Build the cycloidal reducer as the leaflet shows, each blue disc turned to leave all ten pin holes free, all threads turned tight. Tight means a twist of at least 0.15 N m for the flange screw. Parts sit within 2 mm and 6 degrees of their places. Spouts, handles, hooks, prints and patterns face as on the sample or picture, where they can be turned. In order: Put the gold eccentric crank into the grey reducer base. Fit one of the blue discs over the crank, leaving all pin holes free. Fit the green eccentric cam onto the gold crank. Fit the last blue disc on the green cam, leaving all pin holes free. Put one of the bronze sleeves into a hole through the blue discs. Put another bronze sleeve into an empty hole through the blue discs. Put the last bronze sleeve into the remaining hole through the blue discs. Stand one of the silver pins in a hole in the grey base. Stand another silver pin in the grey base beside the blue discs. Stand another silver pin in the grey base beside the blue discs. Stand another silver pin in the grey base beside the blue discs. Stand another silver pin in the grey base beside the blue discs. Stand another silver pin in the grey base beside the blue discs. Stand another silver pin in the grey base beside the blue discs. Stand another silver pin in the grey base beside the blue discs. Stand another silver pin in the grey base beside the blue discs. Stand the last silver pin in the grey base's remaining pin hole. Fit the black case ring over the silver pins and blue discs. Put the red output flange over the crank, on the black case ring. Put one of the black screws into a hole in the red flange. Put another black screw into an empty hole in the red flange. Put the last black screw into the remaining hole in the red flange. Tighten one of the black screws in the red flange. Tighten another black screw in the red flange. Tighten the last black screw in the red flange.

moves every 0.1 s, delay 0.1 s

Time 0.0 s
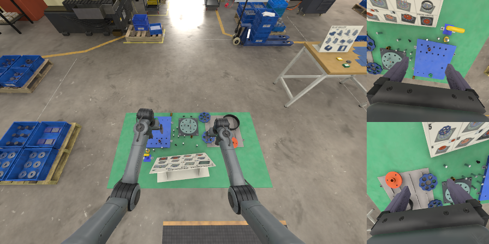C561 R549714330500600500400500500094e554649240 L446694333500600500400500500094e437647243

hold
B501500497
B503501491
B505502482
B508502472
B511503463
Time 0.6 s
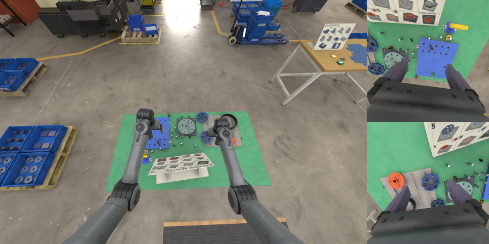C562 R554711331500600500400500500094e558645242 L451691335500600500400500501094e441644244

B513504455
B515504447
B517504441
B519505435
B520505430
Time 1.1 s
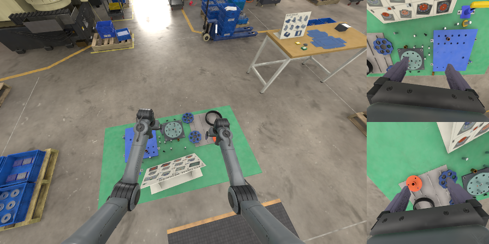C562 R559712334500600500400500503094e560646244 L456692340500600500400500503094e443644248

B522505426
B523505423
B523505421
B523505420
B523506420
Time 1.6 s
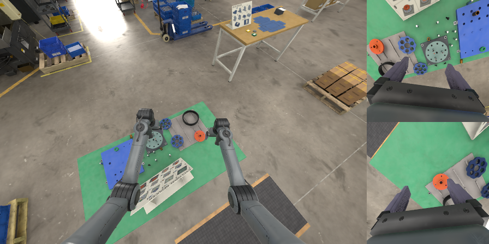C562 R557709330500600500400500502094e559644240 L454689335500600500400500502094e442642243

B522506422
B521505425
B521505429
B520505433
B518504439
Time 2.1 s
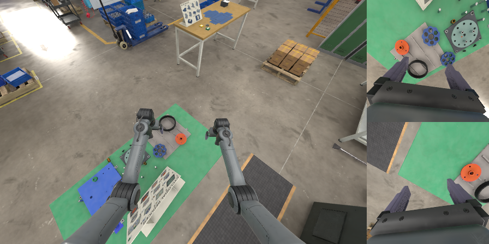C561 R557713330500600500400500502094e559647241 L454693336500600500400500502094e442646244

B516504445
B513504452
B511503460
B509502469
B507502478
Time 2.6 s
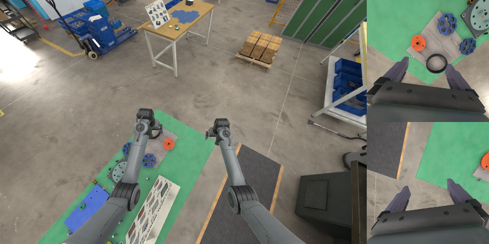C562 R559713326500600500400500500094e563647236 L456692330500600500400500500094e446645239

B504501487
hold
hold
hold
hold
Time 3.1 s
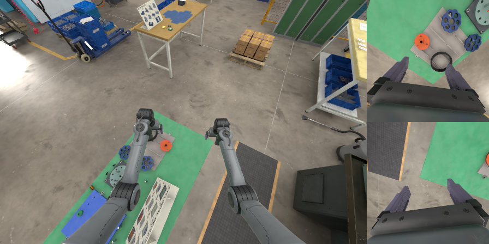C562 R553713334500600500400500499094e559647244 L451692337500600500400500499094e442645247

hold
R508494495503502500500 L495510494505502503500
R518486489506505500500 L491519488510503507500
R529478479509508499500 L490524483512504508500
R537470476512511499500 L489523485514505508500
R544465473514512498500 L485529480517508510500
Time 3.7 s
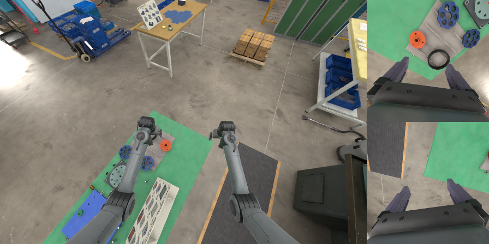C562 R561706330501600509400500507094e562651234 L448699333492599512400492503094e435650237

R546464470514512497500 L482536474520511512500
R546464469514513497500 L481538469522513512500
R547463471515513496500 L481537466522515511500
R548462471515513495500 L480536462521517510500
R548462470514513495500 L479534460520518508500e466484474
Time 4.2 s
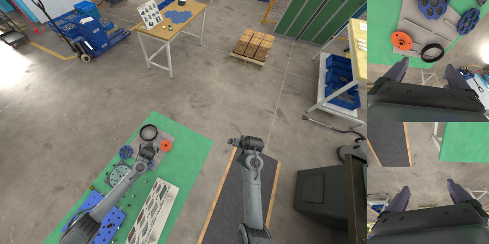C562 R586686314511593534405500530094e566655208 L438718318479584550407467516094e403647217

R547463471513513494500 L479532457520520507500e477488472
R543467473512512494500 L480530454518521507500
R532475480509508495500 L481526452516520505500
R520484487505505496500 L481522450513520503500
R511492494503503498500 L481519447510520502500
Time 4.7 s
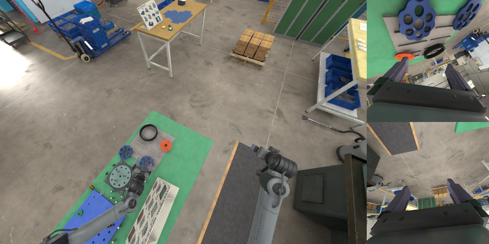C562 R609668299528581551413499549094e559654193 L427735293494559581422447533094e390640204

L481517445508520501500
L480512443505519500500
L482508441502518500500
L482504439499516500500e487487488
L480500438496515500500
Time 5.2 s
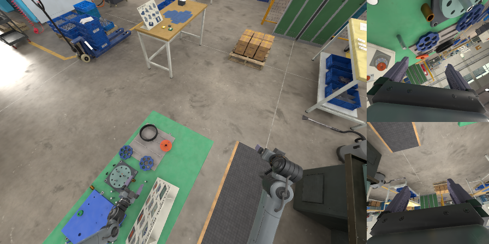C562 R612666297531580552414500552094e558653192 L416743262524548584439440552094e386636193

L480496440493514501500
L480493439490513502460
L481489439488512504460
L480486440486511506460
L481483442485510507460
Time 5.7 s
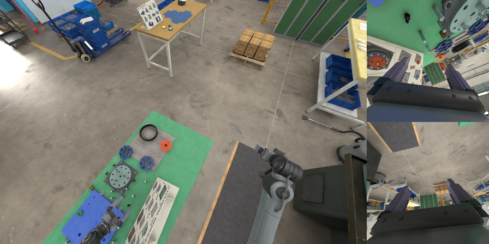C562 R612666297531580552414500552094e558653193 L405740228542561567457449574090e373621189

R500500500 L482481443484509509460
L482479445483509511473
L482478447484510513500
L482476450484510515500
L483475451484509516500
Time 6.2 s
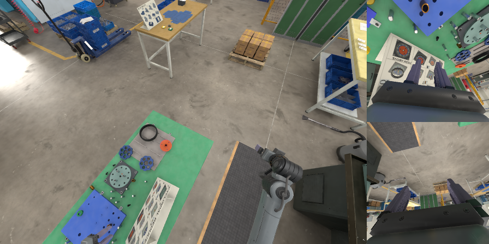C562 R612666297531580552414500552094e558653192 L395729197537585537481468593034e359598194

L483476456486509516500
L485477459488509516500
L488480468490508514500
L490484475492507511500
L491486479493506510500
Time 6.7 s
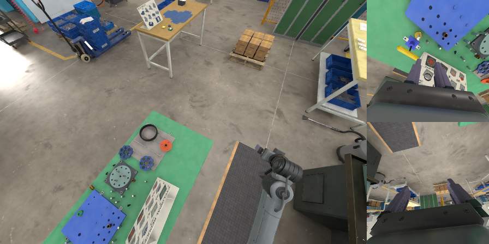C562 R612666297531580552414500552094e558653192 L386716173513599509503491600034e354583200

L492486480494506510500
L495491488497504506500
L498497496499501502500
hold
hold
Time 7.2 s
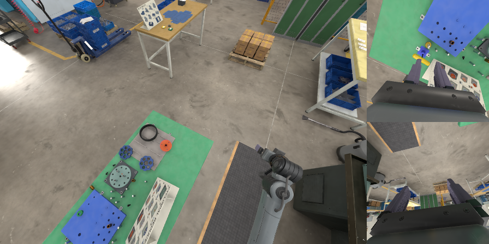C562 R612666297531580552414500552094e558653192 L383710165500600500512500599034e354580201

R500501500 L501501500
R500505500e506504497 L500506500e500506500
R500513500e506512497 L500513500e500513501
R501520498e501518498 L501520500e500520500
R499525500500500500500e496520499 L500524501e501523498
R499524500e495520501 L500524500e500523499
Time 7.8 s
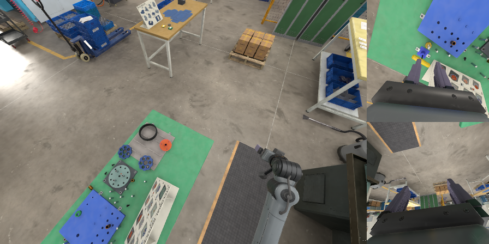C562 R612666293532580552415500552094e559653187 L382711163500600500512500599034e353581198

R500522500e497520502 L500522500e500522500
R501519500e502520500 L500519501e500519500
R501513500e505521501 L500513499e499515502
Re504513501
hold
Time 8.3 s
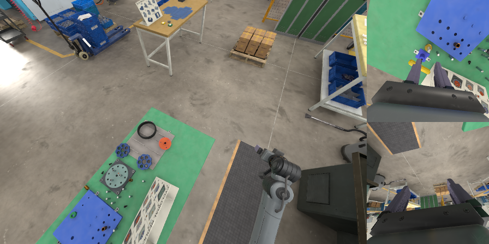C561 R611665295531580552415500552094e558651189 L382709163500600500512500599034e353579198

R500500500 L500500500
hold
hold
L500508501500503500500
L500517501500505500500
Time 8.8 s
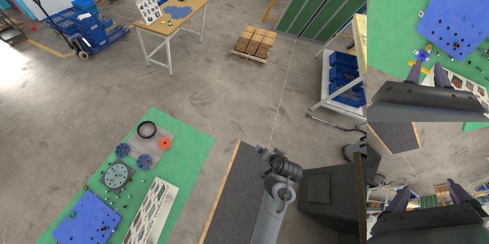C561 R615662296531580552414500551094e563650190 L387707162500600500511500599034e358577198

L500526502500506500500
L499531502500507500500
L500527501500505500500
L500518500500502500500
L499508501
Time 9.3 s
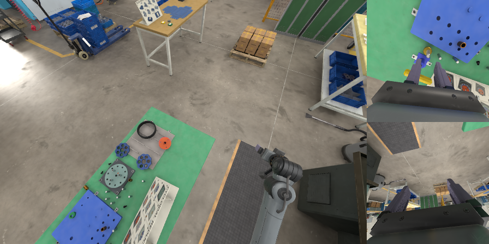C561 R615662296531580552414500551094e563650190 L387720163500600500521500598034e360586194

hold
L500500500
hold
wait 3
L500508500
L500516500500499500500
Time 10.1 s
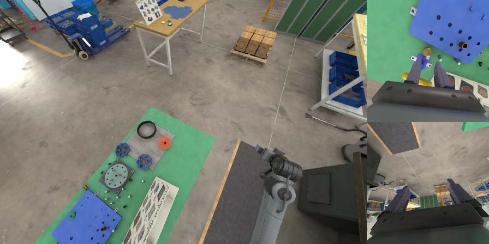C561 R615662296531580552414500551094e563650190 L387722163500600500522500598034e360588193

L501522500500498500500
L500525499500497500500
L500524500
L500520500
L500514500
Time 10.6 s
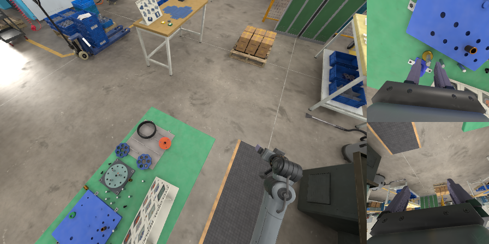C561 R615662296531580552414500551094e563650190 L387734163500600500519500598034e364597190

L500509500
L500505500
hold
hold
L500500500500500501466
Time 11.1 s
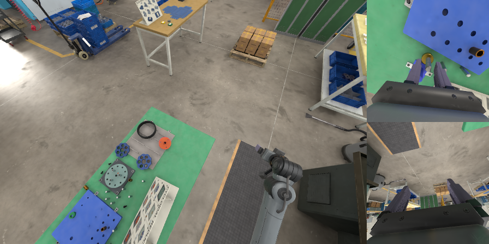C561 R615662296531580552414500551094e563650190 L387738163500600500518500598034e366600189

L500500500
hold
hold
hold
hold
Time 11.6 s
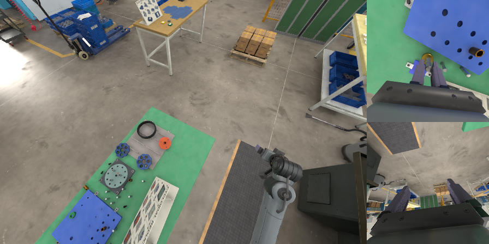C561 R615662296531580552414500551094e563650190 L387738163499600500518500598013e366601189

hold
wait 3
L500490501
L499478503
L498465510500501500500
L498457521500502499500
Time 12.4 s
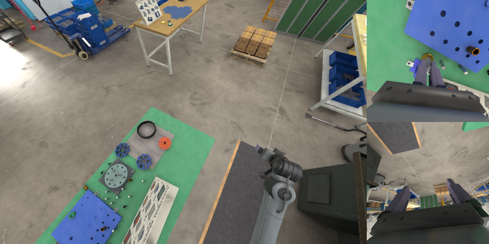C561 R615662296531580552414500551094e563650190 L387734164499600500518500598012e364597190

L497462536500503499500
L497473548500504500500
L497484555500505500500
L496491557500505499500
L495494558500505500500
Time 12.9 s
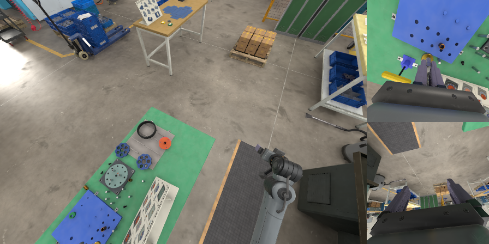C561 R615662296531580552414500551094e563650190 L385717184500600500525500597012e358577201

L496495558500505500500
L497495558500505500500
L496495558500505500500
L495495559500505500500
L495495558500505500500
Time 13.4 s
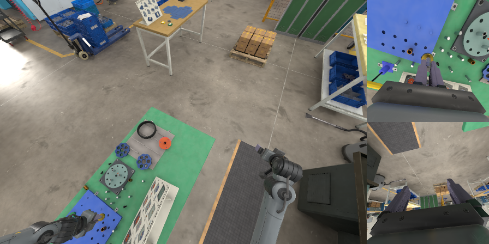C561 R615662296531580552414500551094e563650190 L382714217500600500534500594012e357573206

L496495558500505500500
L496495558500505500500
L495496558500505500500
L496500557500505500500
L497509552501505500500
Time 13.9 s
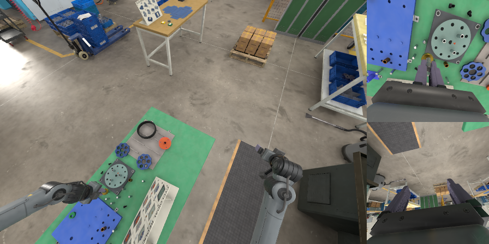C561 R615662296531580552414500551094e563650190 L380711249500600500543500590012e358582209

L497519544501504500500
L498529530500503501500e515536519
L499534519
L499530509
L499522502
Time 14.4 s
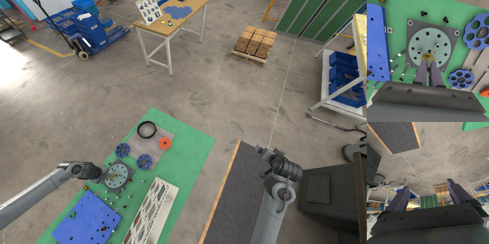C561 R615662296531580552414500551094e564650190 L378723270500600500549500587012e365601218

L499511500
hold
hold
hold
hold
hold
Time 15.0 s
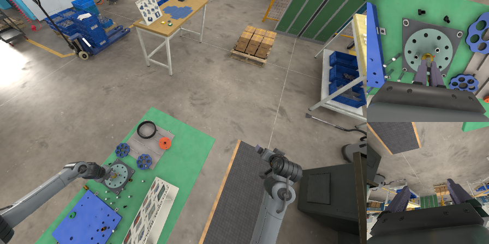C561 R615662296531580552414500551094e563650190 L378729270499600500549500587012e368606220

hold
L500501501
L499503501500501499500
L500504501
L500504500
L500505500
L500505500
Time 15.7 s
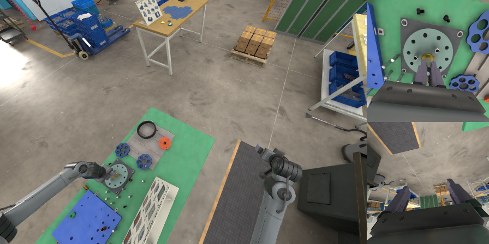C561 R615662296531580552414500551094e563650190 L378731271500600500550500587012e369607220

L500505501
L500505500
L500505500
L500505500
L500503500
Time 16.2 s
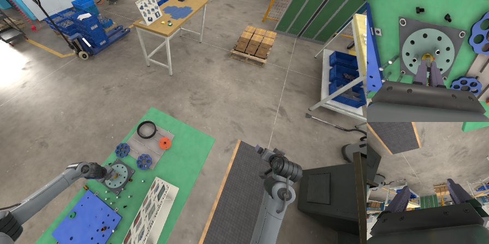C561 R615662296531580552414500551094e563650190 L378734271500600500550500587012e370609221

L500501500
hold
hold
L500500500
hold
hold
hold
L500500500500500500514
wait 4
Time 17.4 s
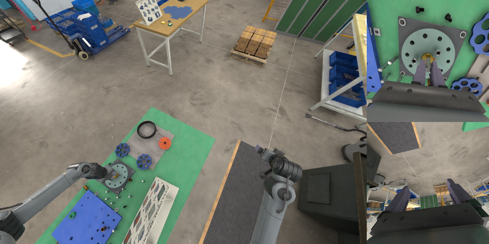C561 R615662296531580552414500551094e563650190 L378735271500600500550500587023e370610221

hold
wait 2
L500490500
L501478500
L503464502501502502500
L509458505503506505540
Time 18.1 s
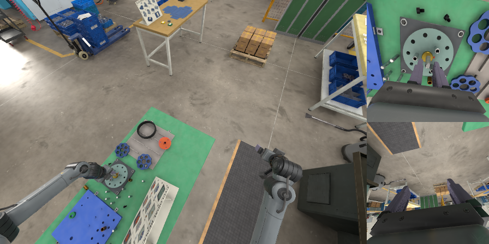C561 R615662296531580552414500551094e563650190 L378730271500600500550500587026e368607220

L519473509507512509540
L528494513511518511540
L534507514513520512540
L534510515515520512540
L535511516516519511540
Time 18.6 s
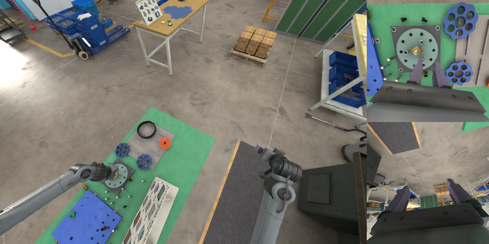C561 R615662296531580552414500551094e563650190 L389720276485597517570498572034e365602217

L535511515516519510540
L536512515517520509529
L536511515518520507500
L536510516519519506500
L535510516519519505500
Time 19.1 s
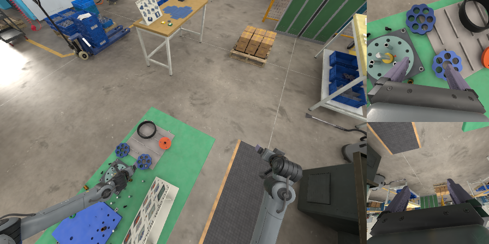C561 R615662296531580552414500551094e563650190 L409726285482584551591495540092e372614217

L535509514518518503500
L531507513517516502500
L523505509513512501500
L515503505508508500500
L507502503
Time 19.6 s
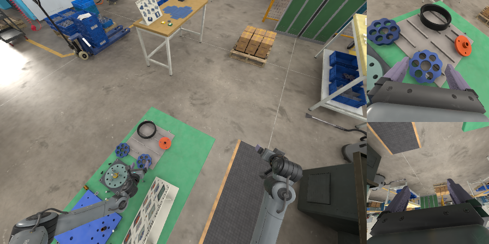C561 R615662296531580552414500551094e563650190 L426731292497563578599493509092e384628219

L502501501501501500500
hold
hold
hold
hold
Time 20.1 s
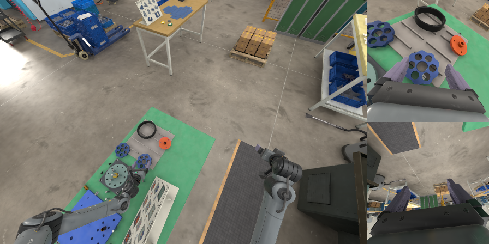C561 R615662296531580552414500551094e563650190 L428731293500561580600493506092e386629219

hold
L501508506
L502517512
L503522515501499500500
L502524512
L502519507
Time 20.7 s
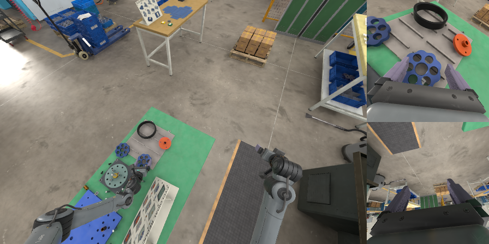C561 R615662296531580552414500551094e563650190 L428739298499560580600493506092e392633221

L501512503
L500506501
hold
hold
L501500500500500500493
hold
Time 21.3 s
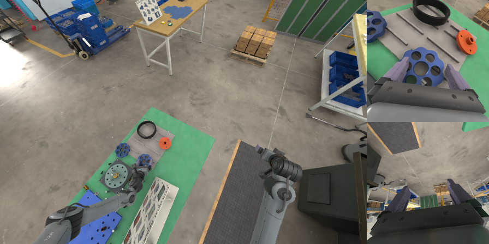C561 R615662296531580552414500551094e563650190 L429744299499560580600493506092e398637222

L500500500500500500493
hold
hold
L500500500500500500493
hold
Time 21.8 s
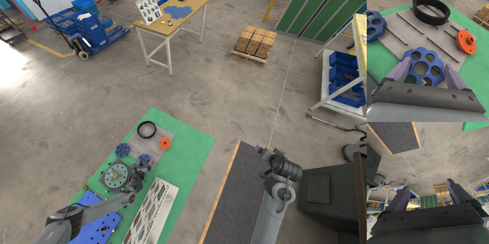C561 R615662296531580552414500551094e563650190 L429744299499560580600493506085e398637222

L500500500500500500493
hold
L500500500500500500493
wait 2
L499491500
L498480499e481486503
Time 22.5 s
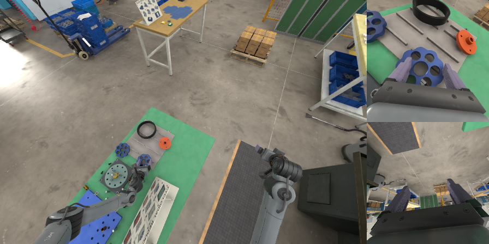C561 R615662296531580552414500551094e563650190 L429743299499560580600493506080e398637222

L492469499500500501500
L488463496
L483465491499501501500
L477471488498501501500
L471478486498501502500
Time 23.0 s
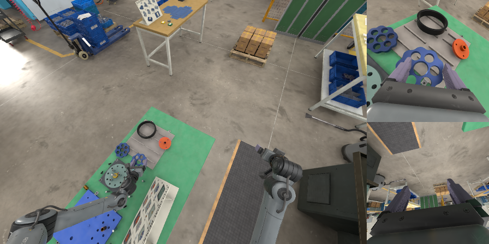C561 R615662296531580552414500551094e563650190 L423727295499562578600494506080e383626221

L468485484498501502500
L467490482498501502500
L466493482498501502500
L465495482498501502500
L465495482497501502500
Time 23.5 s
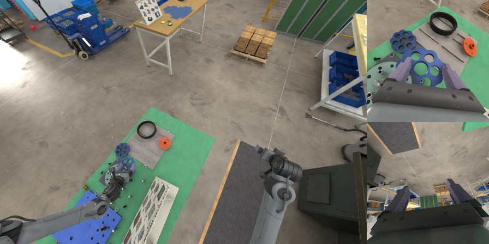C561 R615662296531580552414500551094e563650190 L405721286498566575600498504080e371612216

L465495482497501503500
L465495482497501503500
L466496481497501503500
L467499482498501503500
L477506488499501502500
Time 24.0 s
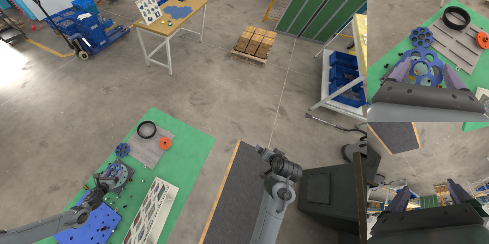C561 R615662296531580552414500551094e563650190 L386719275497570571600502502080e364601211

L489512494
L497509498
hold
hold
hold
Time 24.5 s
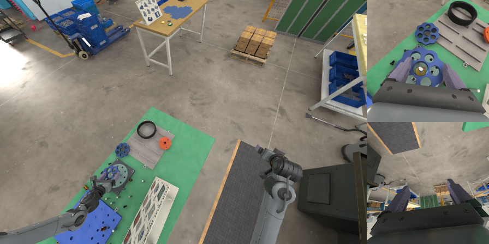C561 R615662296531580552414500551094e563650190 L382723273497571571600503501080e365602210

hold
hold
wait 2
L499505501499500500500
L499513501
L500517500
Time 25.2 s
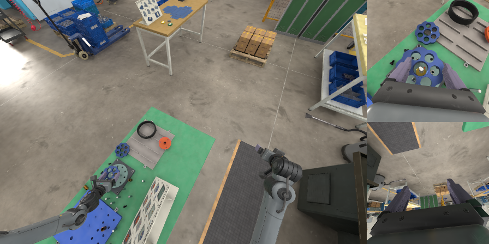C561 R615662296531580552414500551094e563650190 L382725273497571570600503501080e365603211

L500518499
L499518500500500501500
L499518501
L500515500
L500511499e507509505
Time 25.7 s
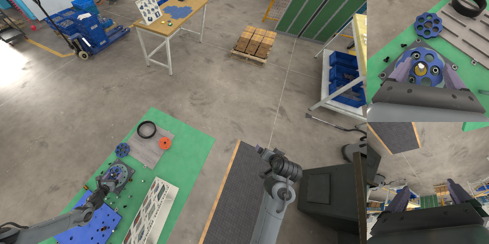C561 R615662296531580552414500551094e563650190 L382736273497571570600503501080e370612212

L499508499e505507505
L498506500e504505501
L500507499
L500506500
L500503500
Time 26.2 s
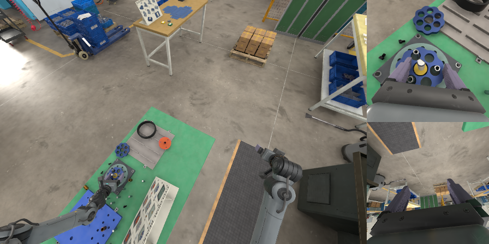C561 R615662296531580552414500551094e563650190 L382741273497571570600503501080e374617213

hold
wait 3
L498499500
hold
hold
hold
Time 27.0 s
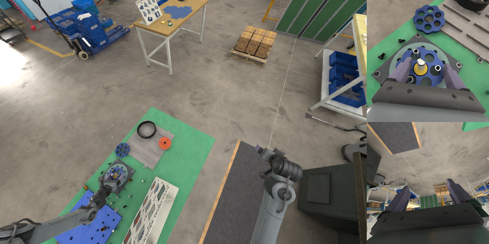C561 R615662296531580552414500551094e563650190 L381742273497571570600503501080e375618213

L499500501499500500510
L499500501499500500508
L499500500500500500500
L500500500
hold
hold
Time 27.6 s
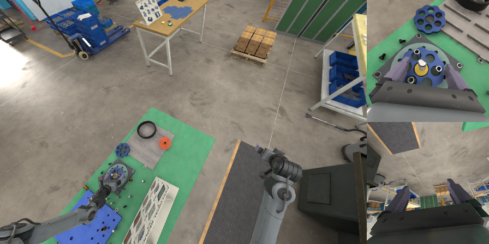C561 R615662296531580552414500551094e563650190 L381741273497572570600503501090e375618213

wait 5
L501500500
hold
hold
hold
L500490499
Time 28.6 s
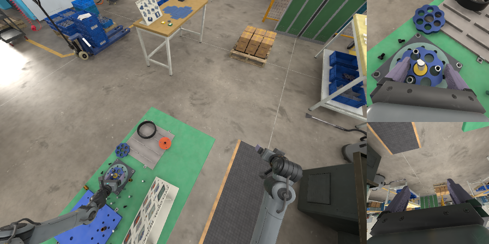C561 R615662296531580552414500551094e563650190 L382742273497572570600503501088e375618213

L500477499
L495463497499500500500
L490457491497499500464
L477469477492498500500
L466489464487497499500
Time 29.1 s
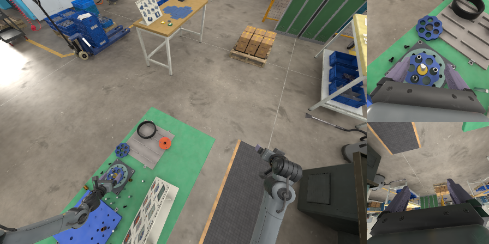C561 R615662296531580552414500551094e563650190 L380727271496573568600503502088e366604211

L459502457485497498500
L458507455484497498500
L458509455484496499500
L458509455484496499500
L458509454484496498500
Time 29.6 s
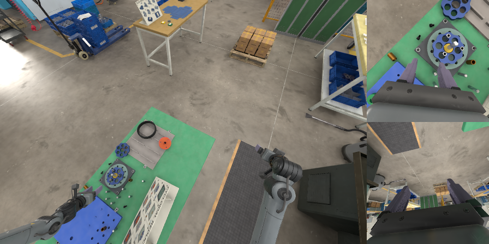C561 R615662296531580552414500551094e563650190 L358726248495589546600502507052e360589208

L457508455484496498500
L458508455484497498500
L459507455484497497500
L461507457485496497500
L464506461486497498500
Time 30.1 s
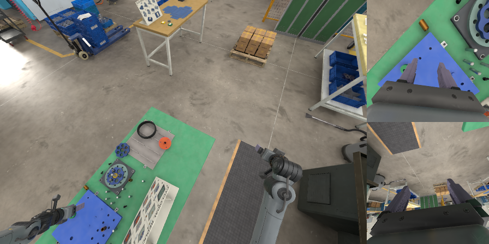C561 R615662296531580552414500551094e563650190 L335731223497599517599500514052e360590207

L473505470489498499500
L482503481493499499500
L492502491
hold
L500500500
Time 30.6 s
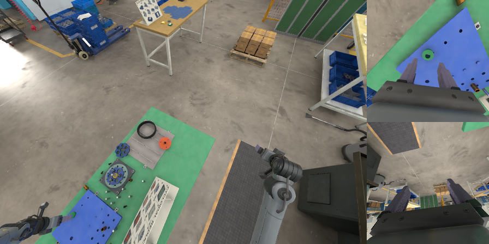C561 R615662296531580552414500551094e563650190 L322733209500600500598500517052e362597207

hold
hold
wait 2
L500510500500502500500
L499521500500505500500
L501527500500506500500
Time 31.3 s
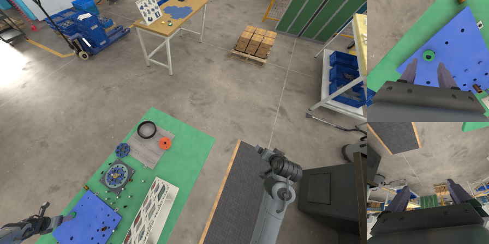C561 R615663296531580552414500551094e563650190 L322736209500600500599500515052e363599207

L499526501500506501500
L499521501
L500514500
hold
L499501500500500500500
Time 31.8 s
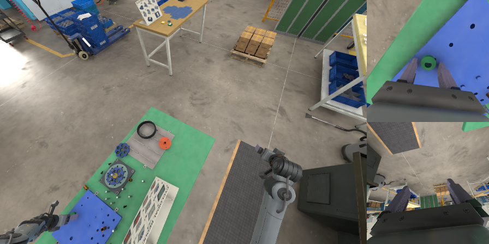C561 R615662296531580552414500551094e563650190 L322747209500600500600500508052e373617208

hold
L500501500500500500460
L501501500500500500460
L501500500500500500460
hold
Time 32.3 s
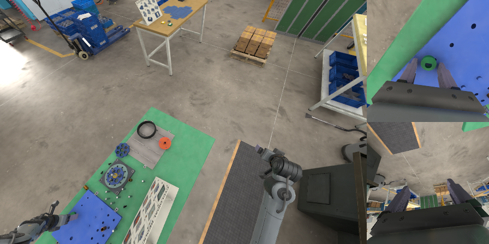C561 R615662296531580552414500551094e563650190 L322747209500600500600500508052e374618208

hold
L500500500500500500460
hold
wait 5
L502490503500501500500
L506480508500502500500
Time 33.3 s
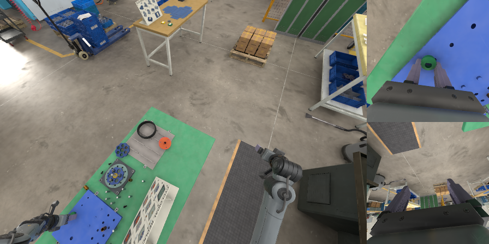C561 R615662296531580552414500551094e563650190 L322747209500600500600500508035e374618208

L516476521500505500500
L532479534500509499500
L541484542500512499500
L541486543499513500500
L541486544499513500500
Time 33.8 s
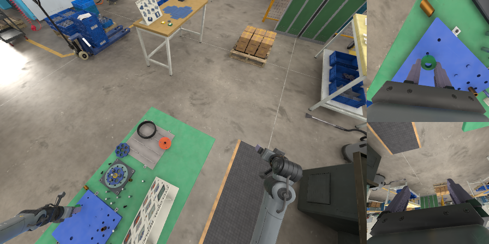C561 R615662296531580552414500551094e563650190 L334737223500600500600500495035e362596213

L541486545500512499500
L541486545500512499500e499491513
L541487544500512500500
R500500500 L541487545500512500500
L541487544500512500500
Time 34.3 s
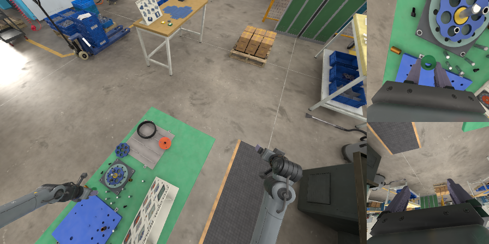C561 R615662296531580552414500551094e563650190 L357729247499600500596500472035e361589219

L540488543500512500500
L536491539500511499500
L525502527500508499500
L512511513500504500500
L504510504
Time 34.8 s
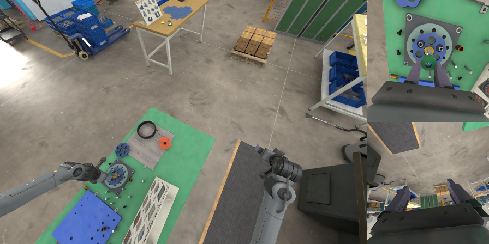C561 R615662296531580552414500551094e563650190 L376725269500600500588500452035e364593228

hold
L500500500
hold
hold
hold
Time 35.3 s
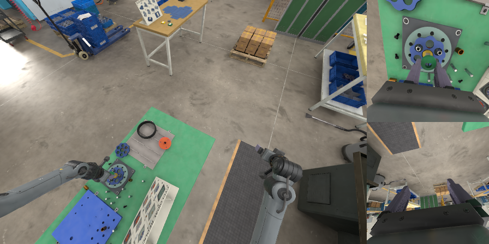C561 R615662296531580552414500551094e563650190 L377727270500600500587500452035e366595230

hold
L499501500500501500500
L499503500500502500500
L500505500500502500500
L500506500
L500505500
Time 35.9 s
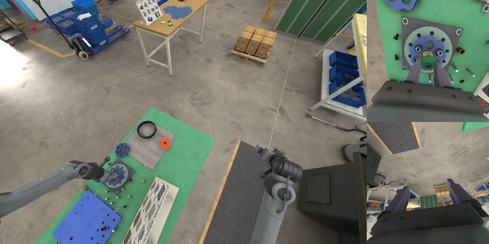C561 R615662296531580552414500551094e563650190 L377729270500600500586500450035e366596231

L500505500
L500505500
L500506500
L500507500
L500507499
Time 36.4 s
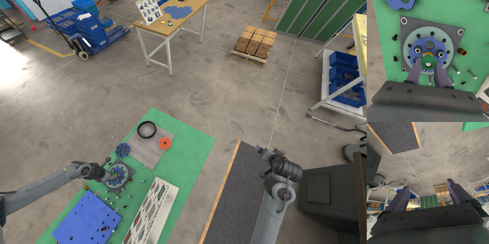C561 R615662296531580552414500551094e563650190 L377732270500600500586500450035e367598231

L500507499
L500507499
L500508500
L500508499
L500507499
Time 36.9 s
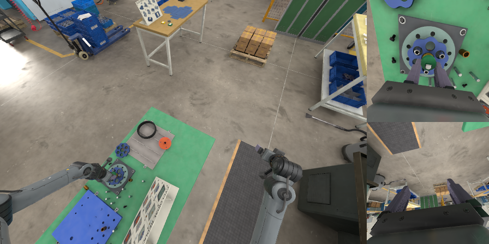C561 R615662296531580552414500551094e563650190 L377735270500600500586500450035e369600232

L500507499
L500507499
L500507500
L500507500
L500508499
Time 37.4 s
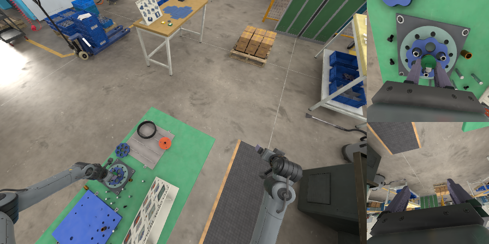C561 R615662296531580552414500551094e563650190 L377738270500600500586500450035e370602233

L500508499
L500507499
L500507499
L500507499
L500507499
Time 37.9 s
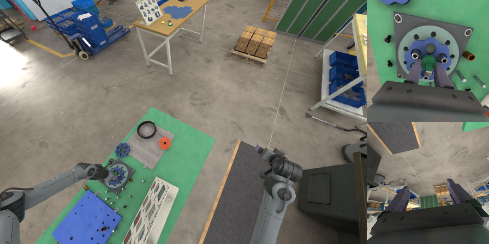C561 R615662296531580552414500551094e563650190 L377741270500600500586500450035e372605234

L500507500
L500506500
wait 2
L500502499
L500501499500500500510
L500500499500500500507
hold
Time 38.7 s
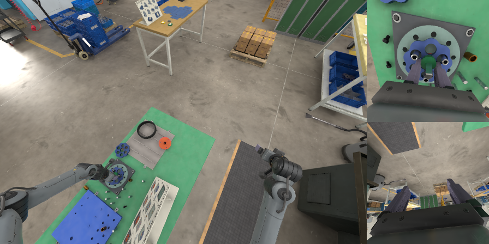C561 R615662296531580552414500551094e563650190 L377742270500600500586500450035e373606235

hold
hold
hold
hold
hold
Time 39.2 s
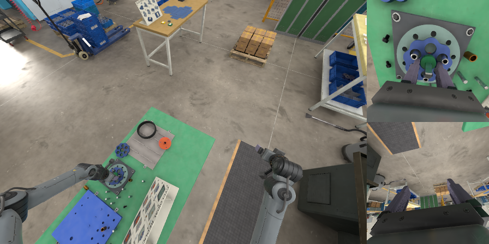C561 R615662296531580552414500551094e563650190 L377742270500600500586500450042e372606235

L501490501
L501478501
L499463501
L499453501500499499500
L501454510504493497500
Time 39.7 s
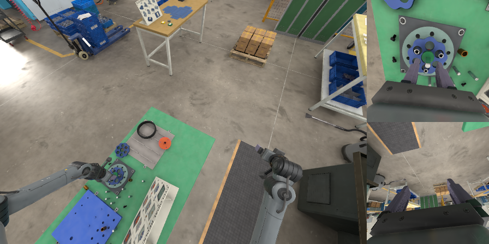C561 R615662296531580552414500551094e563650190 L377730270500600500586500450042e368599232

L504464520508487494540
L506481527512483492540
L506497532514480492540
L505508532515479493540e502506500
L504512532516479494540
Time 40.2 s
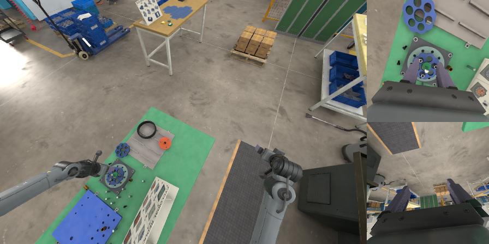C561 R615662296531580552414500551094e563650190 L379718283508597521597497477051e362589224

L503512532517479496535
L502513532517479497500
L502513532517479499500
L501513532518478500500
L501513531518478501500
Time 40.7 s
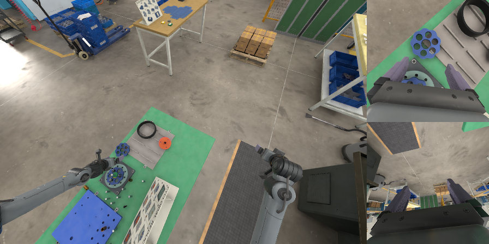C561 R615662296531580552414500551094e563650190 L380725301499585552599492515094e366599226

L500512529517478503500
L500511528515479504500
L500510524513482504500
L499507517510487504500
L499505509506491503500
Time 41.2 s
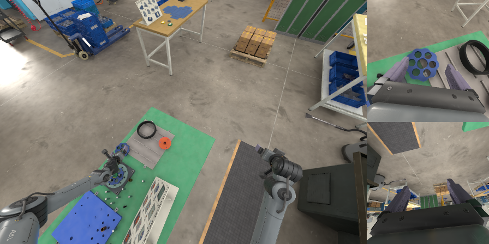C561 R615662296531580552414500551094e563650190 L381731316472567569587488547094e379618231

L499502504
L500501502501499501500
hold
hold
hold
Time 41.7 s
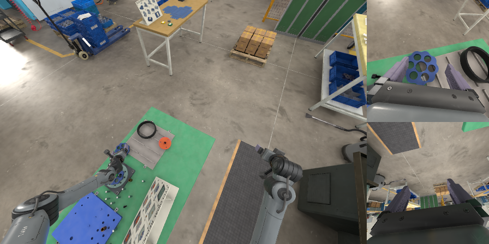C561 R615662296531580552414500551094e563650190 L380731318467564570585488552094e383622232

hold
hold
L499508505
L497517510
L498523512
L499524511
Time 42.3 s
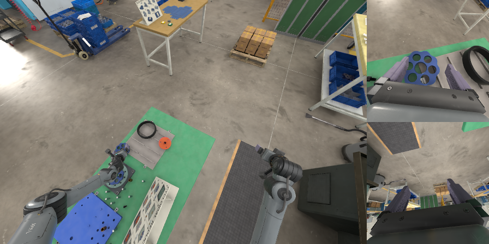C561 R615662296531580552414500551094e563650190 L379736321467564570585488552094e387625234

L500520507
L500513503
L500506500
hold
L500500500
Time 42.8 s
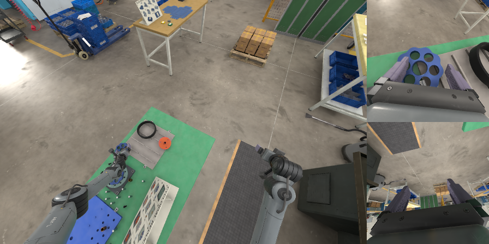C561 R615662296531580552414500551094e563650190 L379744323467564570585488552094e400633238

L500500500499500500493
hold
L500500500500500500493
L500500500
L500500500500500500493
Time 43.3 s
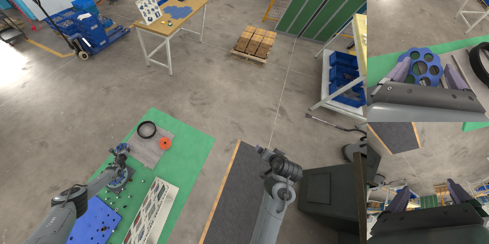C561 R615662296531580552414500551094e563650190 L379744323467564569585488552087e400633238

hold
L500500500500500500493
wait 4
L500500500500500500493
hold
hold
hold
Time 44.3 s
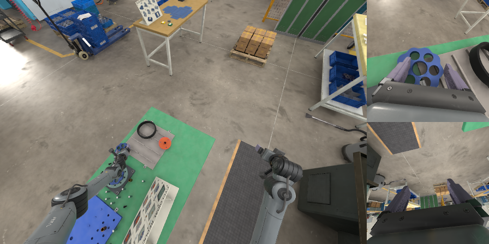C561 R615662296531580552414500551094e563650190 L379744323467564569585488552084e400633238

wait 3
L500491499
L500480498
L497467498500501500500
L498460495500503501500
L499459489500505501500e461467489
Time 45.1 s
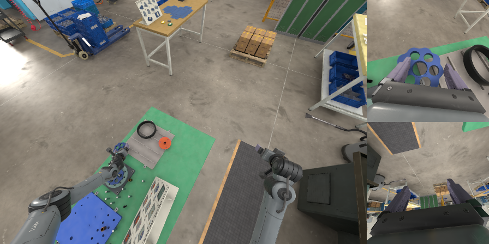C561 R615662296531580552414500551094e563650190 L380735322468565569585489551084e389626235

L500464482499506501500e466467488
L500469476499508502500
L501474471498510502500
L501481467498511502500
L501487465498511503500
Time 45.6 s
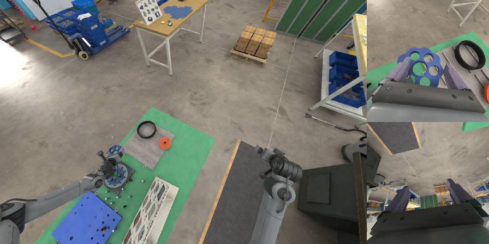C561 R615663296531580552414500551094e563650190 L381719309477567571592492538084e371609227

L502493462498512503500
L502497461498512503500
L501500461498512504500
L502502462497512504500
L502504462497512503500
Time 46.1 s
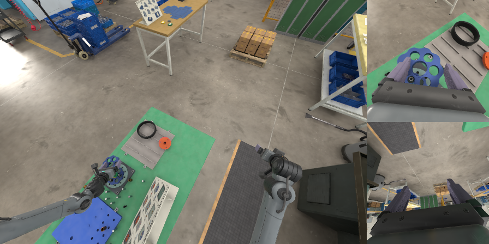C561 R615663296531580552414500551094e563650190 L382717287489569571599499516084e365600218

L501506464498511503500
L501511475499508502500
L501514488500504501500
L500509497500501501500
hold
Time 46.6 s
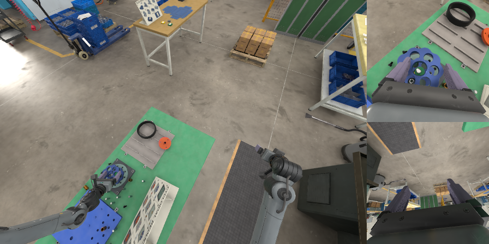C561 R615662296531580552414500551094e563650190 L383723274498571570600502501084e365601214

hold
hold
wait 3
L500498500501500501500
L500500500
L500506500
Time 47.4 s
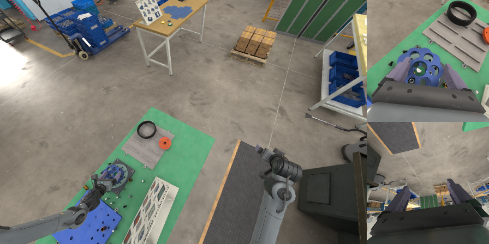C561 R615663296531580552414500551094e563650190 L383723274497571570600503501084e365602214

L499512501501501501500
L500517501e509516507
L500519500
L500517501500500501500
L499514499
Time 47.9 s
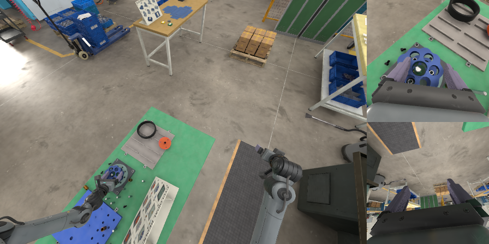C561 R615662296531580552414500551094e563650190 L383731274497570571600504500084e369609216

L499510499
L499508500
L500507500
L500507500
hold
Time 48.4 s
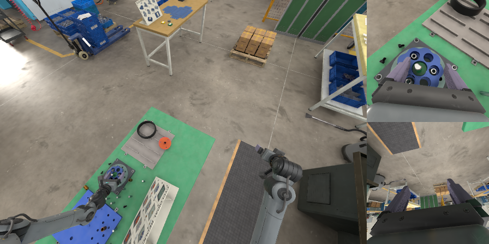C561 R615662296531580552414500551094e563650190 L383737274497570571600504500084e373615217

L500500500
hold
hold
L500500500500500500510
L500500500500500500508
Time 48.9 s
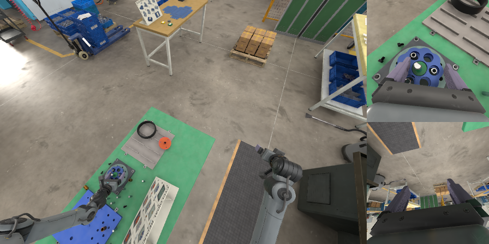C561 R615662296531580552414500551094e563650190 L383739274497571571600504500084e374616217

hold
hold
hold
hold
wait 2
L500490499
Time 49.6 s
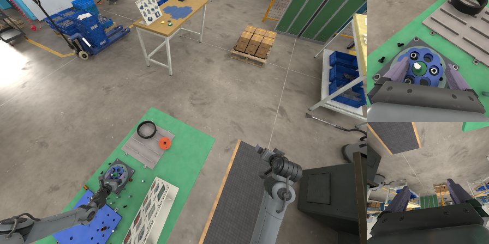C561 R615662296531580552414500551094e563650190 L383738274497570571600504500092e374616217

L501479499
L501466499497501500500
L507460498493502500460
L514472495486504500460
L523489491479506499460
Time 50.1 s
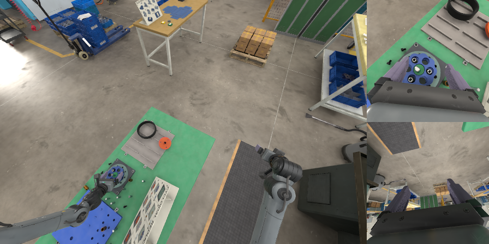C561 R615662296531580552414500551094e563650190 L385724273498576565600505498092e365602216

L526501489476507500500
L525507488474508501500
L524510488474508502460
L524510489475508503472
L521511489477507503500
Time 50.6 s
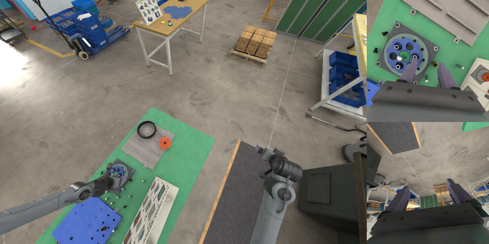C561 R615662296531580552414500551094e563650190 L399725267503597525598502483052e363594221

L518511490480506503500
L511514494487504503500
L505517498494501502500
L501512498
L500504499499500500500
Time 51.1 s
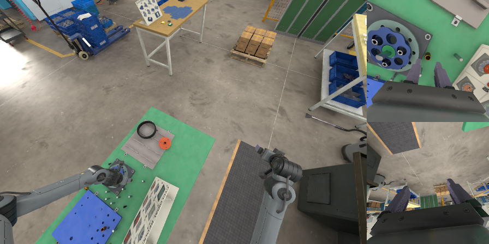C561 R615662296531580552414500551094e563650190 L405732264500600501597501475036e370603232

hold
hold
hold
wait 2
L500510500e505504506
L500519500
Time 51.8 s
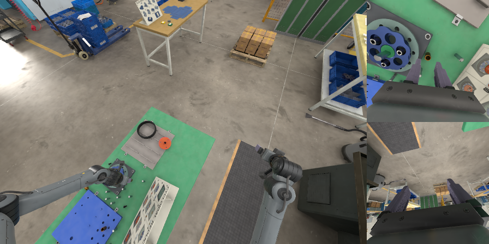C561 R615662296531580552414500551094e563650190 L405733264500600500597500475036e370603232

L501524501
L500525499499500500500
L500520499
L500513500
hold
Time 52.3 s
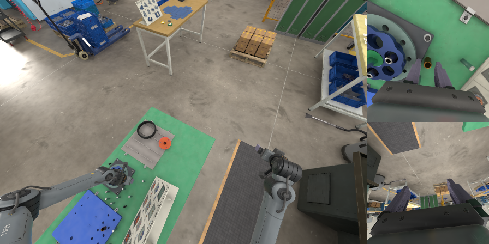C561 R615663296531580552414500551094e563650190 L405745263500600499597500475036e376611236

hold
L500500500500500500464
hold
hold
hold
hold
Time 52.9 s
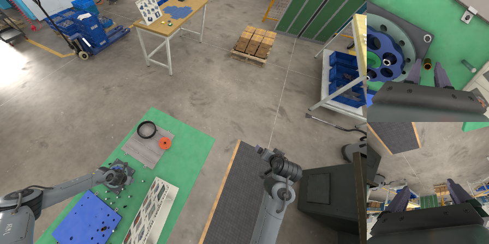C561 R615663296531580552414500551094e563650190 L405746264500600499597500475027e377612236

hold
hold
hold
L499491500
L497480500
L491468500
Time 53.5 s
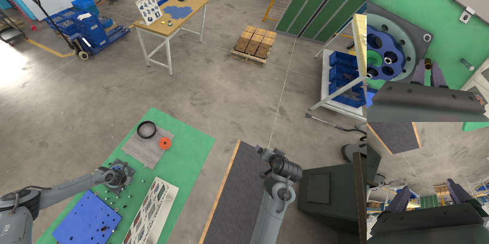C561 R615663296531580552414500551094e563650190 L405743263500600499597500475019e376611236

L485459500
L473459500
L463464500
L455474500
L451484500
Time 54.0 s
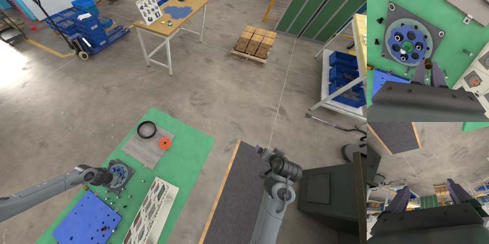C561 R615663296531580552414500551094e563650190 L391723263500600500597500475019e365595228

L457501500
L467516500
L483521500
L493518500
L499510500
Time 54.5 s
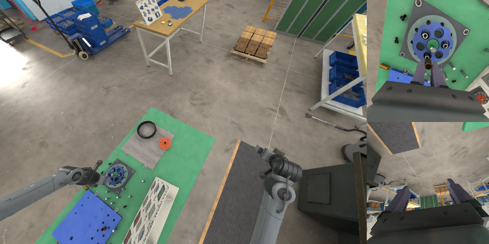C561 R615663296531580552414500551094e563650190 L374727263500600499597500475019e363593225

hold
L499500500
hold
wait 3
L500501500
L500503501501500500500
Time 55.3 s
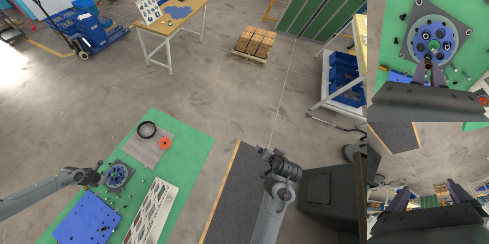C561 R615663296531580552414500551094e563650190 L373729263500600499597500475019e364595226

L500505501
L500505500
L500505500
L500505500
L500505500
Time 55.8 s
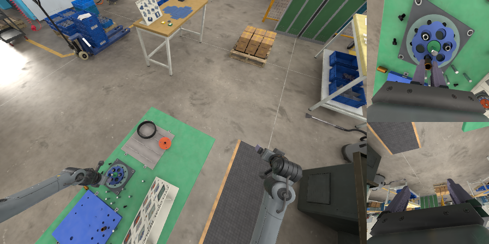C561 R615663296531580552414500551094e563650190 L373732263500600500597500475019e365596227

L500505500
L500505500
L500505500
L500505500
L500505500
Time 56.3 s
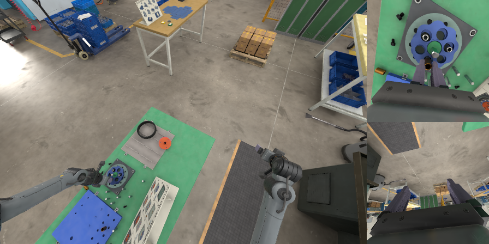C561 R615663296531580552414500551094e563650190 L373734263500600500597500475019e366599228

L500505500
L500505500
L500505500
L500505500
L500505500
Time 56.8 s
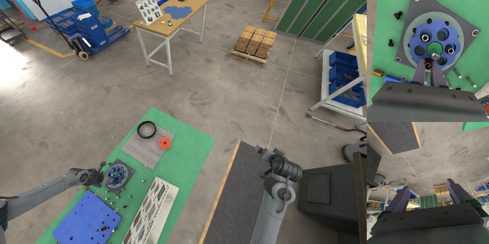C561 R615663296531580552414500551094e563650190 L373737263500600500597500475019e368601229

L500506500
L500504500
hold
hold
L500500500500500500510
L500500500500500500507
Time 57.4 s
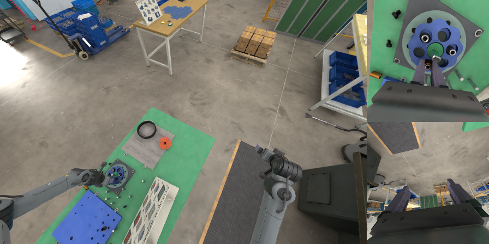C561 R615663296531580552414500551094e563650190 L373740263500600500597500475019e369603229

hold
hold
hold
hold
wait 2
L500489498
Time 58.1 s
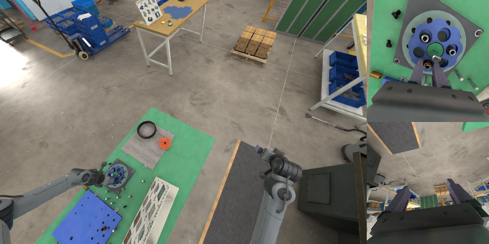C561 R615663296531580552414500551094e563650190 L373740263500600500597500475026e369603229

L500478494500501500510
L501472479500505500500
L504474462500508499500
L505485447500511499500
L505496441500513500500
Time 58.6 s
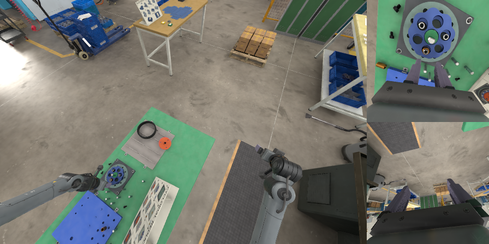C561 R615663296531580552414500551094e563650190 L374729254500600500595500469036e362592221

L506501439500513500500
L506502439500513500500
L505502439500514500500
L505502440500513500500
L505501442500512499500
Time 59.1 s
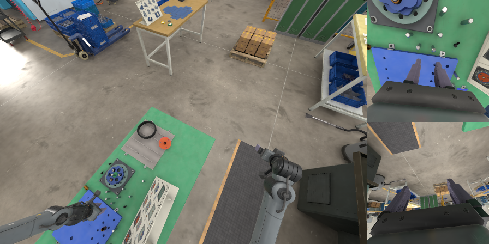C561 R615663296531580552414500551094e563650190 L377728221500600500584500446036e359585210

L505501446500512500500
L503501458500509500500e501505498
L503501473500506500500
L501500489
hold
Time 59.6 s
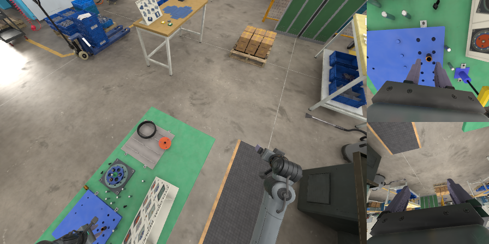C561 R615663296531580552414500551094e563650190 L380729196500600500572500431036e359586207

hold
hold
hold
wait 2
L500510500
L499520501
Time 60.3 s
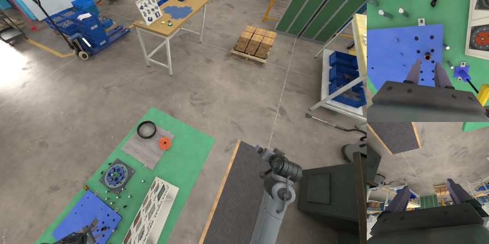C561 R615663296531580552414500551094e563650190 L380729195500600500572500430036e359587207

L500525501500501499500
L500525500
L500520500
L500513500
L499506500
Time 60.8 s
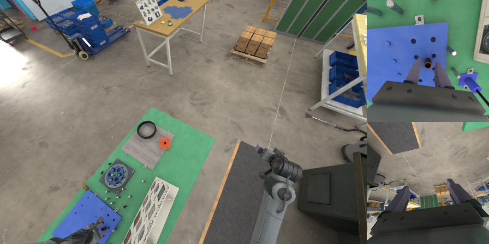C561 R615662296531580552414500551094e563650190 L380741195501600500571500430036e363598210

hold
hold
L500499500500500501464
hold
L500500500
hold
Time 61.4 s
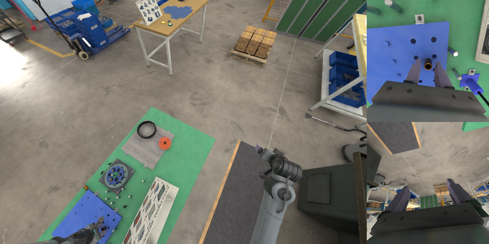C561 R615663296531580552414500551094e563650190 L380742195500600500571500430036e364600210

hold
hold
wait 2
L500490501
L501478505
L501471520500502500500
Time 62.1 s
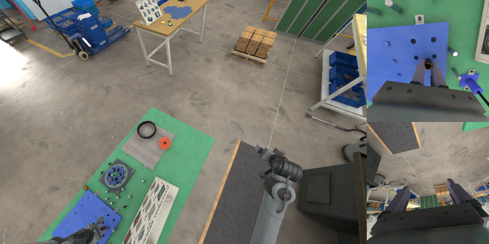C561 R615662296531580552414500551094e563650190 L380740195500600500571500430019e363598210

L503470536500504499500
L505478549500505499500
L506489555500505500500
L508495559500506500500
L507497560500506500500
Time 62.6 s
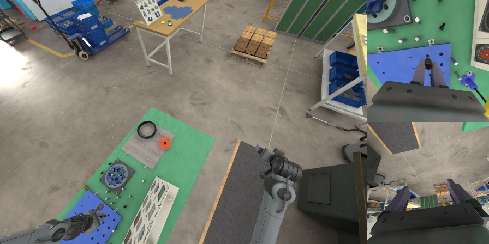C561 R615663296531580552414500551094e563650190 L382728215500600500566500425019e359585210

L506496560500506500500
L506496560500506500500
L506496560500505500500
L507496559499505500500e509511528
L506497557500506500500e511511531
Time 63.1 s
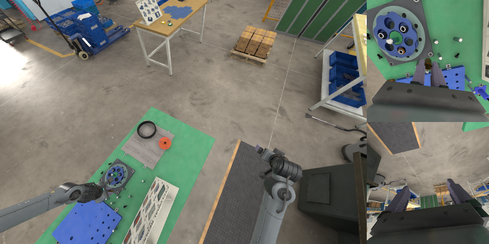C561 R615663296531580552414500551094e563650190 L385726249501600500557500418019e361590220

L506500552500505500500
L504508533500503501500
L502514516
L500511503500501500500
hold
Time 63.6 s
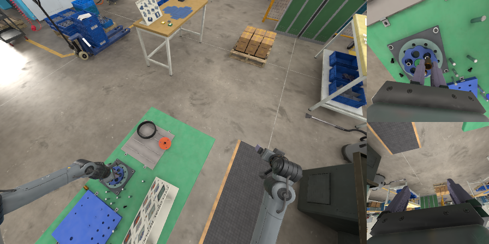C561 R615662296531580552414500551094e563650190 L387728271500600500551500414019e367597233

hold
hold
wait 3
L500501500
L500503500
L500505500
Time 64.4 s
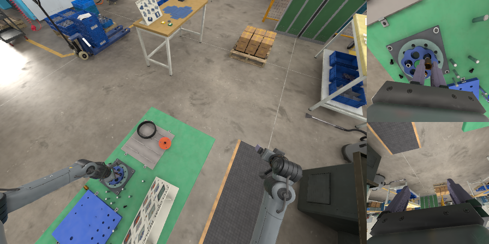C561 R615663296531580552414500551094e563650190 L387729271500600500551500414019e368597234

L500505500
L500505500
L500505500
L500505500
L500506499
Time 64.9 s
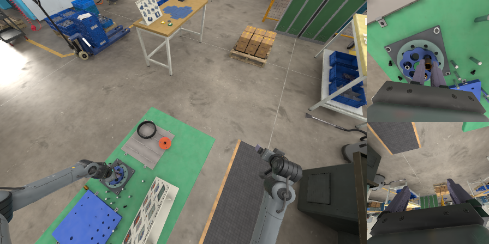C561 R615663296531580552414500551094e563650190 L387732271500600500551500414019e369599235

L500506500
L500505500
L500505500
L500505500
L500505499
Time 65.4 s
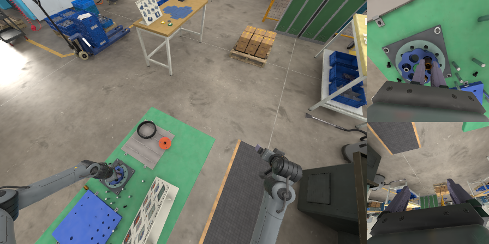C561 R615663296531580552414500551094e563650190 L387735271500600500551500414019e370601236

L500505500
L500505500
L500505500
L500505500
L500505500
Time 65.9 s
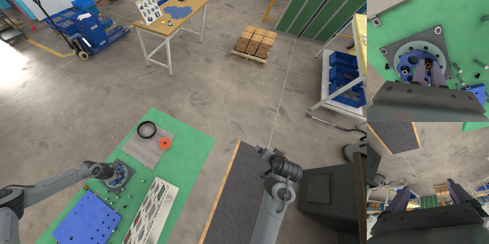C561 R615663296531580552414500551094e563650190 L387738271500600500551500414019e372603236

L500504500
hold
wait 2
L500500500500500500510
L500500500500500500507
hold
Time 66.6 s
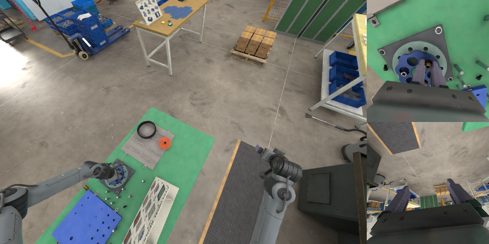C561 R615663296531580552414500551094e563650190 L387740271500600500551500414019e373605237

hold
hold
L500500500
hold
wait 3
L500489500
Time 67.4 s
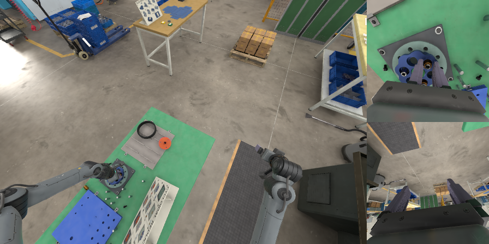C561 R615663296531580552414500551094e563650190 L387740271500600500551500414026e373605237

L499477499500499500500
L496464499501496499500
L493459496502492497510
L487470494504484495500
L482488491505478493500
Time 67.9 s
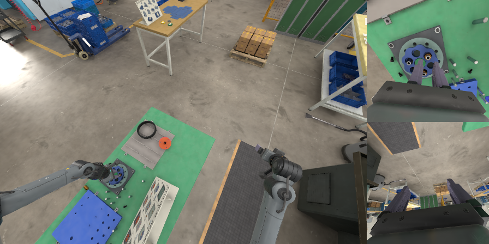C561 R615662296531580552414500551094e563650190 L386725270502600502556500417026e365594230

L480500490506475493500
L479504492507475494500
L479506492508475494500
L478507491509475495500
L477507491510475496500
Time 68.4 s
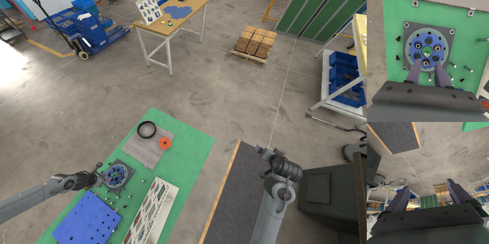C561 R615662296531580552414500551094e563650190 L375724266510598517587500451036e361589219

L477507492510475497500
L477507491510475498500
L476507491510475499500
L476507491510475500500
L476506492510475501500
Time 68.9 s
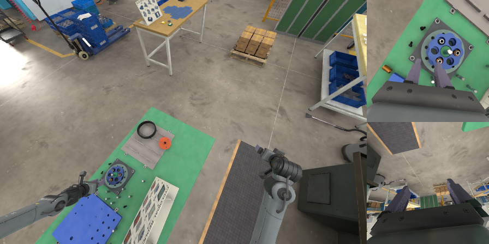C561 R615663296531580552414500551094e563650190 L362728261501593538600500497036e361590213

L475506491510475502500
L474506490509475503500
L474507489509475503500
L474506489509475504500e506517500
L475506489508475506500
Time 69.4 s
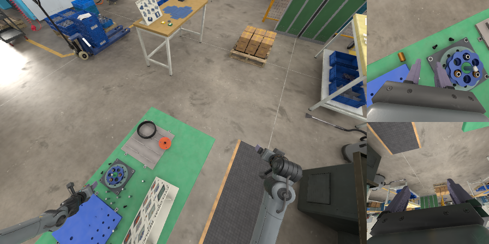C561 R615663296531580552414500551094e563650190 L348731255476584549590500544036e363598210

L474506490508475507500
L476506488507477506500
L479505489505480506500
L484503492503485505500
L490502495502490503500
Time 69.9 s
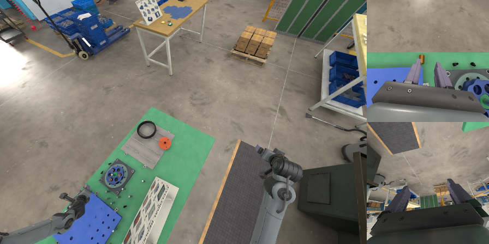C561 R615662296531580552414500551094e563650190 L334734249447573543562499578036e367606210

L495501497501495502500
L499500499
hold
hold
hold
hold
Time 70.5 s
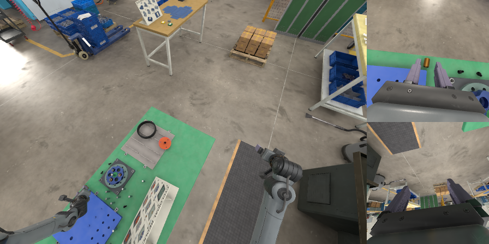C561 R615662296531580552414500551094e563650190 L332735247441571539555500584036e368608210

hold
L496509503500499500500
L492519506
L493525507
L493525505
L496520502
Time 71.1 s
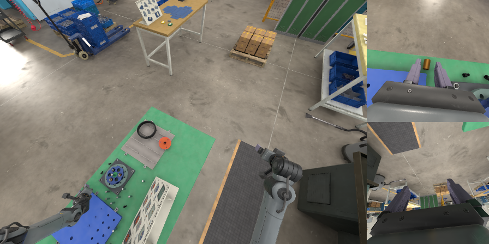C561 R615662296531580552414500551094e563650190 L329743250440570538554500584036e373616211

L499513500
L500506500500499500500
hold
hold
L500500500500500500464
L500500500
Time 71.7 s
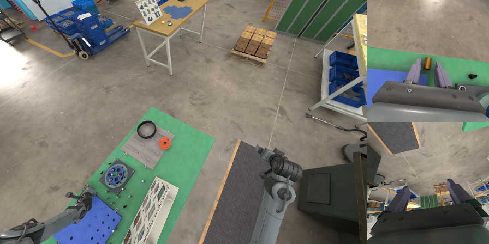C561 R615662296531580552414500551094e563650190 L328748250440571538553500585036e379623212

hold
hold
hold
hold
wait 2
L501490500499499499500
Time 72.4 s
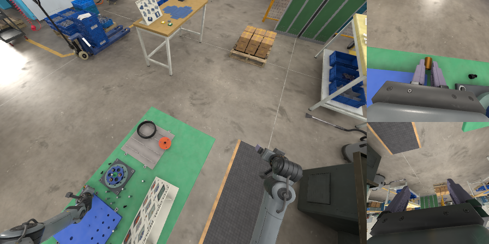C561 R615662296531580552414500551094e563650190 L328748250440571538553500585019e379623212

L502480501498497497500
L505474504496492492500
L513475507493487486500
L518481509492485483500
L520488509492483481500
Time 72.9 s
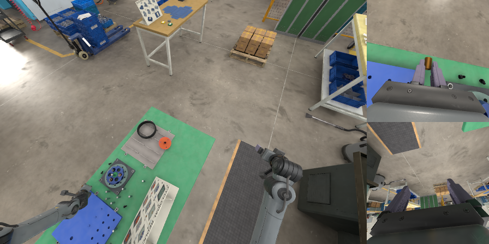C561 R615662296531580552414500551094e563650190 L331738251445579527543499590019e368608212

L522493508493482480500
L522495509494482480500
L521496509495482479500
L522496511497482479500
L522496511499482479500
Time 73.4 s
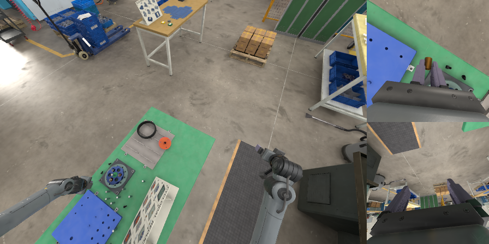C561 R615662296531580552414500551094e563650190 L342734256474596503512500599019e365601216

L522496512500482479500
L522495512501482479500
L522495514503482480500
L521494514505482480500
L521494514506483480500
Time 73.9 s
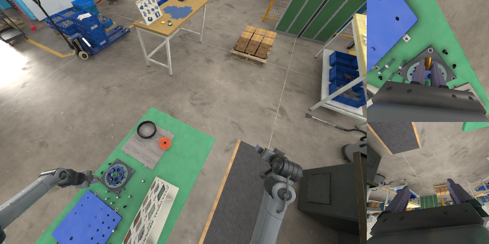C561 R615662296531580552414500551094e563650190 L354731264512599503477500597019e366603219

L521494514507483481500
L521493516508483482500
L519493516510482482500
L518493516511482483500
L517496515512484485500
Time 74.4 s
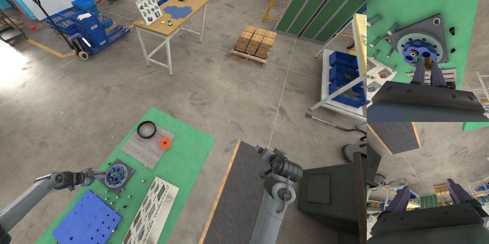C561 R615662296531580552414500551094e563650190 L366728272542587526446500584019e368607215

L515499514511486487500
L510506509508490491500
L505511505505494495500
L502508503
hold
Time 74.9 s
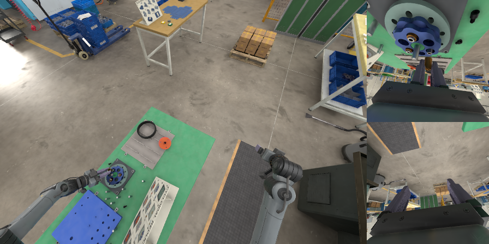C561 R615662296531580552414500551094e563650190 L372729278550571550429501570019e372616209

hold
hold
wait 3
L500501500
L500503500
L500505500
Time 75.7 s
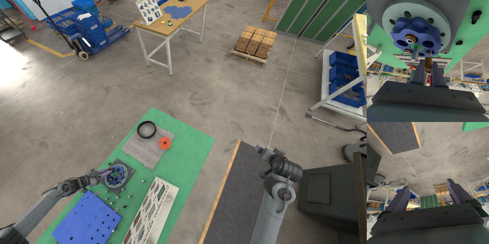C561 R615662296531580552414500551094e563650190 L372730278550570551428500570019e373616210

L500506500
L500506500
L500505501
L500505500
L500506500500500501500
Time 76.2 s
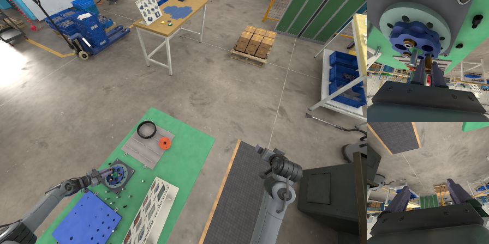C561 R615662296531580552414500551094e563650190 L372733278550570551428500570019e375619213

L500506500
L500505500
L500504500
hold
hold
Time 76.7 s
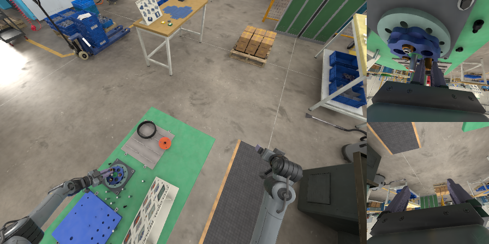C561 R615662296531580552414500551094e563650190 L373736278549571551429500570019e378621215

hold
L500500500500500500510
L500500500500500500507
hold
hold
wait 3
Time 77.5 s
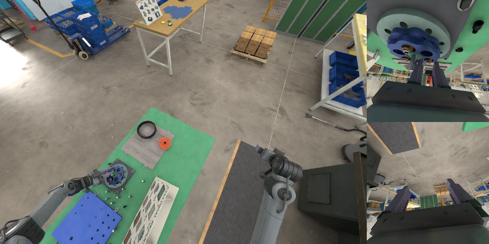C561 R615662296531580552414500551094e563650190 L373736278549571551429500570026e378621215

hold
L500491500
L499480499
L497467496499500501500
L499461493497500503503e471457474
L499471483491500508500
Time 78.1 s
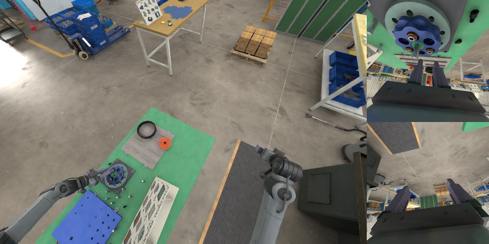C561 R615662296531580552414500551094e563650190 L372725277548572550428500570026e371614207

L500489471486500513500
L501504465484500516500
L499511463483500517500
L497514463482500517500
L497514463482501517500
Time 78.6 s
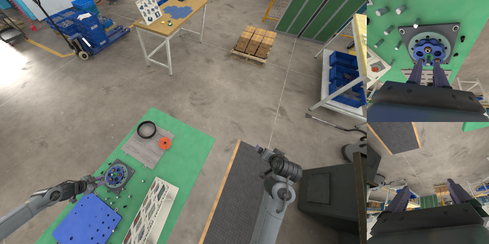C561 R615662296531580552414500551094e563650190 L371723261525593526428500569029e362595202

L497512467484501516500
L497509472487500513500
L498506480490500510500
L499504487493500506500
L500502494497500503500
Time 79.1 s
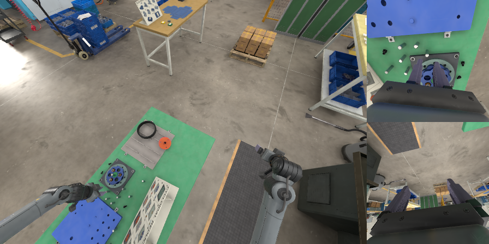C561 R615662296531580552414500551094e563650190 L370728245501600502429500570029e362596203

hold
hold
hold
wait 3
L500510501
L499520501
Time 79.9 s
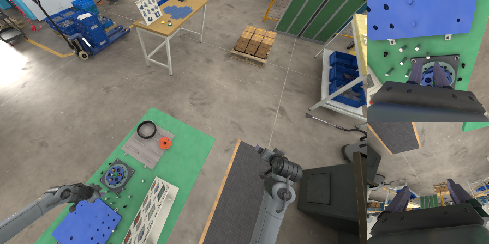C561 R615662296531580552414500551094e563650190 L370729245500600500429500570029e362597203

L501526500
L500526500
L500520500
L500513500
L500506501500500500500
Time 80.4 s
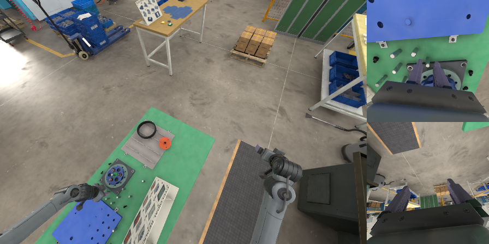C561 R615662296531580552414500551094e563650190 L370741245500600500429500570029e368608203

hold
hold
L500500499500500500471
hold
hold
hold
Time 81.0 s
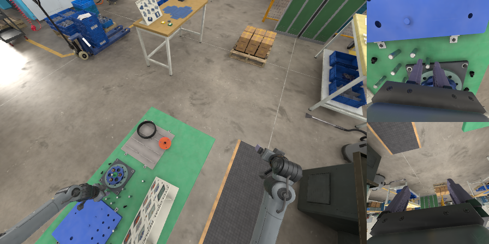C561 R615662296531580552414500551094e563650190 L370742245500600500429500570023e369610203

hold
hold
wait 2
L500492501
L502483503500499500500
L507474509500497500500
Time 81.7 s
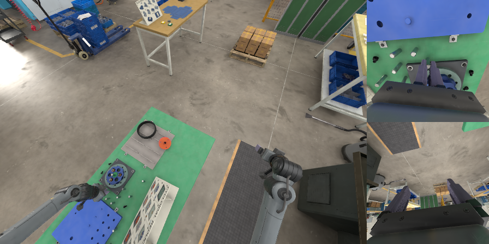C561 R615662296531580552414500551094e563650190 L370740245500600500429500570010e368609203

L514469515500495500500
L519471519499494500500
L520477520499494500500
L515492515500496499500
L507505508
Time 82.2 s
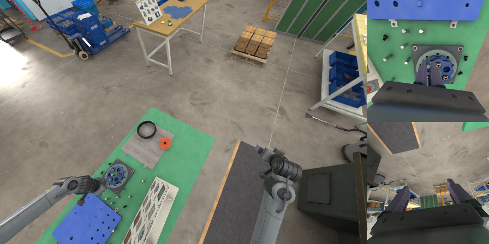C561 R615662296531580552414500551094e563650190 L379726254500600500422500563010e364601205

L502508502500499500500
hold
hold
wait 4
L500501500
L501503500
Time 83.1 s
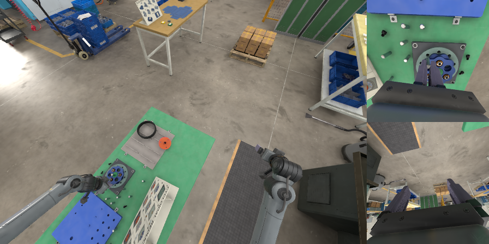C561 R615662296531580552414500551094e563650190 L380728255500600500421500562010e366604205

L501505500
L500505500
L500505500
L500505500
L500505500
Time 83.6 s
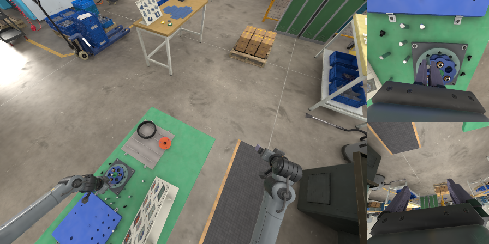C561 R615662296531580552414500551094e563650190 L380731255500600500421500562010e367606205

L500505500
L500505500
L500505500
L500505500
L500505500
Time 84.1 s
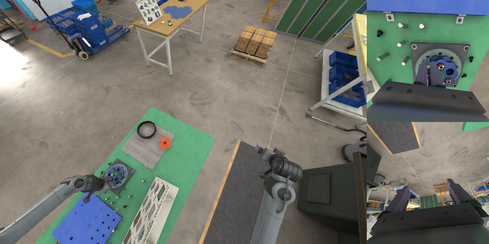C561 R615662296531580552414500551094e563650190 L380734255500600500421500562010e368609206

L500505500
L500505500
L500505500
L500505500
L500505500
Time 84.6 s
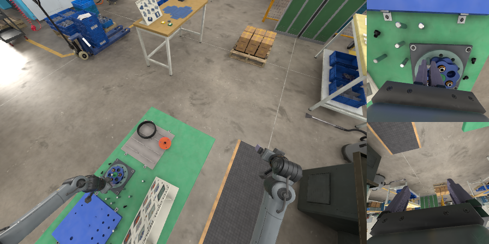C561 R615662296531580552414500551094e563650190 L380737255500600500421500562010e369611206

L500505500
L500506500
L501507499
L501507499
L500507499
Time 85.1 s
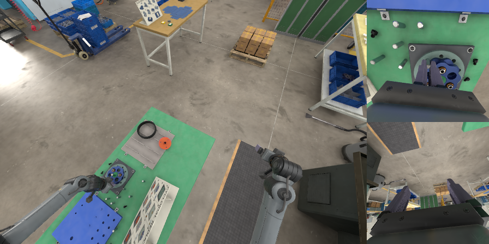C561 R615663296531580552414500551094e563650190 L380739255500600500421500562010e371613206

L500506499
hold
hold
L500503499
L500501499500500501510
L500501499500500501507
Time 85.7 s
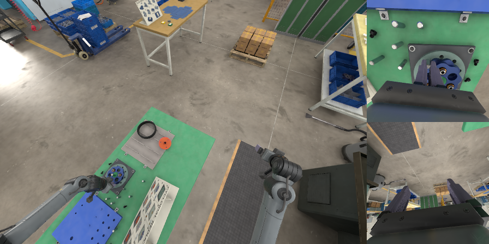C561 R615663296531580552414500551094e563650190 L380739255500600500421500562010e371613206

hold
hold
hold
L500500500
hold
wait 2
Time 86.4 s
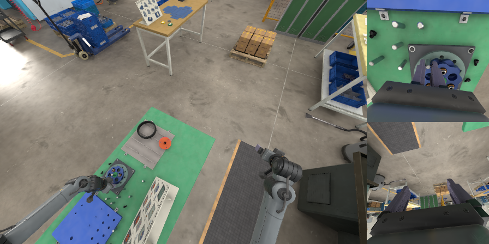C561 R615662296531580552414500551094e563650190 L380740255500600500421500562017e371613206

L501492500
L503484499500501500500
L511476496500502500500
L522474492500504499510
L531483489500505499500
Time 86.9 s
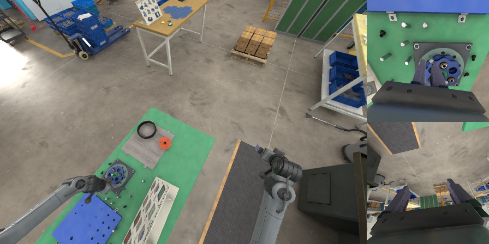C561 R615662296531580552414500551094e563650190 L383731254500600500423500564017e368608205

L534494488500506500500
L529500490500505500500
L519502494500503500500
L508501498
hold
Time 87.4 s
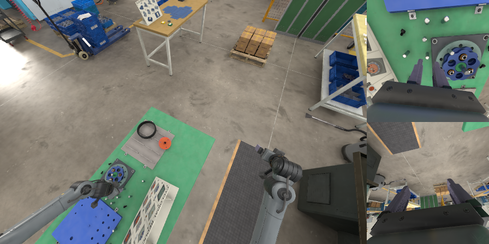C561 R615662296531580552414500551094e563650190 L397729249500600500428500570027e367607203

L500500500
hold
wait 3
L500510500
L500519500500501499500
L501525499
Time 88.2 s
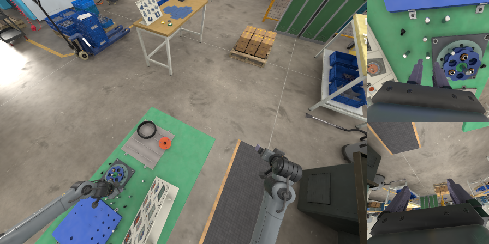C561 R615663296531580552414500551094e563650190 L397730249500600500428500570027e368608203

L499525500
L500520500
L500513500
L499506500
hold
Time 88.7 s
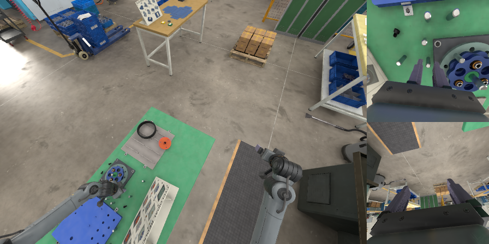C561 R615662296531580552414500551094e563650190 L397742249501600500429501570027e373616203

hold
L500500500500500500472
hold
hold
hold
hold
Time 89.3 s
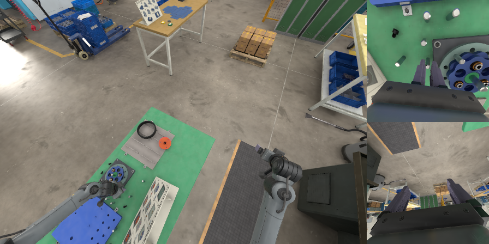C561 R615662296531580552414500551094e563650190 L397742249501600500429501570011e373616203

hold
hold
hold
L499489501
L497478504
L488470513500502500500
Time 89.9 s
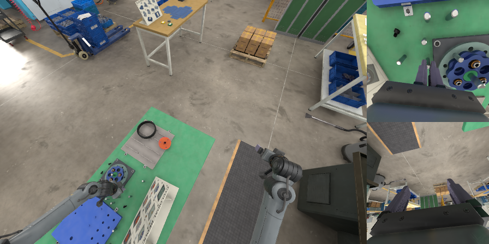C561 R615662296531580552414500551094e563650190 L397739249501600500429501570010e372615203

L482470522500503500500
L482479523500503500500
L487490518500503500500
L493497509
hold
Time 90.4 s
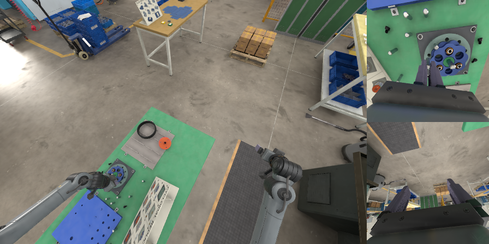C561 R615662296531580552414500551094e563650190 L389728259501600500433500574010e368608207

hold
hold
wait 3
L500502500
L500504500
L501505500499500501500
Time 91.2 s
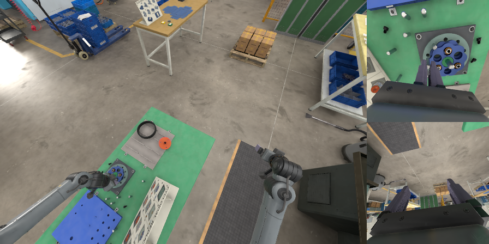C561 R615662296531580552414500551094e563650190 L389729259500600500433500574010e368608207

L500505500
L500505500
L500505500
L500505500
L500505500
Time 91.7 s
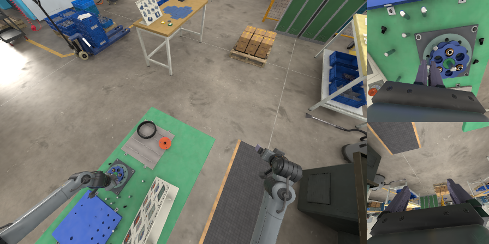C561 R615662296531580552414500551094e563650190 L389732259500600499433500574010e369611208

L500505500
L500505500
L500505500
L500505500
L500505500
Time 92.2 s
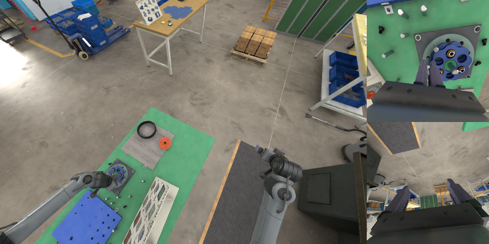C561 R615662296531580552414500551094e563650190 L389735259500600499433500574010e371613208

L500505500
L500505500
L500505500
L500505500
L500505500
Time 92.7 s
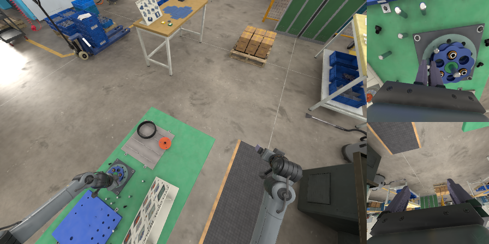C561 R615662296531580552414500551094e563650190 L389737259499600499433500574010e372615208

L500506500
L500507500
L501507500
L501507500
L501506500
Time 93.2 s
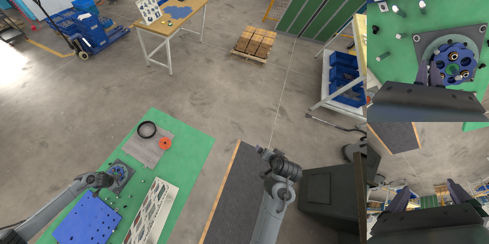C561 R615663296531580552414500551094e563650190 L389739259500600499433500574010e373616209

hold
hold
L501503500
L501501500501500500510
L501501500501500500508
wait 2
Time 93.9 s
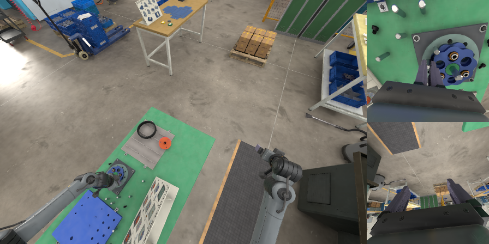C561 R615662296531580552414500551094e563650190 L389739259499600500433500574010e373616209

L500500500
hold
hold
hold
L501492499
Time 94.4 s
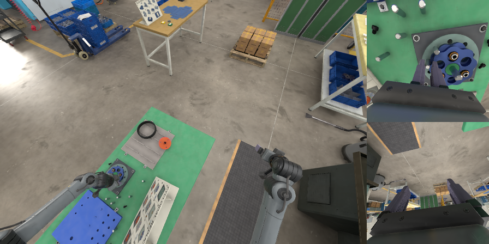C561 R615662296531580552414500551094e563650190 L389739259500600500433500574018e373616208

L501482495500499500500
L500474484500498500500
L502474470500498500510
L503484460500497499500
L505496457500497499500
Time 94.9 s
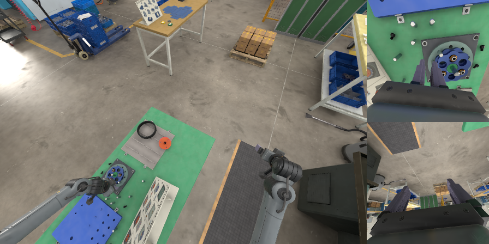C561 R615663296531580552414500551094e563650190 L390729250499600500431500572018e367606204

L504502466500498500500
L502502478500499500500
L501501490
hold
hold
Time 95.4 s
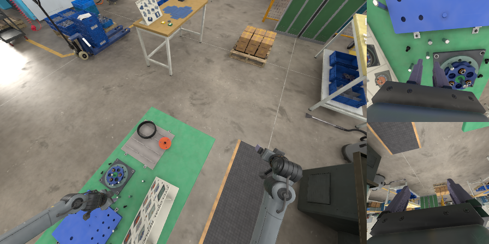C561 R615662296531580552414500551094e563650190 L391729237500600500429500570028e363599199

hold
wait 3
L500509500500499500500
L500519500
L501525499e509520500
L500525500
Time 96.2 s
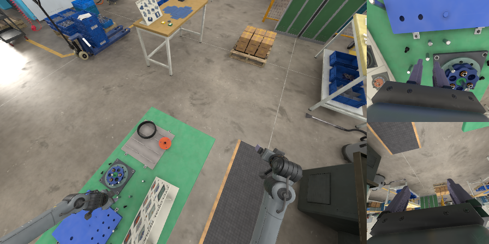C561 R615663296531580552414500551094e563650190 L391733237500600500428500570028e365603198

L499519501500500500500
L500512499
L500506500
hold
hold
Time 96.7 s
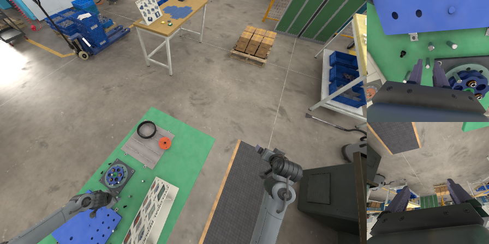C561 R615662296531580552414500551094e563650190 L391742236500600500428500570028e369610199

L500500500500500500472
hold
hold
hold
hold
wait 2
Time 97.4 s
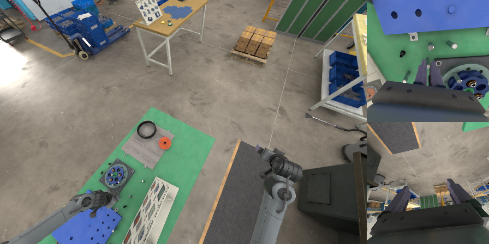C561 R615662296531580552414500551094e563650190 L391742237500600500428500570011e369610199

hold
L499490500
L498479502500499500500
L491467508500497500500
L485460515500495500500
L474466525500491500500
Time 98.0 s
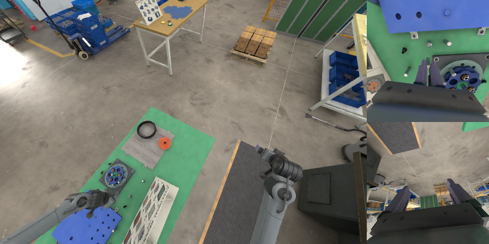C561 R615662296531580552414500551094e563650190 L390733238500600500427500568010e365603200

L466478533500488500500
L464492536499487500500
L467503533500488500500
L479511521500492500500
L490515509500496500500
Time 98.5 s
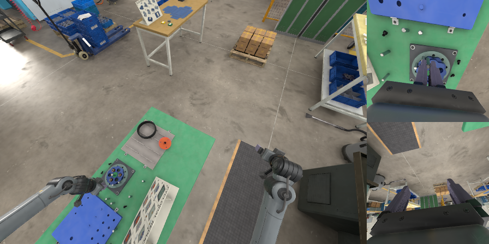C561 R615662296531580552414500551094e563650190 L373724255500600500414500551010e363599205

L497510503
L500503501
hold
L500500499
hold
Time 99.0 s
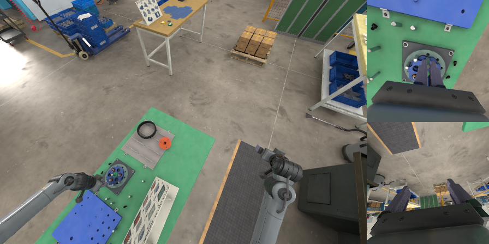C561 R615662296531580552414500551094e563650190 L370728257500600500412500548010e365604206

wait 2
L500501500
L499503500
L499505500499500501500
L500505500
L501505500
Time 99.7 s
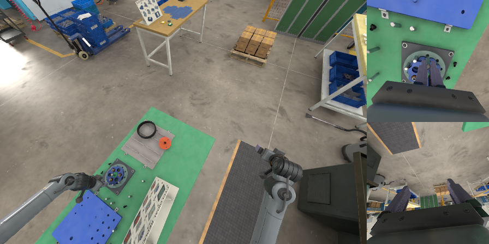C561 R615662296531580552414500551094e563650190 L370729257500600499412500548010e366605206

L500505500
L500505501
L500505501
L500505500
L500505499
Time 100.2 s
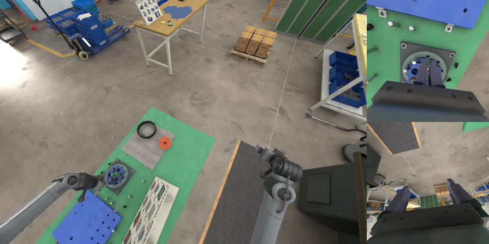C561 R615662296531580552414500551094e563650190 L370732257500600499412500548010e367607207

L500505500
L500505500
L500505500
L500505500
L500505500
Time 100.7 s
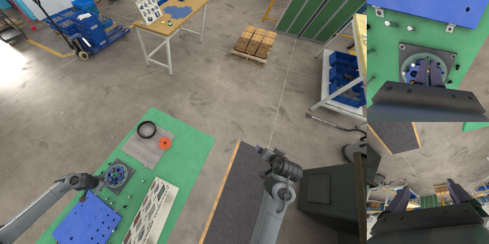C561 R615662296531580552414500551094e563650190 L370735257499600499412500548010e369610207

L500505500
L500505500
L500505500
L500506500
L500507499
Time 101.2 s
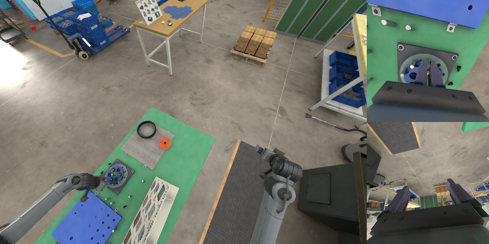C561 R615662296531580552414500551094e563650190 L370737257500600499413500548010e370612208

L500508499
L500508499
L500507500
hold
L501500500500500500500
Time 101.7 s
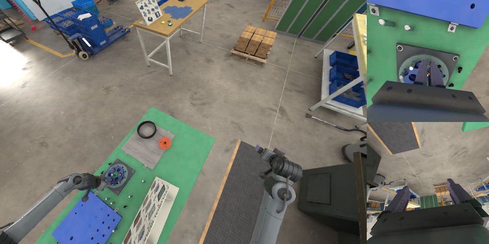C561 R615662296531580552414500551094e563650190 L370739257500600499413501549010e371613208

hold
L500500500
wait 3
L500500500500500500510
L500500500501500500508
hold
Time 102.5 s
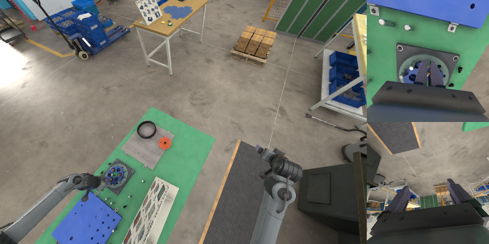C561 R615662296531580552414500551094e563650190 L370739257500600499413500549010e371613208

hold
hold
hold
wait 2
L500491498
L500482495
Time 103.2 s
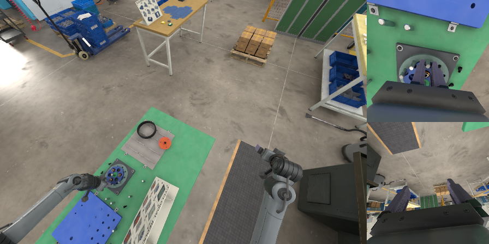C561 R615662296531580552414500551094e563650190 L370739257500600500413500549018e371613208

L501475484
L504474470500500500510
L505484459
L506497457
L506502465501501499500
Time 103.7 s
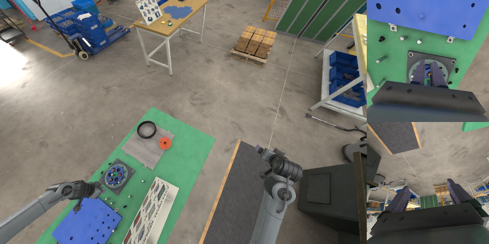C561 R615662296531580552414500551094e563650190 L371728245499600500413499549018e363597202

L504502477
L501501490
hold
hold
hold
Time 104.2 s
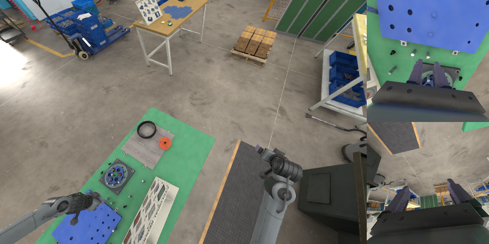C561 R615662296531580552414500551094e563650190 L373729234500600501413500549028e361592199

hold
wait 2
L500510499
L500520499
L501525499500499500500
L500525500
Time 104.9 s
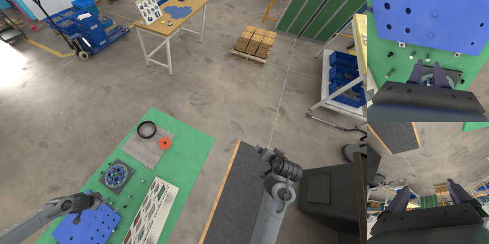C561 R615662296531580552414500551094e563650190 L373734234500600501413500549028e363597198

L500520500
L500513500
hold
hold
L500500500499500500472
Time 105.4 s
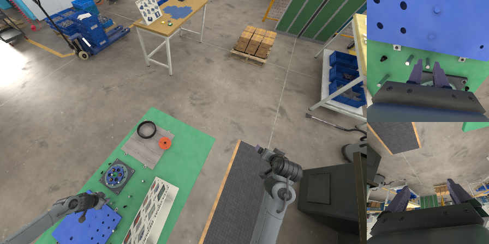C561 R615662296531580552414500551094e563650190 L373742234500600501413500549028e367606197

hold
hold
L500500500
hold
hold
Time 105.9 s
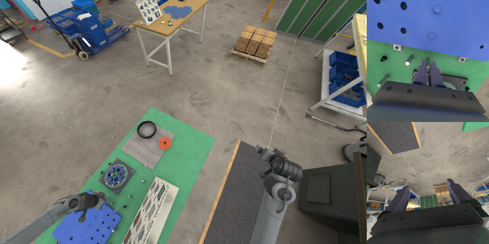C561 R615662296531580552414500551094e563650190 L373742234500600500413500549011e367606197

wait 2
L499490502
L498479507500501500500
L492471521500502500500
L489468535500503500500
L486468544500504500500
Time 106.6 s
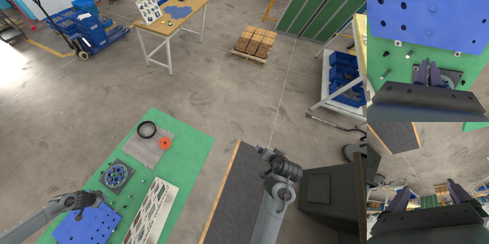C561 R615662296531580552414500551094e563650190 L371734238500600500413500550010e364600199

L485472547500505500500
L486485545500505500500
L488499539500504500500
L494511524
L498516509
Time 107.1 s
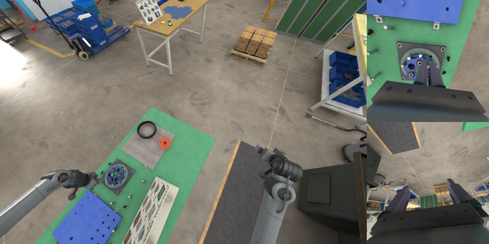C561 R615662296531580552414500551094e563650190 L364723262500600500418500557010e365602208

L500512501
hold
hold
hold
hold
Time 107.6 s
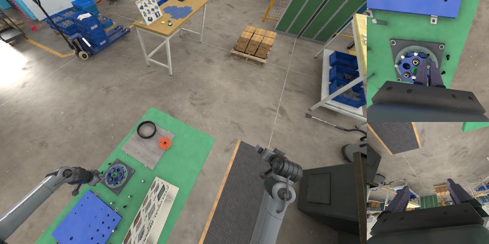C561 R615662296531580552414500551094e563650190 L363728264500600500418500557010e367607210

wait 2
L499501500
L499503500
L500505500
L500505500
L500505500
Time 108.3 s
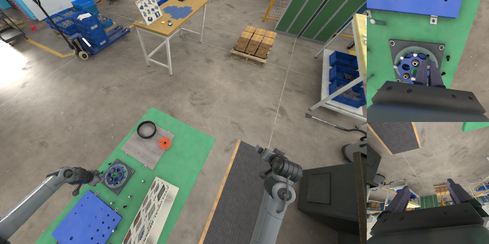C561 R615662296531580552414500551094e563650190 L363730264500600500418500557010e368608211

L500505500
L500505500
L500505500
L500505500
L500505500
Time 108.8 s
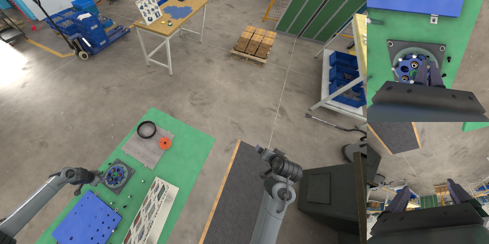C561 R615662296531580552414500551094e563650190 L363732264500600500418500557010e369610211

L500505501
L500505501
L500505500
L500505499
L500505499
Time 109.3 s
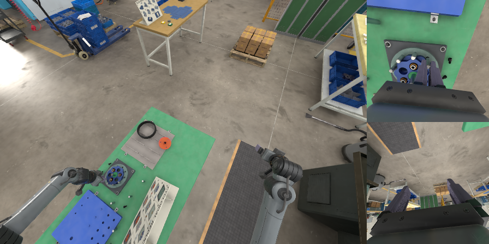C561 R615662296531580552414500551094e563650190 L363735264500600500418500557010e371613212

L500505500
L500505501
L500505500
L500506500
L500507500
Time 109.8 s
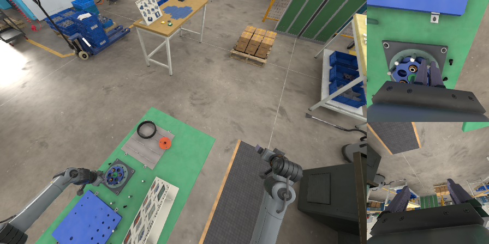C561 R615662296531580552414500551094e563650190 L363738264500600500418500557010e372614213

L500507500
L500507500
L500506500
hold
L501500500500500500500
L500500500
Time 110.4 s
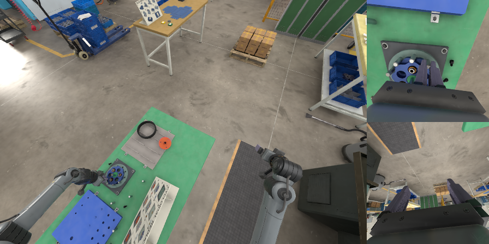C561 R615662296531580552414500551094e563650190 L363739264500600500418500557010e373616214

hold
hold
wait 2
L500500500500500501510
L500500500500500501507
hold
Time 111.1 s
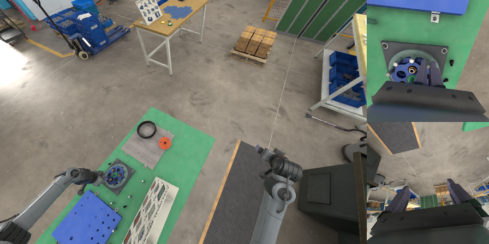C561 R615662296531580552414500551094e563650190 L363739264500600499418500557010e373616214

hold
hold
hold
hold
hold
L500490499
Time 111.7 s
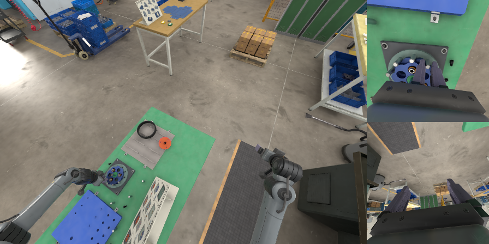C561 R615662296531580552414500551094e563650190 L363739264499600500418500557017e373615214

L502481495500501500510
L510482480500503500500
L521488462500505500500
L528492451500506500500
L528494450500507500500
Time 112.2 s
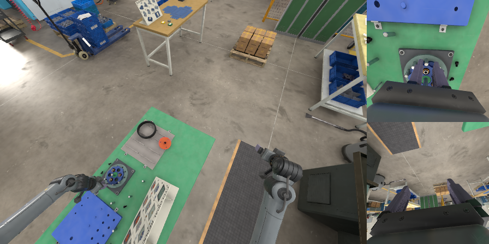C561 R615662296531580552414500551094e563650190 L369731252499600500421499562027e367606206

L527495452500507499500
L526495455500506499500
L519496465500504500500
L512497478500503500500
L506499490
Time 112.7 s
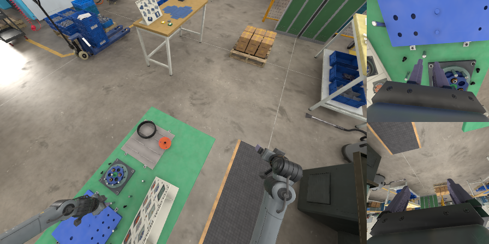C561 R615662296531580552414500551094e563650190 L382729230499600500428499570027e362594198

hold
hold
hold
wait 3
L500509500
L500519500
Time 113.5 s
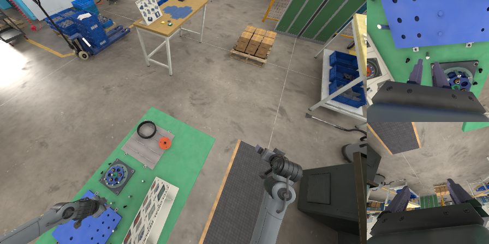C561 R615662296531580552414500551094e563650190 L383729228499600500429500570027e361593198

L501525500501499499500
L500525500
L500520500500500500500
L500513500
hold
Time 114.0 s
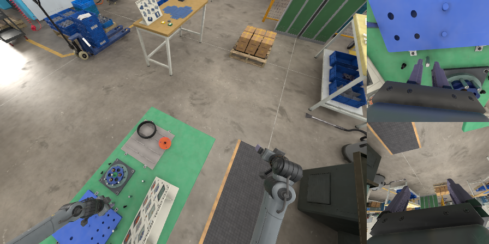C561 R615662296531580552414500551094e563650190 L383741228500600500428500570027e366604195

hold
L499500499500500500472
hold
hold
hold
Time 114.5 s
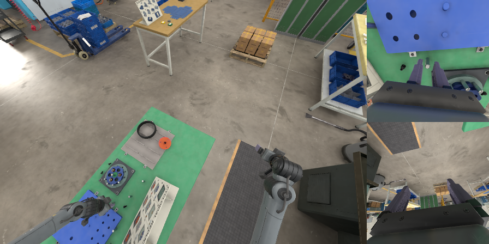C561 R615662296531580552414500551094e563650190 L383742228500600500429500570022e367606195

hold
hold
hold
hold
L500491501
L499480503
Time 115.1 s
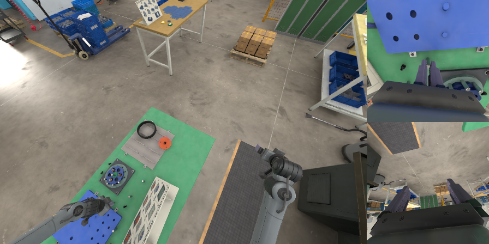C561 R615662296531580552414500551094e563650190 L383742228500600500428500570010e367606195

L495468509500501500500
L492462516500502500500
L487466530500504500500
L483475540500505500500
L480487547500506500500
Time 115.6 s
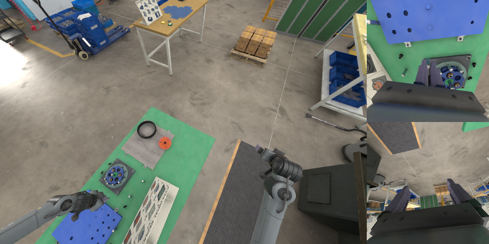C561 R615662296531580552414500551094e563650190 L379725238500600501432499573010e361592200

L477496549500507500500
L478500550500506500500
L478501550500506500500
L480504546500506500500
L482507540500505500500
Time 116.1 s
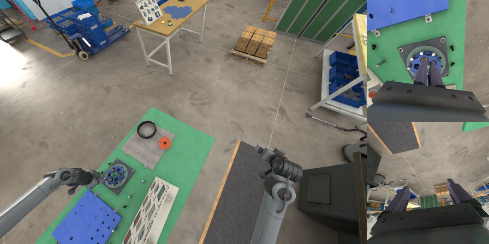C561 R615662296531580552414500551094e563650190 L366723265500600500441500581010e364601208

L489511526500503501500
L495513511500502501500
L498510502
hold
hold
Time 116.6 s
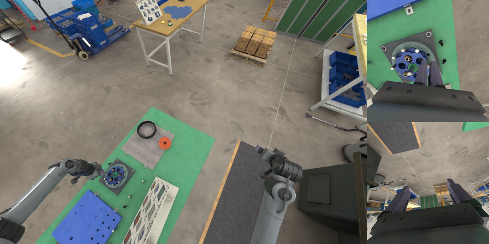C561 R615662296531580552414500551094e563650190 L362728274500600500445500583010e370611217

hold
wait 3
L500501500
L500503500
L500505501
L500505501
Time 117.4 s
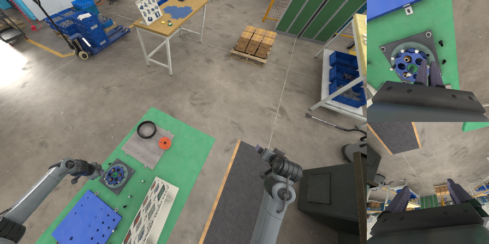C561 R615662296531580552414500551094e563650190 L362729274500600500445500583010e371612218

L500505500
L500505500
L500505500
L500505500
L500505500
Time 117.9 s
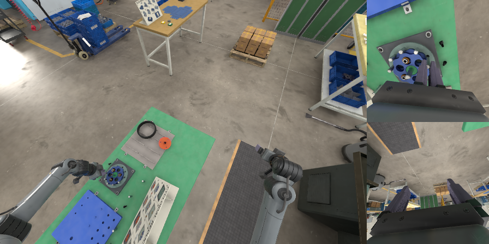C561 R615662296531580552414500551094e563650190 L362732274500600500445500583010e372614219

L500505500
L500505500
L500505500
L500505500
L500505500
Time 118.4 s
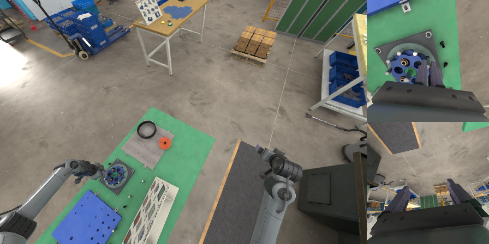C561 R615662296531580552414500551094e563650190 L362735274500600500445500583010e374615220

L500505500
L500505500
L500505500
L500505500
L500506500
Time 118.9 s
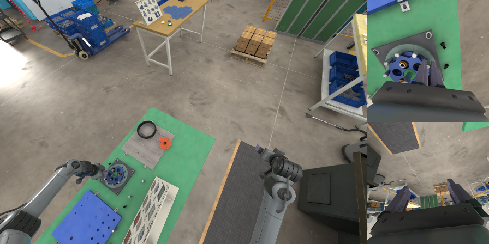C561 R615662296531580552414500551094e563650190 L362737274500600500445500583010e375617221

L500507500
L500508500
L501508500
L501507500
hold
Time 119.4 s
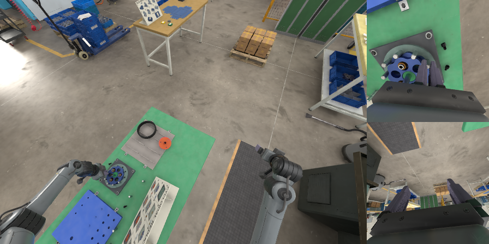C561 R615662296531580552414500551094e563650190 L362739274500600500445500583010e377619222

L501506500500500501500
hold
hold
L501503500
L501501500501500500510
L501500500500500500508
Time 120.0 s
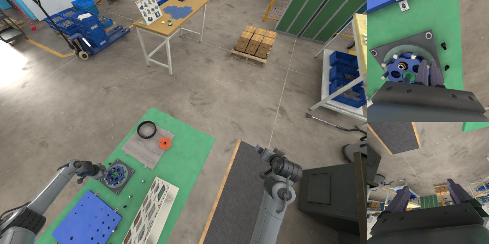C561 R615662296531580552414500551094e563650190 L362739274500600499444500583010e377619222

L500500501500500500500
hold
hold
hold
L500500499
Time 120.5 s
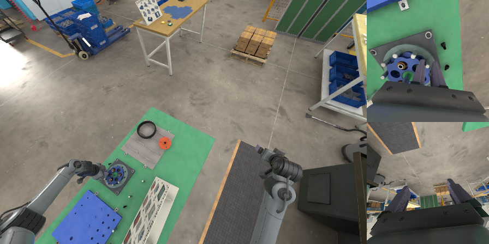C561 R615662296531580552414500551094e563650190 L362739275500600500444500583018e377619222

hold
hold
hold
L501490499
L504480497500501500510
L513472489500503500500
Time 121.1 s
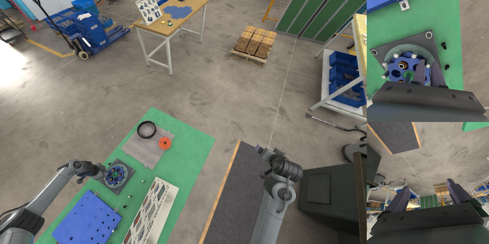C561 R615662296531580552414500551094e563650190 L362737274500600500444500583018e376617221

L527471480500505500500
L538480471500507500500
L545491467500508499500
L548497465500508499500
L547498465500509499500
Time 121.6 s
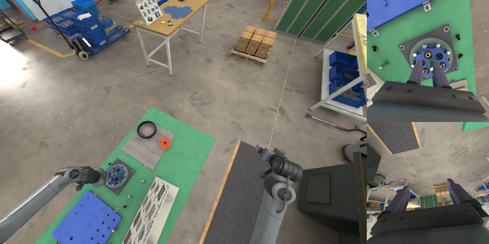C561 R615662296531580552414500551094e563650190 L378725263499600500453500588028e366605209

L547498464500509499500
L546498465500508500500
L545499467500508500500
L540502471500508499500
L526509480
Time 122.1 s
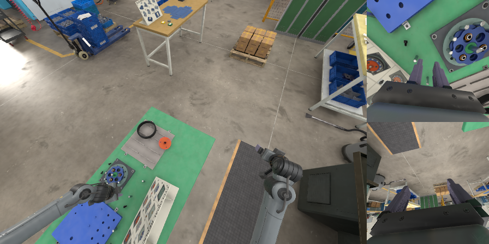C561 R615662296531580552414500551094e563650190 L404724244500600500468500595028e365603202

L512514491500502500500
L504510497
hold
L499501500
hold
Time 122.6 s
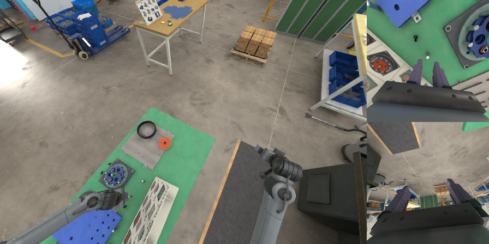C561 R615662296531580552414500551094e563650190 L411729238500600500473500596028e368608200

hold
hold
hold
L500509500
L500519500
L501524499
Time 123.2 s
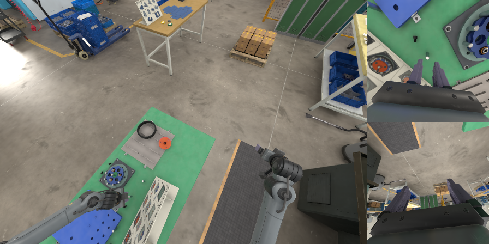C561 R615662296531580552414500551094e563650190 L411730238500600500473500596028e368609199

L500525500
L500520500500500500500
L500512500
L500505500
hold
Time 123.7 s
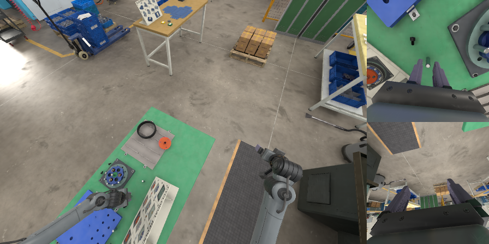C561 R615662296531580552414500551094e563650190 L411741238500600500473500596028e373616199

L500500500
L500500500500500500472
hold
hold
hold
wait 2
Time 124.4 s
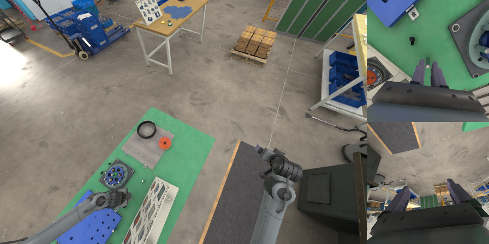C561 R615662296531580552414500551094e563650190 L411742238500600500473500596013e374617199

hold
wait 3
L499491501
L497481504500502500500
L491473514500507500500
L486470525500511500500
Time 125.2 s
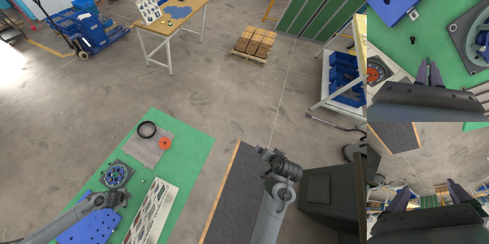C561 R615662296531580552414500551094e563650190 L411738239500600500474500597010e371614199

L479478537500516500500
L475490544499520500500
L475496545499520500500
L477498542500518500500
L483499531500514500500
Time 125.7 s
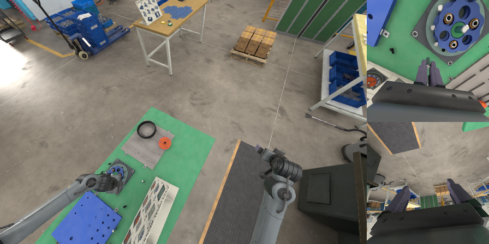C561 R615662296531580552414500551094e563650190 L399728258500600499505501600010e369610209

L489499519500509500500
L495500508
hold
L500500500
hold
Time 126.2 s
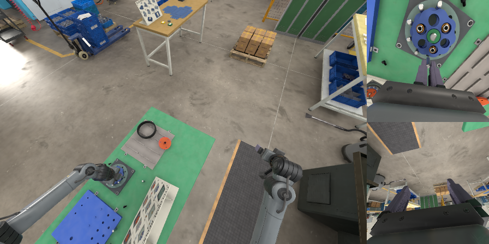C561 R615662296531580552414500551094e563650190 L394728268500600499519501598010e370612214

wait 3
L500501500
L500503500501501501500
L501505500
L501505500
L500505500
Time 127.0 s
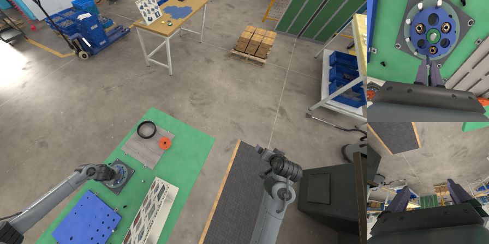C561 R615662296531580552414500551094e563650190 L394730268499600500520500598010e371612214

L499504500
L500505500
L500505500
L500505500
L500505500
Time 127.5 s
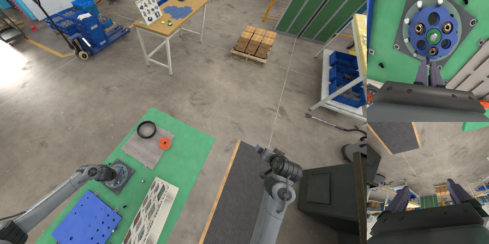C561 R615662296531580552414500551094e563650190 L394732268499600500520500598010e372614214

L500505500
L500505500
L500505500
L500505500
L500505500
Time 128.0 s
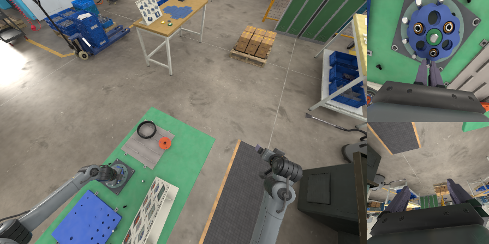C561 R615662296531580552414500551094e563650190 L394735268499600500520500598010e373616215

L500505500
L500505500
L500505500
L500506500
L500507500
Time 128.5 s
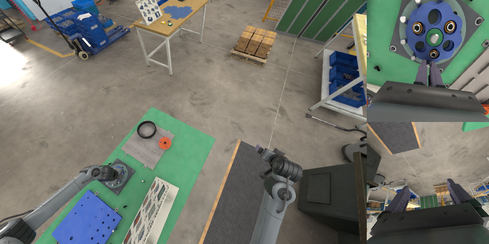C561 R615662296531580552414500551094e563650190 L394737268499600500520500598010e374617215

L500507500
L501508500
L501507500
L501500500
hold
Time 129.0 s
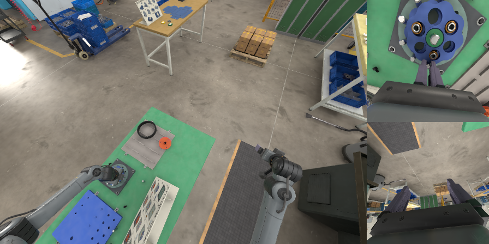C561 R615662296531580552414500551094e563650190 L394739268499600500520500598010e375619216

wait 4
L500500500500500500510
L500500500500500500508
hold
hold
hold
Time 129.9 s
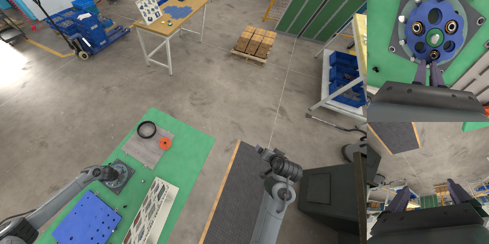C561 R615662296531580552414500551094e563650190 L394739268499600500520500598019e375618215

L500500500
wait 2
L501491500
L505482499500502500510
L520482496500509500500
L537487493500517500500
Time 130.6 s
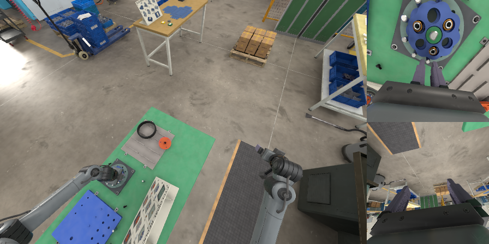C561 R615662296531580552414500551094e563650190 L396734268499600500523500597019e373616215

L551492491500522499500
L554494491500524499500
L551494491500523499500
L545495492500520500500
L532497494499515500500
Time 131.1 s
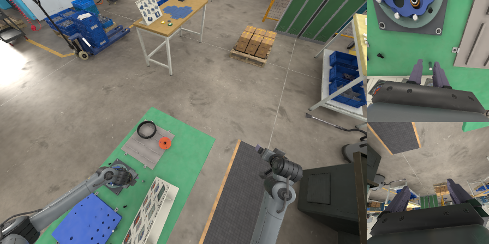C561 R615662296531580552414500551094e563650190 L423729263500600501560499580028e376619216

L521498497499509500500
L509498499500504500500
hold
hold
hold
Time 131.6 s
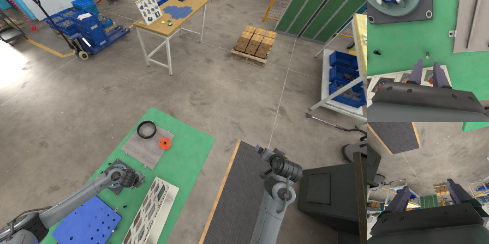C561 R615662296531580552414500551094e563650190 L430728262500600500570500572028e379622218

hold
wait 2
L500510500
L500520500500501500500
L500525499
L500525500
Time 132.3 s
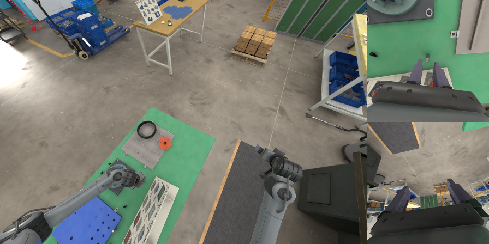C561 R615662296531580552414500551094e563650190 L430734262500600500570500571028e380624218

L500520500
L500513500
L499506500
hold
hold
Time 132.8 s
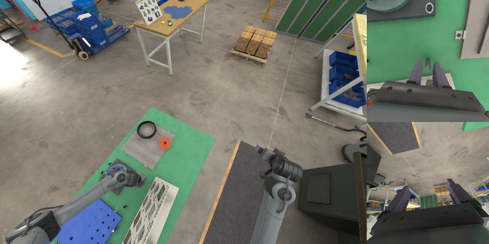C561 R615662296531580552414500551094e563650190 L430742262500600500570500571028e384627219

L500500500500500500472
hold
hold
hold
hold
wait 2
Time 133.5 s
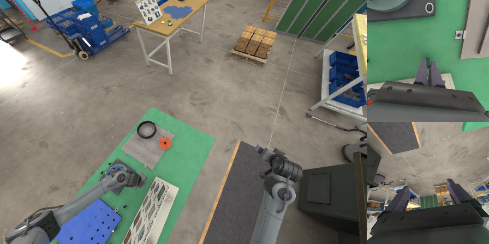C561 R615662296531580552414500551094e563650190 L430742262500600500570500571010e384628219

hold
L497489501
L491479504500501500500
L474476511500502500500
L459477518499503500500
L450479523499504500500
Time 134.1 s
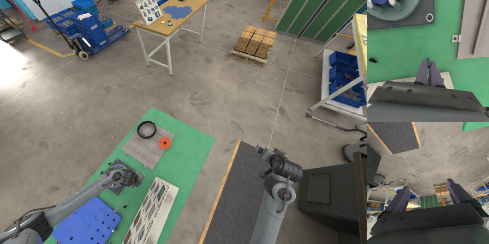C561 R615662296531580552414500551094e563650190 L425735264500600500571500570010e380623219

L448481524500504500500
L448483523500504500500
L452486521500504500500
L467499514500503500500
L484510507
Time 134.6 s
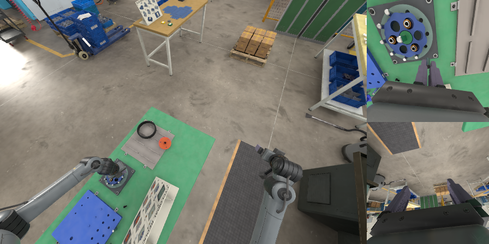C561 R615662296531580552414500551094e563650190 L397725276500600500576500565010e371611222

L496510502
hold
hold
hold
L500500500
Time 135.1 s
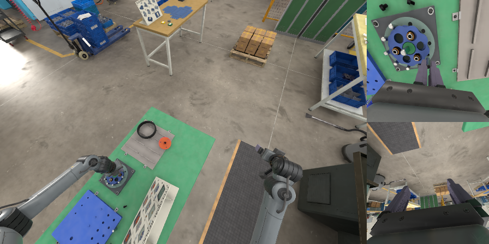C561 R615662296531580552414500551094e563650190 L393728278500600500577500564010e372612223

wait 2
L500501500
L500503500501500500500
L500505500
L500506500
L500505500
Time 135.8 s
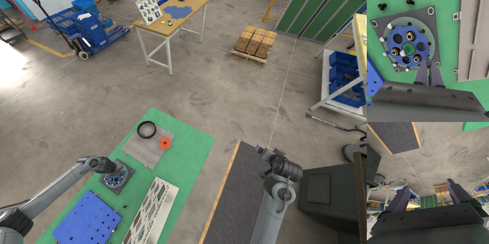C561 R615662296531580552414500551094e563650190 L393730278500600500577500564010e373613223

L500505500
L500505500
L500505500
L500505500
L500505500
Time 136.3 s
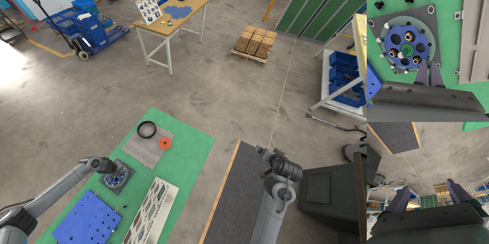C561 R615662296531580552414500551094e563650190 L393733278500600500577500564010e374614223

L500505500
L500505501
L500505500
L501505500
L500505500
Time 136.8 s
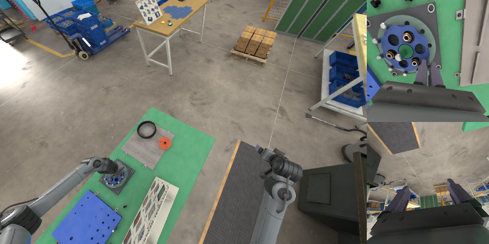C561 R615662296531580552414500551094e563650190 L393735278500600500577500564010e375616224

L500505500
L500505500
L500505500
L500506500
L500507500
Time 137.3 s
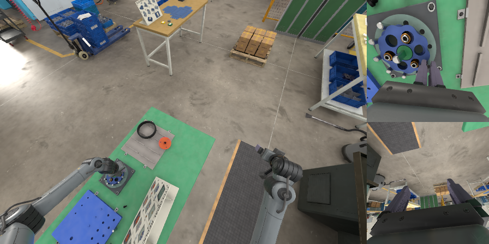C561 R615662296531580552414500551094e563650190 L393738278500600500577500564010e377618224

L501507500
L501507500
L500506500
hold
hold
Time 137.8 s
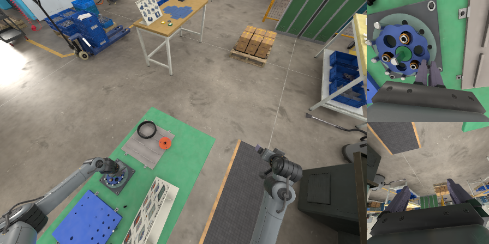C561 R615662296531580552414500551094e563650190 L393739278500600500577500564010e378619225

L500503499
L500501499501500501510
L500500499500500501507
L500500500500500500500
hold
hold
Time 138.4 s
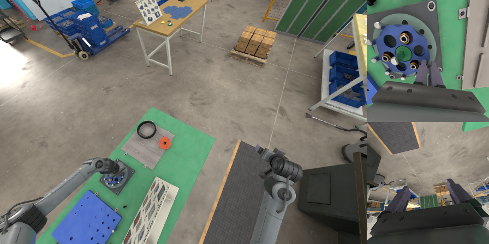C561 R615662296531580552414500551094e563650190 L393739278500600501577500564010e377618225

hold
hold
hold
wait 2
L500489498
L500478493500500500510
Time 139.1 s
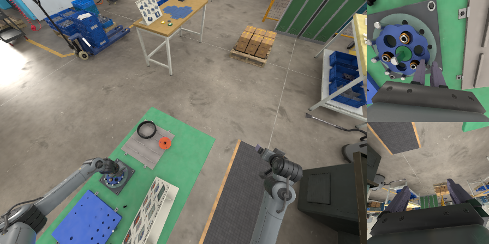C561 R615662296531580552414500551094e563650190 L393739278500600501577500564017e377618225

L500473477500499500500
L502474460
L502484446499498500500
L502496440500497500500
L503502437500498499500
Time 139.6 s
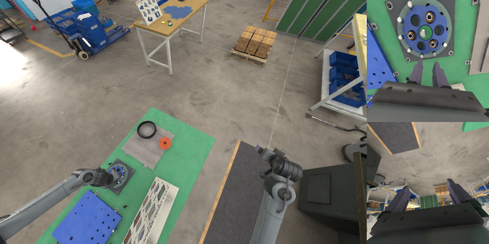C561 R615662296531580552414500551094e563650190 L393727259499600500576500566027e367606214

L502502437500498499500
L502502438500498500500
L502502438500498500500
L503501438500498500500
L502501439500497500500
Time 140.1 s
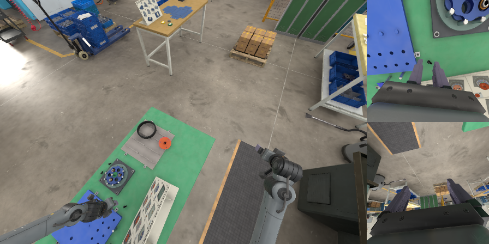C561 R615662296531580552414500551094e563650190 L395728224500600500573500568027e361593203

L502502440
L503502444500498499500
L502501457
L500500473500499500500
L500500487
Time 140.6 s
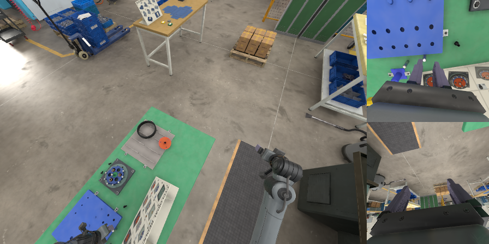C561 R615662296531580552414500551094e563650190 L396729195500600500570500571027e361590197

hold
hold
hold
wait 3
L501510500
L501520499
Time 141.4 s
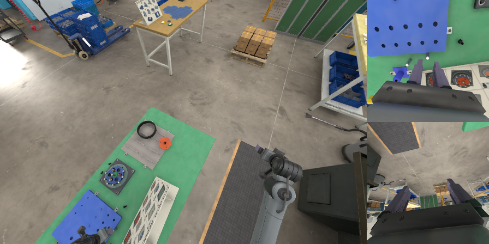C561 R615662296531580552414500551094e563650190 L396729193500600500570500571027e361590196

L501525499
L500525500
L500520500
L500512500
L500505500
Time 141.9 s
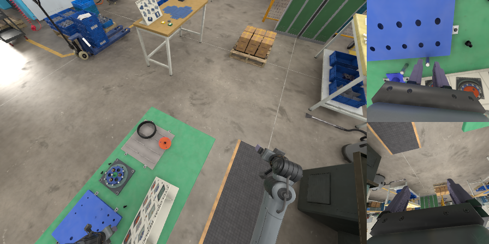C561 R615662296531580552414500551094e563650190 L397741193500600500570500571027e365601193

hold
L500500500
L500500500500500501472
hold
L500500500
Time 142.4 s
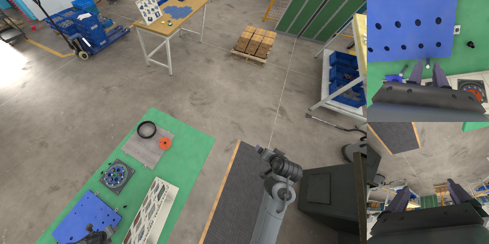C561 R615662296531580552414500551094e563650190 L397742193499600500570500571027e366602192

hold
hold
hold
hold
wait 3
L500490500
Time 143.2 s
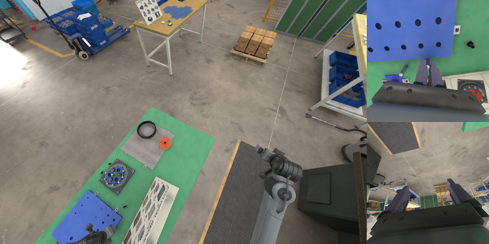C561 R615662296531580552414500551094e563650190 L397742193499600500570500571010e366602192

L500478502
L497465506
L495456513
L492454524
L489459534
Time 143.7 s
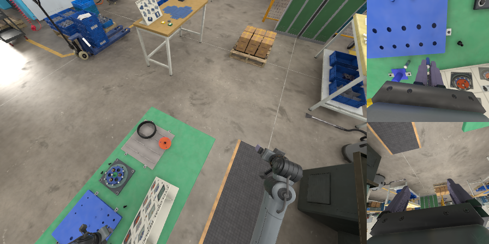C561 R615662296531580552414500551094e563650190 L396728196499600500570500571010e360589197

L486471544500501499500
L484482551
L483492554500501500500
L482499555
L483503554500501500500
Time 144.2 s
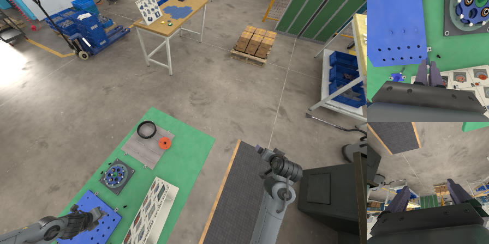C561 R615662296531580552414500551094e563650190 L388714220500600500571500570010e357575205

L483503555
L482503555500501500500
L482503554
L483503555500501501500
L483503555
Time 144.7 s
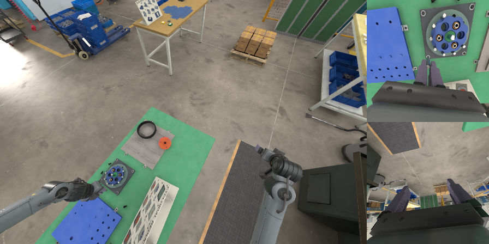C561 R615662296531580552414500551094e563650190 L378715250500600500572500569010e359586208

L483503554500501500500
L483506552500501500500
L486516543
L490525531
L495526516
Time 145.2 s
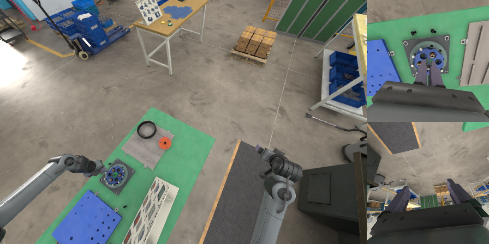C561 R615662296531580552414500551094e563650190 L369719279500600500573500568010e367604220

L497520506
L498511500
L499504499
hold
L500500500500501500500
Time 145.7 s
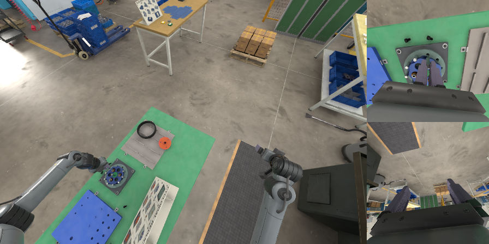C561 R615662296531580552414500551094e563650190 L367728283500600500573500568010e373612226

hold
L500500500500500500500
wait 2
L500501500
L500503501
L500505501
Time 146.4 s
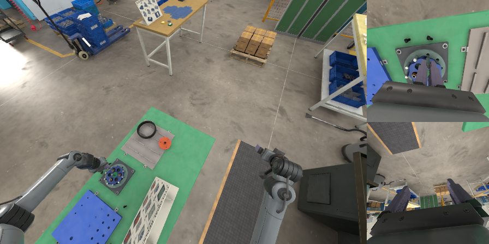C561 R615662296531580552414500551094e563650190 L367728283500600500574500568010e373612226

L500505500
L500505500
L499506500
L500506500
L500506500
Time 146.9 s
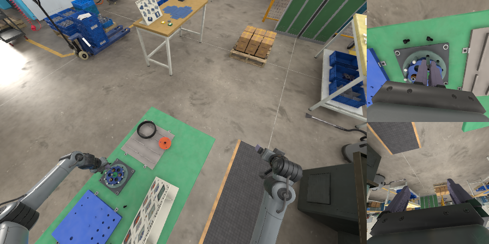C561 R615662296531580552414500551094e563650190 L367731283500600500574500568010e374614227

L500505500
L500505500
L500505500
L500506500
L500506500
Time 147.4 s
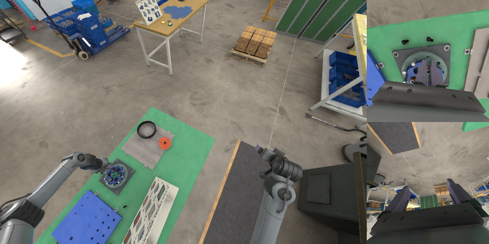C561 R615662296531580552414500551094e563650190 L367734283500600500574500568010e376615228

L500505500
L500505500
L500505500
L500506500
L500507500
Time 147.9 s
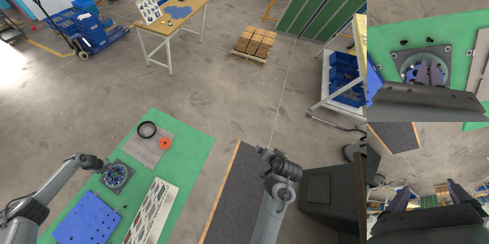C561 R615662296531580552414500551094e563650190 L367737283500600500574500568010e378617229

L500508500
L500508500
L500507500
hold
hold
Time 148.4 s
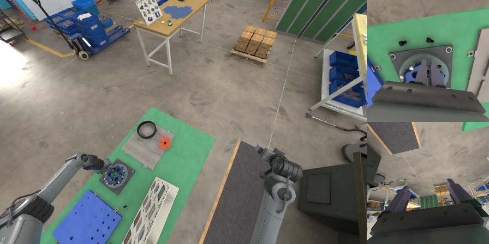C561 R615662296531580552414500551094e563650190 L367739283500600499574500568010e380618231

L501503500
L501501500501500501510
L501500500501500500507
hold
L500500500500500500500
hold
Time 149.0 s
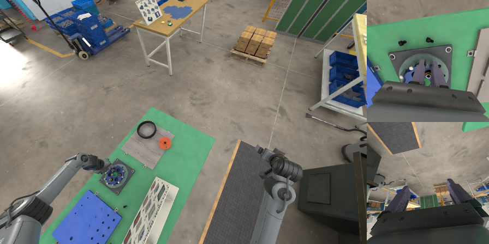C561 R615662296531580552414500551094e563650190 L367739283500600500574500568020e379618230

hold
hold
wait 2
L500489499500499500500
L501477496500498500500
L501466488500492500500
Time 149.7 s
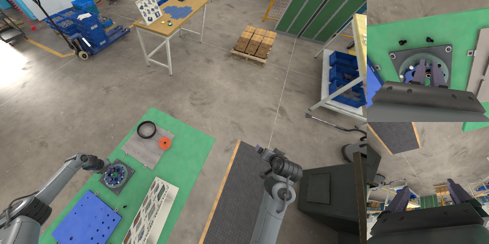C561 R615662296531580552414500551094e563650190 L367737283500600500573500568017e378617229

L505462478500485500510
L506470469500478500500
L508483464500474499500
L510494462500473499500
L510499462499473499500
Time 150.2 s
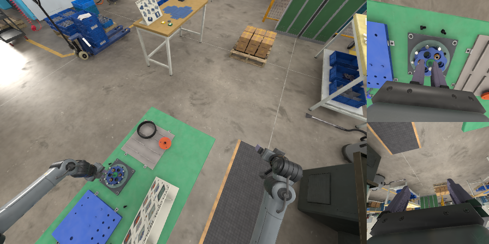C561 R615662296531580552414500551094e563650190 L370721270499600501548500588027e365603214

L509502462499473500500
L508503462500473500500
L509504461500473500500
L508504461500473500500
L508504463500473499500
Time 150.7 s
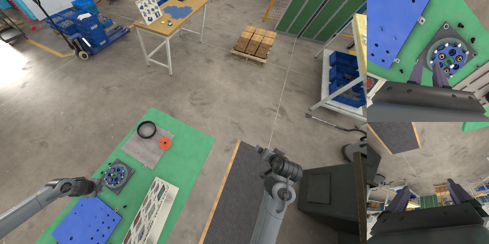C561 R615662296531580552414500551094e563650190 L375722249499600500499500600027e361593204

L509503462500473499500
L509503462500473500500
L508504462500472500500
L508504462500473500500
L508503461500473500500
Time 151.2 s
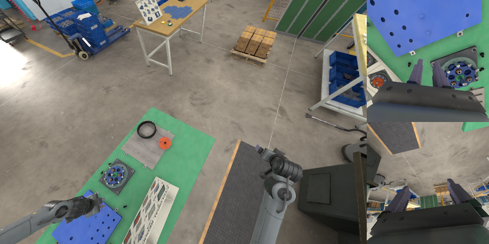C561 R615662296531580552414500551094e563650190 L380724228500600500449500586027e359586200

L508503462500473500500
L509503462500473500500
L509504462500473500500
L509504462500473500500
L509503462500473500500
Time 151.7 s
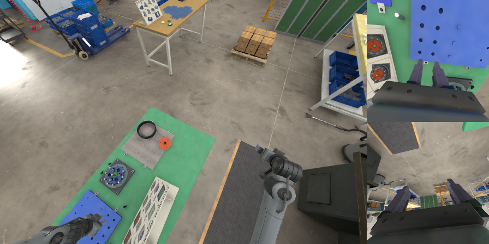C561 R615662296531580552414500551094e563650190 L385726207500600500413500549027e359585196

L508503462500473500500
L508504462500474500500
L508504462500474500500
L508503466500475500500e504506487
L507502470500478500500e504507491
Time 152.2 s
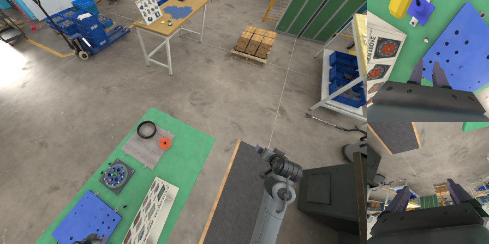C561 R615662296531580552414500551094e563650190 L390728186500600500400500499027e361587188

L505502478501484500500e503505493
L503501486500490500500e502503496
L501500494
L500500499500499500500
hold
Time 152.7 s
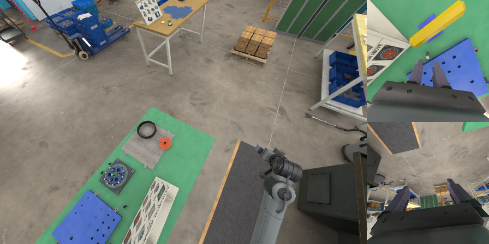C561 R615662296531580552414500551094e563650190 L392729175500600500404500473027e362589185

hold
hold
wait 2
L500510500
L500520500
L502525500
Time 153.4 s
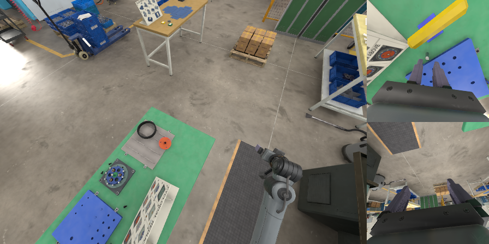C561 R615662296531580552414500551094e563650190 L392732175500600500404500473027e363590184

L501525501500501500500
L500520501
L500513500
L499506499
hold
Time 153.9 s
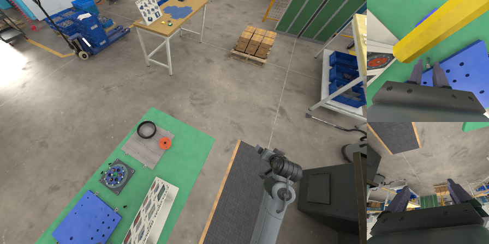C561 R615662296531580552414500551094e563650190 L392742175500600500404500473027e368600179

hold
L501500501500500500472
hold
L500500500
hold
hold
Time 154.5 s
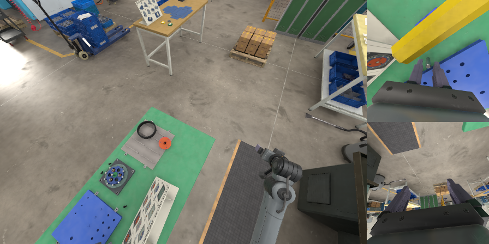C561 R615662296531580552414500551094e563650190 L392742175500600500404500473026e368600179

hold
hold
hold
L500489501
L499478505
L496470518
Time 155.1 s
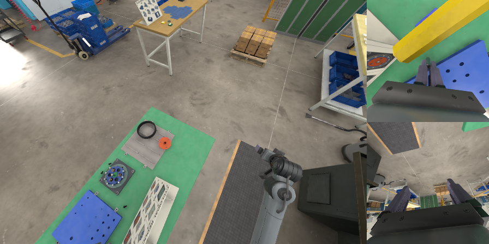C561 R615662296531580552414500551094e563650190 L393740175500600500404500473010e367599180

L496466531500501500500
L494473545500502500500
L493483553500502500500
L493488557500502499500
L492489558500503500500
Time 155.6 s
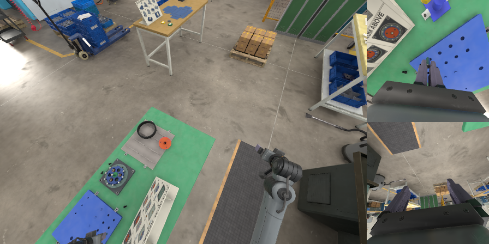C561 R615662296531580552414500551094e563650190 L390726194500600500403500476010e360585193

L492490558500503500500
L492490557500502500500
L492489557500502500500
L492489558500502500500
L492489558500502500500
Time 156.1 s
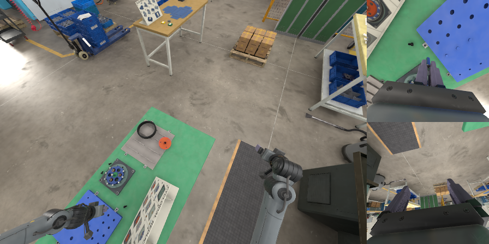C561 R615662296531580552414500551094e563650190 L385720226500600500402500480010e358583201

L493489557500502500500
L493489557500503500500
L492490557
L492490557500502500500
L492492556500503500500
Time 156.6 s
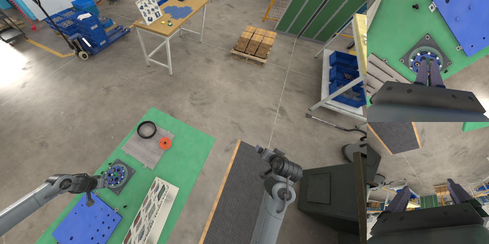C561 R615662296531580552414500551094e563650190 L380714258500600500401500484010e361594205

L493502553
L494514547500502501500
L497526534
L498533520500501501500
L498531509
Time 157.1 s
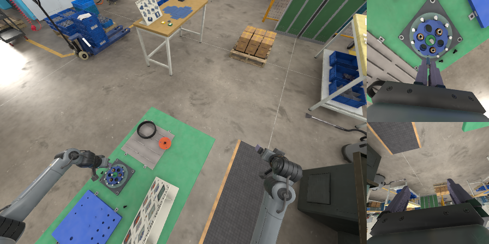C561 R615662296531580552414500551094e563650190 L377718285501600500401501488010e372612220

L498523503
L498512500
L499504499
hold
hold
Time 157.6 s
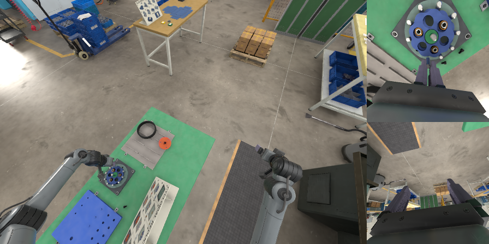C561 R615662296531580552414500551094e563650190 L376728287500600500401500489010e377618225

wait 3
L500501500
L499503501
L500505501500500499500
L500505501
L499505501
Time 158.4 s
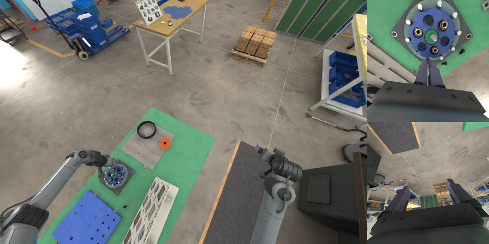C561 R615662296531580552414500551094e563650190 L376730287501600500401501489010e378619225

L500505501
L500505500
L500505500
L500505500
L500505500
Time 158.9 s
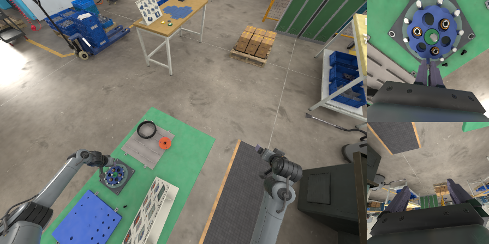C561 R615662296531580552414500551094e563650190 L376733288501600500401501489010e379620227

L500505500
L500505500
L500505500
L500505500
L500505500
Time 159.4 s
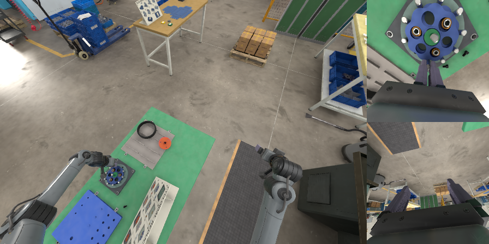C561 R615662296531580552414500551094e563650190 L376735287501600500401501489010e381622228

L500505500
L500504500
L500505500
L500506500
L500507500
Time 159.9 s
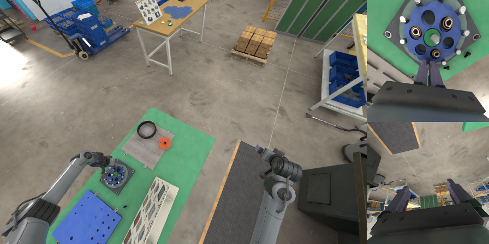C561 R615662296531580552414500551094e563650190 L376738287501600500401501489010e382623229

L500507500
L500508499
L500508499
L501500500500500500500
L500500499500500501500
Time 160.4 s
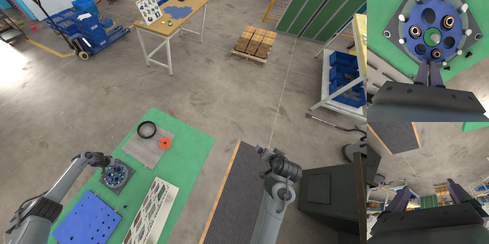C561 R615663296531580552414500551094e563650190 L376739288501600500401501489010e384623230

hold
hold
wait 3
L500502499
L500505499
L500507499499500501500
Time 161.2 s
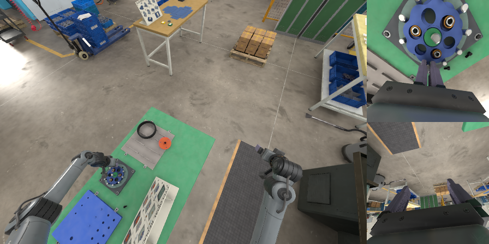C561 R615662296531580552414500551094e563650190 L376739288501600500401501489010e383623229

L500509499
hold
L500509498
hold
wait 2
L500504498
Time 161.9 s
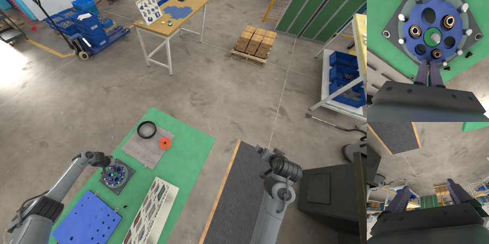C561 R615663296531580552414500551094e563650190 L376739288501600499401501489010e384624230

L500501498500500501510
L500500498500500501508
hold
L499500499
hold
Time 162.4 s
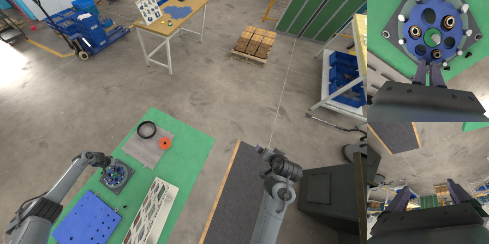C561 R615662296531580552414500551094e563650190 L376739287500600499401500489019e384624229

hold
hold
hold
L500492500
L500483500
L499472500
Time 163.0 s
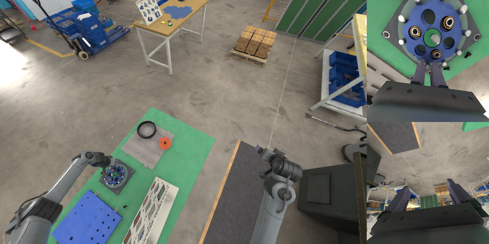C561 R615662296531580552414500551094e563650190 L376738287500600499401500489018e383623229

L500464500
L500461500
L500463500
L500472500
L500482500
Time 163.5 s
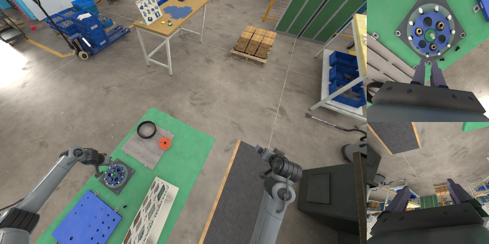C561 R615662296531580552414500551094e563650190 L376719287499600500401499489018e374615223

L501492500
hold
L500500500
hold
hold
hold
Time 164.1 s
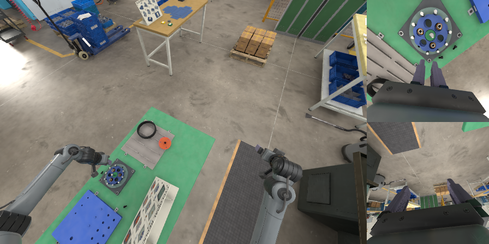C561 R615662296531580552414500551094e563650190 L376714287499600499401499489018e372612222

B496502500
B486508499
B476515499
B471518499
B476515499
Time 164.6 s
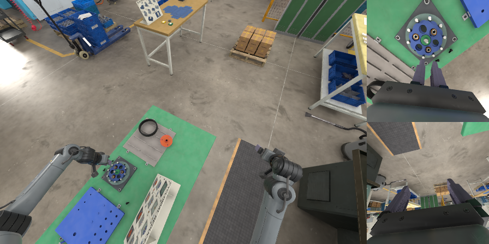C562 R614661288531580552414500551094e563648183 L375713279499600499401499489018e372610215

B489507499
hold
hold
hold
hold
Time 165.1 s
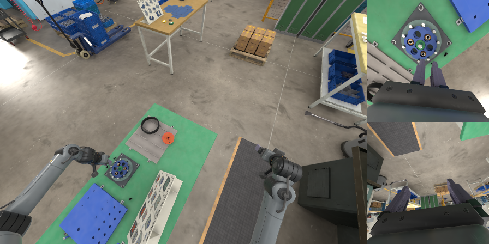C561 R613659291532580552415500552094e559647185 L374711286500600499400500490018e369609220

hold
hold
hold
L495501490500500500510
L490503479
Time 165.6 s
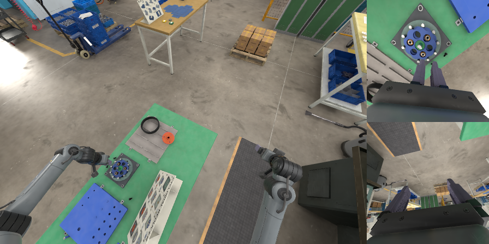C561 R613659291532580552415500552094e559647185 L373711285500600500400500490018e369609220

L482505464500501500500
L478506455
L475507448500502500500
L474508446
L474508446500502500500
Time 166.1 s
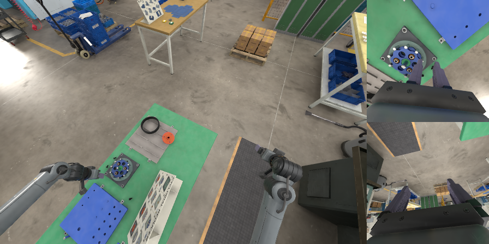C561 R613659291532580552415500552094e559647185 L362715262499600499400499492028e361599207

L474507446
L474507446500501500500
L474507446500502500500
L474508445
L474507445500501500500
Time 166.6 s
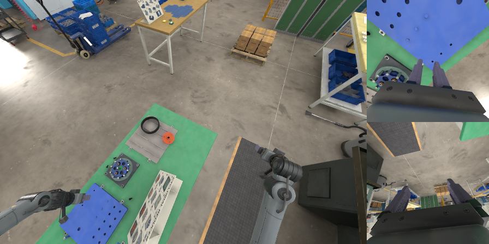C561 R613659291532580552415500552094e559647185 L348719232499600499400499496028e356583200

L473507446501501500500
L473507447501502500500
L474508446500502500500
L475508446
L475507448500501500500
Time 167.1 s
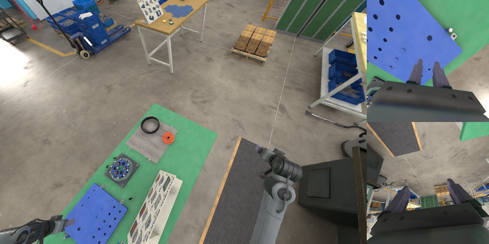C561 R613659291532580552415500552094e559647185 L333723203500600500400500498028e355580195

L477507452
L483505464500501500500
L489504476
L494502489
hold
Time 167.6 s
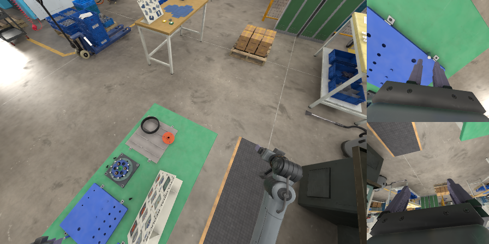C561 R613659291532580552415500552094e559647185 L323726183500600500400500500028e358587186

hold
hold
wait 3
L499509500
L498519501
L499526502
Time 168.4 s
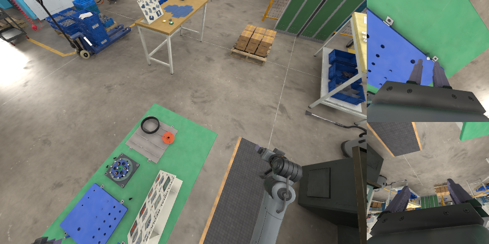C561 R612660291532580552415500552094e559647185 L322727182500600499400500500028e359589186

L499526501
L500520501
L500513500500501501500
L499506500
L500501500500500500500
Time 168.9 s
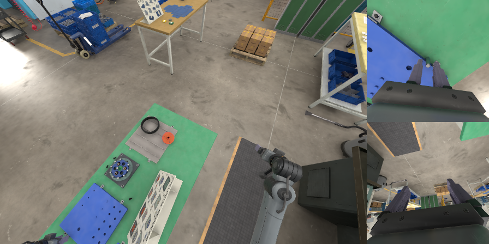C561 R613659291532580552415500552094e560647185 L322739183500600500400500500028e366605185

hold
L499500500500500500472
hold
hold
hold
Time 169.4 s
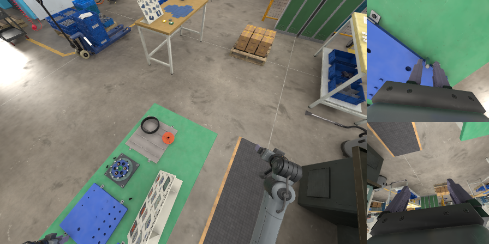C561 R613659291532580552415500552094e559647185 L322739183500600500400500501026e366605186

hold
hold
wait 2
L500488500
L501476502
L506467514
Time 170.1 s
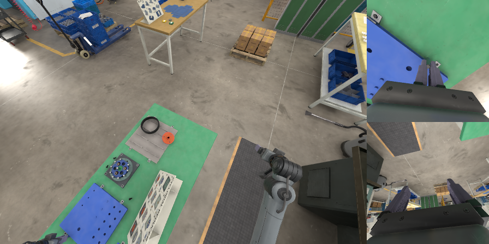C561 R613659291532580552415500552094e559647185 L323738183500600500400500500010e365603185

L517467529
L527476543
L532486550
L534490553
L532490553
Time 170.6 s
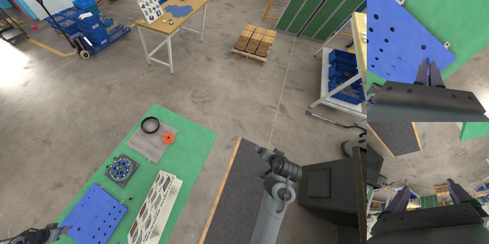C561 R613659291532580552415500552094e560647185 L333723200499600500400499501010e356581193

L532490554
L532490553
L532490553
L532490553
L532490553
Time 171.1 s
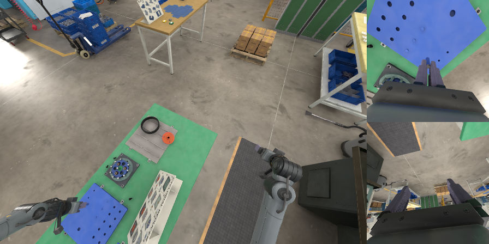C561 R613659291532580552415500552094e560647185 L351718229499600500400499501010e355579200

L532490553e506526505
L532490554
L532490554
L532490552
L532490553
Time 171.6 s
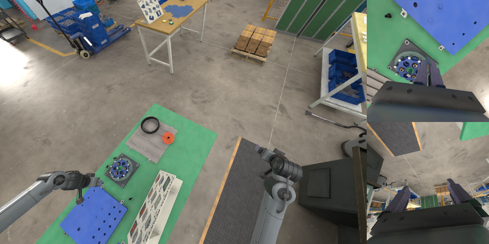C561 R613659291532580552415500552094e560647185 L369712259500600500400500501010e359594203

L532490554
L532492552
L529500548
L525511541
L516526526
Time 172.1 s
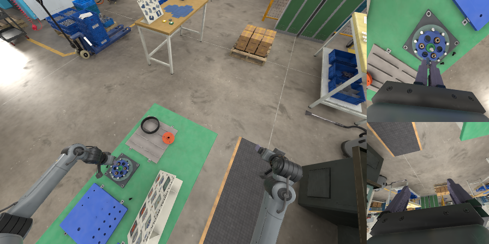C561 R613659291532580552415500552094e560647185 L386708287500600500400500501010e371612221

L506537510
L500536501
L499527499
L499513499
L499504499
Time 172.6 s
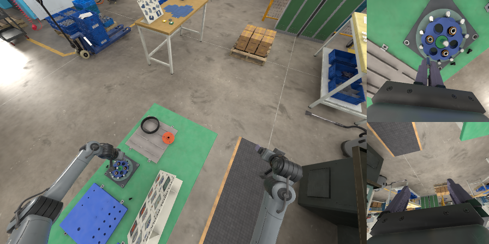C561 R613659291532580552415500552094e560647185 L391724294500600500400500501010e381621229

hold
hold
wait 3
L500501500
L500503501
L500505502
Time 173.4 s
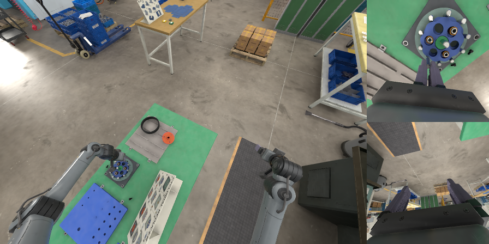C561 R613659291532580552415500552094e559647185 L390725294500600500400500501010e381621229

L500505501
L500505500
L500505500
L500505501
L500505501
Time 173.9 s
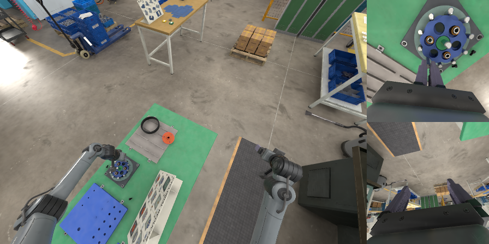C561 R613659291532580552415500552094e560647185 L390728294500600500400500501010e383622230

L500505500
L500506499
L500506500
L500505500
L500505500
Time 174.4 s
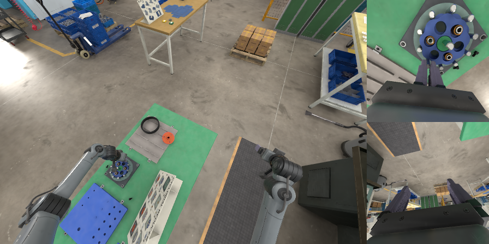C561 R613659291532580552415500552094e559647185 L390732295500600500400500501010e385623231

L500505500
L500505500
L500505500
L500506500
L500506500
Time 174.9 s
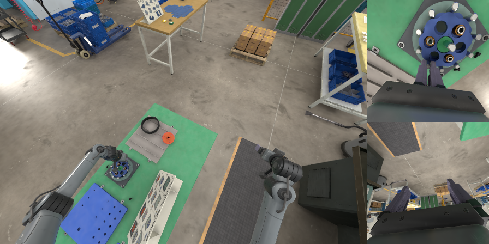C561 R613659291532580552415500552094e560647185 L390734294500600500400500501010e386624232

L500507500
L501507500
L500507500
L500508500
L500509500
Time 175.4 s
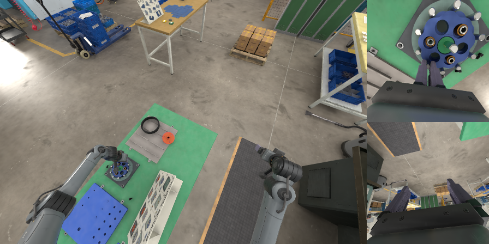C561 R613659291532580552415500552094e560647185 L390736294500600499400500501010e388625233

L501500500
hold
L500499500
hold
hold
hold
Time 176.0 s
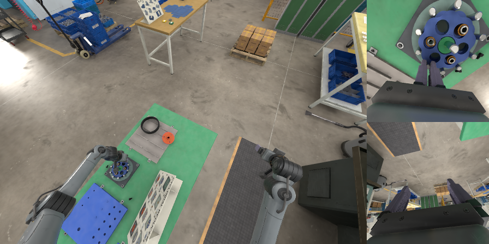C561 R613659291532580552415500552094e559647185 L390736294500600500400500501010e387625232

L500499500500500500510
L500499500500500500508
hold
hold
hold
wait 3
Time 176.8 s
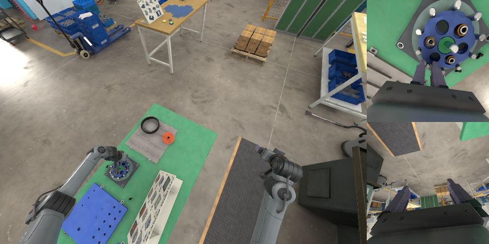C561 R613659291532580552415500552094e559647185 L390736294500600500400500501018e387625232

L499489501
L496478501
L482472503
L473475504500499499500
L477492504
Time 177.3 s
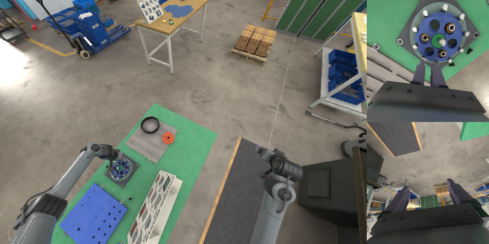C561 R613659291532580552415500552094e559647185 L385727296500600500400500500018e383621230

L488510502
L498511500
L500504500
hold
hold
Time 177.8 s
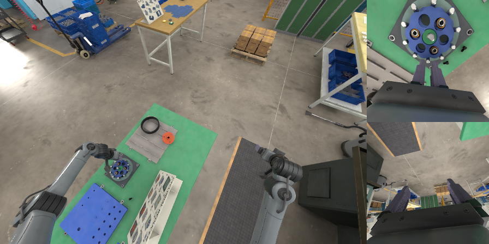C561 R613659291532580552415500552094e559647185 L380728296500600500400500500018e383620232

hold
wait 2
L500504500499500500482
L500508500
L501508501
L500507501
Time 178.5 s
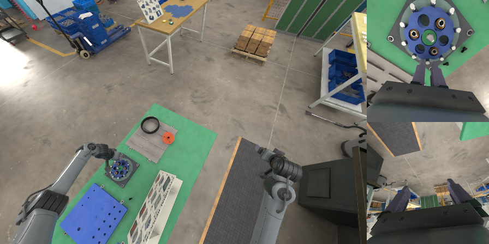C561 R613659291532580552415500552094e560647185 L380730296500600499400500500018e384621234

hold
L500501500500500501500
hold
hold
hold
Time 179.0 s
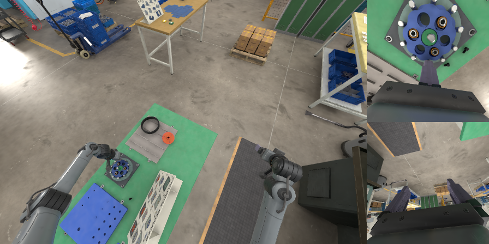C561 R613659291532580552415500552094e560647185 L381732296500600499400500500000e385622234

hold
L500502500
L500504500
L501505500
L500505500
L500505500
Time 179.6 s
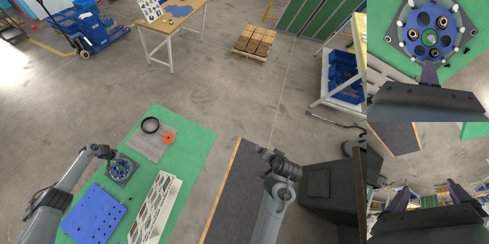C561 R613659291532580552415500552094e559647185 L381734296500600499400500500000e386622235

L500506500
L500508500
L500510500
hold
hold
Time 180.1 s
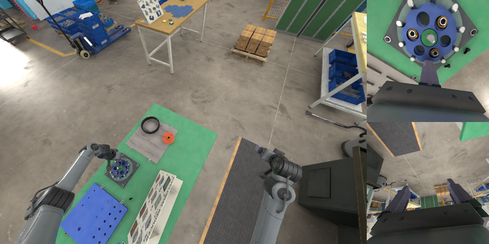C561 R612660291532580552415500552094e560647185 L380734296500600499400500500000e387622236

L501512500
L501513500
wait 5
L501514500
L501515500
hold
L501515500502500501500
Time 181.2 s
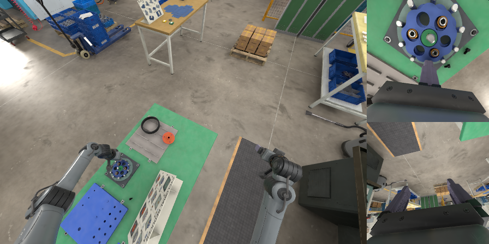C561 R612660291532580552415500552094e560647185 L380734296501600498400501500000e387622237

hold
hold
hold
L501516500
L501517500
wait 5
L501512500
L501507500
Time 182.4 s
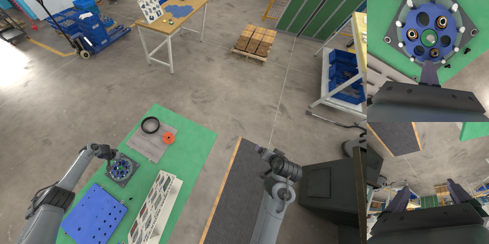C561 R612660291532580552415500552094e560647185 L381734296501600498400501500000e387622236

L501502501
L500498501
L500497501
hold
hold
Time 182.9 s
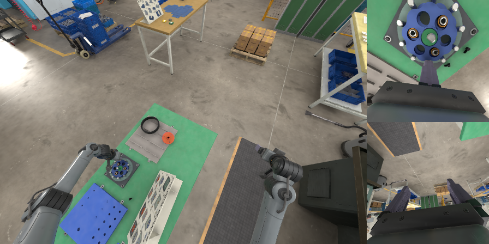C561 R613659291532580552415500552094e560647185 L380733296500600500400500500000e386622235

hold
L500498500500500500530
L500495500
hold
hold
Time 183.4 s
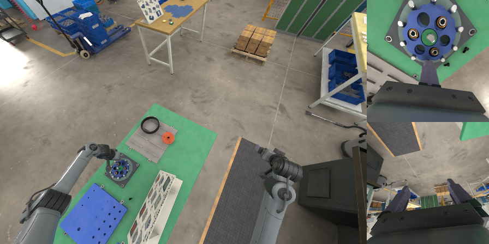C561 R613659291532580552415500552094e560647185 L380732296500600500400500500000e385622234

hold
hold
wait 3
L500502500500500500470
L500504500
hold
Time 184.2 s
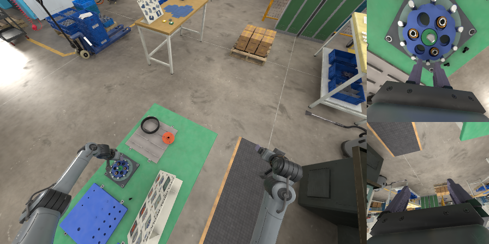C561 R613659291532580552415500552094e560647185 L380732296500600500400500500030e385622234

hold
L500501500
hold
hold
hold
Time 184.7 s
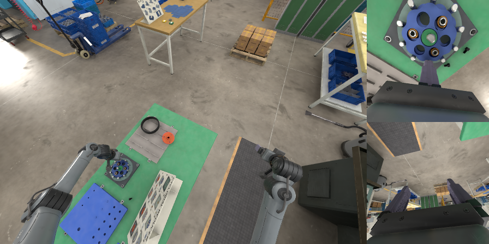C561 R613659291532580552415500552094e560647185 L380733296500600500400500500000e386622235

L500502499
L500504499
L501505499
L501504500
hold
hold
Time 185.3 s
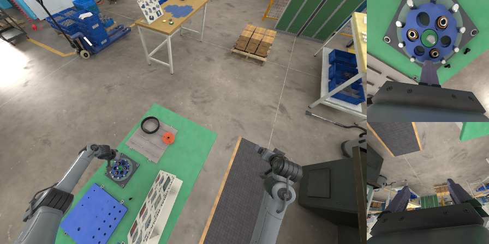C561 R613659291532580552415500552094e560647185 L381734296500600500400500500000e386622235

hold
hold
hold
L501506500
L501508499
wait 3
L501502500
L500497500
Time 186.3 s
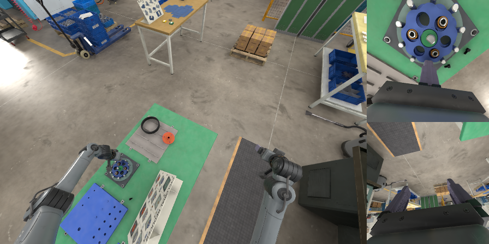C561 R613660291532580552415500552094e560647185 L381734296500600499400500500000e386622235

L500496501
hold
hold
hold
L500493500
L500484500
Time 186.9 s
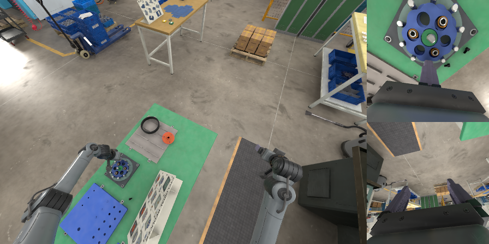C561 R613659291532580552415500552094e559647185 L380733296500600500400500500000e386622235

L499475500
L499470500
L500474500
L501482500
L501492500
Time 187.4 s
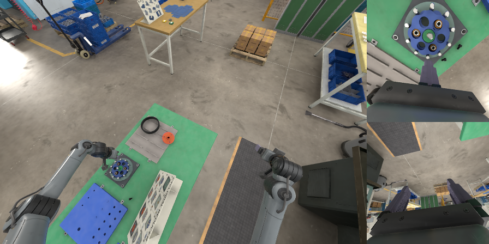C561 R613659291532580552415500552094e559647185 L380720296500600500400500500000e379618230

hold
hold
hold
B500500497
B500500490
L500500500 B500500479
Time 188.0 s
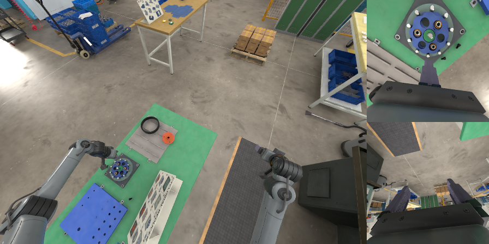C561 R613659290532580551415500553094e559647185 L381718297500600500400500500000e378617230

B500500467
B500500456
B500500447
B500500440
B500500433
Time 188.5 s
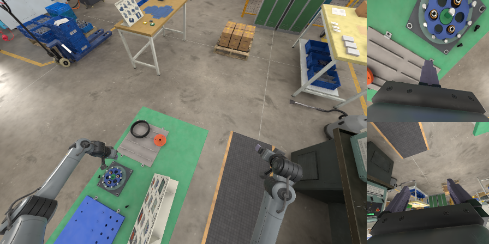C562 R615662292532580551416500554094e560650187 L383721301500600500400500502000e380620234

B500500428
B500500425
B500500424
B500500424
B500500426
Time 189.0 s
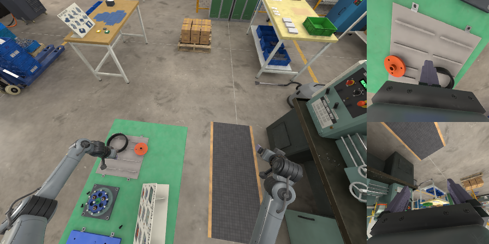C562 R616662290533580551416500555094e560650186 L385721303500600500400500503000e380620236

B500500429
B500500435
B500500442
B500500450
B500500459
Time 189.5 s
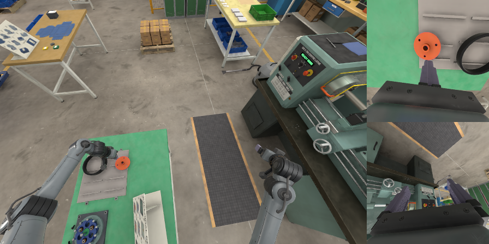C561 R615664294532580551415500553094e561652189 L383723301500600500400500501000e380622234

B500500470
B500500481
B501500492
B508502499
B521506501
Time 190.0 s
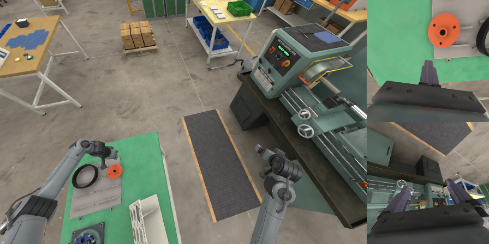C563 R611665288532580551415500553094e556652183 L379723296500600500400500501000e376622229

B531509500
B532509500
B522506500
hold
hold
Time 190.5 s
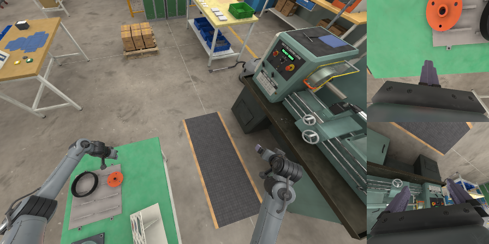C561 R611664294532579552415500552094e559652188 L379723300500600500400500500000e377622232

hold
hold
hold
hold
hold
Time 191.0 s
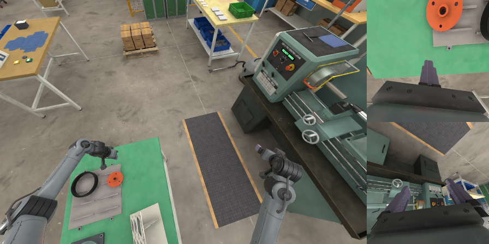C561 R612664293532580552415500552094e559652187 L380723298500600500400500500000e377622231

R500504500e500504500 L500504500e500504500
R500512500e500512500 L500512500e500512500
R500520500e500519500 L500520500e500519500
R500524500e500521499 L500524500e501522501
R500525500e499520498 L500525500e502523501
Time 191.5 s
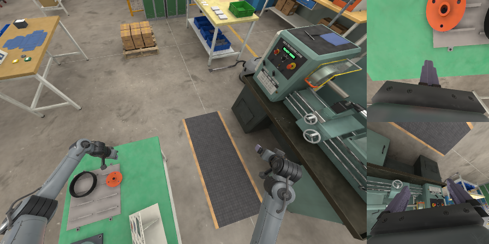C561 R611664294531580552415500552094e559651188 L379723298500600500400500500000e378621231

R500523500e499520499 L500523500e501521500
R500520500e500520500 L500520500e500520500
R500518500e500520500 L500518501e500519500
R500516500e501520501 L500516501e498518499
R500509500e501517503 L501509500e497514498
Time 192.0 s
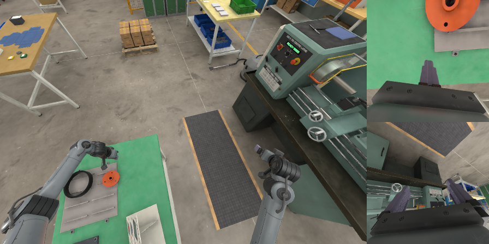C561 R612666293532580552415500553094e558652187 L380725299500600500400500500000e378623233

L500502500
hold
hold
hold
L499500499500501500532
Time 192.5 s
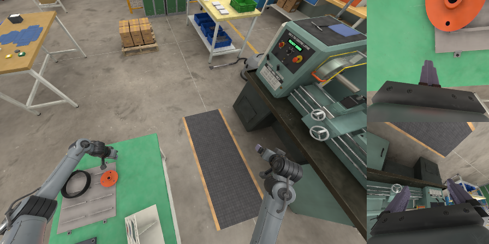C561 R612660296532580552415500552094e559647191 L380718301500600500400500500000e378618234

L495499497500504500500
L491499493500508500500
L485498487500515500500
L479496483500521500500
L474495481500524500500
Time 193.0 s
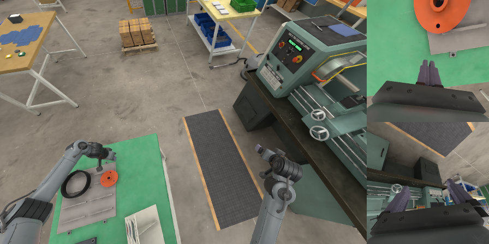C561 R612660296532580552415500552094e559647191 L376718298500600500401500513012e375615232

L473495479500526500500
L473496478500527500500
L472495478500527500500
L472495478500527500500
L472495478500527500500
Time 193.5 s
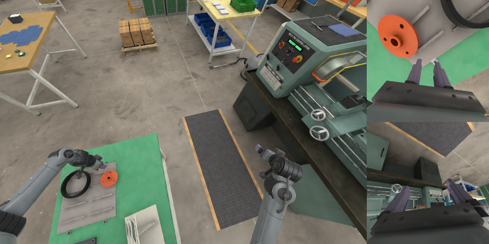C561 R612660296532580552415500552094e559647191 L361715287499600500419500559032e366606225

L472495478500527500500
L472495478500527500500
L472495478500527500500
L472495478500527500500
L472495479500527500500
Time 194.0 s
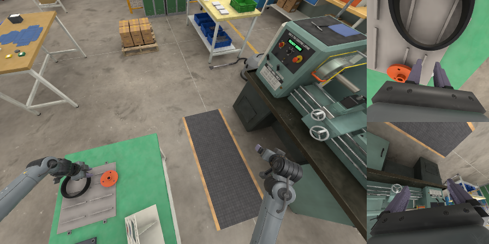C561 R612660296531580552415500552094e559647191 L346712274500600500459500591032e360596219

L473495478500527500500
L472495478500527500500
L472495478500527500500
L472495478500527500500
L473495478500527500500
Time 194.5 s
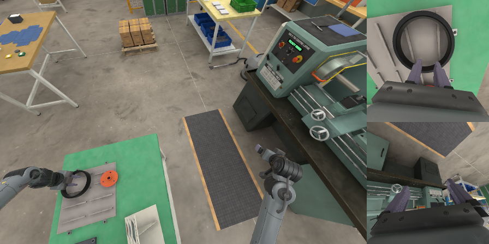C561 R612660296532580552415500552094e559647191 L330710262500600500510500599032e357588216

L473496479500527500500
L472495479501527500500
L474495481501525500500
L478496482500522501500
L485498487500516501500
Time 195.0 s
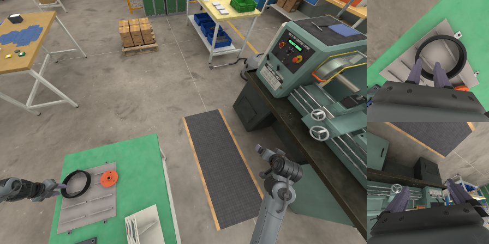C561 R612660296532580552415500552094e559647191 L315707251500600501557499582032e356585214

L490498492500510500500
L494499496500505500500
hold
hold
hold
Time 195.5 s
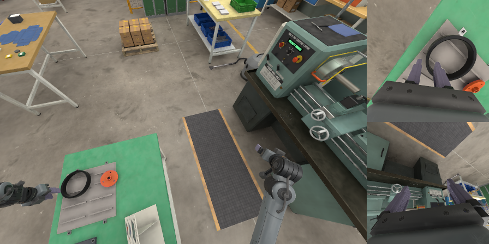C561 R612660296532580552415500552094e559647191 L310706247500600501571499570032e356585214

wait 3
L501508500
L501517500499500500500
L501524500499500499500
L500526499
L500524499
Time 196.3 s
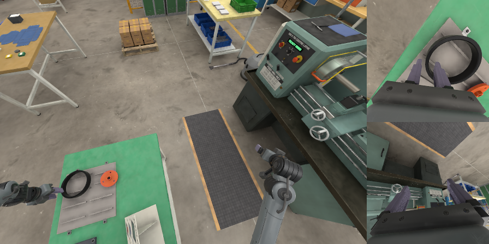C561 R612660296532580552415500552094e559647191 L310712247501600500571499571032e358592217

L501521500
L500516501
L500510500
L499504500
L499501500
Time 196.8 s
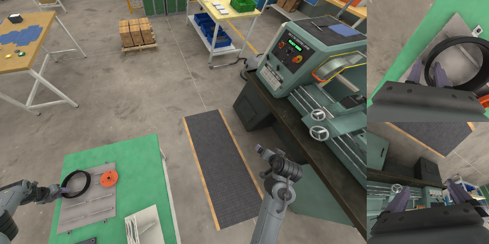C561 R612660296532580552415500552094e559647191 L310722247501600500571499571032e365605225

hold
L500500500500500500468
hold
hold
hold
hold
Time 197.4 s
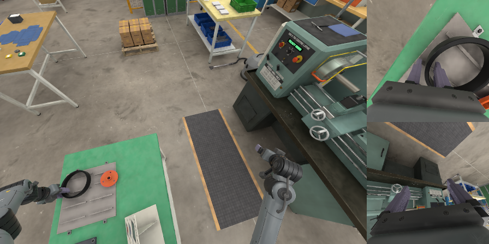C561 R612660296532580552415500552094e559647191 L310723247501600500571499571031e366606226

hold
hold
hold
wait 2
L501497499497499502500
L501493500495499505500
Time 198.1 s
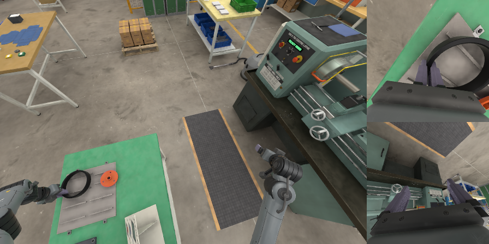C561 R612660296532580552415500552094e559647191 L310723246500600500571500571011e366606226

L501488502493500507500
L501485503492500508500
L503482504490500510500
L504479505488500512500
L505477506487500513500
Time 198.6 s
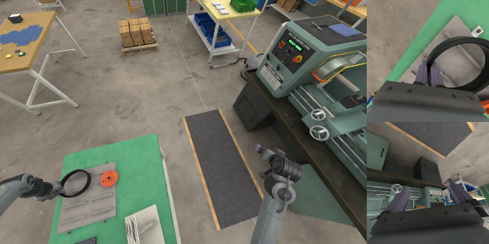C561 R612660296532580552415500552094e559647191 L311715247486598485569520569011e360596221

L507477507487500513500
L508478508486499513500
L508479508486499513500
L509480510487500513500
L510479509488500513500
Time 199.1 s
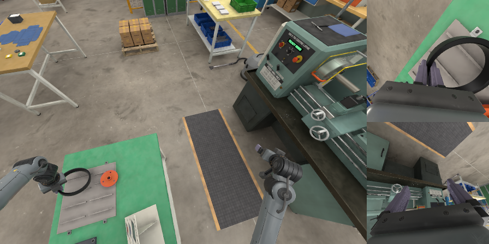C561 R612660296532580552415500552094e559647191 L315703251464586463560551561011e360593226

L510474501491499509500
L509471489495497504500
L508477475499494501500
L511484465500492500500
L515490461500492499500
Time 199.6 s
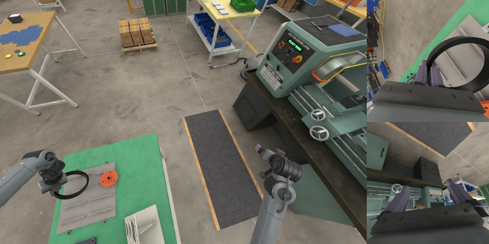C561 R612660296532580552415500552094e559647191 L321692245457576451549565558011e360592227

L515493461501492498500
L513494461501492498500
L513494461500492499500
L515494461500491499500
L515494462501492499500
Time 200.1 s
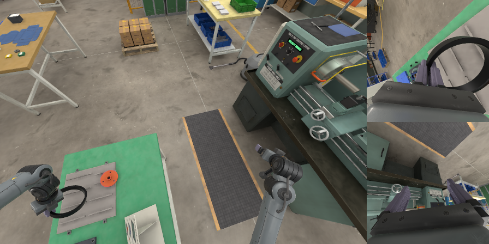C561 R612660296532580552415500552094e559647191 L329690223465576445540566564011e355582217

L514493462501492499500
R499501500 L514493462501492499500
L514494462501492499500
L514494462501492499500
L514494462501492499500
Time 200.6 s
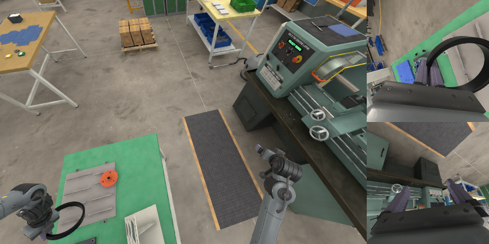C561 R612660296532580552415500552094e559647191 L338688201474576440530565569011e353570211

L514494462501492499500
L514494462501492499500
L515494462501492499500
L515493462501492500500
L514493462501492500500
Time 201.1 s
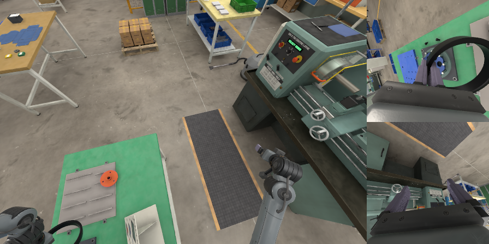C561 R612660296532580552415500552094e559647191 L346686180483576437519565573011e353562209

L514494462502492500500
L514494462502492499500
L515494463501492499500
L514494464501493500500
L511494470501494500500
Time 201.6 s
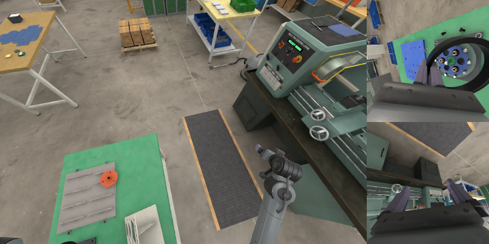C561 R612660296532580552415500552094e559647191 L354684158493576435508565575011e353557208

L507494478501496500500
L503496490502498500500
L501497498
hold
hold
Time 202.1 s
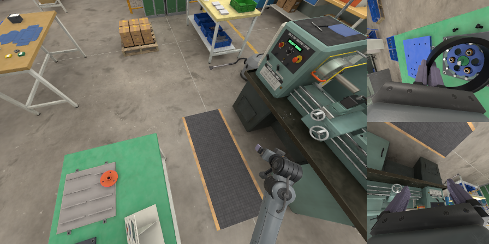C561 R612660296532580552415500552094e559647191 L357684150497576435504565576011e353557208

L499497501502500500500
hold
hold
L499497501502500500500
hold
L498500501
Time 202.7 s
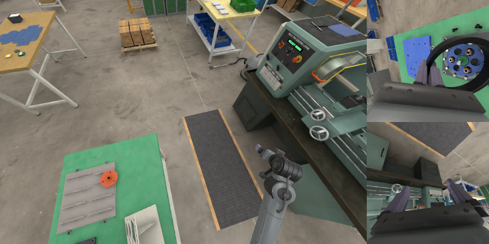C561 R612660296532580552415500552094e559647191 L357683150497576436504564576011e353556208

L498505501503500500500
L498507501
L499506501
L499506500503500500500
L499507497507500499500
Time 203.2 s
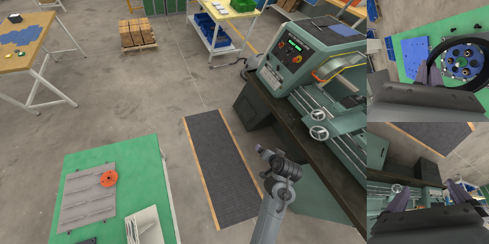C561 R612660296532580552415500552094e559647191 L357688150497577437504563577011e353559207

L499509493511500499500
L498513489515499500500
L499516489517499500500
L499517489517500499500
L499518491518500499500
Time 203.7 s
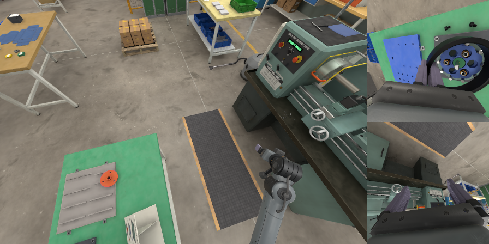C561 R612660296532580552415500552094e559647191 L357696145498590457504543590011e353563206

L498519492518500499500
L498519494518500500500
L499518496517500500500
L500516498515500499500
L500513499513500499500
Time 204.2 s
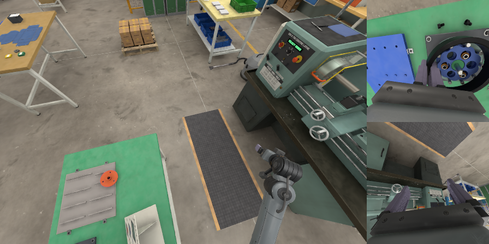C561 R612660296532580552415500552094e559647191 L356708142500599487504513599011e354579199

L499510500510501500500
L499507501508500500500
L500503501506500499500
hold
L499498501
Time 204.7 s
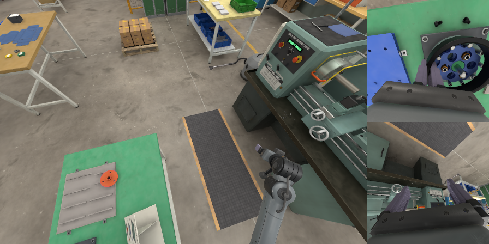C561 R612660296532580552415500552094e559647191 L356713141501600501504499600011e358589192

hold
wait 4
L499498501502500500500
L500499502502501500500
L500501503504501500500
L500503503505500500500
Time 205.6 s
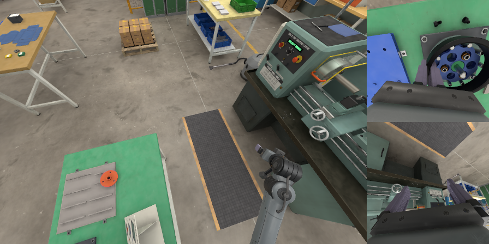C561 R612660296532580552415500552094e559647191 L356713142501600502505498600011e358589192

L500502502505500500500
L500501502505500500500
L500500502504500500500
L500498503
L499498504
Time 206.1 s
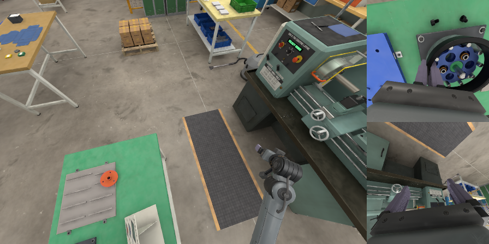C561 R612660296532580552415500552094e559647191 L357716143500600508505492600011e360593189

L499500503501501500500
L499501501501501500500
L499501501500500500500
L499501500500500500500
L499501501500500500500
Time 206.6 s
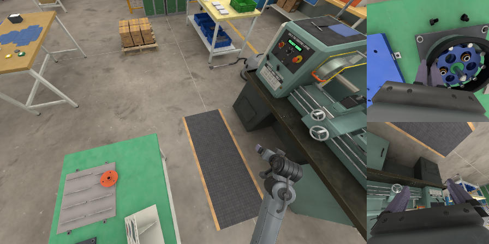C561 R612660296532580552415500552094e559647191 L357717144500600504506496600011e359593191

L499501500500500500500
L499501501500500500500
L499500501
hold
hold
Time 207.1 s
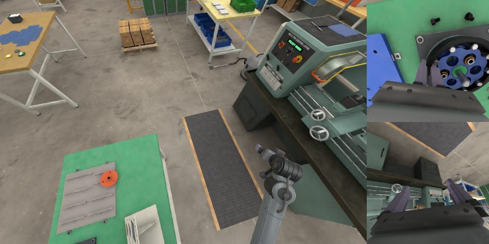C561 R612660296532580552415500552094e559647191 L357720144500600500506500600011e359593192

L499496500
hold
hold
L498496501
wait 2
L499496500
hold
L499499500500500500510
L499499500500500500503
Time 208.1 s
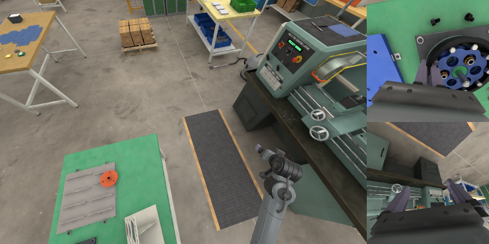C561 R612660296532580552415500552094e559647191 L356720144500600499506501600011e359593192

L499498501
hold
hold
hold
hold
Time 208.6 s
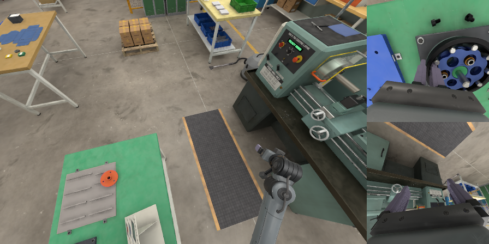C561 R612660296532580552415500552094e559647191 L356720144500600499506501600014e359593192

hold
hold
hold
L500500501
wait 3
L501490501
L501477501
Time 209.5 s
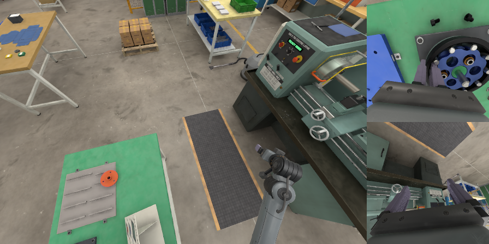C561 R612660296532580552415500552094e559647191 L356719144500600500506500600014e359593192

L500461505500500501500
L501454513500500501535
L505467532500501502500
L509486550499501502500
L511498559499501502500
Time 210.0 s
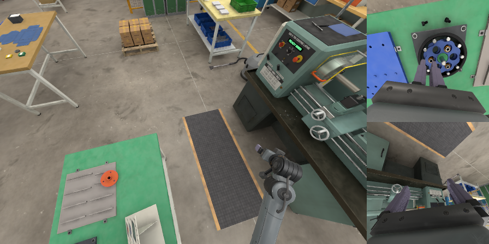C561 R612660296532580552415500552094e559647191 L358701154497600499507501600014e354575200

L511503560499501503500
L511504559498502503500
L510504559498502503500
L510504560499501504500
L510504559499501504500
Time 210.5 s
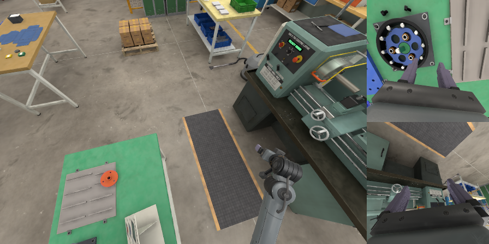C561 R612660296532580552415500552094e559647190 L364703187491600497509504599049e353562207

L511504559498502503500
L510504559498502503500
L510504559498501503500
L511504559498501503500
L510504559498502504500
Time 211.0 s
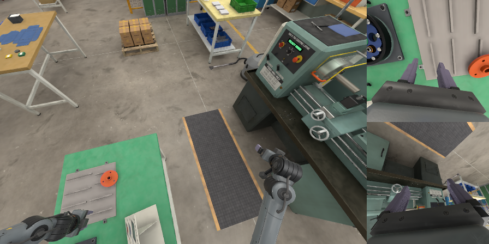C561 R612660296532580552415500552094e559647190 L370705220485599494512508599049e353564209

L510504558498502504500
L510504558499502504500
L510504558499502504500e509539521
L510504556498502503500
L509503553498502503500
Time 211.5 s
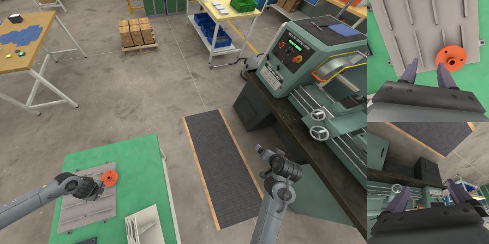C561 R612660296532580552415500552094e559647190 L376707253478597493515511598049e356584216

L507502539499501503500
L505502525
L501501512
hold
L500500500
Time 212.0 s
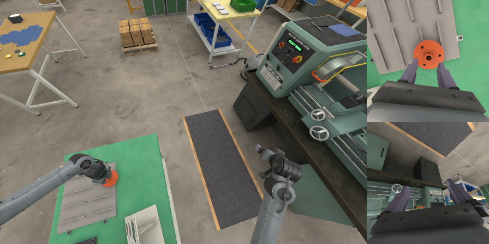C561 R612660296532580552415500552094e559647191 L378708269475596492515512598049e361596226

hold
hold
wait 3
L498510500500500501500
L495521499
L494526498
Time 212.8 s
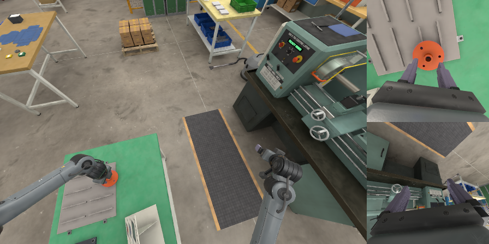C561 R612660296532580552415500552094e559647191 L378711269474596492515513598049e362597226

L493525499501500500500
L495520499
L496513499
L498506500
hold
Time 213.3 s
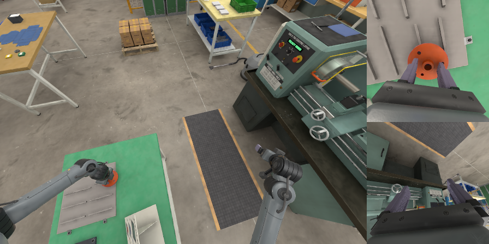C561 R612660296532580552415500552094e559647191 L375722268474596492515512598049e364602226

L500500500
L500500499500500500460
L500500500500500500460
L500500500500500500460
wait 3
L500500500500500500460
L500500500500500500469
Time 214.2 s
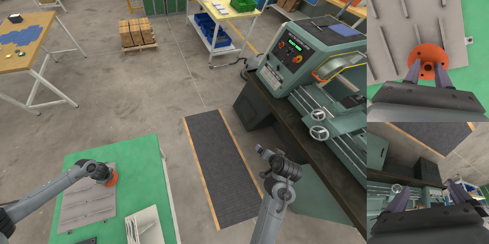C561 R612660296532580552415500552094e559647191 L375722268474596493515512598031e365603226

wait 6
L500500499
hold
hold
L499490496500501500500
L498480489500502500500
L494478474501506498500
L492480457501511497500
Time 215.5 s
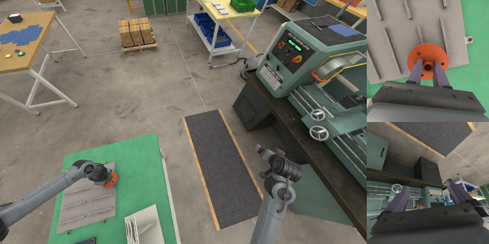C561 R612660296532580552415500552094e559647191 L375718265474596493517512598029e362599224

L490483445500513496500
L490486443500513496500
L490488442500514496500
L491488441500514496500
L490488441500514496500
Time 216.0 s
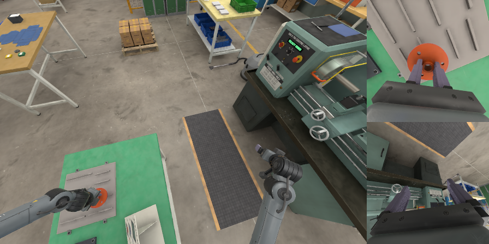C561 R612660296531580552415500552094e559647191 L370710238480598500540508591029e354576211

L490487442499514496500
L490487442499514496500
L490488441499514496500
L490488440499514496500
L490488441498514496500
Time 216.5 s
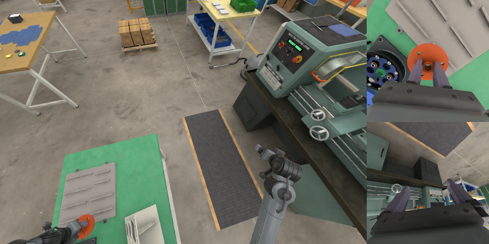C561 R612660296532580552415500552094e559647191 L365704205489599503564505577029e353561208

L490488441498514496500
L490488442498514496500
L490490442498513497500
L491493448498512497500
L494502465498508498500
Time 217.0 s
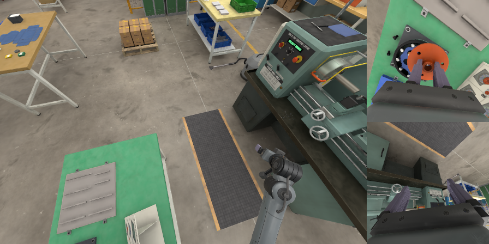C561 R612660296532580552415500552094e559647191 L359699173498600502582501557029e353563206

L497510483499504500500
L500509495
hold
hold
hold
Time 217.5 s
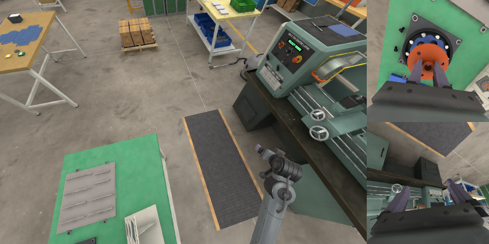C561 R612660296532580552415500552094e559647191 L358702163499600500587501550029e353570203

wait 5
L499498500
L498498500
hold
hold
hold
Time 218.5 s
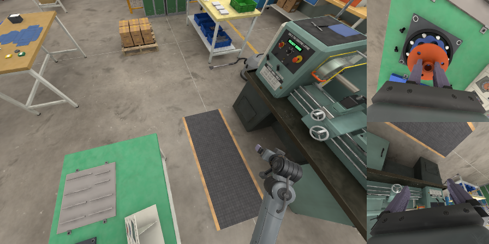C561 R612660296532580552415500552094e559647191 L358702163499600500587501550029e353569203

L500499500499500499500
L500501500
L499502501
L499503500499501500500
L499503500
L500503500500500500500
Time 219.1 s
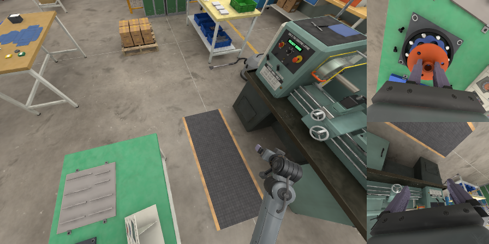C561 R612660296532580552415500552094e559647191 L358704163500600499587501550029e353570203

L500503500
L500503500
L499503500
L499503500
L500503500
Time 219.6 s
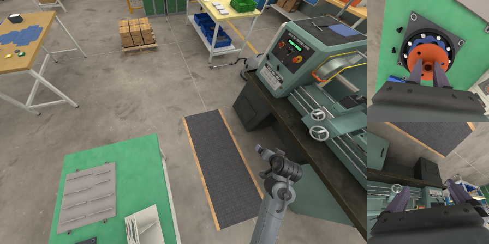C561 R612660296532580552415500552094e559647191 L358707163500600499587500550029e353573202

L500503500
L499503500
L499502500
L499502499
L499503499
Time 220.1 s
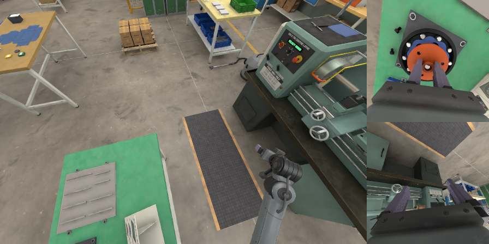C561 R612660296532580552415500552094e559647191 L358710163500600499587500550029e354575202

L500503500
L500503500
L499502500
hold
hold
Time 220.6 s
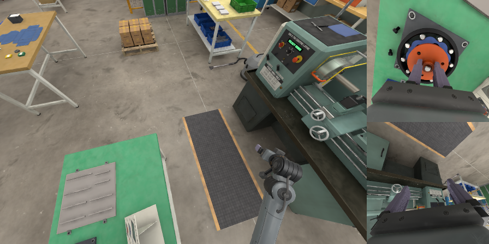C561 R612660296532580552415500552094e559647191 L358712163500600499587500550029e354577201

hold
L500500500500500500510
L500500500500500500509
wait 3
L500500500
hold
hold
L500492500
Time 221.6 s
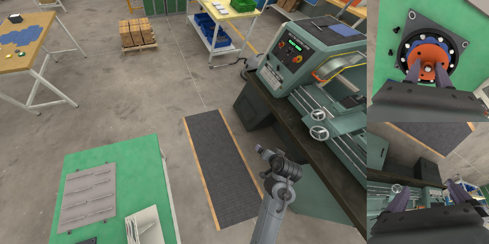C561 R612660296532580552415500552094e559647191 L358712163500600499587501550038e354577201

L500483500
L499471500
L500464500
L500461500
L500462500
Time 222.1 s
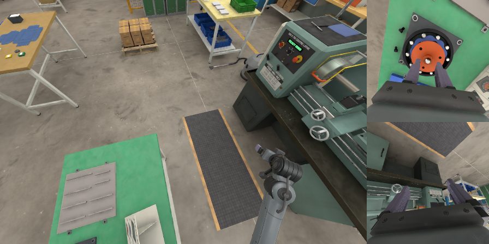C561 R612660296532580552415500552094e559647191 L358701163500600499587501549038e353568204

L500472500e501476504
L500482500e501484502
L501491501
L500497499
hold
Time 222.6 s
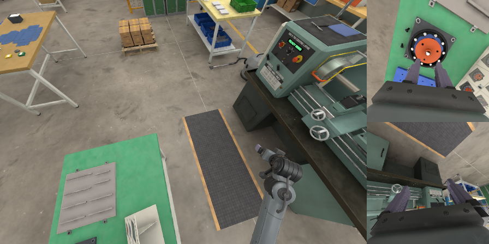C561 R612660296532580552415500552094e559647191 L358687163500600499587501550038e353556207

hold
B499500501
B491498510
B478493527
B464488544
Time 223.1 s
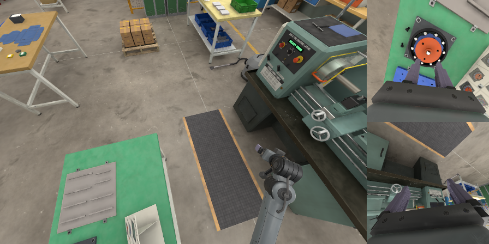C561 R611659297531579552414500552094e559647190 L358687162500600499587500550038e353556205

B455485555
B452484559
B455485555
B463488545
B476493529
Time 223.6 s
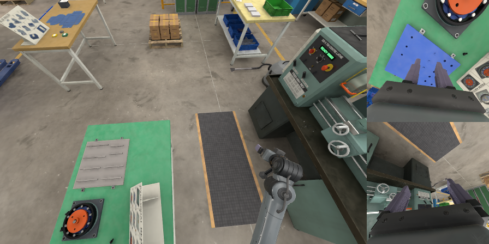C562 R612664290531580552414500551094e561652184 L360691152500600499586501551038e354561197

B491497512
L499500504
hold
hold
hold
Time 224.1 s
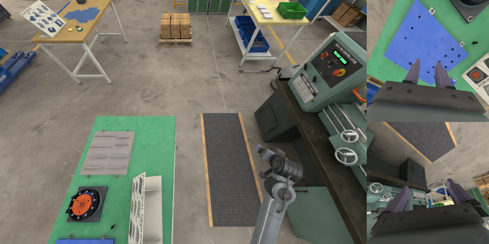C562 R612663294531580552415500552094e560650188 L358690160500600499587500550038e354560204

hold
hold
R500503500 L500503500
R500509500e500509500 L500509500e500509500
R500517500e500518500 L500517500e500517500
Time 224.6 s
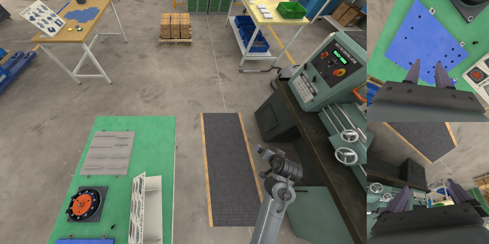C562 R612663294531580552415500552094e560650188 L358691159500600499587501550038e354560203

R500523500e500522499 L501523500e500523500
R500524500e499521499 L500525500e500524499
R500524500e499521499 L500524500e500524499
R500522500e500520499 L500521500e500521500
R500520500e501520500 L500520500e500520500
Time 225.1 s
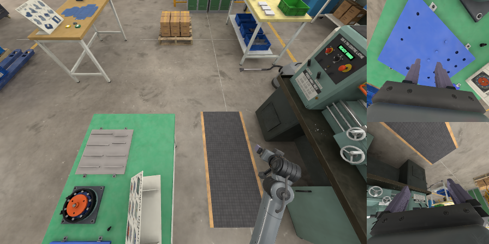C562 R608668292531580552414500551094e556654186 L356695156500600499586500550038e351564200

R500516500e500520501 L500517500e500518501
R500510500e501518503 L500510500e500512502
Re501509502
hold
hold
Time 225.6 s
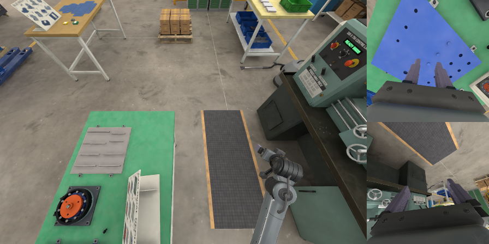C563 R618668294531580552415500552094e566656188 L365695160500600499587500550038e360564204

hold
hold
L495501509502503501482
L489501520505507502500
L481501533508512504500
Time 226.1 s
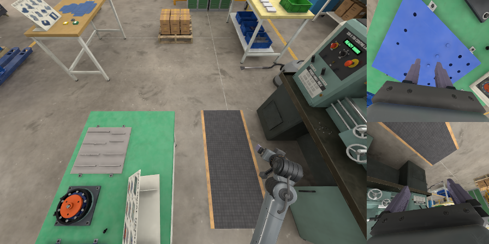C563 R618668294531580552415500552094e566656188 L363696162499600501588500547038e360564204

L475501544511516505500
L472502551513518504500
L472501553514519503500
L472501554514519503500
L472501554514519502500
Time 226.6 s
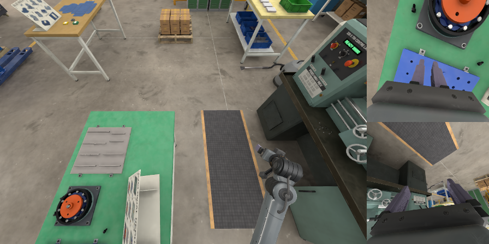C563 R618668294531580552414500552094e566656188 L349696188496597524599500517020e360562205

L472501555515519501500
L473500554515519500500
L474500554515519498500
L474500553514519497500
L477502548513518497500
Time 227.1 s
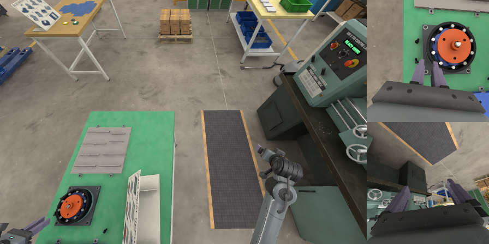C563 R618668294531580552414500552094e566656188 L334696218511586549598499480020e359570203

L479504541511516497500
R500500500 L486509528508510498500
L493514514504505499500
L497511505
hold
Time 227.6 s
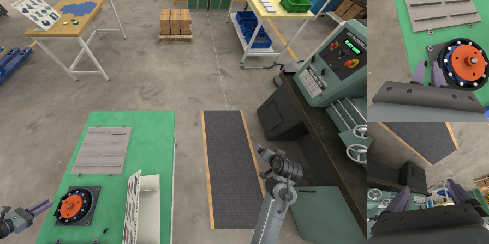C563 R618668294531580552415500552094e566656188 L326701234526578557591499459020e362592200

L498500500
hold
hold
hold
hold
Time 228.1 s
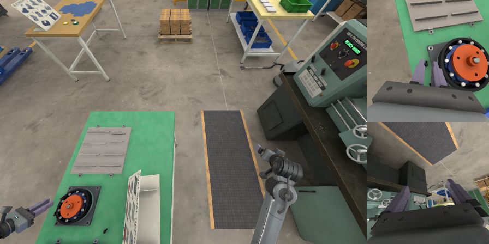C563 R618668294531580552414500552094e566656188 L326701234526578558591500460020e362594200

hold
hold
hold
L500500501
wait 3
L502509504500502500500
L503519508500505500500
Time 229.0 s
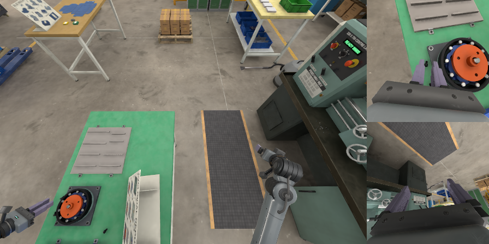C563 R618668294531580552414500552094e566656188 L326702235526578557591500459020e362594200

L505526509500505500500
L504526508500504500500
L502521504
L500514500e516529496
L499506499e509516498
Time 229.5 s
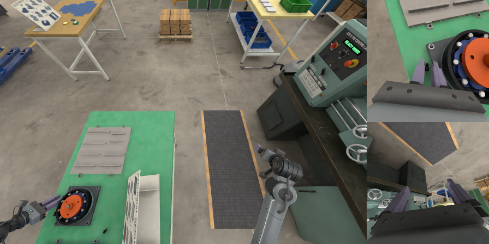C563 R618668294531580552414500552094e566656188 L328714238530577556588500453020e370613198

Le503505499
hold
L500501500500500500480
hold
hold
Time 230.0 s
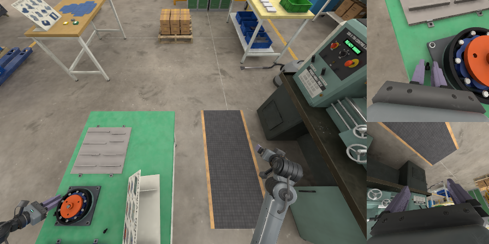C563 R618668294531580552414500552094e566656188 L327714238530578556588500453020e373617197

hold
hold
hold
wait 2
L501491502e486477504
L501481502499499501500e474452511
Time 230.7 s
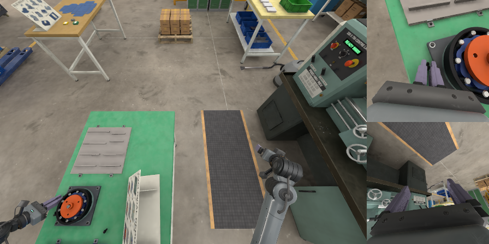C563 R618668294531580552414500552094e566656188 L327714238530578556588500453012e373617197

L498475500497495502500e472438518
L500477497496492502500e478438515
L502480494495491502500
L504481494494491501500
L504482495491487502500
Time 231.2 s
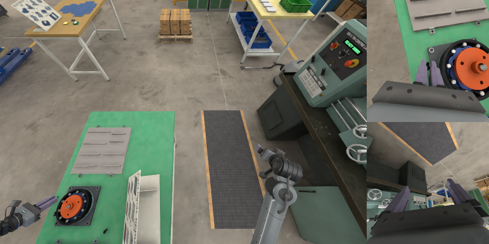C563 R618668294531580552414500552094e566656188 L328704237521581554593501463012e361587203

L506484494488481503500
L508487492486478502500
L509492491486478501500
L509495491486478500500
L509497491485478499500
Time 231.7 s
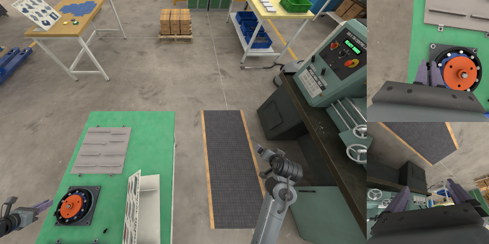C563 R618668294531580552415500552094e566656188 L331696234501592539600500497012e360561201

L509498491485477497500
L509499491486477496500
L509500491486478495500
L510500491487478494500
L511499491487477493500
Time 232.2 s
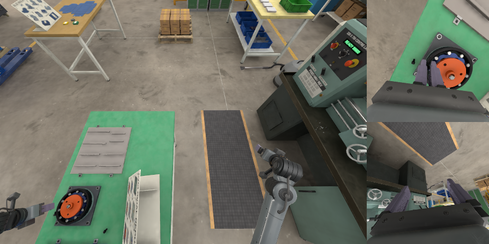C563 R618668294531580552415500552094e566656188 L336695229495599512592500539012e361555201

L511499491488478492500
L512499492489478491500
L513498493489477490500
L513498493490477489500
L513498494491478489500
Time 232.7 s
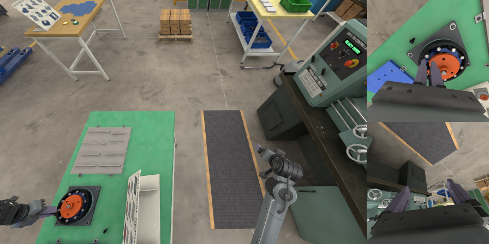C563 R618668294531580552414500552094e566656188 L342694224511599490567500575012e360559202

L513497494493478488500
L513497495494478487500
L513498495495478487500
L513498496496478486500
L512500497497480487500
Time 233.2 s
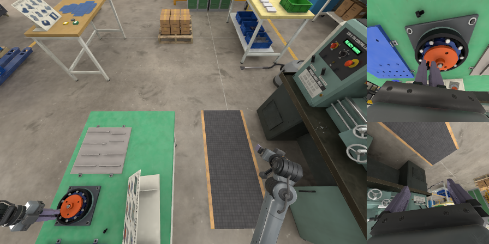C563 R618668294531580552414500552094e566656188 L349692221539591488529500596012e360564203

L511502497498482488500
L508508498500487492500
L504512499500492496500
L502509500500497498500
hold
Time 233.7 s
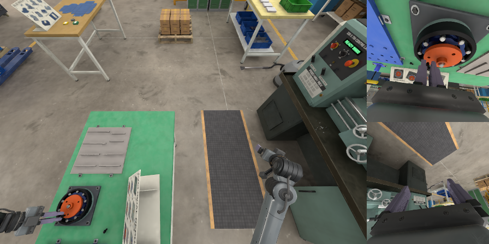C563 R618668294531580552414500552094e566656188 L354695220557582500500500600012e359570203

hold
hold
hold
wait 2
L499503500
L498507500
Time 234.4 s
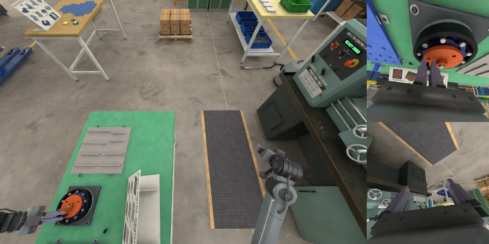C563 R618668294531580552414500552094e566656188 L355696220557582500500500600012e359571203

L499508500
L500506500
L500503500
hold
hold
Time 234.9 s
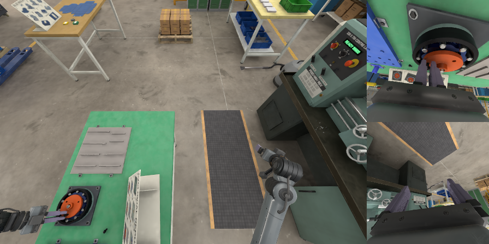C563 R618668294531580552414500552094e566656188 L354699220557582500500500600012e359574204

L500500501500500500510
L500500501500500500507
L500500500
hold
hold
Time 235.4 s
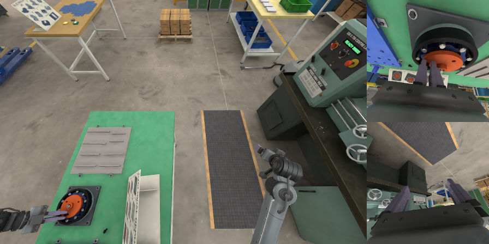C563 R618668294531580552414500552094e566656188 L354699220557582500500500600017e359574204

hold
hold
hold
L500492500
L500484500
L499475500
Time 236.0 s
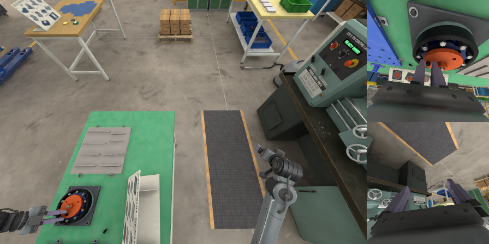C563 R618668294531580552414500552094e566656188 L354697220557582500500500600019e359573204

L500470500
L500473500
L500482500
L500492500
L500498500
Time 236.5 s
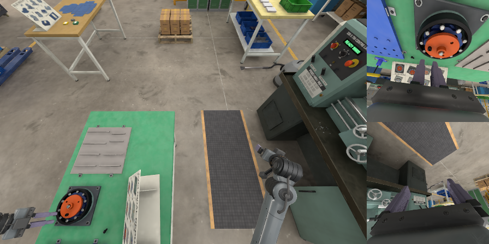C563 R618668294531580552414500552094e566656188 L354684220557582500500500600019e360561201

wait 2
B500500503
B501501513
B501502528
B501502542
B501503553
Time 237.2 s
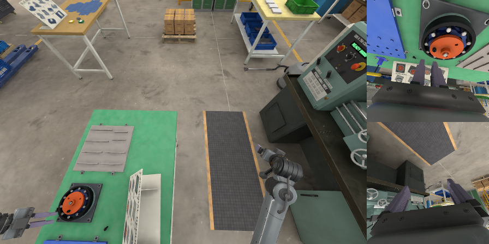C562 R611664294531580552414500551094e560651188 L348680216557582501499500600019e354557197

B501504562
B501504568
B501504571
L501500500 B501504571
B501504567
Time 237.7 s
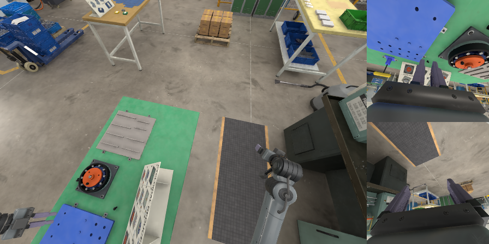C562 R608665291530580552413500550094e559652184 L346681211557582501498500600019e352558192

B501504561
B501503551
B500502539
B500501526
B500501512
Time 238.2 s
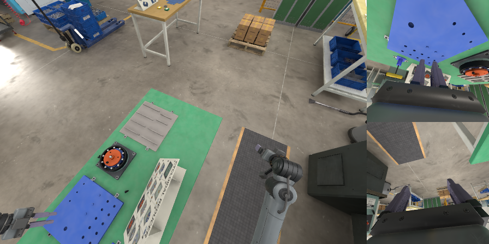C562 R612665294531580552414500551094e561653187 L348682217557582501499500600019e355559198

hold
hold
hold
hold
hold
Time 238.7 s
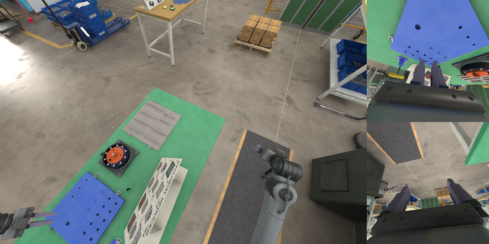C562 R613665292532580552415500552094e560652186 L348681219557582500500500600019e354558199

L509503504500499501511
L521506509500497503500
L534510514500495505500
L543513519500493507500
L549514522499492508500
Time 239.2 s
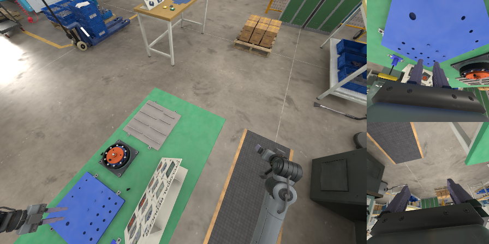C562 R613665292532580552415500552094e560652186 L360684223553585503495500600030e355556197

L551514522499492508500
L552515522499492508500
L552515522499492508500
L552515522499492508500
L551515522498492508500
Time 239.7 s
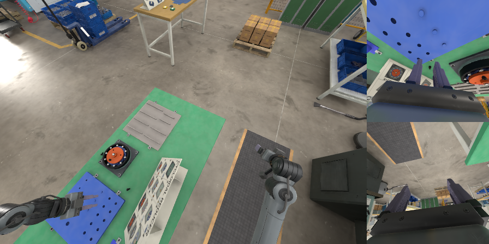C562 R613665292532580552415500552094e560652186 L388693235538592508479500598030e354558198

L549514521498493508500
L545512519498494507500
L534509514499495505500
L522507509499496504500
L509504504
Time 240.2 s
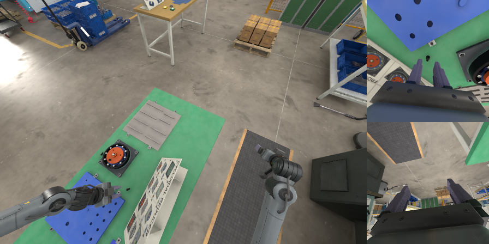C562 R613665292532580552415500552094e560652186 L411699245526596509468500595030e354575206

L503501502
hold
hold
hold
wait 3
L501509500500499500500
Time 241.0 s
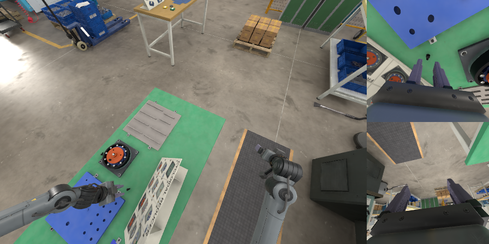C562 R613665292532580552415500552094e560652186 L413700246524597509467500594030e354578208

L503519501500498500500
L503525501500498499500
L503526501
L501520500500499500500
L500513500
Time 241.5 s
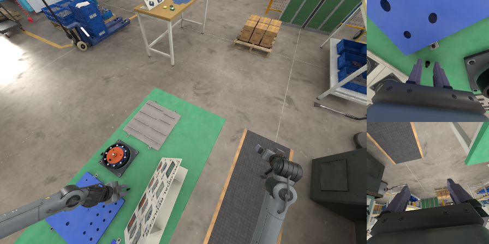C562 R613665292532580552415500552094e560652186 L414711246525596509464501593030e356586211

L499506500
L500502500
hold
L500500500500500500470
hold
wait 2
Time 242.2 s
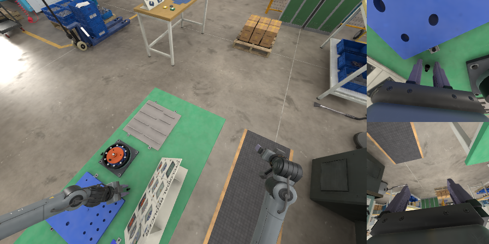C562 R613665292532580552415500552094e560652186 L414713246525596509464500593028e356588212

hold
hold
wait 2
L499491501500503501500
L497482503499506503500
L493480507498512507500
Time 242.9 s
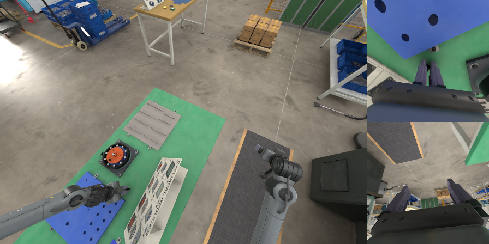C562 R613665292532580552415500552094e560652186 L414712246524597509466500594012e356587212

L491483511498519510500
L490488514498522512500
L488491515498524513500
L487491515500524513500
L487491516501524513500e504506516
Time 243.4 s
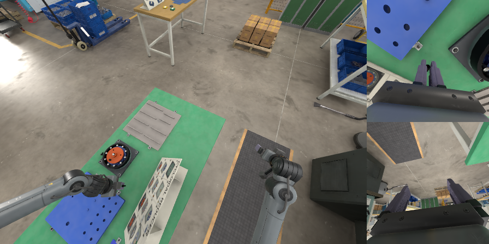C562 R613665292532580552415500552094e560652186 L409703252507600500500500600012e357588216

L488492516502524513500
L489491517504524513500
L488491517505525512500
L488491518506525511500
L489490518507524511500
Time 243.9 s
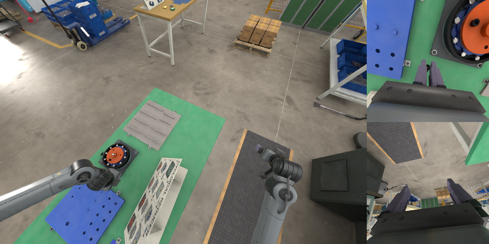C562 R613664292532580552415500552094e560652186 L402698261485599508545500589012e358590222

L490490518508524510500
L491491519509524509500
L491491519510524508500
L491490519511524507500
L492489519512525506500
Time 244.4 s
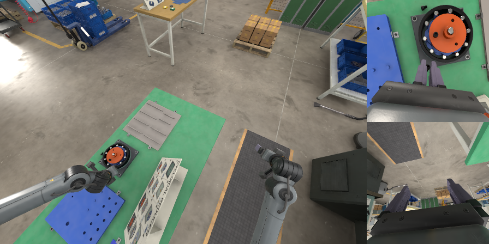C562 R613665292532580552415500552094e560652186 L397693272476592532581500559012e356585217

L492488520513525505500
L492488520514525504500
L493488520514525503500
L494488519514525502500
L494488519514524500500
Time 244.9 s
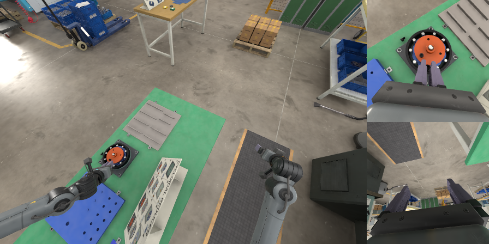C562 R613665292531580552415500552094e560652186 L393687282490579561599500516012e354577207

L495488518514525499500
L496488517513525498500
L496488516513525497500
L496489516513524495500
L497490515512524494500
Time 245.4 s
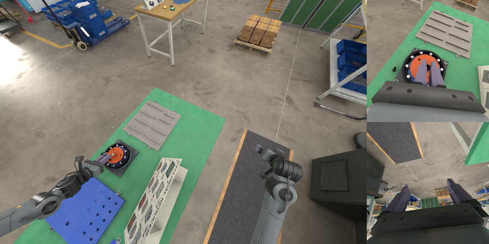C562 R613665292532580552415500552094e560652186 L390681292524561576595500470012e354574205

L498492514511525494500
L497495514511525493500
L497500513510524491500
L497506512508524490500
L497516511507521492500
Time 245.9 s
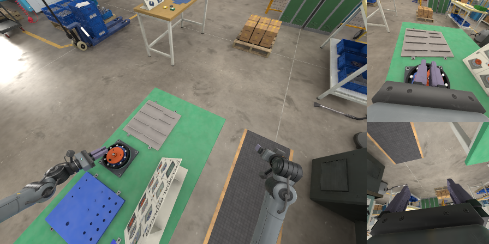C562 R613665292532580552415500552094e560652186 L388677300564539566571500430012e355584212

L497525508506517493500
L499528503503510496500
L500525500501504498500
L498514499
hold
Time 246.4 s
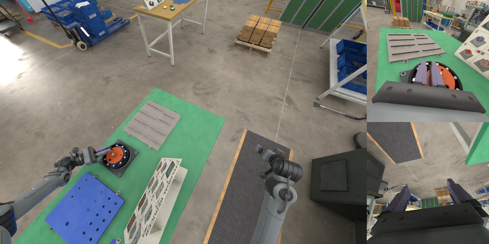C562 R613664292532580552415500552094e560652186 L387689304583526549550500414012e367610224

hold
hold
hold
hold
hold
L500504501
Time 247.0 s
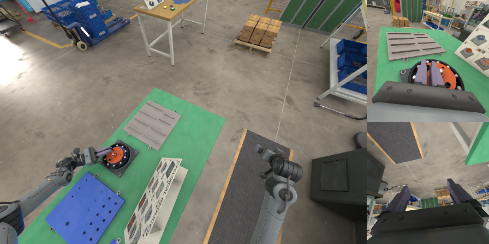C562 R613665292532580552415500552094e560652186 L387690303583526549551500414012e368611224

L500507501499500500500
L501508501
L500507500
L500505500
hold
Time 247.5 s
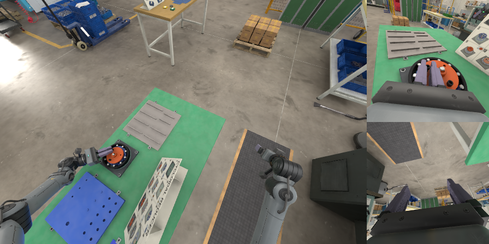C562 R613665292532580552415500552094e560652186 L387693304583526549550499414012e370615225

hold
hold
L500500500500500500510
L500500500500500500507
hold
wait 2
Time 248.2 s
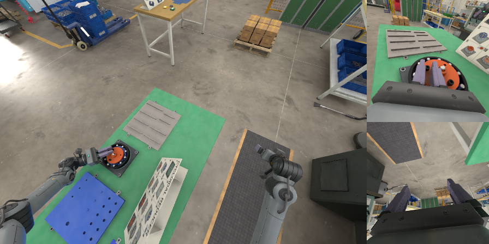C562 R613665292532580552415500552094e560652186 L387694304583526549551499414022e371615225

hold
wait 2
L499489501500498501500
L498479502499495502500
L493477503496489505500
L491482503493483508505
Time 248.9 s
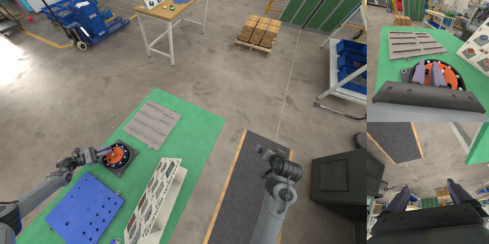C562 R613664292532580552415500552094e560652186 L387689304581528551554500416019e366608223

L489491502491479510500
L488499501490477510500
L488504501489476509500
L488507501489476508500
L488507502488476507500
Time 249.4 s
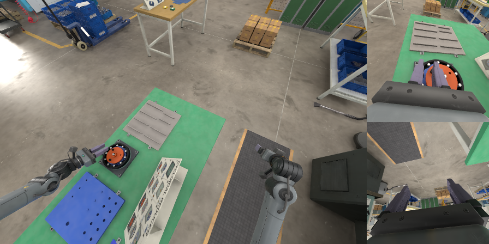C562 R613665292531580552415500552094e560652186 L381685305550550571582499443024e356586214

L487507501487476506500
L487507500487476504500
L488507500486476503500
L488507499486476502500
L488506499486476501500
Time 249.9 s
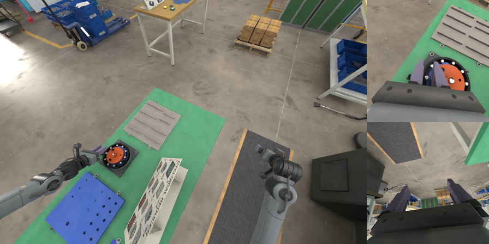C562 R613665292532580552415500552094e560652186 L374689306511571569599499486024e355580211

L489506497486476500500
L490506497486476498500
L491507497486476497500
L491506497486476496500
L491506497487476494500
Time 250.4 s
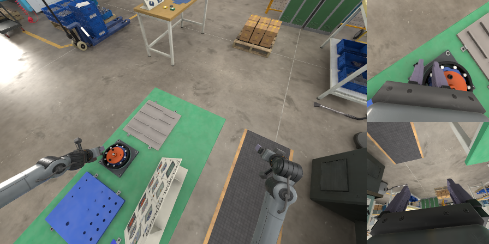C562 R613665292532580552415500552094e560652186 L368693304485587547595499531024e356583217

L492506496487476493500
L493506496487476492500
L494505497489476491500
L495506496490476490500e509507521
L495505496490477489500
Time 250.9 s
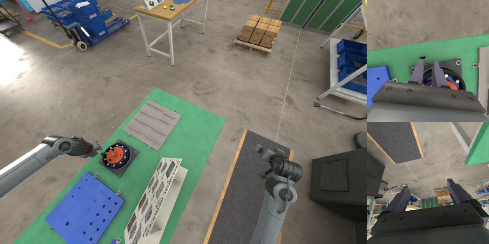C562 R613665292532580552415500552094e560652186 L364696302483597518571499570024e360589228

L496504498492478489500
L497504498494481490500
L498503499496486493500
L498501500498491496500
L499501500499495498500
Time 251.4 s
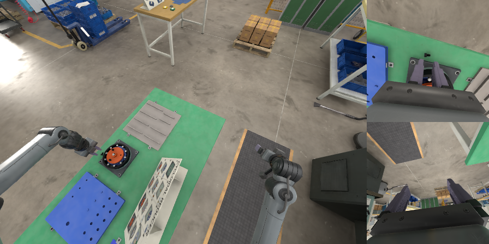C562 R613665292532580552415500552094e560652186 L362698301498600501540500592024e364593236

hold
hold
hold
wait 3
L500508500500499500483
L500516500
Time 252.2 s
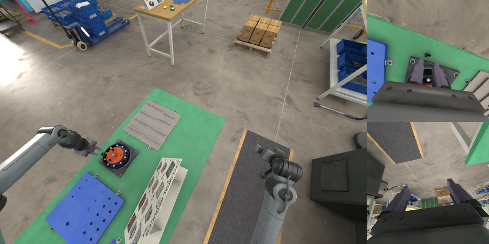C562 R613665292532580552415500552094e560652186 L361699301500600500536500593024e365593237

L500520500500498500500
L500520499500497500500
L500517500
L500513500
L500509500
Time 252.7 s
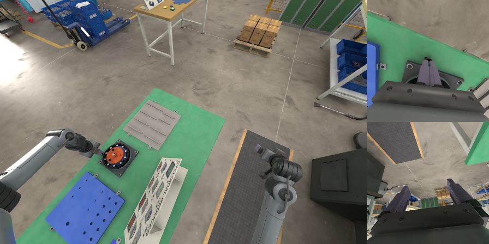C562 R613665292532580552415500552094e560652186 L361708301500600500532500595004e368599240

L499506500
L497503501
L495501502
L493502502
L494501502
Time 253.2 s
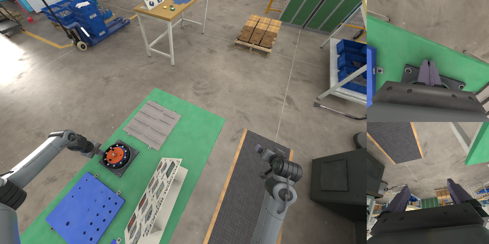C562 R613665292532580552415500552094e560652186 L360711301500600500532500595004e369600241

L493501502
L493501502
L493501503
L494501502
L495499502
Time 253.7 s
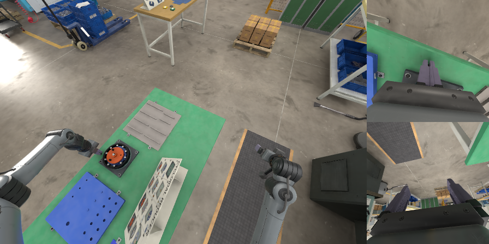C562 R613665292532580552415500552094e560652186 L356711303500600500533500595004e371601243

L497498501
L499495501
L499494500
L500496500
hold
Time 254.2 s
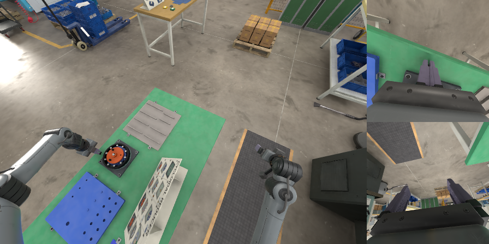C562 R613665292532580552415500552094e560652186 L355709303500600500533500595004e371600243

hold
hold
L501494499500500500524
L503488498
L505482498
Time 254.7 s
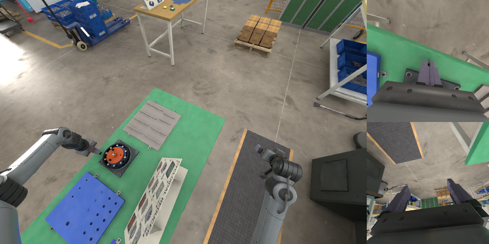C562 R613665292532580552415500552094e560652186 L355707303500600500533500595004e370599243

L507480498
L506483499
L504487499
L502493499
hold
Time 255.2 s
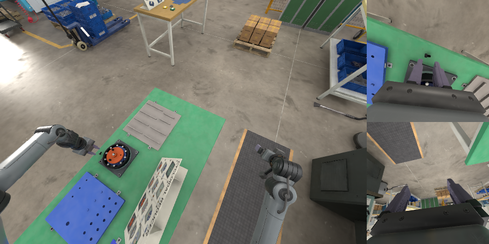C562 R613665292532580552415500552094e560652186 L358699302500600500533500595028e366594238

hold
hold
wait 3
L499500500501503502500
L498501499502507504500
L497501498503512507500
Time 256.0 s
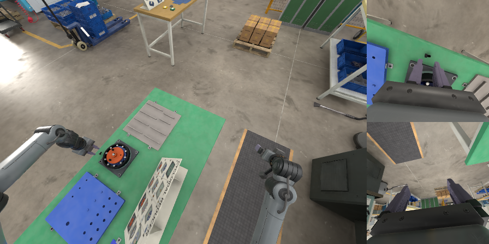C562 R613665292532580552415500552094e560652186 L358699302498600501536500593028e365594237

L496501497505517510500
L495502497507520512500
L495502497508522512500
L496501498509522511500
L496501498511522510500
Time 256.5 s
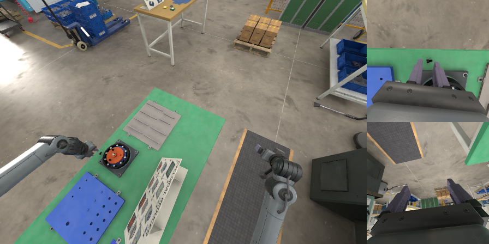C562 R613665292532580552415500552094e560652186 L355699301481597516566500575028e361590229

L496501498512522510500
L497500498512522509500
L498500499513523507500
L499500499514523506500
L499500498514522505500
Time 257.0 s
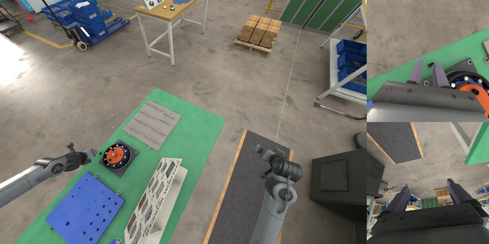C562 R613665292531580552415500552094e560652186 L354700300479586546591500541028e356585217

L500499499515522504500
L500499499515522502500
L501499498515523501500
L501499498516523500500
L502499498516522499500
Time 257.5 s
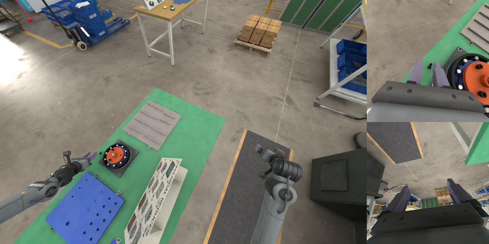C562 R613665292531580552415500552094e560652186 L354699299501569573600500499028e355584212

L503499497514520498500
L503499496512518497500
L502499497509513498500
L501499498506509498500
hold
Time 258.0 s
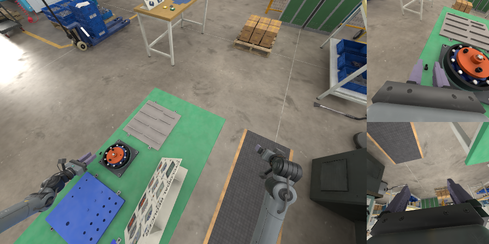C562 R613665292532580552415500552094e560652186 L355699297528551581594500467028e358595213

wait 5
L500500500
hold
hold
L502508506500499500500e504508508
L504517511500498500500
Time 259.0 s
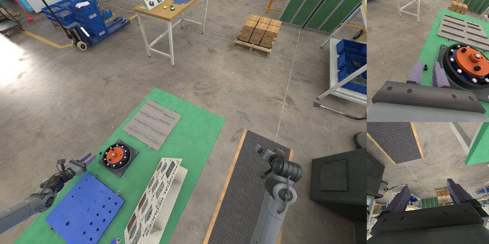C562 R613665292532580552415500552094e560652186 L355699297530550581594500465028e359597213

L506522514501498500500
L504524511501498501500
L502520505
L500513501500499500500
L500506500
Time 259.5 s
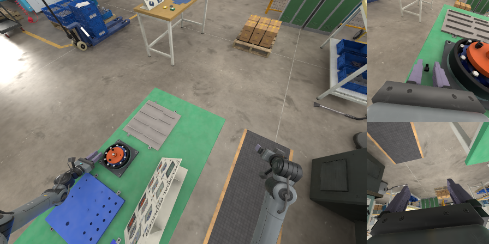C562 R613665292532580552415500552094e560652186 L357710302528549583595500468028e365609218

L500502500
hold
L500500500500500500472
hold
hold
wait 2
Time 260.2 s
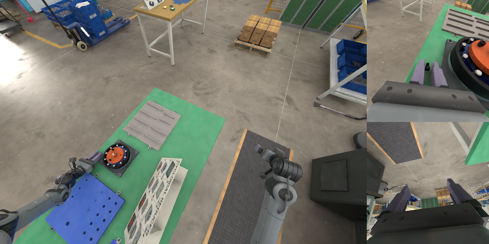C562 R613665292532580552415500552094e560652186 L357711302527549583595500468014e366611219

hold
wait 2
L500490500499501500500
L502478500498502501500
L506467500494507503500
L514462498489513504500
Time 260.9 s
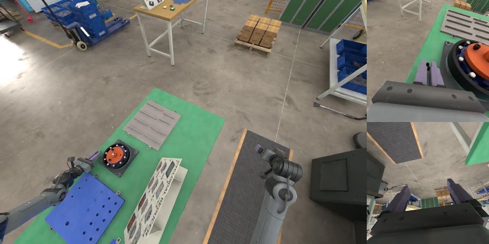C562 R613665292532580552415500552094e560652186 L357707302528550582594501467012e363605218

L519466495486517506500
L522474493485520508500
L523482493484521509500
L521486494485521510500
L520489495486521512500
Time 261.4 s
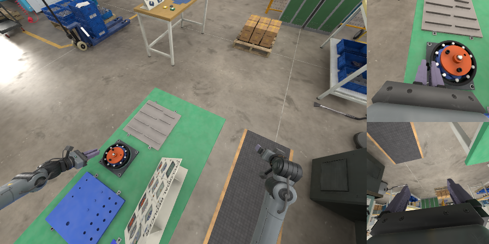C562 R613665292532580552415500552094e560652186 L367691300541572556580501440012e355580213

L520491495487520513500
L519493495488520514500
L518494495489521515500
L517494495490521516500
L517493496491520516500
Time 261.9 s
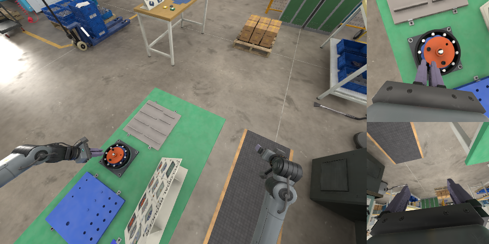C562 R613665292532580552415500552094e560652186 L378686296535591522551501414012e356578219

L517493497493520517500
L516493497494520518500
L516493498495520518500
L515493499497520518500
L515493499499520518500
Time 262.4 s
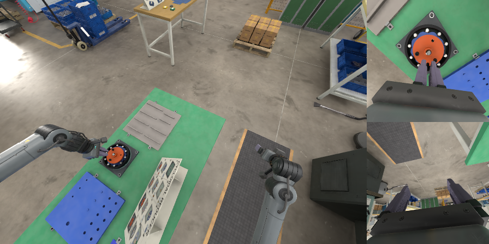C562 R613665292532580552415500552094e560652186 L387682294507600501515500401012e359580232

L515494499500520518500
L515496500501520518500e512501525
L515499501503520517500e514500526
L516504502504519517500e516497530
L516510501505519516500e521499532
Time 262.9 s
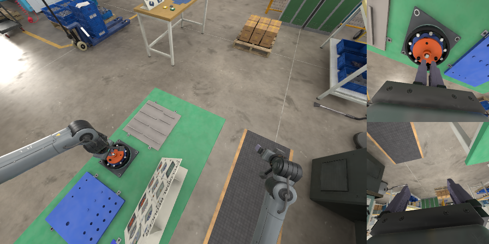C562 R613665292532580552415500552094e560652186 L395679294474596507476500403012e365580244

L514519502505516514500e520507528
L511527501505513511500e520516522
L506527500503508506500
L502521500502503502500
L500512500
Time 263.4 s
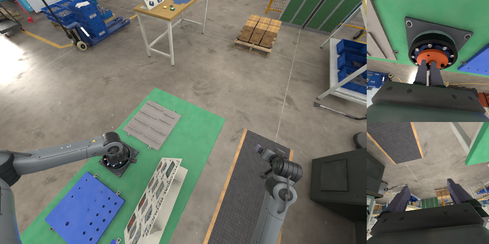C562 R613665292532580552415500552094e560652186 L402690295457587524451500413012e376585258

L500504500500500500500
hold
hold
hold
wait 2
L500503500
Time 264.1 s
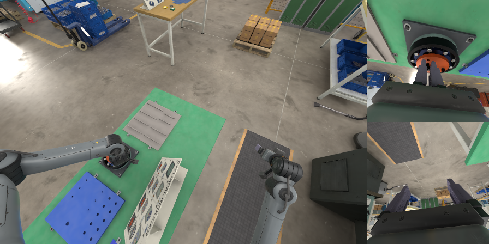C562 R613665292532580552415500552094e560652186 L402693295457587525450500413012e377587258

L500506499
L500507499
L501505500
L501503501
L500501500
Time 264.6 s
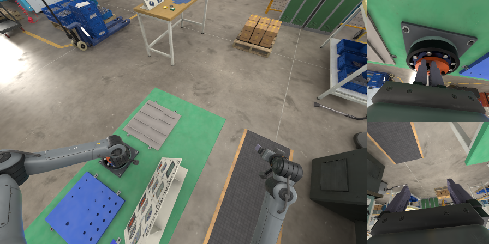C562 R613665292532580552415500552094e560652186 L402696295456587525450500413012e377588258

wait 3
L500500501500500500510
L500500500500500500507
hold
L500500500
hold
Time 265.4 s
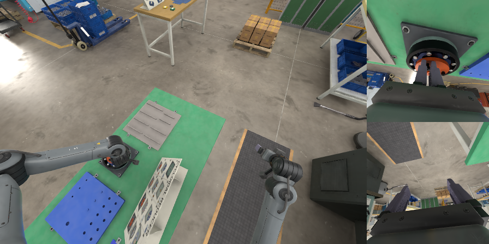C562 R613665292532580552415500552094e560652186 L402696295457587525450500413013e377588258

hold
hold
hold
L500492500499499499500
L500485500498496497500
L498484500497492493500
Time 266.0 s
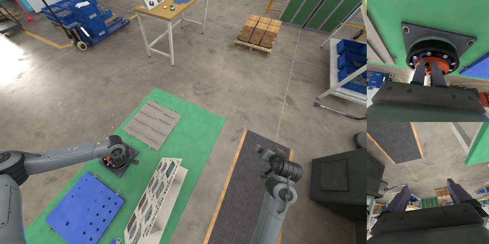C562 R613665292532580552415500552094e560652186 L402695294457587524451500413019e377587258

L497487499495488489500
L498491500494485486500
L499494501495484484500
L499496501496483483500
L498497501496483483500
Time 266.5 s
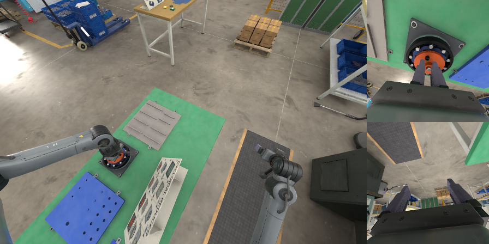C562 R613665292532580552415500552094e560652186 L401688295473596508472500404019e370582252

L499500501497485485500
L500503502499487487500
L500508501500491491500
L499511501500495495500
L500509500
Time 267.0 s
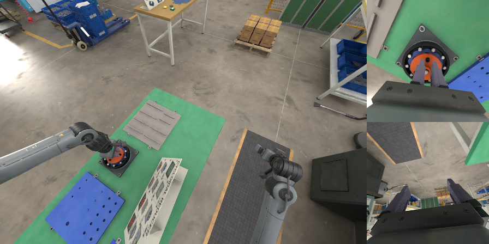C562 R613665292531580552415500552094e560652186 L400689295498600500498500400019e365581244

hold
hold
hold
L499500500500479500500
L500500500500458500500
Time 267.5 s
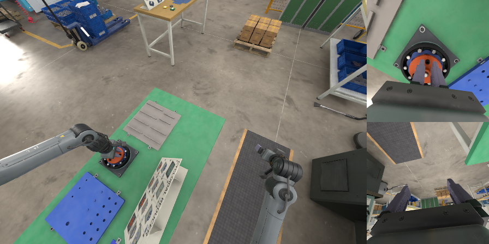C562 R613665292532580552415500552094e560652186 L400691295500600500504500400019e366582244

L500500500500451500500
L500500500500450500500e500502499
L500500500500450500500
L500499501500450500500
L500500500500450500500
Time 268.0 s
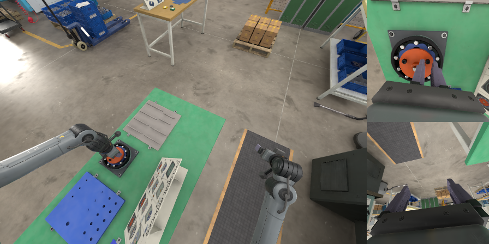C562 R613665292532580552415500552094e560652186 L400691295500600500583500445019e365584243

L500500500500450500500
L500500500500451500500
L500500500500450500500e500501500
L500500500500450500500
L501500500500450500500
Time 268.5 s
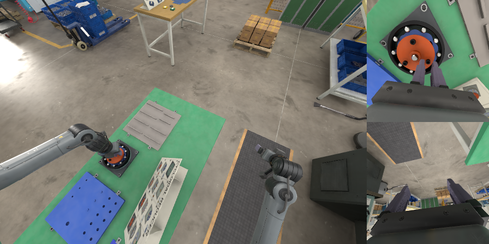C562 R613665292532580552415500552094e560652186 L400691295500600500593500536019e365586242

L500501499500450500500
L500500500500451500500
L500500500499450500500
L500500500499450500500
L500500500500450500500
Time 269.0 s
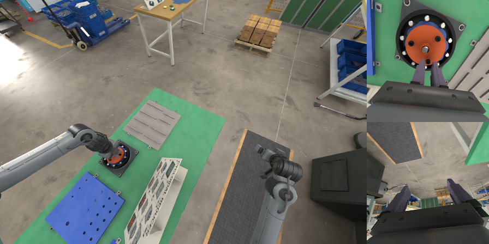C562 R613664292532580552415500552094e560652186 L400691295500600500525500597019e365588240

L500500500500450501500e500501499
L500500500500450500500
L500500501500450500500
L500500500500450500500
L500500500500450500500
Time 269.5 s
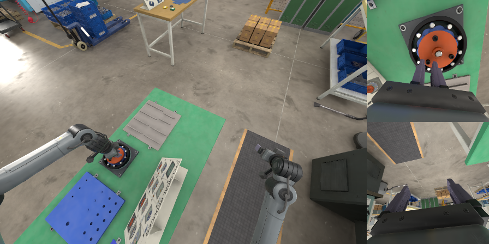C562 R613665292532580552415500552094e560652186 L400692295500600500435500576019e365590239

L500500500500450500500
L500500500500450500500e500501500
L500500500500450500500
L500499501500454500500
L500500499500472500500
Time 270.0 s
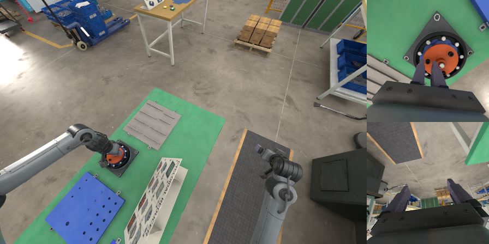C562 R613664292532580552415500552094e560652186 L400691295500600500400500492019e365592239

L500500500500490500500
hold
hold
hold
L500506499
L500511499500500499500
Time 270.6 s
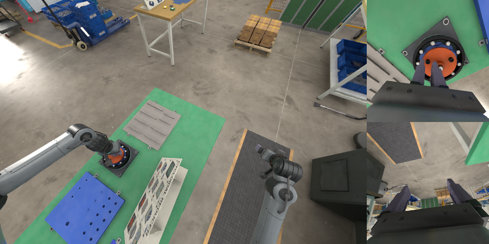C562 R613664292532580552415500552094e560652186 L400691295500600500403500476019e365593238

L500511500
L500508500
hold
hold
L500500500500500500481
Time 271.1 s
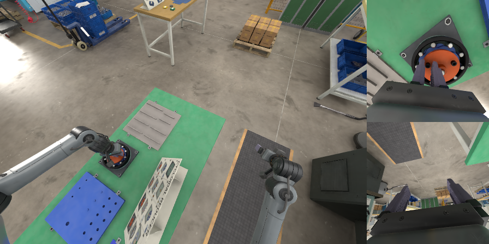C562 R613664292532580552415500552094e560652186 L400696295501600500403501476019e366594239

hold
hold
hold
hold
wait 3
L500500500500522500500
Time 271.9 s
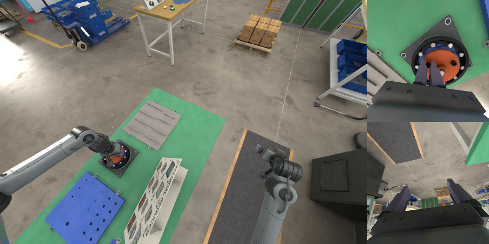C562 R613664292532580552415500552094e560652186 L400696295500600500403501476012e366594239

L500500500500545500500
L500500500500552500500e501494505
L500500500500552500500
L500500500500553500500
L500500500500553500500
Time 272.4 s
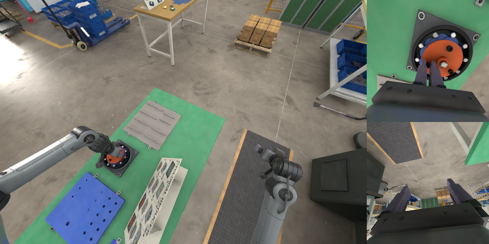C562 R613665292532580552415500552094e560652186 L400696295500600500412501547012e366593240

L500500500500553500500
L501500500500552500500
L501500500500553500500
L501500499500553500500e500494504
L501500499500553500500
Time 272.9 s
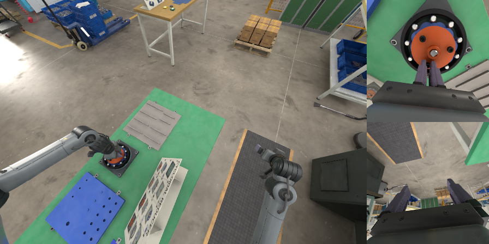C562 R613665292532580552415500552094e560652186 L400696295500600499493501600012e366591241

L501500499500553500500
L501500499500552500500
L501500499500553500500
L500500499500553499500e500493503
L500500499500552499500
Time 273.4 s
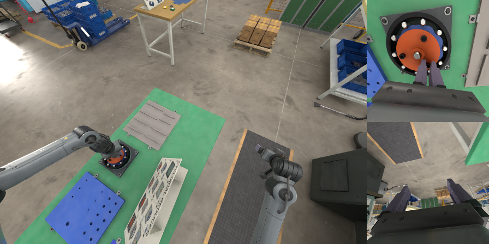C562 R613665292532580552415500552094e560652186 L400696296499600500580501559012e366589243

L500500499500553500500
L500500499500553500500
L500500499500553500500
L500500499500553500500
L500501499500553500500e500493503
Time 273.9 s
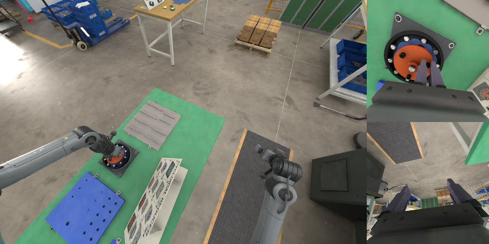C562 R613665292532580552415500552094e560652186 L400696296500600501593500464012e366586244

L500501499500552500500
L500501499500552500500
L499501499500553500500
L499501499500553500500
L499501499500549501500
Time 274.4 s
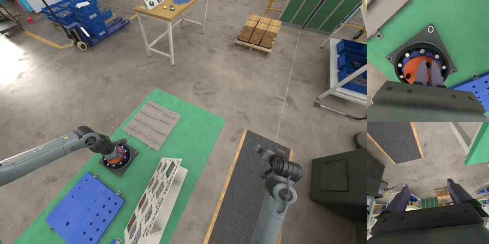C562 R613665292532580552415500552094e560652186 L400696296501600501519500402012e367583245

L499500499500530501500
L499500499500510500500
hold
hold
L499500500500500500510
L499500500500500500506
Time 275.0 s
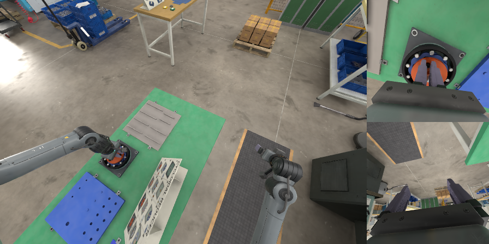C562 R613665292532580552415500552094e560652186 L400696295501600500472501404012e367582246

hold
L500500500500499500500
hold
hold
hold
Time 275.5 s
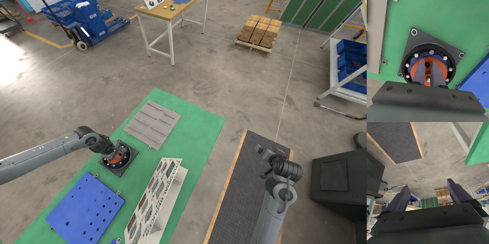C562 R613665292532580552415500552094e560652186 L400696295501600500472500404018e367582246

L500497500500498500500
L500494500500496500500
L500494500500490500500
L500496500500482500500e500497501
L500498500500469500500
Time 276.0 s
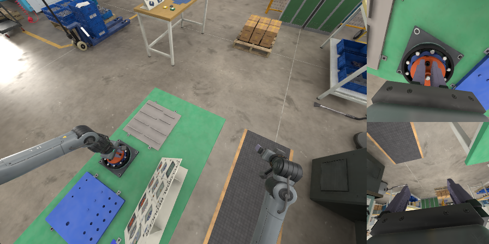C562 R613665292532580552415500552094e560652186 L400694295501600500484500401018e366582245

L500499501500457500500
L500501500500451500500
L500501500500450500500
L500500499500450500500
L500500500500450500500
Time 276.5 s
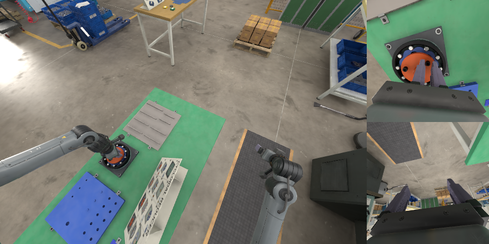C562 R613665292532580552415500552094e560652186 L400694295500600501563500422018e366583244

L500500500500450500500
L500500500499450500500e500502499
L500500500500450500500
L500500500500450500500
L499500499500450500500
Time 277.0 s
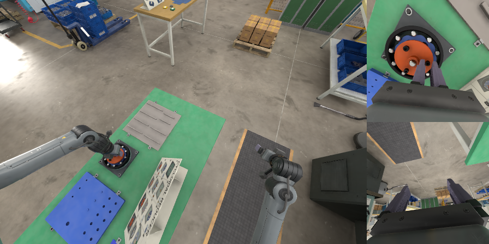C562 R613665292532580552415500552094e560652186 L400694295500600501600500507018e366586243

L500500500500450500500
L500500501500450500500e501502501
L500500500499450500500
L500499500500450500500
L500500500500450500500
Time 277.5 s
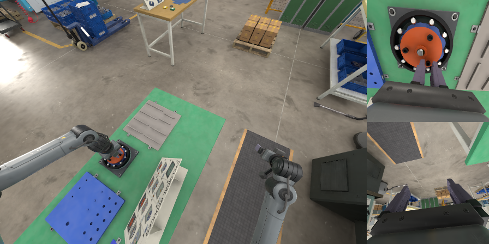C562 R613665292532580552415500552094e560652186 L400694295500600500552500585018e366587242

L500501500500450500500
L500500500500450500500
L500500500499450500500
L500500499499450500500e501502501
L501500500500450500500
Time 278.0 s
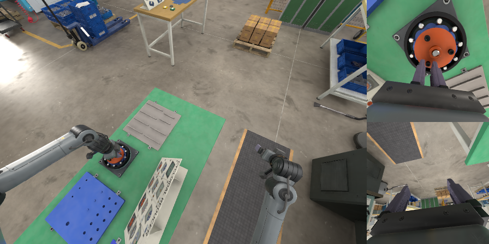C562 R613665292532580552415500552094e560652186 L400694295500600499460501592018e366590241

L500500500500450500500
L500500500500450500500
L500500500500451500500
L500500500500450500500
L500500500500452500500e500501499
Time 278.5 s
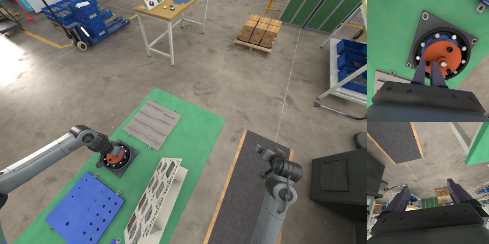C562 R613665292532580552415500552094e560652186 L400694295500600500402500521018e366592239

L500502500500466500500
L500503501500481500500
L501505500500491500500
L500505500
L500504499
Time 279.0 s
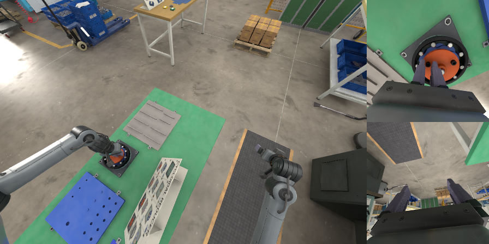C562 R613665292532580552415500552094e560652186 L400696295500600500403500475018e366593239

hold
L500500500
L500500500500501500482
hold
L500500500
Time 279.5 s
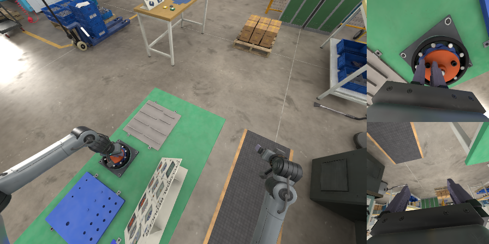C562 R613665292532580552415500552094e560652186 L400696295500600500403500476018e366594239

hold
hold
hold
L500500500500522500500
L500500500500544500500
L500500500500552500500
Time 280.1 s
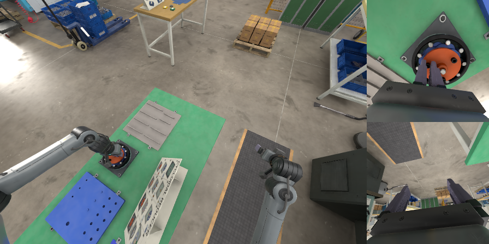C562 R613665292532580552415500552094e560652186 L400696295500600500400500499012e366594239

L500500500500553500500
L500500500500553500500e500494504
L500500500500552500500
L501500500500552500500
L501500500500553500500
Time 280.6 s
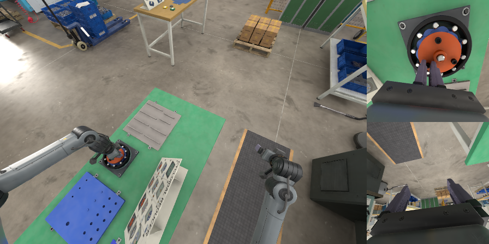C562 R613665292532580552415500552094e560652186 L400696295500600500445500584012e366591241

L501500500500553500500
L501500499500553500500e500493504
L501500499500553500500
L501500499500553500500
L501500499500553500500
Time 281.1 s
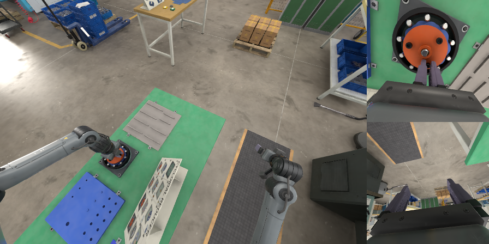C562 R613664292532580552415500552094e560652186 L400696296499600500542500591012e366589243

L501500499500553500500
L501500499500553500500
L501500499500552500500
L500500498499552500500e500493503
L500500498499553500500
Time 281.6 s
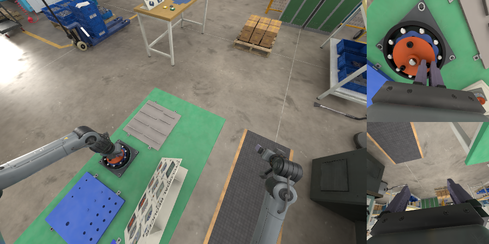C562 R613664292532580552415500552094e560652186 L400696296499600501599500514012e366587243

L500500498499553500500
L500500498500553500500
L500500498500553500500
L500500499499553500500e501493504
L499500499499553500500
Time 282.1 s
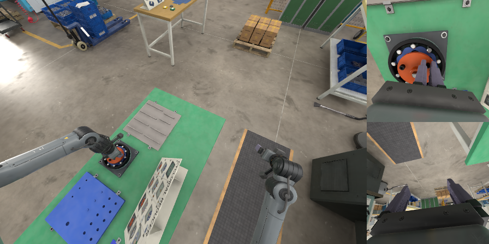C562 R613664292532580552415500552094e560652186 L400696296500600501564501424012e366584245

L499500499500553500500
L499500499500552500500
L499500499500549501500e502493505
L499500499500531501500
hold
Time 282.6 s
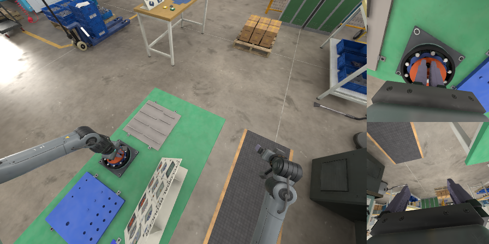C562 R613665292532580552415500552094e560652186 L400697295500600500476500403012e367581247

L499500500500501500500
hold
L499500500500500500510
L499500500500500500506
hold
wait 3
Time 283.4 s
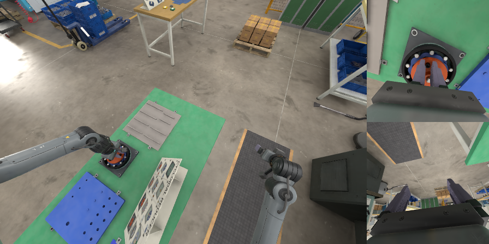C562 R613665292532580552415500552094e560652186 L400697295500600500472500404018e367581247

L501499500
L501496500500498500500
L500494500500496500500
L499494500500490500500
L500496500500482500500
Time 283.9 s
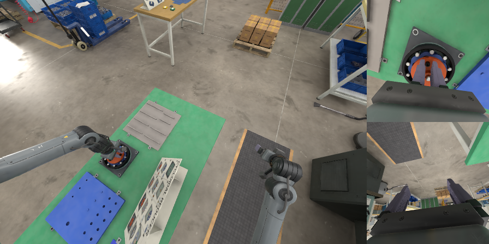C562 R613665292532580552415500552094e560652186 L400695295500600500477500403018e367580247

L501499500500469500500
L501500500500457500500
L500500500500451500500
L499500500500450500500
L500500500500450500500
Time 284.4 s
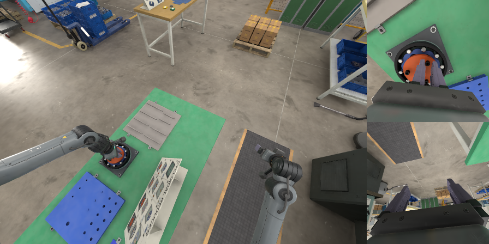C562 R613665292532580552415500552094e560652186 L400694295500600501547501412018e366582245

L500500500500450500500e500501500
L500500500500450500500
L500499501500450500500
L500500499500450500500
L500500499500450500500
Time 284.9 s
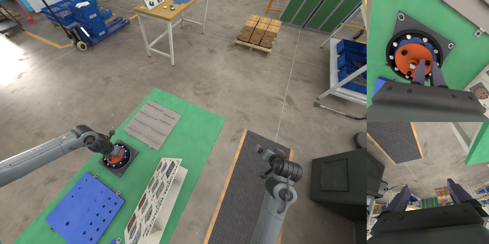C562 R613665292532580552415500552094e560652186 L400694295500600501599500488018e366584244

L500500500500450500500
L500500501500450500500
L500500500500450500500
L500501499500450500500e500502499
L500501500500450500500
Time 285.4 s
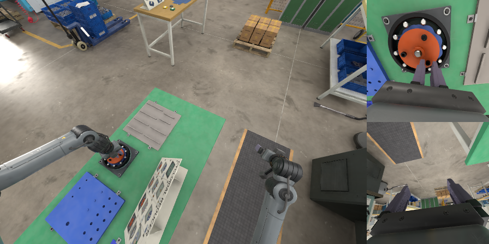C562 R613665292532580552415500552094e560652186 L400694295500600500567500574018e366587242

L500500501500450500500
L500500500499450500500
L500500499499450500500
L500500500500450500500
L500500500500450500500e499501498
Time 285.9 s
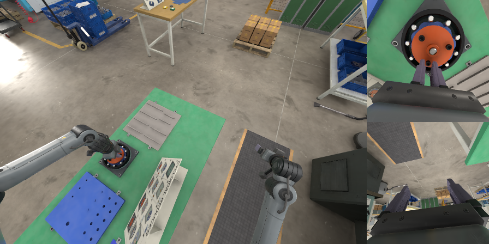C562 R613665292532580552415500552094e560652186 L400694295500600499478501598018e366589242

L500500500500450500500
L500500500500450500500
L500500499500450500500
L500500500500450500500
L500500500500451500500
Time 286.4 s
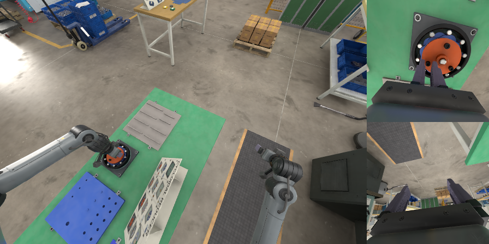C562 R613665292532580552415500552094e560652186 L400694295500600500408500538018e365591240

L500500500500453500500e500501499
L500501500500465500500
L500503501500480500500
L501505500500492500500
L500506500
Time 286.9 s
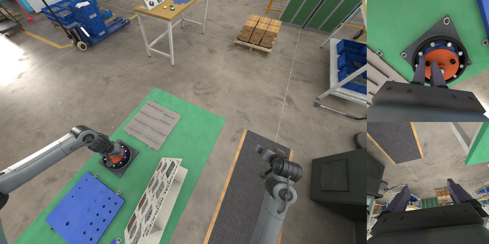C562 R613665292532580552415500552094e560652186 L400695295500600500403500476018e366592240

hold
L500501500
hold
L500500500500500500482
L500500500
hold
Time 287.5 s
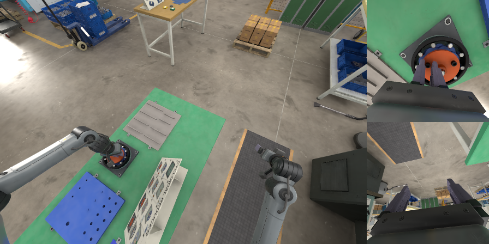C562 R613665292532580552415500552094e560652186 L400696295500600500403500476018e366593240

hold
hold
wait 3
L500500500500522500500
L500500500500545500500
L500500500500552500500
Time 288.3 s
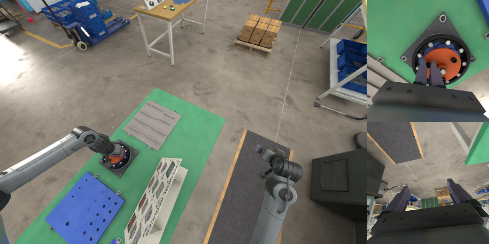C562 R613665292532580552415500552094e560652186 L400696295500600500400500499012e366593240

L500500500500552500500
L500500500500553500500e500493504
L500500500500553500500
L500500500500553500500
L501500500500552500500
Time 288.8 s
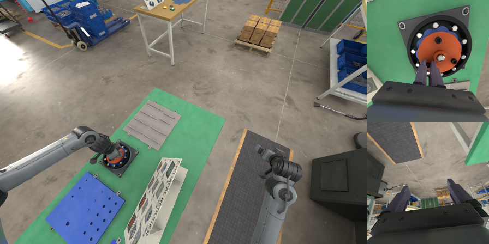C562 R613665292532580552415500552094e560652186 L400696295500600500445500584012e366591241

L501500500500553500500
L501500499500553500500
L501500499500553500500e500493504
L501500499500553500500
L501500499500553500500
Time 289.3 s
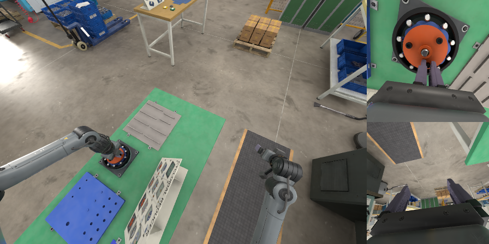C562 R613665292532580552415500552094e560652186 L400696296499600500542500591012e366588243

L501500499499553500500
L501500499499553500500
L500500499500553500500
L500500499500553500500e501494504
L500500499499552500500
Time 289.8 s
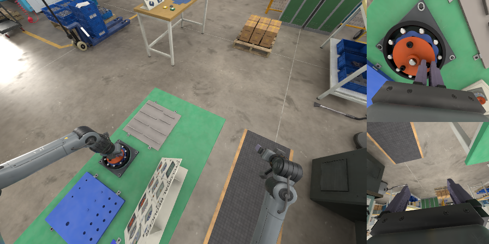C562 R613664292532580552415500552094e560652186 L400696296500600501599500513012e366586244

L500500499499552500500
L500500499500553500500
L500500499500553500500
L500500499500553500500e501493504
L500500499500553500500
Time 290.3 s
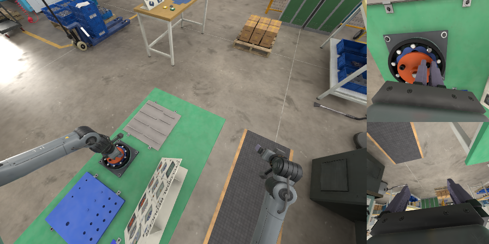C562 R613665292532580552415500552094e560652186 L400696296500600500564500423012e367584246

L499500499500552500500
L499500499500552500500
L499500499500549500500
L499500499500530501500
L499500499500511501500e501495503
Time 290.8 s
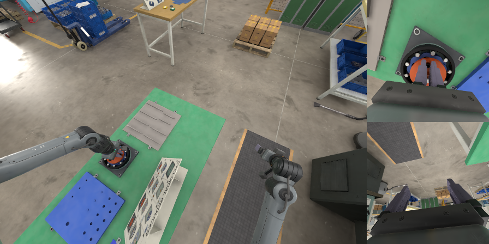C562 R613665292532580552415500552094e560652186 L400697295501600500476500403012e367581247

L499500499500502500500
hold
L499500499500499500510
L499500499500499500506
hold
hold
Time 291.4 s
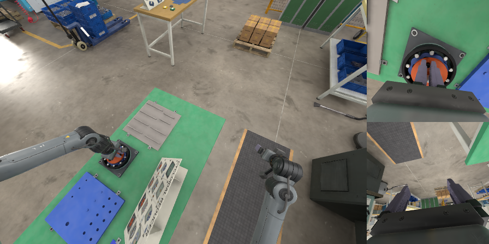C562 R613664292532580552415500552094e560652186 L400696295501600500472500404013e368579248

hold
L501496501500498500500
L501493501500496500500
L500494501500490500500
L500496500500482500500
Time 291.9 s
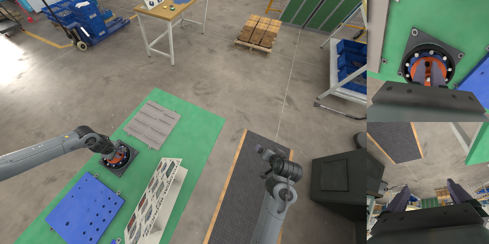C562 R613664292532580552415500552094e560652186 L400695295501600500475500403018e367579248

L500498500500469500500
L500500500500457500500
L499501500500451500500
L500500500500450500500
L500500500500450500500
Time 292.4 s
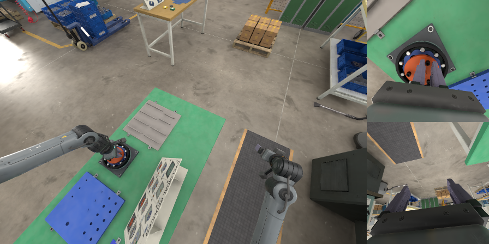C562 R613664292532580552415500552094e560652186 L400694295500600500539500408018e366581246

L500500500500450500500e500502499
L500500500500450500500
L500500500500450500500
L500500499499450500500
L500500500500450500500
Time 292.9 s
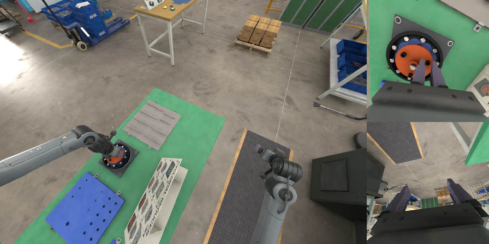C562 R613665292532580552415500552094e560652186 L400694295500600501598500478018e366583244

L500500501500450501500
L500500500500450500500
L500500500500450500500e500503499
L499500499500450500500
L500500500500450500500
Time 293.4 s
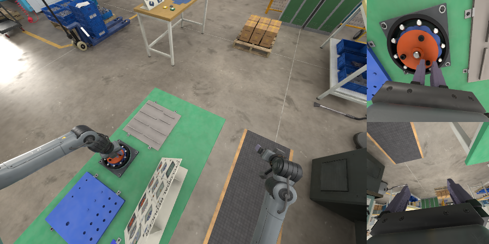C562 R613665292532580552415500552094e560652186 L400694295500600500574500567018e366586243

L500500500499450500500
L501500500500450500500e501502501
L500500500500450500500
L500500500500450500500
L500500500500450500500
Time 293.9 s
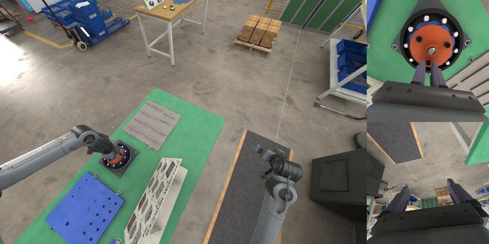C562 R613665292532580552415500552094e560652186 L400694295500600500488500599018e366588242

L500500500500450500500
L500500500500450500500
L500500500500450500500
L500500500500450500500e500501499
L500500500500450500500
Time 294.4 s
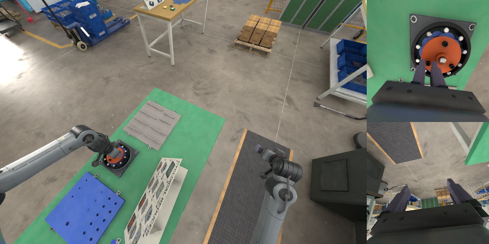C562 R613665292532580552415500552094e560652186 L400694295500600500412500548018e366590240

L501500501500453500500
L501502500500465500500
L500504500500480500500
L499505499500492500500
L500505500500498500500
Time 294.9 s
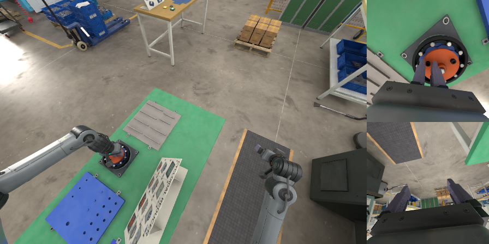C562 R613665292532580552415500552094e560652186 L400695295500600500403500477018e366592240

hold
hold
L500500500500500500482
hold
hold
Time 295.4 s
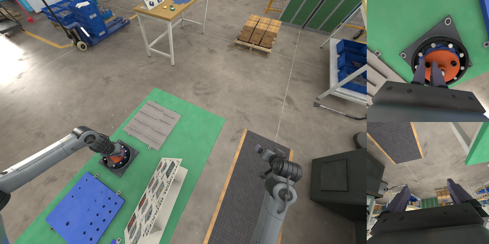C562 R613665292532580552415500552094e560652186 L400696295500600500403500475018e366593240

hold
hold
hold
L500500500500520500500
L500500500500541500500
L500500500500547500500e500494504
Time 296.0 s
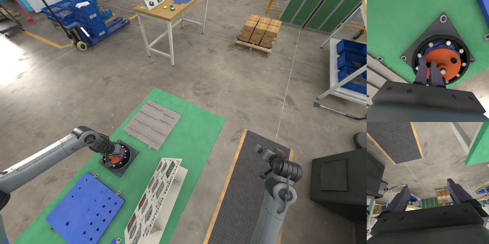C562 R613665292532580552415500552094e560652186 L400696295500600500400500497012e366593240

L500500500500547500500
L500501500500548500500
L500501500500547500500
L500501500500547500500
L501501500500547500500
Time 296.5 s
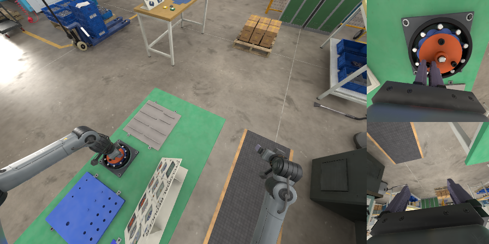C562 R613665292532580552415500552094e560652186 L400696295500600500435500576012e366590242

L501501500500548500500e500493504
L501501500500548500500
L501501499500547500500
L501501499500547500500
L501501499499548500500
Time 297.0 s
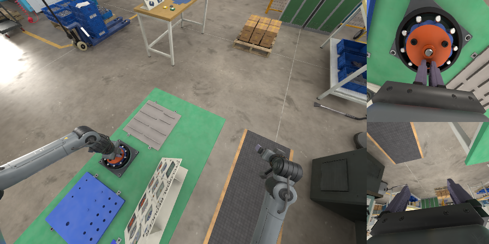C562 R613665292532580552415500552094e560652186 L400696296499600500520500598012e366588243

L501501499499546500500
L501501499500538500500
L501501499500529500500
L501501499500525500500
L500500499499524500500e500495502
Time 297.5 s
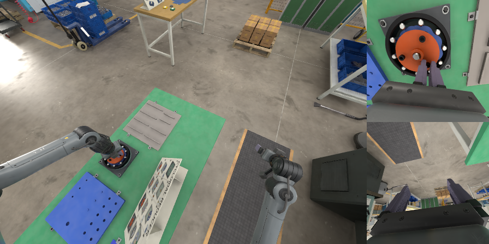C562 R613665292532580552415500552094e560652186 L400696296499600501580500560012e366587244

L500500499499523500500
L500500499499523500500
L500500499500524500500
L500500499500524500500
L500500499500524500500
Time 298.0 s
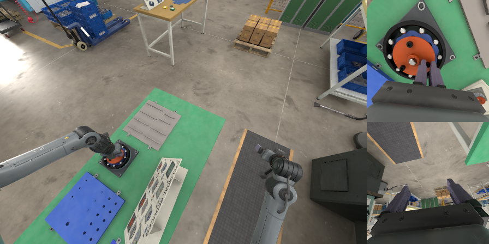C562 R613665292532580552415500552094e560652186 L400696295500600501598500519011e366585245

L500500500500524500500
L500500500500524500500
L500500500500522500500
L500500500500513500500
L500500500500505500500
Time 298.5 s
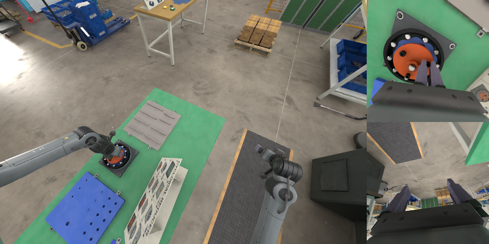C562 R613665292532580552415500552094e560652186 L400696295500600501597500477010e366584245

hold
hold
L500500500500509500500e501496503
L500500500500519500500
L500500500500522500500
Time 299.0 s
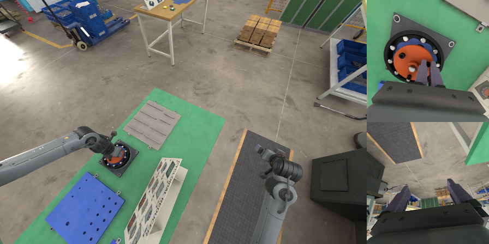C562 R613665292532580552415500552094e560652186 L400696295500600501594500466010e367583245

L500500500500523500500
L500500500500523500500
L500500500500521500500
L500500500500513500500
hold
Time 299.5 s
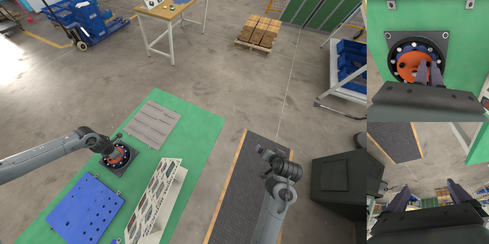C562 R613665292532580552415500552094e560652186 L400696295500600500574500433012e367582246

hold
L501500500500510500500
L501500500500519500500
L501500500500522500500
L500500500500522500500
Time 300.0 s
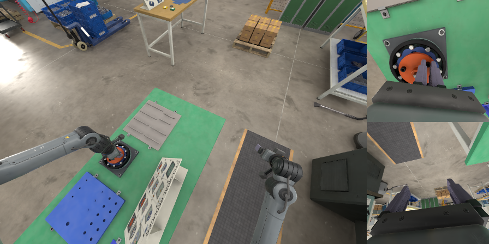C562 R613665292532580552415500552094e560652186 L400696295500600500560500420012e367582247

L500500499500522500500
L500500499500520500500
L501500500500512500500
L501500500500504500500
hold
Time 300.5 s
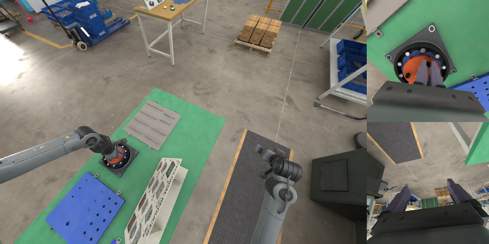C562 R613665292532580552415500552094e560652186 L400696295500600500531500405011e367581247

hold
L501500499500509500500e501495503
L501500499500518500500
L500500499500521500500
L500500499500522500500
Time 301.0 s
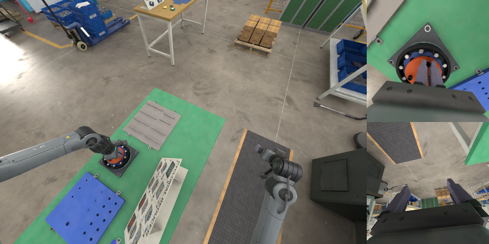C562 R613665292532580552415500552094e560652186 L400696295500600501514501401011e367580248

L500500499499523500500
L501500499499521500500
L501500499500513500500
L500500499500505500500
hold
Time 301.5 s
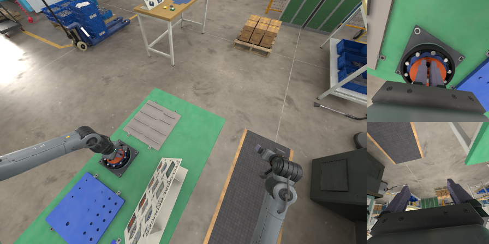C562 R613665292532580552415500552094e560652186 L400696295500600501483501402012e368579249

hold
L500500499500506500500
L500500499500510500500
L500500499500507500500
hold
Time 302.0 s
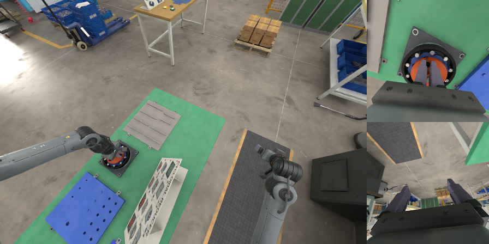C562 R613665292532580552415500552094e560652186 L400696295500600501474501403012e368579249

hold
L500500499500501500510
L500500499500501500506
hold
hold
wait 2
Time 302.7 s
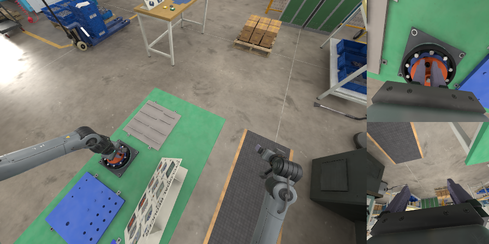C562 R613665292532580552415500552094e560652186 L400696295500600501473501404018e368579249

hold
L500497501500498500500
L500494501500495500500
L500494500500490500500
L500496500500483500500
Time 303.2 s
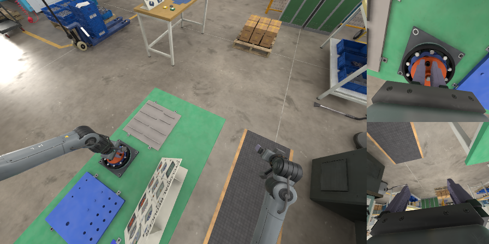C562 R613665292532580552415500552094e560652186 L400695295500600501478501402018e367578248

L500498500500469500500
L500500500500456500500
L500500500500451500500
L500500500500450500500e499502498
L500500500500450500500
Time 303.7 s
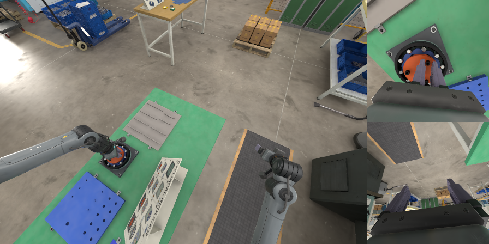C562 R613665292532580552415500552094e560652186 L400694295500600501548501412018e367580246

L500500500500450500500
L500500499500450500500
L500500500500450500500
L500500500500450500500
L500500500500450500500
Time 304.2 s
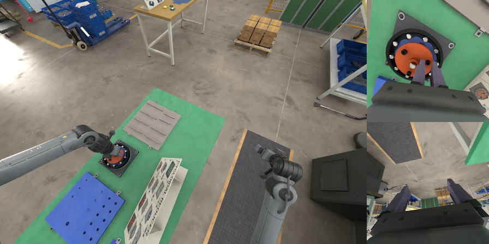C562 R613664292532580552415500552094e560652186 L400694295499600500599501488018e366583245

L500500500500450500500e500502499
L500500500500450500500
L500500500500450500500
L500501500500450500500
L500500500500450500500
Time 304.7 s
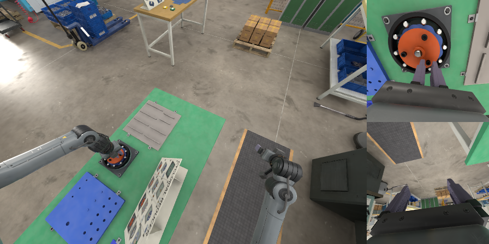C562 R613665292532580552415500552094e560652186 L400694295500600500567500574018e366585244

L499500500500450500500e500502499
L499500500500450500500
L500499501500450500500
L501500500500450500500
L501500499500450500500
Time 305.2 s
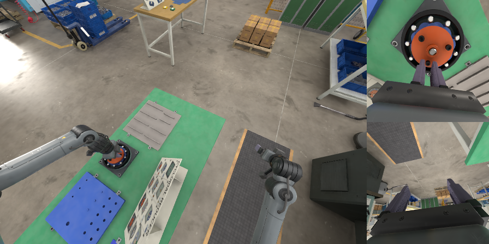C562 R613665292532580552415500552094e560652186 L400694295500600500478500598018e366587242

L500500499499450500500
L499500500500451500500e500501500
L500500501500451500500
L500500501500450500500
L501501500500450500500
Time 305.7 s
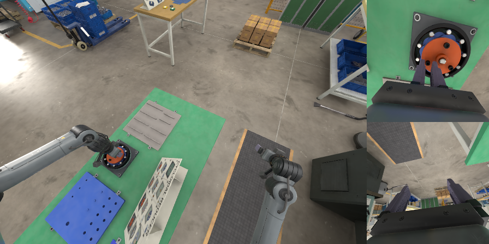C562 R613665292532580552415500552094e560652186 L400694295500600500408500539018e366589241

L501500499500452500500
L500502499500465500500
L499504500500481500500
L500505501500492500500
L500506501
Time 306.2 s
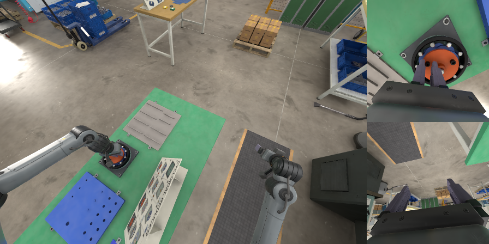C562 R613665292532580552415500552094e560652186 L400695295500600500403500476018e366591240

L500504500
hold
L500500500500500500482
L500500500
hold
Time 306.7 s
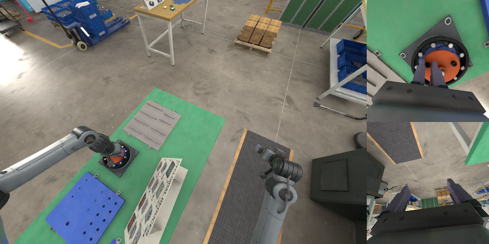C562 R613665292532580552415500552094e560652186 L400697295500600500403500475018e366592240

hold
hold
hold
L500500500500509500500
L500500500500519500500
L500500500500522500500e500495503
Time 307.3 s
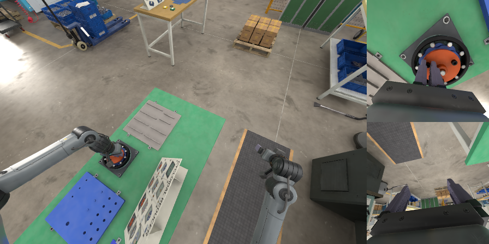C562 R613665292532580552415500552094e560652186 L400697295500600500401500484012e366592241

L500500500500522500500
L500500500500522500500
L500500499500520500500
L500500500500513499500
hold
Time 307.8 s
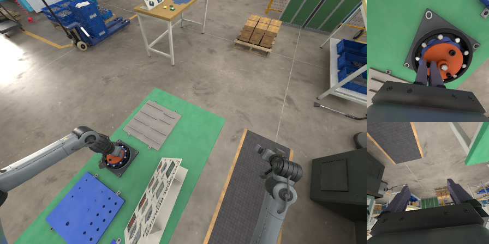C562 R613665292532580552415500552094e560652186 L400697295500600500403500524011e366591241

L500500500500500500500
hold
L500500500500501500500
L500500500500508500500
L500500500500517500500
L500500500500521500500
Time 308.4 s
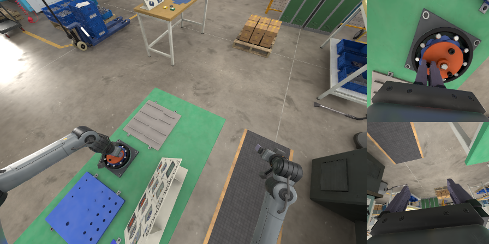C562 R613665292532580552415500552094e560652186 L400697295500600500405500531010e366591241

L500500500500522500500
L500500500500523500500
L500500500500522500500
L500500500500513500500
L500500500500505500500
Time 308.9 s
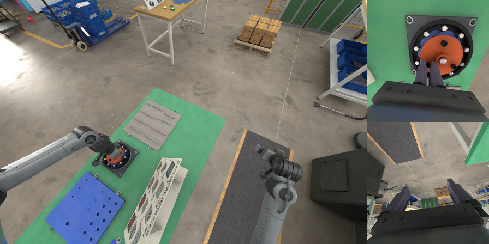C562 R613665292532580552415500552094e560652186 L400697295500600500424500565012e366590242

hold
hold
L501500500500509500500
L501500500500519500500
L501500500500522500500
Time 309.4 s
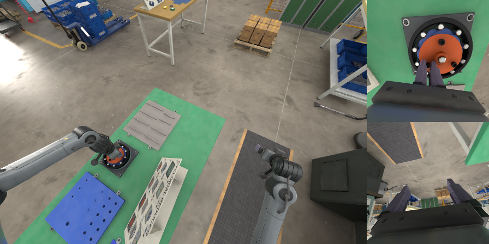C562 R613665292532580552415500552094e560652186 L400697295500600500431500572012e366590242

L501500500500522500500e500495503
L500500499500522499500
L500500499500520500500
L500500499499512500500
L500500499499504500500
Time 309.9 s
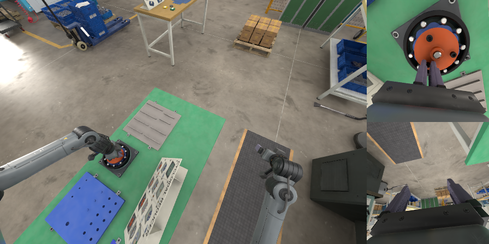C562 R613664292532580552415500552094e560652186 L400696295500600500465500594011e366588243

hold
L500500499500500500500
L500500499500501500500
L500500499500509500500
L501500499500517500500
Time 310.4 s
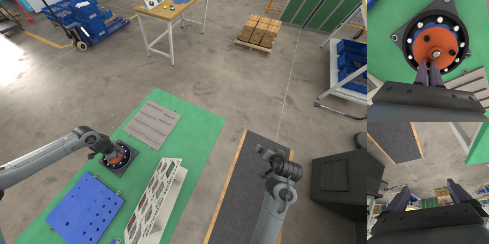C562 R613664292532580552415500552094e560652186 L400696295500600500470500595011e366588243

L501500499499521500500
L501500499499523500500
L501500499500523500500
L501500499500521499500
L500500499499513499500
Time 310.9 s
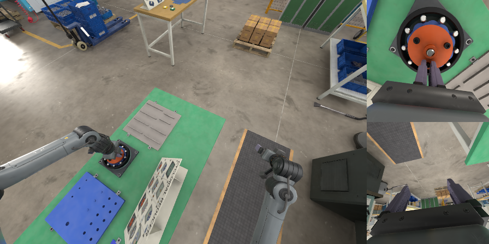C562 R613664292532580552415500552094e560652186 L400696295499600500506500600011e366588243

L500500499500505500500
hold
hold
L500500499499510500500
L500500499499519500500
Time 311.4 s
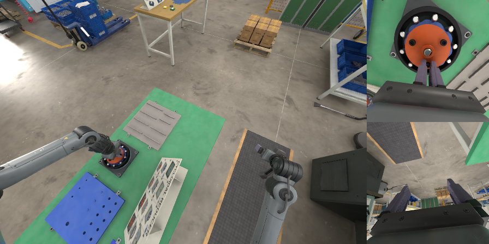C562 R613664292532580552415500552094e560652186 L400696295500600500518500598011e366587243

L500500499500522500500
L500500499500522500500e500495502
L500500499500522500500
L500500499500521500500
L500500499500513500500
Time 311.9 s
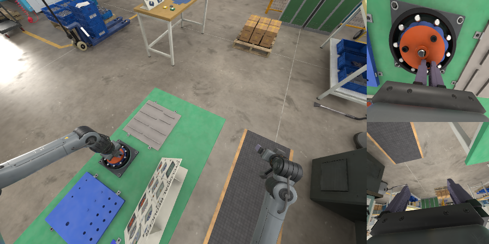C562 R613664292532580552415500552094e560652186 L400696295500600500554500584012e366586244

hold
hold
L499500499499509500500
L499500499499518500500
L500500500500521500500
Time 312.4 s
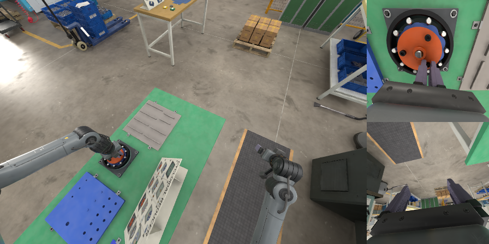C562 R613664292532580552415500552094e560652186 L400696295500600500568500574011e366586244

L500500499500522500500
L500500499500522500500
L499500500500521500500
L499500500500514500500
hold
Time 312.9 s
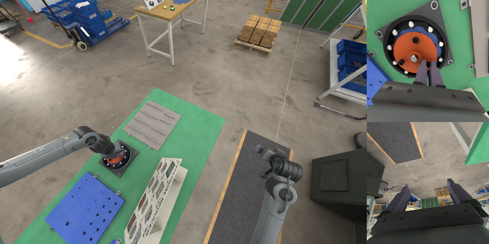C562 R613664292532580552415500552094e560652186 L400696295500600500591500542011e366585245

hold
L500500500500510500500
L500500500500519500500
L500500500500522500500e501495503
L500500499500522500500
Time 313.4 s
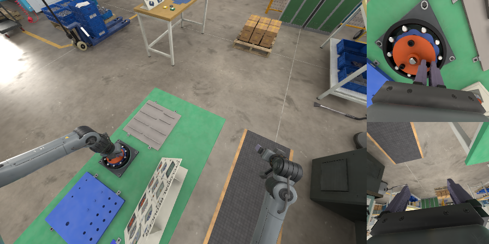C562 R613664292532580552415500552094e560652186 L400696295500600500597500525012e367585245

L500500500500522500500
L500500500500520500500
L500500500500513500500
hold
hold
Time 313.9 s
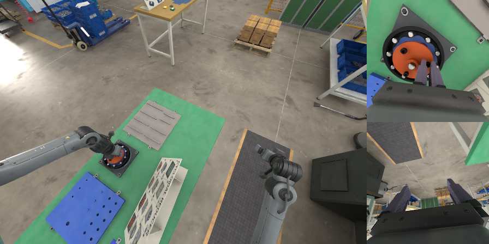C562 R613665292532580552415500552094e560652186 L400697295500600500599500489011e367583246

L500500500500509500500
L500500500500518500500
L500500500500521500500
L500500500500521500500
L500500500500522500500
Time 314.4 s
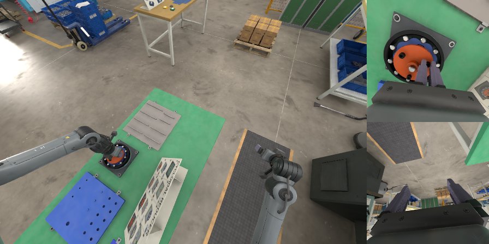C562 R613665292532580552415500552094e560652186 L400697295500600500595500467011e367583246

L500500500500521500500
L500500500500513500500
L500500500500505500500
hold
hold
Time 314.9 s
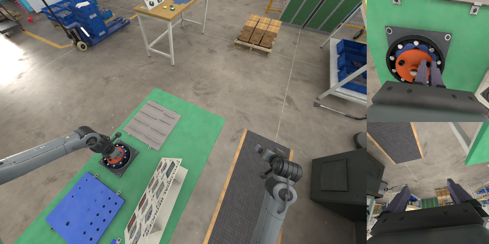C562 R613665292532580552415500552094e560652186 L400697295500600500582500443011e367582247

L501500500500510500500
L501500500500519500500
L501500500500522500500e501495503
L501500500500523500500
L501500500500523500500
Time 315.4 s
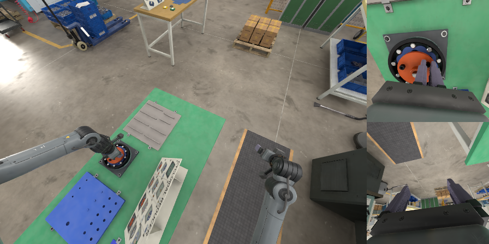C562 R613665292532580552415500552094e560652186 L400697295500600500568500427012e367581247

L500500499500520500500
L500500499500512499500
hold
L500500499500501500500
hold
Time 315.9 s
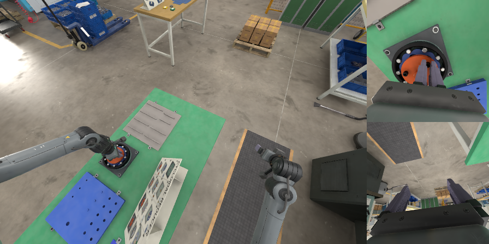C562 R613665292532580552415500552094e560652186 L400697295500600500544500410011e367580248

L500500500500501500500
L500500499500509500500
L500500499500517500500
L501500500500521500500
L501500500500522500500
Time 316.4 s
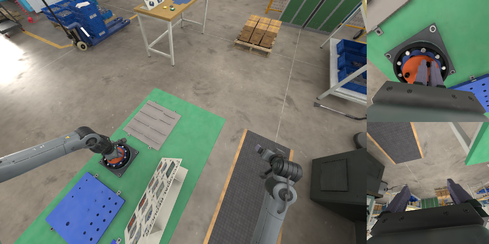C562 R613665292532580552415500552094e560652186 L400697295500600501532500405011e367580248

L501500499500522500500
L500500499500520500500
L500500499500513500500
hold
hold
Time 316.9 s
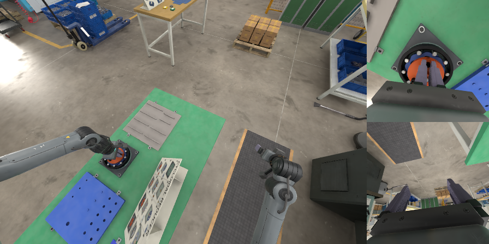C562 R613665292532580552415500552094e560652186 L400697295501600501498501400011e368579248

L500500499500501500510
L500500499500501500506
hold
hold
hold
hold
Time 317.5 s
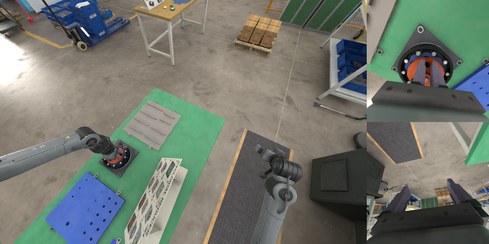C562 R613665292532580552415500552094e560652186 L400697295500600501496501400017e368579248

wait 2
L500494500
L500489500e499493500
L500488501
L500490500
L500494499
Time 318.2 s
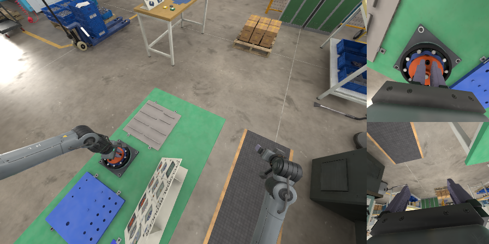C562 R613665292532580552415500552094e560652186 L400693295500600501496501400017e367577248

hold
hold
hold
L498500501499479500500
L496499503499457500500
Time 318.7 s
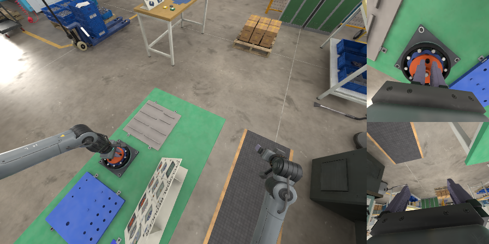C562 R613665292532580552415500552094e560652186 L400691295500600501500501400017e366576247

L496499503500449500500
L496499502500449500500
L496500502500449500500
L495499503500449501500e500501500
L495499503500450500500
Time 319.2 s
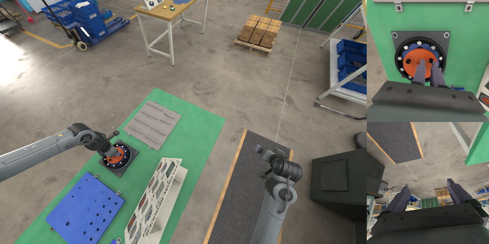C562 R613665292532580552415500552094e560652186 L398691297500600500582500443017e366579245

L496499503500450500500
L495500501499449500500
L496500502500449500500
L495499503500449500500
L495500503500449500500
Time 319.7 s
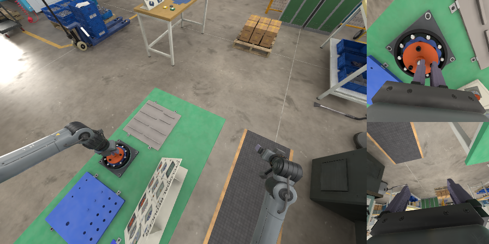C562 R613665292532580552415500552094e560652186 L395691298500600500594500535017e365581244

L496500503500449500500e500503499
L496500502500450500500e500501500
L496500503500450500500e500501500
L496500503500449500500
L496500502500449500500
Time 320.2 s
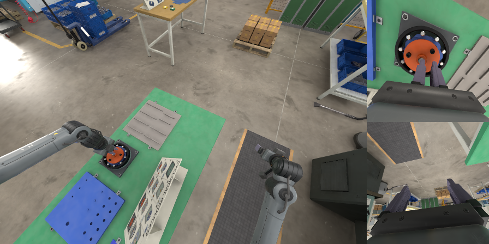C562 R613665292532580552415500552094e560652186 L393690300500600500524500597017e365582243

L495500502500449500500
L495500502500449500500
L496501503500450500500
L496501503500449500500
L496501502500449500500e501502501
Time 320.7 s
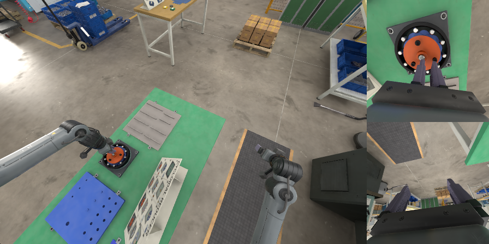C562 R613665292532580552415500552094e560652186 L390691301500600501433499575017e365585242

L495501502500449500500
L495500503500449500500
L496501502500450500500
L496501503500450500500
L496501503500449500500
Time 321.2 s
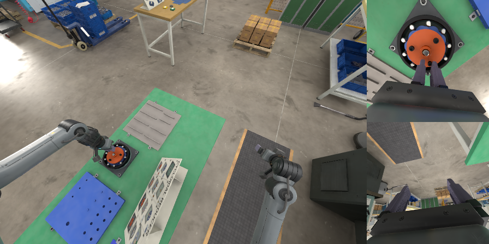C562 R613665292532580552415500552094e560652186 L388691302499600500401499487017e365588241

L496501502500453500500e501502501
L497501501500471500500
L499500501500490500500
hold
L500500500500500500500
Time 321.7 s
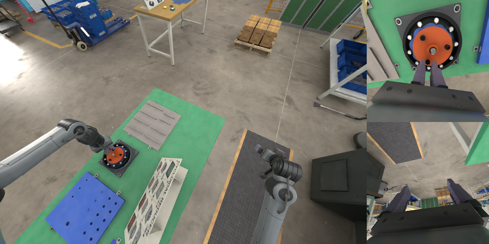C562 R613665292532580552415500552094e560652186 L387692303499600500422499437017e366589242

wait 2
L499504500
L499509500500499499500
L500510499
L500507500
L500503501
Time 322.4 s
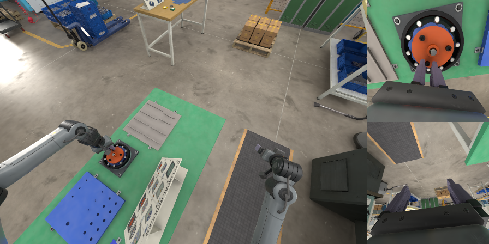C562 R613665292532580552415500552094e560652186 L386695303500600500423500436017e366590242

L500501500
hold
L500500500500500500483
hold
hold
hold
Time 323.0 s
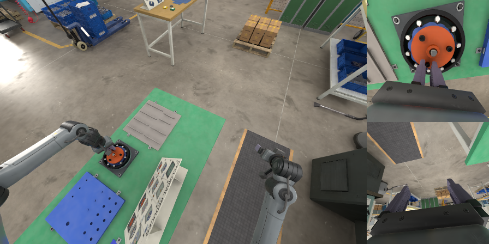C562 R613665292532580552415500552094e560652186 L386695303500600500423500436012e366591242

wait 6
L499500499
hold
hold
L499500499500522500500
L499500499500544500500
L499500499500552501500
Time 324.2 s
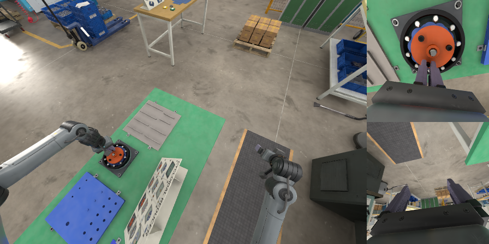C562 R613665292532580552415500552094e560652186 L386695303501600500415501447010e366591242

L499500499500553501500
L499500499500553500500e500493504
L499500499500553500500
L499500499500553500500
L500500499500553501500
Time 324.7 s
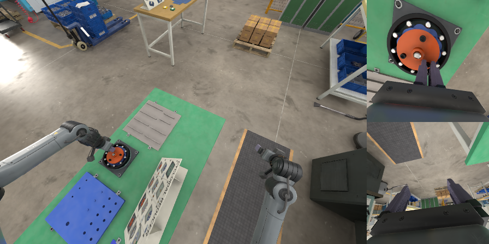C562 R613665292532580552415500552094e560652186 L386695303500600500410500543010e366588243

L500500499500553501500
L500500499499553500500e501493504
L500500499499552500500
L500500499500553500500
L500501498500553500500
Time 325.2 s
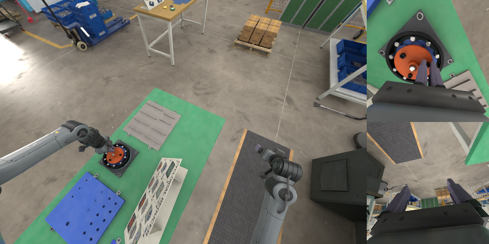C562 R613665292532580552415500552094e560652186 L386695303500600500488500599010e367585245

L500501498500553500500e501493505
L500501498499553500500
L500500498499553500500
L500500498500552500500
L500500498500552500500
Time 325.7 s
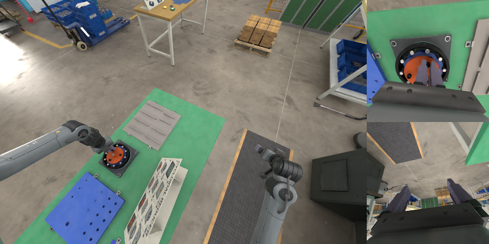C562 R613664292532580552415500552094e560652186 L386695304500600500578500563010e367582247

L500500497500553500500e501492504
L499500497500553501500
L499500497499553501500
L499500497499553500500
L499500498499552500500
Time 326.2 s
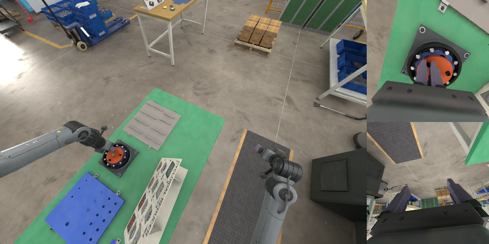C562 R613664292532580552415500552094e560652186 L386695304500600501595500468010e368579248

L499500498499552501500
L499500498499553501500
L499500498500550500500
L498500498500530500500
L498500498499510500500
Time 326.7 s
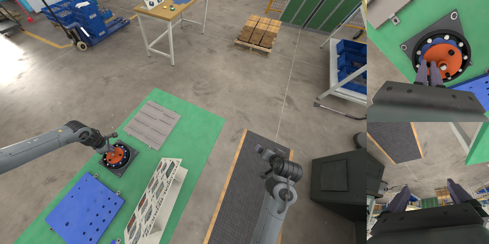C562 R613664292532580552415500552094e560652186 L386695303500600501526501403010e369576251

hold
hold
L499500499500500500500
hold
hold
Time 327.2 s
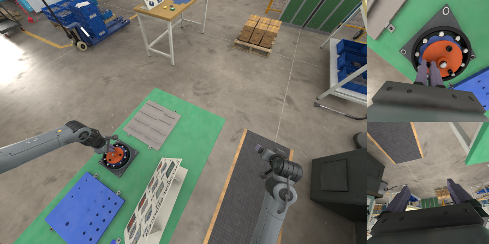C562 R613664292532580552415500552094e560652186 L386695303501600501516500401010e369575251

hold
L500500500500500500500
hold
hold
hold
L499500500500500500510
L499500500500500500507
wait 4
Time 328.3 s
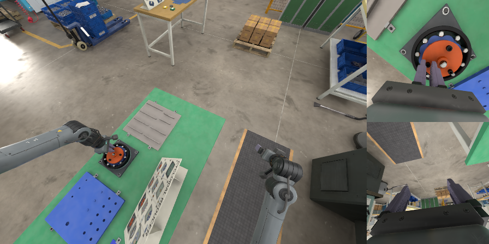C562 R613664292532580552415500552094e560652186 L386695303501600501516500401017e369575251

L501500500
L501499499500498500500
L500496499500496501500
L499495499499492501500e497503494
L500496500499486500500e497506494
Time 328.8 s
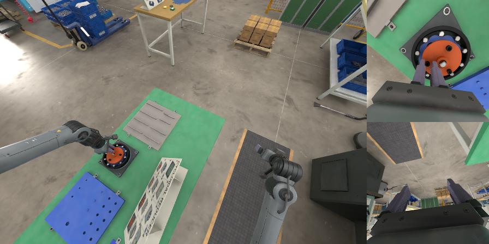C562 R613664292532580552415500552094e560652186 L386694303500600501520500402017e368575250

L499498499500474500500
L500499500500461500500
L500501500500453500500
L500500500500450501500
L500500500500450500500
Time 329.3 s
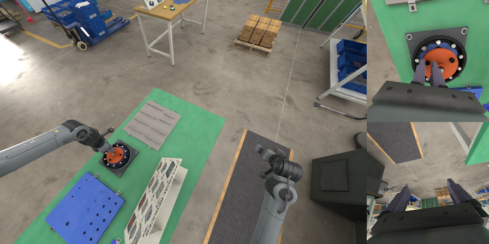C562 R613664292532580552415500552094e560652186 L386694303500600500576500435017e367579247

L500500500500450500500
L499500500500450500500e500503500
L500500501500450500500
L501500500500450500500
L500500499500450500500
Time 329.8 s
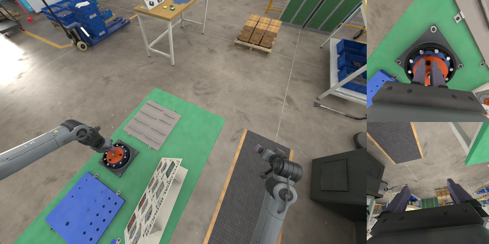C562 R613664292532580552415500552094e560652186 L386693303500600500597500525017e367581246

L500500500500450500500
L500500501500450500500
L500500500500450500500
L500500500500450500500e500502499
L500500500500451500500
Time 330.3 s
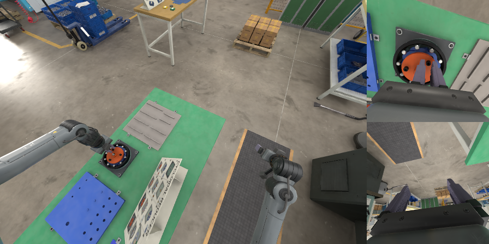C562 R613664292532580552415500552094e560652186 L386694303500600500536500593017e366585244

L500500500500450500500
L500501499499450500500
L500500500500450500500
L500499501500450500500
L500500500500450500500
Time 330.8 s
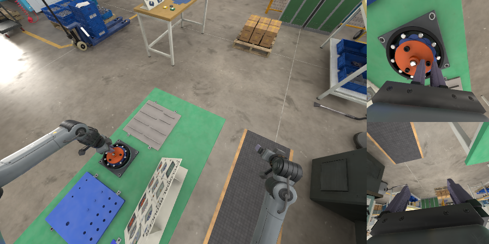C562 R613665292532580552415500552094e560652186 L386694303500600500444500583017e366587243

L500500500500450500500e500502500
L500500500500450500500
L500500500500450500500
L500500500500450500500
L500500500500450500500
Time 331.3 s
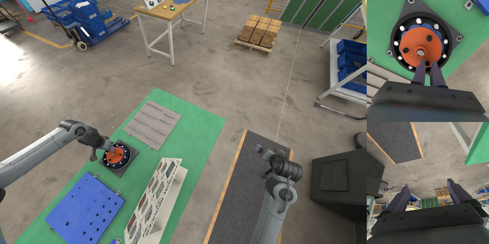C562 R613664292532580552415500552094e560652186 L386693303500600500400500503017e366589242

L500500500500450500500
L500501500500460500500
L500502500500475500500e500499500
L500504500500488500500
L500505500500496500500
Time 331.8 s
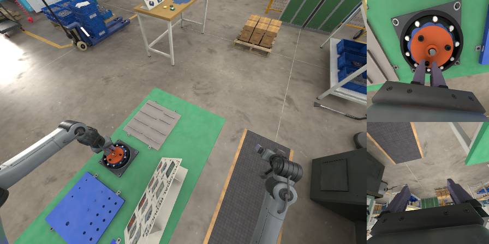C562 R613664292532580552415500552094e560652186 L386694303500600500422500437017e366591241

L501504500
hold
hold
L500500500500500500483
hold
hold
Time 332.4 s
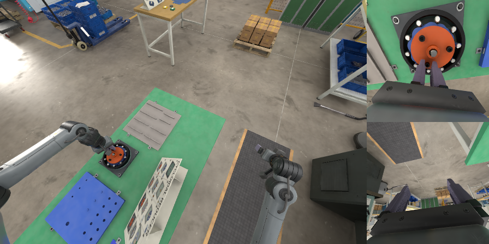C562 R613664292532580552415500552094e560652186 L386695303500600500423500436017e366592241

hold
hold
hold
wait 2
L499500499500522500500
L499500499500545500500
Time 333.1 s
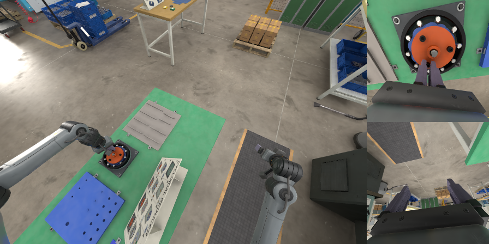C562 R613664292532580552415500552094e560652186 L386695303500600500420500440010e366592241

L499500499500553500500
L499500499500553500500
L499500499500553500500
L500500499500553500500e500493504
L500500499500552500500
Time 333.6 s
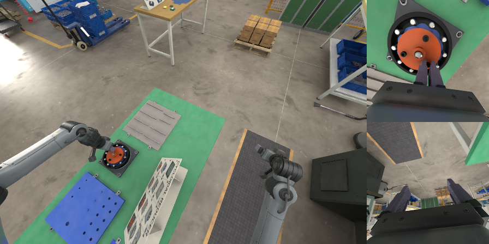C562 R613664292532580552415500552094e560652186 L386696303500600500406500534010e366590242

L500500499500553500500
L500500499500553500500
L500500499500552500500
L500500499500552500500e501494505
L500500499500553500500
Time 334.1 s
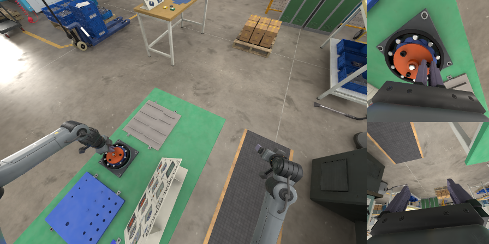C562 R613664292532580552415500552094e560652186 L386695303500600500478500597010e366587244

L500500499500553500500
L500500498500553500500
L500500498500553500500
L500500498500553500500e501492505
L500500498500553500500
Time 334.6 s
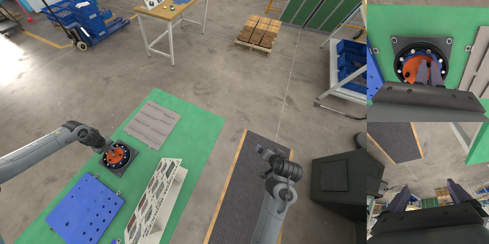C562 R613664292532580552415500552094e560652186 L386696303500600500571500571010e367585245

L500500498500553501500
L500500498500553501500
L500500498499552500500
L500500498499553500500
L499500498500553500500e502491506
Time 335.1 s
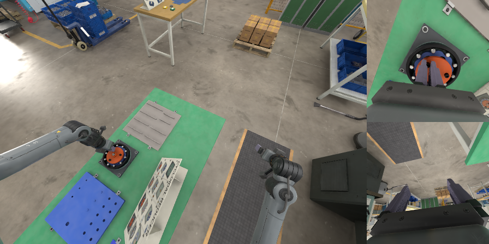C562 R613664292532580552415500552094e560652186 L386696304500600501598500478010e367581247

L499500498500553500500
L499500498500553501500
L499500498500552501500
L499500498499549500500
L499500498499530500500
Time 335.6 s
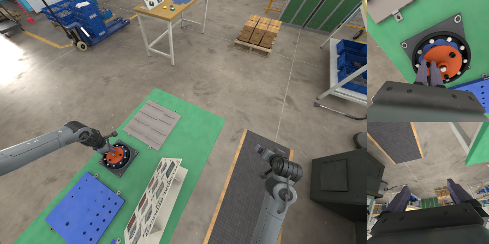C562 R613665292532580552415500552094e560652186 L387696303500600501534501406010e368578250

L499500498499511501500
hold
hold
L498500498500499500510
L498500498500499500507
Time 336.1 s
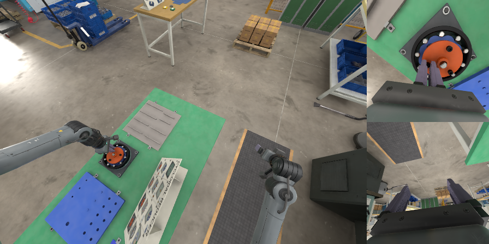C562 R613665292532580552415500552094e560652186 L387696303500600500516500401010e369577250

hold
hold
hold
hold
hold
L500497500500498500500
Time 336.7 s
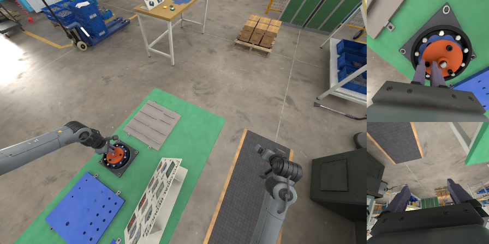C562 R613665292532580552415500552094e560652186 L386696303500600501517500401017e368577250

L500495500500496500500
L500494500499490500500
L500496500499482500500
L501498500500469500500
L500500499500456500500
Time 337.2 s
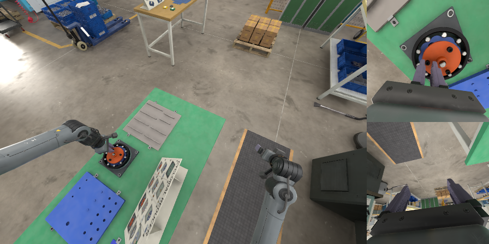C562 R613665292532580552415500552094e560652186 L386694303500600500532500405017e368577249

L500500500500451500500
L500500501500450500500e499504498
L500500500500450500500
L500500500500450500500
L500500500500450500500
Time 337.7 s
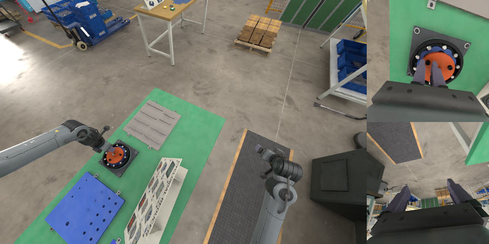C562 R613664292532580552415500552094e560652186 L386694303500600500594500466017e367579247

L500500500500450500500
L500500500500450500500e500502500
L500500500500450500500
L500499501500450500500
L500500499499450500500
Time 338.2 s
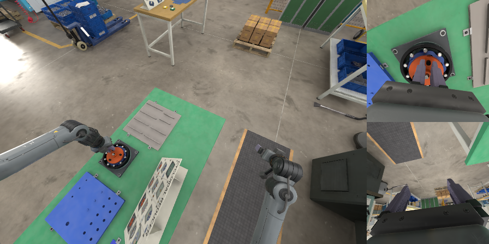C562 R613664292532580552415500552094e560652186 L386693303500600501582500558017e366582246

L500501500499450500500
L500500500500450500500
L500500500500451500500
L500500500500451500500
L500500500500450500500e500502499
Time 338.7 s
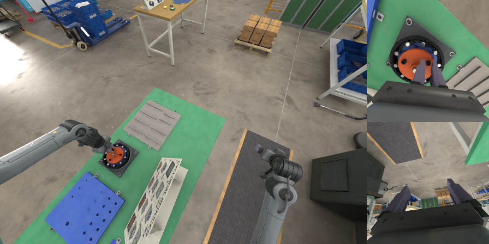C562 R613664292532580552415500552094e560652186 L386694303500600500500500600017e366585244

L500500500500450500500
L500500500500450500500
L500500499499450500500
L500500500499450500500
L500500501500450500500
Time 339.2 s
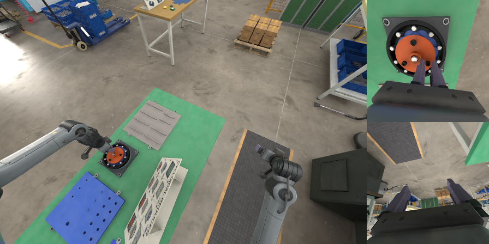C562 R613665292532580552415500552094e560652186 L386694303500600500419500558017e366588243

L500500500500450500500e499502497
L500500499500450500500
L500500500500450500500
L500501500500452500500
L500502500500465500500
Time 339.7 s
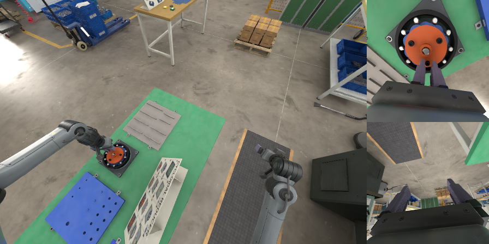C562 R613664292532580552415500552094e560652186 L386694303500600500406500467017e366590241

L500503500500481500500
L500504500500492500500
L500505500
L501504500
hold
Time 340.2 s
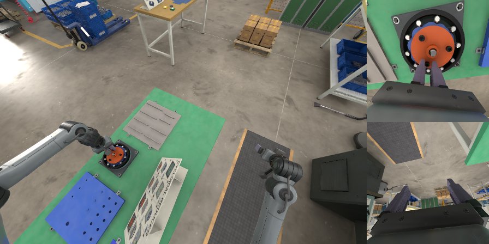C562 R613665292532580552415500552094e560652186 L386695303500600500423500436017e366592241

L500500500
L500500500500500500483
hold
L500500500
hold
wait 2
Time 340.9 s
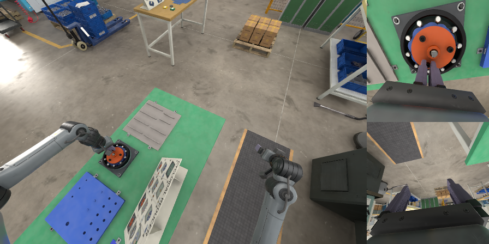C562 R613664292532580552415500552094e560652186 L386696303500600500423500436011e366592241

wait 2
L499500499500522500500e500495503
L499500499500545500500
L499500499500552500500
L499500499500553500500
L499500500500553500500
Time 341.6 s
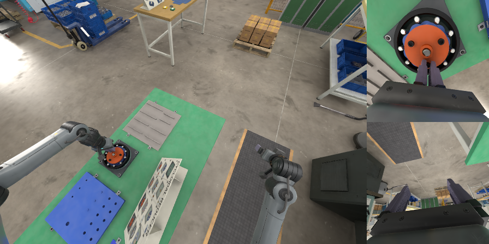C562 R613665292532580552415500552094e560652186 L386696303501600500401501484010e366591242

L500500500500553501500
L500500499500553501500e500493504
L500500499500553500500
L500500499500553500500
L500500499500553500500
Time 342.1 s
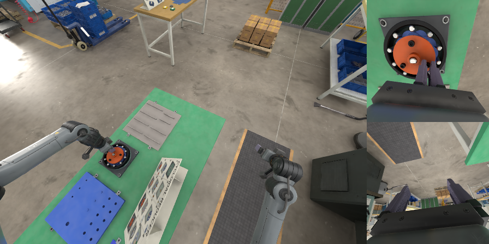C562 R613664292532580552415500552094e560652186 L386696303500600500434500575010e367588244

L500500499500553500500
L500500499500553500500e501493505
L500500499500553500500
L500500498500552500500
L500500498500552500500
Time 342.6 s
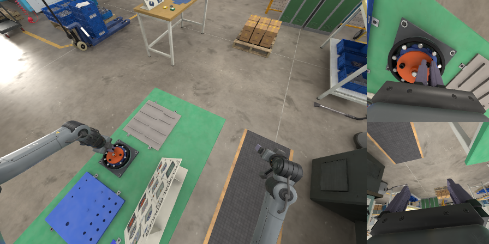C562 R613664292532580552415500552094e560652186 L386696303500600500528500596010e367585245

L500500498500553500500
L500500498500553500500e501492505
L500500498500553500500
L500500498500553500500
L500500498500553501500
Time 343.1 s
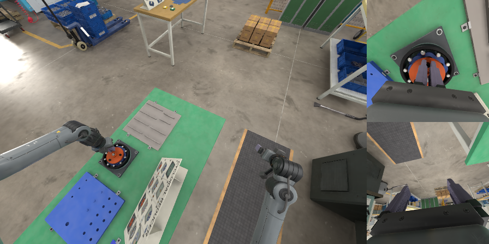C562 R613664292532580552415500552094e560652186 L386696304500600501596500527010e367581247

L500500497500553501500
L499500497499553500500e502492504
L499500498499552500500
L499500498499552501500
L499500498499553501500e501497501
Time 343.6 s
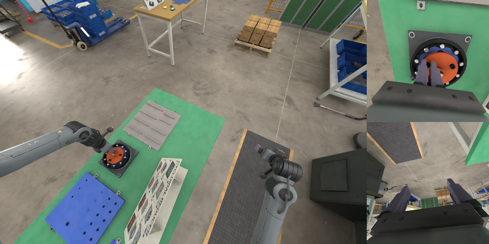C562 R613665292532580552415500552094e560652186 L386696304501600501575500433010e368578249

L499500498500549500500
L499500498500530500500
hold
L498500498499502501500
hold
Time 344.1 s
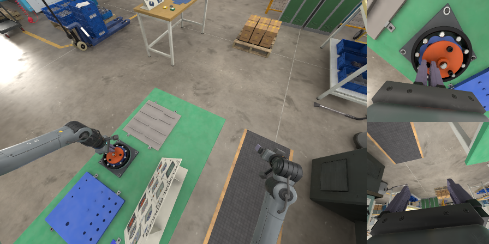C562 R613665292532580552415500552094e560652186 L387696303501600501517501401010e368577250

hold
L498500498500499500510
L498500498500499500507
hold
L498500498499499501500
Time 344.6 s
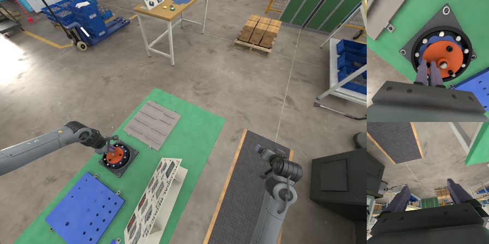C562 R613665292532580552415500552094e560652186 L387696303501600501516501401010e368577250

hold
hold
hold
L500497499500498500500
L500493500500495500500
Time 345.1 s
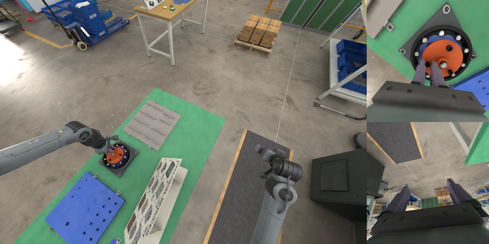C562 R613665292532580552415500552094e560652186 L386696303500600500517500401017e368577250

L500493500500490500500
L500496500500482500500
L501498500500469500500
L501499500500457500500
L500500500500451500500
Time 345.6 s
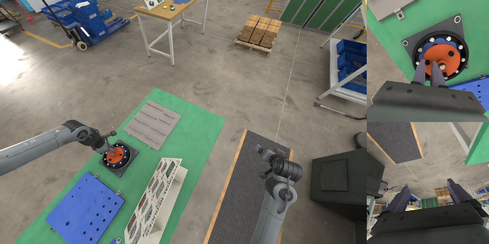C562 R613665292532580552415500552094e560652186 L386694303500600500553500415017e367577248

L500500500500450500500
L500500500500450500500
L499500500500450500500e500503500
L499500500500450500500
L500500501500450500500
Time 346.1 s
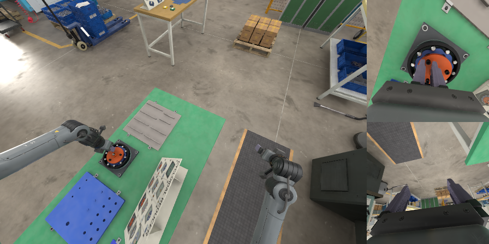C562 R613665292532580552415500552094e560652186 L386694303500600500600500494017e367580247

L500501500500450500500
L501500500500450500500
L500500500500450500500
L500500500500450500500
L500500500500450500500e500501500
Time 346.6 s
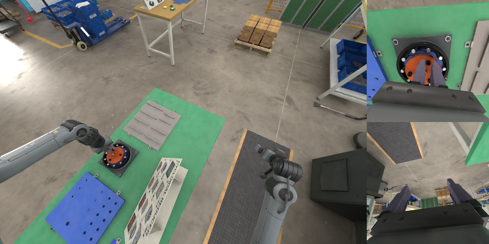C562 R613665292532580552415500552094e560652186 L386694303500600500562500578017e366584245

L500500500500450500500
L501499501500450500500
L500501499500450500500
L500500500500451500500
L500500500500450500500
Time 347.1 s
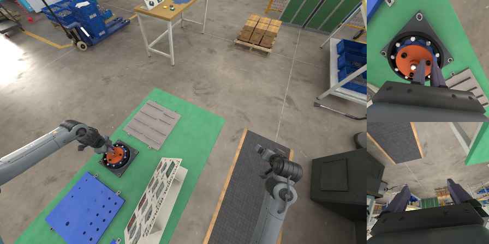C562 R613664292532580552415500552094e560652186 L386694303500600500472500596017e366586244

L500500500500450500500
L499500499500450500500
L499500500500450500500e500502499
L500500500500450500500
L501500501500450500500
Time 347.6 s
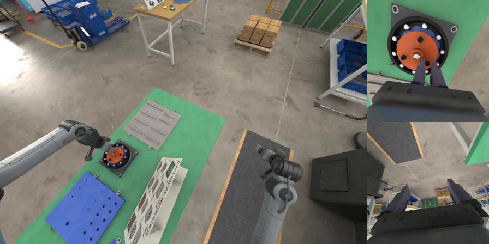C562 R613664292532580552415500552094e560652186 L386694303500600500406500533017e366588242

L500500500500450500500
L500500500500450500500
L500501500500453500500
L500502500500466499500
L500503500500480499500
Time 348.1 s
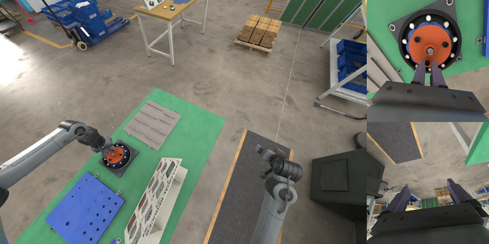C562 R613665292532580552415500552094e560652186 L386694303500600500416500446017e366591241

L500505500500491500500e501500502
L501506500
hold
hold
hold
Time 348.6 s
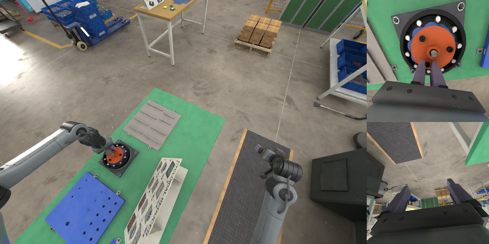C562 R613665292532580552415500552094e560652186 L386696303500600500423500436017e367592241

L500500500500500500483
hold
hold
hold
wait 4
L499501499500520500500
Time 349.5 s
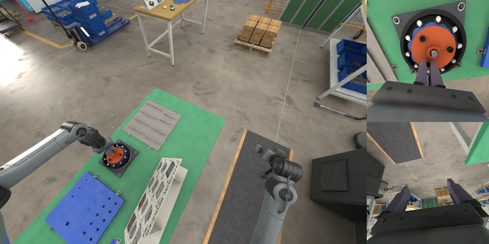C562 R613664292532580552415500552094e560652186 L386696303500600500423500436010e366592241

L499501499500541500500
L499501499500547500500
L499501499500547500500
L499501499500548500500e500494504
L499501499500548501500
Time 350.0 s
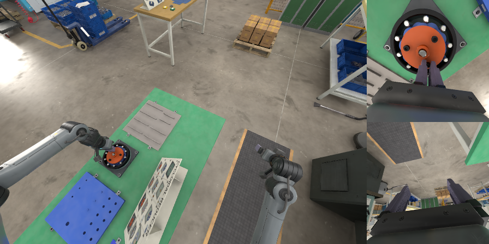C562 R613665292532580552415500552094e560652186 L386696303501600500400501506010e366591242

L500501499500548501500
L500501499500547500500
L500501499500547500500
L500501499500548500500
L500501499500548500500e501493505
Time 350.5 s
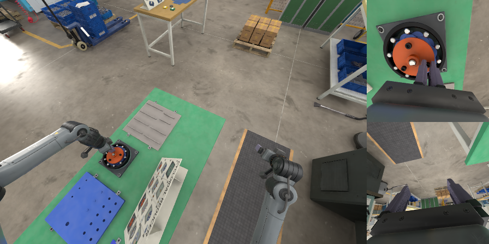C562 R613664292532580552415500552094e560652186 L386696303500600500443500582010e366588243

L500501499500547500500
L500501499500547500500
L500501499500546500500
L500501498500538500500
L500501498500529500500
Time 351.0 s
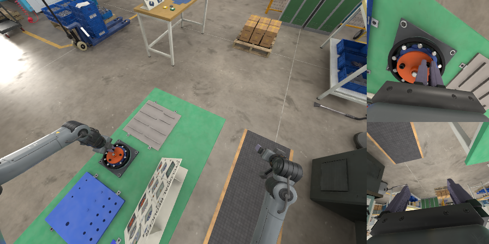C562 R613664292532580552415500552094e560652186 L386696303500600500527500596010e367586245

L500501498500524500500
L500501498500524500500
L500501498500524500500
L500501498500524500500e501495504
L500501498500523500500
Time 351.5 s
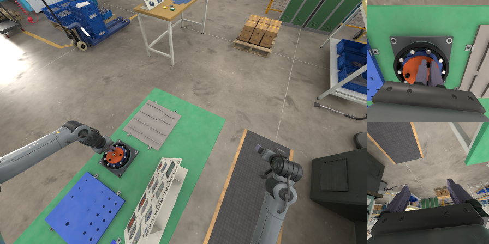C562 R613664292532580552415500552094e560652186 L386696304500600500568500573010e367585246

L500500498500523501500
L500500498500524501500
L500500498499524500500
L500500498499524500500
L500500498499523500500
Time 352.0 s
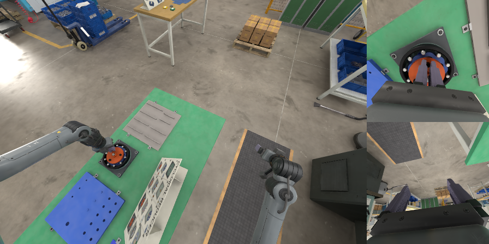C562 R613664292532580552415500552094e560652186 L386696304500600500593500536010e367583247

L500500498500515500500
hold
hold
L499500498499510500500
L499500498499519500500
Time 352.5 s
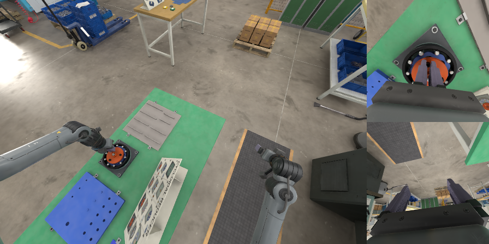C562 R613664292532580552415500552094e560652186 L386696303500600501598500518011e367582247

L499500498499522500500
L500500498499522500500
L499500497499522500500
L499500497500520500500
L499501497500512500500
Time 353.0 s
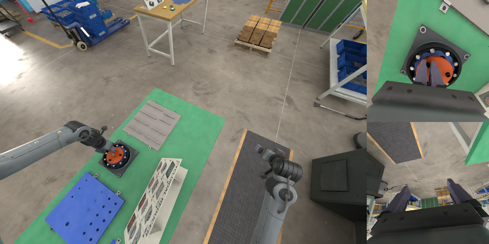C562 R613664292532580552415500552094e560652186 L386696304500600501597500477012e368581248

hold
L499501497499501500500
hold
hold
L500500499500500500500
hold
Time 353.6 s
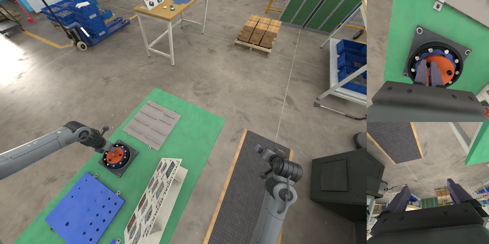C562 R613664292532580552415500552094e560652186 L386696304500600501595500469011e367581248

hold
hold
L500500500500500500500
hold
hold
hold
L500500500500500500510
L500500500500500500506
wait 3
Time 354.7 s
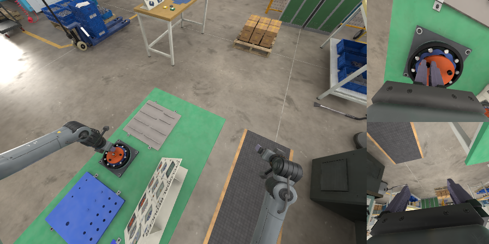C562 R613665292532580552415500552094e560652186 L386696304500600501595500468014e367581248

hold
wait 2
L500495498499499500500
L499490497499498500500
L499489498
L499491499
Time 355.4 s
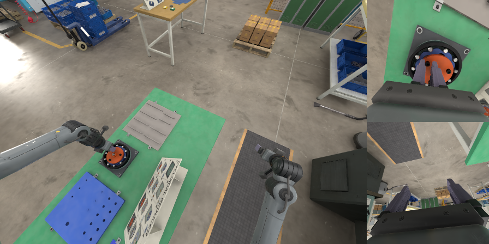C562 R613664292532580552415500552094e560652186 L386694303500600501595500470017e367580247

L500494500
hold
hold
hold
L500500498499478500500
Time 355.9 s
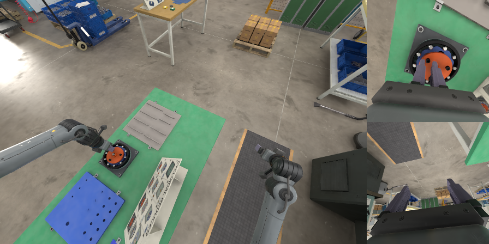C562 R613665292532580552415500552094e560652186 L386691303500600501595500470017e366579246

L500499495499456500500
L500499493500448501500
L500499493500448501500
L500499494500448500500e497502494
L500499494500447500500e497500494
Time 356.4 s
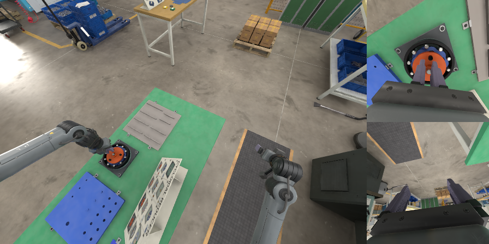C562 R613665292532580552415500552094e560652186 L386691300500600500587500550017e365581243

L500499493500447500500
L500499493500448500500
L500499494500448500500
L500500493500448500500
L500500493500448500500
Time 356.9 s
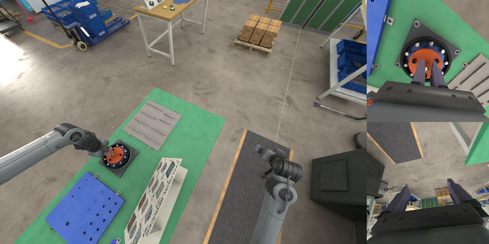C562 R613665292532580552415500552094e560652186 L386690297500600500505500600017e363582239

L500500494500448500500e498500496
L500500494500447500500
L501500494500447500500
L500501492500447499500
L500501493500448500500
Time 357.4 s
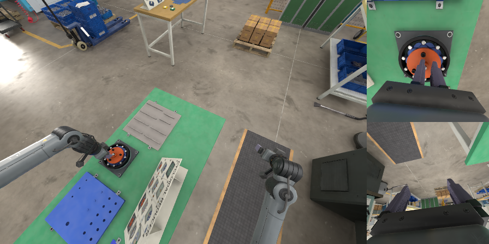C562 R613664292532580552415500552094e560652186 L386690293500600500418500558017e361583235

L500501494500448500500
L501501494500448500500e498499495
L500501493500448500500
L500501494500448500500
L500501494500448499500
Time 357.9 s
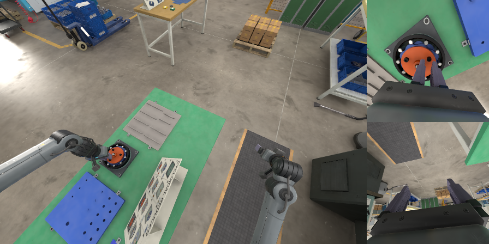C562 R613665292532580552415500552094e560652186 L386691289500600500407500463017e360584232

L500501494500451500500
L500501496500469500500
L500500499
hold
L500500500500500500500
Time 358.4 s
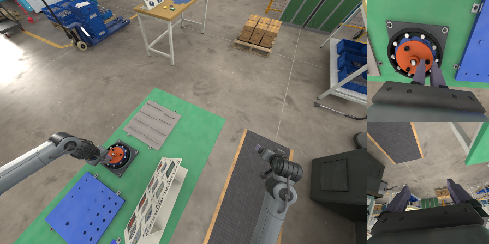C562 R613665292532580552415500552094e560652186 L386691287500600500442500419017e359585229

hold
hold
L500504500
L501508501
L501509501
L500507500
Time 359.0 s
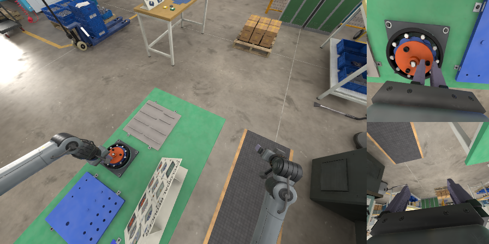C562 R613665292532580552415500552094e560652186 L387694287500600500442500418017e360586230

L499504499
hold
hold
L501500500499500500482
hold
L500500501
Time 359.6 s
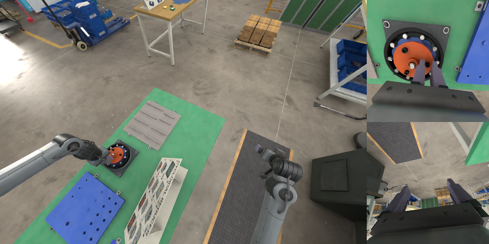C562 R613665292532580552415500552094e560652186 L386695287500600500442500418017e360587231

hold
hold
hold
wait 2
L499500500501522500500
L499500500501544500500e500495503
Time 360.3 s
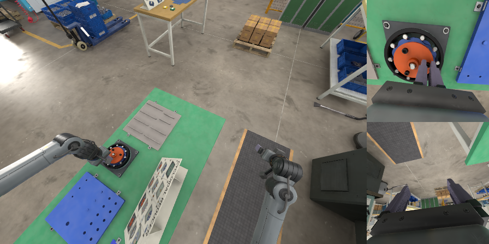C562 R613665292532580552415500552094e560652186 L387695287500600499438500421010e360587231

L500500500500552500500
L500500500500553501500
L500500500500553500500
L500500501500552500500
L500500501500553500500
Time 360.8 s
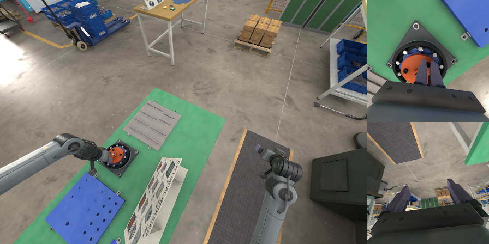C562 R613665292532580552415500552094e560652186 L386695287500600500400500509010e360585232

L500500501500553500500
L501500500500552500500e500495503
L501500500501553500500
L501500500500553500500
L501500500500553500500
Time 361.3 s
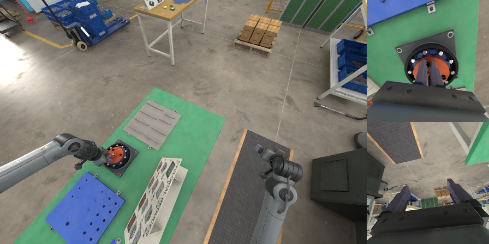C562 R613664292531580552415500552094e560652186 L386695287500600500454499589010e360583233

L501500500500553500500
L501500500500553499500
L501500500500553499500e500495502
L501500499500553500500
L501500499500553500500
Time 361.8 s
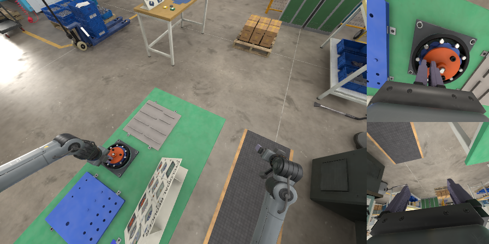C562 R613664292532580552415500552094e560652186 L386695288500600500551500586010e360582233

L501500499500552500500
L501500499500552500500
L501500499500553500500e501496504
L501500499500553500500
L501500499500553500500
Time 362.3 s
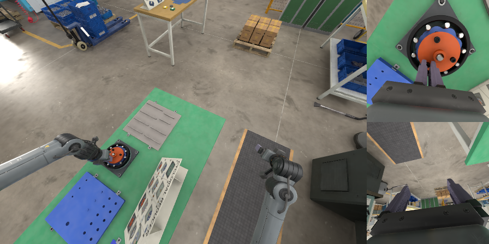C562 R613664292532580552415500552094e560652186 L386695288500600501600500503010e361580235

L500500499499553500500
L500500499499553500500
L500500499500552500500e501495504
L500500499500549500500
L500500499500531500500
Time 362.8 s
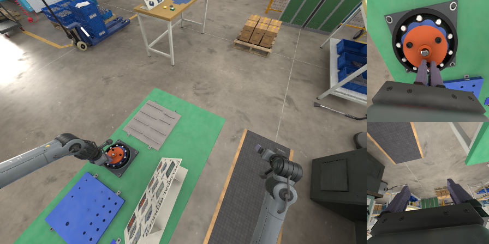C562 R613664292532580552415500552094e560652186 L387695288500600500557500418010e361579236

hold
hold
hold
L500500499499500500510
L500500499499500500507
hold
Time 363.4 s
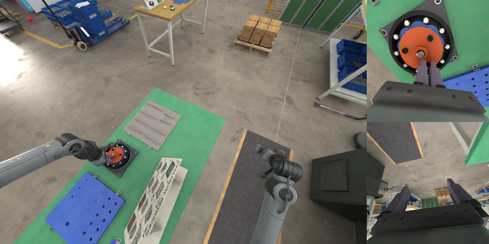C562 R613664292532580552415500552094e560652186 L387695287500600500541500409010e361578237

hold
hold
L500500501
L500499501500499500500
L500497500500497500500
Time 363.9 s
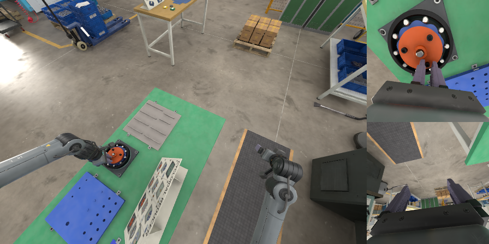C562 R613664292532580552415500552094e560652186 L387695287500600499541499409017e361578237

L500495500501493500500
L500496500501487500500
L500497500500476500500
L500499500499462500500
L499500500500453500500
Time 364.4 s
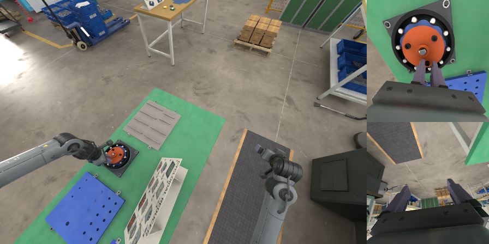C562 R613664292532580552415500552094e560652186 L387694287500600500561500421017e361578235

L499500500500450500500
L500500500500450500500
L500500501500450500500e500500500
L500500500500450500500
L500500500500450500500
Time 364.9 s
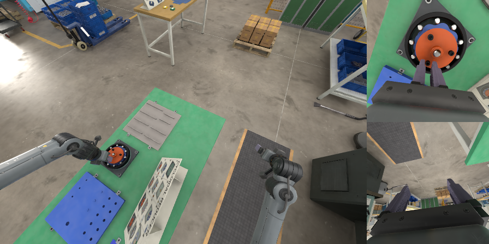C562 R613664292532580552415500552094e560652186 L386694287500600500600500501017e360579234

L500500499500450500500
L500500500500450500500
L500500500500450500500
L500500501500450500500
L500500500500450500500e501501502
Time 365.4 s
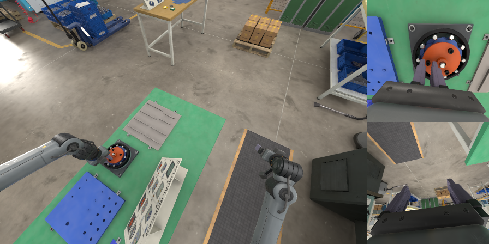C562 R613664292532580552415500552094e560652186 L386694287500600501557499582017e360581233

L500500500499450500500
L500500501500450500500
L500501499500450500500
L500500499500450500500
L500500500500450500500
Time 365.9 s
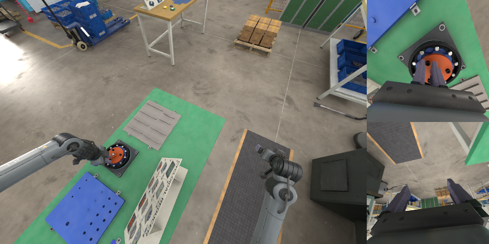C562 R613665292532580552415500552094e560652186 L386694287500600500466500594017e360583232

L500500501500450500500e500500500
L500500500500450500500
L500499500500450500500
L500500499500450500500
L500500500500450500500
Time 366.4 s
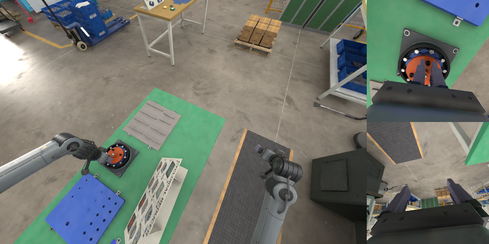C562 R613665292532580552415500552094e560652186 L386694287500600500404499526017e360584232

L500500500500450500500
L500500500500450500500e500500500
L500500500500450500500
L500501501500459499500
L500502500500474499500
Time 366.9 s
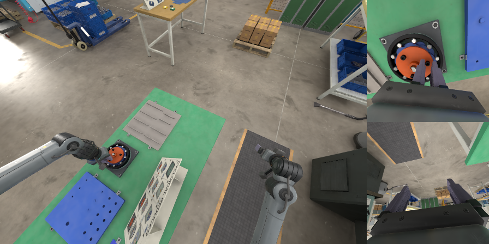C562 R613665292532580552415500552094e560652186 L386694287499600500423499436017e360585231

L500503500500486500500
L500504500
L501504500
hold
L500501500
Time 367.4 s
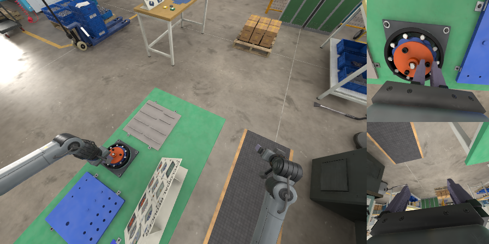C562 R613665292532580552415500552094e560652186 L386695287500600500442500419017e360586231

L500500500500500500483
L500500500
hold
hold
hold
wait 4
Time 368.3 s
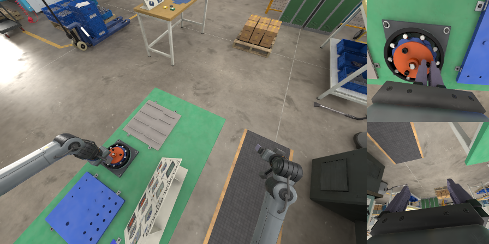C562 R613665292532580552415500552094e560652186 L387696287500600500442500419010e360586231

hold
L500500500500522500500
L500500500500545500500
L500500500500552500500e500496503
L500500500500553500500
L500500500500553500500
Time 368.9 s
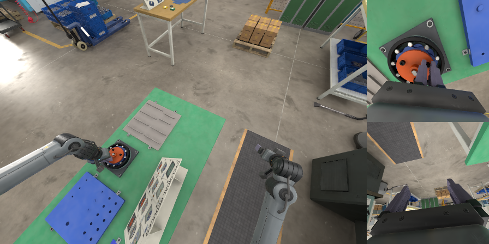C562 R613665292532580552415500552094e560652186 L386696287500600500405500469010e360585232

L500500500500553500500
L500500500500552500500
L500500500500552500500e500495502
L501500500500553500500
L501500500500553500500
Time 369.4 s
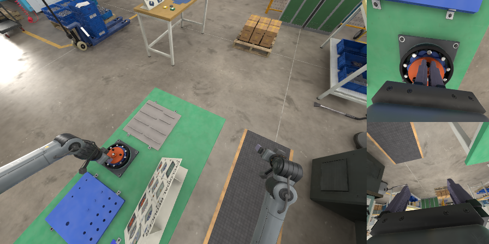C562 R613664292532580552415500552094e560652186 L386696287499600500423500564010e360584233

L501500500500553500500
L501500500500553500500
L501500500500553499500e500495502
L501500500500553499500
L501500500500553500500
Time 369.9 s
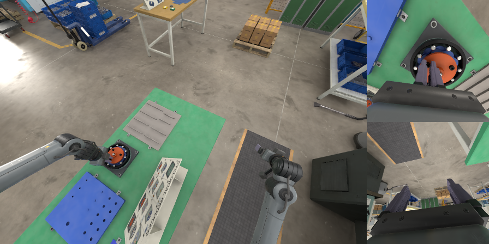C562 R613665292532580552415500552094e560652186 L386696287500600500513500599010e361582234

L501500500500552500500
L501500499500552500500
L501500499500553500500
L501500499500553499500e500494503
L501500499500553499500
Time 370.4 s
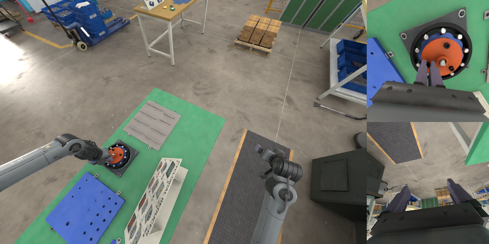C562 R613665292532580552415500552094e560652186 L386696288500600501591500542010e361582234

L501500499500553500500
L501500499500552500500
L500500499500553500500
L500500499500553500500
L500500499499553500500e502495506
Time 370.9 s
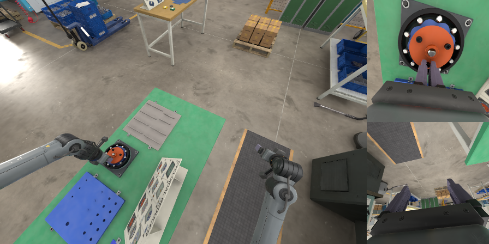C562 R613664292532580552415500552094e560652186 L386696288500600500584500446010e361579236

L500500499499549500500
L500500499500530500500
L500500499500510500500
hold
hold
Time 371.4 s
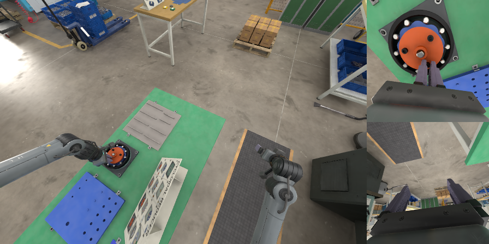C562 R613665292532580552415500552094e560652186 L387696287500600500541500409010e361578237

L500500499500500500510
L500500499500500500507
hold
hold
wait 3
L500497501500498500500
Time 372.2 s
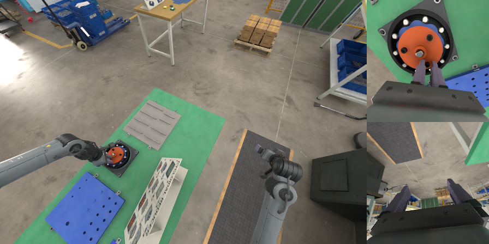C562 R613665292532580552415500552094e560652186 L387696287500600500541500409017e361578237

L500495501500496500500
L500495500500490500500
L500496500500482500500
L500498500500469500500
L500500500500457500500
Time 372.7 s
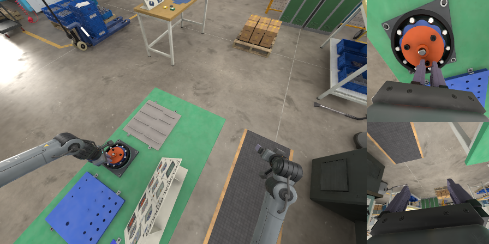C562 R613665292532580552415500552094e560652186 L387694287500600500555500417017e361577236

L499500500500451500500
L499500500500450500500
L500500500500450500500e500500500
L500500500500450500500
L500500501500450500500
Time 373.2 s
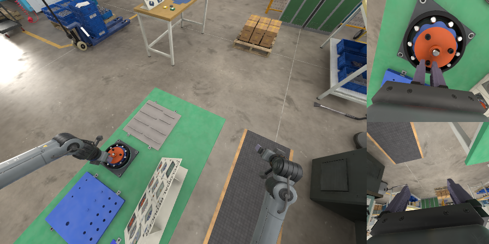C562 R613665292532580552415500552094e560652186 L386694287500600500600500491017e360579235

L500500500500450500500
L500500500500450500500
L500500500500450500500
L500500500500450500500
L500500500500450500500e500500500
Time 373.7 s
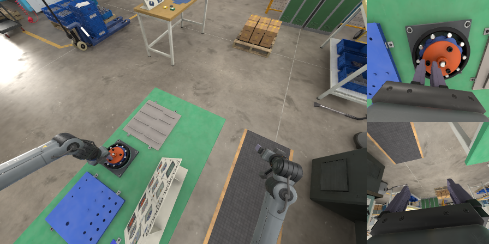C562 R613665292532580552415500552094e560652186 L386694287500600501564500576017e360581233

L500500500500450500500
L500500501500450500500
L500501499499450500500
L500500500500450500500
L500500500500450500500
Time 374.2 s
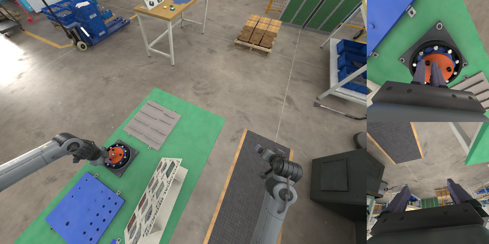C562 R613665292532580552415500552094e560652186 L386694287500600500475500597017e360582233

L500500500500451500500e500500500
L501500500500450500500
L501499500500450500500
L500500499500450500500
L499500500500450500500
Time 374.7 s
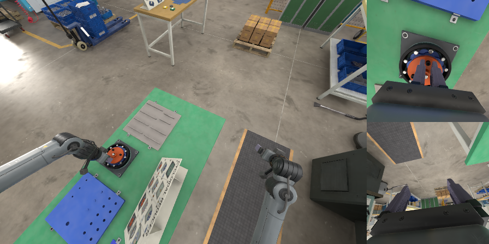C562 R613665292532580552415500552094e560652186 L387694287499600500407499536017e360583232

L500500500500450500500
L500500500500450500500e500500500
L500500500500450500500
L500500501500453500500
L500502500500466500500
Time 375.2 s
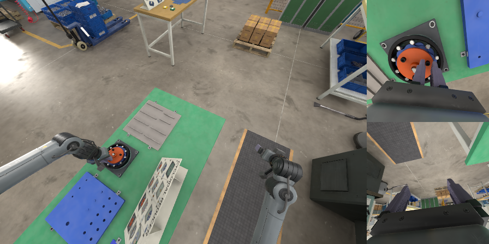C562 R613665292532580552415500552094e560652186 L386694287500600500417499444017e360584232

L500503500500480500500
L500505500500491500500
L500505500
L500503500
L500501500
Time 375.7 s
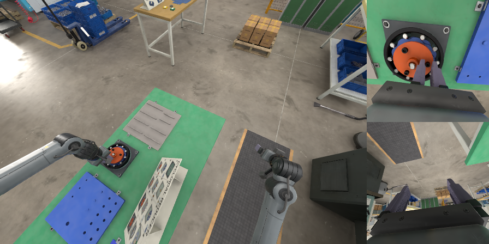C562 R613665292532580552415500552094e560652186 L386696287500600499442499418017e361586232

hold
L500500500500500500483
hold
hold
hold
hold
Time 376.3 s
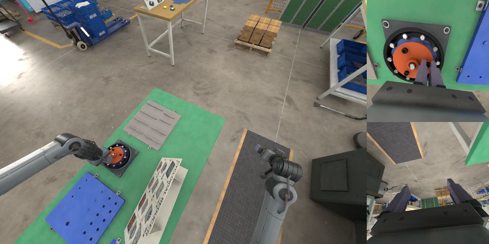C562 R613665292532580552415500552094e560652186 L386696287500600499442499418011e361586232

hold
L500500500500523500500
L500500500500545500500
L500500500500552500500e500495503
L500500500500552500500
L500500500500553500500
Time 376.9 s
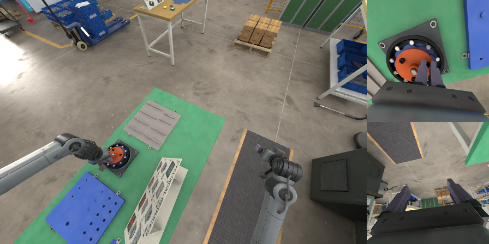C562 R613665292532580552415500552094e560652186 L386696287500600500409499460010e361585233

L500500500500553500500
L500500500500553500500
L500500500500552500500
L500500500500552500500e500494503
L501500500500553500500
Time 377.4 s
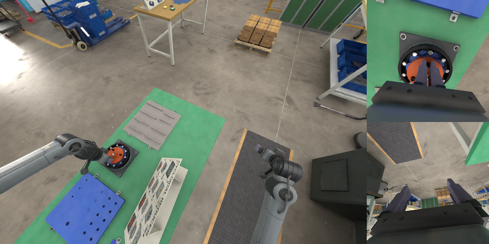C562 R613665292532580552415500552094e560652186 L386696287499600500417499556010e361584233

L501500500500553500500
L501500500500553500500
L501500500500553500500
L501500500500553500500
L501500500500553500500
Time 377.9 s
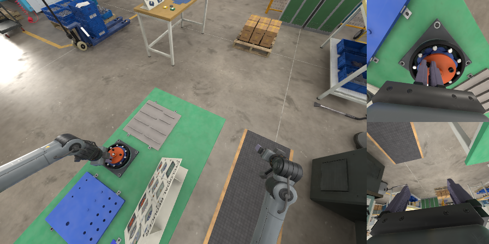C562 R613664292532580552415500552094e560652186 L386696287500600501503500600010e361582234

L501500500500552500500e501496504
L501500500500553500500
L501500499500553500500
L501500499500552500500
L501500499500553500500e501495504
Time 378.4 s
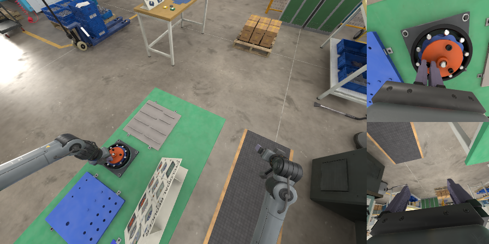C562 R613665292532580552415500552094e560652186 L386696288500600501586500551010e361581235

L501500499500553500500
L501500499499553500500
L500500499499553500500
L500500499500552500500
L500500499500552500500
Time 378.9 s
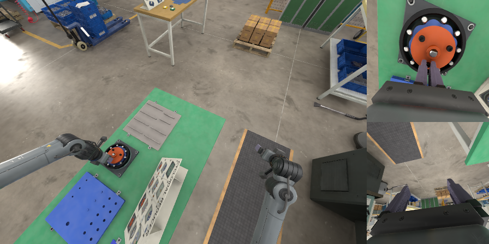C562 R613665292532580552415500552094e560652186 L386696287500600500589500454010e361579237

L500500499500549500500e502495506
L500500499499531500500
hold
hold
L500500499500500500500
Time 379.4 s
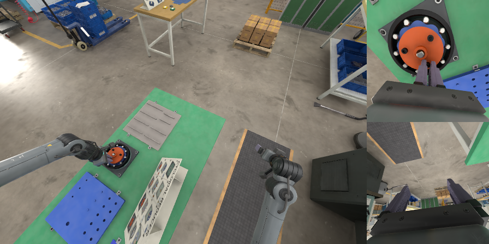C562 R613665292532580552415500552094e560652186 L386696287500600500541500409010e362577238

hold
L500500499500500500510
L500500499500500500507
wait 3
L500500501
L500499501
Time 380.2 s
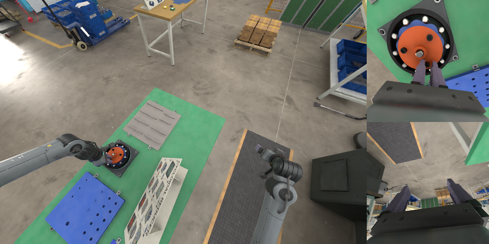C562 R613665292532580552415500552094e560652186 L386696287500600500541500409017e362577238

L500496501500498500500
L500494500500496500500
L500495500500490500500
L500496500500482500500
L500498500500469500500
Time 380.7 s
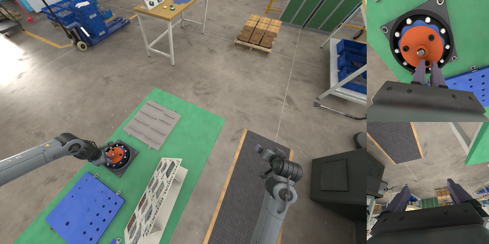C562 R613665292532580552415500552094e560652186 L386694287500600500548500413017e361576237

L500500500500457500500
L500500500500451500500
L500500500500450500500
L500500500500450500500
L500500501500450500500e500501500
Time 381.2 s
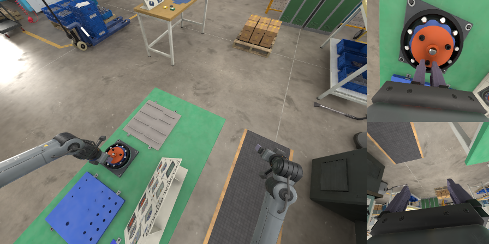C562 R613665292532580552415500552094e560652186 L387694287500600500596500472017e361578235

L500500500500450500500
L500500501500450500500
L500500500500450500500
L500500500500450500500
L500500499500450500500
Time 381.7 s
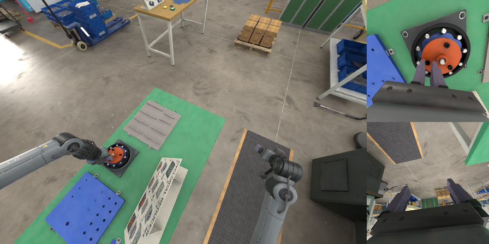C562 R613664292532580552415500552094e560652186 L387694288500600500578500563017e360580234

L500500500500450500500e500500500
L500500500500450500500
L500500501500450500500
L500501499499450500500
L500500500500450500500
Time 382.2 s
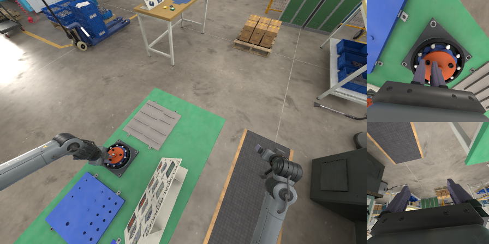C562 R613665292532580552415500552094e560652186 L386694287500600500494500600017e360581233

L500500501500450500500
L500500500500450500500e500500500
L500500500500450500500
L500500500500450500500
L500500499500450500500
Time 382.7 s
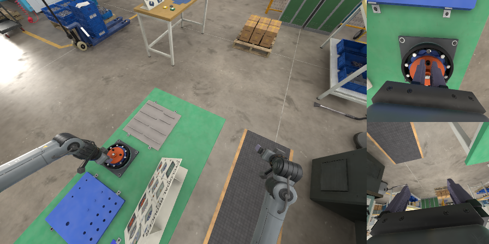C562 R613665292532580552415500552094e560652186 L386694288500600500415499553017e360582233

L500500500500450500500
L500500500500450500500
L500500500500450500500e500500500
L500500499500450500500
L500500501500452500500
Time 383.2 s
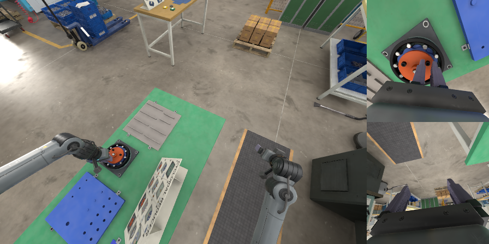C562 R613665292532580552415500552094e560652186 L386694287499600500408499461017e360584232

L500502500500465500500
L501503500500481500500
L500505500500492500500
L500506501
L500504500
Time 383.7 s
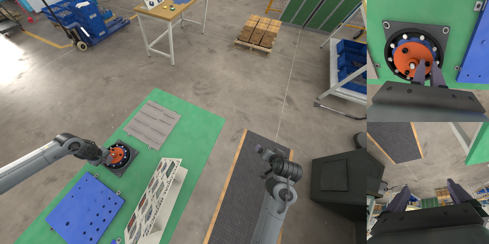C562 R613665292532580552415500552094e560652186 L386695287500600500442499419017e360585232

hold
hold
L500500500500500500483
L500500500
hold
hold
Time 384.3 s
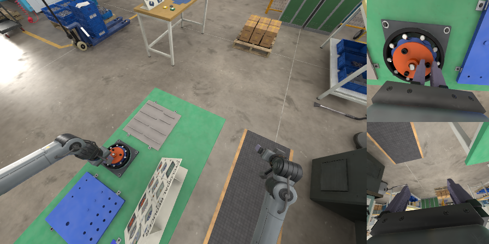C562 R613665292532580552415500552094e560652186 L387696287500600500442499419017e361586232

hold
hold
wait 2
L500500500500520500500
L500500500500540500500
L500500500500547500500e500495503
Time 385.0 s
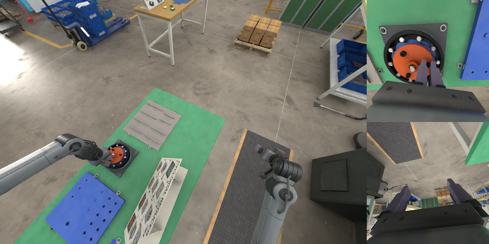C562 R613665292532580552415500552094e560652186 L386696287499600500426499433010e361585232

L500500500500548500500
L500500500500547500500
L500500500500547500500
L500500500500548500500
L500500500500548500500
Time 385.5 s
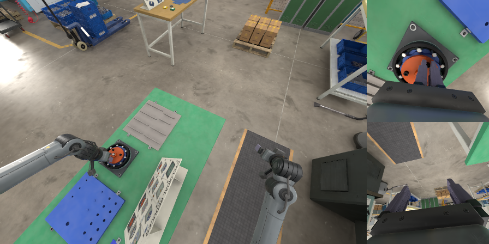C562 R613665292532580552415500552094e560652186 L386696287499600500401499516010e361584233

L500500500500547500500e500496502
L501500500500547500500
L501500500500548500500
L501500500500548500500
L501500500500548500500
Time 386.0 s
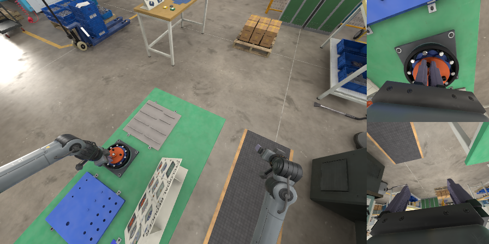C562 R613665292532580552415500552094e560652186 L386696287500600501453499588010e361583234

L501500500500545500500e501494505
L501500500500537500500
L501500500500529500500
L501500500500525500500
L501500500500524500500
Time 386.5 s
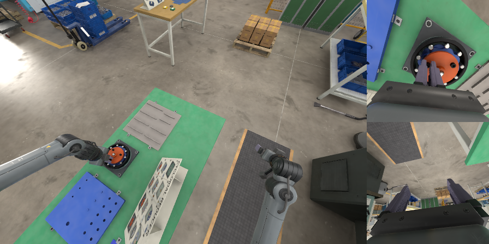C562 R613665292532580552415500552094e560652186 L386696287500600501522499598010e361581235

L501500499500524500500
L501500499500524500500
L501500499500524500500
L501500499500524500500
L501500499500523500500
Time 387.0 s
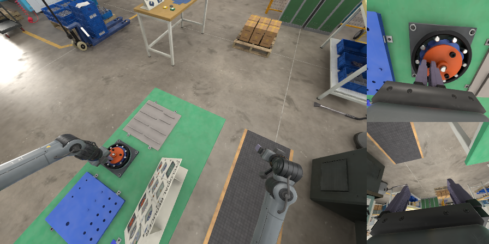C562 R613665292532580552415500552094e560652186 L386696288500600501563500578010e361580235

L501500499500524500500
L501500499499525500500
L501500499499523500500
L500500499500514500500
L500500500
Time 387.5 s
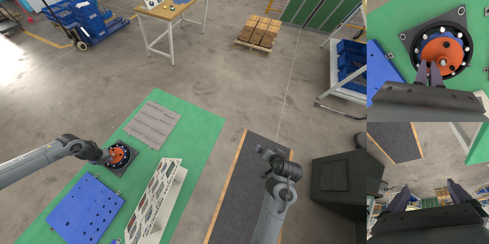C562 R613665292532580552415500552094e560652186 L386696287500600500589500546011e361580236

hold
L500500500500501500500
hold
L500500500500501500510
L500500500500501500506
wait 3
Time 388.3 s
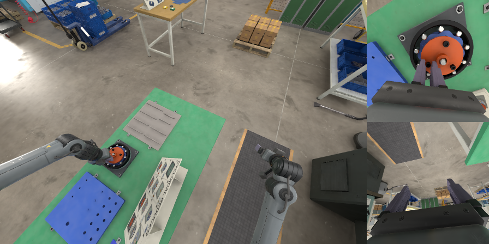C562 R613665292531580552415500552094e560652186 L386696287499600500590500544021e361580236

hold
hold
hold
hold
L501491501
L501481501
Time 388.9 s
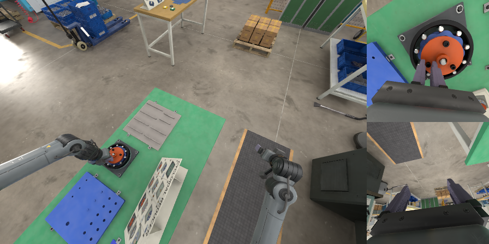C562 R613665292532580552415500552094e560652186 L386696287500600500590500544017e361580236

L501473504
L500470506500500500540
L502466511500500499540
L504463516500500500540e500487503
L505461519500500500540e502486508
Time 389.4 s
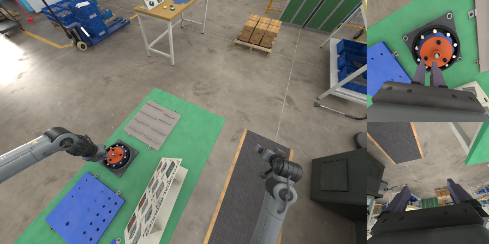C562 R613665292532580552415500552094e560652186 L387682290500600501590499543017e359575232

L505463518499500500537
L504472513
L502481509
L501491505
hold
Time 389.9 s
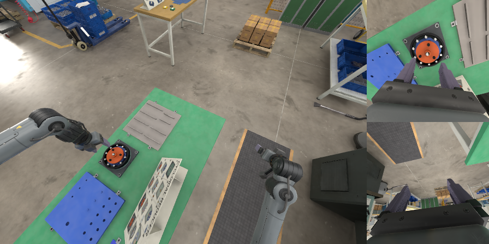C562 R613664292532580552415500552094e560652186 L389664298500600500590500543060e360570236

L500500500
hold
hold
hold
hold
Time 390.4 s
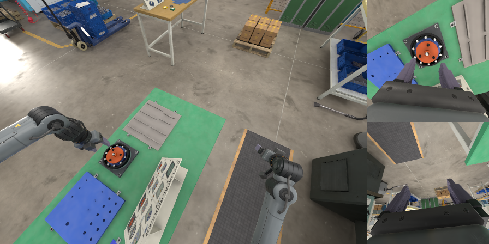C562 R613664292532580552415500552094e560652186 L389664299500600500590500543060e361570237

hold
hold
hold
hold
hold
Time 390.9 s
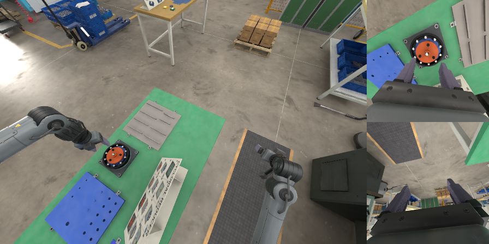C562 R613664292532580552415500552094e560652186 L389664299500600500590500543060e361570237

done
